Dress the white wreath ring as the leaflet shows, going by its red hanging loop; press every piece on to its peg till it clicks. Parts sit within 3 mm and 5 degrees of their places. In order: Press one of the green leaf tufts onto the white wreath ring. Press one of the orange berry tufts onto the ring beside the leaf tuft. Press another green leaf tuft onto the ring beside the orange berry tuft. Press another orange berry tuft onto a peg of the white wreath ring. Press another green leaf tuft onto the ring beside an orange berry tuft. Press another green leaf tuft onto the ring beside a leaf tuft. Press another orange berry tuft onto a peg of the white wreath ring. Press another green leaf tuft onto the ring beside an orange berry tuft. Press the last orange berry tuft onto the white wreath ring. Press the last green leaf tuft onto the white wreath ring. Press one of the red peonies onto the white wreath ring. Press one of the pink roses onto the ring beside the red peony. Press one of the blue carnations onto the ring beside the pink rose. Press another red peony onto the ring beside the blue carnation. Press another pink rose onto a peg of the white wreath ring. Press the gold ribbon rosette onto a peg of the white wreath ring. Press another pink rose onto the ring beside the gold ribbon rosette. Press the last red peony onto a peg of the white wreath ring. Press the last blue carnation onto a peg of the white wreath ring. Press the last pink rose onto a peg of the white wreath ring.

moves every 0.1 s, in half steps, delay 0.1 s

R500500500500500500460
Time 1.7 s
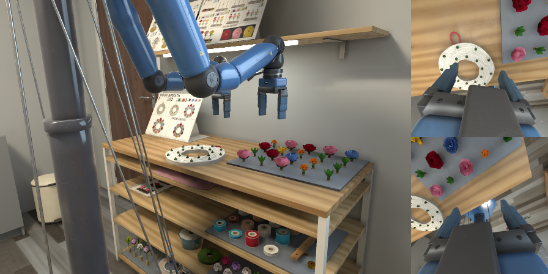C513 R556539492500600500543500410094e496504444 L516550574500600500543500410094e448506534

R504500493501502499460 L494500503500498500500
R512498483501504499460 L484498510500496500500
R523498466501508496500 L469498519500490500500
R533496448503512492460 L454500530500486500500
R537496428504516487500 L440500541500480500500
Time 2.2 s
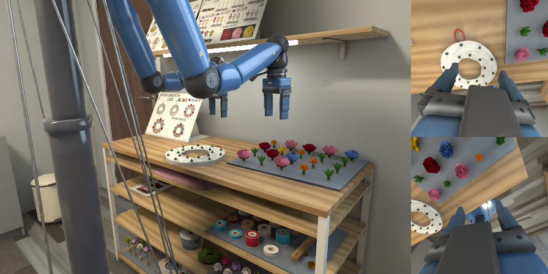C513 R560539486503600501539500408065e496504442 L511550577500600500548500412094e446506534

R537496414503518486500 L427500548500476500500
R531494409505520485500 L423498552500474500500
R521494407505522485500 L421500554500474500500
R507496407503522486500 L420500555501474501500
R496496407502522484500 L418500554501474501500
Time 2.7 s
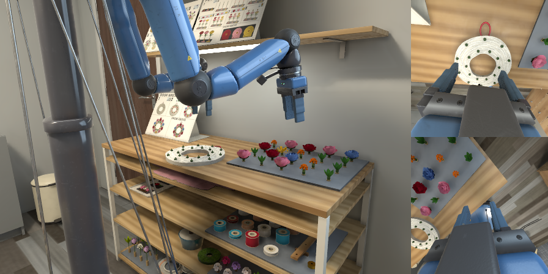C513 R568537462516599504521501402047e490508432 L491550591501600499567499426094e437508535

R485494406500522483500 L420500555501474501500
R473494406500520483500 L420500555501474501500
R468496415500518486500 L420498555500474500500
R464496429499516490500 L421498554500476500500
R470498449499512493500 L421500554501476501500
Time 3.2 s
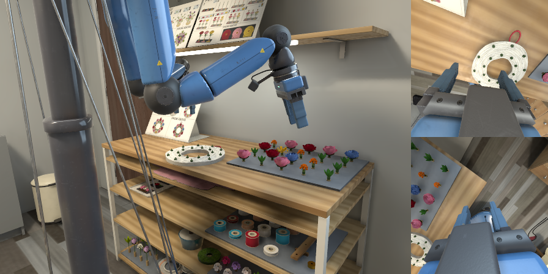C513 R562536437531595501502501400047e473511422 L468550606501600500584499445094e432509537

R481500469499508496500 L421500557501474501500
R490500484499504496500 L421500557500474503500
R497500494499502499500 L421500554500474503500
L428500550500476500500
L440500541500480500500
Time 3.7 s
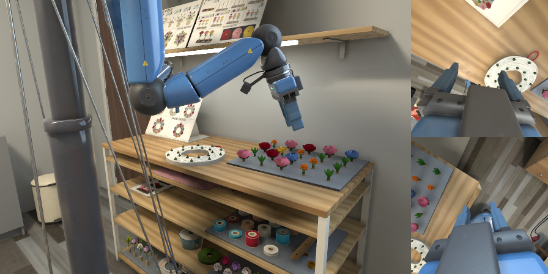C513 R558536431534594499497500400047e464511421 L446550621500600499594500467094e428507545

L457498530501486501500
L473498518501490501500
L486498508
hold
hold
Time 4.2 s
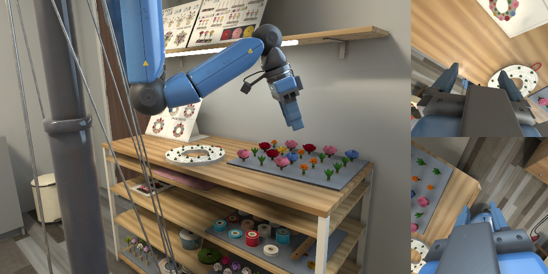C513 R558536431534594499497500400047e465511421 L437550628500600500597500477094e426505550

hold
L500500500
B500500501
B500499506
B500496515
B499493526
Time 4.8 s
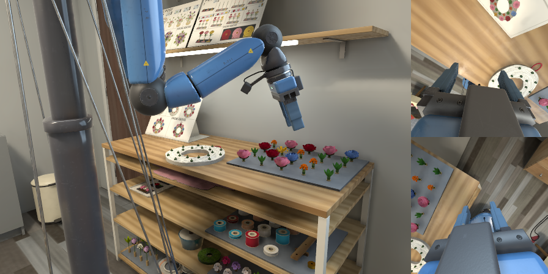C513 R558536432534594499497500400047e465511421 L436550628500600500597500477094e425505550

B499491535
B500489544
B500487553
B499485560
B499484566
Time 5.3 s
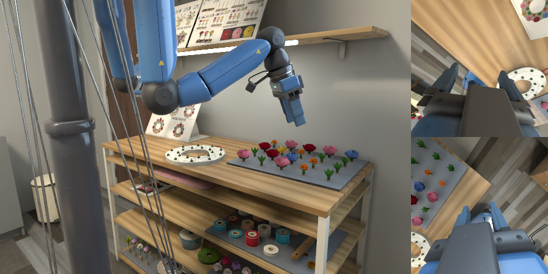C513 R563536447534594504512500401047e473511422 L414550622500600500600500492094e414505544

B500482571
B500481575
B499481577
B499481577
B500481577
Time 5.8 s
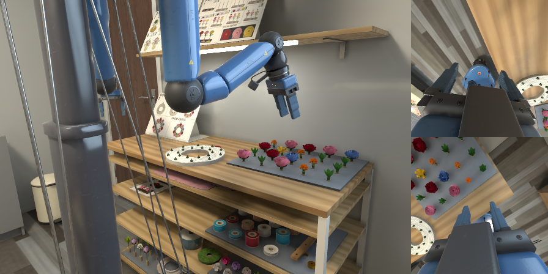C513 R566536476531594513539500408047e486511428 L375550604500600500598500520094e397505529

B500481576
B499483571
B499484567
B500485562
B500486555
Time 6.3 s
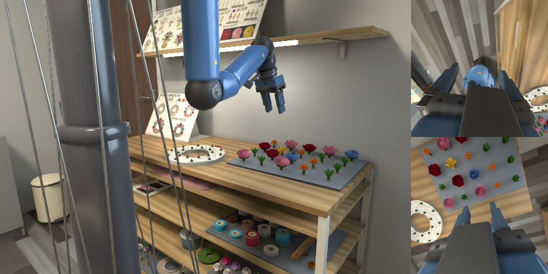C513 R561536506526594521563500423047e498511437 L341550575500600500589500546094e383505509

B499488546
B499491537
B500494527
B500496517
B500498508
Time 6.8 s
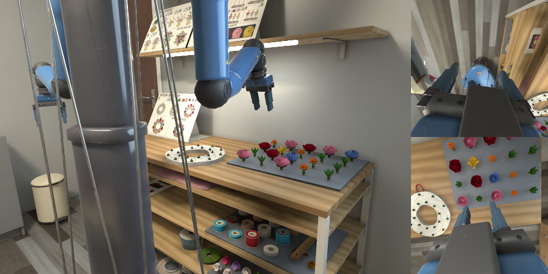C513 R555536522522594526575500434047e504511444 L326550554500600500580500560094e379505496

hold
hold
hold
hold
R500506500 L500504500
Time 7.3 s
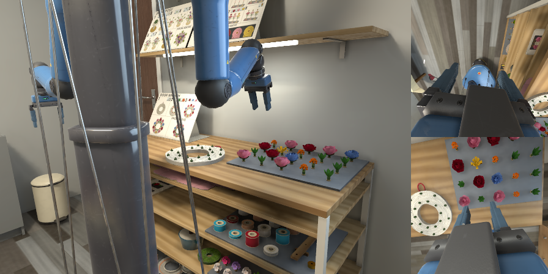C513 R554536524522594526576500435047e504511445 L325550552500600500579500562094e379505495

R500516500e500516500 L500516500e500516500
R500528500e501534501 L500530500e500534500
R500538500e501542501 L500540500e500542500
R500546500e499540499 L500546500e501542499
R500550500e499540496 L500550500e501542499
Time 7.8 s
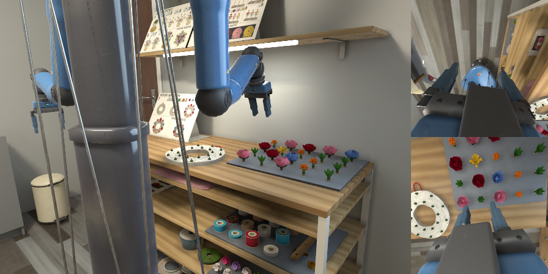C513 R554544524522594526576500435047e504517445 L325558552500600500579500562094e379511495

R500544500e499540499 L500544500e500540500
R500540500e500540500 L500540500e500540500
R500540500e500540500 L500538500e500540500
R500540500e500540500 L501540499e500540500
R500540500e500540500 L500540500e500540500
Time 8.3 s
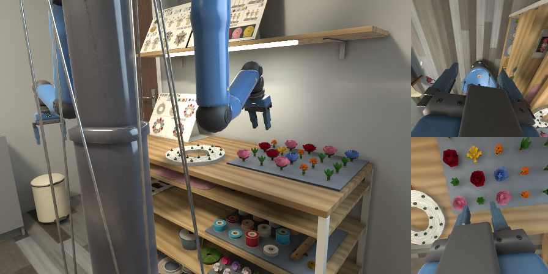C513 R554556524522594526576500435047e504528444 L325570552500600500579500562094e379523495

R500538500e500540500 L500540500e500540500
R501538499e500540500 L500538500e500540500
R501538499e500540500 L499538499e500540500
R500538500e500540500 L499538499e500540500
R499538499e500540500 L500538500e500540500
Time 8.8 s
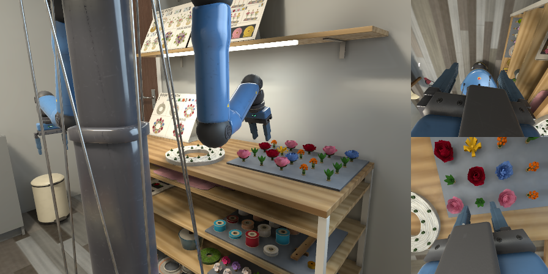C513 R554567524522594526576500435047e504540444 L325581552500600500579500562094e379534495

R500538500e500540500 L500536500e500540500
R500532500e503540503 L500532500e500540500
R500520500e503534506 L500522500e499534501
R500508500
R500502500
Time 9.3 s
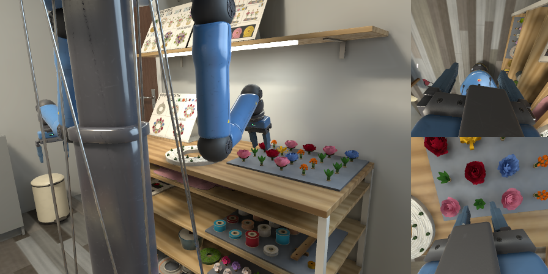C513 R554575524522594526576500435047e504550445 L325590552500600500579500562094e379545495

hold
L501502499
hold
R500504500
R504524504
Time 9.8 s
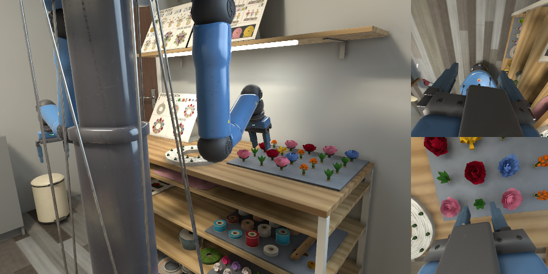C513 R554575524522594526576500435047e504551445 L325589552500600500579500562094e379545495

R506546509
R504554507
R503552506
R501540501
R500526500
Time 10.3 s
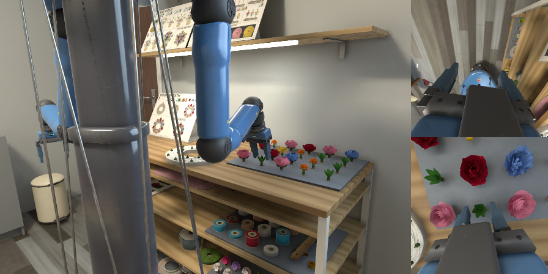C513 R555588526522594526576500435047e503551443 L325589552500600500579500562094e379545495

hold
R500502500
R500500500500500500481
hold
hold
hold
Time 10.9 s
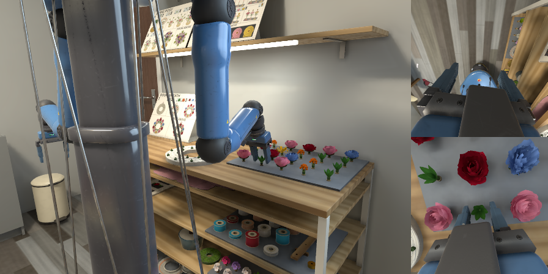C513 R555590526522594526576500435040e503550443 L325589552500600500579500562094e379545495

hold
hold
hold
hold
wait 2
R500492500
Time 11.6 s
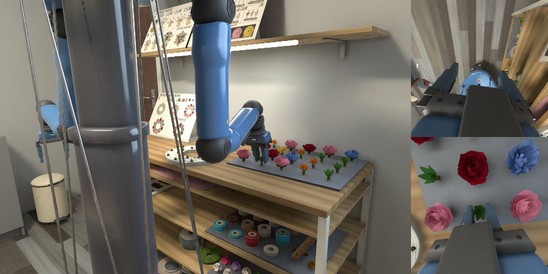C513 R555590526522594526576500435028e503550443 L325589552500600500579500562094e379545495

R500482500
R499468499
R499456499
R493442507
R483438520
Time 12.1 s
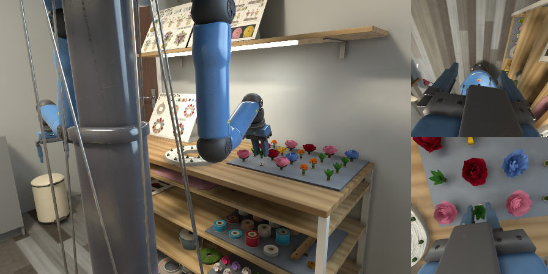C513 R554582526522594526576500435029e503551444 L325589552500600500579500562094e379545495

R468450533
R457466547
R444482560500498500500
R434494570
R429500574
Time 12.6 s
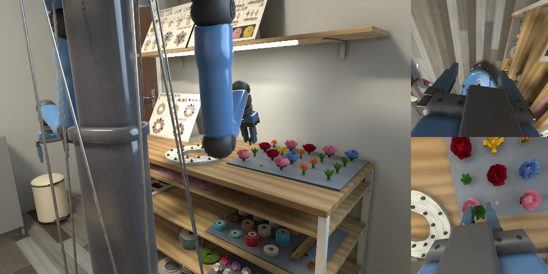C513 R543572538522594526577499436029e507550453 L325589552500600500579500562094e379545495

R429500574
R429500574501498501500
R429500571
R429498571
R431498572
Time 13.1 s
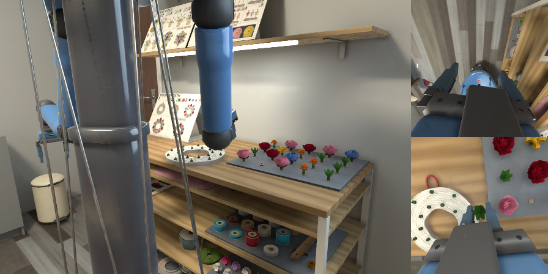C513 R523572559522594526577500436029e507548468 L325589552500600500579500562094e379545495

R429500574501498501500
R431500572
R442500561500498500500
R452500549
R468500533
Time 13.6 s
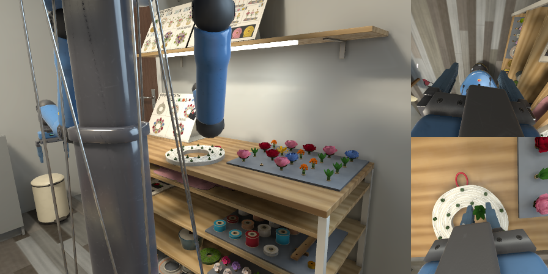C513 R505572578522594526578499437029e501542485 L325590552500600500579500562094e379545495

R481500518
R491502508
R497504503
hold
hold
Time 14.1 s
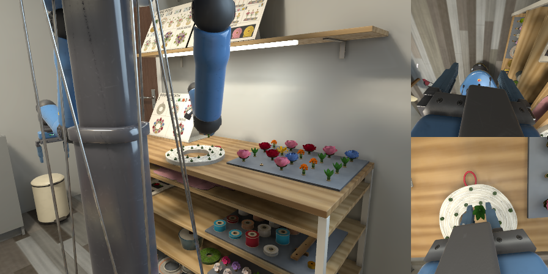C513 R501573582522594526578500437029e499540490 L325589552500600500579500562094e379545495

hold
R503518503
R506536506
R506544506
R504542504
R501534501
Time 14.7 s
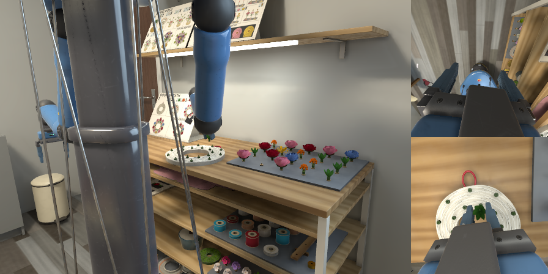C513 R502579583522594526578500437029e500540489 L325589552500600500579500562094e379545495

R500524500
R499518499
R499512499
R500510500
R500508500
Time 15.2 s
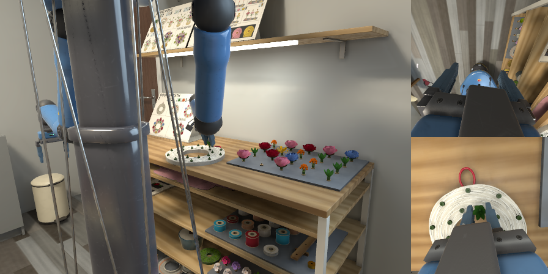C513 R502586583522594527578500437029e500541489 L325589552500600500579500562094e379545495

R500506500
hold
hold
R500500500501498501511
hold
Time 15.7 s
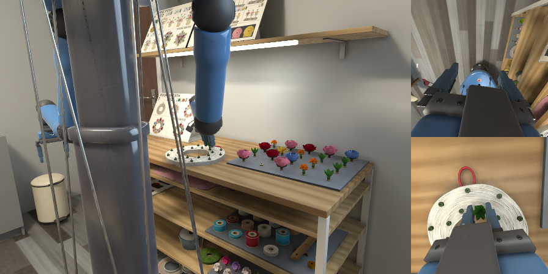C513 R502587583521594527578500438029e500541488 L325590552500600500579500562094e379545495

R500500500500500500500
hold
hold
hold
R501492501
R503478503
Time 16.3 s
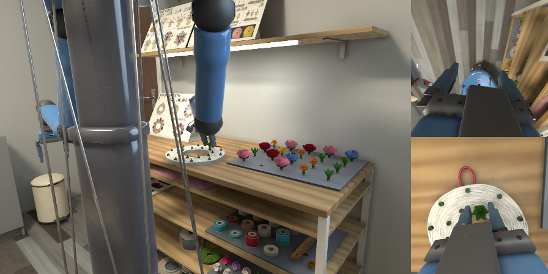C513 R502587583521594527578500438040e500541488 L325590552500600500579500562094e379545495

R506464506
R507458507
R507466507
R504484504
hold
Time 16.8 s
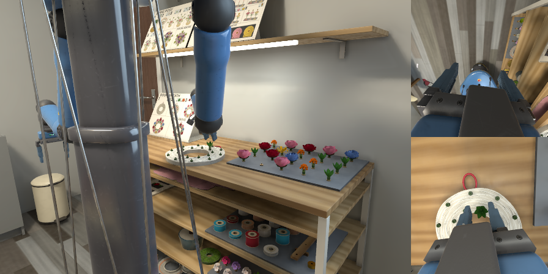C513 R503579585521594527578500438040e500539491 L325590552500600500579500562094e379545495

hold
R499500499500500500461
hold
hold
hold
hold
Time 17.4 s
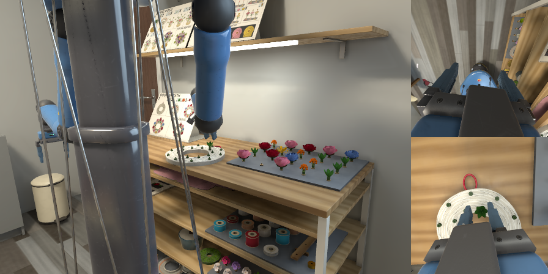C513 R503579585521594527578500438030e500539491 L325589552500600500579500562094e379545495

hold
hold
hold
R500504500
R501514501
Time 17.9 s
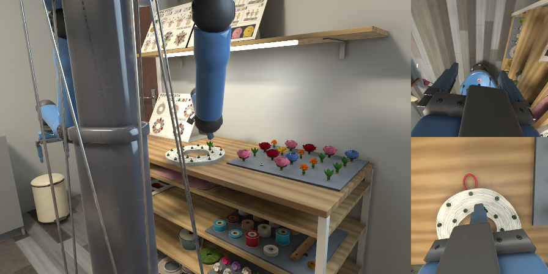C513 R503579585521594527578500438000e500539491 L325589552500600500579500562094e379545495

R501520501
R500522500
R501522499
hold
hold
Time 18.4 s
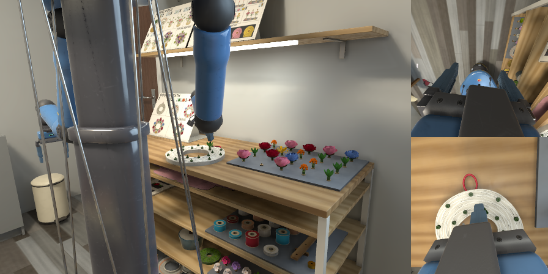C513 R503581585521594528578501438000e500539491 L325589552500600500579500562094e379545495

R501522499
hold
R501510499
R501490499
R508474500
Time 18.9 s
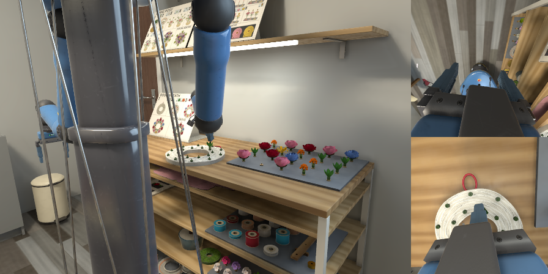C513 R504580585521594527578500438000e500539491 L325590552500600500579500562094e379545495

R518468502500498500500
R535474499500494500540
R555484500500492500540
R576492501500490500540
R593498504500488500540
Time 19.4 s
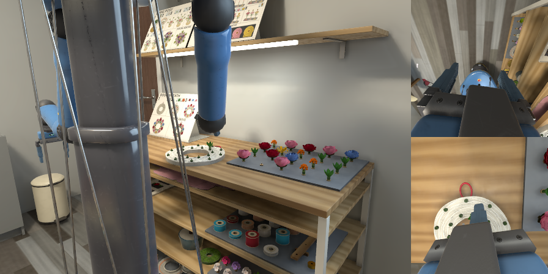C513 R516574585520594528582500442011e505539491 L325589552500600500579500562094e379545495

R602500505500486500533
R605500505500484500500
R603500503500486500500
R600498503501486499500
R602498505501486499500
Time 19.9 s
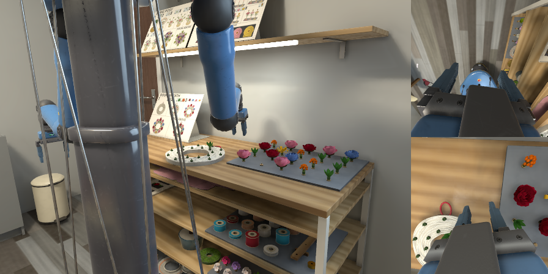C513 R542575586516594530588500453044e514538492 L325589552500600500579500562094e379545495

R603500503500486500500
R603498503500486500500
R603498503501486499500
R595500503500486500500
R579502504500488500500
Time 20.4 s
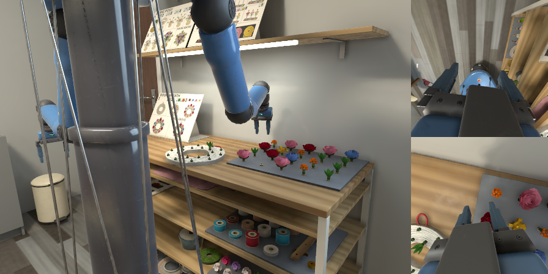C513 R570575587511594532594501466044e528533497 L325589552500600500579500562094e379545495

R558500502501492499500
R537500501501496499500
R520502500499498499500
R507504499
R501504499
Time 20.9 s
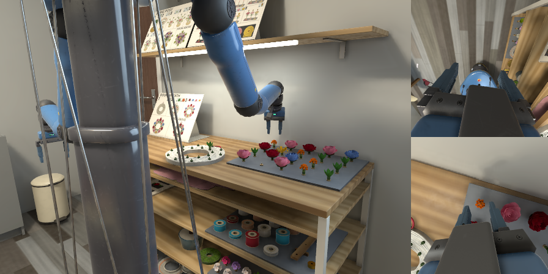C513 R582575588509594533596500472044e536527500 L325589552500600500579500562094e379545495

hold
hold
R500522503
R500544508
R500552508
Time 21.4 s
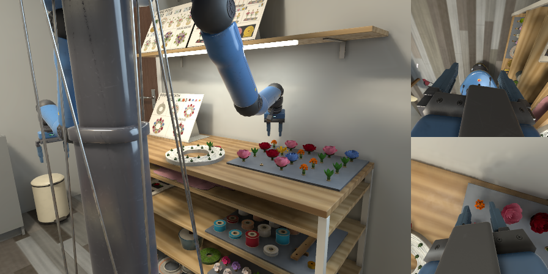C513 R582580588509594532596500472044e536527500 L325589552500600500579500562094e379545495

R501548504
R501536501
R500522500
R500510500
hold
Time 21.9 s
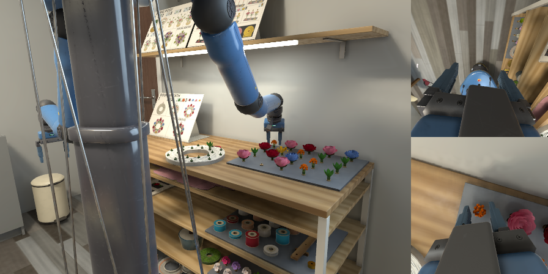C513 R582590590510594532596500472044e537526502 L325589552500600500579500562094e379545495

hold
R499500499501500499482
hold
hold
hold
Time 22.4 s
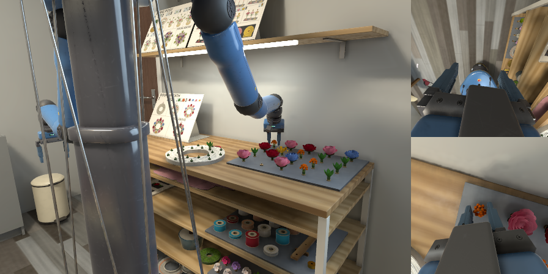C513 R582590589510594533596500472030e537526501 L325589552500600500579500562094e379545495

hold
hold
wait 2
R500492500
R500482500501500501500
R501486499
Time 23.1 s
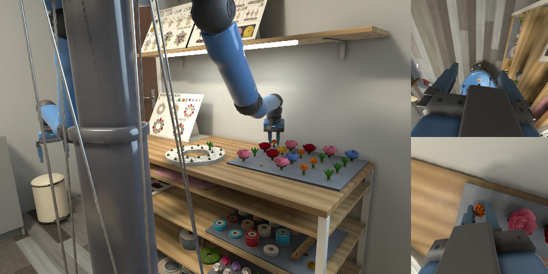C513 R582589590510594533596500472026e537526501 L325589552500600500579500562094e379545495

hold
hold
R500478500
R499456499
R489442497
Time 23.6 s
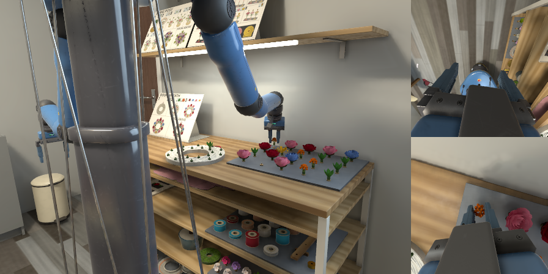C513 R583586589510594534596500472026e537527501 L325589552500600500579500562094e379545495

R473440492
R452452488
R434468483
R415484479499498499500
R401496476
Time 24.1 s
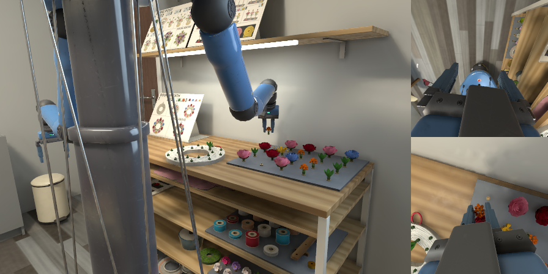C513 R573572587510594534596500472026e531532497 L325589552500600500579500562094e379545495

R396502473
R396502473499498501500
R394502474
R396502473
R396502473
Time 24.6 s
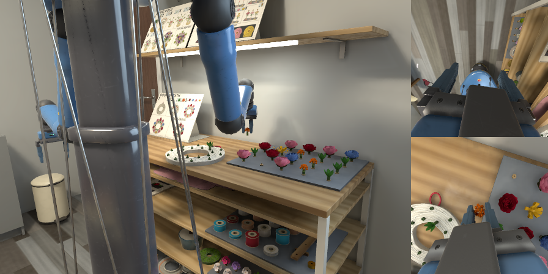C513 R545571580510594533596500473026e517541487 L325589552500600500579500562094e379545495

R396500473
R397500474499498501500
R400502474
R413502479
R430502482
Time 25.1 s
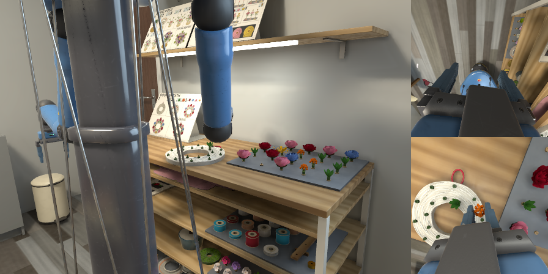C513 R516571572509594533597500474026e507545478 L325589552500600500579500562094e379545495

R452502488
R472502494
R489502497
R496504499
hold
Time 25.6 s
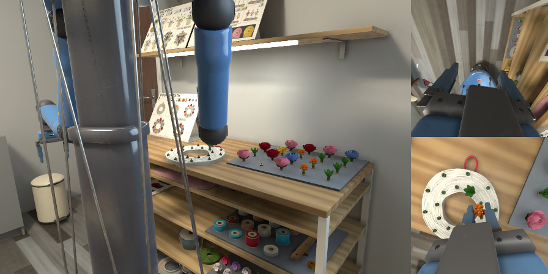C513 R504572569509594533597500474026e504546476 L325590552500600500579500562094e379545495

hold
hold
R503518503
R503538506
R501544504
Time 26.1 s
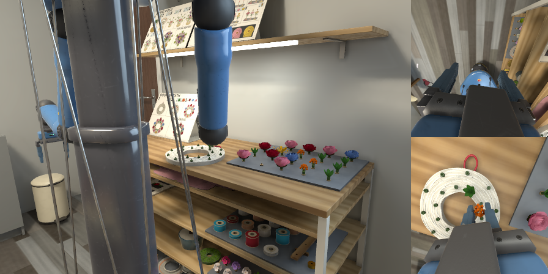C513 R504575570509594533597500474026e504546475 L325590552500600500579500562094e379545495

R503542503
R501532501
R500522500
R499516499
R500514497500498500500
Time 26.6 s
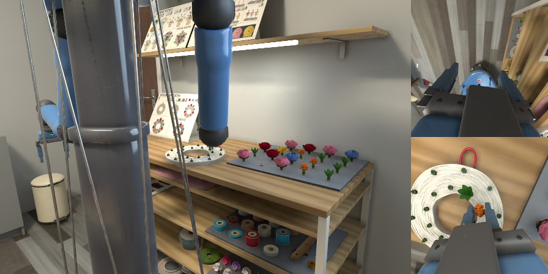C513 R504585570509594533597500474026e504547473 L325589552500600500579500562094e379545495

R500512500
R500508500
hold
R500502500
hold
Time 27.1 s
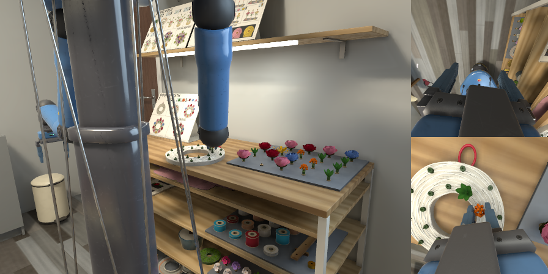C513 R504587570509594533597500475026e504547473 L325589552500600500579500562094e379545495

hold
R500500500500500500511
hold
hold
hold
R501492501
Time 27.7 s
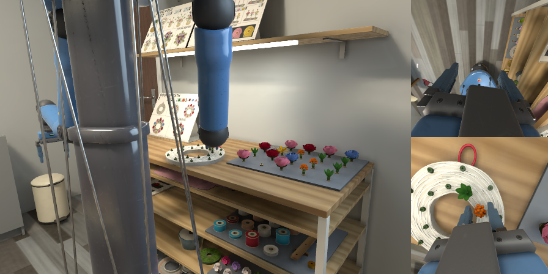C513 R504587570509594533597500475037e504547473 L325590552500600500579500562094e379545495

R501478504
R501464507
R503458511
R503466509
R501482504
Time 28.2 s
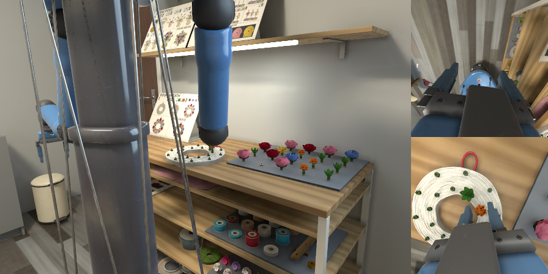C513 R505580572509594533597500475037e504546476 L325589552500600500579500562094e379545495

hold
hold
R500500500500500500463
hold
hold
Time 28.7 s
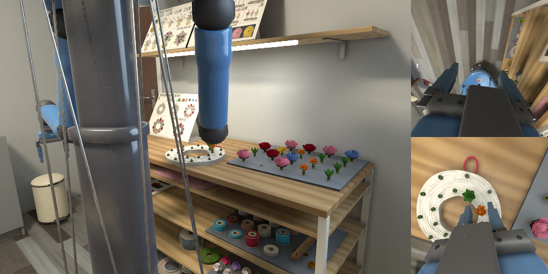C513 R505578573509594533597500475036e504546477 L325589552500600500579500562094e379545495

hold
hold
hold
R500506500
R500514500
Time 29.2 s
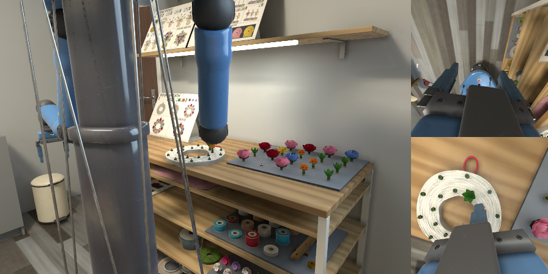C513 R505578573509594533597500475000e504546477 L325589552500600500579500562094e379545495

R500520500
R500522500
R501524499
hold
hold
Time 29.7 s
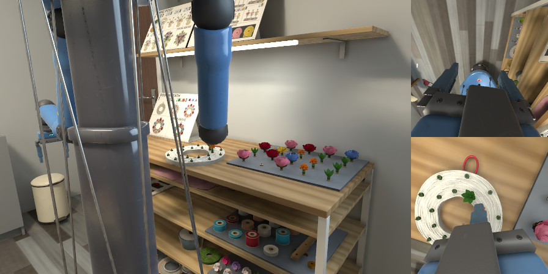C513 R505580573509594534597500475000e504546476 L325589552500600500579500562094e379545495

hold
R501502499
R503482497
R511472497
R521474493500500500540
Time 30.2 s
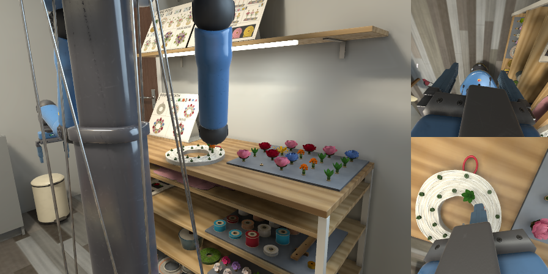C513 R505578573509594533597500475000e504546477 L325590552500600500579500562094e379545495

R538482485500498500540
R556488477500498500540
R573496472500498500540
R585500470500496500540
R590500469500496500500
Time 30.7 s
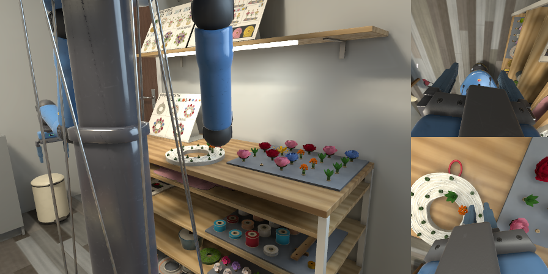C513 R520575567508594533597500477028e507547474 L325589552500600500579500562094e379545495

R588500468500496500500
R588500468500496500500
R585500468500496500500
R574502473
R560504478500498497500
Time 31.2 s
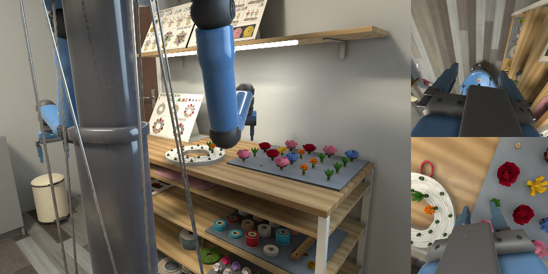C513 R544575558506594534598501481046e513548469 L325589552500600500579500562094e379545495

R541504485500498497500
R524504491
R511504495500500500500
R501504499
R500504500
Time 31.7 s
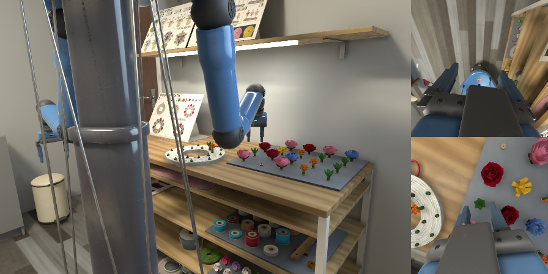C513 R553576555506594534598500482046e516548468 L325589552500600500579500562094e379545495

R500502500
hold
hold
R499522504
R498544510
R501550510
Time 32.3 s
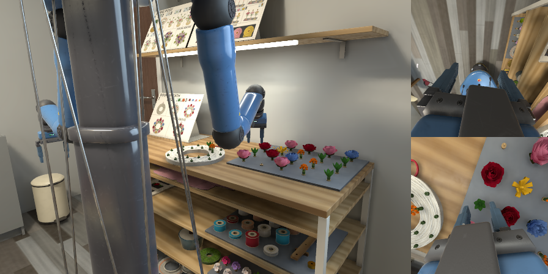C513 R552578556506594534598500482046e515548468 L325589552500600500579500562094e379545495

R501548507
R500536503
R499522499
R499510499
hold
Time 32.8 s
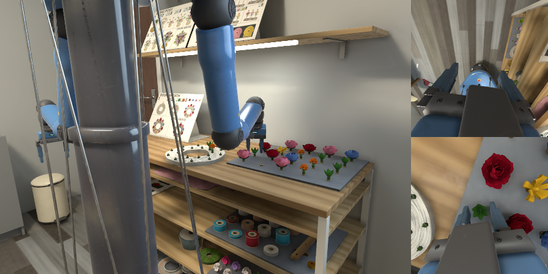C513 R553590557506594534598500482046e515548467 L325589552500600500579500562094e379545495

hold
R500500500500500500482
hold
hold
hold
hold
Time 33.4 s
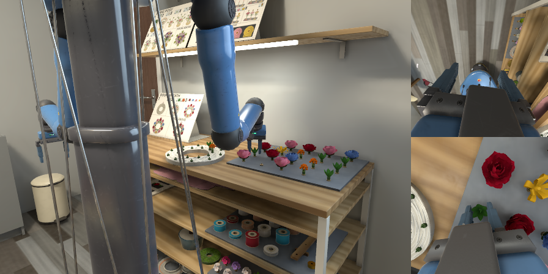C513 R552590557506594534598500482033e515548466 L325589552500600500579500562094e379545495

hold
hold
hold
R500498500
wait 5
R500492500
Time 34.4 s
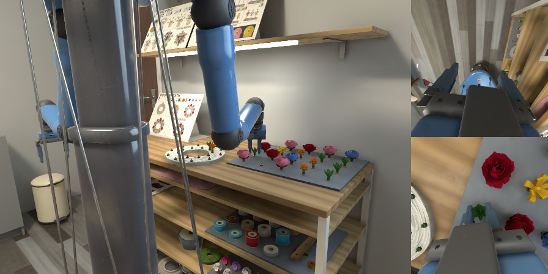C513 R552590557506594534598500482029e515548466 L325589552500600500579500562094e379545495

R500482500
R500468500
R499454499
R489442500
R476438501
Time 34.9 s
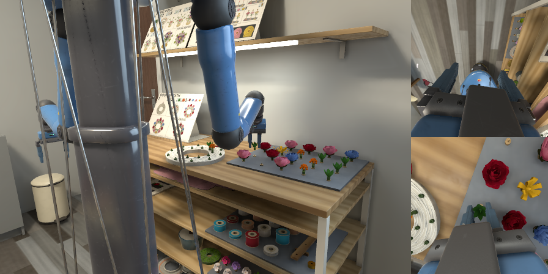C513 R552582557506594534598500482029e515548467 L325589552500600500579500562094e379545495

R456450501
R436468500
R418486499500498500500
R405496500
R402498500500498500500
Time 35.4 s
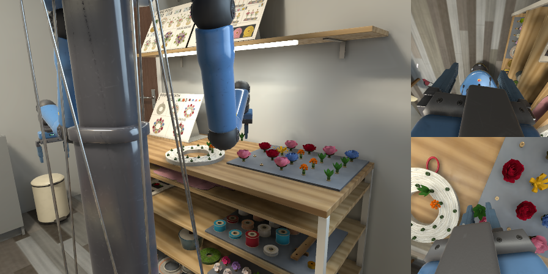C513 R535572557506594534598500483029e512548467 L325590552500600500579500562094e379545495

R402500500
R401500501499498501500
R402500500
R417500500
R434502500501498501500
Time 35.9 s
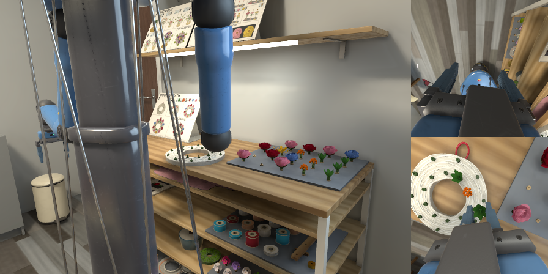C513 R506572557506594533599499484029e505549465 L325590552500600500579500562094e379545495

R453502501
R472502500
R489502500
R497504500
hold
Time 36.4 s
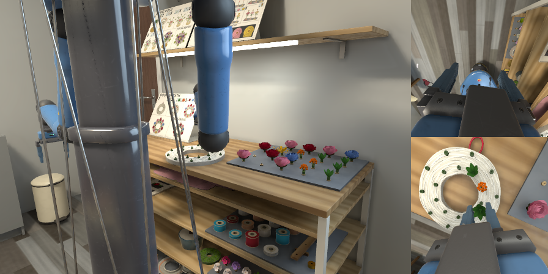C513 R499573558505594534599500484029e504549464 L325589552500600500579500562094e379545495

hold
hold
R503518503
R503538506
R501544504
R503542503
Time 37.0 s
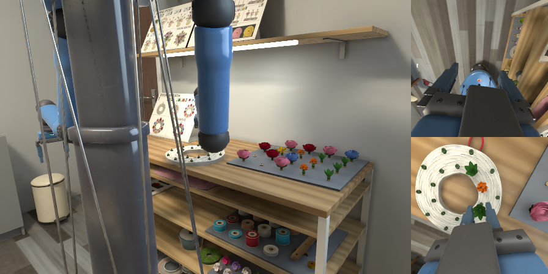C513 R499577558505594534599500485029e504549464 L325590552500600500579500562094e379545495

R501534501
R500522500
R500516497
R500512500
R500510500
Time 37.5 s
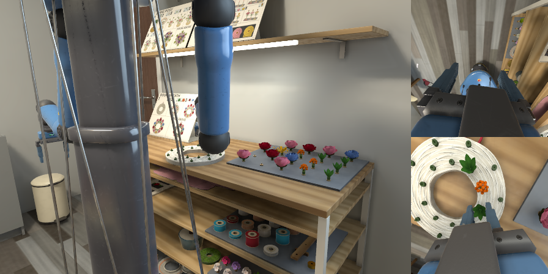C513 R499586558505594534599500485029e504550461 L325589552500600500579500562094e379545495

R500508500
hold
hold
hold
R500502500500500500511
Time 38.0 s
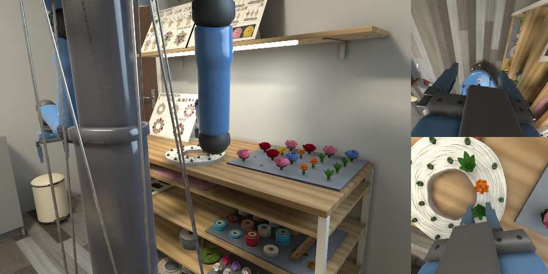C513 R499587559505594534599500485029e504550461 L325589552500600500579500562094e379545495

hold
hold
hold
hold
hold
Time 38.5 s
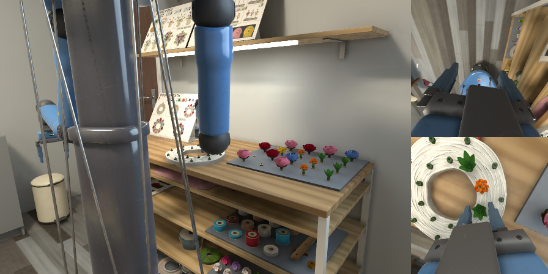C513 R499588558505594534599500485040e504550461 L325590552500600500579500562094e379545495

R500496500
R500484503
R500470506
R501460510
R503460511
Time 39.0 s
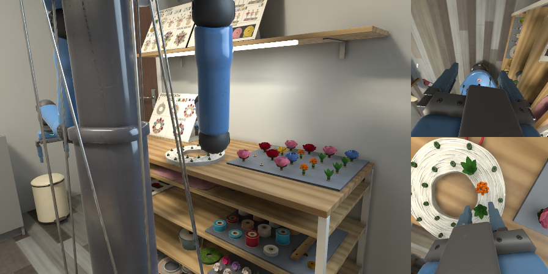C513 R499583559505594534599500485040e504549462 L325589552500600500579500562094e379545495

R503474509
hold
hold
R499500499500500500460
hold
hold
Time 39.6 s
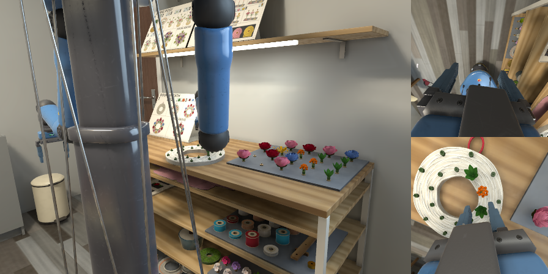C513 R500579561505594534599500485040e504549465 L325589552500600500579500562094e379545495

hold
hold
hold
R501500499
R501508499
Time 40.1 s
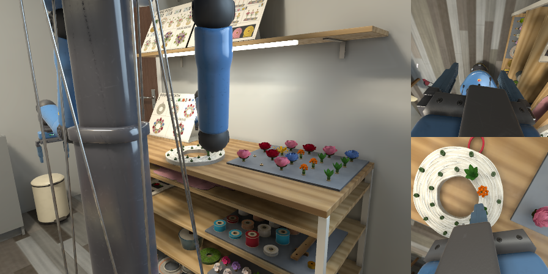C513 R499579561505594534599500485000e504549465 L325589552500600500579500562094e379545495

R500518500
R501522501
R500522500
R500524500
hold
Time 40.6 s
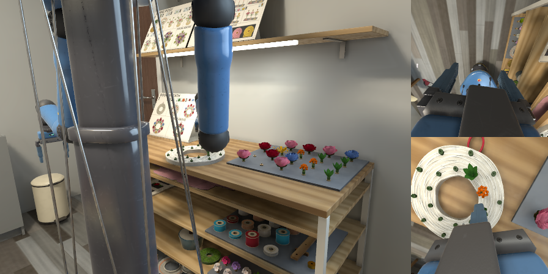C513 R500581561505594535599500484000e504549465 L325589552500600500579500562094e379545495

hold
hold
R500500500
R501482499
R510470496
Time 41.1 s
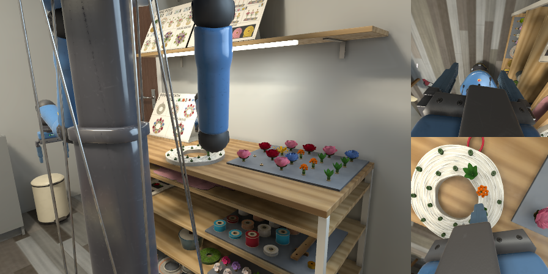C513 R500581561505594534599500485000e504549465 L325590552500600500579500562094e379545495

R521472485500502500540
R534480469500504500540
R550486460500506500540
R566494450500508500540
R576500443500508500531
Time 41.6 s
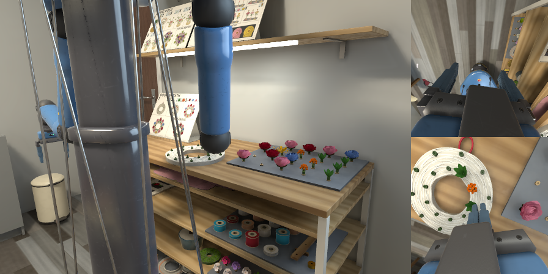C513 R507575555506594534598500482014e505550461 L325589552500600500579500562094e379545495

R579500441500508500500
R579500438499510499500
R579500438499510499500
R580500439499510499500
R580500439500510500500
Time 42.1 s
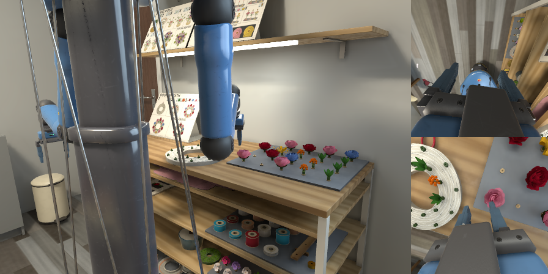C513 R529575538509594533596500474045e506551448 L325589552500600500579500562094e379545495

R580500439500510500500
R580502439499508499500
R580500439499508499500
R579500438499510499500
R580500439499510499500
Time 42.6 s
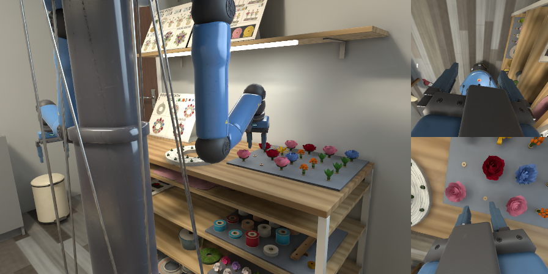C513 R551575521511594532594501466045e502550442 L325589552500600500579500562094e379545495

R580500439500510497500
R580500439500510497500
R582500441499510499500
R582500441497510500500
R570502449499508499500
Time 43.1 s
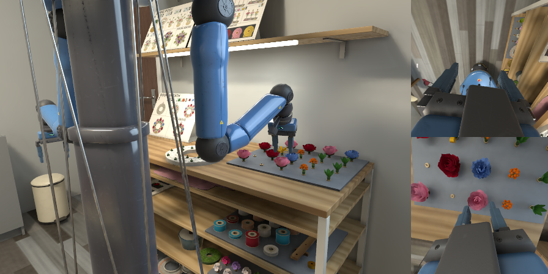C513 R573575504514594531590500457045e503551446 L325589552500600500579500562094e379545495

R556504457499506499500
R539502471
R523502483500502500500
R510504493
R503504497499502499500
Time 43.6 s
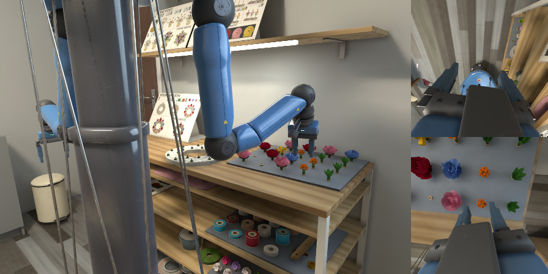C513 R586575494515594531588501453045e509551449 L325589552500600500579500562094e379545495

hold
hold
hold
R504522504
R506546509
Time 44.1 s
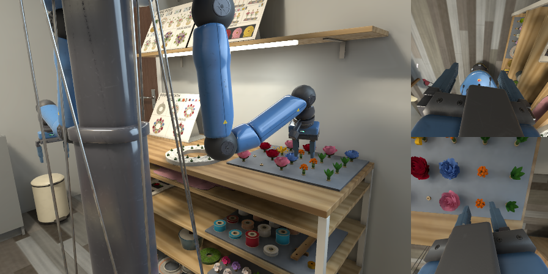C513 R587576494516594530588500453045e508551448 L325589552500600500579500562094e379545495

R504552507
R504548504
R501536501
R500524500
R500512500
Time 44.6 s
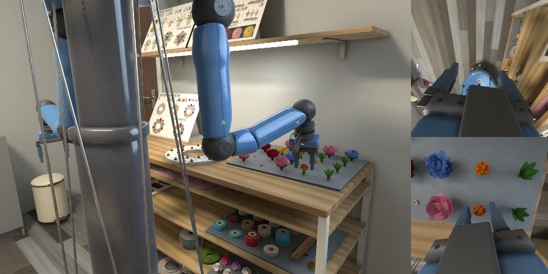C513 R588588495516594530588500453045e506551448 L325589552500600500579500562094e379545495

hold
hold
R500498500500500500481
hold
hold
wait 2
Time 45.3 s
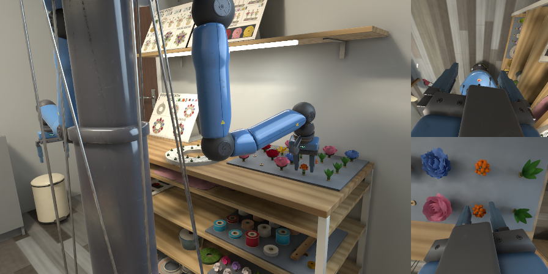C513 R588590495516594530588500453036e506551448 L325589552500600500579500562094e379545495

hold
hold
hold
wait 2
R500492500
R500482500
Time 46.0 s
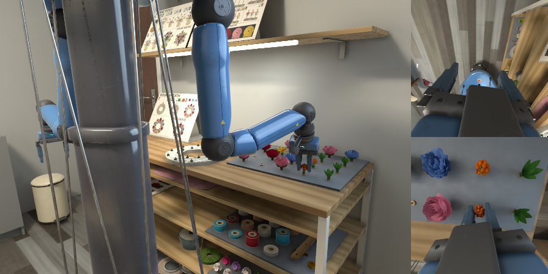C513 R588590495516594530588500453026e506551448 L325589552500600500579500562094e379545495

R500468500
R497456500
R489442505
R479438512
R461450523
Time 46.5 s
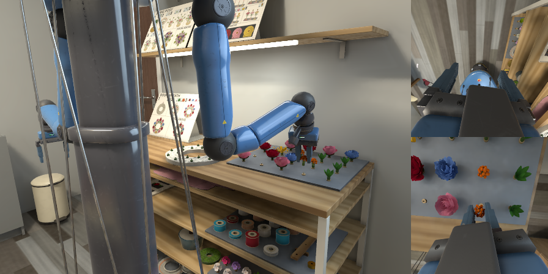C513 R587580496516594530588500452026e508551448 L325589552500600500579500562094e379545495

R441468532
R424484540
R413494548
R410500551501498501500
R410500551
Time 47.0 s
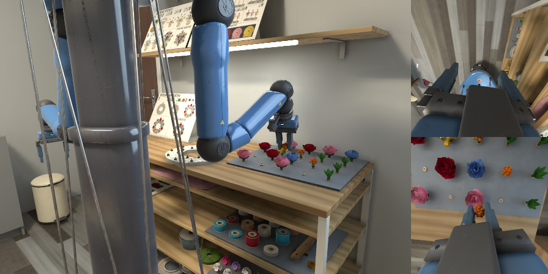C513 R569571505517594530588499452026e502551445 L325589552500600500579500562094e379545495

R410500551
R409500549
R407500551
R409502552500498500500
R409502552
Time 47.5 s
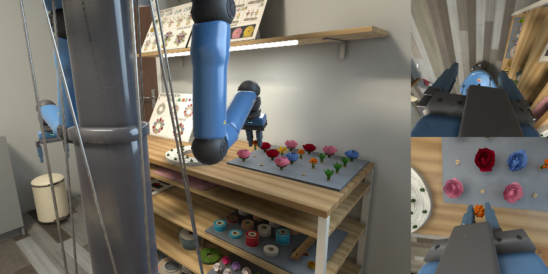C513 R544571519516594530588500453026e500550438 L325589552500600500579500562094e379545495

R407500551501498501500
R409500552
R409500552
R409500552
R409500552500498503500
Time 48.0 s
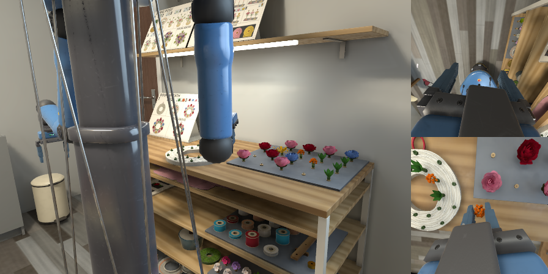C513 R519571533517594530589499454026e505551444 L325589552500600500579500562094e379545495

R409500552
R410500551
R423502544
R437502536
R457500525
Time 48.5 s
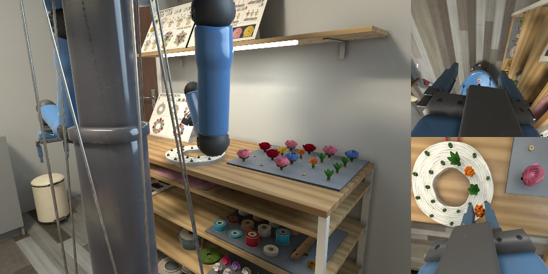C513 R494572547516594530589500454026e503550458 L325590552500600500579500562094e379545495

R474500514500498500500
R489504505
R497504503
hold
R500500500
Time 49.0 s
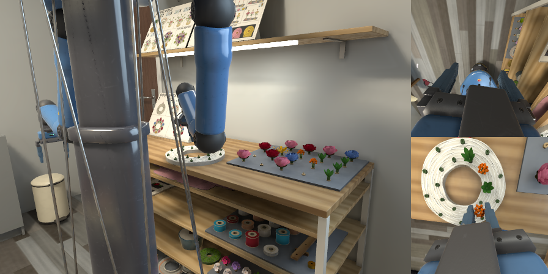C513 R488572551516594530589499455026e500549463 L325589552500600500579500562094e379545495

hold
hold
R503518503
R506536509
R504544507501500501500
R503542503
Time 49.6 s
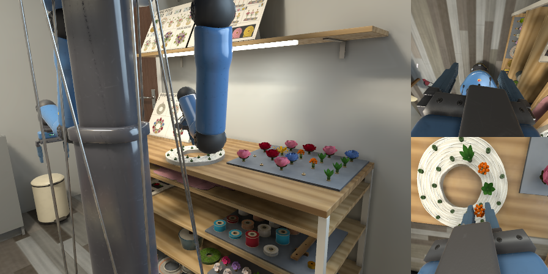C513 R488578552516594530589500455026e501549462 L325589552500600500579500562094e379545495

R503534500
R500524500
R500516500
R500512500
R500510500
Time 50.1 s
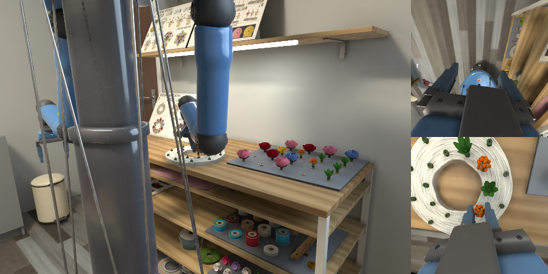C513 R489585552515594531589500455026e502550460 L325589552500600500579500562094e379545495

R500510500
hold
R500502500
hold
hold
R500500500500500500511
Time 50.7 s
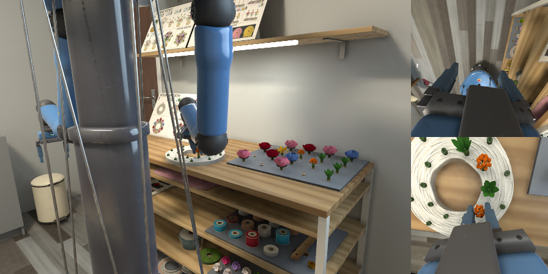C513 R489587552515594531589500455026e502550459 L325589552500600500579500562094e379545495

hold
hold
hold
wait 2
R500496500
R501484501
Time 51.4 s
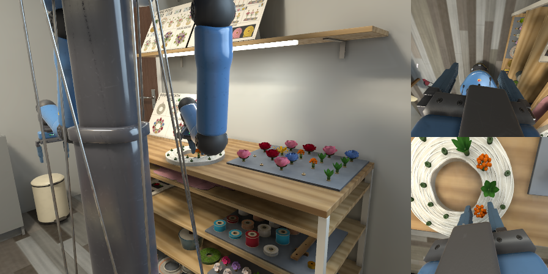C513 R489587552515594531589500455037e502550459 L325590552500600500579500562094e379545495

R503470506
R506460509
R507460510
R504474507
hold
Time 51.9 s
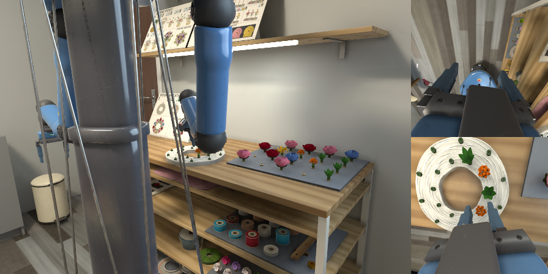C513 R490578554515594531589500455037e501549463 L325590552500600500579500562094e379545495

hold
R499500499500500500463
hold
hold
hold
hold
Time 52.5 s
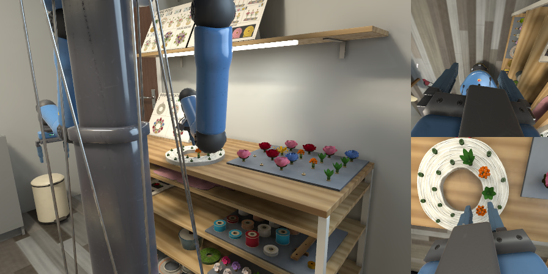C513 R490578554515594531589500455027e501549463 L325590552500600500579500562094e379545495

hold
hold
hold
R500500500
R500510500
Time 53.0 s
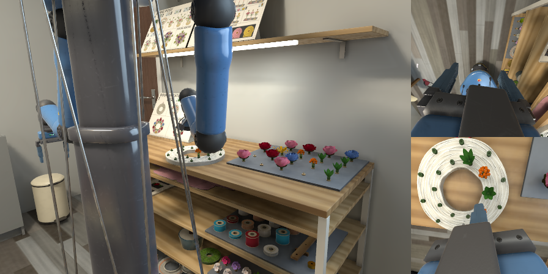C513 R490578554515594531589500455000e501549463 L325589552500600500579500562094e379545495

R501518501
R501522501
R500522500
R501524499
hold
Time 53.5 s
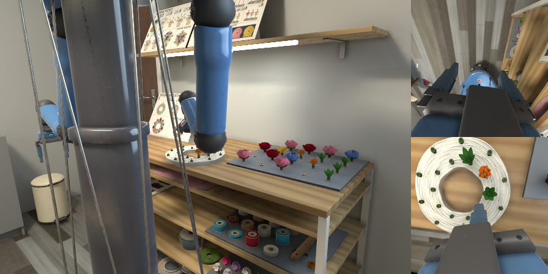C513 R490580554515594532589501455000e501549463 L325589552500600500579500562094e379545495

hold
R503500500
R503482500
R511472500
R524474493500498500540
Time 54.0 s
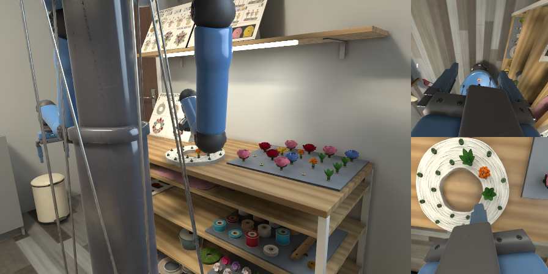C513 R490578555515594531589500455000e501549463 L325590552500600500579500562094e379545495

R544482488500498500540
R561488485500496500540
R580496482500494500540
R592500480500494500540
R597500479500494500500
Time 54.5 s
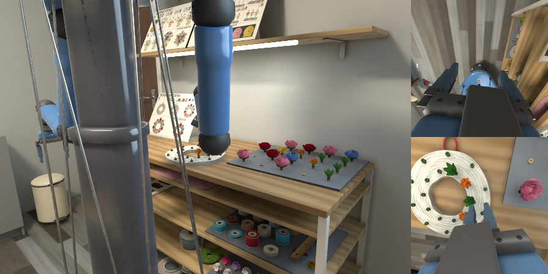C513 R507575550513594531591501459028e504550459 L325589552500600500579500562094e379545495

R595500478501494499500
R595500478500494497500
R595500478499494499500
R597500479500496500500
R597500479501496499500
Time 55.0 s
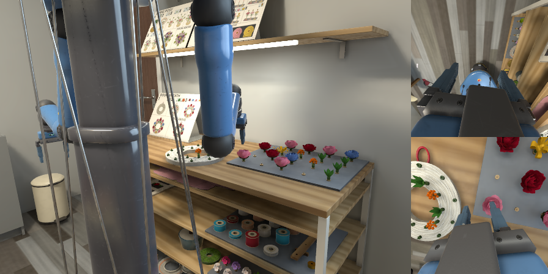C513 R533575544511594532593501464046e507550455 L325589552500600500579500562094e379545495

R597500479500494497500
R597500479499494499500
R597498479499494499500
R597498479500494500500
R595500478500494500500
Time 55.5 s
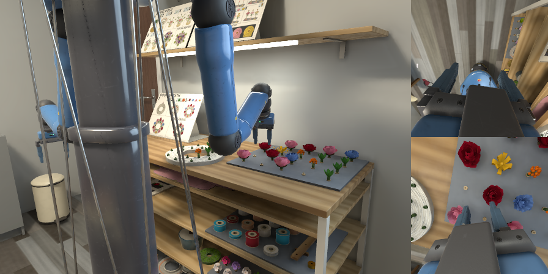C513 R560575538510594533595501470046e512550458 L325589552500600500579500562094e379545495

R595500478499496499500
R597500479500496497500
R595500480501494499500
R595500478500494500500
R595500478499494499500
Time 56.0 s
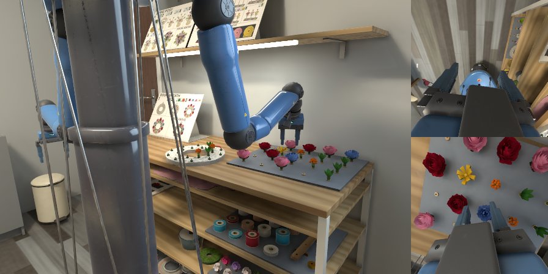C513 R587575533508594534597501476046e524547464 L325589552500600500579500562094e379545495

R597498479499494499500
R594498479499494499500
R581502480
R565504484501498499500
R545504489501498499500
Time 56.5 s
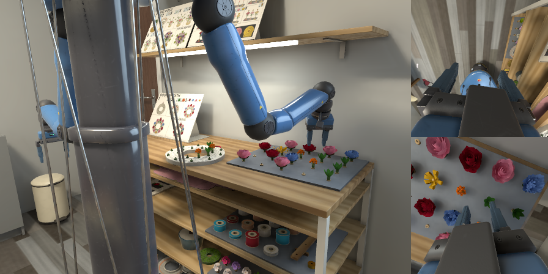C513 R612575527506594534598501481046e540541468 L325589552500600500579500562094e379545495

R526502495499498499500
R511502497
R501504499500500500500
R500504500
hold
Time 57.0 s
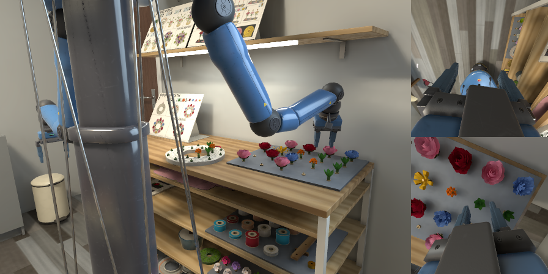C513 R617576526506594534598500482046e545539469 L325590552500600500579500562094e379545495

hold
R500520506
R498540510
R498550510
R500548506
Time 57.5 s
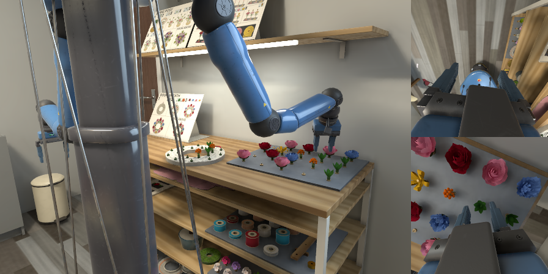C513 R617582527506594534598500482046e545539469 L325589552500600500579500562094e379545495

R500538503
R500524500
hold
R499502499
R500500500500500500482
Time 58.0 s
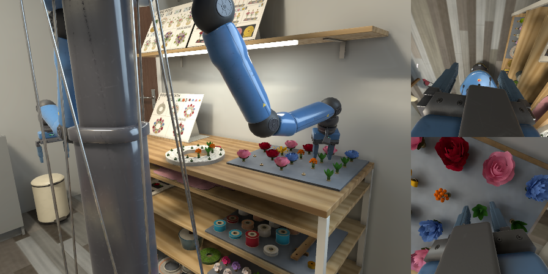C513 R617590528506594534598500482046e544539469 L325589552500600500579500562094e379545495

hold
hold
hold
hold
hold
hold
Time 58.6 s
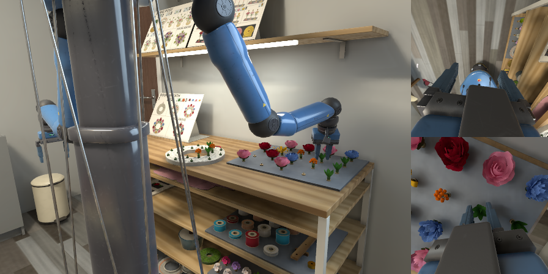C513 R617590528506594534598500482030e544539469 L325589552500600500579500562094e379545495

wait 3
R500492500
R499482499
R499466499
R499454499
R490442501
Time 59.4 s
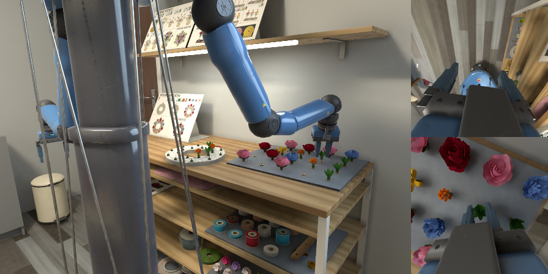C513 R617586528506594534598500482029e544539469 L325589552500600500579500562094e379545495

R476438504
R456452509
R436468512
R419484514
R405496517500498500500
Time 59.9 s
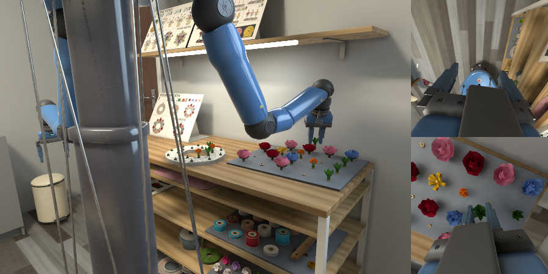C513 R608572529506594534598500482029e539541469 L325589552500600500579500562094e379545495

R401500518
R401500518
R402500517
R402500517
R402500517
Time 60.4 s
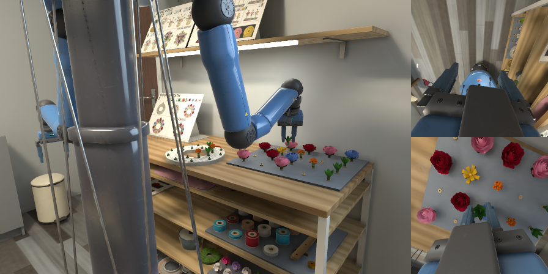C513 R578572535506594534598500482029e520548463 L325589552500600500579500562094e379545495

R402500517
R399500517
R401500518
R402500517
R402500517501498501500
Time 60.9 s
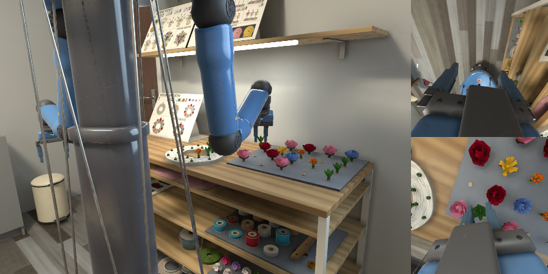C513 R553572539507594534598499482029e511550457 L325589552500600500579500562094e379545495

R402500517
R402500517
R402500517499498501500
R402502517
R401500518
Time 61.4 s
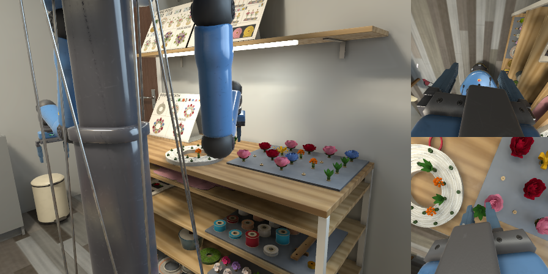C513 R525572543506594534599499483029e507550453 L325589552500600500579500562094e379545495

R401500518
R402500517
R402500517501498501500
R401498518
R404500515
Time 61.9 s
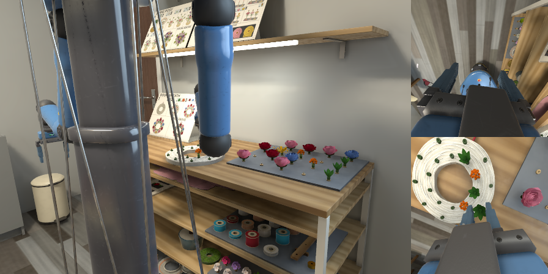C513 R498572548506594534599499484029e504550456 L325589552500600500579500562094e379545495

R416500514
R433500512
R453500509
R472502505
R489504503
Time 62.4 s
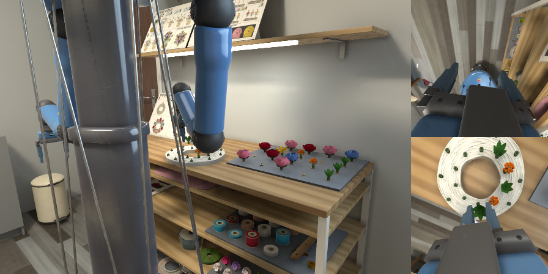C513 R477572552506594534599500484029e499549463 L325590552500600500579500562094e379545495

R497504500
hold
hold
hold
R501520501
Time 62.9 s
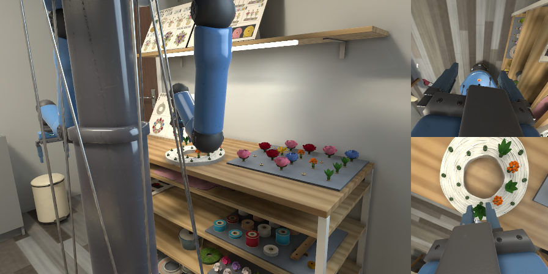C513 R475573552505594534599500484029e499549464 L325589552500600500579500562094e379545495

R501538504
R501544504
R503542503
R501534501
R500524500
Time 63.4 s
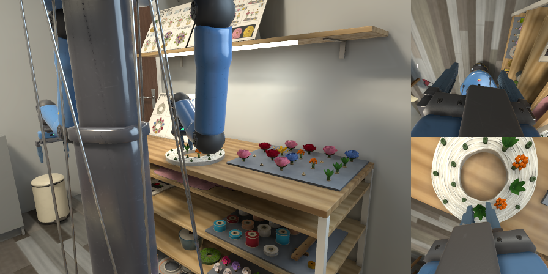C513 R476583553505594534599500484029e500549461 L325589552500600500579500562094e379545495

R499516499
R499512499
R500510500
R500508500
hold
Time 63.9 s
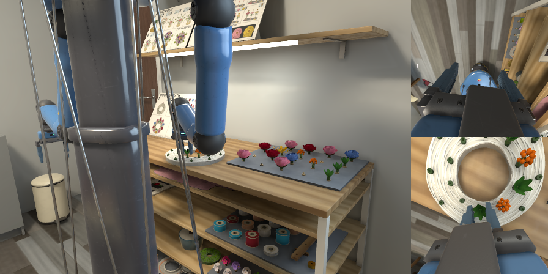C513 R475587553505594534599500484029e500550460 L325589552500600500579500562094e379545495

hold
R500502500
hold
R500502500499500501511
hold
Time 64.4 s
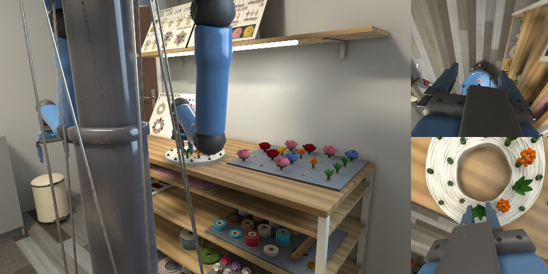C513 R476587553505594534599500484029e500550460 L325589552500600500579500562094e379545495

hold
hold
hold
hold
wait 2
R500496500
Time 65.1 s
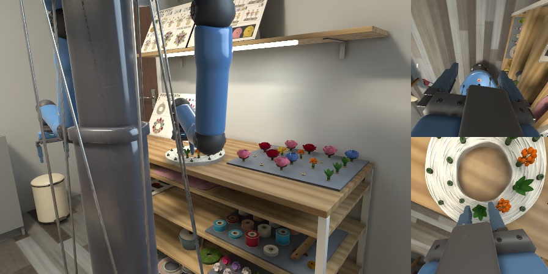C513 R476588553505594534599500484040e500550460 L325590552500600500579500562094e379545495

R501484501
R501470504
R501462510
R501460513
R501474507
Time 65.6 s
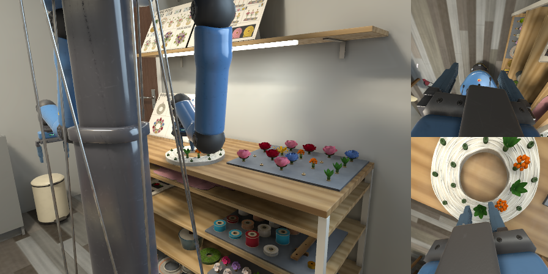C513 R476582554505594534599501484040e500549462 L325589552500600500579500562094e379545495

R501492501
hold
R500500500501500499460
R500500500
hold
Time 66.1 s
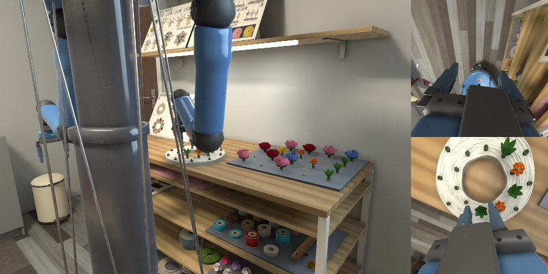C513 R476579555505594534599500484039e499549464 L325589552500600500579500562094e379545495

hold
hold
hold
hold
R500508500
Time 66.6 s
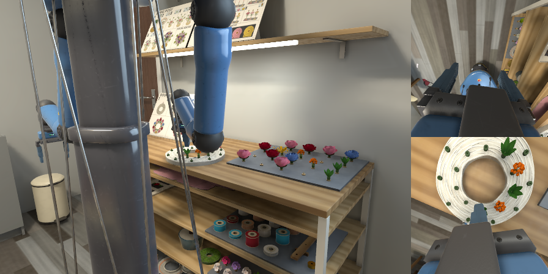C513 R476579555505594534599500484000e499549464 L325589552500600500579500562094e379545495

R500518500
R500524500
R500522500
R501524499
hold
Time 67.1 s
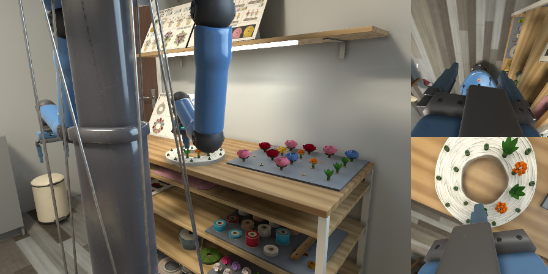C513 R476581556505593535599500484000e499549464 L325589552500600500579500562094e379545495

hold
R501502499
R504482499
R511470497497498500500
R526470492499498501540
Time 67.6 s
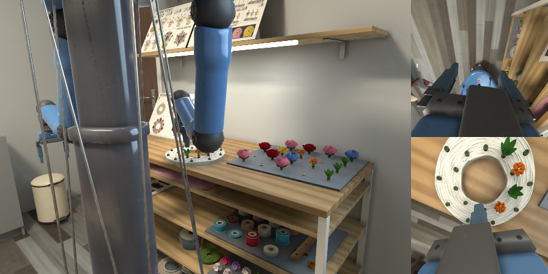C513 R476578556505594534599500485000e499549464 L325590552500600500579500562094e379545495

R545480487500496500540
R564488480500496500540
R585494476500494500540
R598500472500492500539
R601500472500494500500
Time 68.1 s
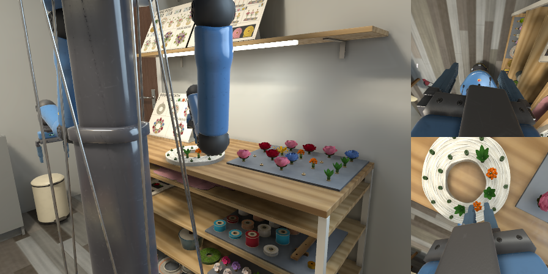C513 R494575550503594534599500489029e503550459 L325589552500600500579500562094e379545495

R602500471501494499500
R602500471500492497500
R602500471499492499500
R602498473500494500500
R604500472500494497500
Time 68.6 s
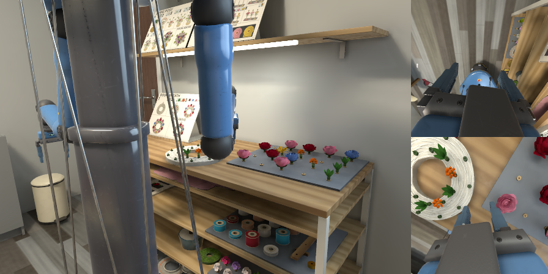C513 R522574542500594534600501497047e506551451 L325589552500600500579500562094e379545495

R604502472500494497500
R602500471499494499500
R602500471499494499500
R604500472500492500500
R604500472500492500500
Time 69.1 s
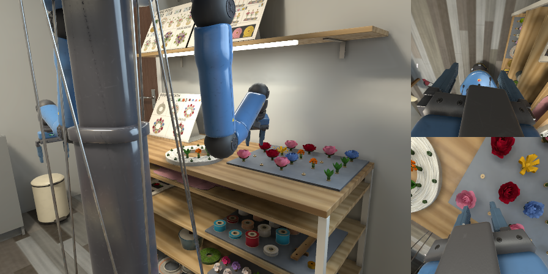C513 R551575534498594534600501503047e509550453 L325589552500600500579500562094e379545495

R604500472499494499500
R604500472499494499500
R604498472499494499500
R602498471499494499500
R604500472500494497500
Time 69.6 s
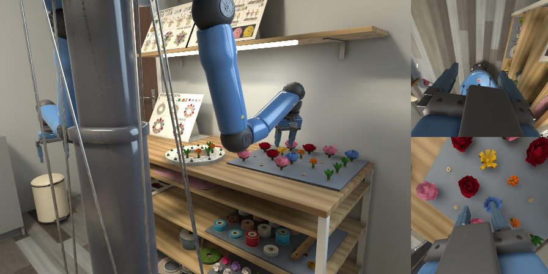C513 R579575526496594534599501510047e521548460 L325589552500600500579500562094e379545495

R602500473500494497500
R601500472499492499500
R602498471500492500500
R602498471500494500500
R602498471499494499500
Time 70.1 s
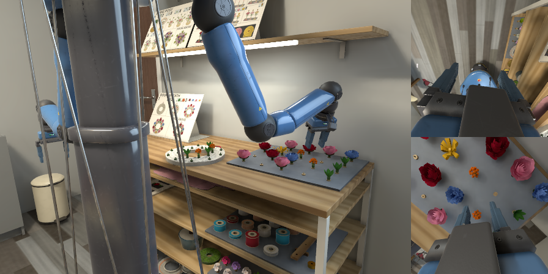C513 R608575518493594534598501518047e540542465 L325589552500600500579500562094e379545495

R601500472499494499500
R588502476500494497500
R570502480500496497500
R545502487499498499500
R527504493
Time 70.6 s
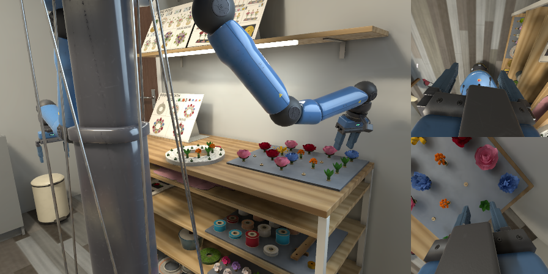C513 R631575511492594534597500523047e560530466 L325589552500600500579500562094e379545495

R513504496
R504504499
hold
hold
hold
R497522506
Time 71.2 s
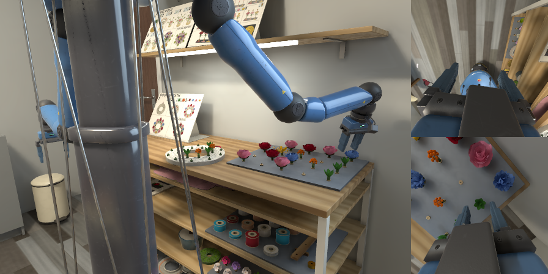C513 R634576511492594533597500523047e563528466 L325589552500600500579500562094e379545495

R496544510
R496552510
R498548507
R500536503
R500522500
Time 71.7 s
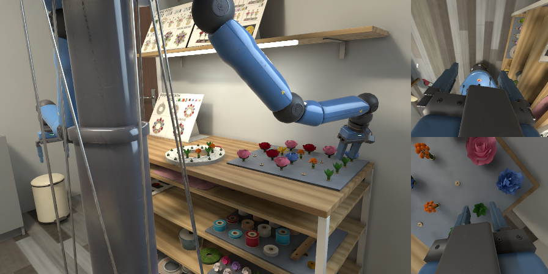C513 R633587513492594533597500523047e563528467 L325589552500600500579500562094e379545495

R499510499
hold
R500500500
R500500500500498500482
hold
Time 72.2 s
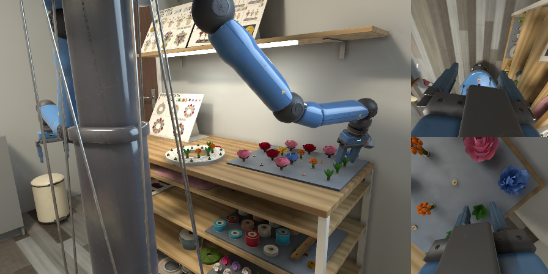C513 R633590513492594533597500523047e563528467 L325589552500600500579500562094e379545495

hold
hold
hold
R500500500500500500494
hold
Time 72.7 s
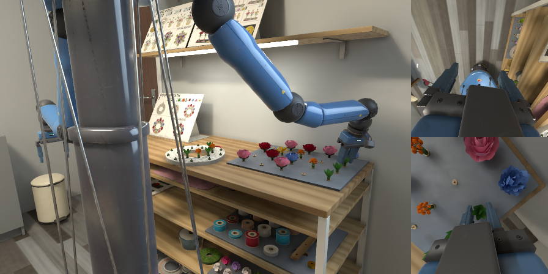C513 R633590513492594533597500524031e563527467 L325589552500600500579500562094e379545495

hold
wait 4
R500498500500500500503
hold
hold
hold
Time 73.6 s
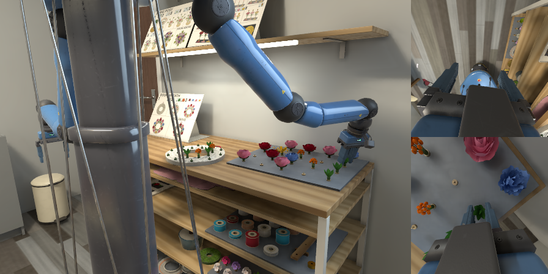C513 R633590513492594533597500524027e563527467 L325589552500600500579500562094e379545495

hold
hold
R500492500500500500497
R500482500
R499468499500500500509
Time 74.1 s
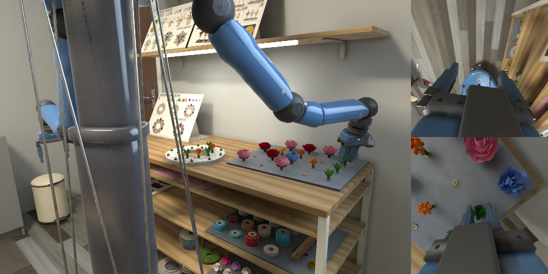C513 R633589513492594533597500524030e563527467 L325589552500600500579500562094e379545495

R497454500
R489442503
R476438507
R455450513
R435466519
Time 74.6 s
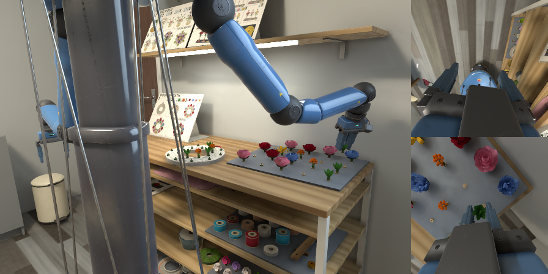C513 R629575514492594533597499524030e560529467 L325589552500600500579500562094e379545495

R415484524
R402496528
R398502529
R398502529
R398500529
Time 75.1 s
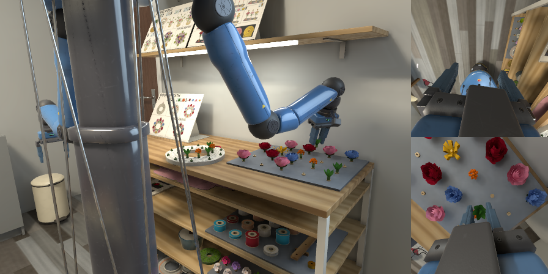C513 R605572521492594533597499524030e544540466 L325589552500600500579500562094e379545495

R398500529501498501500
R396502528
R396502528
R399500528
R399500528
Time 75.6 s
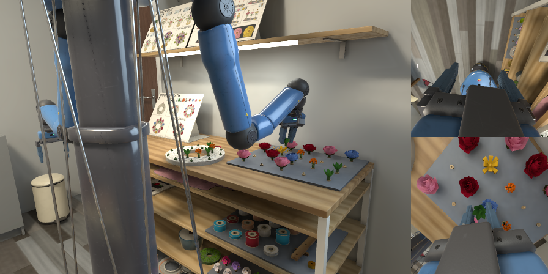C513 R573572530492594533597499524030e522548462 L325589552500600500579500562094e379545495

R398500529
R398500529
R400500529
R400500529
R399500528
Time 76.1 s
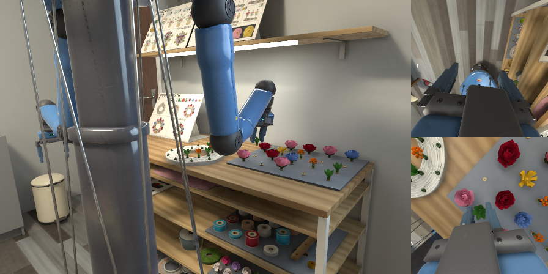C513 R548572537492594533597499524030e513550458 L325589552500600500579500562094e379545495

R398500529501498501500
R399500531
R399502528
R400500529
R399498531
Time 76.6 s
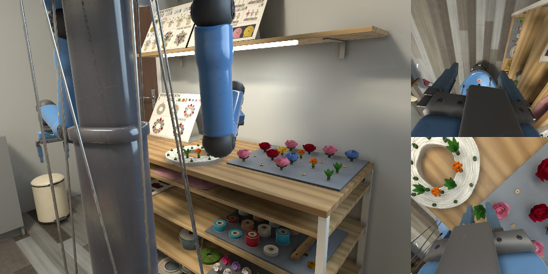C513 R520572545492594533597499525030e507550455 L325589552500600500579500562094e379545495

R399498531
R398500529
R398500529
R399500531
R399500531499498501500
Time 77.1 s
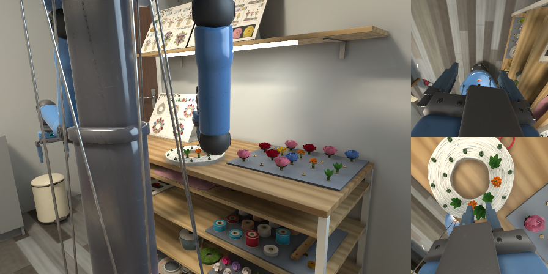C513 R491572553492594533597499525030e504550460 L325589552500600500579500562094e379545495

R400500529
R413500525
R430500520
R455500513
R472500508
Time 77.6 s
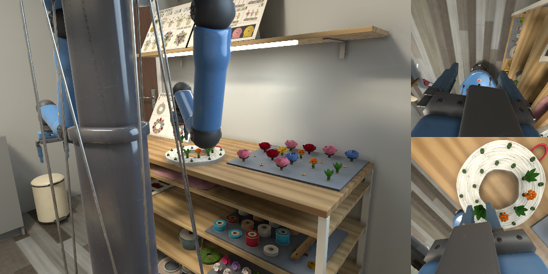C513 R468572560492594533597500526030e498547470 L325590552500600500579500562094e379545495

R487502504
R499504501
hold
hold
hold
R500518503
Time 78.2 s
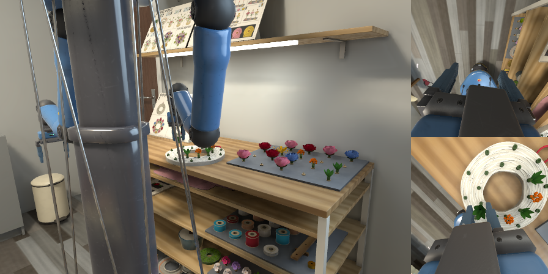C513 R466573560491594533597500526030e496547471 L325589552500600500579500562094e379545495

R500538506
R499544504
R500540503
R500532500503500500500
R500524500
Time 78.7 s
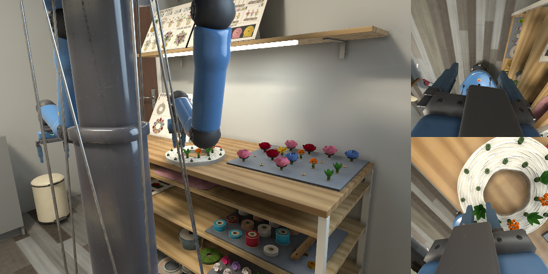C513 R465582562491594533597500526030e497547470 L325589552500600500579500562094e379545495

R500518500
R500512500
R500510500
R500508500
R500504500
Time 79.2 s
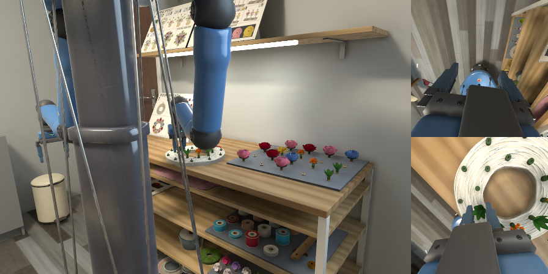C513 R465587562491594534597500526030e498548468 L325589552500600500579500562094e379545495

hold
hold
R500502500500500500510
hold
hold
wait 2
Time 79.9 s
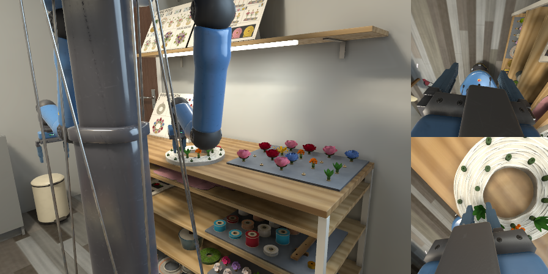C513 R465587562491594534597500526031e498548468 L325589552500600500579500562094e379545495

hold
R500492500
R500478503
R498464507
R497458511
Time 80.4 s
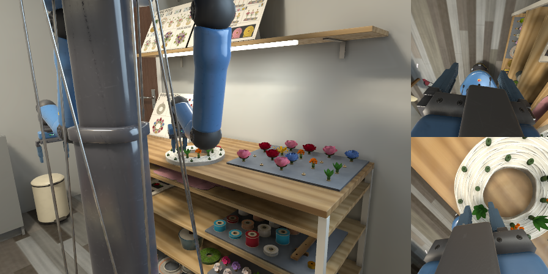C513 R465585562491594534597500526040e497548469 L325589552500600500579500562094e379545495

R496466510
R499484504
R500496500
hold
R500500500500500500460
R500500500
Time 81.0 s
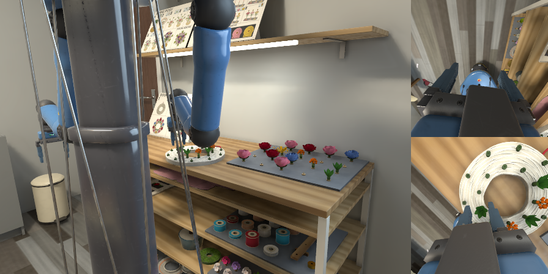C513 R465579564491594534597500526040e496547472 L325589552500600500579500562094e379545495

hold
hold
hold
hold
hold
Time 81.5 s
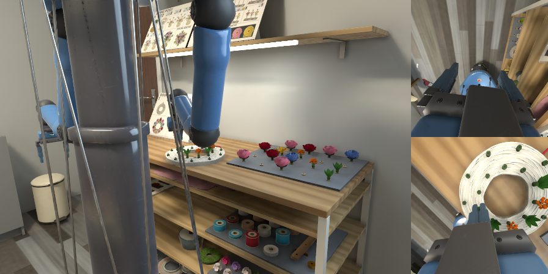C513 R465579564491594534597500526000e496547472 L325589552500600500579500562094e379545495

hold
R500504500
R500514500
R500520500
R500522500
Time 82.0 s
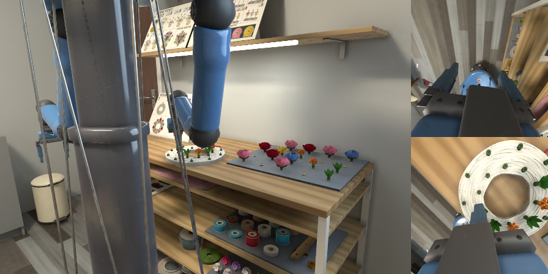C513 R465580564491594534597500526000e496547472 L325590552500600500579500562094e379545495

R501522499
R501522499497500500500
hold
hold
R501500499
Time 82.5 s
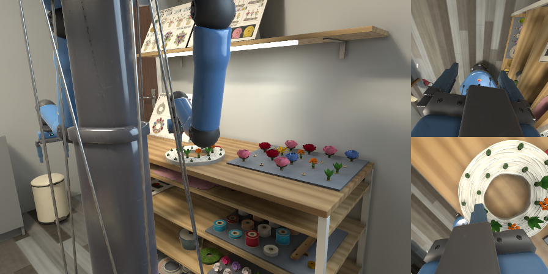C513 R465581564491593534597500526000e497547472 L325589552500600500579500562094e379545495

R503480500
R511470500
R526472495500502500540
R545480489500504500540
R565488487500506500540
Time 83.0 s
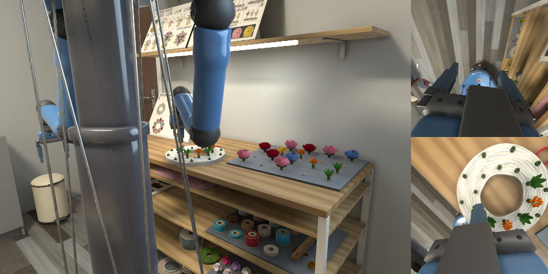C513 R469576563491594533597500525000e497547472 L325590552500600500579500562094e379545495

R585494487500508500540
R598498486500510500531
R601500483500510500500
R602500482499510499500
R602500482499510499500
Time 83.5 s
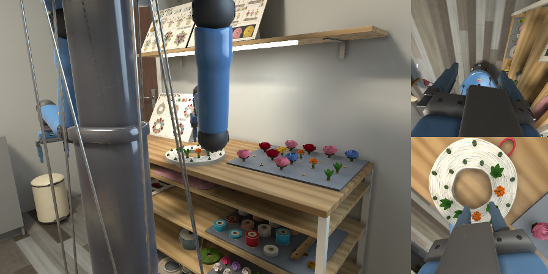C513 R494574559494594534599501517045e503549466 L325589552500600500579500562094e379545495

R602500482501510499500
R604500483501510499500
R604500483499510499500
R604500483499510499500
R602500485500510500500
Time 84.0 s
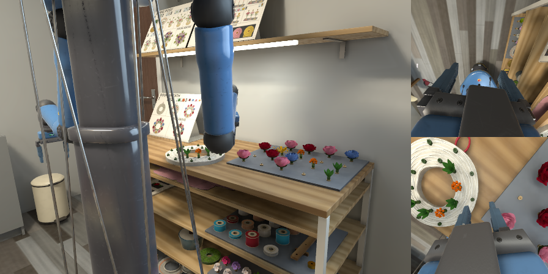C513 R523574554497594534600501508045e508549462 L325589552500600500579500562094e379545495

R601500483501510499500
R602500482500510497500
R604500483499510499500
R602498485499510499500
R602500482499510499500
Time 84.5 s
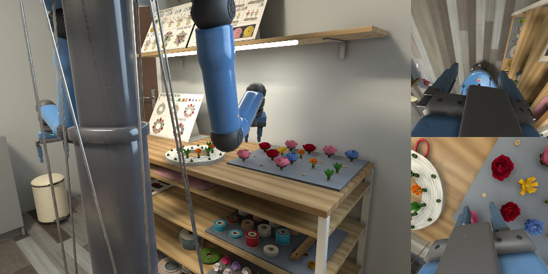C513 R551575549500594535600501498045e514549464 L325589552500600500579500562094e379545495

R602500482500510500500
R604500483501510499500
R604500483500510497500
R602498482499512499500
R599498485500510500500
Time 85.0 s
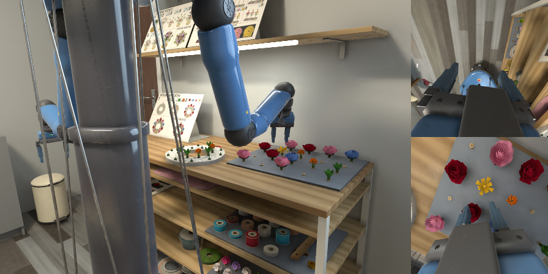C513 R580575545504594534599500489045e525546469 L325589552500600500579500562094e379545495

R587500486500508500500
R570502488499508499500
R547502491500506497500
R528502495
R511504497
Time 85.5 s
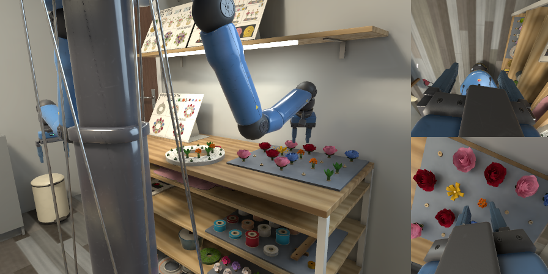C513 R599575541506594534598500482045e536542472 L325589552500600500579500562094e379545495

R503502500
R500502500
hold
hold
hold
R500522506
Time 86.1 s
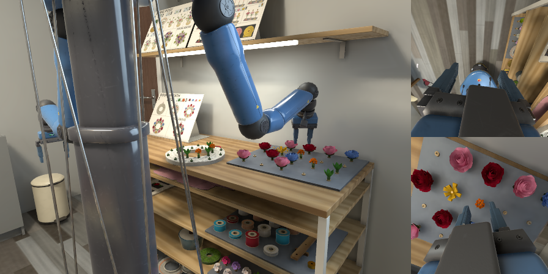C513 R600576541506594534598500482045e537541473 L325589552500600500579500562094e379545495

R500544511
R500552508
R501548504
R500536503500502500500
R500522500
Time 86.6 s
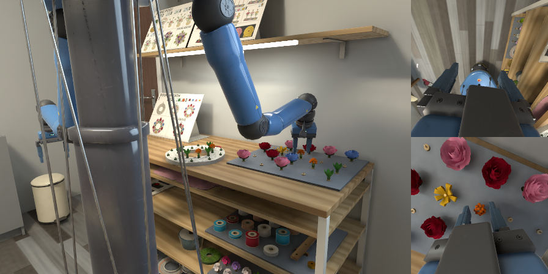C513 R601587543506594534598500482045e536542472 L325589552500600500579500562094e379545495

R499512499
hold
hold
R500498500500500500481
hold
hold
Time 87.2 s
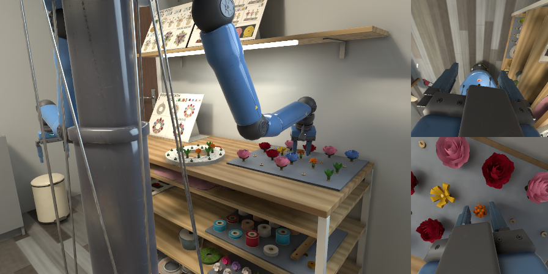C513 R600590543506594534598500482045e535542472 L325589552500600500579500562094e379545495

hold
hold
hold
hold
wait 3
R501492499
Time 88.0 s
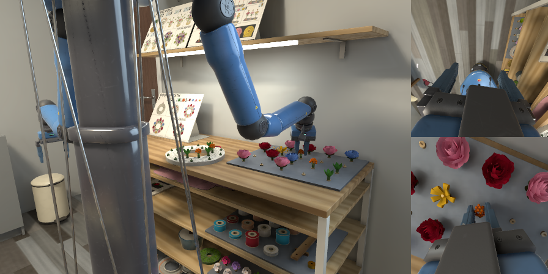C513 R600590543506594534598500482026e535542472 L325589552500600500579500562094e379545495

R501482499
R500466500
R497454500
R489442503
R474438505
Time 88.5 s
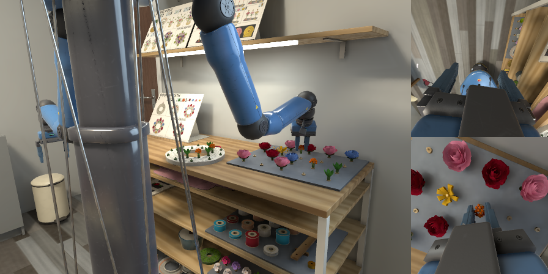C513 R600581543507594534598500481026e536541473 L325589552500600500579500562094e379545495

R453450509
R433468514
R413484520
R401496521
R396500522
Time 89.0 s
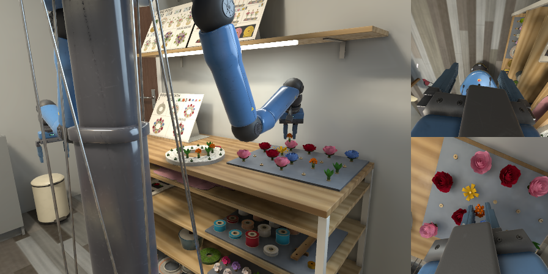C513 R585571546507594534598500481026e529544472 L325589552500600500579500562094e379545495

R396500522
R396500522500498503500
R396500522
R395500521500498500500
R396500522
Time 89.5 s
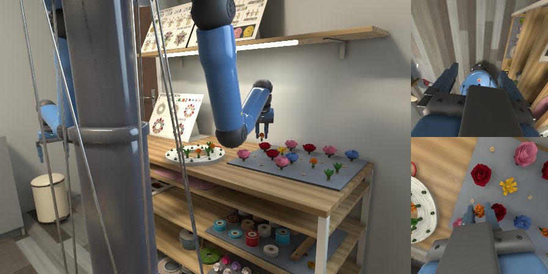C513 R556571553506594534598500482026e517547468 L325589552500600500579500562094e379545495

R396500522
R396500522501498501500
R396500522
R396500522
R396500522
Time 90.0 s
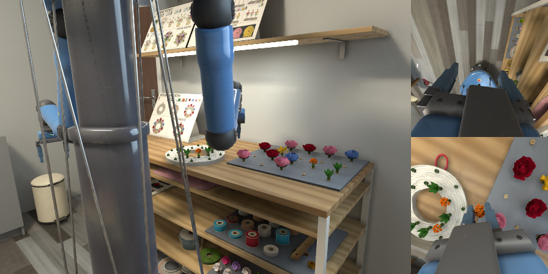C513 R527571559506594534599500483026e509548467 L325589552500600500579500562094e379545495

R396500522499498501500
R396498522
R396498522
R396500519
R396498522501498501500
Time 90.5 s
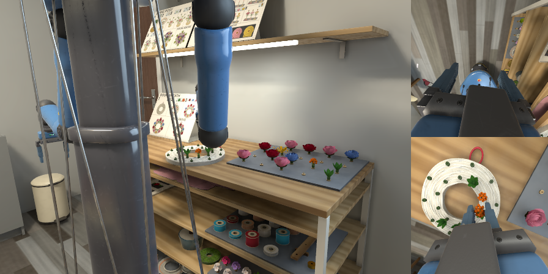C513 R498571565506594533599499484026e503547472 L325589552500600500579500562094e379545495

R396498522
R398500521
R412500518
R430500514
R453500509
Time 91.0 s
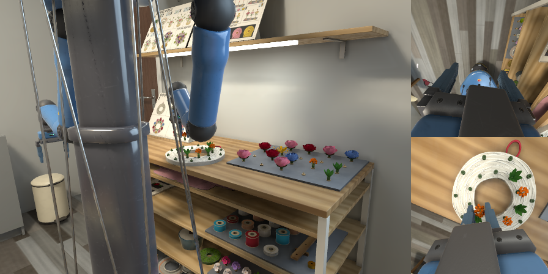C513 R470572571506594534599500484026e493543481 L325590552500600500579500562094e379545495

R472500505
R486502503
R497504500
hold
hold
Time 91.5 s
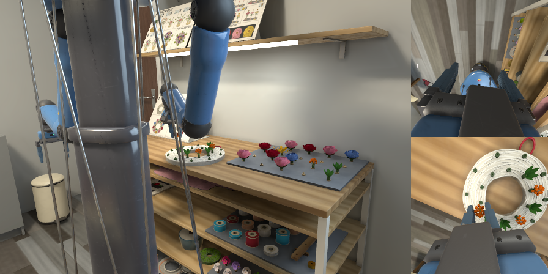C513 R463572573505594534599500484026e490542483 L325589552500600500579500562094e379545495

hold
R501518504
R501538507
R501546507
R501542504
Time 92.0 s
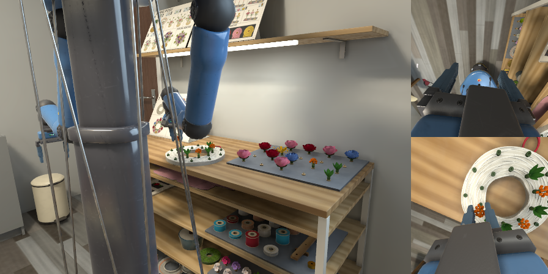C513 R463578574505594534599500484026e490542482 L325589552500600500579500562094e379545495

R500532500500498500500
R500524500
R500518500
R500512500
R500510500
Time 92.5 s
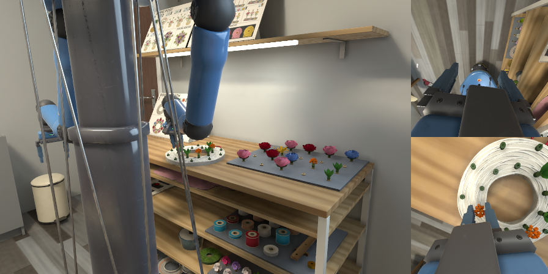C513 R463586574505594534599500485026e491543482 L325589552500600500579500562094e379545495

R500510500
hold
hold
hold
R500502497500500500511
hold
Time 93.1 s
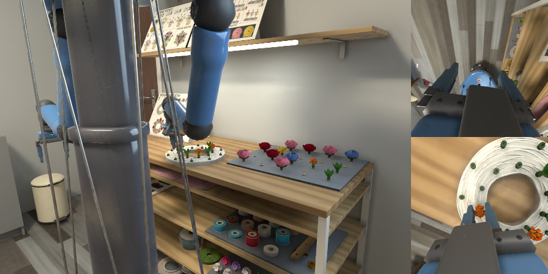C513 R463587574505594534599500485026e491543481 L325590552500600500579500562094e379545495

hold
hold
R500496500
R500484503
R501470507
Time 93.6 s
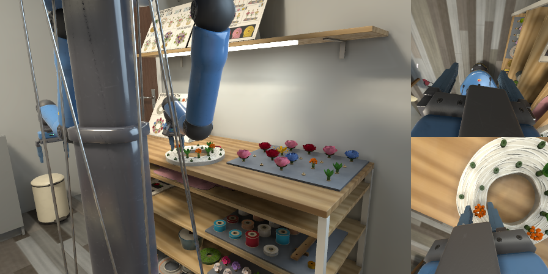C513 R463586574505594534599500485037e491543481 L325589552500600500579500562094e379545495

R501462510
R503460511
R501472507
hold
R500498500
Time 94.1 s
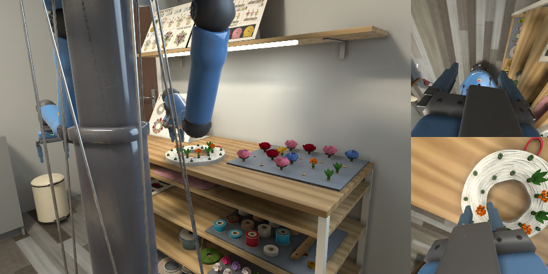C513 R463578576505594534599500485037e490541484 L325590552500600500579500562094e379545495

R500500500500500500463
R500500500
hold
hold
hold
hold
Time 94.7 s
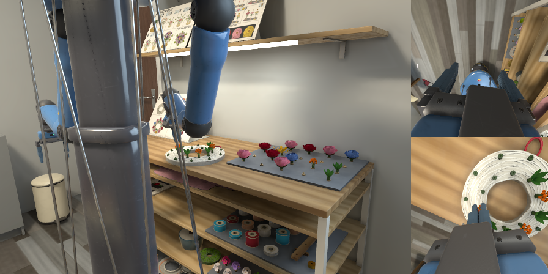C513 R463578576505594534599500485000e490541484 L325590552500600500579500562094e379545495

R500500500
R500510500
R500518500
R501522501
R503524500
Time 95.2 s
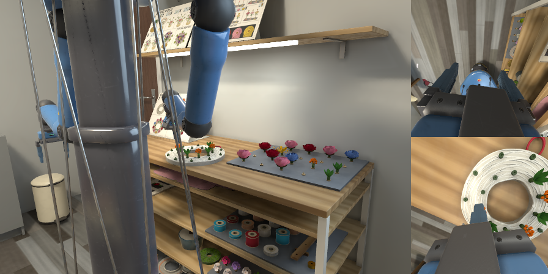C513 R463580577505594534599500485000e490542484 L325589552500600500579500562094e379545495

R501524499
hold
hold
R501502499
R504482499
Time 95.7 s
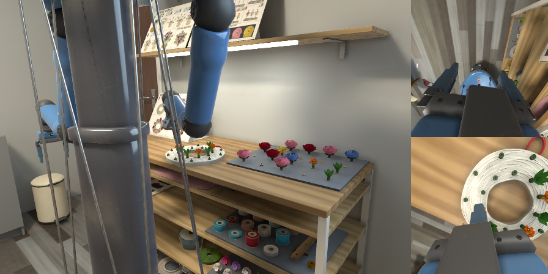C513 R463580576505594535599500485000e490541484 L325589552500600500579500562094e379545495

R513470496
R523472486500502500540
R543484475500504500540
R560490467500504500540
R576496460500502500540
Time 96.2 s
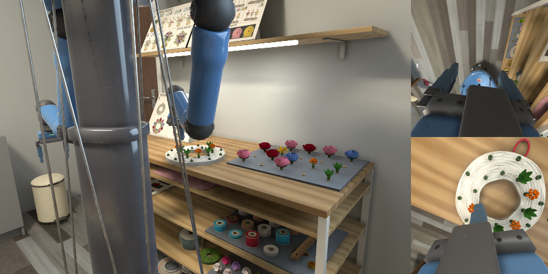C513 R471575573505594534599500484003e492543482 L325589552500600500579500562094e379545495

R590500455500504500536
R594500451
R593500452499504499500
R594500451499506499500
R594500451
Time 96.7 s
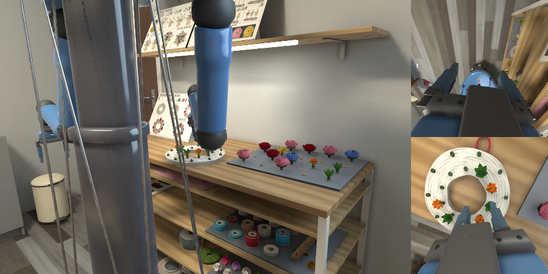C513 R495574560506594534598500480047e502548468 L325589552500600500579500562094e379545495

R594500451500504500500
R593500452500506500500
R593502452
R593502452500504497500
R594500451500506497500
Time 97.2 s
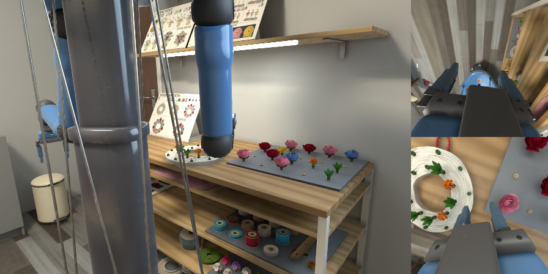C513 R521575546507594533597501477047e506550454 L325589552500600500579500562094e379545495

R594500451
R593500452499504499500
R593500452499506499500
R596500452
R596500452500504500500
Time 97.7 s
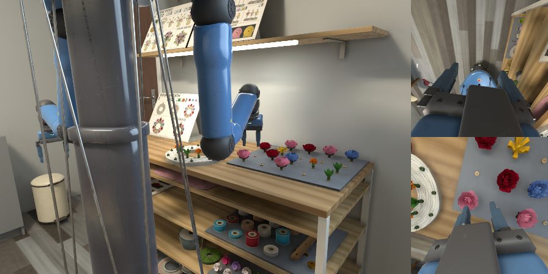C513 R547575532509594533596500473047e506551448 L325589552500600500579500562094e379545495

R594500451500506500500
R596500452
R596500452499504499500
R596500452499506499500
R596500452499506499500
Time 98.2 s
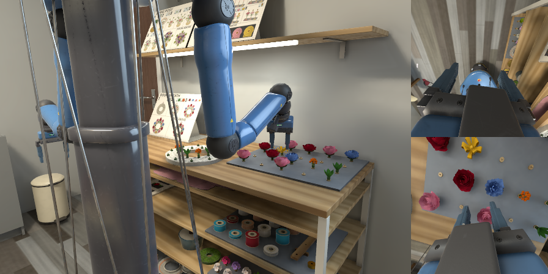C513 R574575518510594533595501469047e510550451 L325589552500600500579500562094e379545495

R596500452499504499500
R596500452499504499500
R596500452499504499500
R594500451499506499500
R593498452
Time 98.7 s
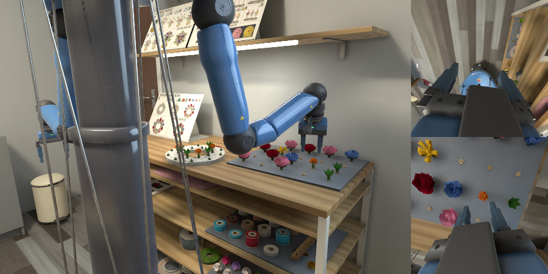C513 R600575505512594532594500465047e523549455 L325589552500600500579500562094e379545495

R583500459500504500500
R566502467500504500500
R544504477
R526504486
R511504495
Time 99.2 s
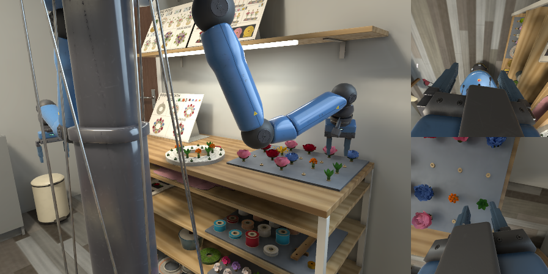C513 R618576495512594532593501463047e537545456 L325589552500600500579500562094e379545495

R503504500
hold
hold
hold
R501520504
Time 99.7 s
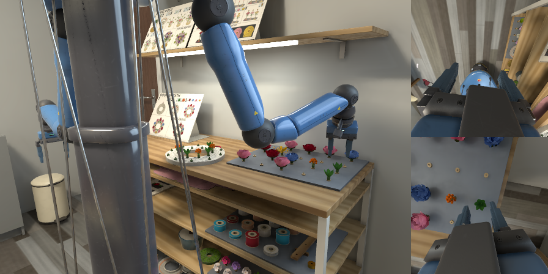C513 R618577495512594532593500462047e537544456 L325589552500600500579500562094e379545495

R501542507
R503552506
R501548504
R500536503499502499500
R500524500
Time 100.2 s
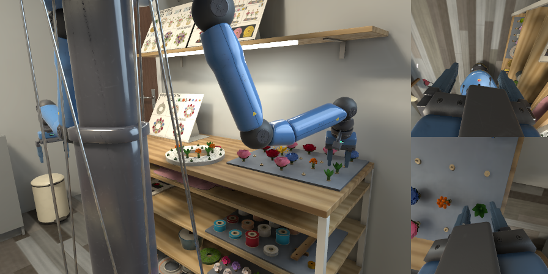C513 R619588496512594532593500462047e536545456 L325589552500600500579500562094e379545495

hold
R500502497
R500500500500500500482
R500500500
hold
hold
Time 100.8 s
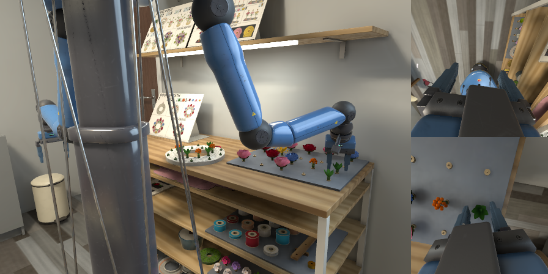C513 R619590496513594531592500462047e535545456 L325589552500600500579500562094e379545495

hold
hold
R500500500500500500495
hold
hold
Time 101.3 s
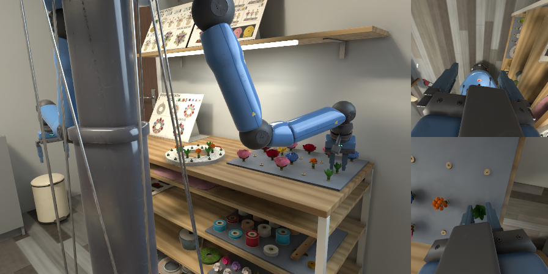C513 R619590496513594531592500462029e535545456 L325589552500600500579500562094e379545495

hold
hold
hold
R500498500500500500503
hold
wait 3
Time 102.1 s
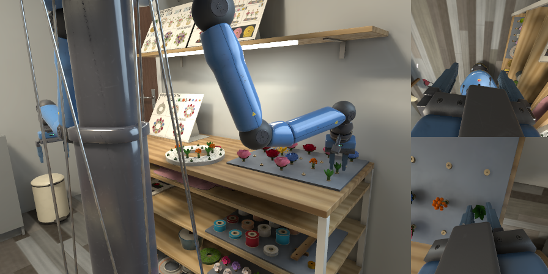C513 R619590496513594531592500462030e535545456 L325589552500600500579500562094e379545495

R500492500500500500497
R500482500500500500509
R500468500
R497454500
R489442505
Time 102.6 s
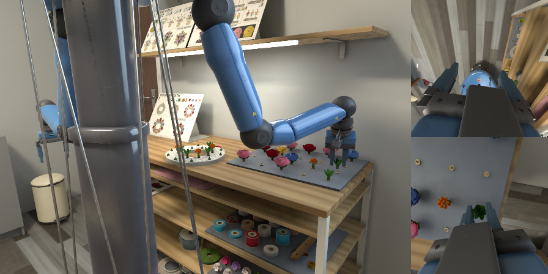C513 R619585496513594531592500462030e536545456 L325589552500600500579500562094e379545495

R477440514500500500490
R459452523
R441468534501498501500
R426484544
R413494551
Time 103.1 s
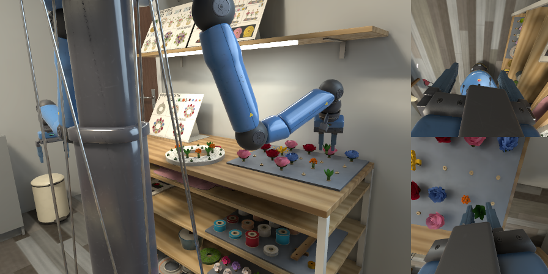C513 R608572503513594531593499462030e532546457 L325589552500600500579500562094e379545495

R409500552
R409500552
R409500552
R410500554500498500504
R410500554
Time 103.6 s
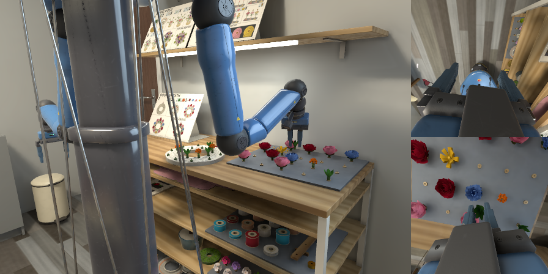C513 R583572517513594531593499462023e518549456 L325589552500600500579500562094e379545495

R409500552
R409500552
R409500555
R410500554
R410500554
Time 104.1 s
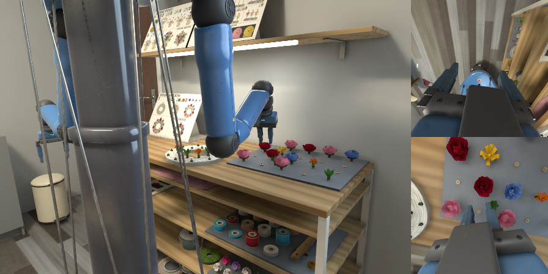C513 R557572532514594531593499463029e510550453 L325589552500600500579500562094e379545495

R409500552501498501500
R409500552
R410498554
R410498554
R410500554
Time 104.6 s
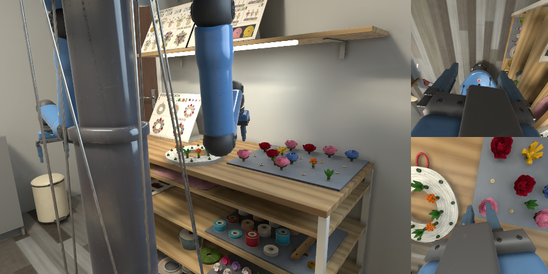C513 R532572547514594532593499463029e508550457 L325589552500600500579500562094e379545495

R409500555
R409500555
R410500554501498501500
R409498552
R409498552
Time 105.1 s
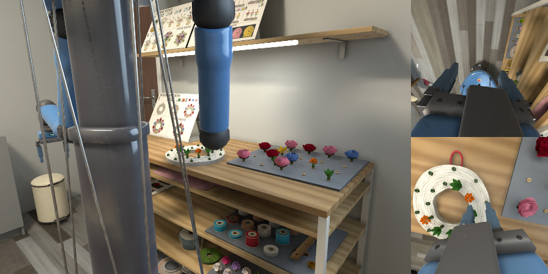C513 R506572562513594532593499464029e504548468 L325589552500600500579500562094e379545495

R409500552
R410500554
R410498554
R411498552
R423500544
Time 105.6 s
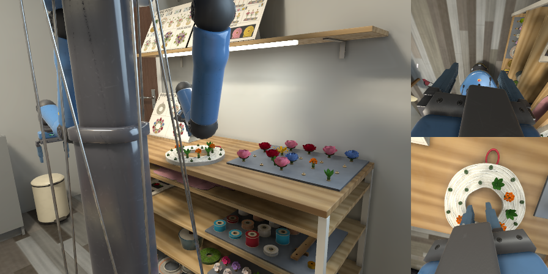C513 R481572577513594532593499464029e495542484 L325589552500600500579500562094e379545495

R439500534
R459500523501498501500
R476500515
R490502507
R499502501
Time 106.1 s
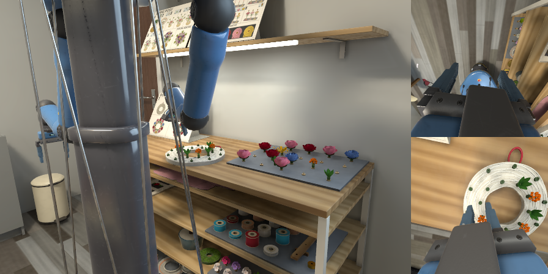C513 R468572585513594532593500464029e488537493 L325590552500600500579500562094e379545495

R501504499
hold
hold
hold
R510500493500498500518
R523500486
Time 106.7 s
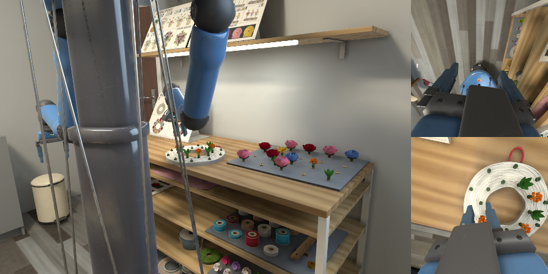C513 R468573584512594533593500465029e488537493 L325590552500600500579500562094e379545495

R543500475499496501500
R560500464497492500500
R574500456497490500500
R587500449497492500500
R591500445499492501500
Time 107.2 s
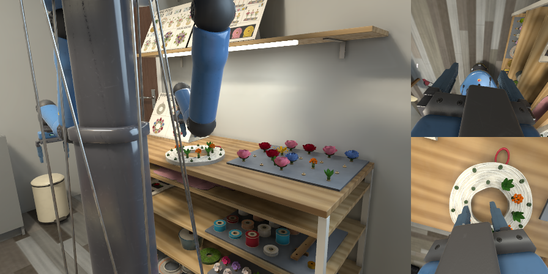C513 R481573577510594532595500470047e495542484 L325590552500600500579500562094e379545495

R591500445497490500500
R591500445497490500500
R591500445497490500500
R591502445497490500500
R591502448497490500500
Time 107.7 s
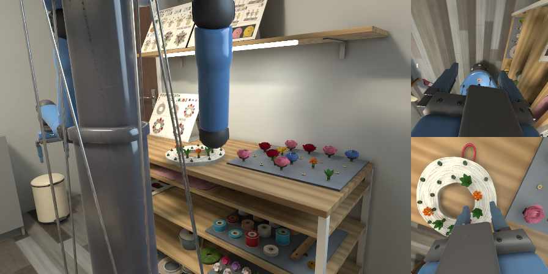C513 R507573561506595531598501479047e505548469 L325590552500600500579500562094e379545495

R591500448496490499500
R591500445496490499500
R591500445497490500500
R590500446497490500500
R591500448499490499500
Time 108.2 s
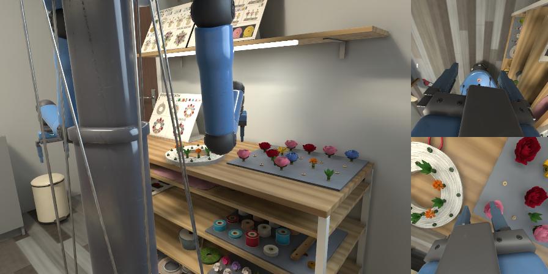C513 R532573546502596529599501489047e509550459 L325590552500600500579500562094e379545495

R593500446497492497500
R591500445496492499500
R590500449497490500500
R579508455497492500500
R564512463497494497500
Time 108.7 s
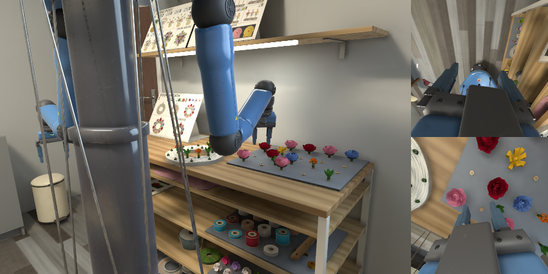C513 R557573531500596527600501499047e513550457 L325590552500600500579500562094e379545495

R543514475497496497500
R526514486499498499500
R511512495
R504506499
R500502500
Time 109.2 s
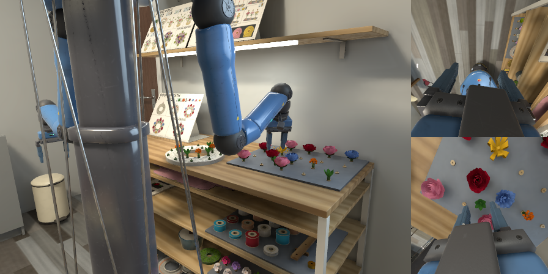C513 R568577525499597526600500503047e516550457 L325589552500600500579500562094e379545495

hold
hold
R499524501
R499546501
R500548500
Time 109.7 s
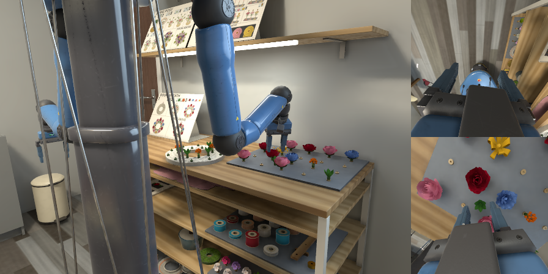C513 R568581525499597526600500503047e515550457 L325589552500600500579500562094e379545495

R500544500
R500534500
R500522500
R500514500500500500500
R500508500
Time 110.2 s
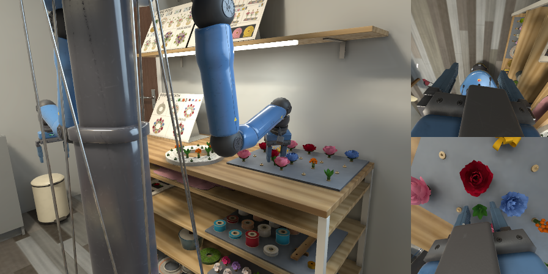C513 R568590525499597526600500503047e513550455 L325589552500600500579500562094e379545495

hold
hold
R500500500500500500481
hold
hold
R500498500
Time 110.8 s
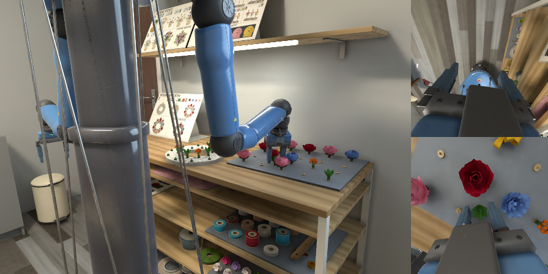C513 R568591525499597526600500503036e513550455 L325589552500600500579500562094e379545495

hold
hold
hold
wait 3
R500492500
R499482499
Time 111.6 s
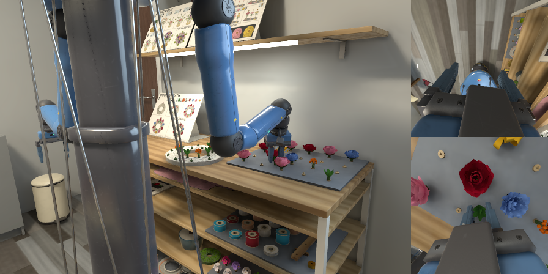C513 R568591525499597526600500503028e513550455 L325589552500600500579500562094e379545495

R499468499
R499454501
R490444507
R477438514
R460446525
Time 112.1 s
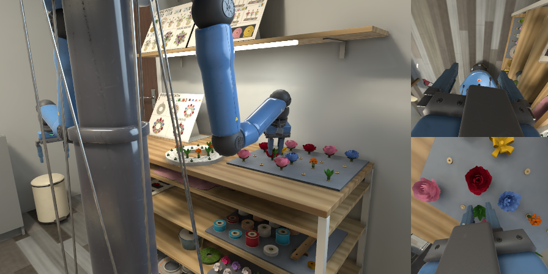C513 R566579526500597526600500503028e515550457 L325589552500600500579500562094e379545495

R443460536500502500500
R424478545
R413494551
R409500555501502501500
R410500556
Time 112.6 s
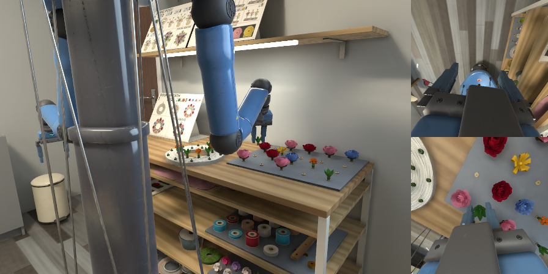C513 R549572536500597526600499502028e513550459 L325589552500600500579500562094e379545495

R410500556501502501500
R409500555
R409500555499502501500
R410500556
R410500556501502501500
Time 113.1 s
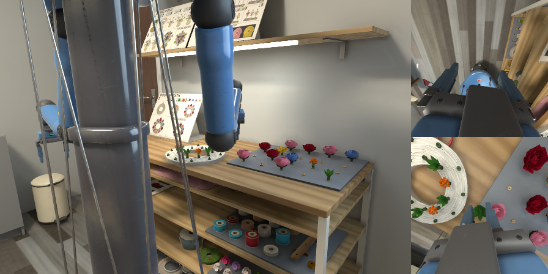C513 R524572552501597525600500499028e509549466 L325589552500600500579500562094e379545495

R409500555501502501500
R409500555501502501500
R409500555501502501500
R410498556500502500500
R410498556500502500500
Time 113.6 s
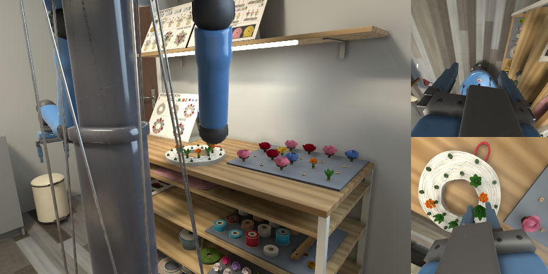C513 R499572567501597526600500497028e503545478 L325589552500600500579500562094e379545495

R410500556501502501500
R411500552501502501500
R423498547
R439500537
R459500526501502501500
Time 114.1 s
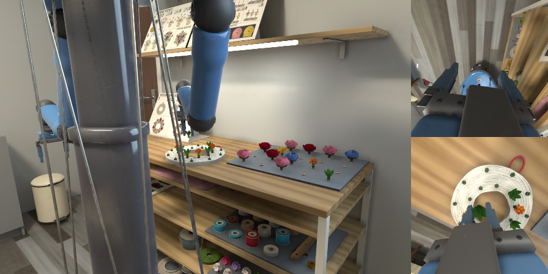C513 R474572582502597525600499495028e493537493 L325590552500600500579500562094e379545495

R476500515
R490502507
R499504501
hold
hold
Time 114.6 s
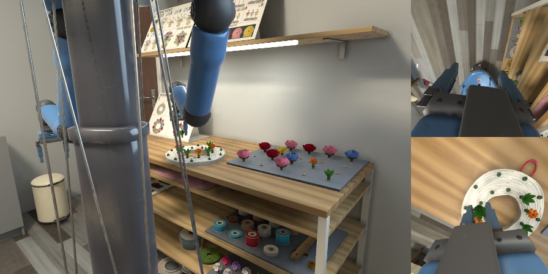C513 R468573586502597526600500494028e490534497 L325590552500600500579500562094e379545495

hold
R500520497
R500538494
R500544494
R500540497
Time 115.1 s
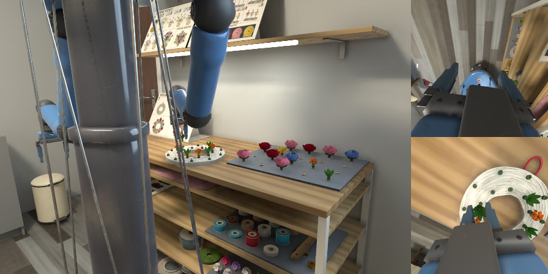C513 R468580586502597526600500494028e491536495 L325589552500600500579500562094e379545495

R501534499
R500524500
R500518500
R500512500
R500510497
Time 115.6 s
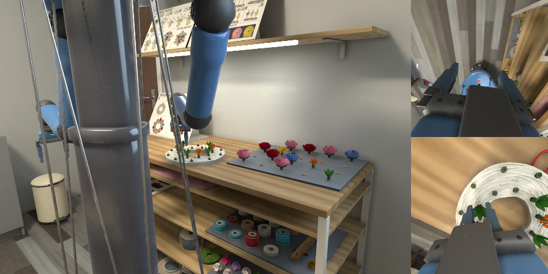C513 R468586586501597526600500494028e491536494 L325590552500600500579500562094e379545495

R500508500
R500504500
hold
hold
R500502500500500500512
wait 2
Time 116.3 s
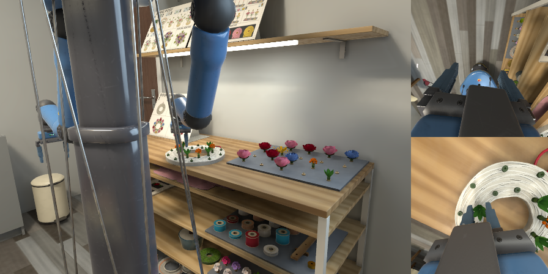C513 R468587586501597526600500494028e491536494 L325589552500600500579500562094e379545495

hold
hold
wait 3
R500496500
R500484503
R500472506
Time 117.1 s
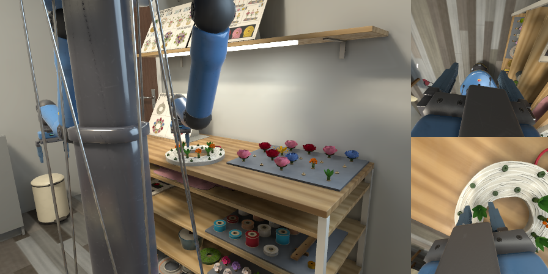C513 R468588586501597526600500494040e491536494 L325590552500600500579500562094e379545495

R500462511
R500460514
R501474510
hold
R500498500
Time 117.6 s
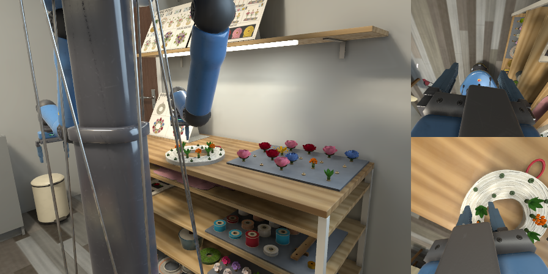C513 R468579588501597526600500494040e490534497 L325590552500600500579500562094e379545495

R500498500500500500460
hold
hold
hold
hold
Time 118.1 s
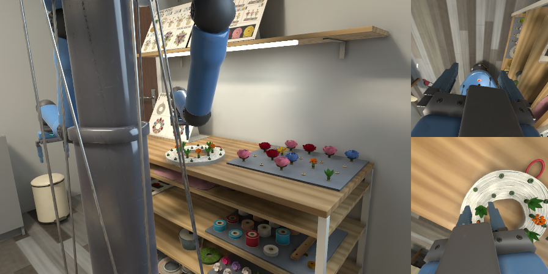C513 R468579588501597526600500494036e490534497 L325589552500600500579500562094e379545495

hold
hold
hold
R500500500
R500510500
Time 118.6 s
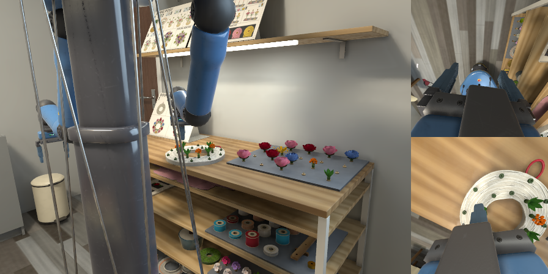C513 R468579588501597526600500494000e490534497 L325589552500600500579500562094e379545495

R500518500
R500522500
R501524499
R503524497
hold
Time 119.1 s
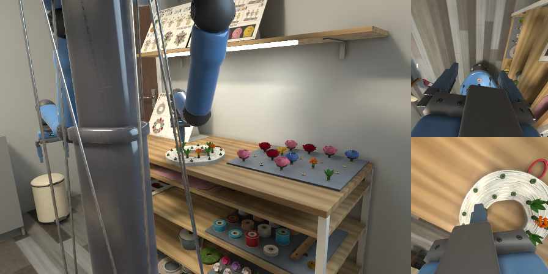C513 R468581589501596527600500494000e490534497 L325589552500600500579500562094e379545495

hold
hold
R501502499
R503482497
R510470496
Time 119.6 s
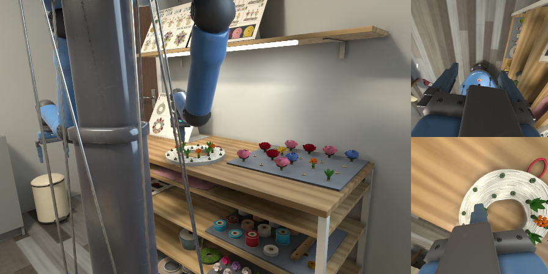C513 R468581588501597526600500494000e490534497 L325590552500600500579500562094e379545495

R521470488500502500540
R540480475500504500540
R556488466501506499540
R571494459501506499540
R583498453503508500533
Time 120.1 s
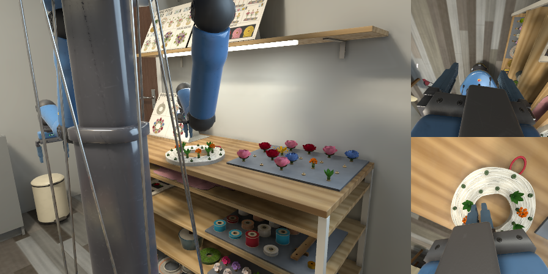C513 R478575582503596527600500491018e494538493 L325589552500600500579500562094e379545495

R586500451501508501500
R587500449500508500500
R587500449501508499500
R586500448501508499500
R587500449501508499500
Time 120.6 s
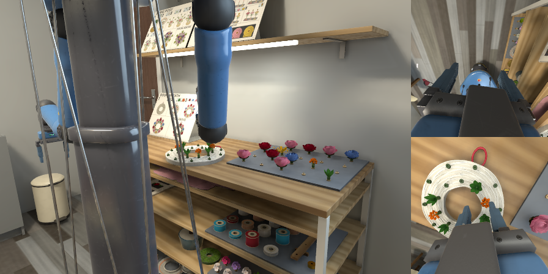C513 R502575568504596528599501483044e503545478 L325589552500600500579500562094e379545495

R587502449501508499500
R586502451500508497500
R586500451500510497500
R587500449501510499500
R587500449500508500500
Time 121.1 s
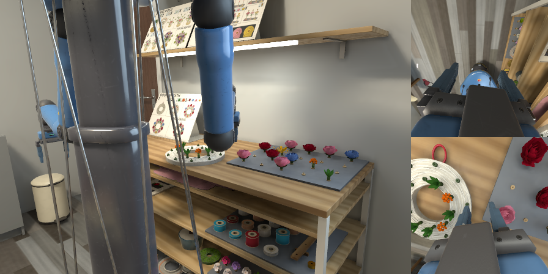C513 R527575554507595529597500475044e508549465 L325589552500600500579500562094e379545495

R586500451500508500500
R586500451501508499500
R587500449501508499500
R587500449501508499500
R587500449500510497500
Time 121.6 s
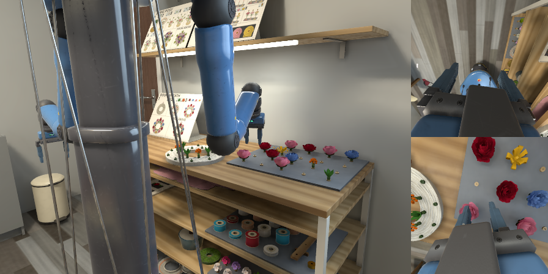C513 R551575540509595530595501468044e511550458 L325589552500600500579500562094e379545495

R586500451500510497500
R586500451501508499500
R587500449501508499500
R587500449500508497500
R587498452500508497500
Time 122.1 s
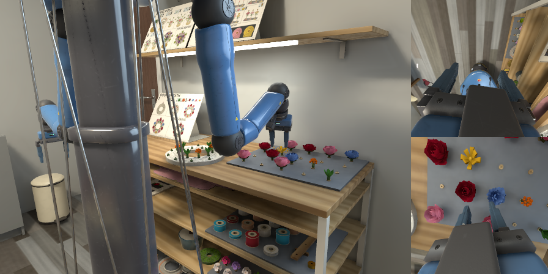C513 R575575526512595530592501461044e514550456 L325589552500600500579500562094e379545495

R589498451501510499500
R586500451501510499500
R573502457
R559502466499506499500
R541500477
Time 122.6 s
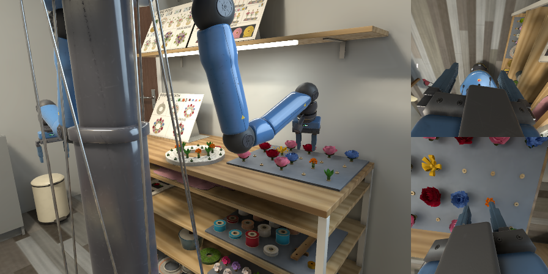C513 R597575513515594530589500455044e523548458 L325589552500600500579500562094e379545495

R523502486501502499500
R509504494
R503504497
hold
R500500500
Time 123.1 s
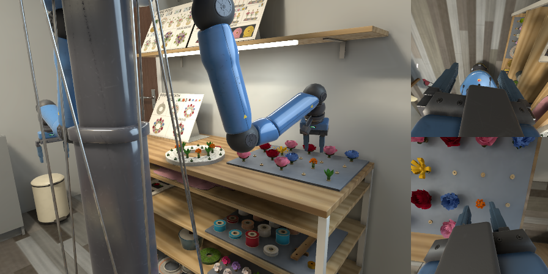C513 R602576510516594530588500453044e525548458 L325589552500600500579500562094e379545495

hold
hold
R501522504
R504544510
R503552509
R501548504
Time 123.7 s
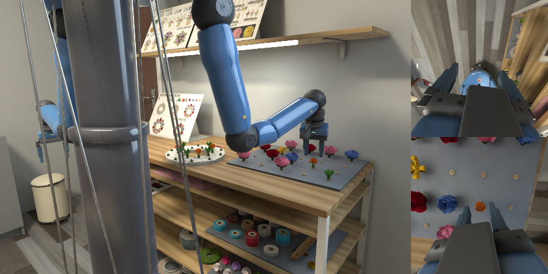C513 R602582511516594530588500453044e525548458 L325589552500600500579500562094e379545495

R501538501500502500500
R500524500
R500510500
R500502500
hold
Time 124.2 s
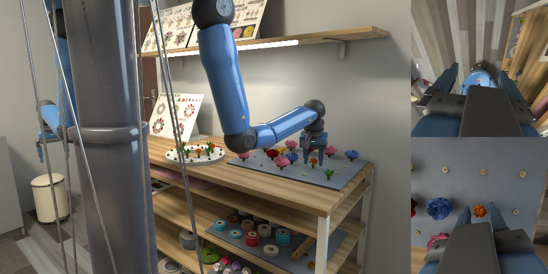C513 R603590512516594530588500452044e524548457 L325589552500600500579500562094e379545495

R500500500500500500482
hold
hold
hold
hold
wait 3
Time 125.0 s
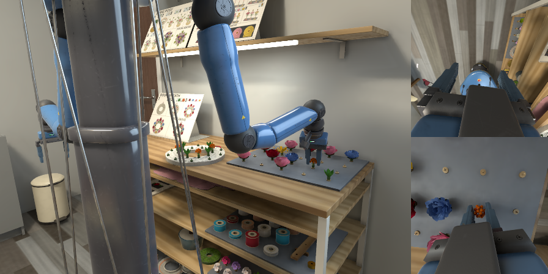C513 R603590512516594530588500452027e524548457 L325589552500600500579500562094e379545495

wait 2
R499492499
R499482499
R500468500
R499454501
R490442507
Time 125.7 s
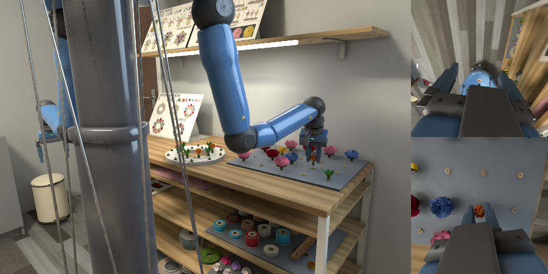C513 R602586512516594530588500452026e524548457 L325589552500600500579500562094e379545495

R480438514
R463450525
R446466536
R429484544
R417494552500498500500
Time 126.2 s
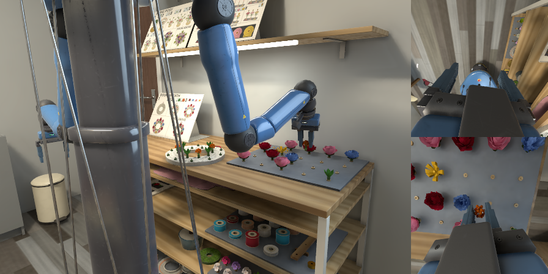C513 R594572517516594530588500452026e523548459 L325589552500600500579500562094e379545495

R414500555
R414500555
R414500555
R414500555
R413502554
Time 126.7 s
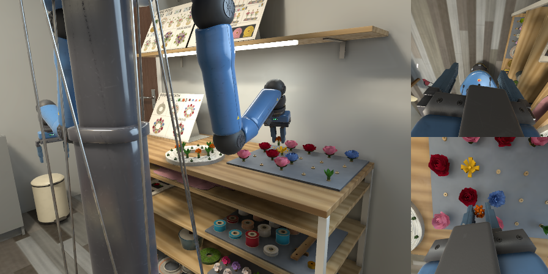C513 R571571532517594530588499453026e515549459 L325589552500600500579500562094e379545495

R414500555
R414500555500498500500
R414500555
R414500555
R414498555501498501500
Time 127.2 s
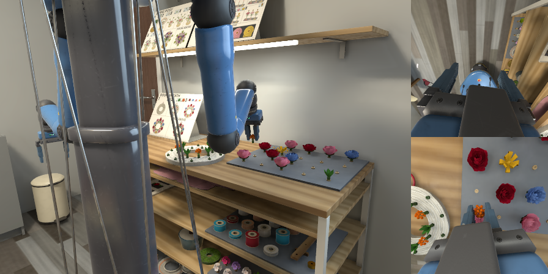C513 R546572548517594530588499453026e511549462 L325589552500600500579500562094e379545495

R414498555
R414500555
R413500557
R414500555
R414498555
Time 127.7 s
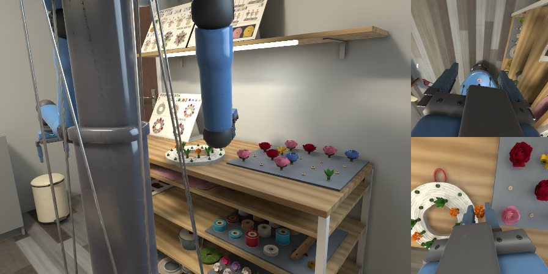C513 R522572563517594530589499454026e507547472 L325589552500600500579500562094e379545495

R413498554
R413500554
R413500554500498503500
R414498555
R418498554500498500500
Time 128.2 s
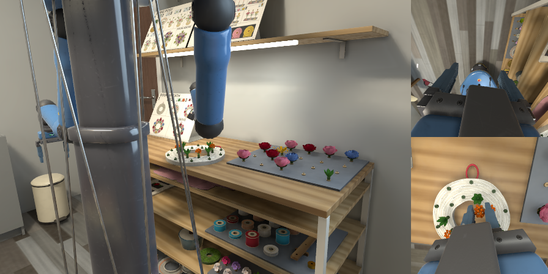C513 R498572579516594530589500454026e500542486 L325589552500600500579500562094e379545495

R427500545
R441500537
R460500525
R477500514
R491502506
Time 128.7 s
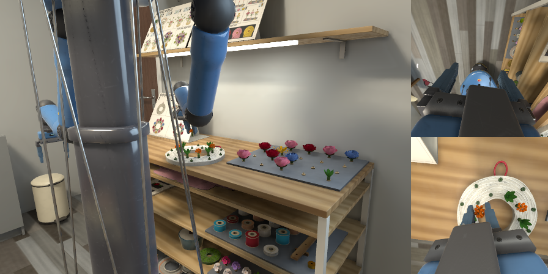C513 R480572590516594530589499455026e491534498 L325590552500600500579500562094e379545495

R497502503
R500502500
hold
hold
hold
R503518503
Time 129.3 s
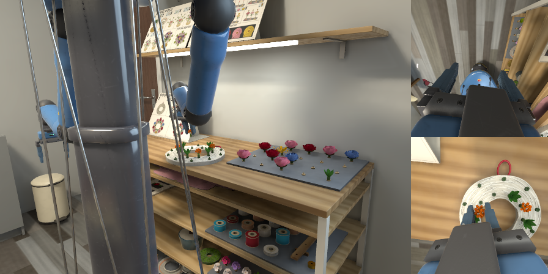C513 R478573591516594530589500455026e491534498 L325590552500600500579500562094e379545495

R506536509
R506544506
R503540503501500501500
R501534501
R500524500
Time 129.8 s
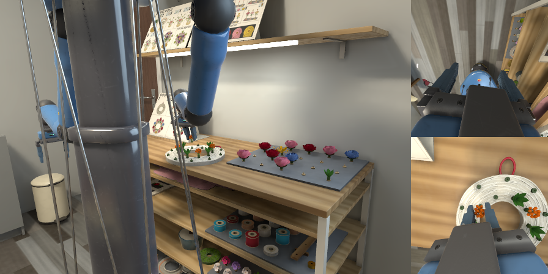C513 R479581592515594530589500455026e491534498 L325590552500600500579500562094e379545495

R499516499
R499512499
R500510500
R500508500
R501504499
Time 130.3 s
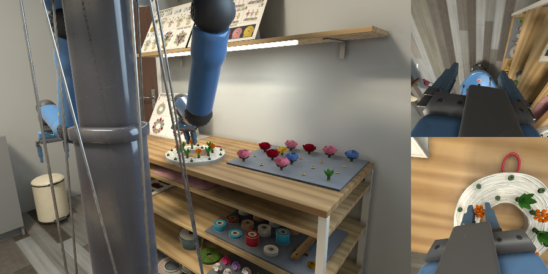C513 R479586593515594530589500455026e492534498 L325590552500600500579500562094e379545495

hold
hold
R500500500500500500511
hold
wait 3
R500500500
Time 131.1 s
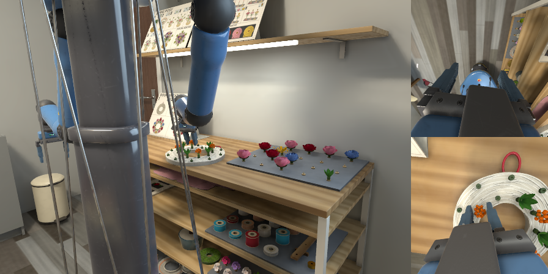C513 R479587593515594530589500455037e492534497 L325590552500600500579500562094e379545495

R500498500
R501484501
R503470506
R506460509
R507458510
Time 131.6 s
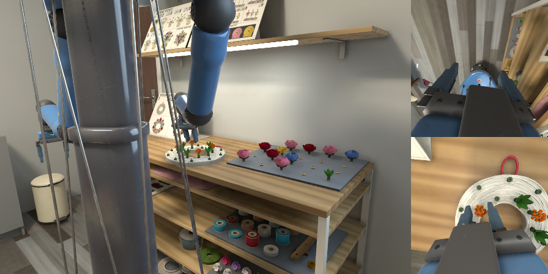C513 R480583593515594531589500455037e492534498 L325589552500600500579500562094e379545495

R504474507
R501492501
hold
R500500500500500500463
hold
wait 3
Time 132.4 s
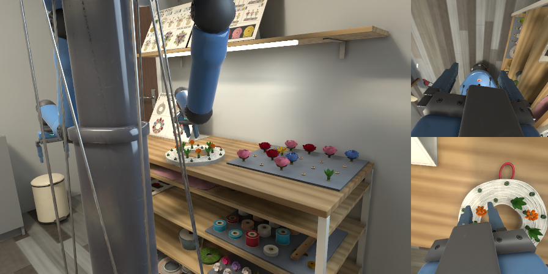C513 R481578595515594530589500455037e492533500 L325589552500600500579500562094e379545495

hold
hold
hold
hold
R500508500
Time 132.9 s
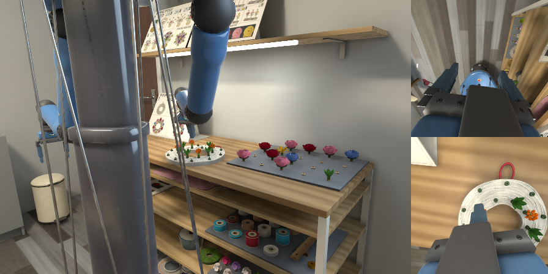C513 R481578595515594530589500455000e492533500 L325590552500600500579500562094e379545495

R500518500
R500522500
R501522499
R501524499
hold
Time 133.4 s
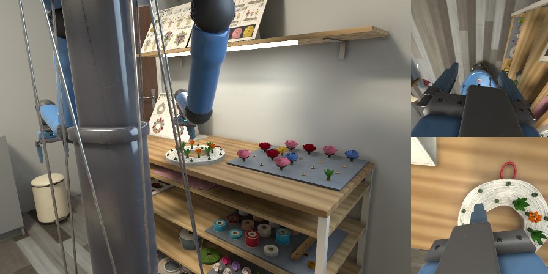C513 R480580595515594532589501455000e492533500 L325589552500600500579500562094e379545495

hold
R501502499
R503482497
R510472493
R519472482500502500540
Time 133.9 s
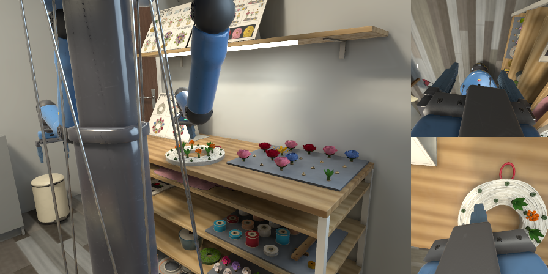C513 R481578595515594530589500455000e492533500 L325590552500600500579500562094e379545495

R533482465500502500540
R546488453500504500540
R560496442500506500540
R572500436500506500540
R576502432499506499531
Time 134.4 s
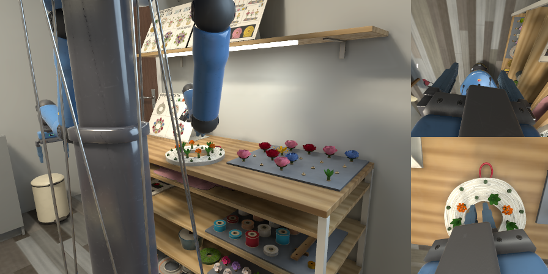C513 R493574582516594530588501452024e497539491 L325589552500600500579500562094e379545495

R575500431499506499500
R573500429500506500500
R575500428500506500500
R575500431499506499500
R575502431499506499500
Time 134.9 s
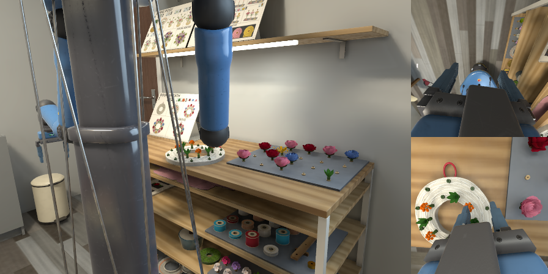C513 R514574563517594529585501447047e505547473 L325589552500600500579500562094e379545495

R575502431499506499500
R575500431499506499500
R575500431501508499500
R575500431501508499500
R575500431499506499500
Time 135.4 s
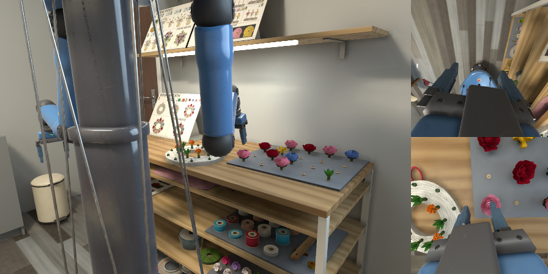C513 R535575543519594529581501442047e507550456 L325589552500600500579500562094e379545495

R575500431499506499500
R575500431499506499500
R575500431499506499500
R575500431499506499500
R575500431500506500500
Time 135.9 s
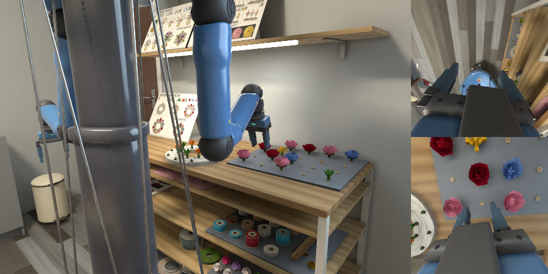C513 R556575524521594527578500438047e505551446 L325589552500600500579500562094e379545495

R575500431500508500500
R575500431499508499500
R576500432499506499500
R576500432499506499500
R575500431499506499500
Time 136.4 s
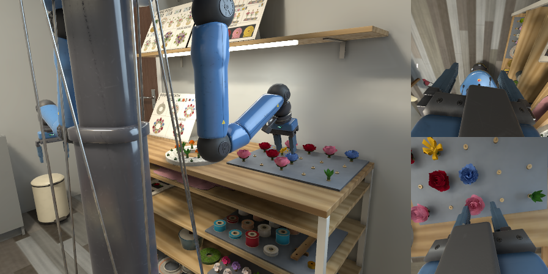C513 R576574505522594526575501433047e503551446 L325589552500600500579500562094e379545495

R576500429499506499500
R578500431499506499500
R575502433499506499500
R566502442499506499500
R553502451500506500500
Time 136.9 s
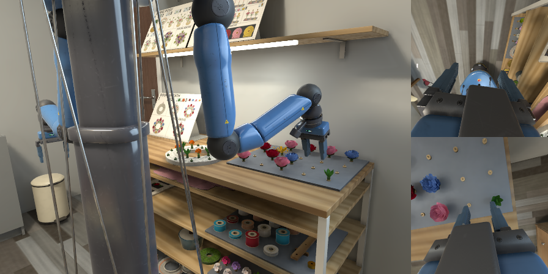C513 R596575485524594525571500429047e510550449 L325589552500600500579500562094e379545495

R537504467
R523504481
R510504493
R503504500
hold
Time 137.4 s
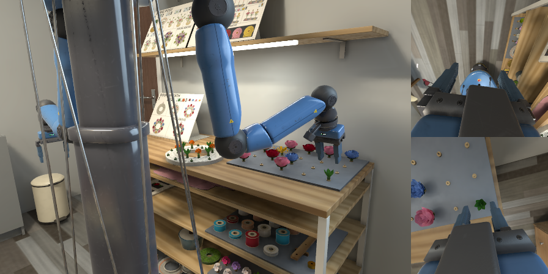C513 R603576479524594524569501428047e516550450 L325589552500600500579500562094e379545495

hold
hold
R504522501
R507544504
R504552504
R503548503499502499500
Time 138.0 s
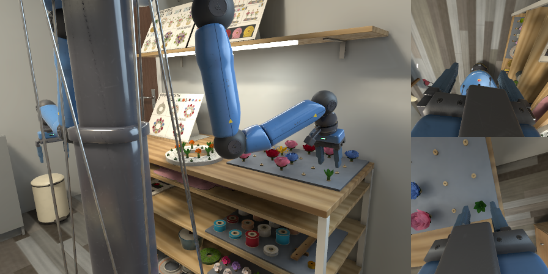C513 R604581479524594524569500428047e515550449 L325589552500600500579500562094e379545495

R500538500
R499524499500500500500
R500510500
R500502500
hold
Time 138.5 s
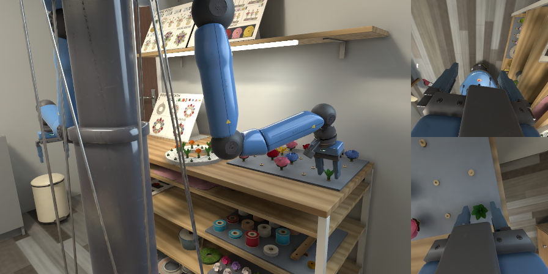C513 R604590480525594524569500428047e513550449 L325589552500600500579500562094e379545495

R501500499500500500481
hold
hold
R500498500
hold
R500498500500500500495
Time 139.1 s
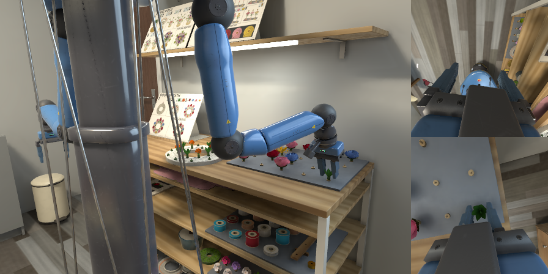C513 R604590480525594524569500428032e513550449 L325589552500600500579500562094e379545495

hold
R500500500500500500490
hold
R500500500500500500504
hold
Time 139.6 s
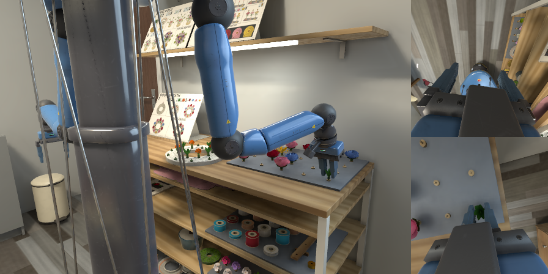C513 R604590480525594524569500428022e513550449 L325589552500600500579500562094e379545495

hold
hold
hold
hold
hold
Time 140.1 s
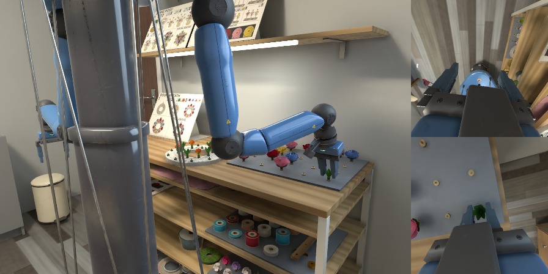C513 R604590480525594524569500428029e513550449 L325589552500600500579500562094e379545495

R500492500
R500482500
R500468500
R499456501
R491444508
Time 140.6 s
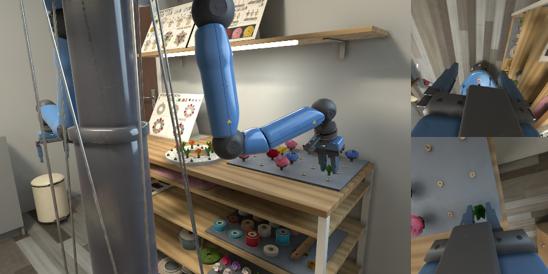C513 R604585480525594524569500428029e514550449 L325589552500600500579500562094e379545495

R483438517
R468450531
R453466546
R440484558
R430496568
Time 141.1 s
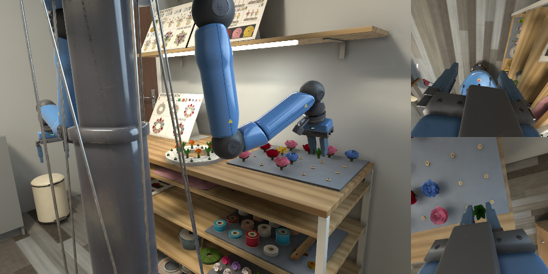C513 R596572488525594523569500428029e514550450 L325589552500600500579500562094e379545495

R428500572
R428500572
R427500571
R427500571501498501500
R427500571
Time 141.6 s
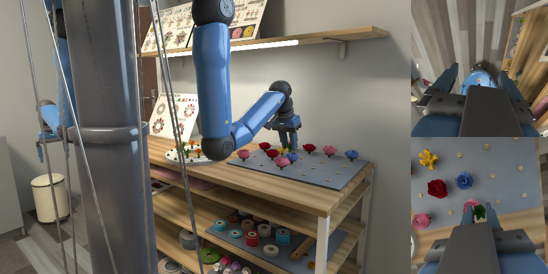C513 R575572508525594523569499428029e506551448 L325589552500600500579500562094e379545495

R427500571
R428500572
R428502572500498500500
R428502572
R428500572
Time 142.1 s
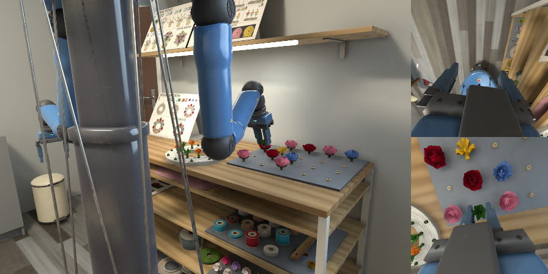C513 R555572528525594523570499428029e507551449 L325589552500600500579500562094e379545495

R427500571
R427500574
R428500572
R427500571
R427498571501498501500
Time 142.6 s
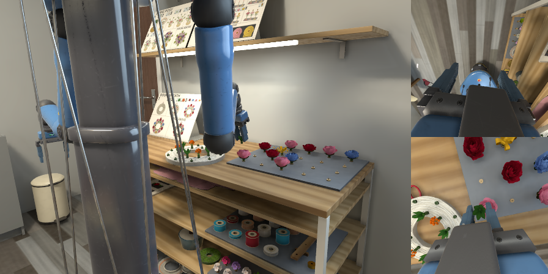C513 R535572548525594523570499428029e508550461 L325589552500600500579500562094e379545495

R428498572
R428500572
R427500571
R427498571
R428498572
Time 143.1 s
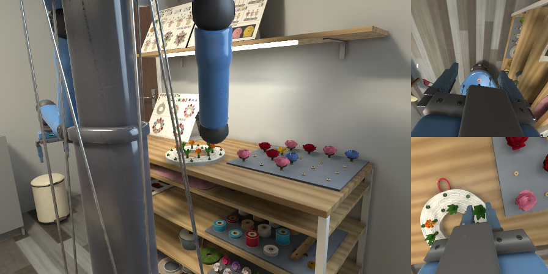C513 R514572568525594524570499429029e504545478 L325589552500600500579500562094e379545495

R428498572
R430500568
R438500560501498501500
R450500549
R465500533
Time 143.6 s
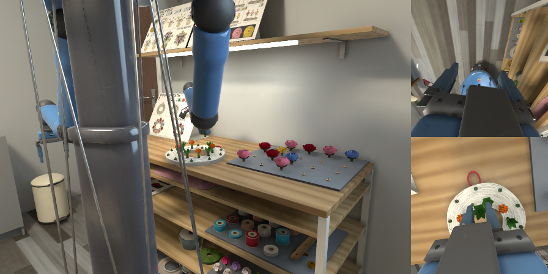C513 R495572587525594524571499429029e497537495 L325590552500600500579500562094e379545495

R481500518
R493502507
R499504501
hold
hold
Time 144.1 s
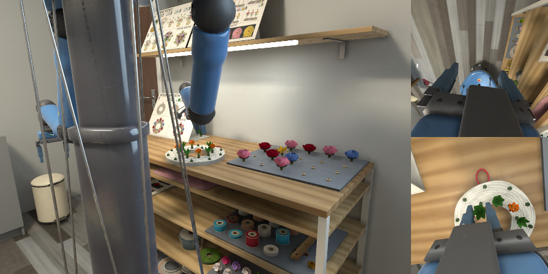C513 R492573590524594524571500429029e494533499 L325589552500600500579500562094e379545495

hold
R503516503
R504534504
R503542503
R501542501
R501534501
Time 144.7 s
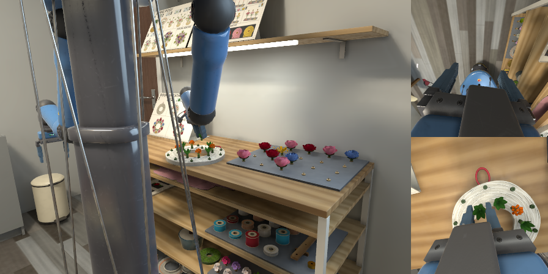C513 R492579591524594524571500429029e494534499 L325589552500600500579500562094e379545495

R500524500
R500516500
R500512500
R501510499
R500508497
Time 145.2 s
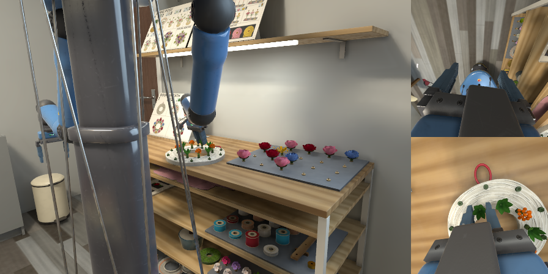C513 R492586591524594524571500429029e495534499 L325589552500600500579500562094e379545495

R500504500
R500502500
hold
hold
R500502500500500500511
hold
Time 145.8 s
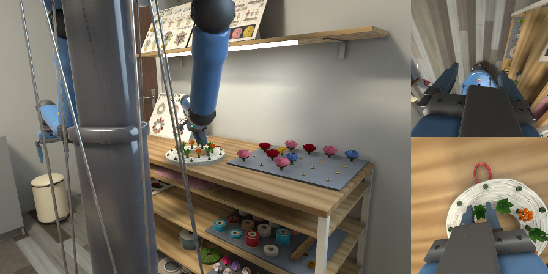C513 R492587591524594524571500429029e495534499 L325589552500600500579500562094e379545495

hold
hold
R501490501
R503476503
R506464506
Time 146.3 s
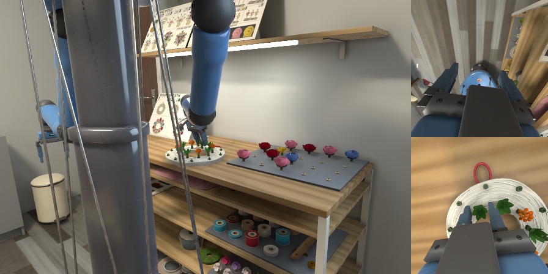C513 R493586591524594525571500429040e495534499 L325590552500600500579500562094e379545495

R508458509
R507466507
R504484501
hold
hold
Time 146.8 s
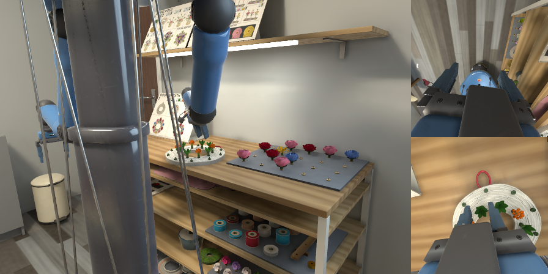C513 R494578593524594525571500429040e495533500 L325590552500600500579500562094e379545495

R500500500500500500460
hold
R500500500
hold
hold
hold
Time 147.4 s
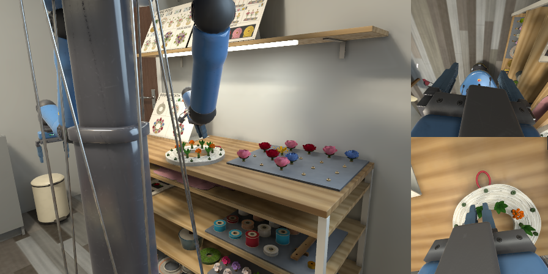C513 R494579593524594524571500429001e495533500 L325590552500600500579500562094e379545495

hold
hold
R500504500
R500514500
R500520500
R501522501
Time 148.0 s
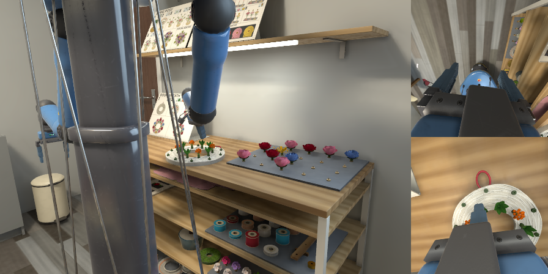C513 R494580593524594524571500429000e495533500 L325589552500600500579500562094e379545495

R501522499
R503522497497500500500
hold
hold
R501500499
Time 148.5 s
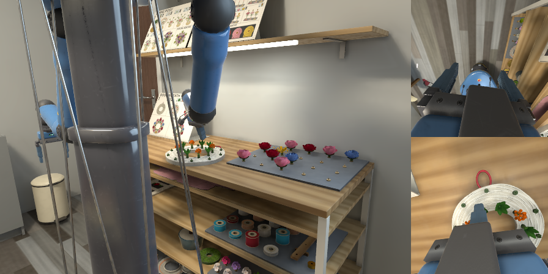C513 R494581593524594525571501429000e495533501 L325589552500600500579500562094e379545495

R504480499
R513470499
R526470492500498500540
R546480484500498500540
R564488480500498500540
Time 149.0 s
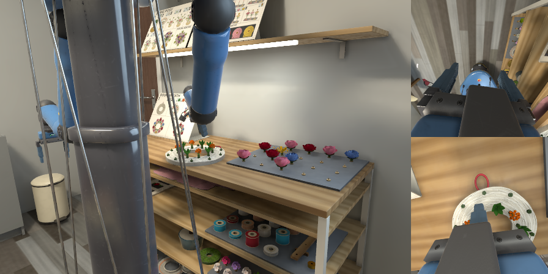C513 R497576592524594524571500430000e496533500 L325590552500600500579500562094e379545495

R582494476500496500540
R597500473500496500540
R601500472500496500540
R600500471500496500530
R600500471500496500500
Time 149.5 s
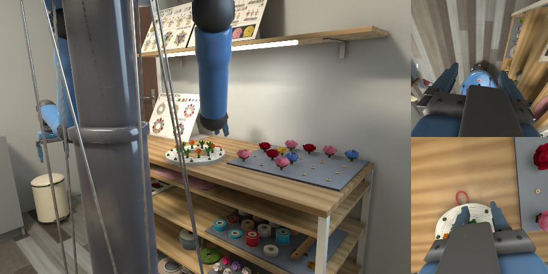C513 R520575586523594525574500432057e506538493 L325589552500600500579500562094e379545495

R600500471499496499500
R600498471500496497500
R598500472500496500500
R600500471500496500500
R600500471500496500500
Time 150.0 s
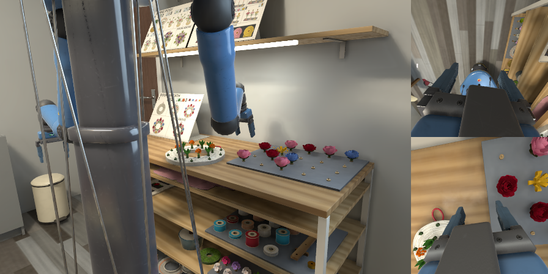C513 R548575577522594526577500436072e516541487 L325589552500600500579500562094e379545495

R600500471500496500500
R600498471500496497500
R600498471500496497500
R600500471500496500500
R600500471500496500500
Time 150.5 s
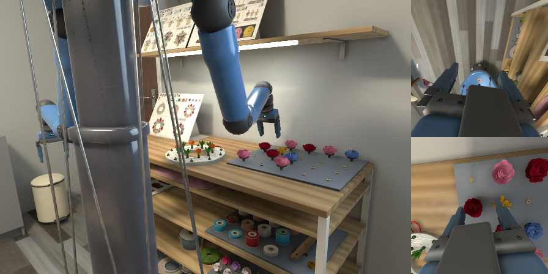C513 R576575569521594527579500439072e526540485 L325589552500600500579500562094e379545495

R600500471500496500500
R601498472
R595498472500496500500
R582500476
R568502479500498497500
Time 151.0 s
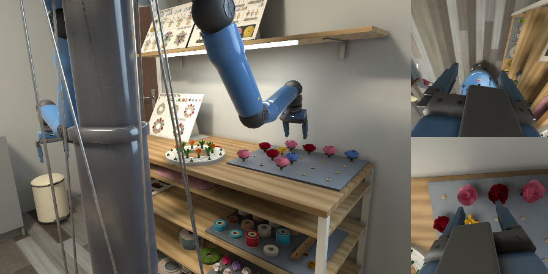C513 R603575561519594528582501442072e540534486 L325589552500600500579500562094e379545495

R547502485
R526502492
R511502497500498500500
R504504499
hold
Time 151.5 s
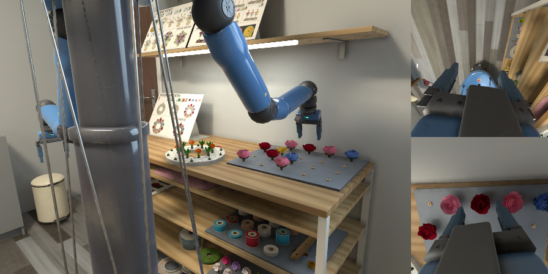C513 R615576558519594528583500444072e546531486 L325589552500600500579500562094e379545495

R499502499
hold
hold
R501522504
R504544507
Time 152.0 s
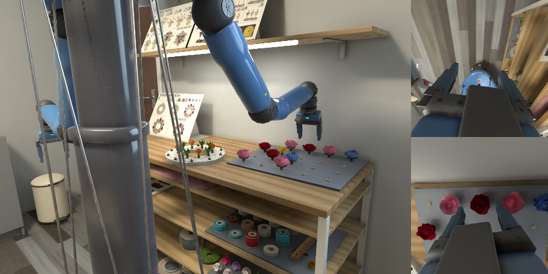C513 R615576558519594528583500444072e546531486 L325589552500600500579500562094e379545495

R504550507
R504548504
R501536501
R500522500
R500510500
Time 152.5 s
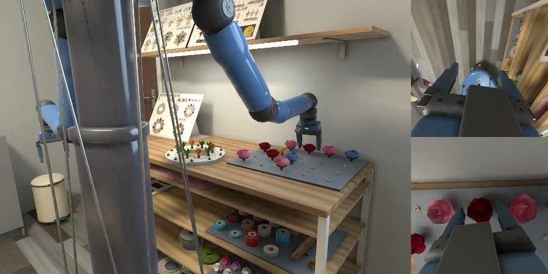C513 R616588559519594528583500444072e547530487 L325589552500600500579500562094e379545495

R500502500500502500500
hold
R500498500500500500479
hold
hold
hold
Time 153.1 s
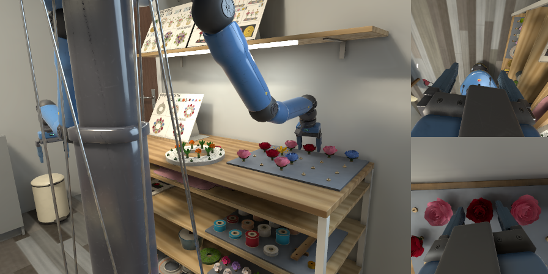C513 R616590559519594528582500443072e547530487 L325589552500600500579500562094e379545495

hold
hold
R500500500500500500493
hold
hold
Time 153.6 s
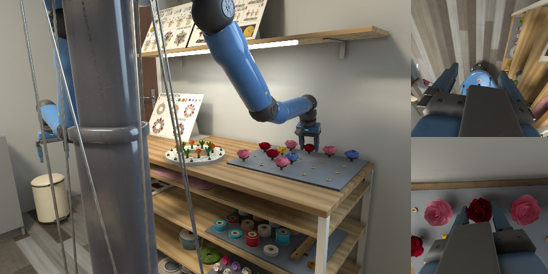C513 R616590559519594528582500443052e547530487 L325589552500600500579500562094e379545495

hold
hold
hold
hold
R500500500500500500503
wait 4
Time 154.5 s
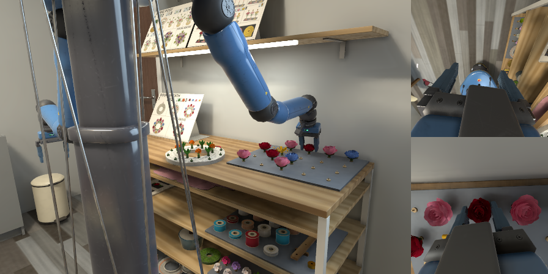C513 R616590559519594528582500443052e547530487 L325589552500600500579500562094e379545495

R500492500500500500497
R500482500
R499468499500500500509
R497454500
R489442503500500500490
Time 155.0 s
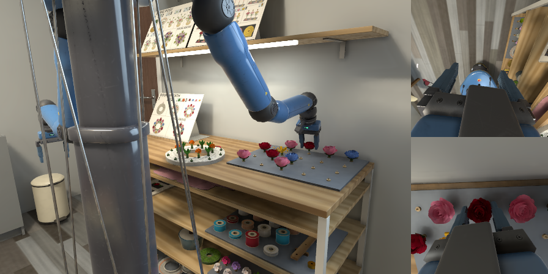C513 R616586559520594528582500443052e547530487 L325589552500600500579500562094e379545495

R474438508
R453452515
R435468522
R418486527
R405496531500498500505
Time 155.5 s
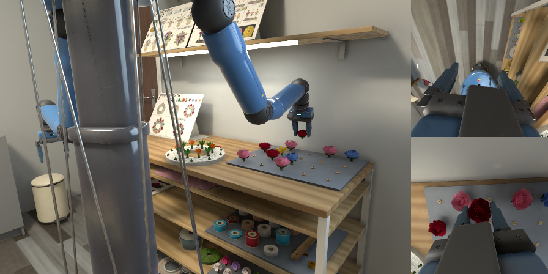C513 R606572562520594528582500443046e542533488 L325589552500600500579500562094e379545495

R398500532
R398500532
R399500534
R400500532
R400500532
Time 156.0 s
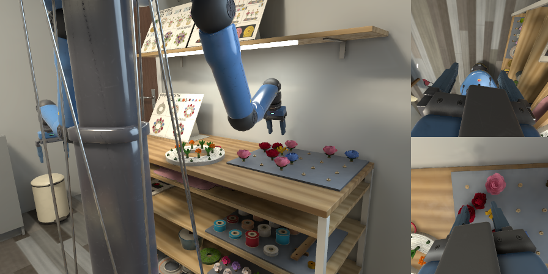C513 R578572571520594528583499444051e528538488 L325589552500600500579500562094e379545495

R399500534
R398500532500498503500
R399500531
R399500534
R399500534500498500500
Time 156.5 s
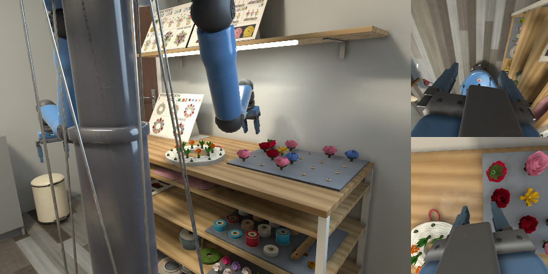C513 R550572580519594528583500445051e518539490 L325590552500600500579500562094e379545495

R398500532
R398498532
R399498534
R402500531
R415500527
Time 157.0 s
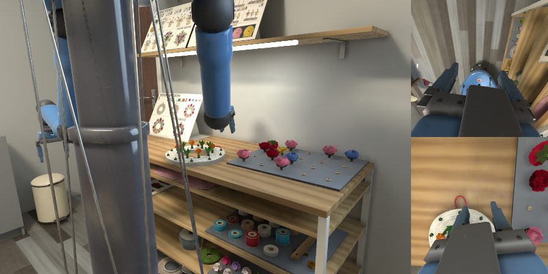C513 R522572590519594528584500445051e507537496 L325589552500600500579500562094e379545495

R430500523501498501500
R454500516
R473502507
R489502503
R496504501
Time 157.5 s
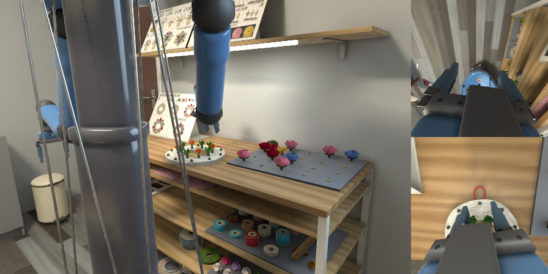C513 R505572595519594529584500446051e501534500 L325590552500600500579500562094e379545495

hold
hold
hold
R511500497500500500521
R527502496
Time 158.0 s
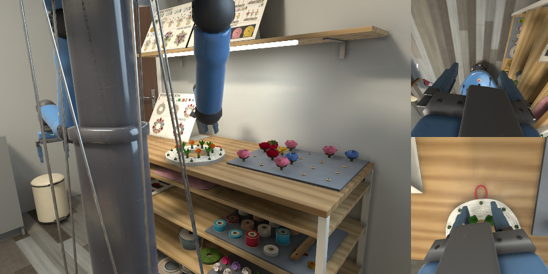C513 R504573595518594529584500446051e501533500 L325590552500600500579500562094e379545495

R545502492501502499500
R562500490
R581500489503502497500
R594500485503502497500
R598498483503502497500
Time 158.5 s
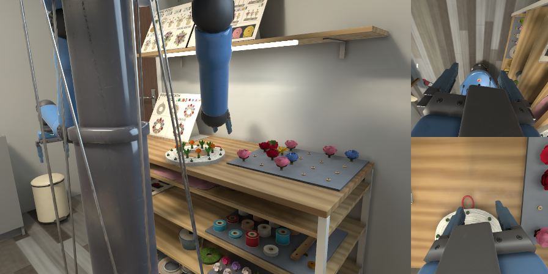C513 R521573593520593530583500445072e506535498 L325590552500600500579500562094e379545495

R596500485
R598500486503502497500
R598498486503504497500
R596498485503504497500
R596498485
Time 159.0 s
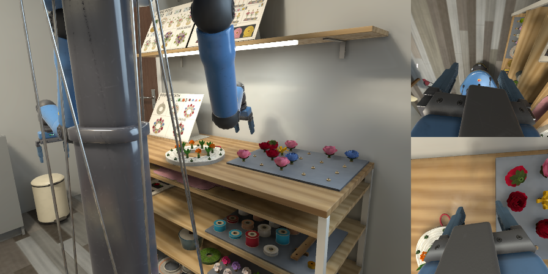C513 R549573589522592532582500443072e516537494 L325589552500600500579500562094e379545495

R596500485503502497500
R595500486504502499500
R582508487501502499500
R565514490501502499500
R545518492501502499500
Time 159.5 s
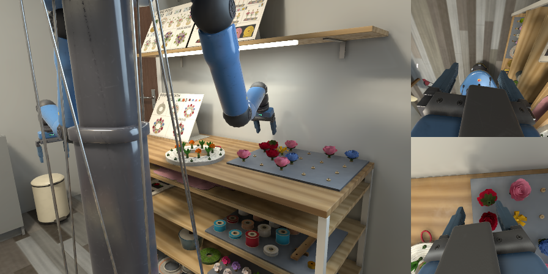C513 R573574585524591533581500441072e526535494 L325589552500600500579500562094e379545495

R528516495
R511512497
R501506499
hold
R500500500501500499500
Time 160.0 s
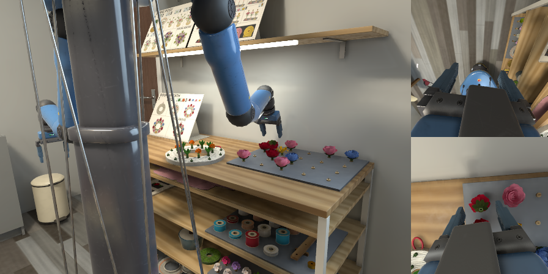C513 R579578584525591534581500441072e529535493 L325589552500600500579500562094e379545495

hold
R500500500
R501504501
R506524509503494497500
R508544514507486496500
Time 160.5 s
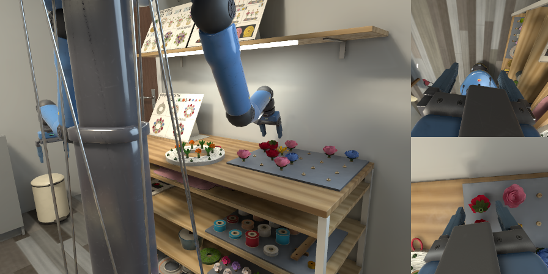C513 R579579585525590535581500441072e528535493 L325589552500600500579500562094e379545495

R508552511506488497500
R507546507503494497500
R501532504
R499522501501498499500
R499514499
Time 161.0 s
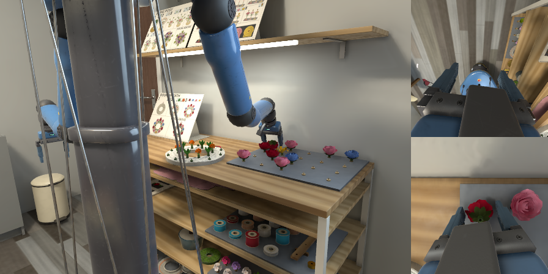C513 R581591587525588540585500448072e529535493 L325589552500600500579500562094e379545495

R500508497
hold
hold
R500500500500500500479
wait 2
R500498500
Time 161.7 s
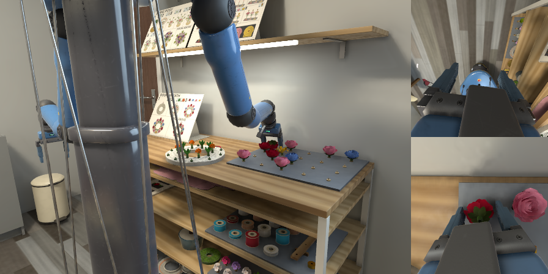C513 R581592587525588540585500448072e529535493 L325589552500600500579500562094e379545495

hold
hold
hold
hold
hold
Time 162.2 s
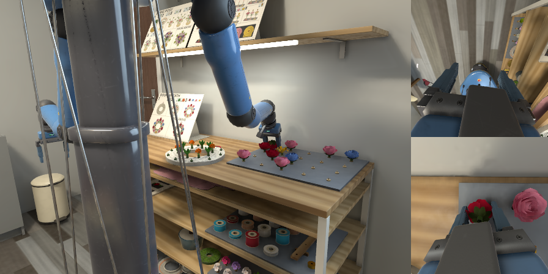C513 R581592587525588540585500448053e529535493 L325589552500600500579500562094e379545495

hold
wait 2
R500492500 L508500509503500497478
R500482500 L519500523506500494500
R500468500 L533498540509498489500
R500458500 L547494555512498483500
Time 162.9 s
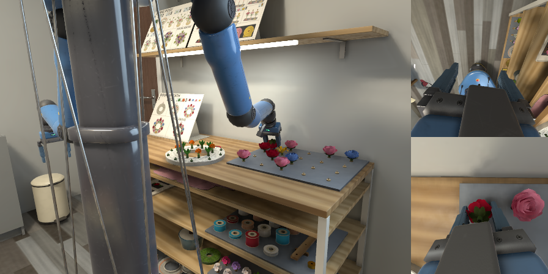C513 R581590587525588540585500448051e529535493 L327590555502600502579497561094e379545495

R500462500 L562490568515498478500
R499472499 L576488576515498475500
R492470497503498506500 L585484576513498473500
R486464494504498513500 L588480571512498472500
R482460490505496520500 L592478564510500470500
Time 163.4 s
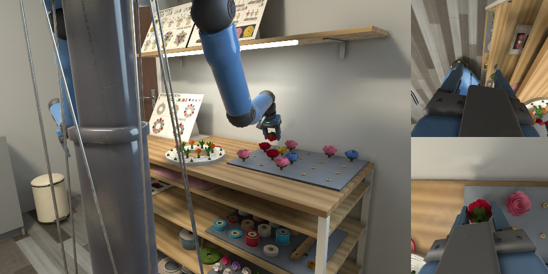C513 R580581587523588541586501448051e529535492 L346587573522596514574474562072e379543501

R476464487508494526500 L594476560508500470500
R472468485509494527500 L597472554505498470500
R469474485508494528500 L600472548503498469500
R468478484508494528500 L601472544501500469500
R466480485508496528500 L601470538496502470500
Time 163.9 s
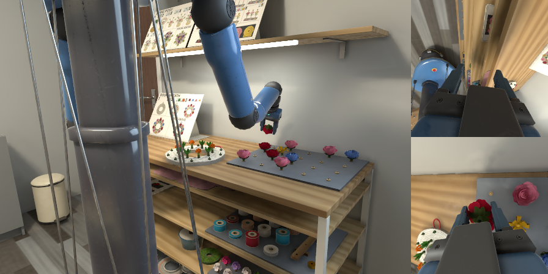C513 R573571583501588548585525453051e531537489 L372580589548586519563451560072e381541508

R466480485508496528500 L603468531493502470500
R465482484509494527500 L606468526492502472500
R465482481509494527500 L607468519489502472500
R465484481508494528500 L606468515488504473500
R464484482508494528500 L606468509486504474500
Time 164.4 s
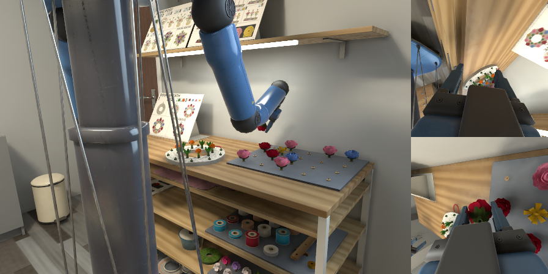C513 R563566579476580554577550461051e532539484 L401572597570571512549440563072e386538515

R459486481509494527500 L606468503483504474500
R461486480509494527500 L606470498481506477500
R459486478508494528500 L606470492479508478500
R457488478508494528500 L606470486478508480500
R457488478509494527500 L604472481475508483500
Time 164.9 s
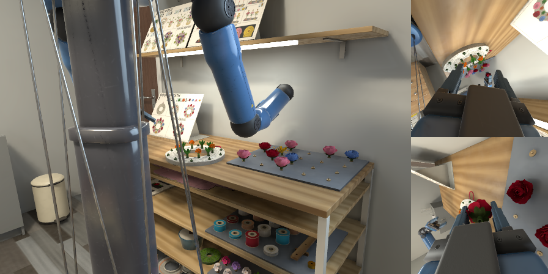C513 R552562573453566559563572469051e531541478 L431564598584554498540442571072e393536520

R455488477511494528500 L604474475475508485500
R452486474509494530500 L602476471473510487500
R450488474508494528500 L600478465473510490500
R447488474509494527500 L598480461472512491500
R444488471509494527500 L596482455470512492500
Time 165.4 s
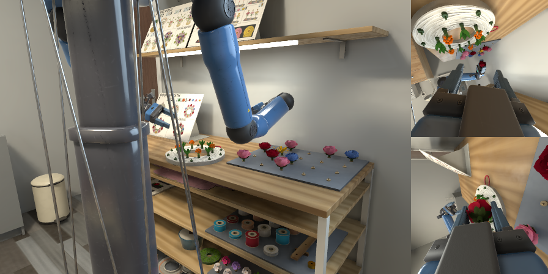C513 R539559567435546561542588479051e526545471 L460557591589540478540456581072e403534524

R441488468509494527500 L594482451470512495500
R436490465509494527500 L591486445472512497500
R434490464508494526500 L589488442472514500500
R440490466507496521500 L586490436472516502500
R452492474504496516500 L582490435472514505500
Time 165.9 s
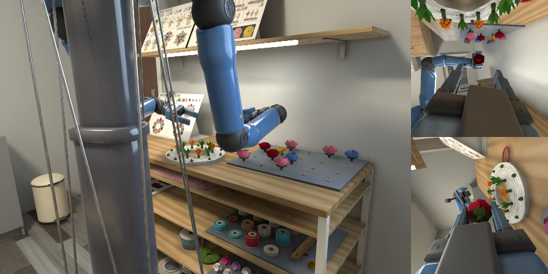C513 R522556558423522560520597489051e517549461 L486553576586527457549479585072e415532524

R466496482503498511500 L567494440476512507500
R479498490503498506500 L552496450483510505500
L535498467489508503500
R499498499 L522500479491504503500
L510500490
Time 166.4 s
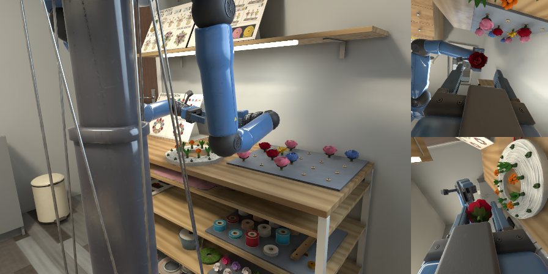C513 R514555553420514559511599492051e512550455 L503551561579521443559498581072e424531523

R500500500 L503500494
hold
L501500499
hold
hold
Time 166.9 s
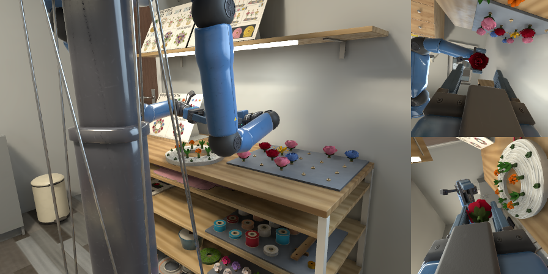C513 R514555553420514559511599492051e512550455 L505551560579521442559500581072e424531522

L510502487501496499500
L520504475501494499500
L530508468501494499500
L539508468
L537510472500498500500
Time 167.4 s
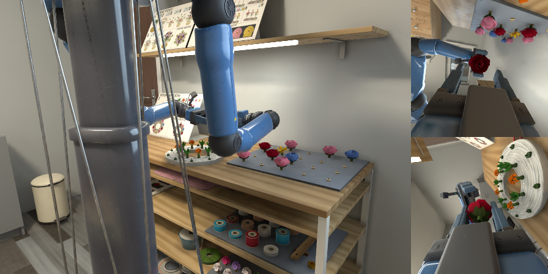C513 R514555553420514559511599492051e512550456 L510553555581521446556499583072e425535516

L533508479
L524506485
L517504489
L510502493
L504500496
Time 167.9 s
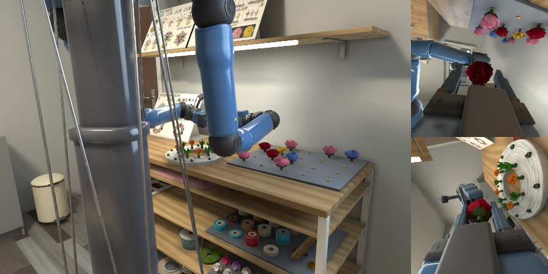C513 R514555553420514559511599492051e512550456 L517555550581521446555499583072e427535514

hold
hold
hold
L500500500500500500479
hold
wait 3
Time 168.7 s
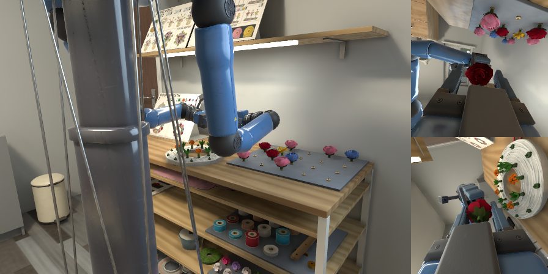C513 R514555553420514559511599492051e512550456 L518555550582521446555499583067e427535514

hold
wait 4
L500498500500500500519
hold
hold
hold
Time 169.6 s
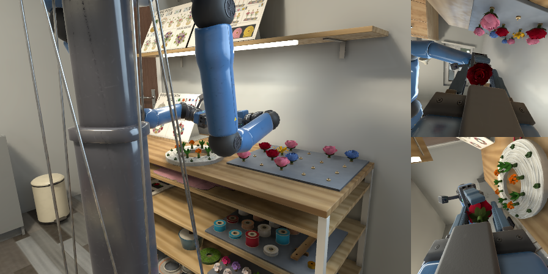C513 R514555553420514559511599492052e512550456 L518555550582521446555499583055e427535514

hold
hold
L499500499500500500479
hold
hold
hold
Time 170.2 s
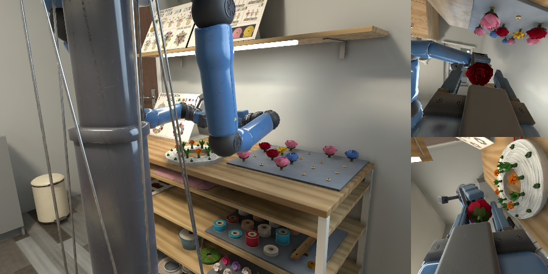C513 R514555553420514559511599492051e512550456 L518555549582521446555499583068e427535514

hold
L500500500500500500518
hold
hold
hold
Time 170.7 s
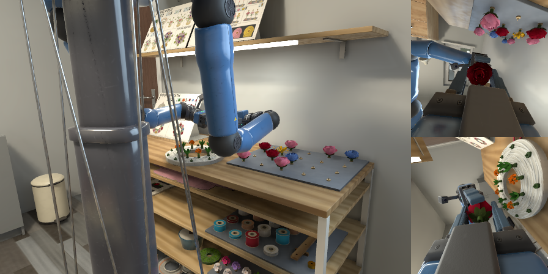C513 R514555553420514559511599492053e512550456 L518555550582521446555499583053e427535514

hold
hold
L499498499500500500479
hold
L500500500
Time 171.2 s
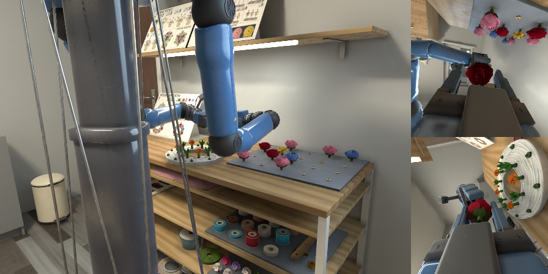C513 R514555553420514559511599492051e512550456 L518555549582521446555499583068e427536514

hold
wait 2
L500500500500500500497
hold
hold
L500498500500500500490
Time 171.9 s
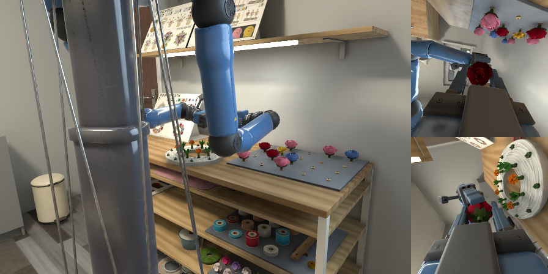C513 R514555553420514559511599492053e512550456 L518555550582521446555499583052e427535514

L500498500500500500490
L501500499500500500503
hold
hold
hold
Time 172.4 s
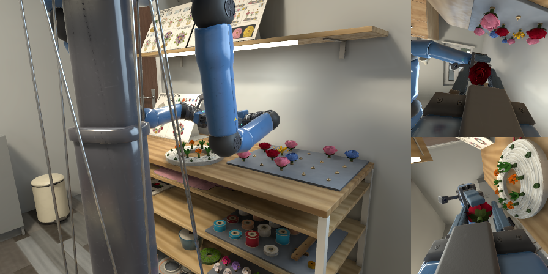C513 R514555553420514559511599492054e512550456 L518555550582521446555499583045e427535514

hold
L500498500500500500520
hold
hold
hold
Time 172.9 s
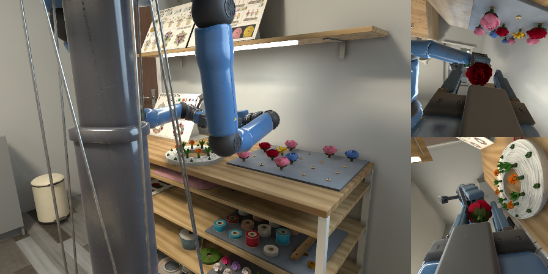C513 R514555553420514559511599492051e512550456 L518555550582521446555499583072e427535514

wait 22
L500500500500500500479
hold
hold
hold
hold
hold
hold
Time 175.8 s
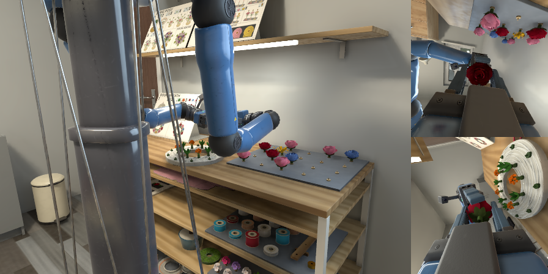C513 R514555553420514559511599492052e512550456 L518555550582521446555499583054e427535514

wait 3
R500500500500500500519 L500498500500500500496
L500498500500500500490
hold
hold
L499500499500500500505
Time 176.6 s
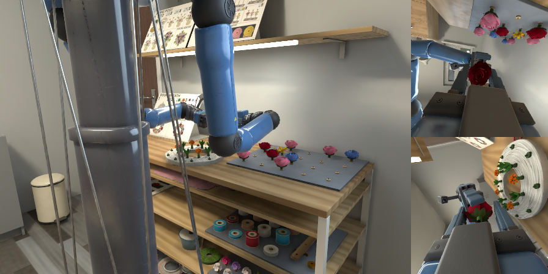C513 R514555553420514559511599492071e512550456 L518555550582521446555499583046e427535514

hold
hold
hold
hold
L500500500500500500497
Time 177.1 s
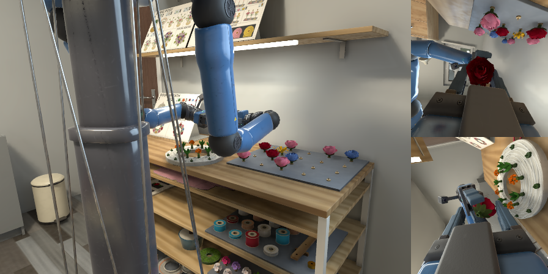C513 R514555553420514559511599492072e512550456 L518555550582521446555499583053e427535514

hold
L500500500500500500508
hold
L500498500500500500508
L500498500500500500508
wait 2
L499500499500500500508
hold
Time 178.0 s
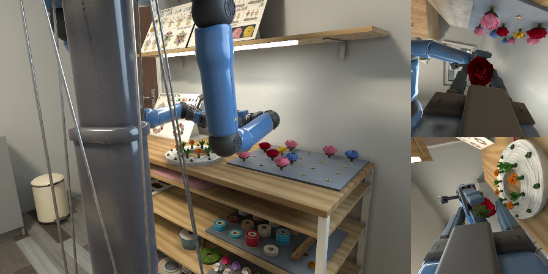C513 R514555553420514559511599492072e512550456 L518555550582521446555499583051e427535514

L500500500500500500508
hold
L500500500500500500508
R503500497
R510500493 L500498500500500500508
R520500483
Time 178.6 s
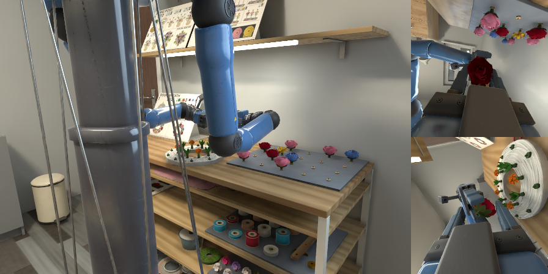C513 R514555553420514559511599492072e512550456 L518555550582521446555499583049e427535514

R533496474 L501500499500500500508
R537494472 L501500499503500500500
R530496479 L501500501506502500508
R527498482499500499500 L503502509508506500500
R537500481496502493500 L505504514514510500508
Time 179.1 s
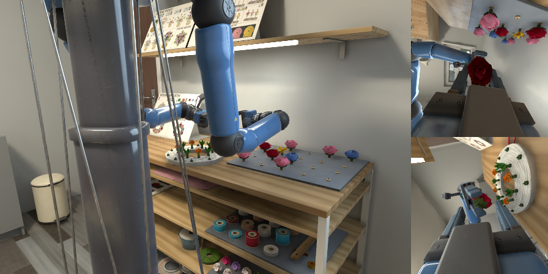C513 R522554547420514559511599492072e513550455 L518555550581522446556497583048e428535514

R548504478493504487500 L508506517521512502500
R553508477488506479500 L510506516525516503508
R553510480485508473500 L511506517528518503500
R550512482484508471500 L510506516531518503500
R547512485484508471500 L508506517532518502508
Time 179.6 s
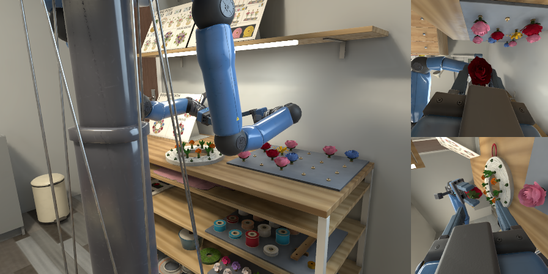C513 R535556542427531561526595482072e516550456 L520556554573534441566482573047e434527522

R545514487485508470500 L508506517532518502500
R544514488485508470500 L508508514531518503500
R541514488484508471500 L507508513530518502508
R540514489484508471500 L508508514530518502500
R538514491484508471500 L508506514531516503500
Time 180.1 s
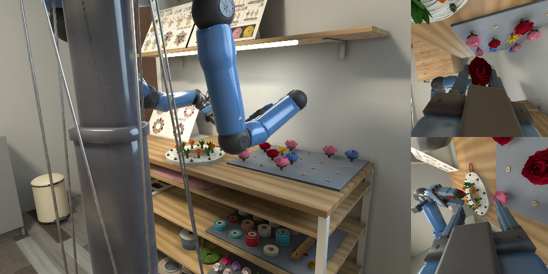C513 R548560538444559559548580466072e519549458 L523559558562553443578465552046e440519527

R538514491484508471500 L507506513531518503508
R537514492484508469500 L507508513530518502500
R535514494484508469500 L507508513530518502500
R535514494484508471500 L507508513530518502508
R534512492484508471500 L508508511530518502500
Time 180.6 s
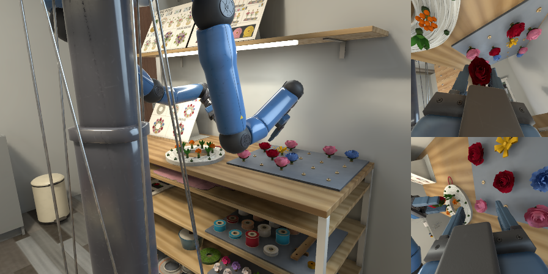C513 R558564535469580551565557450072e520549459 L525561562551570451586455525045e445514529

R534514492485508470500 L508508511532516502500
R531514492485508470500 L507508513532516502500
R530512493484510471500 L507508513530518502508
R528512495484510471500 L507508513530518502500
R527512493485508470500 L508510511530518502500
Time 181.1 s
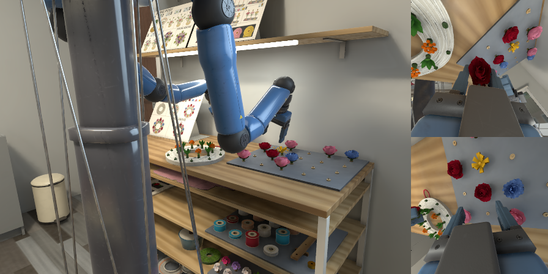C513 R568568533496592539573529438072e519549460 L527563566543583465588453497045e449514526

R523512495485506473500 L508510511530518502500
R516508496486506477500 L507510510531518503508
R511506497490506481500 L507510510531518503500
R506504497495504489500 L507512513530518502500
R501502499496502493500 L508512511531518501500
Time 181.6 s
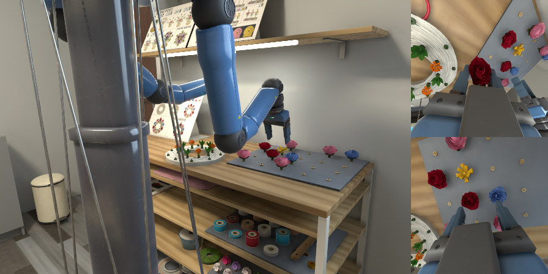C513 R573571532522594526572502431072e516549460 L529567569536592486586462465044e451516521

L507512510531518501500
L507514510530518502508
L508514511530516502500
L508514511530516502500
L507516510530518502500
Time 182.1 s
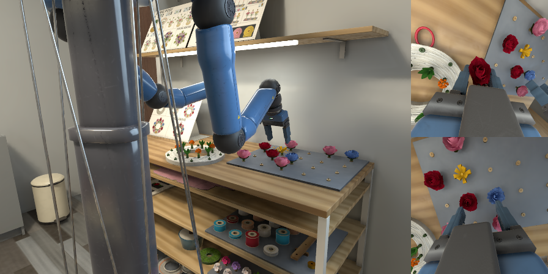C513 R573571532524594524572500430072e515549460 L531570573534594505579475444044e451520517

L508518511532518502500
L510524510532518502500
L508524509527516502500
L507528507521512502508
L507528507514508500500
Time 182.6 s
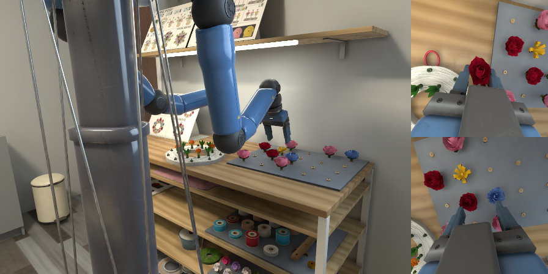C513 R573571532524594524572500430072e515549460 L534576575535590526568495427043e450524511

L504526504507504499500
L501520501
L503510500500500500500
L501504499
L500500500
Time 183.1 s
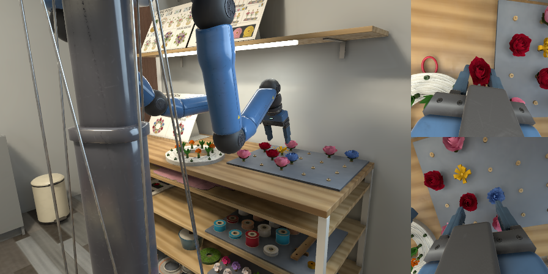C513 R573571532524594524572500430072e515549460 L535582577536588531565500424043e451525510

hold
hold
hold
L499518499
L499536499
L500542500
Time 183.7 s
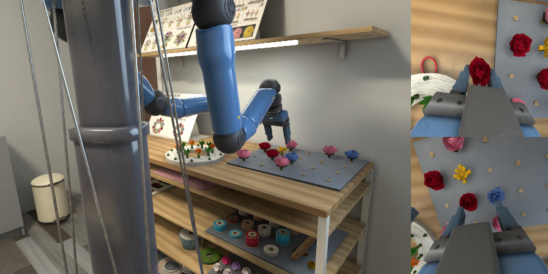C513 R573571532524594524572500430072e515549460 L535584577536588530565500424043e451525510

L500540500
L500534500
L499524499
L500512500
L500506500500500500531
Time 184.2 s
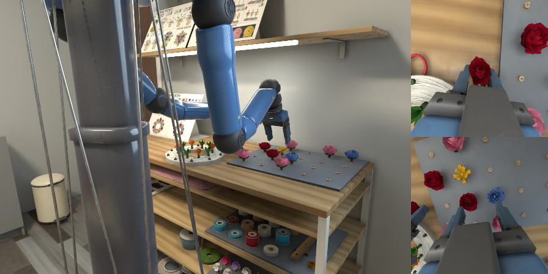C513 R574571532524594524572500430072e515549460 L535594577536588530565500424043e452523511

L500502500
hold
hold
hold
hold
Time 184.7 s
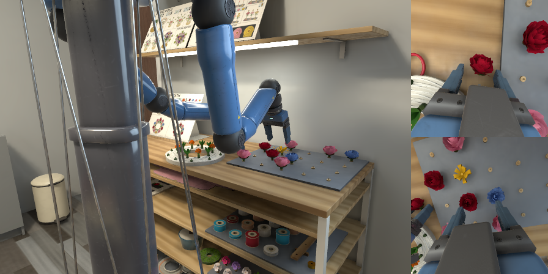C513 R573571532524594524572500430072e515549460 L535595577536588530565500424074e453522512

hold
hold
L500496500
L500486500
L500476500
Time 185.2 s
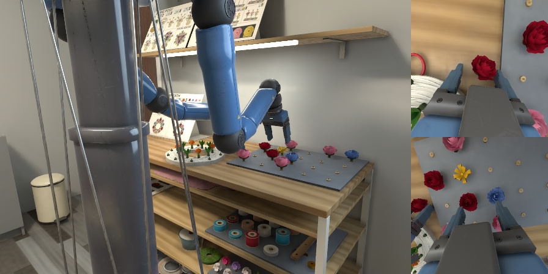C513 R573571532524594524572500430072e515549460 L535595577536588530565500424074e453522512

L500460500
L499448499
L499446499
L500452500
L500464500
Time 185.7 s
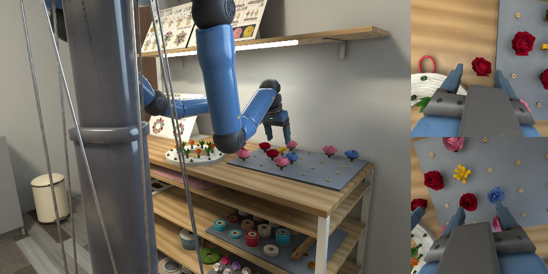C513 R573571532524594524572500430072e515549460 L535584576536588531565500424074e451525510

L500478500
L500488500
L500494500
hold
L500498500
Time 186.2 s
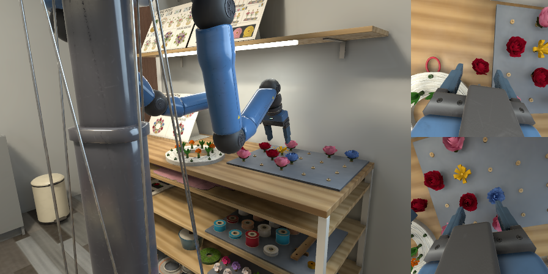C513 R573571532524594524572500430072e515549460 L535578576536588530565500424074e450525510

hold
hold
L491494506
L481488510
L466480516500498500500
L449474522499494501520
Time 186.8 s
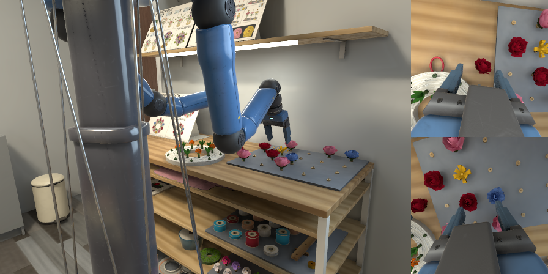C513 R574571532524594524572500430072e515549460 L532576578536588530565500424074e449526510

L429472527499488501500
R499500501500500500496 L418474527497484500500
R497500506 L412478527496480501500
R497500511499500501500 L410480525497480503500
R497500523497502503500 L409484524497480503500
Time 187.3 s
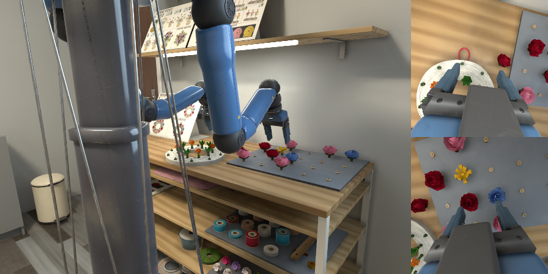C513 R573571533524594524572500430072e515549461 L511569585531589533575499434093e439532510

R491502534497504506500 L406488521496478501500
R485502542494504508500 L405490520496478501500
R481502546493504510500 L405492520497480503500
R477502548493506510500 L405494517497480503500
R475504546491506511500 L405494514496478501500
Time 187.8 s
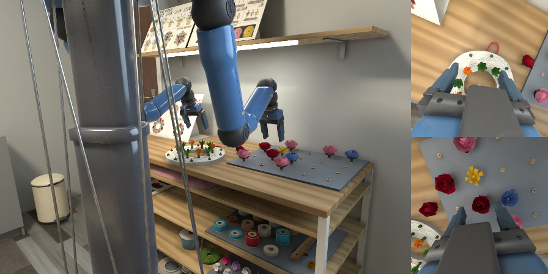C513 R570572544518597518569501427068e520547469 L485566591523591536587498450094e428538509

R472504543491506514500 L406494513496478501500
R470502543491508514500 L405496511497480503500
R468504542490508513500 L404498510497480503500
R467504540491508514500 L405500508496480501500
R463504539490508515500 L404500507496480501500
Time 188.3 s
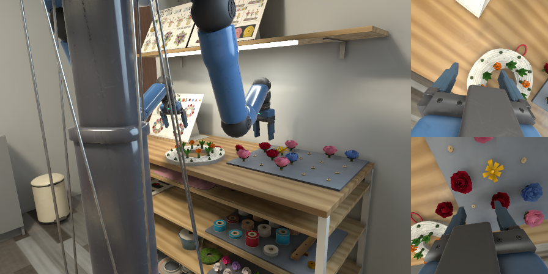C513 R561573556507599508563502423068e523542482 L458564594515592536595497468094e418541507

R463504536490508515500 L405500505497480503500
R463504533490508515500 L405500505497480503500
R464504532491508514500 L404502504497480503500
R464504532491506514500 L404502501497482503500
R464504529488506514500 L405502500499482501500
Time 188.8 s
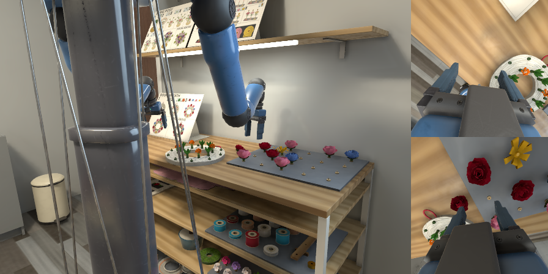C513 R551575566493600498557503418068e525535494 L431565595507593535599498487094e410544505

R464504526488508514500 L405504500497482500500
R463506525490508515500 L404504498496484501500
R464506523491508514500 L404504496497484503500
R464506523491508514500 L405506494499484501500
R470508521493506513500 L405506494499486501500
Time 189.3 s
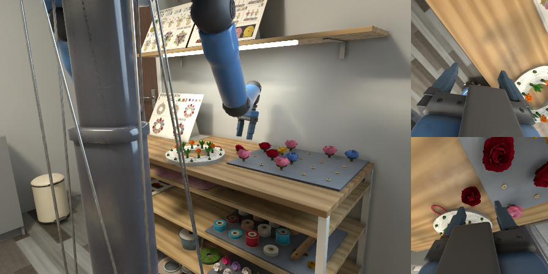C513 R540577574477597488549501413068e526526506 L402566595500594533600498504094e401545503

R477506514493506510500 L405506491497486503500
R484504507496504507500 L405506488497486503500
R491502506499502504500 L408506489499488501500
R496504501 L420506489499490501500
L437504489499492501500
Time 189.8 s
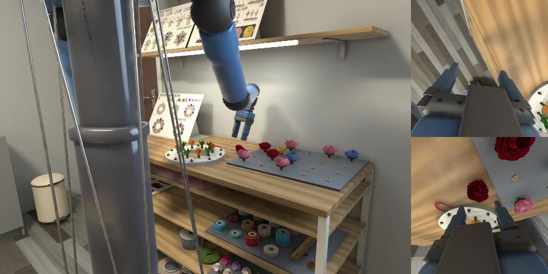C513 R536578576471595485547500411068e527523509 L379568592496595531599499515094e395545502

R500502500 L456502492
L475500494
L489500497
L499500499500498500500
hold
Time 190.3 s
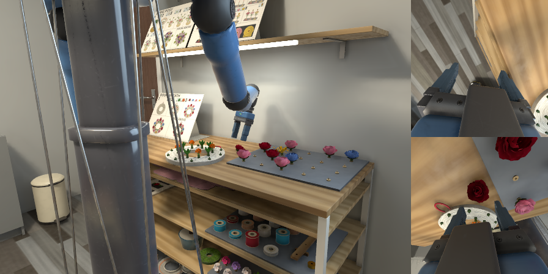C513 R536579576471595485547500411068e527523509 L370569591495595531598500518094e392545502

hold
R507522502500502500500
R511546503
R510554504500502500500
R506548503500502500500
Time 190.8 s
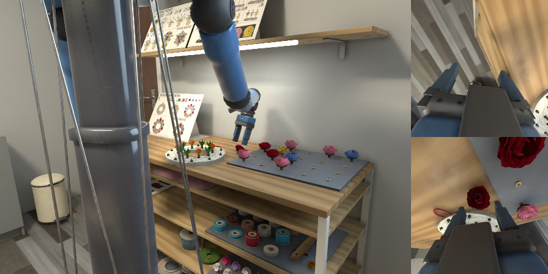C513 R537585577471595485546500411068e528522510 L370569591495595531598500518094e392545502

R503536500
R501522501
R500512500
R500508500
hold
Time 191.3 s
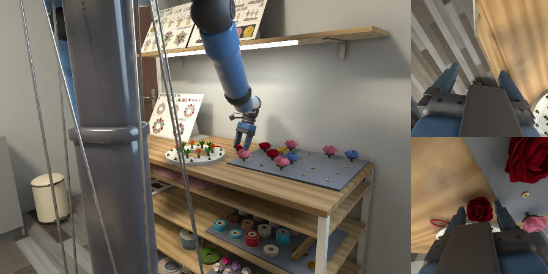C513 R538593577471595485545500411068e529519513 L370569591495595531598500518094e392545502

hold
R500498500500500500483
hold
hold
hold
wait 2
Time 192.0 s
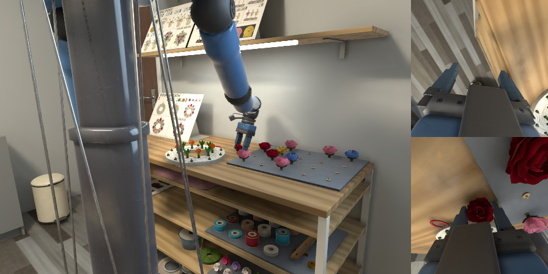C513 R538593577471595485545500411056e529518513 L370569591495595531598500518094e392545502

hold
hold
hold
hold
R500492500
R499482499
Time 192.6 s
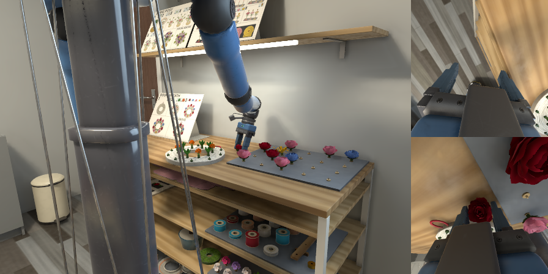C513 R538593577471595485545500411051e529518513 L370569591495595531598500518094e392545502

R499468499
R499456499
R494444503501500496500
R486436505504498493500
R474442508507496487500
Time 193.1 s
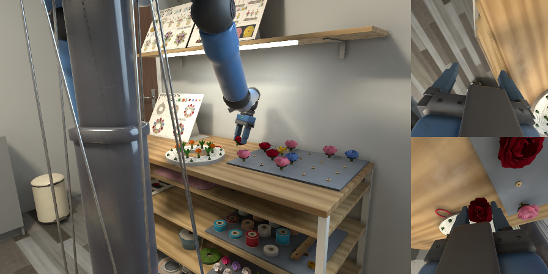C513 R537581578473595487545500411051e527522510 L370569591495595531598500518094e392545502

R464450515509496480500
R453464520513496473500
R446476525516494471500
R442490523517494469500
R443496524519494468500
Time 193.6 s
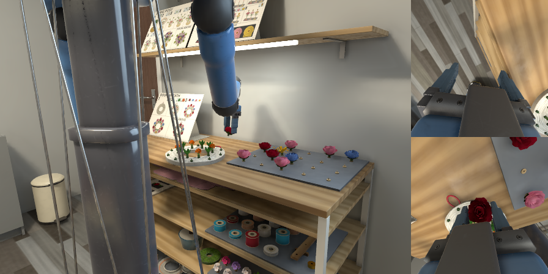C513 R525571583496600498549500413051e517527507 L370569591495595531598500518094e392545502

R443500524517492469500
R443500524517492469500
R444498526520494469500
R446498525520494469500
R453500520517494475500
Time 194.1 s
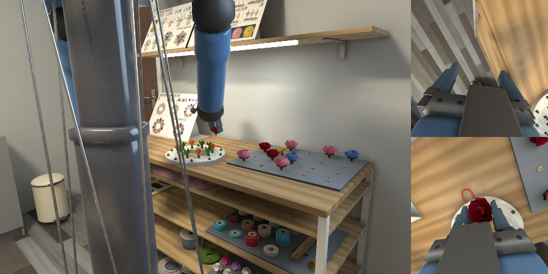C513 R509571590525595517555500416051e502532503 L370569591495595531598500518094e392545502

R460500516514496480500
R474500511510498487500
R484502507506498492500
R494504503
R499504501
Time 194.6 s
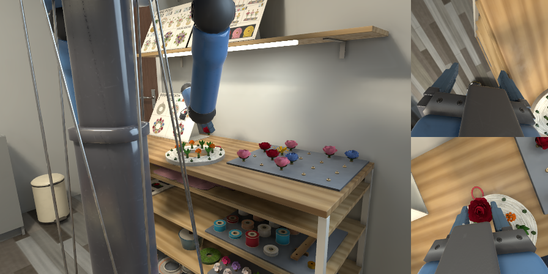C513 R501571593538588527557500418051e495533501 L370569591495595531598500518094e392545502

hold
hold
hold
R511518506
R524536513
R522544512
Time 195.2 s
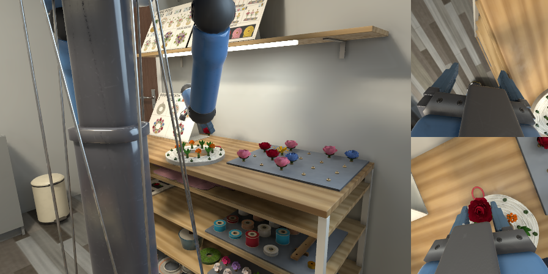C513 R502573594538588527557500418051e495533501 L370569591495595531598500518094e392545502

R511542509
R504534504
R500522500
R500514497
R500512497
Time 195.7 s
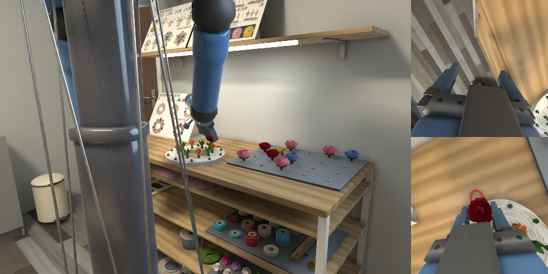C513 R505583596538589527557500418051e496532502 L370569591495595531598500518094e392545502

R500510500
R500510500
hold
hold
hold
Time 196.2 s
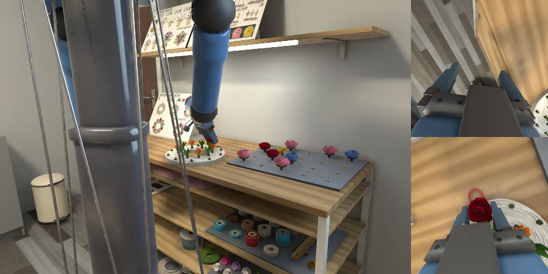C513 R505586596538588527557500418051e496532501 L370569591495595531598500518094e392545502

R500500500500500500514
hold
hold
hold
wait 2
R501490501
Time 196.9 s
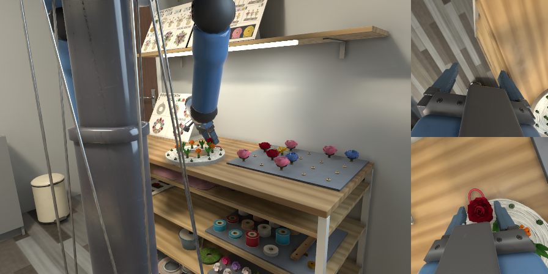C513 R505586596538588527557500418065e496532501 L370569591495595531598500518094e392545502

R504476501
R506462503
R508454506
R508462506
R506482503
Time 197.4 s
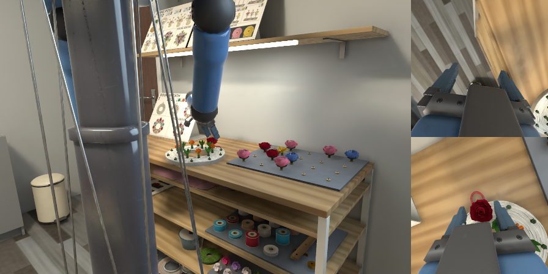C513 R507578597538588527557500418065e497531503 L370569591495595531598500518094e392545502

hold
hold
R499500499501500499460
R499500499501500499460
R500500500500500500460
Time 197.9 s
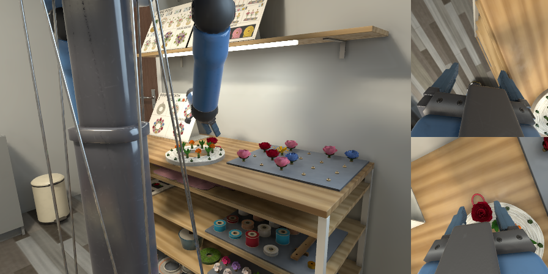C513 R507576597538588527557500418065e497531503 L370569591495595531598500518094e392545502

R500500500500500500460
R500498500500500500460
R500500500500500500469
hold
hold
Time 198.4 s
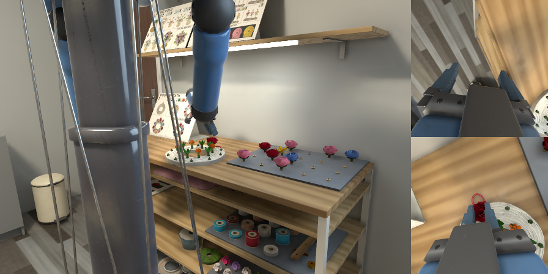C513 R507576598539588527557500418025e497531503 L370569591495595531598500518094e392545502

hold
hold
R501504499
R501512499
R500520500
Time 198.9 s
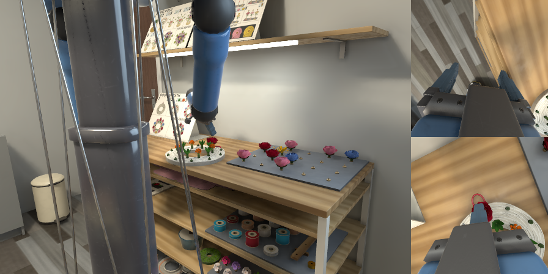C513 R507577598539588527557500418000e497531503 L370569591495595531598500518094e392545502

R500522500
R501524499
hold
hold
L500502506
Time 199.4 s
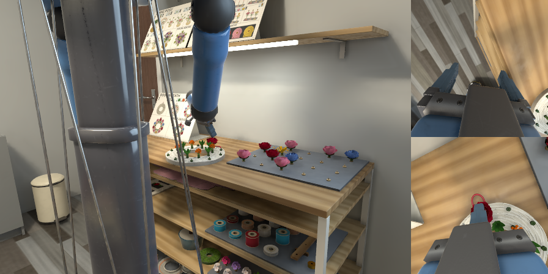C513 R507579597539588528557501418000e497531503 L370568590495595531598499518094e392545502

hold
R500510500
R500490500
R504478496
R510476487499500501500
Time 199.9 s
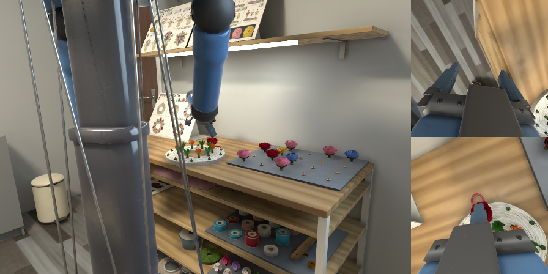C513 R507578597539588527557500418000e497532503 L370569591495595531598500518094e392545502

R519486471499500501540
R530492454499502501540
R543496439499504501540
R554500429500506503540
R558502422497504503540
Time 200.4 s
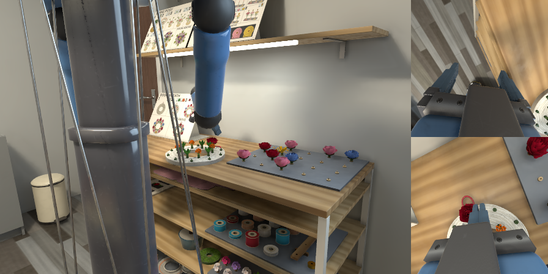C513 R516574586538589526556500417018e502540491 L370568591495595531598500518094e392545502

R558500419497504503540
R557500420497506503531
R555500419497506503500
R558500419497504503500
R558500419497504503500
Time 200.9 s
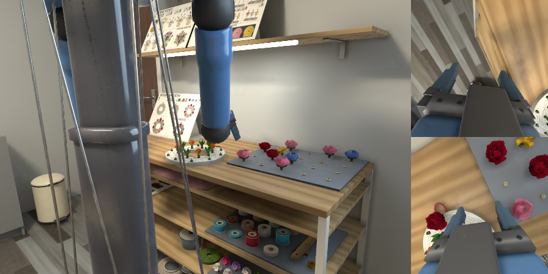C513 R530574566536591523552501415070e506546476 L370568591495595531598500518094e392545502

R558502419497506503500
R558502419
R557500420497504503500
R557500420497506503500
R557500420497506503500
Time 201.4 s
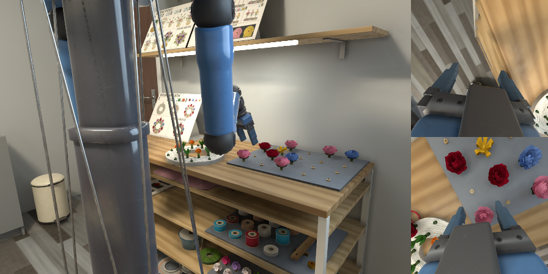C513 R546575543533592520549501413070e508550459 L370568591495595531598500518094e392545502

R557500420
R557500420499504501500
R557500420497506503500
R552500427
R545502437497504500500
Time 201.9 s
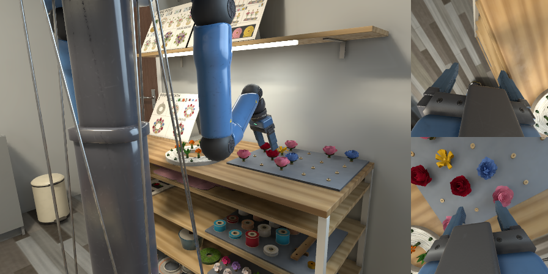C513 R563575519531594517545501411070e505551446 L370568591495595531598500518094e392545502

R533502454497504500500
R520502472499502501500
R510502485
R504504493
R501504499
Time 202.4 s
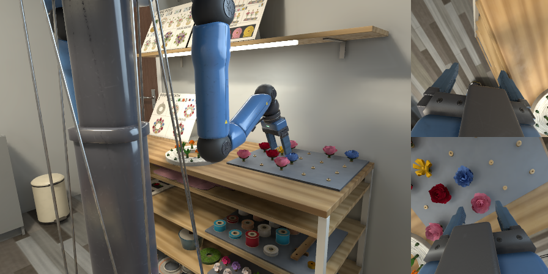C513 R570575509531594515544501410070e503551445 L370568591495595531598500518094e392545502

hold
hold
R504520504
R508542506
R507550504
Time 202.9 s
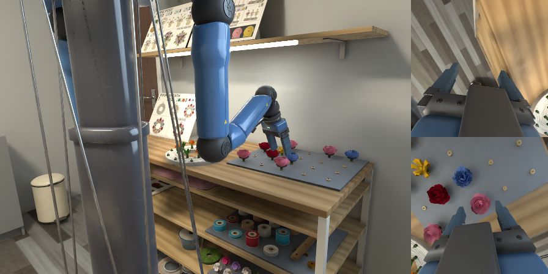C513 R570578509531594515543500410070e503551444 L370568591495595531598500518094e392545502

R506548503
R503538500
R500524500
R499510499
hold
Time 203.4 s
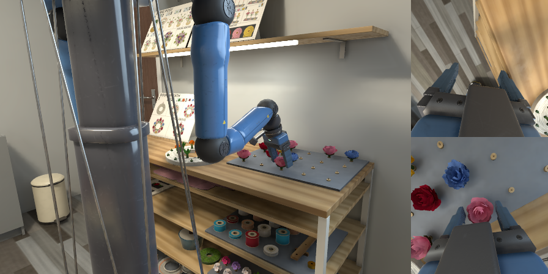C513 R572589510531594515543500410070e502550443 L370568591495595531598500518094e392545502

R500500500
R500500500500500500479
hold
hold
hold
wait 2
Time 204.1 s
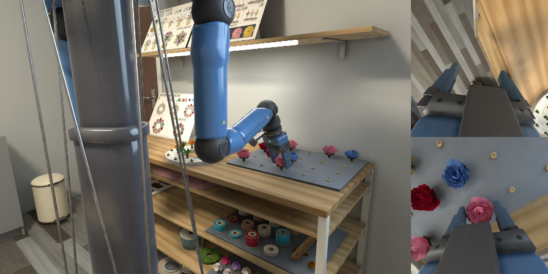C513 R572589510531594515543500410058e501550443 L370568591495595531598500518094e392545502

hold
hold
hold
hold
R500492500
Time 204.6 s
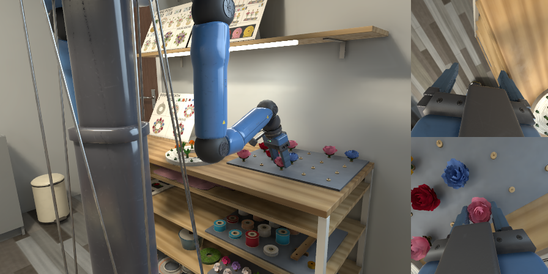C513 R571589510531594515543500410050e501550443 L370568591495595531598500518094e392545502

R500482500
R501468501
R499454501
R493442510
R486438520
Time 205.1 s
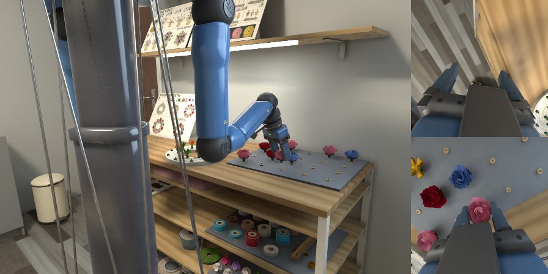C513 R571581510531594515543500410050e503551444 L370568591495595531598500518094e392545502

R473452535
R458470549
R445484564
R438494574
R436500578500498500500
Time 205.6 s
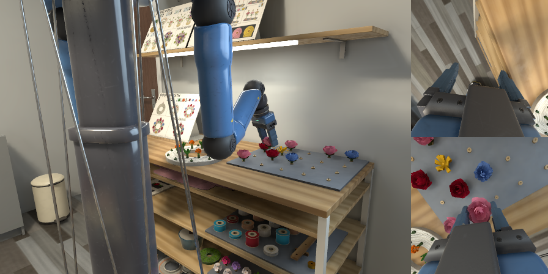C513 R560571524531594515543500410050e507551451 L370568591495595531598500518094e392545502

R435500580
R434500578
R434500578
R435500577501498501500
R435500577
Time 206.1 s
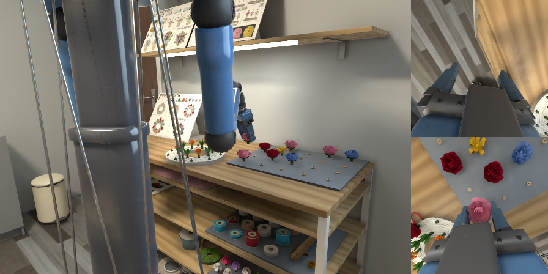C513 R542571546531594515544500410050e509549464 L370568591495595531598500518094e392545502

R436500578
R435498580
R434498578
R436500575501498501500
R445500567
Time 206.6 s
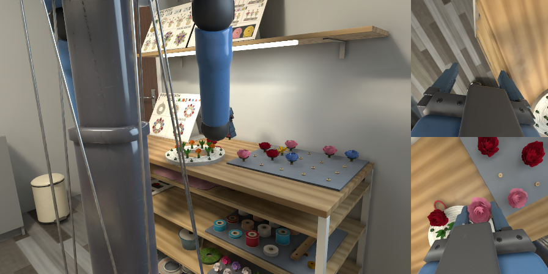C513 R524571568531594515545500410050e506544481 L370568591495595531598500518094e392545502

R457500553500498500500
R470500535
R483500520
R493502510
R500504503
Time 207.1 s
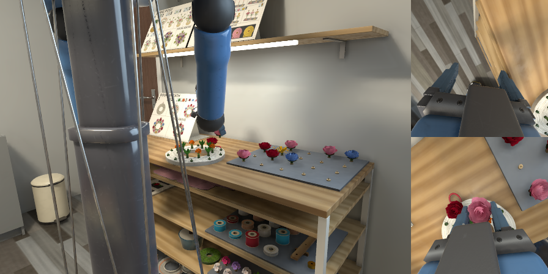C513 R515572579531594515545499411050e502539493 L370569591495595531598500518094e392545502

R500502500
hold
hold
hold
R506518500
R510536502
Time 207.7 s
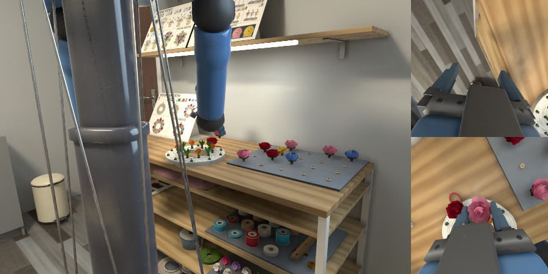C513 R514573579531594516546500411050e502538493 L370568591495595531598500518094e392545502

R508544500
R506542500
R503534500501500501500
R500524500
R499516499
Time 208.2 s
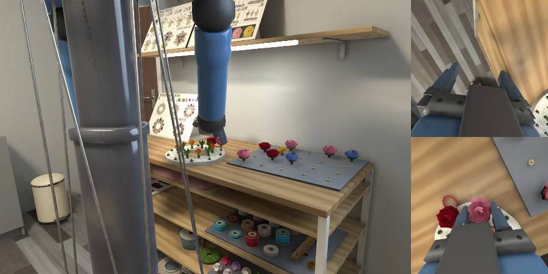C513 R516584579530594516545500411050e503540491 L370568591495595531598500518094e392545502

R499512499
R500510500
R500508500
R500504500
hold
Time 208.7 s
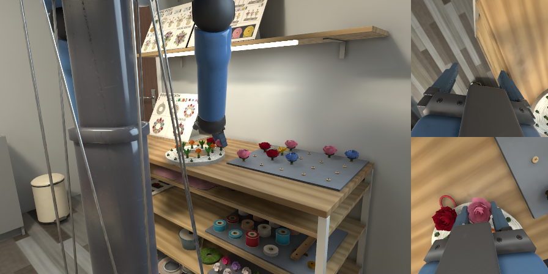C513 R516586579530594516546500411050e503540490 L370568591495595531598500518094e392545502

hold
R500502500500500500513
hold
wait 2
R500490500
R503472500
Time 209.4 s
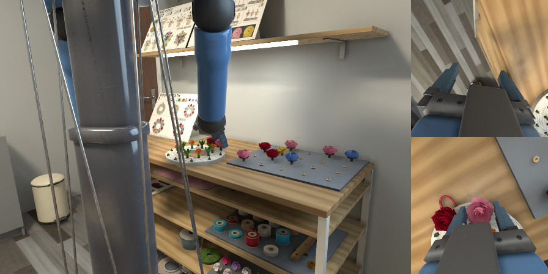C513 R516587579530594516546500411063e503540490 L370569591495595531598500518094e392545502

R507456504
R511446506
R510456504
hold
R501496499
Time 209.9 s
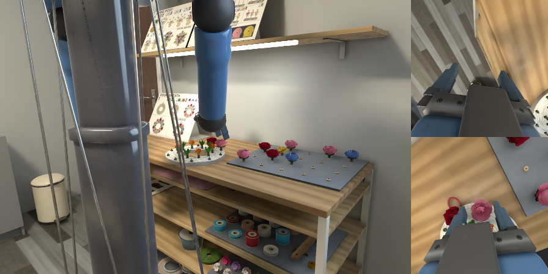C513 R518576580530594516546501411063e503539493 L370568591495595531598500518094e392545502

R501500499499500499460
R500500500500500500460
R500498500500500500460
hold
R500500500
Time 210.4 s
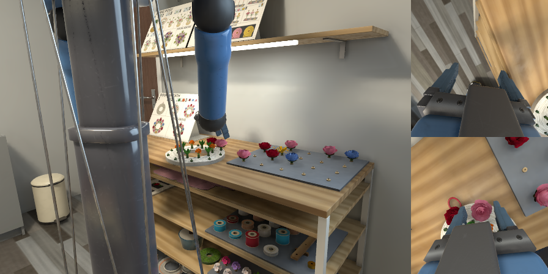C513 R518576580531594516546500411063e503538493 L370568591495595531598500518094e392545502

R500500500500500500460
R499500499500500500463
hold
R500500500
hold
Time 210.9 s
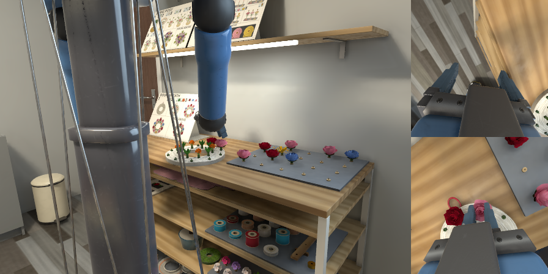C513 R518576580531594516546500411017e503538493 L370568591495595531598500518094e392545502

hold
hold
hold
R500508500
R500518500
R501522499
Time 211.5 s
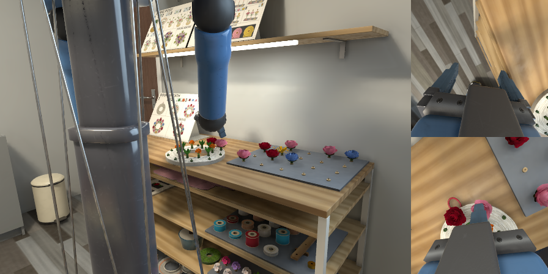C513 R518577580531594516546500411000e503538493 L370568591495595531598500518094e392545502

R501524499
R501526499
hold
hold
R503502500
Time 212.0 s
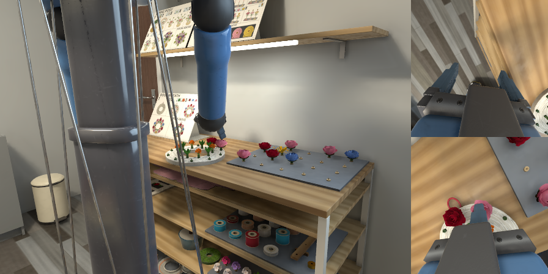C513 R518578580531594517546501411000e503538493 L370568590495595531598499518094e392545502

R504482499
R513480496
R523486489500500500540
R543494478500498500540
R563498473501496499540
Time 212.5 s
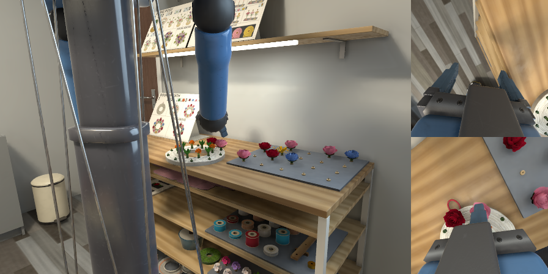C513 R521575579531594515546500411000e505539492 L370569591495595531598500518094e392545502

R581502466501496499540
R593500463501498499540
R597500459500496497532
R598500458500496497500
R597500459501496499500
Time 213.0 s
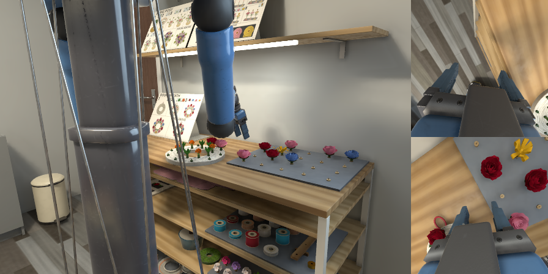C513 R543575570531593518549500413061e512543484 L370568591495595531598500518094e392545502

R597500459501496499500
R597498459500496497500
R597500459
R597500459500498497500
R597500459501496496500
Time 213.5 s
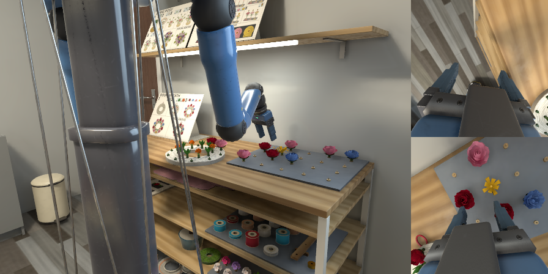C513 R571575558531593519552500415064e520544478 L370568591495595531598500518094e392545502

R595500461501496499500
R597498459501496499500
R597498459500496497500
R597498459501496496500
R597500459
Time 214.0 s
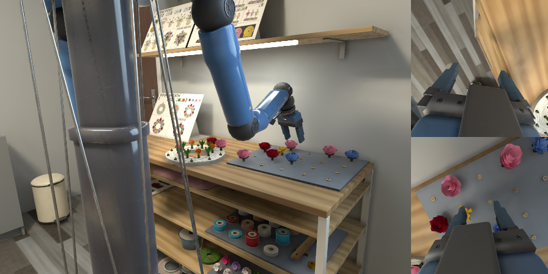C513 R598575547532592522556500417064e529543476 L370568591495595531598500518094e392545502

R597498459501498499500
R597498459501496499500
R597500459500496497500
R597500459500496497500
R594498459503496497500
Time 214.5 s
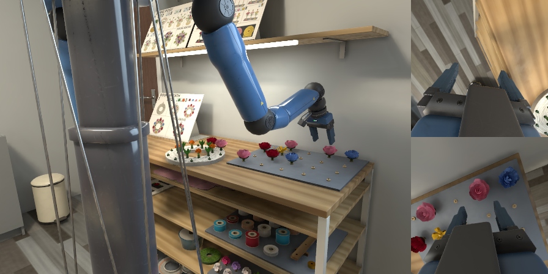C513 R625575536533592524559500419064e543538475 L370568591495595531598500518094e392545502

R583498465
R566500473500498497500
R543502481
R526502489
R511502495
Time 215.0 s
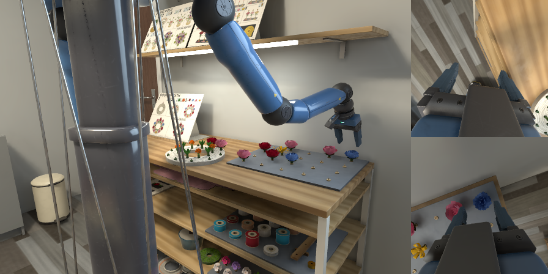C513 R645575527533591525561500421064e556531474 L370568591495595531598500518094e392545502

R503502500
hold
hold
R499500499
hold
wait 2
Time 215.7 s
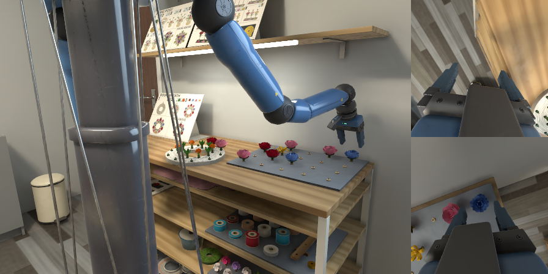C513 R647576526534591525561500420064e557530474 L370568591495595531598500518094e392545502

R508522506
R514542512
R513550510501498501500
R507548507
R503536503
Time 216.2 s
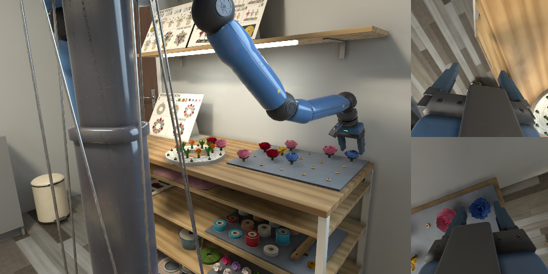C513 R649585528533591526561501421064e559528476 L370568591495595531598500518094e392545502

R500522500
R500510500
hold
hold
R500498500500500500480
hold
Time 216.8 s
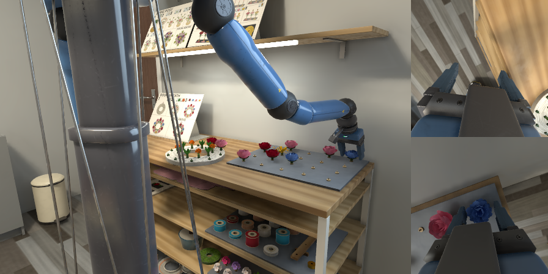C513 R649590529533591526561501421064e560527476 L370568591495595531598500518094e392545502

hold
hold
hold
hold
hold
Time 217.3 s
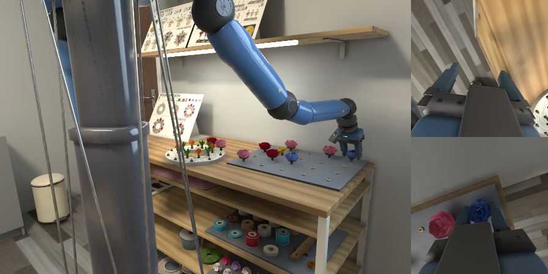C513 R649590529533591526561501421046e560527476 L370568591495595531598500518094e392545502

hold
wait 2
R500492500
R500482500
R499468499
R497454500
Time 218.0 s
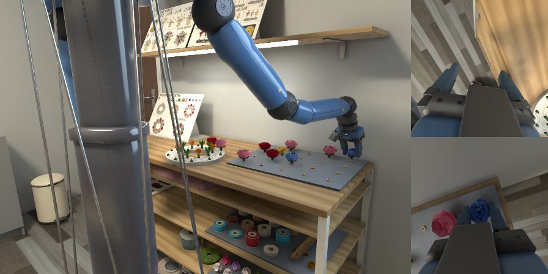C513 R649587529533591526561501421045e560527476 L370568591495595531598500518094e392545502

R489442503
R474440505
R453452509
R433466514
R413484517
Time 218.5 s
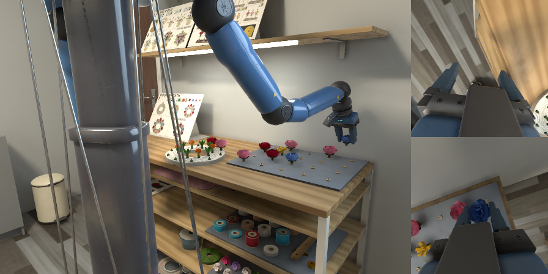C513 R642573530533591526561500421045e555531475 L370568591495595531598500518094e392545502

R401496521
R395502521
R394502522500498500500
R395502524
R395502524
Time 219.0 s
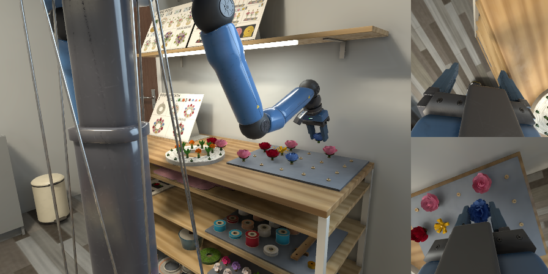C513 R614571536533591526562500421045e537541472 L370568591495595531598500518094e392545502

R395500521
R395500521
R395502521
R395502524
R395500524
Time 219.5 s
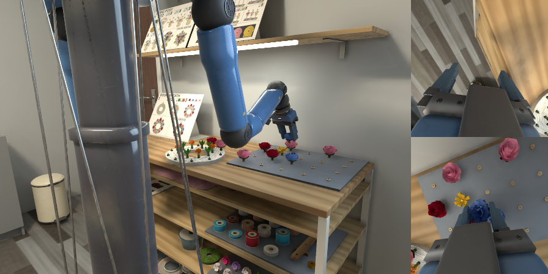C513 R585571542533590526562500421045e521547467 L370568591495595531598500518094e392545502

R396500522
R395500521500498500500
R395500521
R396500522
R396502522
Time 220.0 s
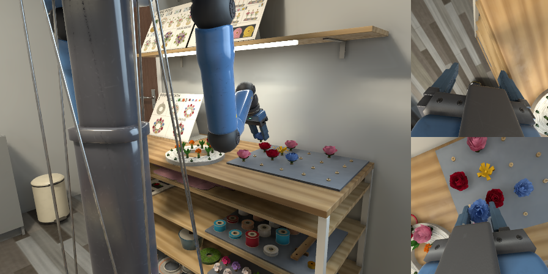C513 R555571548534590527562500422045e512549463 L370568591495595531598500518094e392545502

R396502522
R396500522
R396500522
R398500521
R412500518
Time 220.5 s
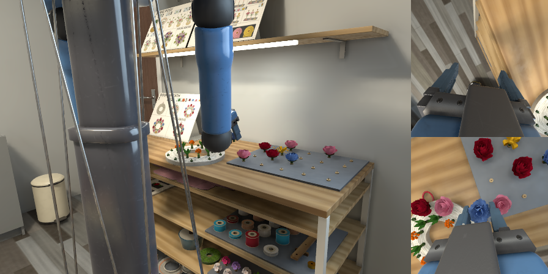C513 R526572554534590527562500422045e506549464 L370568591495595531598500518094e392545502

R429500516
R452502510
R472502505
R487504501499498501500
R497504500
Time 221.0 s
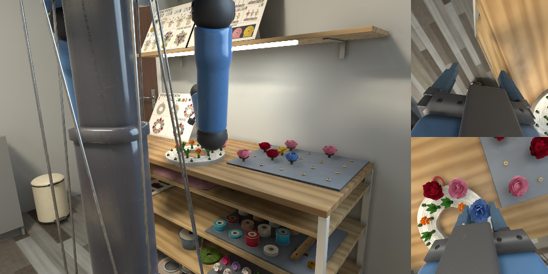C513 R512572557533590527562500422045e503548468 L370569591495595531598500518094e392545502

hold
hold
hold
R508518506
R517538512
R515544510
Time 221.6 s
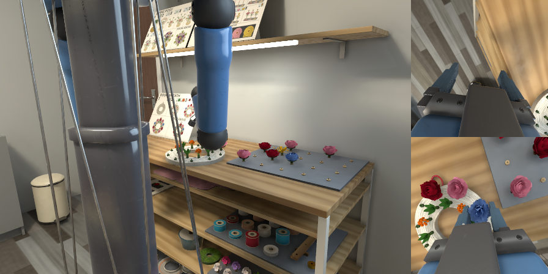C513 R513575558533591526563500422045e503548468 L370568591495595531598500518094e392545502

R508542506
R503534503
R500524500
R500516500
R500512500
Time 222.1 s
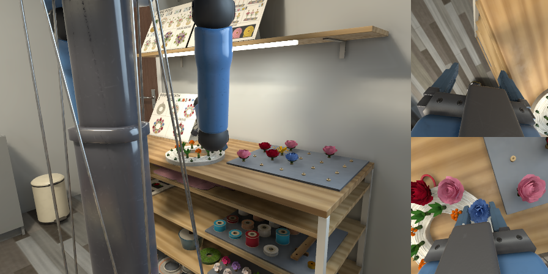C513 R514585559533591526563500422045e503549466 L370568591495595531598500518094e392545502

R500510500
R500508500
hold
hold
R500500500500500500512
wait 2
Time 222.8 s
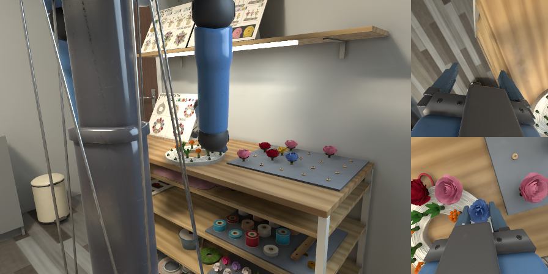C513 R514587560533591526563500422045e503549466 L370568591495595531598500518094e392545502

hold
hold
hold
R500496500
R501482501
R504466501
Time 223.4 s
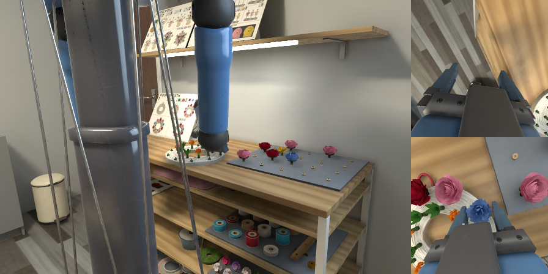C513 R514587560533591526563500422057e503549466 L370568591495595531598500518094e392545502

R507456504
R508452506
R506470503
R501490501500500500500
hold
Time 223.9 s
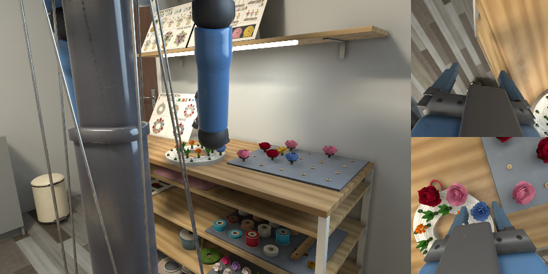C513 R516577561533591526563500422057e503548469 L370568591495595531598500518094e392545502

R500500500500500500460
R500500500500500500460
R500500500500500500460
R500500500500500500460
R500500500500500500463
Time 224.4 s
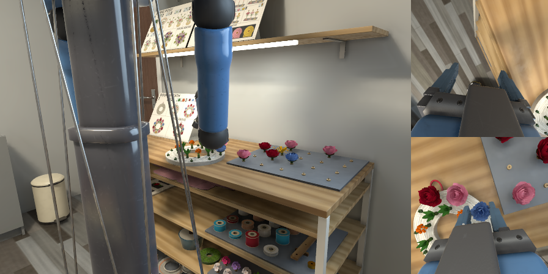C513 R516577561533591526563500422037e503548469 L370568591495595531598500518094e392545502

hold
hold
hold
hold
hold
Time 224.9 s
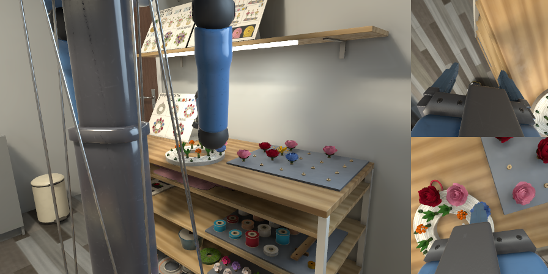C513 R516577561533591526563500422000e503548469 L370568591495595531598500518094e392545502

hold
R500508500
R500518500
R500522500
R501524499500500500500
R501526499
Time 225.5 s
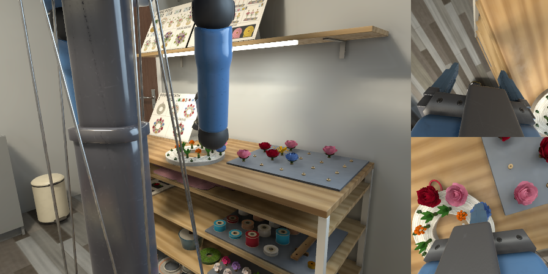C513 R516579561533590527563500422000e503548469 L370568591495595531598500518094e392545502

hold
hold
R503502500
R503482500
R509476497499496501500
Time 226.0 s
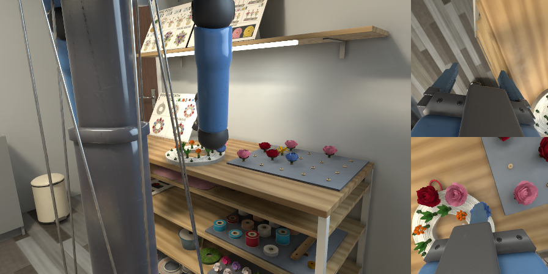C513 R516579561533590527563500422000e503548469 L370569590495595531598499518094e392545502

R514482492500490500540
R527490488500484500540
R538494485499476501540
R551498481499470501540
R558500480499466501540
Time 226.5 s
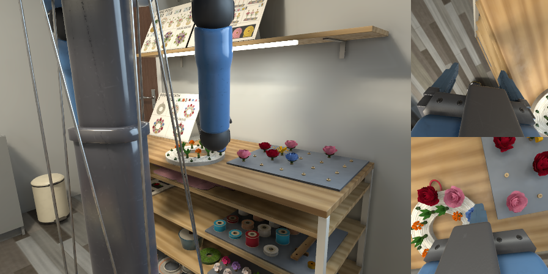C513 R522575559529591530572500431002e505549466 L370568591495595531598499518094e392545502

R561500477497464503540
R560500476497462503540
R560500476497462500527
R561498477499464499500
R561500477497464500500
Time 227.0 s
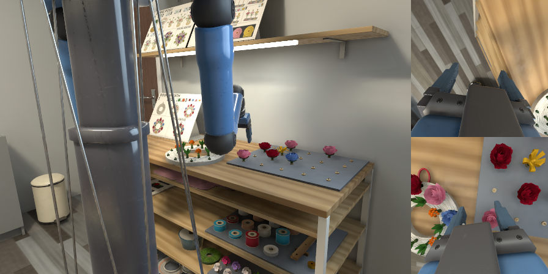C513 R539575552515592536592500460072e509550460 L370568591495595531598500518094e392545502

R560500476497464500500
R561500477497464500500
R560500476497462500500
R560500476496462499500
R558500477496464499500
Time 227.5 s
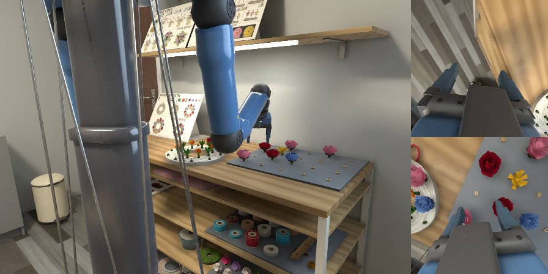C513 R555575546501593537600501495072e514549461 L370568591495595531598500518094e392545502

R551502478497470500500
R543502484499476499500
R528502489499482499500
R516504493499490499500
R507504496499496499500
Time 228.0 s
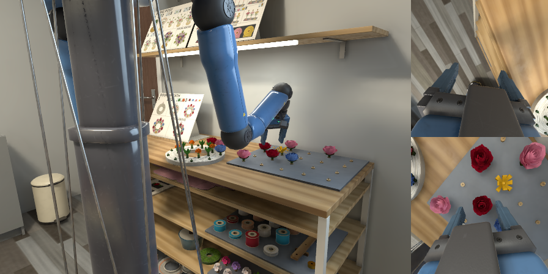C513 R568575541492594534598500522072e522547465 L370568591495595531598500518094e392545502

R501504499
hold
R500502500
hold
hold
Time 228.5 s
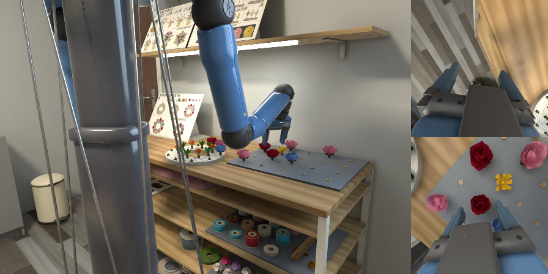C513 R569576540492594533597500524072e522547465 L370568591495595531598500518094e392545502

R499520504
R497542508
R498550507
R499548504
R499536501
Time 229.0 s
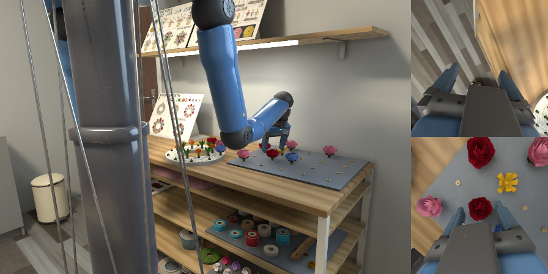C513 R569585542492594533597500523072e521548465 L370568591495595531598500518094e392545502

R500522500
R500510500
hold
R500500500
R500500500500500500479
hold
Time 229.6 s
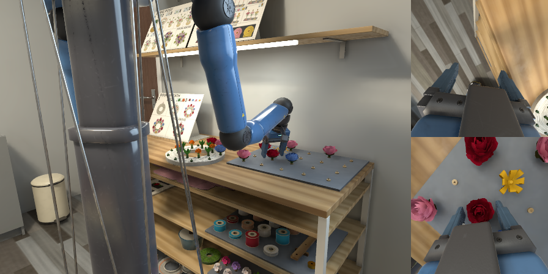C513 R569590542492594533597500524072e520548464 L370568591495595531598500518094e392545502

hold
hold
hold
R500498500500500500494
hold
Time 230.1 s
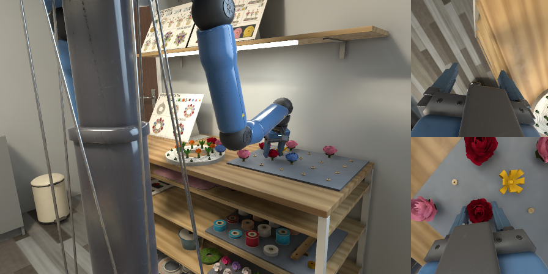C513 R569590542492594533597500524053e520548464 L370568591495595531598500518094e392545502

hold
R500500500
hold
hold
hold
R500500500500500500523
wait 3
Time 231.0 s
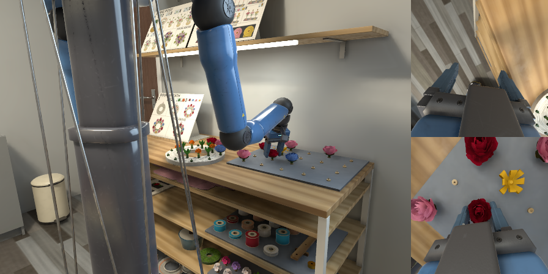C513 R569590542492594533597500524055e521548464 L370568591495595531598500518094e392545502

hold
hold
R500498500500500500479
hold
hold
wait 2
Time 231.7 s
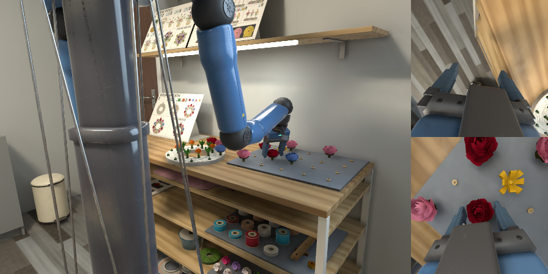C513 R569590542492594533597500524059e521548464 L370568591495595531598500518094e392545502

R499500499500500500491
hold
hold
hold
hold
R500500500500500500503
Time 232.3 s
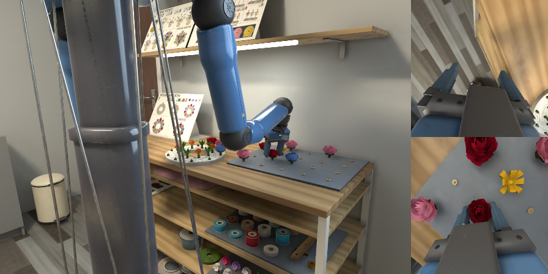C513 R569590542492594533597500524048e520548464 L370568591495595531598500518094e392545502

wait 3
R500500500
hold
hold
R500492500
R500482500
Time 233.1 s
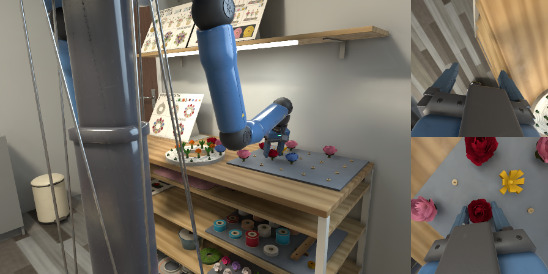C513 R569590542492594533597500524052e520548464 L370568591495595531598500518094e392545502

R500468500
R497454500
R489442500
R475438500
R453450501
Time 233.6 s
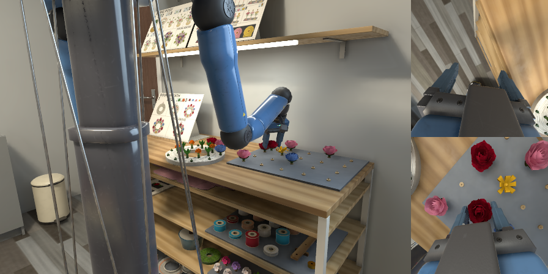C513 R567578542492594533597499523052e521547465 L370568591495595531598500518094e392545502

R432468502
R412486501500498503500
R401496501
R397500502500498500500
R395500501
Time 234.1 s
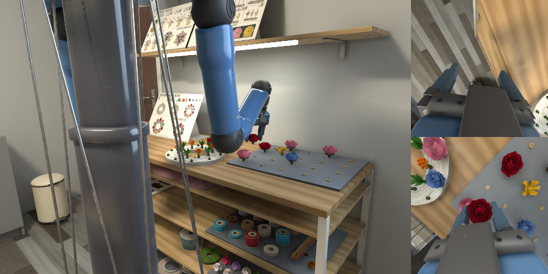C513 R545572543492594533597500524052e514549461 L370568591495595531598500518094e392545502

R395500501
R395500501
R394500502501498501500
R397498502
R411500500499498501500
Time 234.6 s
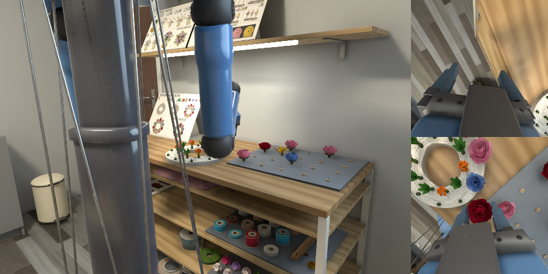C513 R515572543492594533597499525052e507550453 L370568591495595531598500518094e392545502

R429502502
R452502502
R470502501501498501500
R487502501
R497504500
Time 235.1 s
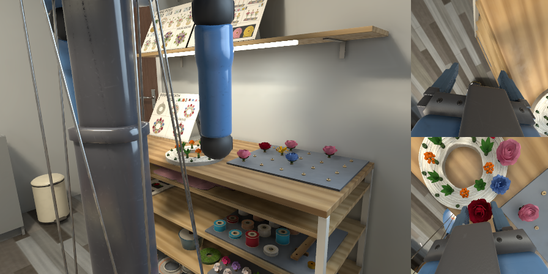C513 R500572543491594533596500526052e505551451 L370569591495595531598500518094e392545502

hold
hold
hold
R497518503
R496536504
R497544503
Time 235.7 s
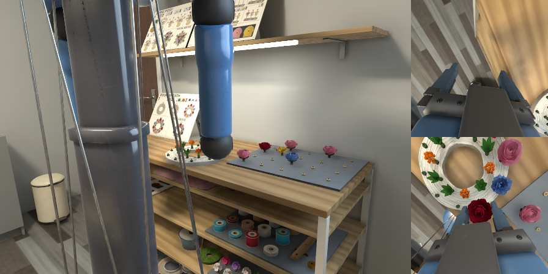C513 R500574544491594533596500526052e505551451 L370568591495595531598500518094e392545502

R500542503
R500532503
R500524500
R499518499
R499512499
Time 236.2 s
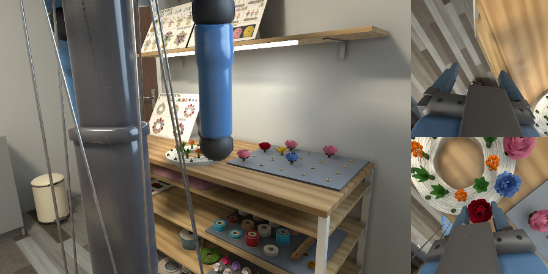C513 R500584545491594533596500526052e505551448 L370568591495595531598500518094e392545502

R500508500
R500510500
hold
hold
hold
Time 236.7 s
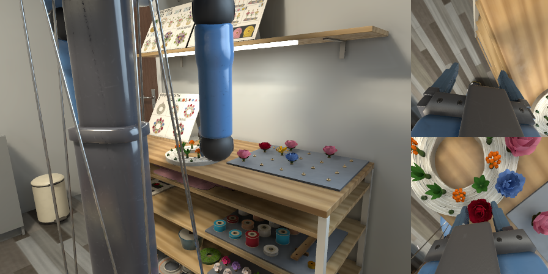C513 R500587545491594533596500526053e505551447 L370568591495595531598500518094e392545502

R499502499499500501513
hold
hold
R500502500500500500500
R500500500
hold
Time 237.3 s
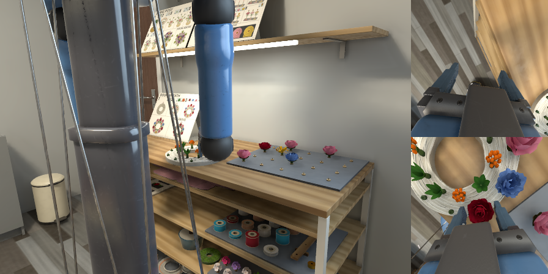C513 R500587544491594533596500526065e505551447 L370569591495595531598500518094e392545502

R499488501
R499474504
R498460507
R497450511
R498460510
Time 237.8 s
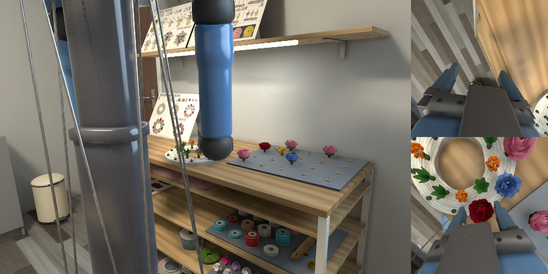C513 R499582545491594533596500526065e505551449 L370568591495595531598500518094e392545502

R500482506
hold
hold
R499498499500500500460
R499498499500500500460
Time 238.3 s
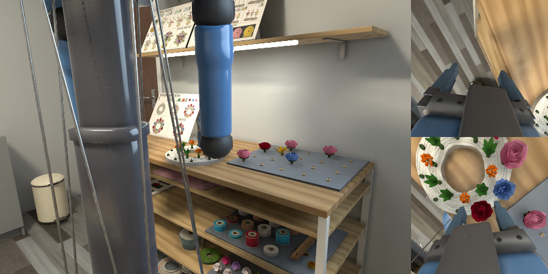C513 R499577547491594533596500526065e505550453 L370568591495595531598500518094e392545502

R500500500500500500460
hold
R500500500500500500460
R501500499500500500463
hold
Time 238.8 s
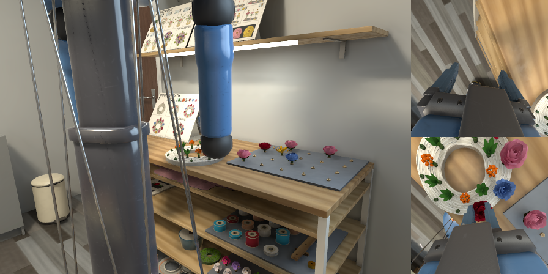C513 R499577547491594533596500526025e505550453 L370568591495595531598500518094e392545502

hold
hold
hold
R500504500
R499514501
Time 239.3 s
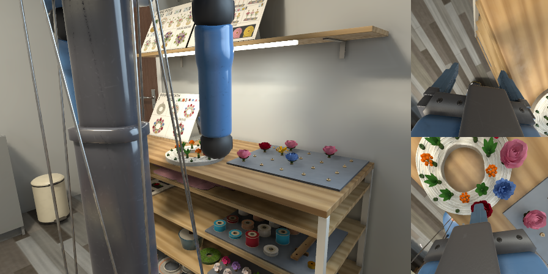C513 R499577547491594533596500526000e505550452 L370568591495595531598500518094e392545502

R499520501
R500522500
R500524500
hold
R500522500
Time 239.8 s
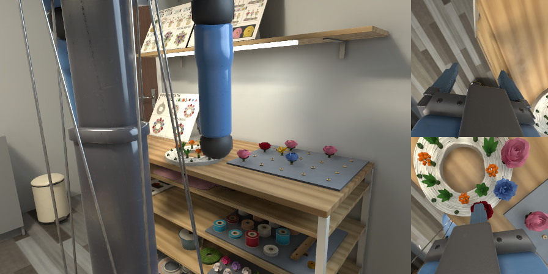C513 R499579547491594534597500526000e505550452 L370568590495595531598499518094e392545502

hold
hold
R500500500
R503482500
R510474499
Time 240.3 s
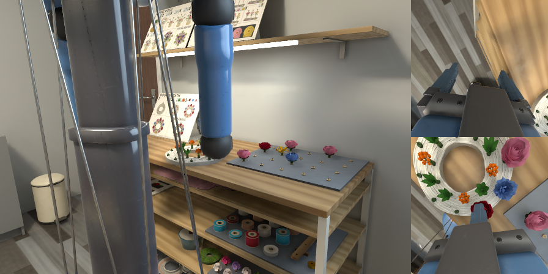C513 R499578547491594533596500526000e505551452 L370569591495595531598500518094e392545502

R521480496500502500540
R538488491500504500540
R557494487500506500540
R575498486500508500540
R585500484500508500540
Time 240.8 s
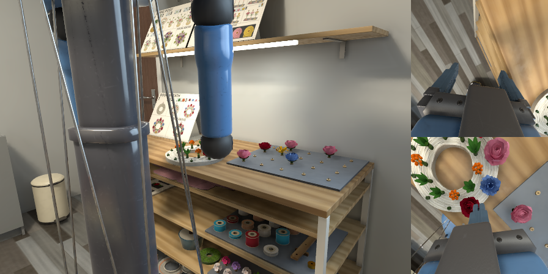C513 R510575544492594533597500523009e506551452 L370568591495595531598499518094e392545502

R589500483500510500540
R589500483501510499539
R575500486500508497500
R561500488499506499500
R543502492499504499500
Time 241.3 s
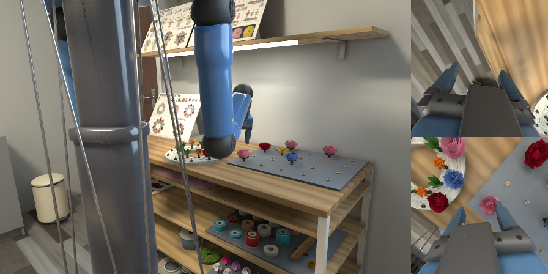C513 R533575540494594534599500515070e507551452 L370568591495595531598500518094e392545502

R526502495
R511504497500502500500
R501504499
hold
hold
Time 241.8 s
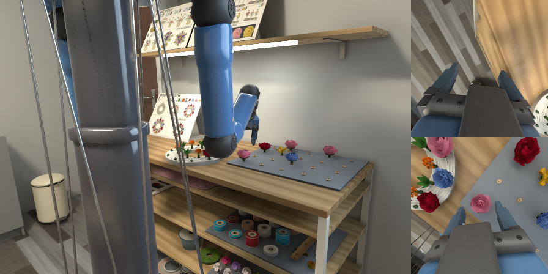C513 R538576539495594534599501513070e508550453 L370568591495595531598500518094e392545502

R500500500
hold
R500504500
R500522506
R498542510
R497552508
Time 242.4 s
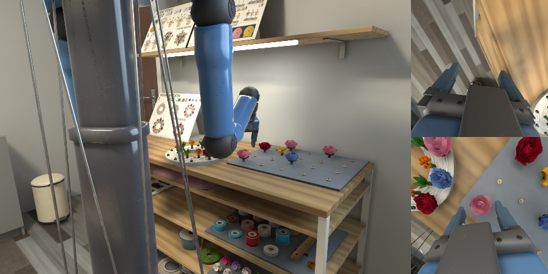C513 R537579540495594534599501513070e508550452 L370568591495595531598500518094e392545502

R500550506
R500536503501500499500
R500522500
R500510497
hold
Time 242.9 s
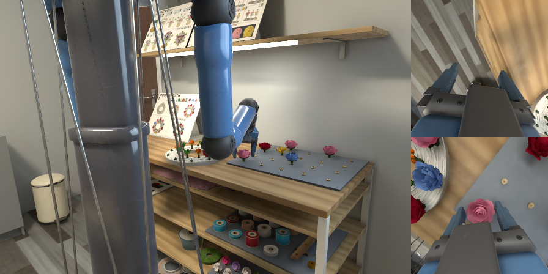C513 R537589541495594534599500513070e507551450 L370568591495595531598500518094e392545502

R500500500
R500500500500500500480
hold
hold
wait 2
R500500500500500500492
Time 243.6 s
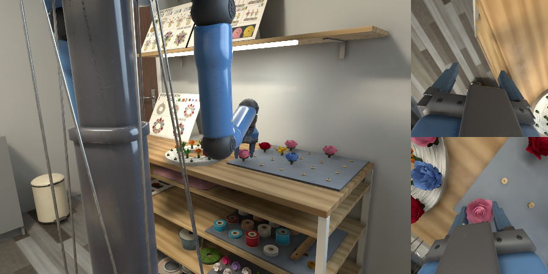C513 R537590541495594534599500513054e507551450 L370568591495595531598500518094e392545502

hold
hold
hold
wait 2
R500498500500500500503
hold
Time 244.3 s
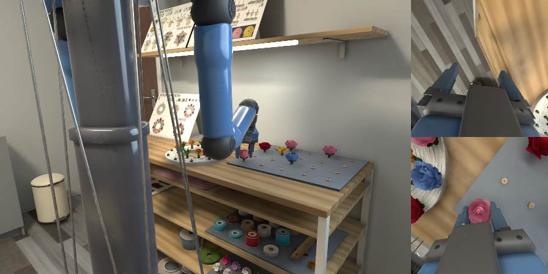C513 R537590541496594534599500513047e507551450 L370568591495595531598500518094e392545502

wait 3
R500500500500500500497
R500500500500500500509
hold
hold
R500500500500500500520
hold
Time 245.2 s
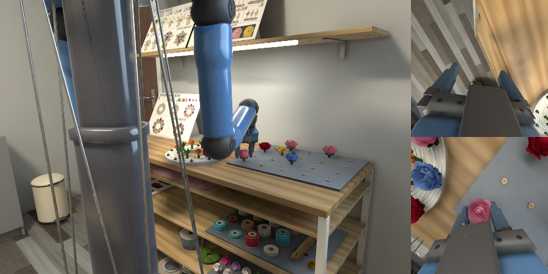C513 R537589541496594534599500513057e507551450 L370568591495595531598500518094e392545502

hold
hold
R499500499500500500480
hold
hold
hold
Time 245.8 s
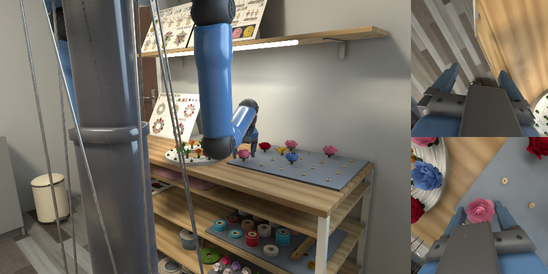C513 R537590541496594534599500513070e507551450 L370568591495595531598500518094e392545502

hold
hold
R500500500500500500493
hold
hold
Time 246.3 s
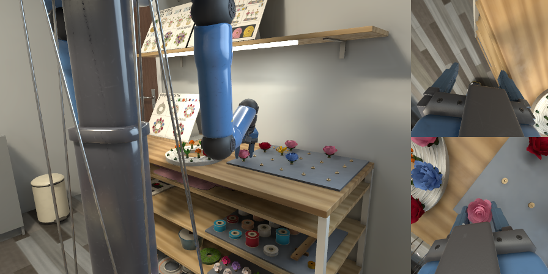C513 R537590541496594534599500513050e507551450 L370568591495595531598500518094e392545502

hold
hold
hold
hold
R500500500500500500523
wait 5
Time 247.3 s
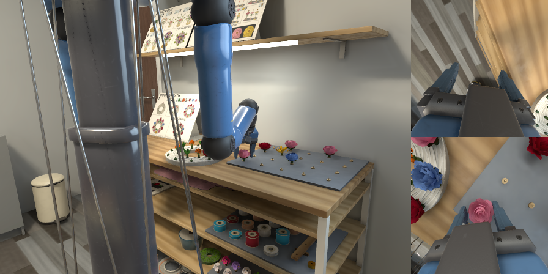C513 R537590541496594534599500513066e507551450 L370568591495595531598500518094e392545502

R500498500500500500479
hold
hold
hold
hold
hold
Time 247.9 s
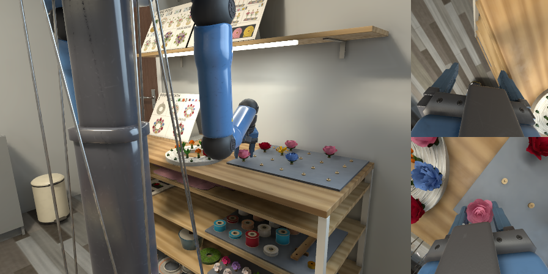C513 R537590541496594534599500513054e507551450 L370568591495595531598500518094e392545502

hold
hold
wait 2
R499494499
R499484499
R500468500
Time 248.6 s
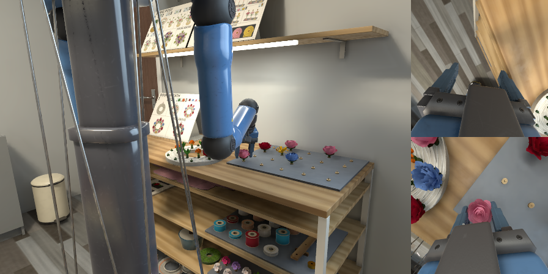C513 R537589541496594534599500513050e507551450 L370568591495595531598500518094e392545502

R497454500
R489444500
R475438500
R453448498
R432466496
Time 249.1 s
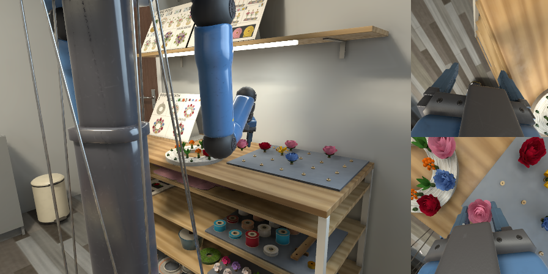C513 R534576541496594534599500513050e508550453 L370568591495595531598500518094e392545502

R414484494500498500500
R401494495
R397500494
R395500495500498503500
R394500494
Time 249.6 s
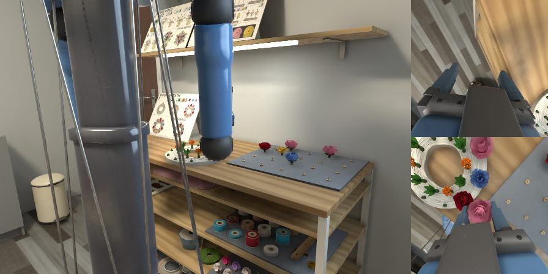C513 R510571540496594534599499514050e505551448 L370568591495595531598500518094e392545502

R397500494500498500500
R411502494500498500500
R428502497
R451502498500498503500
R470502498
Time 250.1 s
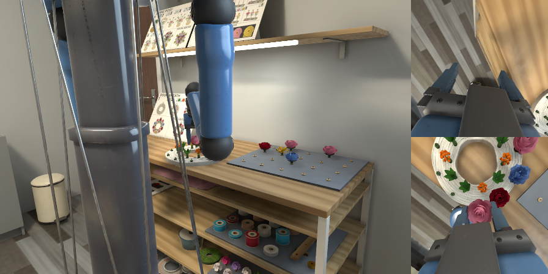C513 R485572538496594534599499515050e505551448 L370568591495595531598500518094e392545502

R486504500
R497504500
hold
hold
hold
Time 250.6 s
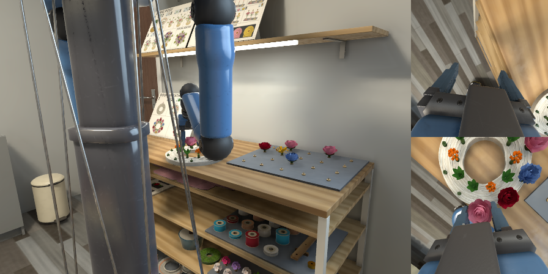C513 R481573538495594534599500516050e505551449 L370568591495595531598500518094e392545502

R500516506
R498534510
R500544508
R501542504
R500534500
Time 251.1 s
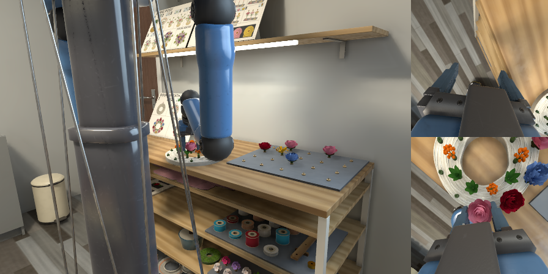C513 R480580540495594534599500516050e505551448 L370568591495595531598500518094e392545502

R500524500
R500516500
R500512500
R500510500
R500508500
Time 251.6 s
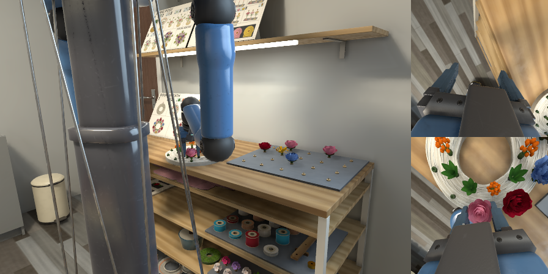C513 R480586540494594534599500516050e506551446 L370568591495595531598500518094e392545502

hold
hold
hold
R500500500500500500513
hold
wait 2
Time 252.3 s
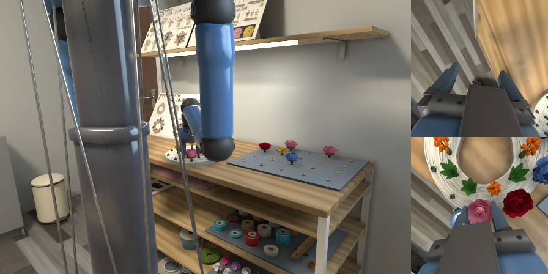C513 R480587540494594534599500516061e506551446 L370568591495595531598500518094e392545502

R500500500
hold
R500490500
R500472503
R498456507
R497448511
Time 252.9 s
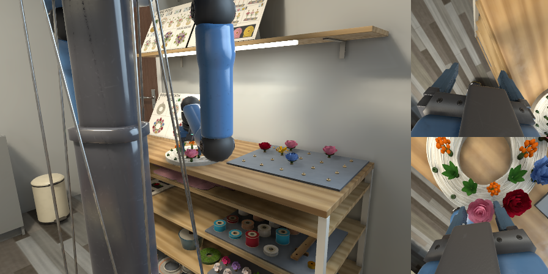C513 R480584540494594534599500516063e506551447 L370568591495595531598500518094e392545502

R498458510
R500480506
hold
hold
R500500500500500500460
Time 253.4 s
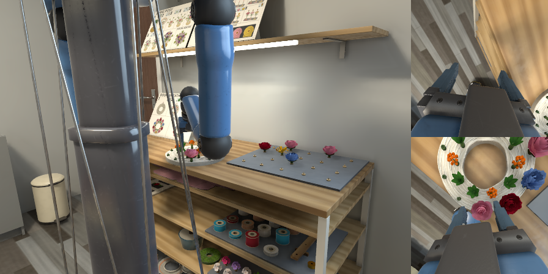C513 R480576542494594534599500516063e504551451 L370568591495595531598500518094e392545502

R500500500500500500460
R500500500500500500460
hold
hold
R499498499500500500460
R499498499500500500465
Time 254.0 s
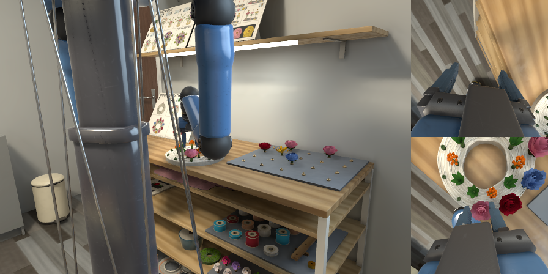C513 R480576542494594534599500516036e504551451 L370568591495595531598500518094e392545502

R500500500
hold
hold
hold
hold
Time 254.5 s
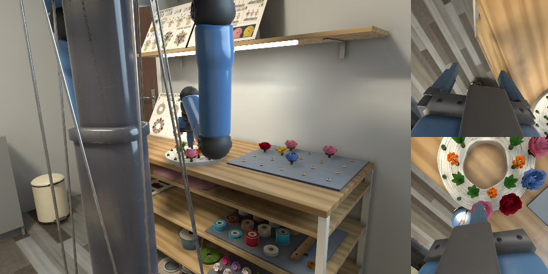C513 R480576542494594534599500516000e504551451 L370568591495595531598500518094e392545502

R500504500
R500514500
R500520500
R500522500
R501526499
hold
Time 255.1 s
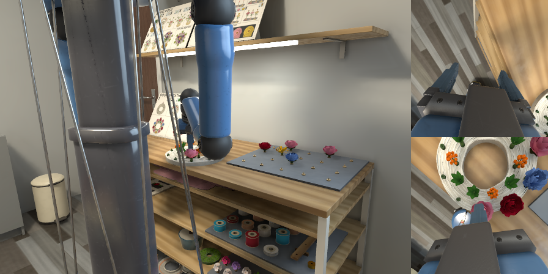C513 R480578543494594535599500516000e504550450 L370568591495595531598500518094e392545502

hold
hold
R500502500
R503482500
R511478503500502500500
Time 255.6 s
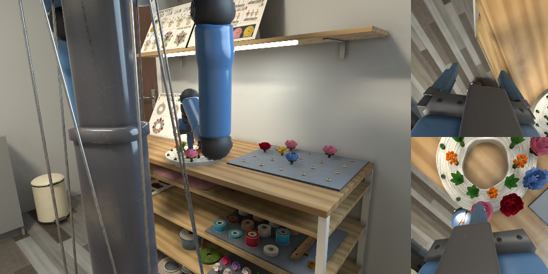C513 R480578542495594534599500516000e504551451 L370569590495595531598500518094e392545502

R525488503500504500540
R547496505500508500540
R568498510500512500540
R586498511500516500540
R599500516500518500540
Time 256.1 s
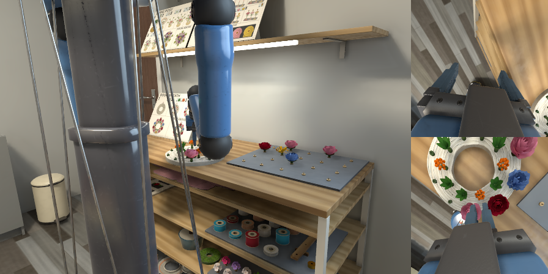C513 R490575544496594534600500510022e505551451 L370568591495595531598500518094e392545502

R604500516500520500533
R606498515500520497500
R604498513500520497500
R604500513501520499500
R606500515501520499500
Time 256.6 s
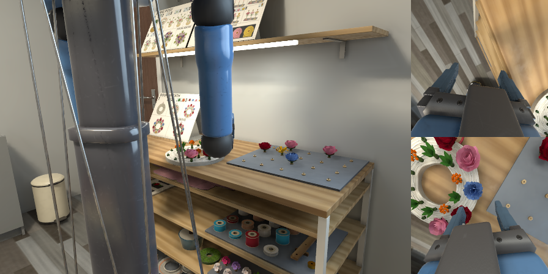C513 R518575548502594534600501492070e507550455 L370568591495595531598500518094e392545502

R604500516499520499500
R607500516499520499500
R606500515500520497500
R606498515501518499500
R606498515500518500500
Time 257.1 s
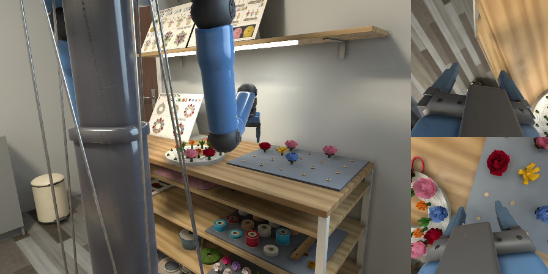C513 R548575552509594533596500473070e513549464 L370568591495595531598500518094e392545502

R604498516499520499500
R602500516500520497500
R589502511501516499500
R572506508500514500500
R548506506500510500500
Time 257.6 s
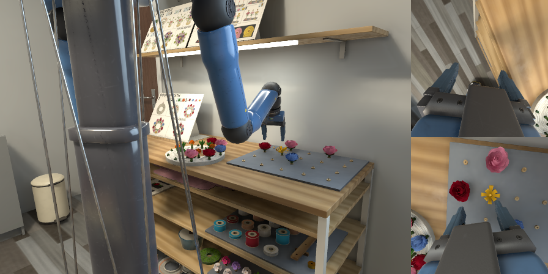C513 R576575556514594531590500457070e524544475 L370568591495595531598500518094e392545502

R527506505500506497500
R513506502
R503504500
R500502500500500500500
hold
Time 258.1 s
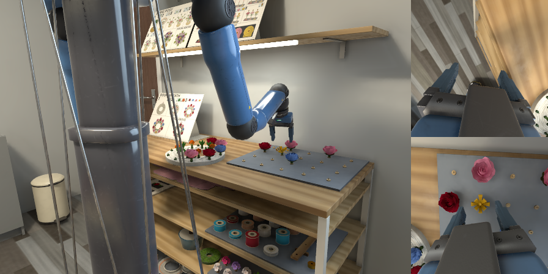C513 R583577557517594530588500453070e528543477 L370568591495595531598500518094e392545502

hold
hold
R501522504
R503544509
R503550506
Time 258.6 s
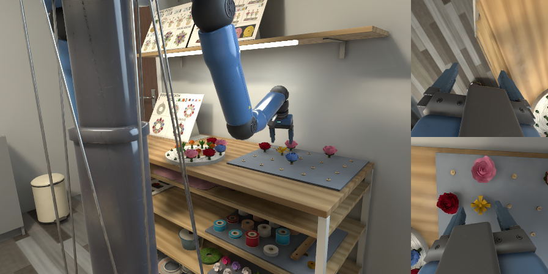C513 R584581557516594530588500453070e528543477 L370568591495595531598500518094e392545502

R503548503
R501538501
R500524500
hold
hold
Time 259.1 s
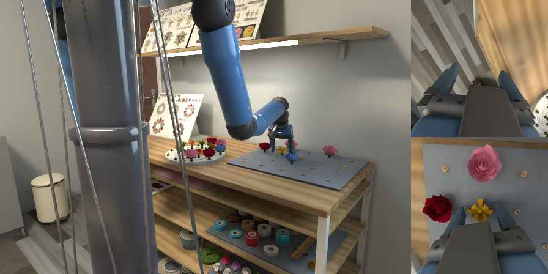C513 R584591558516594530588500453070e527543477 L370568591495595531598500518094e392545502

R500500500500500500481
hold
hold
hold
hold
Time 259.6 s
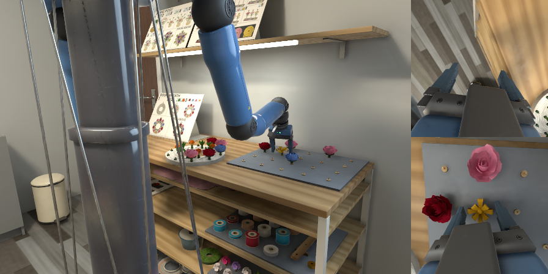C513 R584591558516594530588500453061e527543477 L370568591495595531598500518094e392545502

hold
hold
hold
hold
hold
R500492500
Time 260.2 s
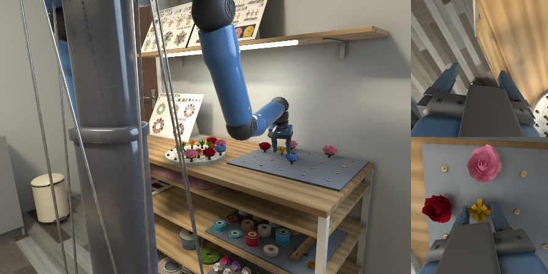C513 R584591558516594530588500453051e527543477 L370568591495595531598500518094e392545502

R500482500
R500466500
R497454500
R489442500
R476438498
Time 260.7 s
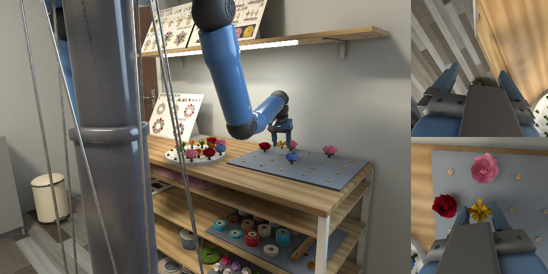C513 R584583558516594530588500453051e527543477 L370568591495595531598500518094e392545502

R456450495
R435468493
R417484492
R405496491
R400500491
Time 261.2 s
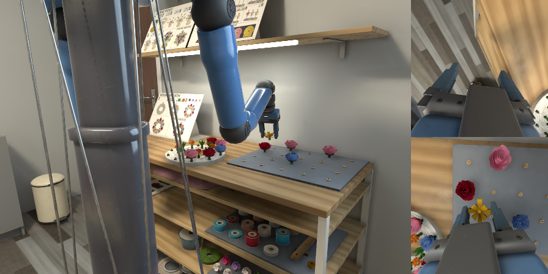C513 R567573557517594530588500452051e521545475 L370568591495595531598500518094e392545502

R400500491501498501500
R400500491
R400500491
R400500491
R398502490
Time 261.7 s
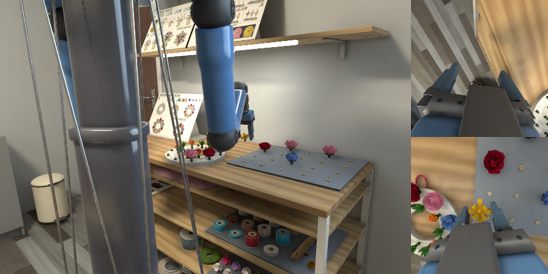C513 R538573554516594531588500453051e511549466 L370568591495595531598500518094e392545502

R400500488
R401498490
R400500491499498501500
R400500491
R400500491
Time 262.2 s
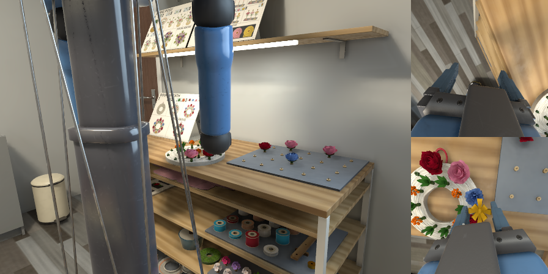C513 R510573551516594530589500454051e505550461 L370568591495595531598500518094e392545502

R400500491
R400500491
R400500491
R400500491
R403500491500498500500
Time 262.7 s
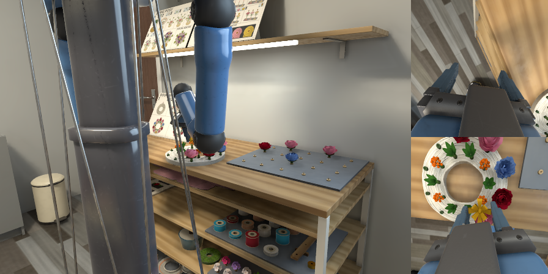C513 R482573549516594530589500454051e500549462 L370568591495595531598500518094e392545502

R415500493
R431500495
R452500496
R473502498
R489504500
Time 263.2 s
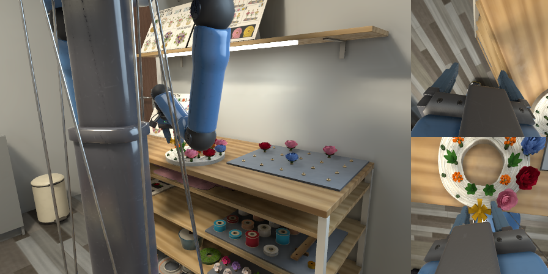C513 R463573547516594531589499454051e493548467 L370569591495595531598500518094e392545502

R497504500
hold
hold
R501500499
hold
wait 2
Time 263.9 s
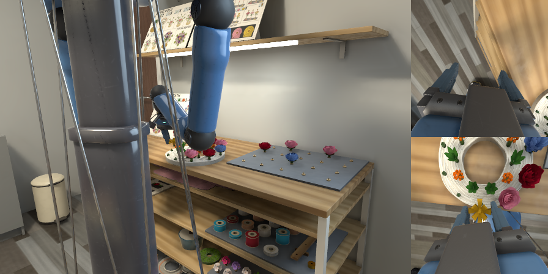C513 R462574547516594531589500454051e493548466 L370568591495595531598500518094e392545502

R501518501
R503536503
R501544501
R500542503
R500534500
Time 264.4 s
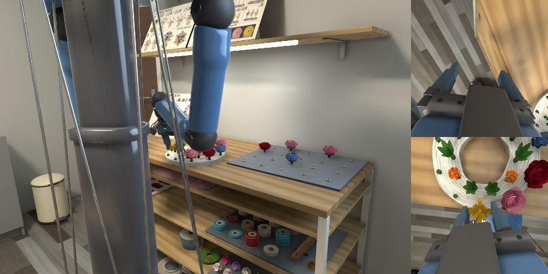C513 R463581548516594530589500454051e494548465 L370568591495595531598500518094e392545502

R500524500
R500516500
R500512500
R500510500
R500508500
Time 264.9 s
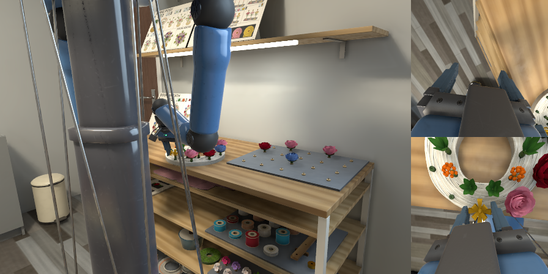C513 R463587548516594530589500454051e495549464 L370568591495595531598500518094e392545502

R500504500
hold
hold
R500502500499500501512
hold
hold
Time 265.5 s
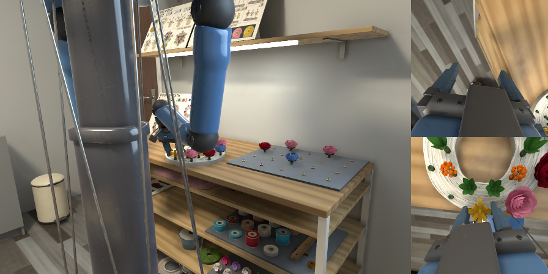C513 R463588548516594530589500454051e495549464 L370568591495595531598500518094e392545502

hold
R500490500
R501476501
R504466507
R505458511
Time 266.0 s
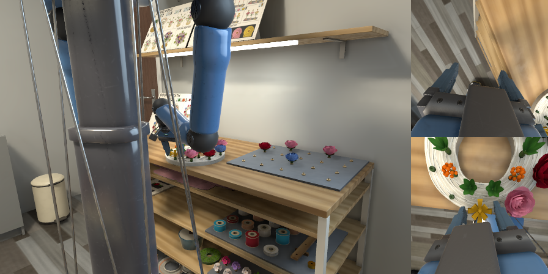C513 R463586548515594530589500454063e495548464 L370568591495595531598500518094e392545502

R506466509
R504484504
R501496501
hold
R499500499501500499460
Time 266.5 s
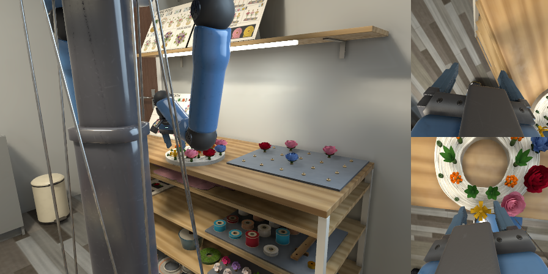C513 R464579550515594530589500454063e494548467 L370568591495595531598500518094e392545502

R499500499501500499460
R500500500500500500460
hold
R500500500500500500460
R500500500500500500464
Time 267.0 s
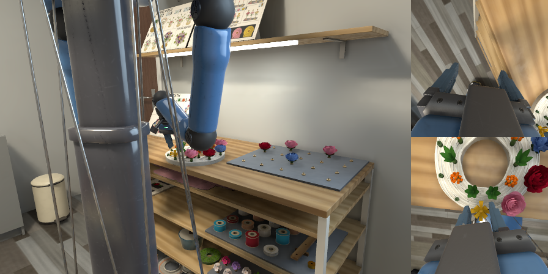C513 R464579550516594530589500454036e494548466 L370568591495595531598500518094e392545502

hold
hold
hold
hold
R501504499
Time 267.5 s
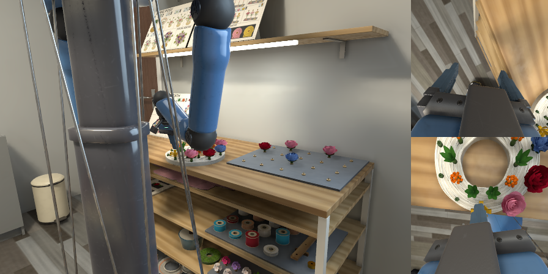C513 R464579550516594530589500454000e494548466 L370568591495595531598500518094e392545502

R501514499
R500520500
R500522500
R501524501
hold
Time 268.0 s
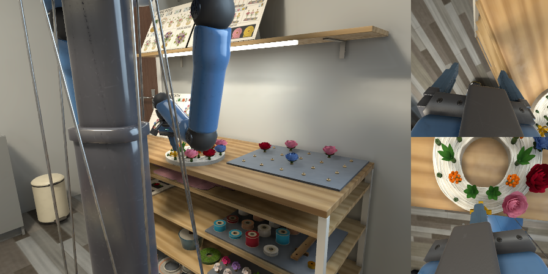C513 R464582550516594531589500454000e494548466 L370568591495595531598500518094e392545502

hold
hold
R500500503
R501480501
R511466503
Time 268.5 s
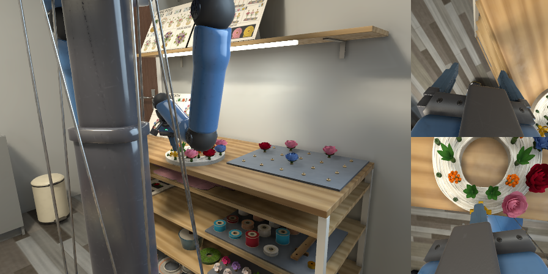C513 R464581550516594530589500454000e494548466 L370569591495595531598500518094e392545502

R525468503501502501540
R545478506501506501540
R565486510501508499540
R583494514501510499540
R594498517501512499540
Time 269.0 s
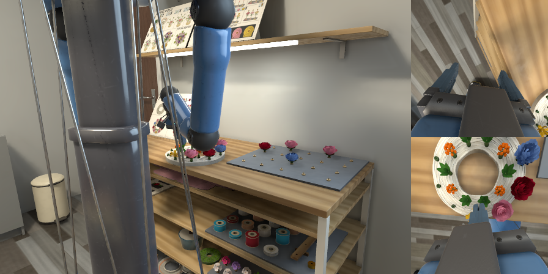C513 R474575552516594530587501451009e496548466 L370568591495595531598500518094e392545502

R600500517501512499540
R600500517501512499532
R600500517503512497500
R600498517503512497500
R599500516501512499500
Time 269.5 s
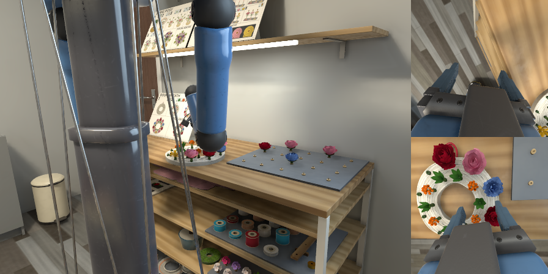C513 R501575556520593530581501442070e502549466 L370568591495595531598500518094e392545502

R600500517501512499500
R602500519501512496500
R600500517501512496500
R600498517503512497500
R600498517501512499500
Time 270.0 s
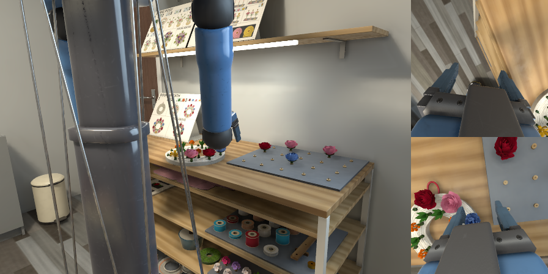C513 R529575561525593528574500433070e507548470 L370568591495595531598500518094e392545502

R600500517501512499500
R600500517503514497500
R600498517501514496500
R599498516500512497500
R600498517501512499500
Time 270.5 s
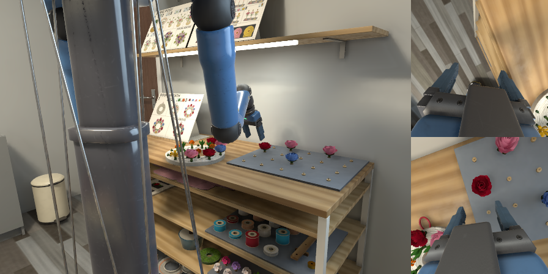C513 R557575566530592526565500424070e516545478 L370568591495595531598500518094e392545502

R600500517501512499500
R599500519503512497500
R597500517503512497500
R583498514500510497500
R566498511500508497500
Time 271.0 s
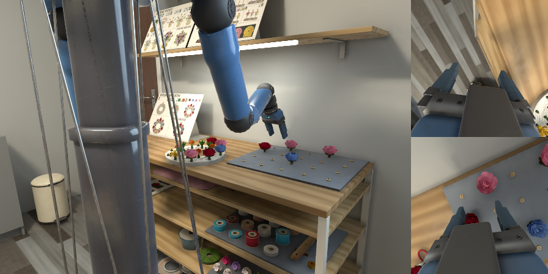C513 R585575571534591524556501417070e528538488 L370568591495595531598500518094e392545502

R545500509
R527500505501502499500
R510502502
R503502500
R500502500
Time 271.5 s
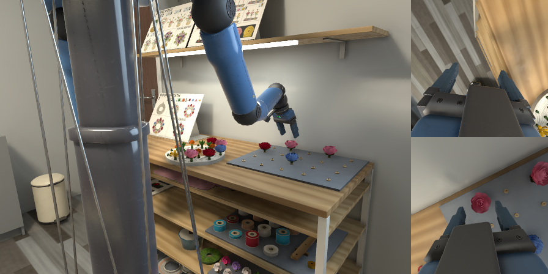C513 R597575573536591522553500415070e534534492 L370568591495595531598500518094e392545502

hold
hold
R507520504
R514542509
R515550507
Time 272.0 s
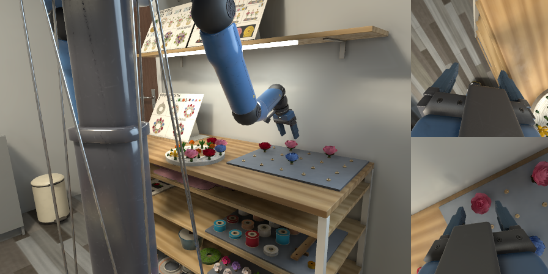C513 R597578573536591522553500415070e534533493 L370568591495595531598500518094e392545502

R510548504
R503536503
R500522500
R500510500
hold
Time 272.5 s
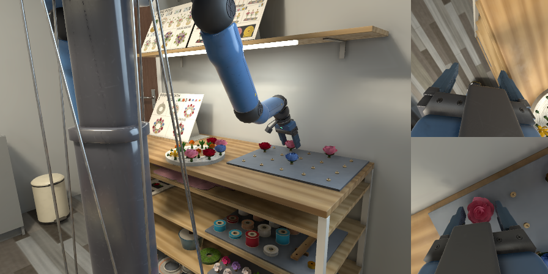C513 R600589574536591522553500415070e535532494 L370568591495595531598500518094e392545502

R500498500500502500500
R500498500500502500479
hold
R499500499
hold
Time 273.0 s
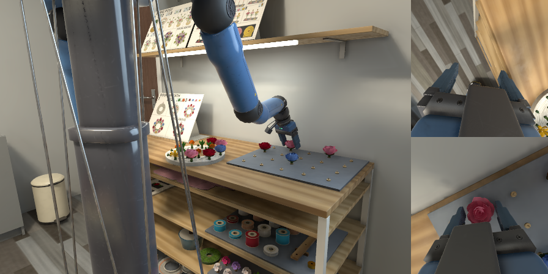C513 R600589574536591522552500415070e535532494 L370568591495595531598500518094e392545502

hold
hold
hold
hold
hold
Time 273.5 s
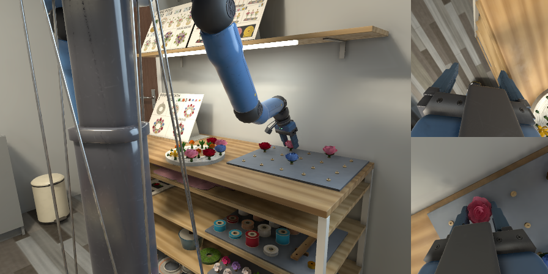C513 R600589574536591522552500415050e535532494 L370568591495595531598500518094e392545502

hold
R500492500
R500482500
R500468500
R497454500
R489442500
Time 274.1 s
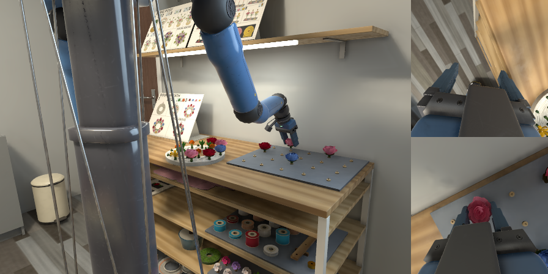C513 R600585574536591522552500415049e535532494 L370568591495595531598500518094e392545502

R476438498
R453450495
R432466493
R414484494
R401496493
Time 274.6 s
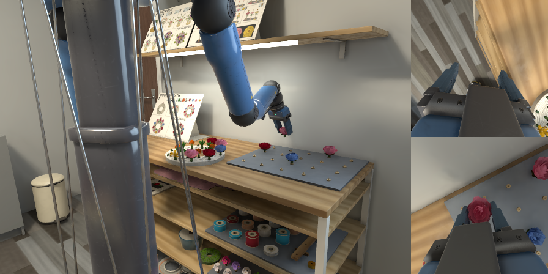C513 R590572573536591522552500415049e530535492 L370568591495595531598500518094e392545502

R394500491499498501500
R396500490
R397502491
R397502491
R395500493
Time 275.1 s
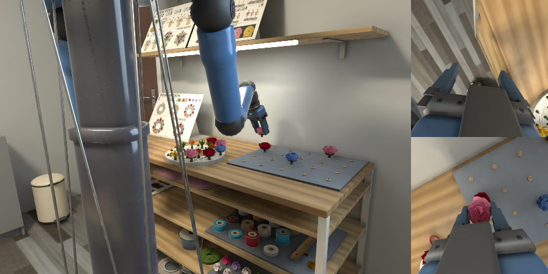C513 R561571571536591522553500415049e517541485 L370568591495595531598500518094e392545502

R395500493
R394500491
R397500491500498500500
R397500491
R397502491
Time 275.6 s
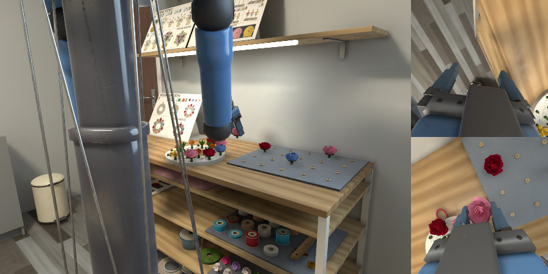C513 R532571569536591523553500415049e507544480 L370568591495595531598500518094e392545502

R395500493
R395500493
R395500493
R397498491
R397498491
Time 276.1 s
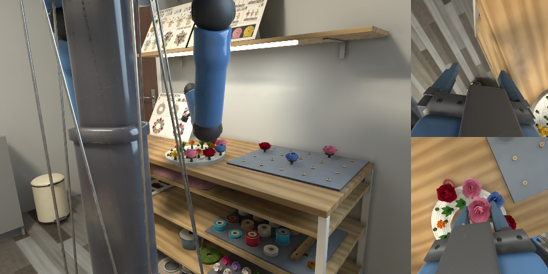C513 R503571567536590523553500415049e498544480 L370568591495595531598500518094e392545502

R397500491
R397500491499498501500
R395500493
R395500493
R397500491
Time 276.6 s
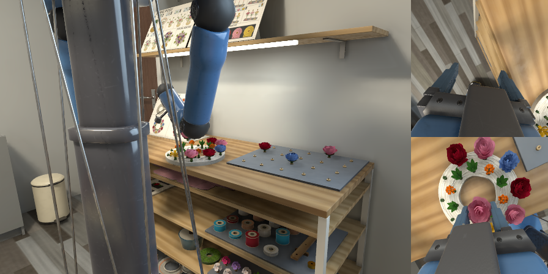C513 R474571565536591523554500416049e487541483 L370568591495595531598500518094e392545502

R412500493501498501500
R429500493
R452500496
R472500497
R487502498
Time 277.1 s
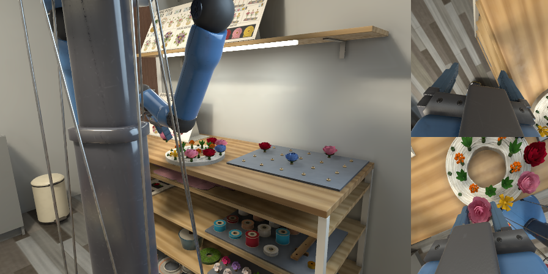C513 R452571563536590523555500416049e477537486 L370568591495595531598500518094e392545502

R497504500
hold
hold
hold
R510522504
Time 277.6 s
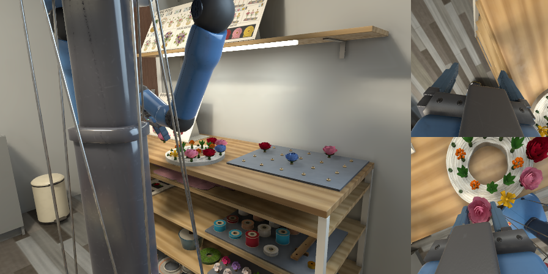C513 R450572563535591523555500416049e476536486 L370568591495595531598500518094e392545502

R517542512
R515546510
R510542507500500500500
R503534503
R500524500
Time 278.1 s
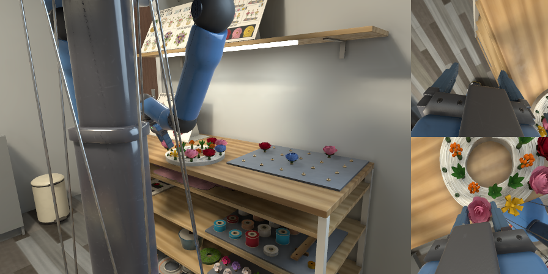C513 R453582565535591523555500416049e478537486 L370568591495595531598500518094e392545502

R499516499
R500512500
R500510500
R501508499
R500504500
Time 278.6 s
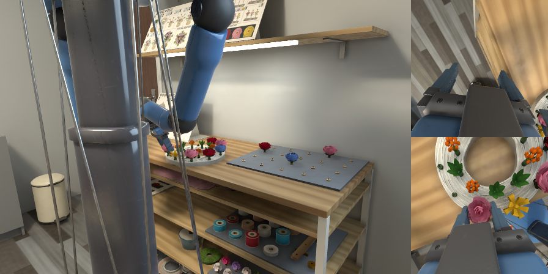C513 R453586565535591523555500416049e478537486 L370568591495595531598500518094e392545502

R500502500
hold
hold
R500502500500500500514
hold
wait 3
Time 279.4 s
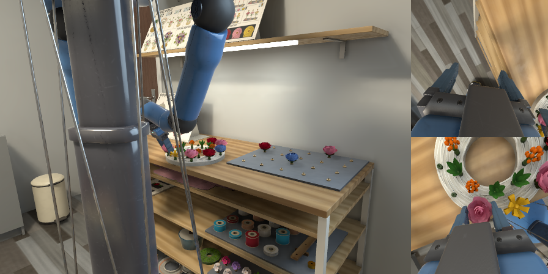C513 R453587565535591523555500416059e478537486 L370568591495595531598500518094e392545502

hold
R501488501
R504470501
R506456503
R507448504
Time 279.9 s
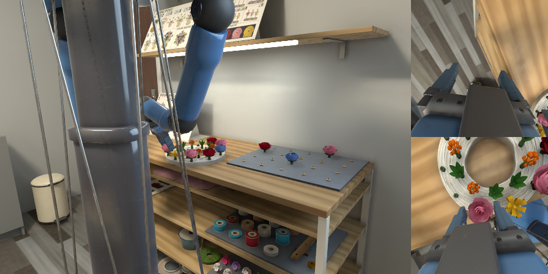C513 R454583565535591523555500416063e478537486 L370568591495595531598500518094e392545502

R507456504
R506478503
hold
R500500500
R499500499500500500460
R499500499500500500460
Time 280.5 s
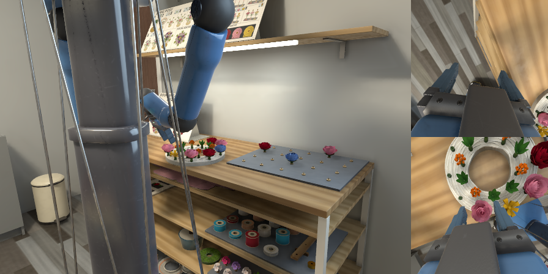C513 R455576566535591523555500416063e478537487 L370568591495595531598500518094e392545502

R500500500500500500460
R500498500500500500460
R500498500500500500461
hold
hold
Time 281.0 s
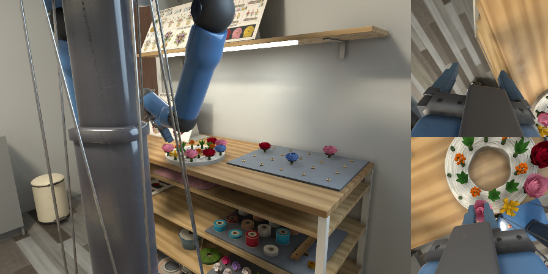C513 R455575566535591523555500416015e478537487 L370568591495595531598500518094e392545502

hold
R500506500
R500514500
R501520499
R503522500
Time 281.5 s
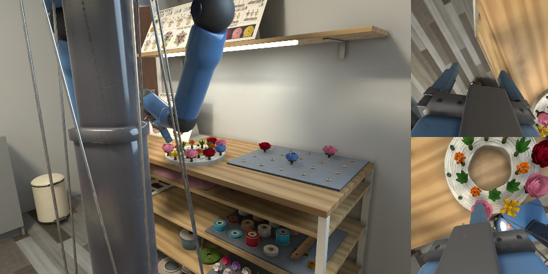C513 R455577566535591523555500416000e478537487 L370568591495595531598500518094e392545502

R503526500
hold
hold
hold
R503502500
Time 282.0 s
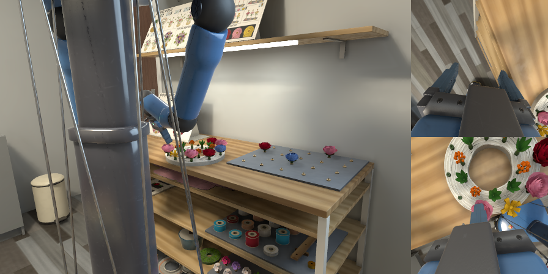C513 R455577566535590524555501416000e478537487 L370568590495595531598500518094e392545502

R506484500
R514480503499502501500
R525488500499504501540
R547496499499508504540
R566500503497512506540
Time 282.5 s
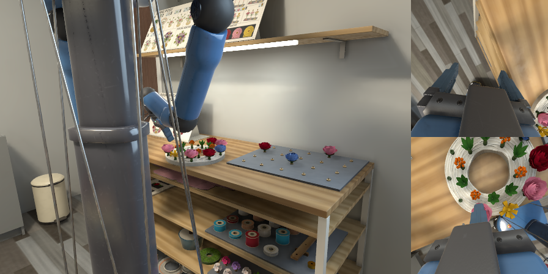C513 R459575566535591522553500415000e481538487 L370569591495595531598500518094e392545502

R585500504497514506540
R597500506496516507540
R603502506496518507540
R603500506497518508540
R602500505497516508534
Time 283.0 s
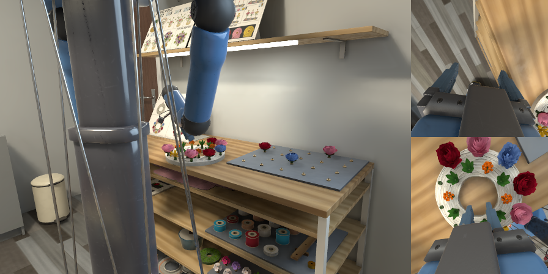C513 R482575568532594514541500409038e490540487 L370568591495595531598500518094e392545502

R602500505497516508500
R603500506497518508500
R603500506497518508500
R603498506498518507500
R600498506498516507500
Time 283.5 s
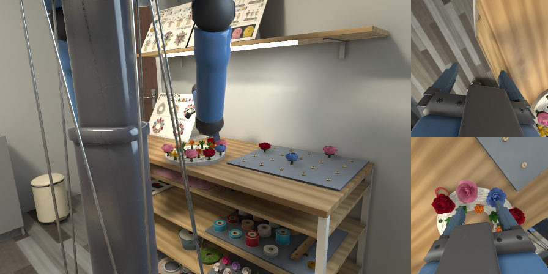C513 R510575569524597507525500403072e502541489 L370568591495595531598500518094e392545502

R600500506497516508500
R603500506498518507500
R603500506500518508500
R602500507500516508500
R602498507500516508500
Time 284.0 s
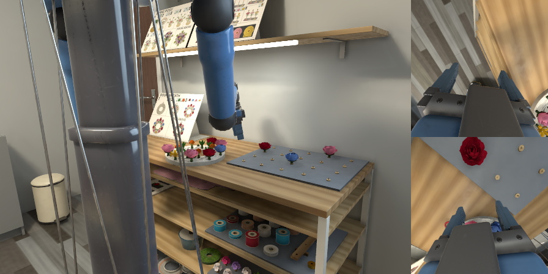C513 R539575571517599502509500400072e514537494 L370568591495595531598500518094e392545502

R599498505500516508500
R588500504500516506500
R569502505501512504500
R547502502501508504500
R527502502
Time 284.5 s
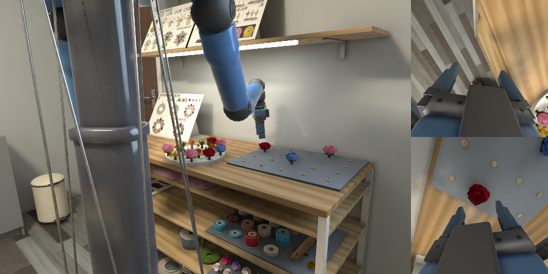C513 R564576572510600499494500400072e528530500 L370568591495595531598500518094e392545502

R511504500500502500500
hold
R500502500
hold
hold
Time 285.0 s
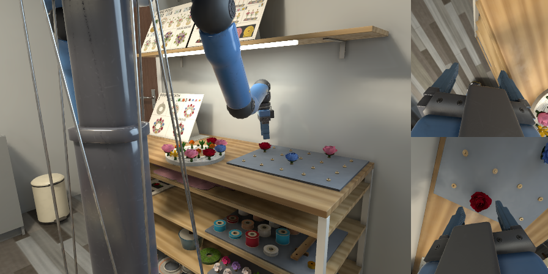C513 R568577573508600499492500400072e530529501 L370568591495595531598500518094e392545502

hold
R500520500
R500542500
R499550499
R499548499
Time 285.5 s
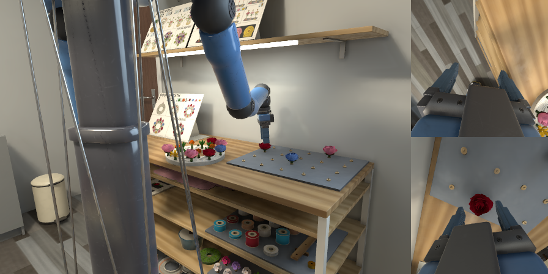C513 R568583573508600499492500400072e530529501 L370568591495595531598500518094e392545502

R500538500
R500522500
R500508500
hold
R501500499
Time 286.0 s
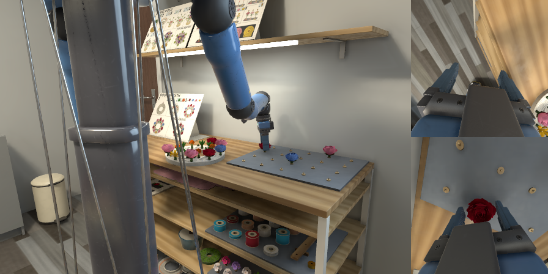C513 R568590573508600499492500400072e530529500 L370568591495595531598500518094e392545502

R501500499500500500479
hold
hold
hold
hold
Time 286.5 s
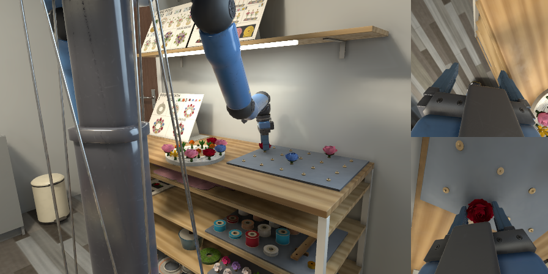C513 R568590573508600499492500400055e530529500 L370568591495595531598500518094e392545502

hold
hold
hold
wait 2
R500492500
R500482500
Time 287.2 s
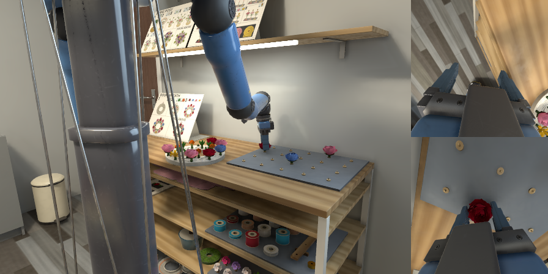C513 R568590573508600499492500400051e530529500 L370568591495595531598500518094e392545502

R499468499
R496454499
R487442501
R477438502
R456450503500500500500
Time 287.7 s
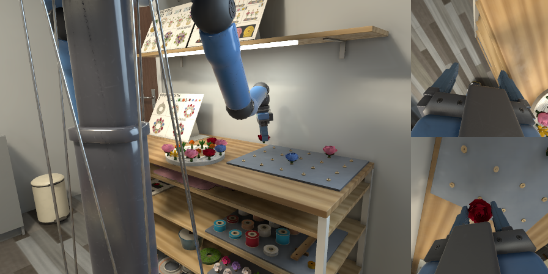C513 R566578573509600500492500400051e529530500 L370568591495595531598500518094e392545502

R436468506
R416484508
R404496510
R399502508500498500500
R401500510
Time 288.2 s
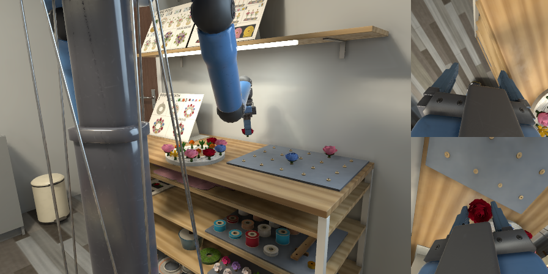C513 R545572575509600500492500400051e521532500 L370568591495595531598500518094e392545502

R401498510
R401500510
R401500510
R401500510
R401500510
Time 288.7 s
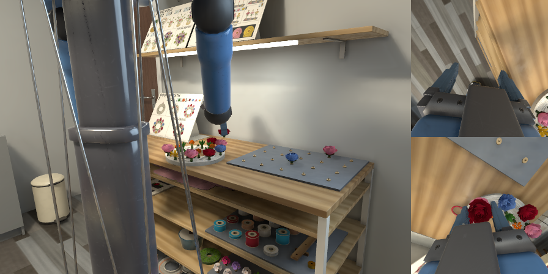C513 R517572578509600500493500400051e509534500 L370568591495595531598500518094e392545502

R401500510500498500500
R401498510
R399498508
R401500510
R401500510500498503500
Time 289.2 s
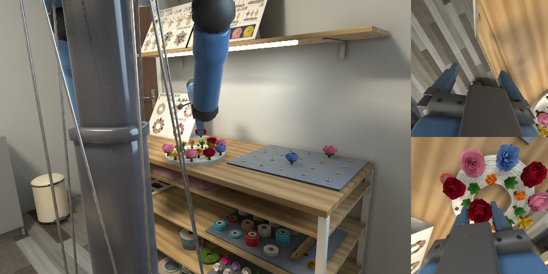C513 R486572581510600500494500400051e495530504 L370568591495595531598500518094e392545502

R401498510
R402498508
R416500508
R433500506
R453500503
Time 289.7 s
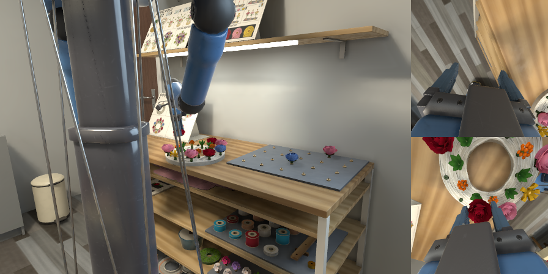C513 R463572583509600499495500400051e485524508 L370569591495595531598500518094e392545502

R472502502
R489502503
R497502500
R501502499
hold
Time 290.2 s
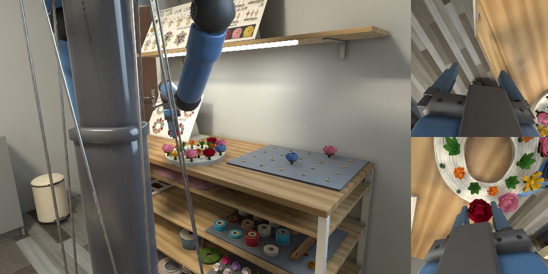C513 R458573584508600500495500400051e482522509 L370568591495595531598500518094e392545502

R500500500
hold
hold
R489518500
R479536501
R482542501
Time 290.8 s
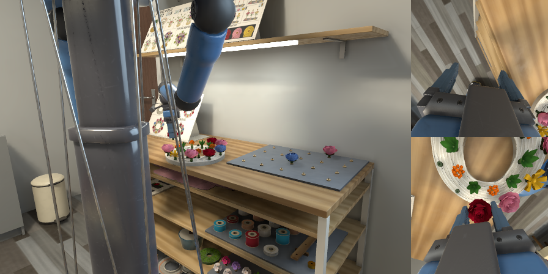C513 R456576584508600500495500400051e481522510 L370568591495595531598500518094e392545502

R490542501
R494534500
R497522500
R500516500
R501512499
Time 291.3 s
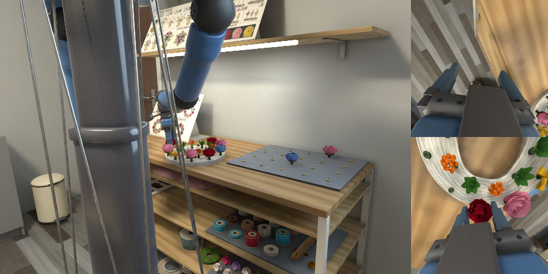C513 R454585584508600500495500400051e479520510 L370568591495595531598500518094e392545502

R500510500
R500508500
R500504500
hold
hold
R500502500500498500514
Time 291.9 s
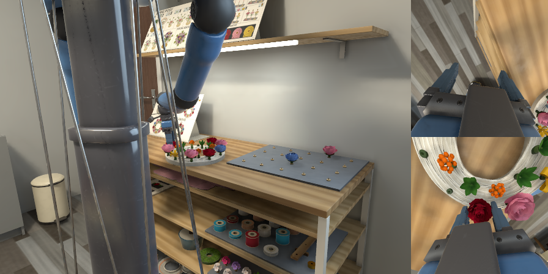C513 R454587584508600500495500400051e479520511 L370568591495595531598500518094e392545502

hold
hold
hold
hold
hold
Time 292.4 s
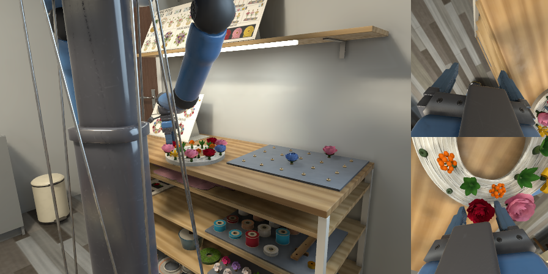C513 R454588584508600500496500400065e479520510 L370569591495595531598500518094e392545502

R501490499
R503476500
R506462500
R507454499
R507462499
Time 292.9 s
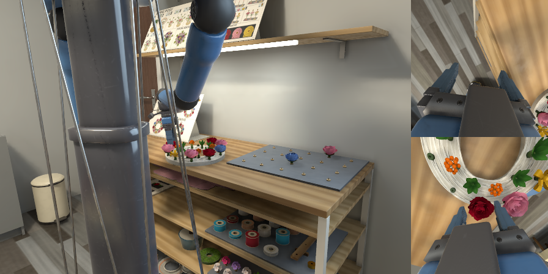C513 R455581584508600500496500400065e480521510 L370568591495595531598500518094e392545502

hold
hold
R500500500499500499460
R500498500499500499460
R499498499500500500460
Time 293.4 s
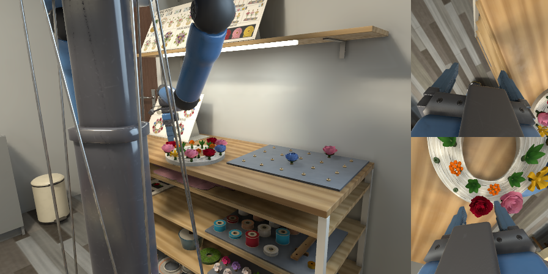C513 R456578584509600499495500400065e480521510 L370568591495595531598500518094e392545502

hold
hold
R500500500500500500460
R500500500500500500465
hold
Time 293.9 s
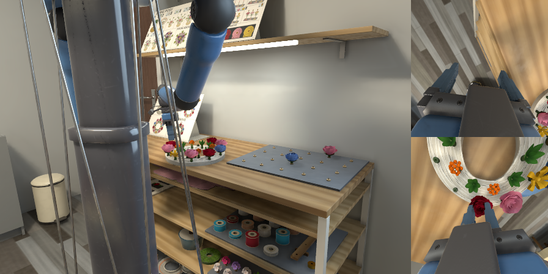C513 R455578584509600499495500400025e480521510 L370568591495595531598500518094e392545502

hold
hold
hold
hold
R500500500
R500510500
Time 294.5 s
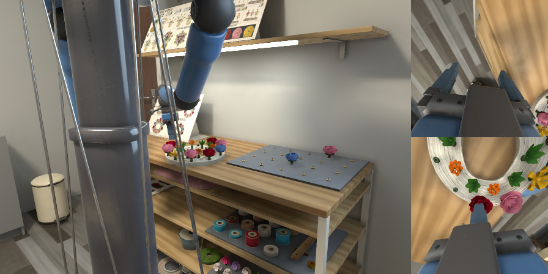C513 R455578584509600500495500400000e480521510 L370568591495595531598500518094e392545502

R500518500
R501522499
R501524499
R504524499
hold
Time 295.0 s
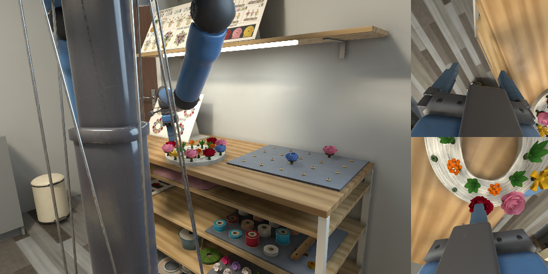C513 R455580584508600500496501400000e480520510 L370568590495595531598500518094e392545502

hold
R504500499
R504482499
R510474496500496497500
R521476490500492497540
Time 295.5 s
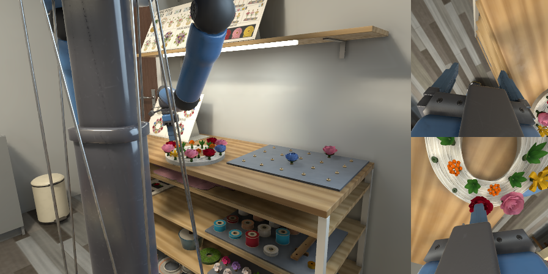C513 R456579584508600499495500400000e480521510 L370569591495595531598500518094e392545502

R539484479500486497540
R554490473501478496540
R571498467500472494540
R583500465499468493540
R586500462502466493535
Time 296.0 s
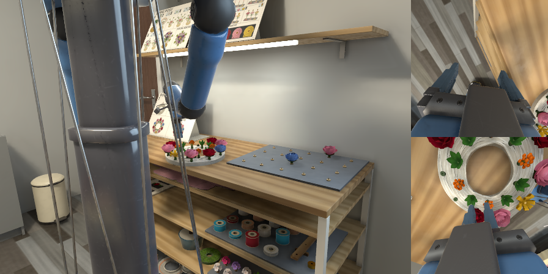C513 R468575578512599502513501401029e487530502 L370568591495595531598499518094e392545502

R587500460502464493500
R586500459502466493500
R584500460502466493500
R586500462502466493500
R586500462502466493500
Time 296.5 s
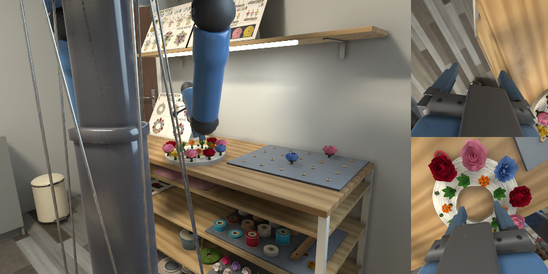C513 R492575567516598509545501411064e497541487 L370568591495595531598499518094e392545502

R586500462504466493500
R584500463504466493500
R583500462503466494500
R584500460503466494500
R586500462506466494500
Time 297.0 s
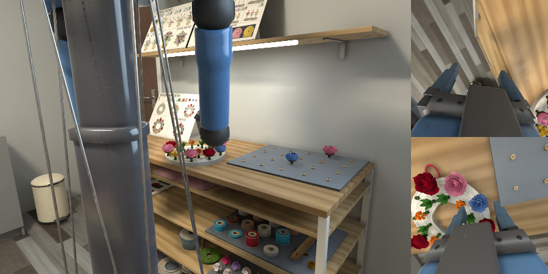C513 R516575557517597518572500430064e505547472 L370568591495595531598500518094e392545502

R584500463506464494500
R584500463504466496500
R584500460504466496500
R584500460507466496500
R583500462507466496500
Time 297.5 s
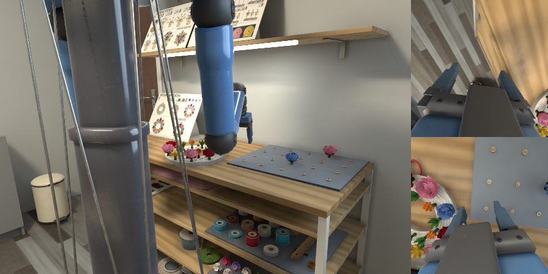C513 R539575546512595528591500458064e509550460 L370568591495595531598500518094e392545502

R583500462506466497500
R584500463506466497500
R584500463506466497500
R583498462506466497500
R584498460506464497500
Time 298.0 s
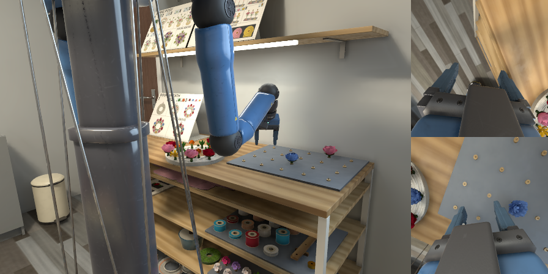C513 R563575535503593537599501490064e513550457 L370568591495595531598499518094e392545502

R581500463506466500500
R571502467504472501500
R557502473504476499500
R537502481501484499500
R523502489501492499500
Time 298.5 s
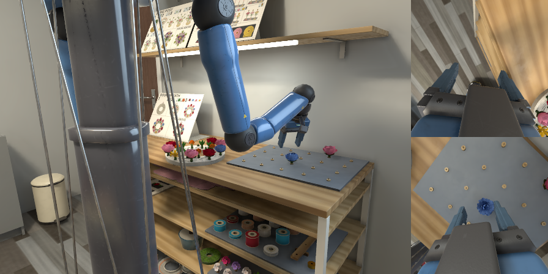C513 R584575525491591541598500521064e526547460 L370568591495595531598500518094e392545502

R510502496500496500500
R501504499
hold
hold
hold
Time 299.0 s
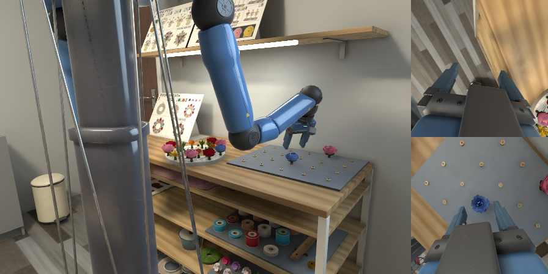C513 R586576524490591541597500524064e527547461 L370568591495595531598500518094e392545502

R497522508
R494546514
R493554513
R497548508
R500536503
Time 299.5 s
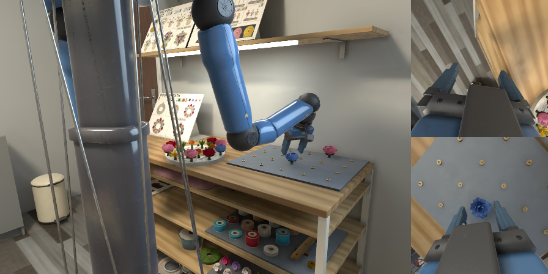C513 R585584527489591541597500524064e526547460 L370568591495595531598500518094e392545502

R499524499
R499510499
R500502500
hold
R500500500501500499480
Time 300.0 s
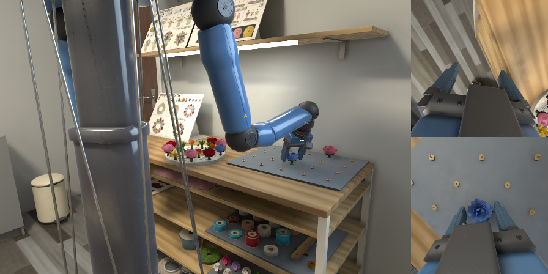C513 R585590527490591541597500524064e525548460 L370568591495595531598500518094e392545502

hold
hold
hold
hold
hold
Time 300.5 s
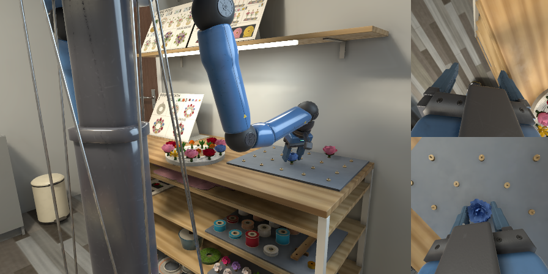C513 R585590527490590542597499524050e524548460 L370568591495595531598500518094e392545502

hold
R500498500500500500496
hold
R500500500500500500490
hold
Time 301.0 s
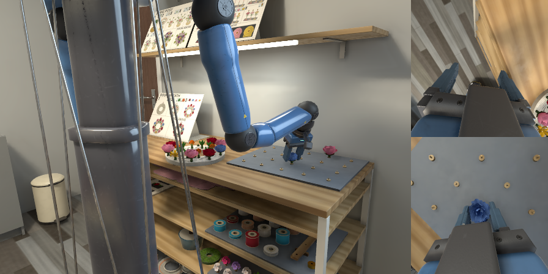C513 R585590527490590542597500524043e524548460 L370568591495595531598500518094e392545502

R500500500500500500503
hold
hold
hold
hold
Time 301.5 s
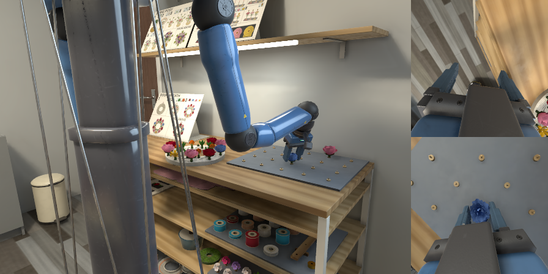C513 R585590527490590542597500524044e524548460 L370568591495595531598500518094e392545502

R500492500
R500482500
R500466500
R497454500
R489444505
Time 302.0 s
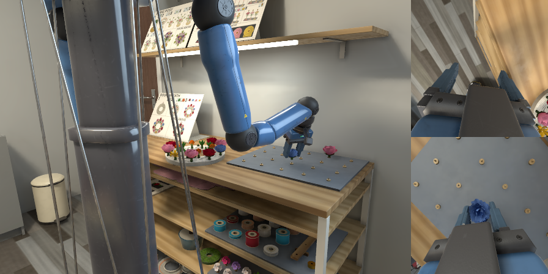C513 R585584527490590542597499524045e525548460 L370568591495595531598500518094e392545502

R479438512
R461450523
R444466534
R426484544
R414496549
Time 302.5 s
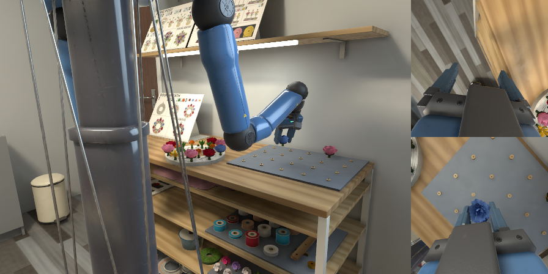C513 R575572534491590542597499524045e524548462 L370568591495595531598500518094e392545502

R411498552
R411498552
R411500552501498501500
R411500552
R411500552
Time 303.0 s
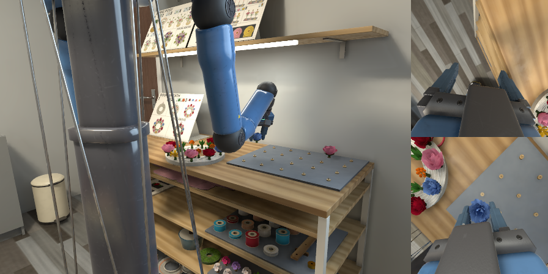C513 R547572550490590541597499524045e515549462 L370568591495595531598500518094e392545502

R411500552
R411500552
R411498552499498501500
R411498552
R411498552
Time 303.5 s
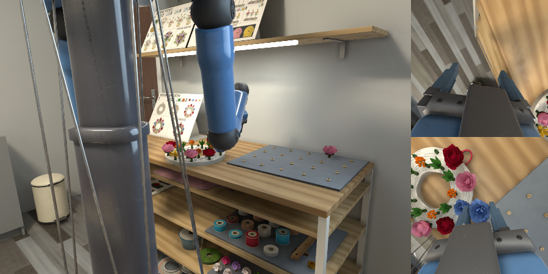C513 R525572563490591541597500525045e511548467 L370568591495595531598500518094e392545502

R413500551
R413500551
R411498552
R411498552
R413500551
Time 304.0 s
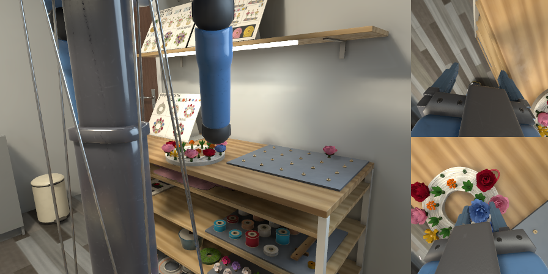C513 R500572578489591541597500525045e506546477 L370568591495595531598500518094e392545502

R413498551
R411498552500498500500
R413498551
R426500544
R440500533
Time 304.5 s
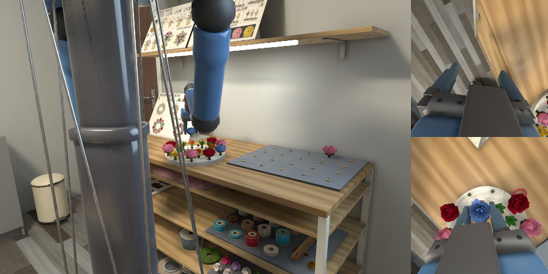C513 R476572592489591540597500526045e498539491 L370568591495595531598500518094e392545502

R460500522
R477500514
R490502507
R497502503
R500502500
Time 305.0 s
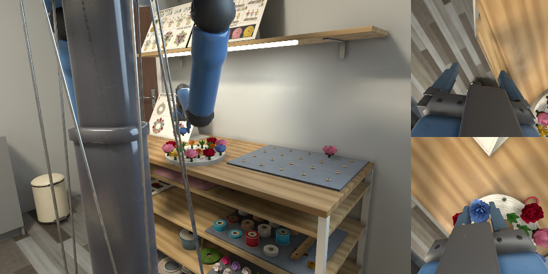C513 R468572597489591540597500526045e493535497 L370568591495595531598500518094e392545502

hold
R501500499
hold
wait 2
R497518508
R494536517
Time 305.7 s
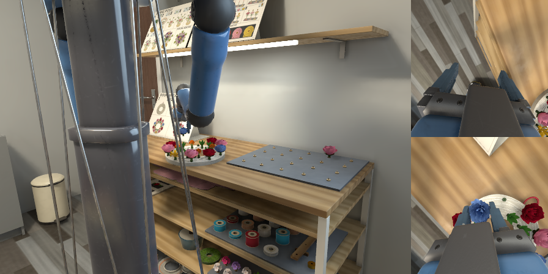C513 R468573597489591541597500526045e493535497 L370568591495595531598500518094e392545502

R494542517
R496540510
R499532504
R500524500
R501516499
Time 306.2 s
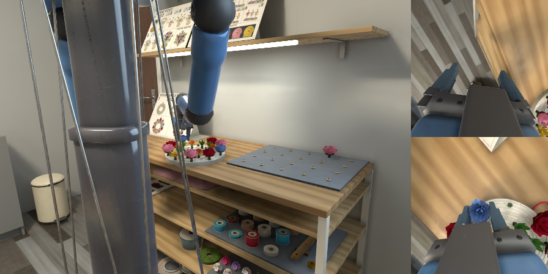C513 R467584600489591540597500526045e492533499 L370568591495595531598500518094e392545502

R501512499
R500510500
R500508500
R500506500
hold
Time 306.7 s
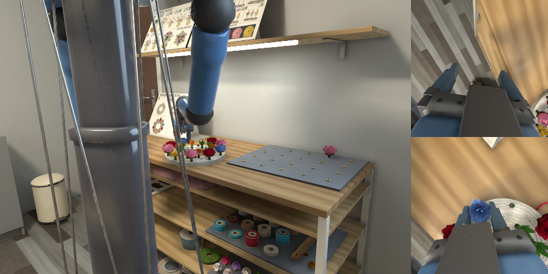C513 R467587600489591540597500526045e492534499 L370568591495595531598500518094e392545502

hold
R501500499500500500512
hold
R500500500
hold
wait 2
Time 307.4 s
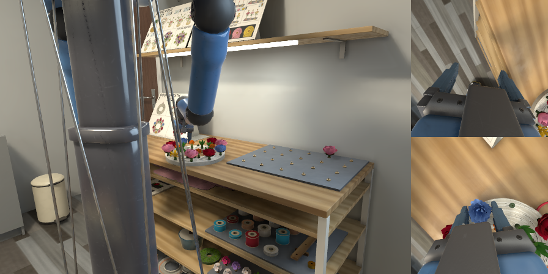C513 R467587600489591540597500526057e493534499 L370568591495595531598500518094e392545502

R500496500
R499482501
R499466504
R497454508
R497452508
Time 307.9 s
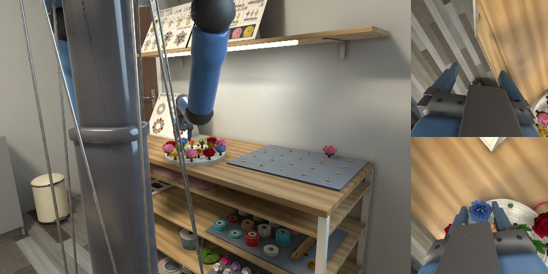C513 R467583601489591541597500526057e492533499 L370568591495595531598500518094e392545502

R499470504
hold
hold
R500498500500500500460
R500498500500500500460
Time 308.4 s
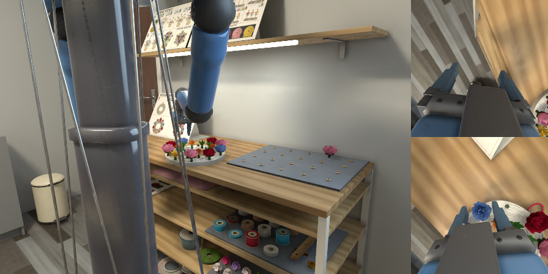C513 R466577602489591541597500526057e492532501 L370568591495595531598500518094e392545502

R500500500500500500460
hold
R500500500500500500460
R500498500501500499466
hold
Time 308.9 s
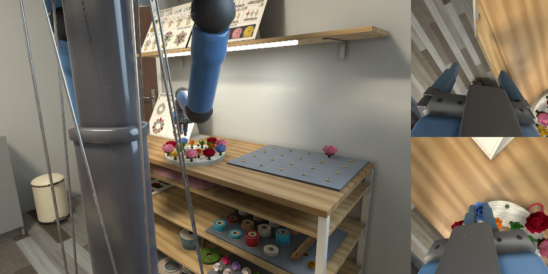C513 R466577602489591541597500526012e492532501 L370568591495595531598500518094e392545502

hold
R500502500
R500510500
R500518500
R500522500
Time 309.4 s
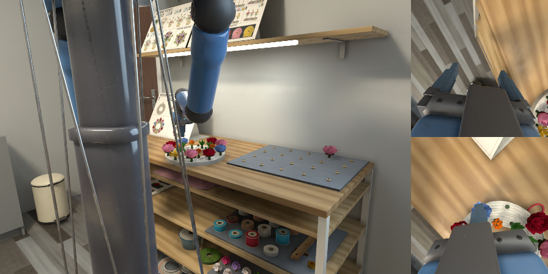C513 R466578602490591541597499526000e492532501 L370568591495595531598500518094e392545502

R500524500
R501526499
hold
hold
R501502499
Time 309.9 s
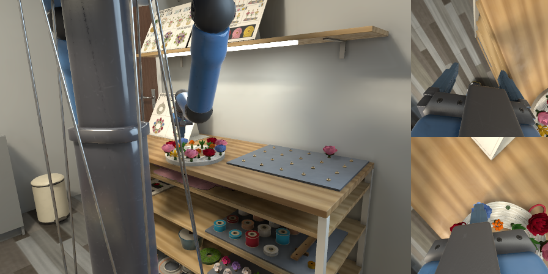C513 R466579602489590542597499526000e492532501 L370568590495595531598499518094e392545502

R503482497
R511476497499500501500
R526480492499502501540
R546490481500506500540
R564494474500508500540
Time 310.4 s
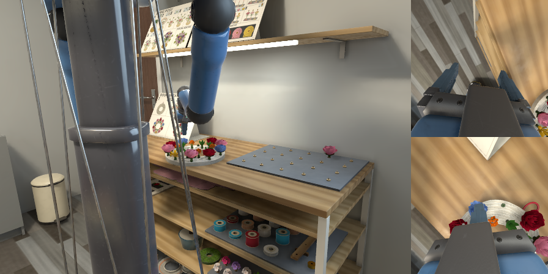C513 R472575600490591541597500524003e494534499 L370568591495595531598500518094e392545502

R583498470499508499540
R594500468499510499540
R600502465497512500538
R601502464497512500500
R601500464499512499500
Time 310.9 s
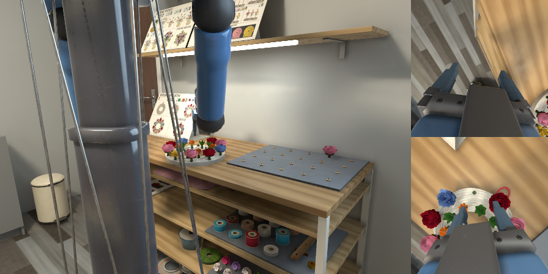C513 R497575591494591540599500514070e504540490 L370568591495595531598500518094e392545502

R600498465499512499500
R598500463497512500500
R598502463499512499500
R600500465499510499500
R601500464497510500500
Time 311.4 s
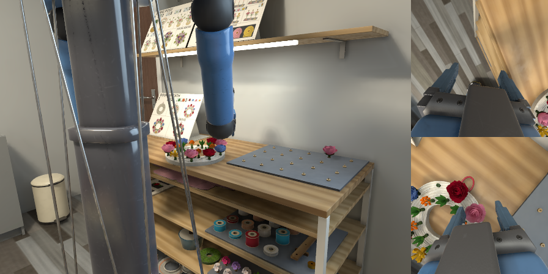C513 R522575582499592540600500504070e510543483 L370568591495595531598500518094e392545502

R601498464499512499500
R598500463499512499500
R598500463497512500500
R600500465497512500500
R600500465499512499500
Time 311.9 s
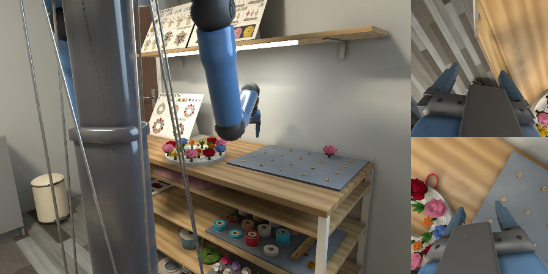C513 R550575572502592538600500493070e518544479 L370568591495595531598500518094e392545502

R598500463499512499500
R600500462499512499500
R601498464499512501500
R600498465499512501500
R600500465499512499500
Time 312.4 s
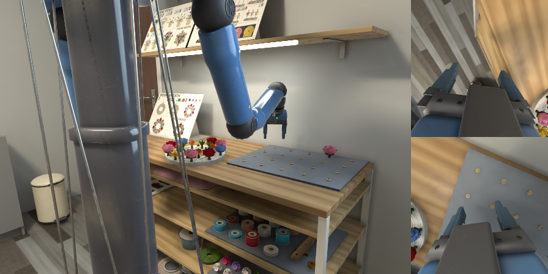C513 R578575562506593537598501482070e528542478 L370568591495595531598500518094e392545502

R598500463499512499500
R598498463497512500500
R598500463497512500500
R601500464499512499500
R601498464499510499500
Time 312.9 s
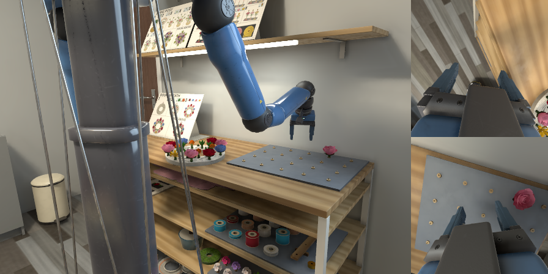C513 R606575551510594534596500471070e540537480 L370568591495595531598500518094e392545502

R597498465499510499500
R584500469499510499500
R567500474499508499500
R544498482500506500500
R526500489500504500500
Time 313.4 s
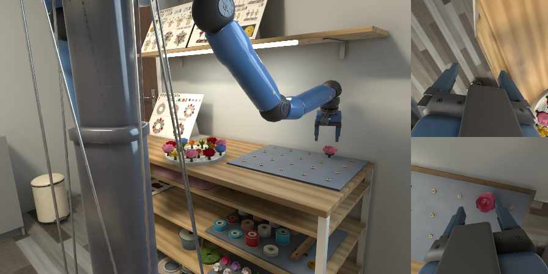C513 R629575543513594532593500463070e554529480 L370568591495595531598500518094e392545502

R513502496
R504504499
hold
hold
hold
R501522504
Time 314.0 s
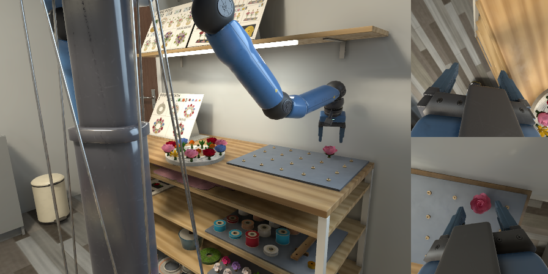C513 R631576542513594532593500462070e557527480 L370568591495595531598500518094e392545502

R503546509
R501552507
R503548506
R501536501
R500522500
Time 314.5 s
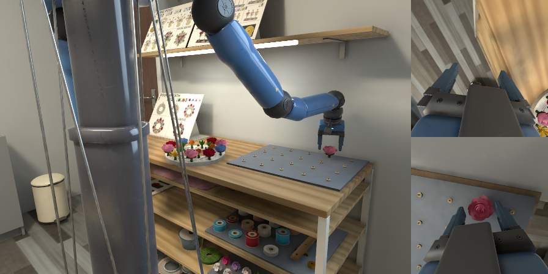C513 R632586544513594532593500462070e558526481 L370568591495595531598500518094e392545502

R499510499
hold
R500500500
R500500500500502500479
hold
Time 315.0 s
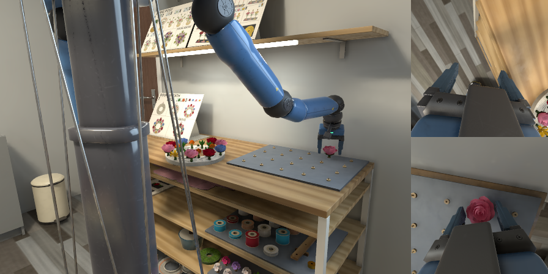C513 R632589544513594532593500462070e558526482 L370568591495595531598500518094e392545502

hold
hold
hold
hold
hold
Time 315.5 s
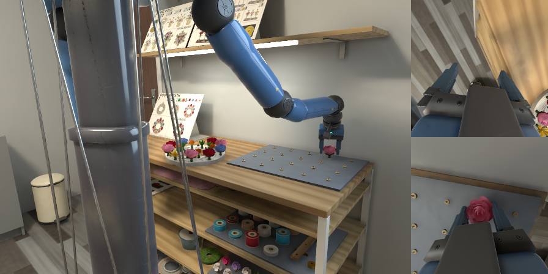C513 R632589544513594532592500461054e558526482 L370568591495595531598500518094e392545502

hold
hold
hold
R501492499
R501482499
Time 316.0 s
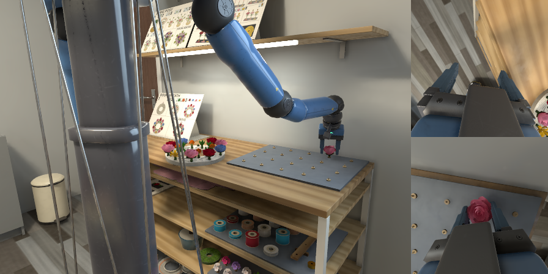C513 R632589544513594532592500462050e558526482 L370568591495595531598500518094e392545502

R500468500
R497454500
R489442505
R476438509
R457450516
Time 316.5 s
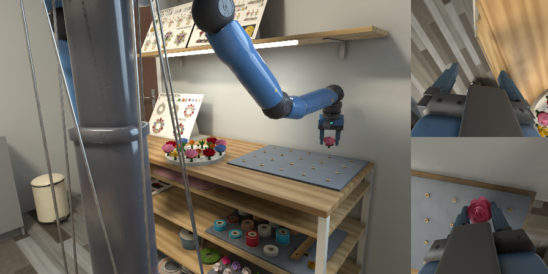C513 R631577544514594532592500461050e557527481 L370568591495595531598500518094e392545502

R439468526
R423484533
R410496537500498500500
R406502538
R405502537
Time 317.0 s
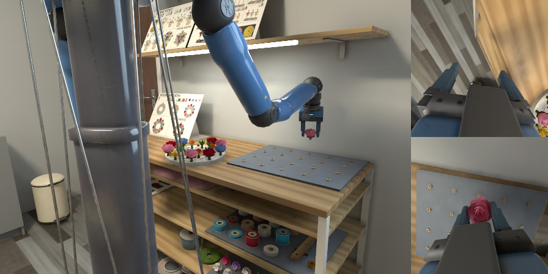C513 R610571553514594532593499462050e546533482 L370568591495595531598500518094e392545502

R405500537
R406500538
R406500538
R406500538
R406500538499498501500
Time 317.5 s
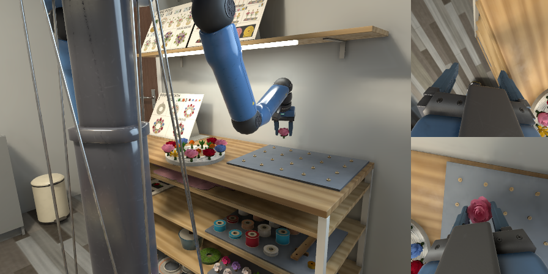C513 R584571563514594532593499462050e532539482 L370568591495595531598500518094e392545502

R406500538
R406500538
R406500538
R406500538
R406500538
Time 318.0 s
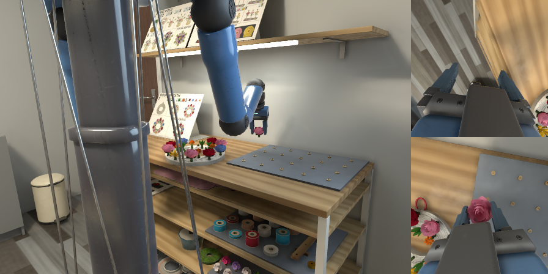C513 R558571574513594531593499463050e522541485 L370568591495595531598500518094e392545502

R406500538501498501500
R406498538
R406500535
R405500537
R406498538500498500500
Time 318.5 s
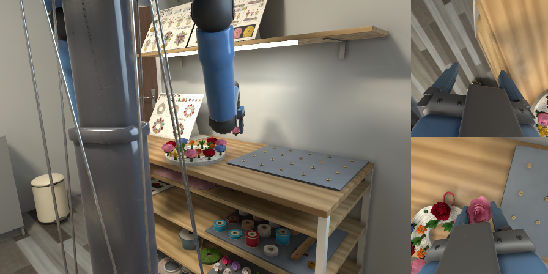C513 R531572584513594532593500463050e513540489 L370568591495595531598500518094e392545502

R406498538
R406500538
R406500538
R405498537
R409498535
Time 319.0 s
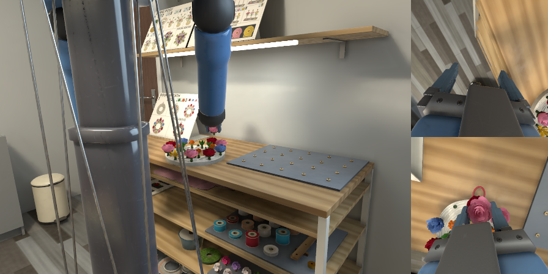C513 R505572595513594532593499464050e503535498 L370568591495595531598500518094e392545502

R422500531
R436500526
R456500518
R476500509
R489502503
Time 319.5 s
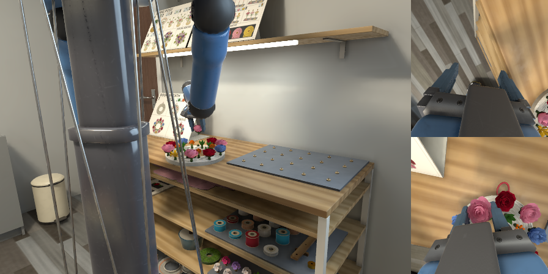C513 R487572602513594532593499464050e495529506 L370569591495595531598500518094e392545502

R497504500
hold
hold
R500500500500498500500
hold
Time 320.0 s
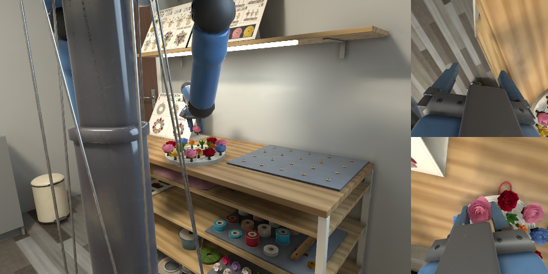C513 R486573603512594532593500464050e494528506 L370568591495595531598500518094e392545502

hold
R501514504
R503532509
R503540509
R500542506
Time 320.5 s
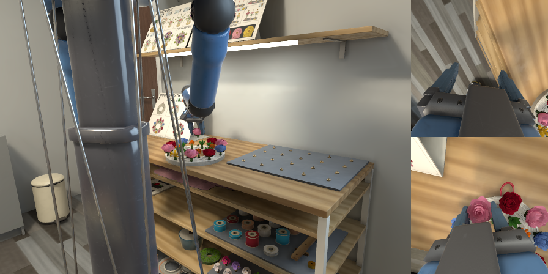C513 R487579604512594532594500465050e494527507 L370568591495595531598500518094e392545502

R500534503
R500524500
R501516499
R500512497
R500510500
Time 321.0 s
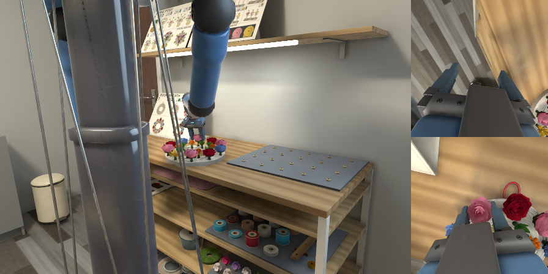C513 R487585605512594532594500465050e494527507 L370568591495595531598500518094e392545502

R500510500
R500506500
hold
hold
hold
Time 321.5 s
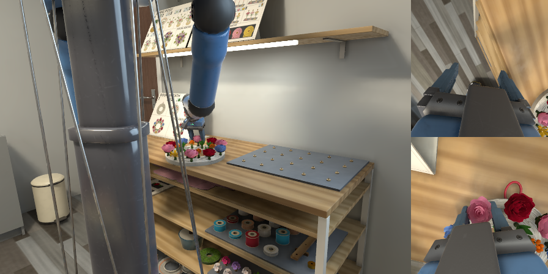C513 R487587605512594532594500465050e494527507 L370568591495595531598500518094e392545502

R500500500500500500513
hold
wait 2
R500498500
hold
R500488500
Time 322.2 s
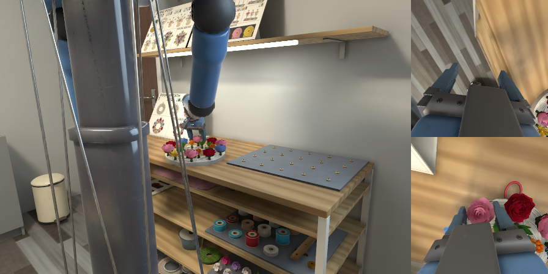C513 R487587605512594532594500465063e494527507 L370568591495595531598500518094e392545502

R503472503
R504458507
R504448510
R503456509
R501478504
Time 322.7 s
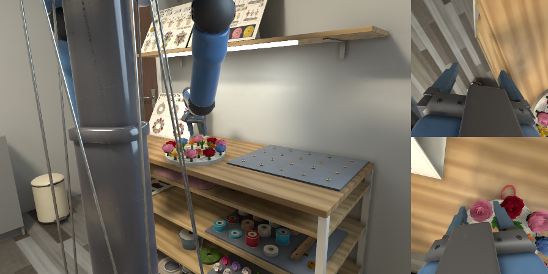C513 R487577606512594532594500465063e494526508 L370568591495595531598500518094e392545502

hold
hold
R500500500500502500460
R500500500500500500460
R500500500500500500460
hold
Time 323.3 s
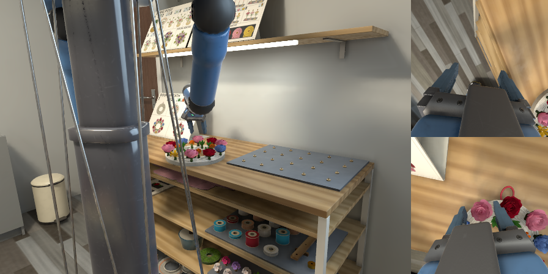C513 R488576607512594532594500465063e494525509 L370568591495595531598500518094e392545502

R500498500500500500460
R500498500500500500460
R500500500500500500470
hold
hold
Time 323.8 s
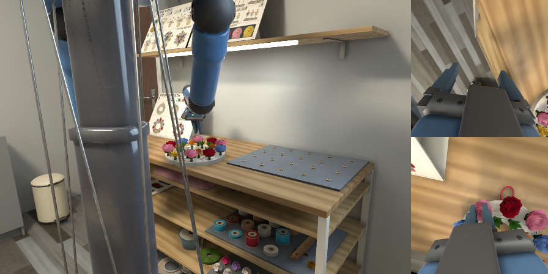C513 R488576607512594532593500464008e494525509 L370568591495595531598500518094e392545502

hold
R500504500
R500512500
R500520500
R500522500
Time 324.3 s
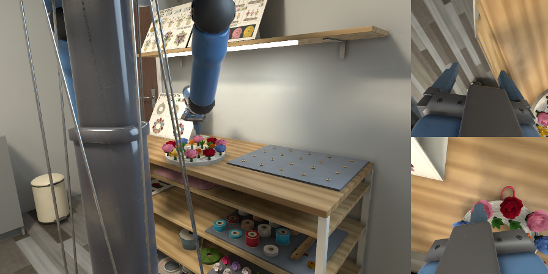C513 R488577607512594532593500464000e494525509 L370568591495595531598500518094e392545502

R501526499
hold
hold
hold
R501502499
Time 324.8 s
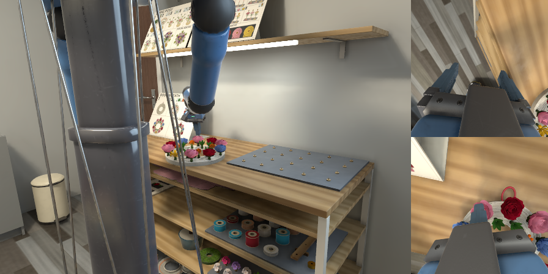C513 R488578607513594533593500464000e494525510 L370568590495595531598499518094e392545502

R503476497
R507450493
R516434482500498500540
R527438465500498500540
R542446454500498500540
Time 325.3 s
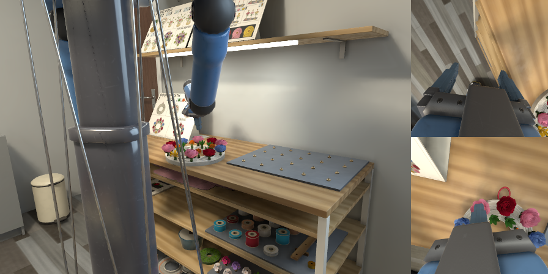C513 R489569605512594532594500465000e495526508 L370569591495595531598500518094e392545502

R555462444500498500540
R562476437500498500540
R565488432500498500540
R565496429499498499540
R565500429499496499533
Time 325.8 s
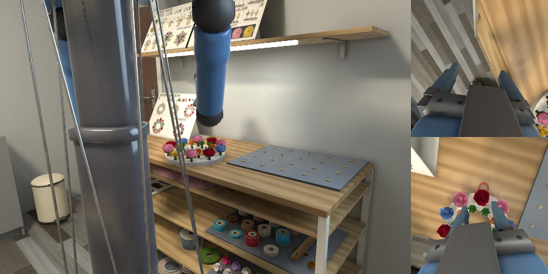C513 R504559589511594533594500467061e502536497 L370569591495595531598500518094e392545502

R563500430
R565500429499498501500
R565502432499498501500
R565502432499496499500
R563500433
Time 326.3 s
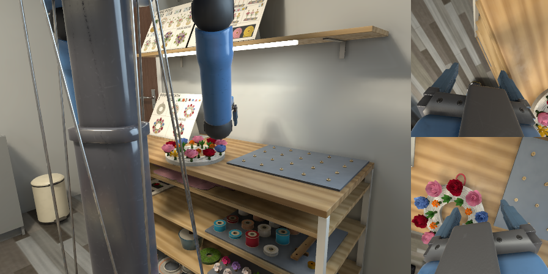C513 R521559570510594533595501470094e509544482 L370568591495595531598500518094e392545502

R553498440499498499500
R543498453
R530498468
R517498480500500500500
R507498493
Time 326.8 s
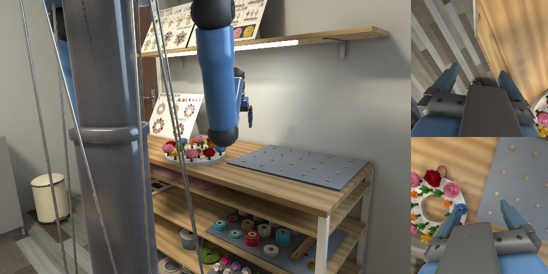C513 R535559555510594533596500472094e512547471 L370568591495595531598500518094e392545502

hold
R500500500
hold
hold
hold
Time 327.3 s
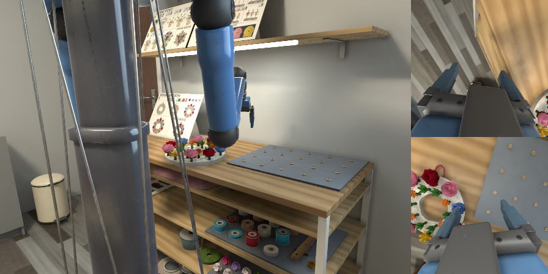C513 R536559555510594533596500472094e512547471 L370568591495595531598500518094e392545502

hold
hold
hold
hold
hold
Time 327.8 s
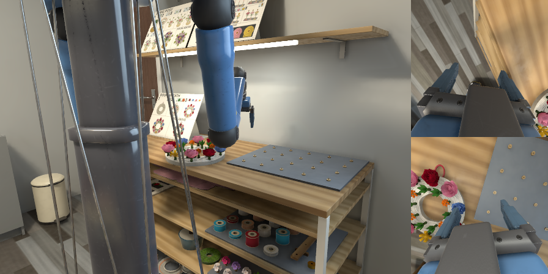C513 R536559555510594533596500472094e512547471 L370568591495595531598500518094e392545502

done
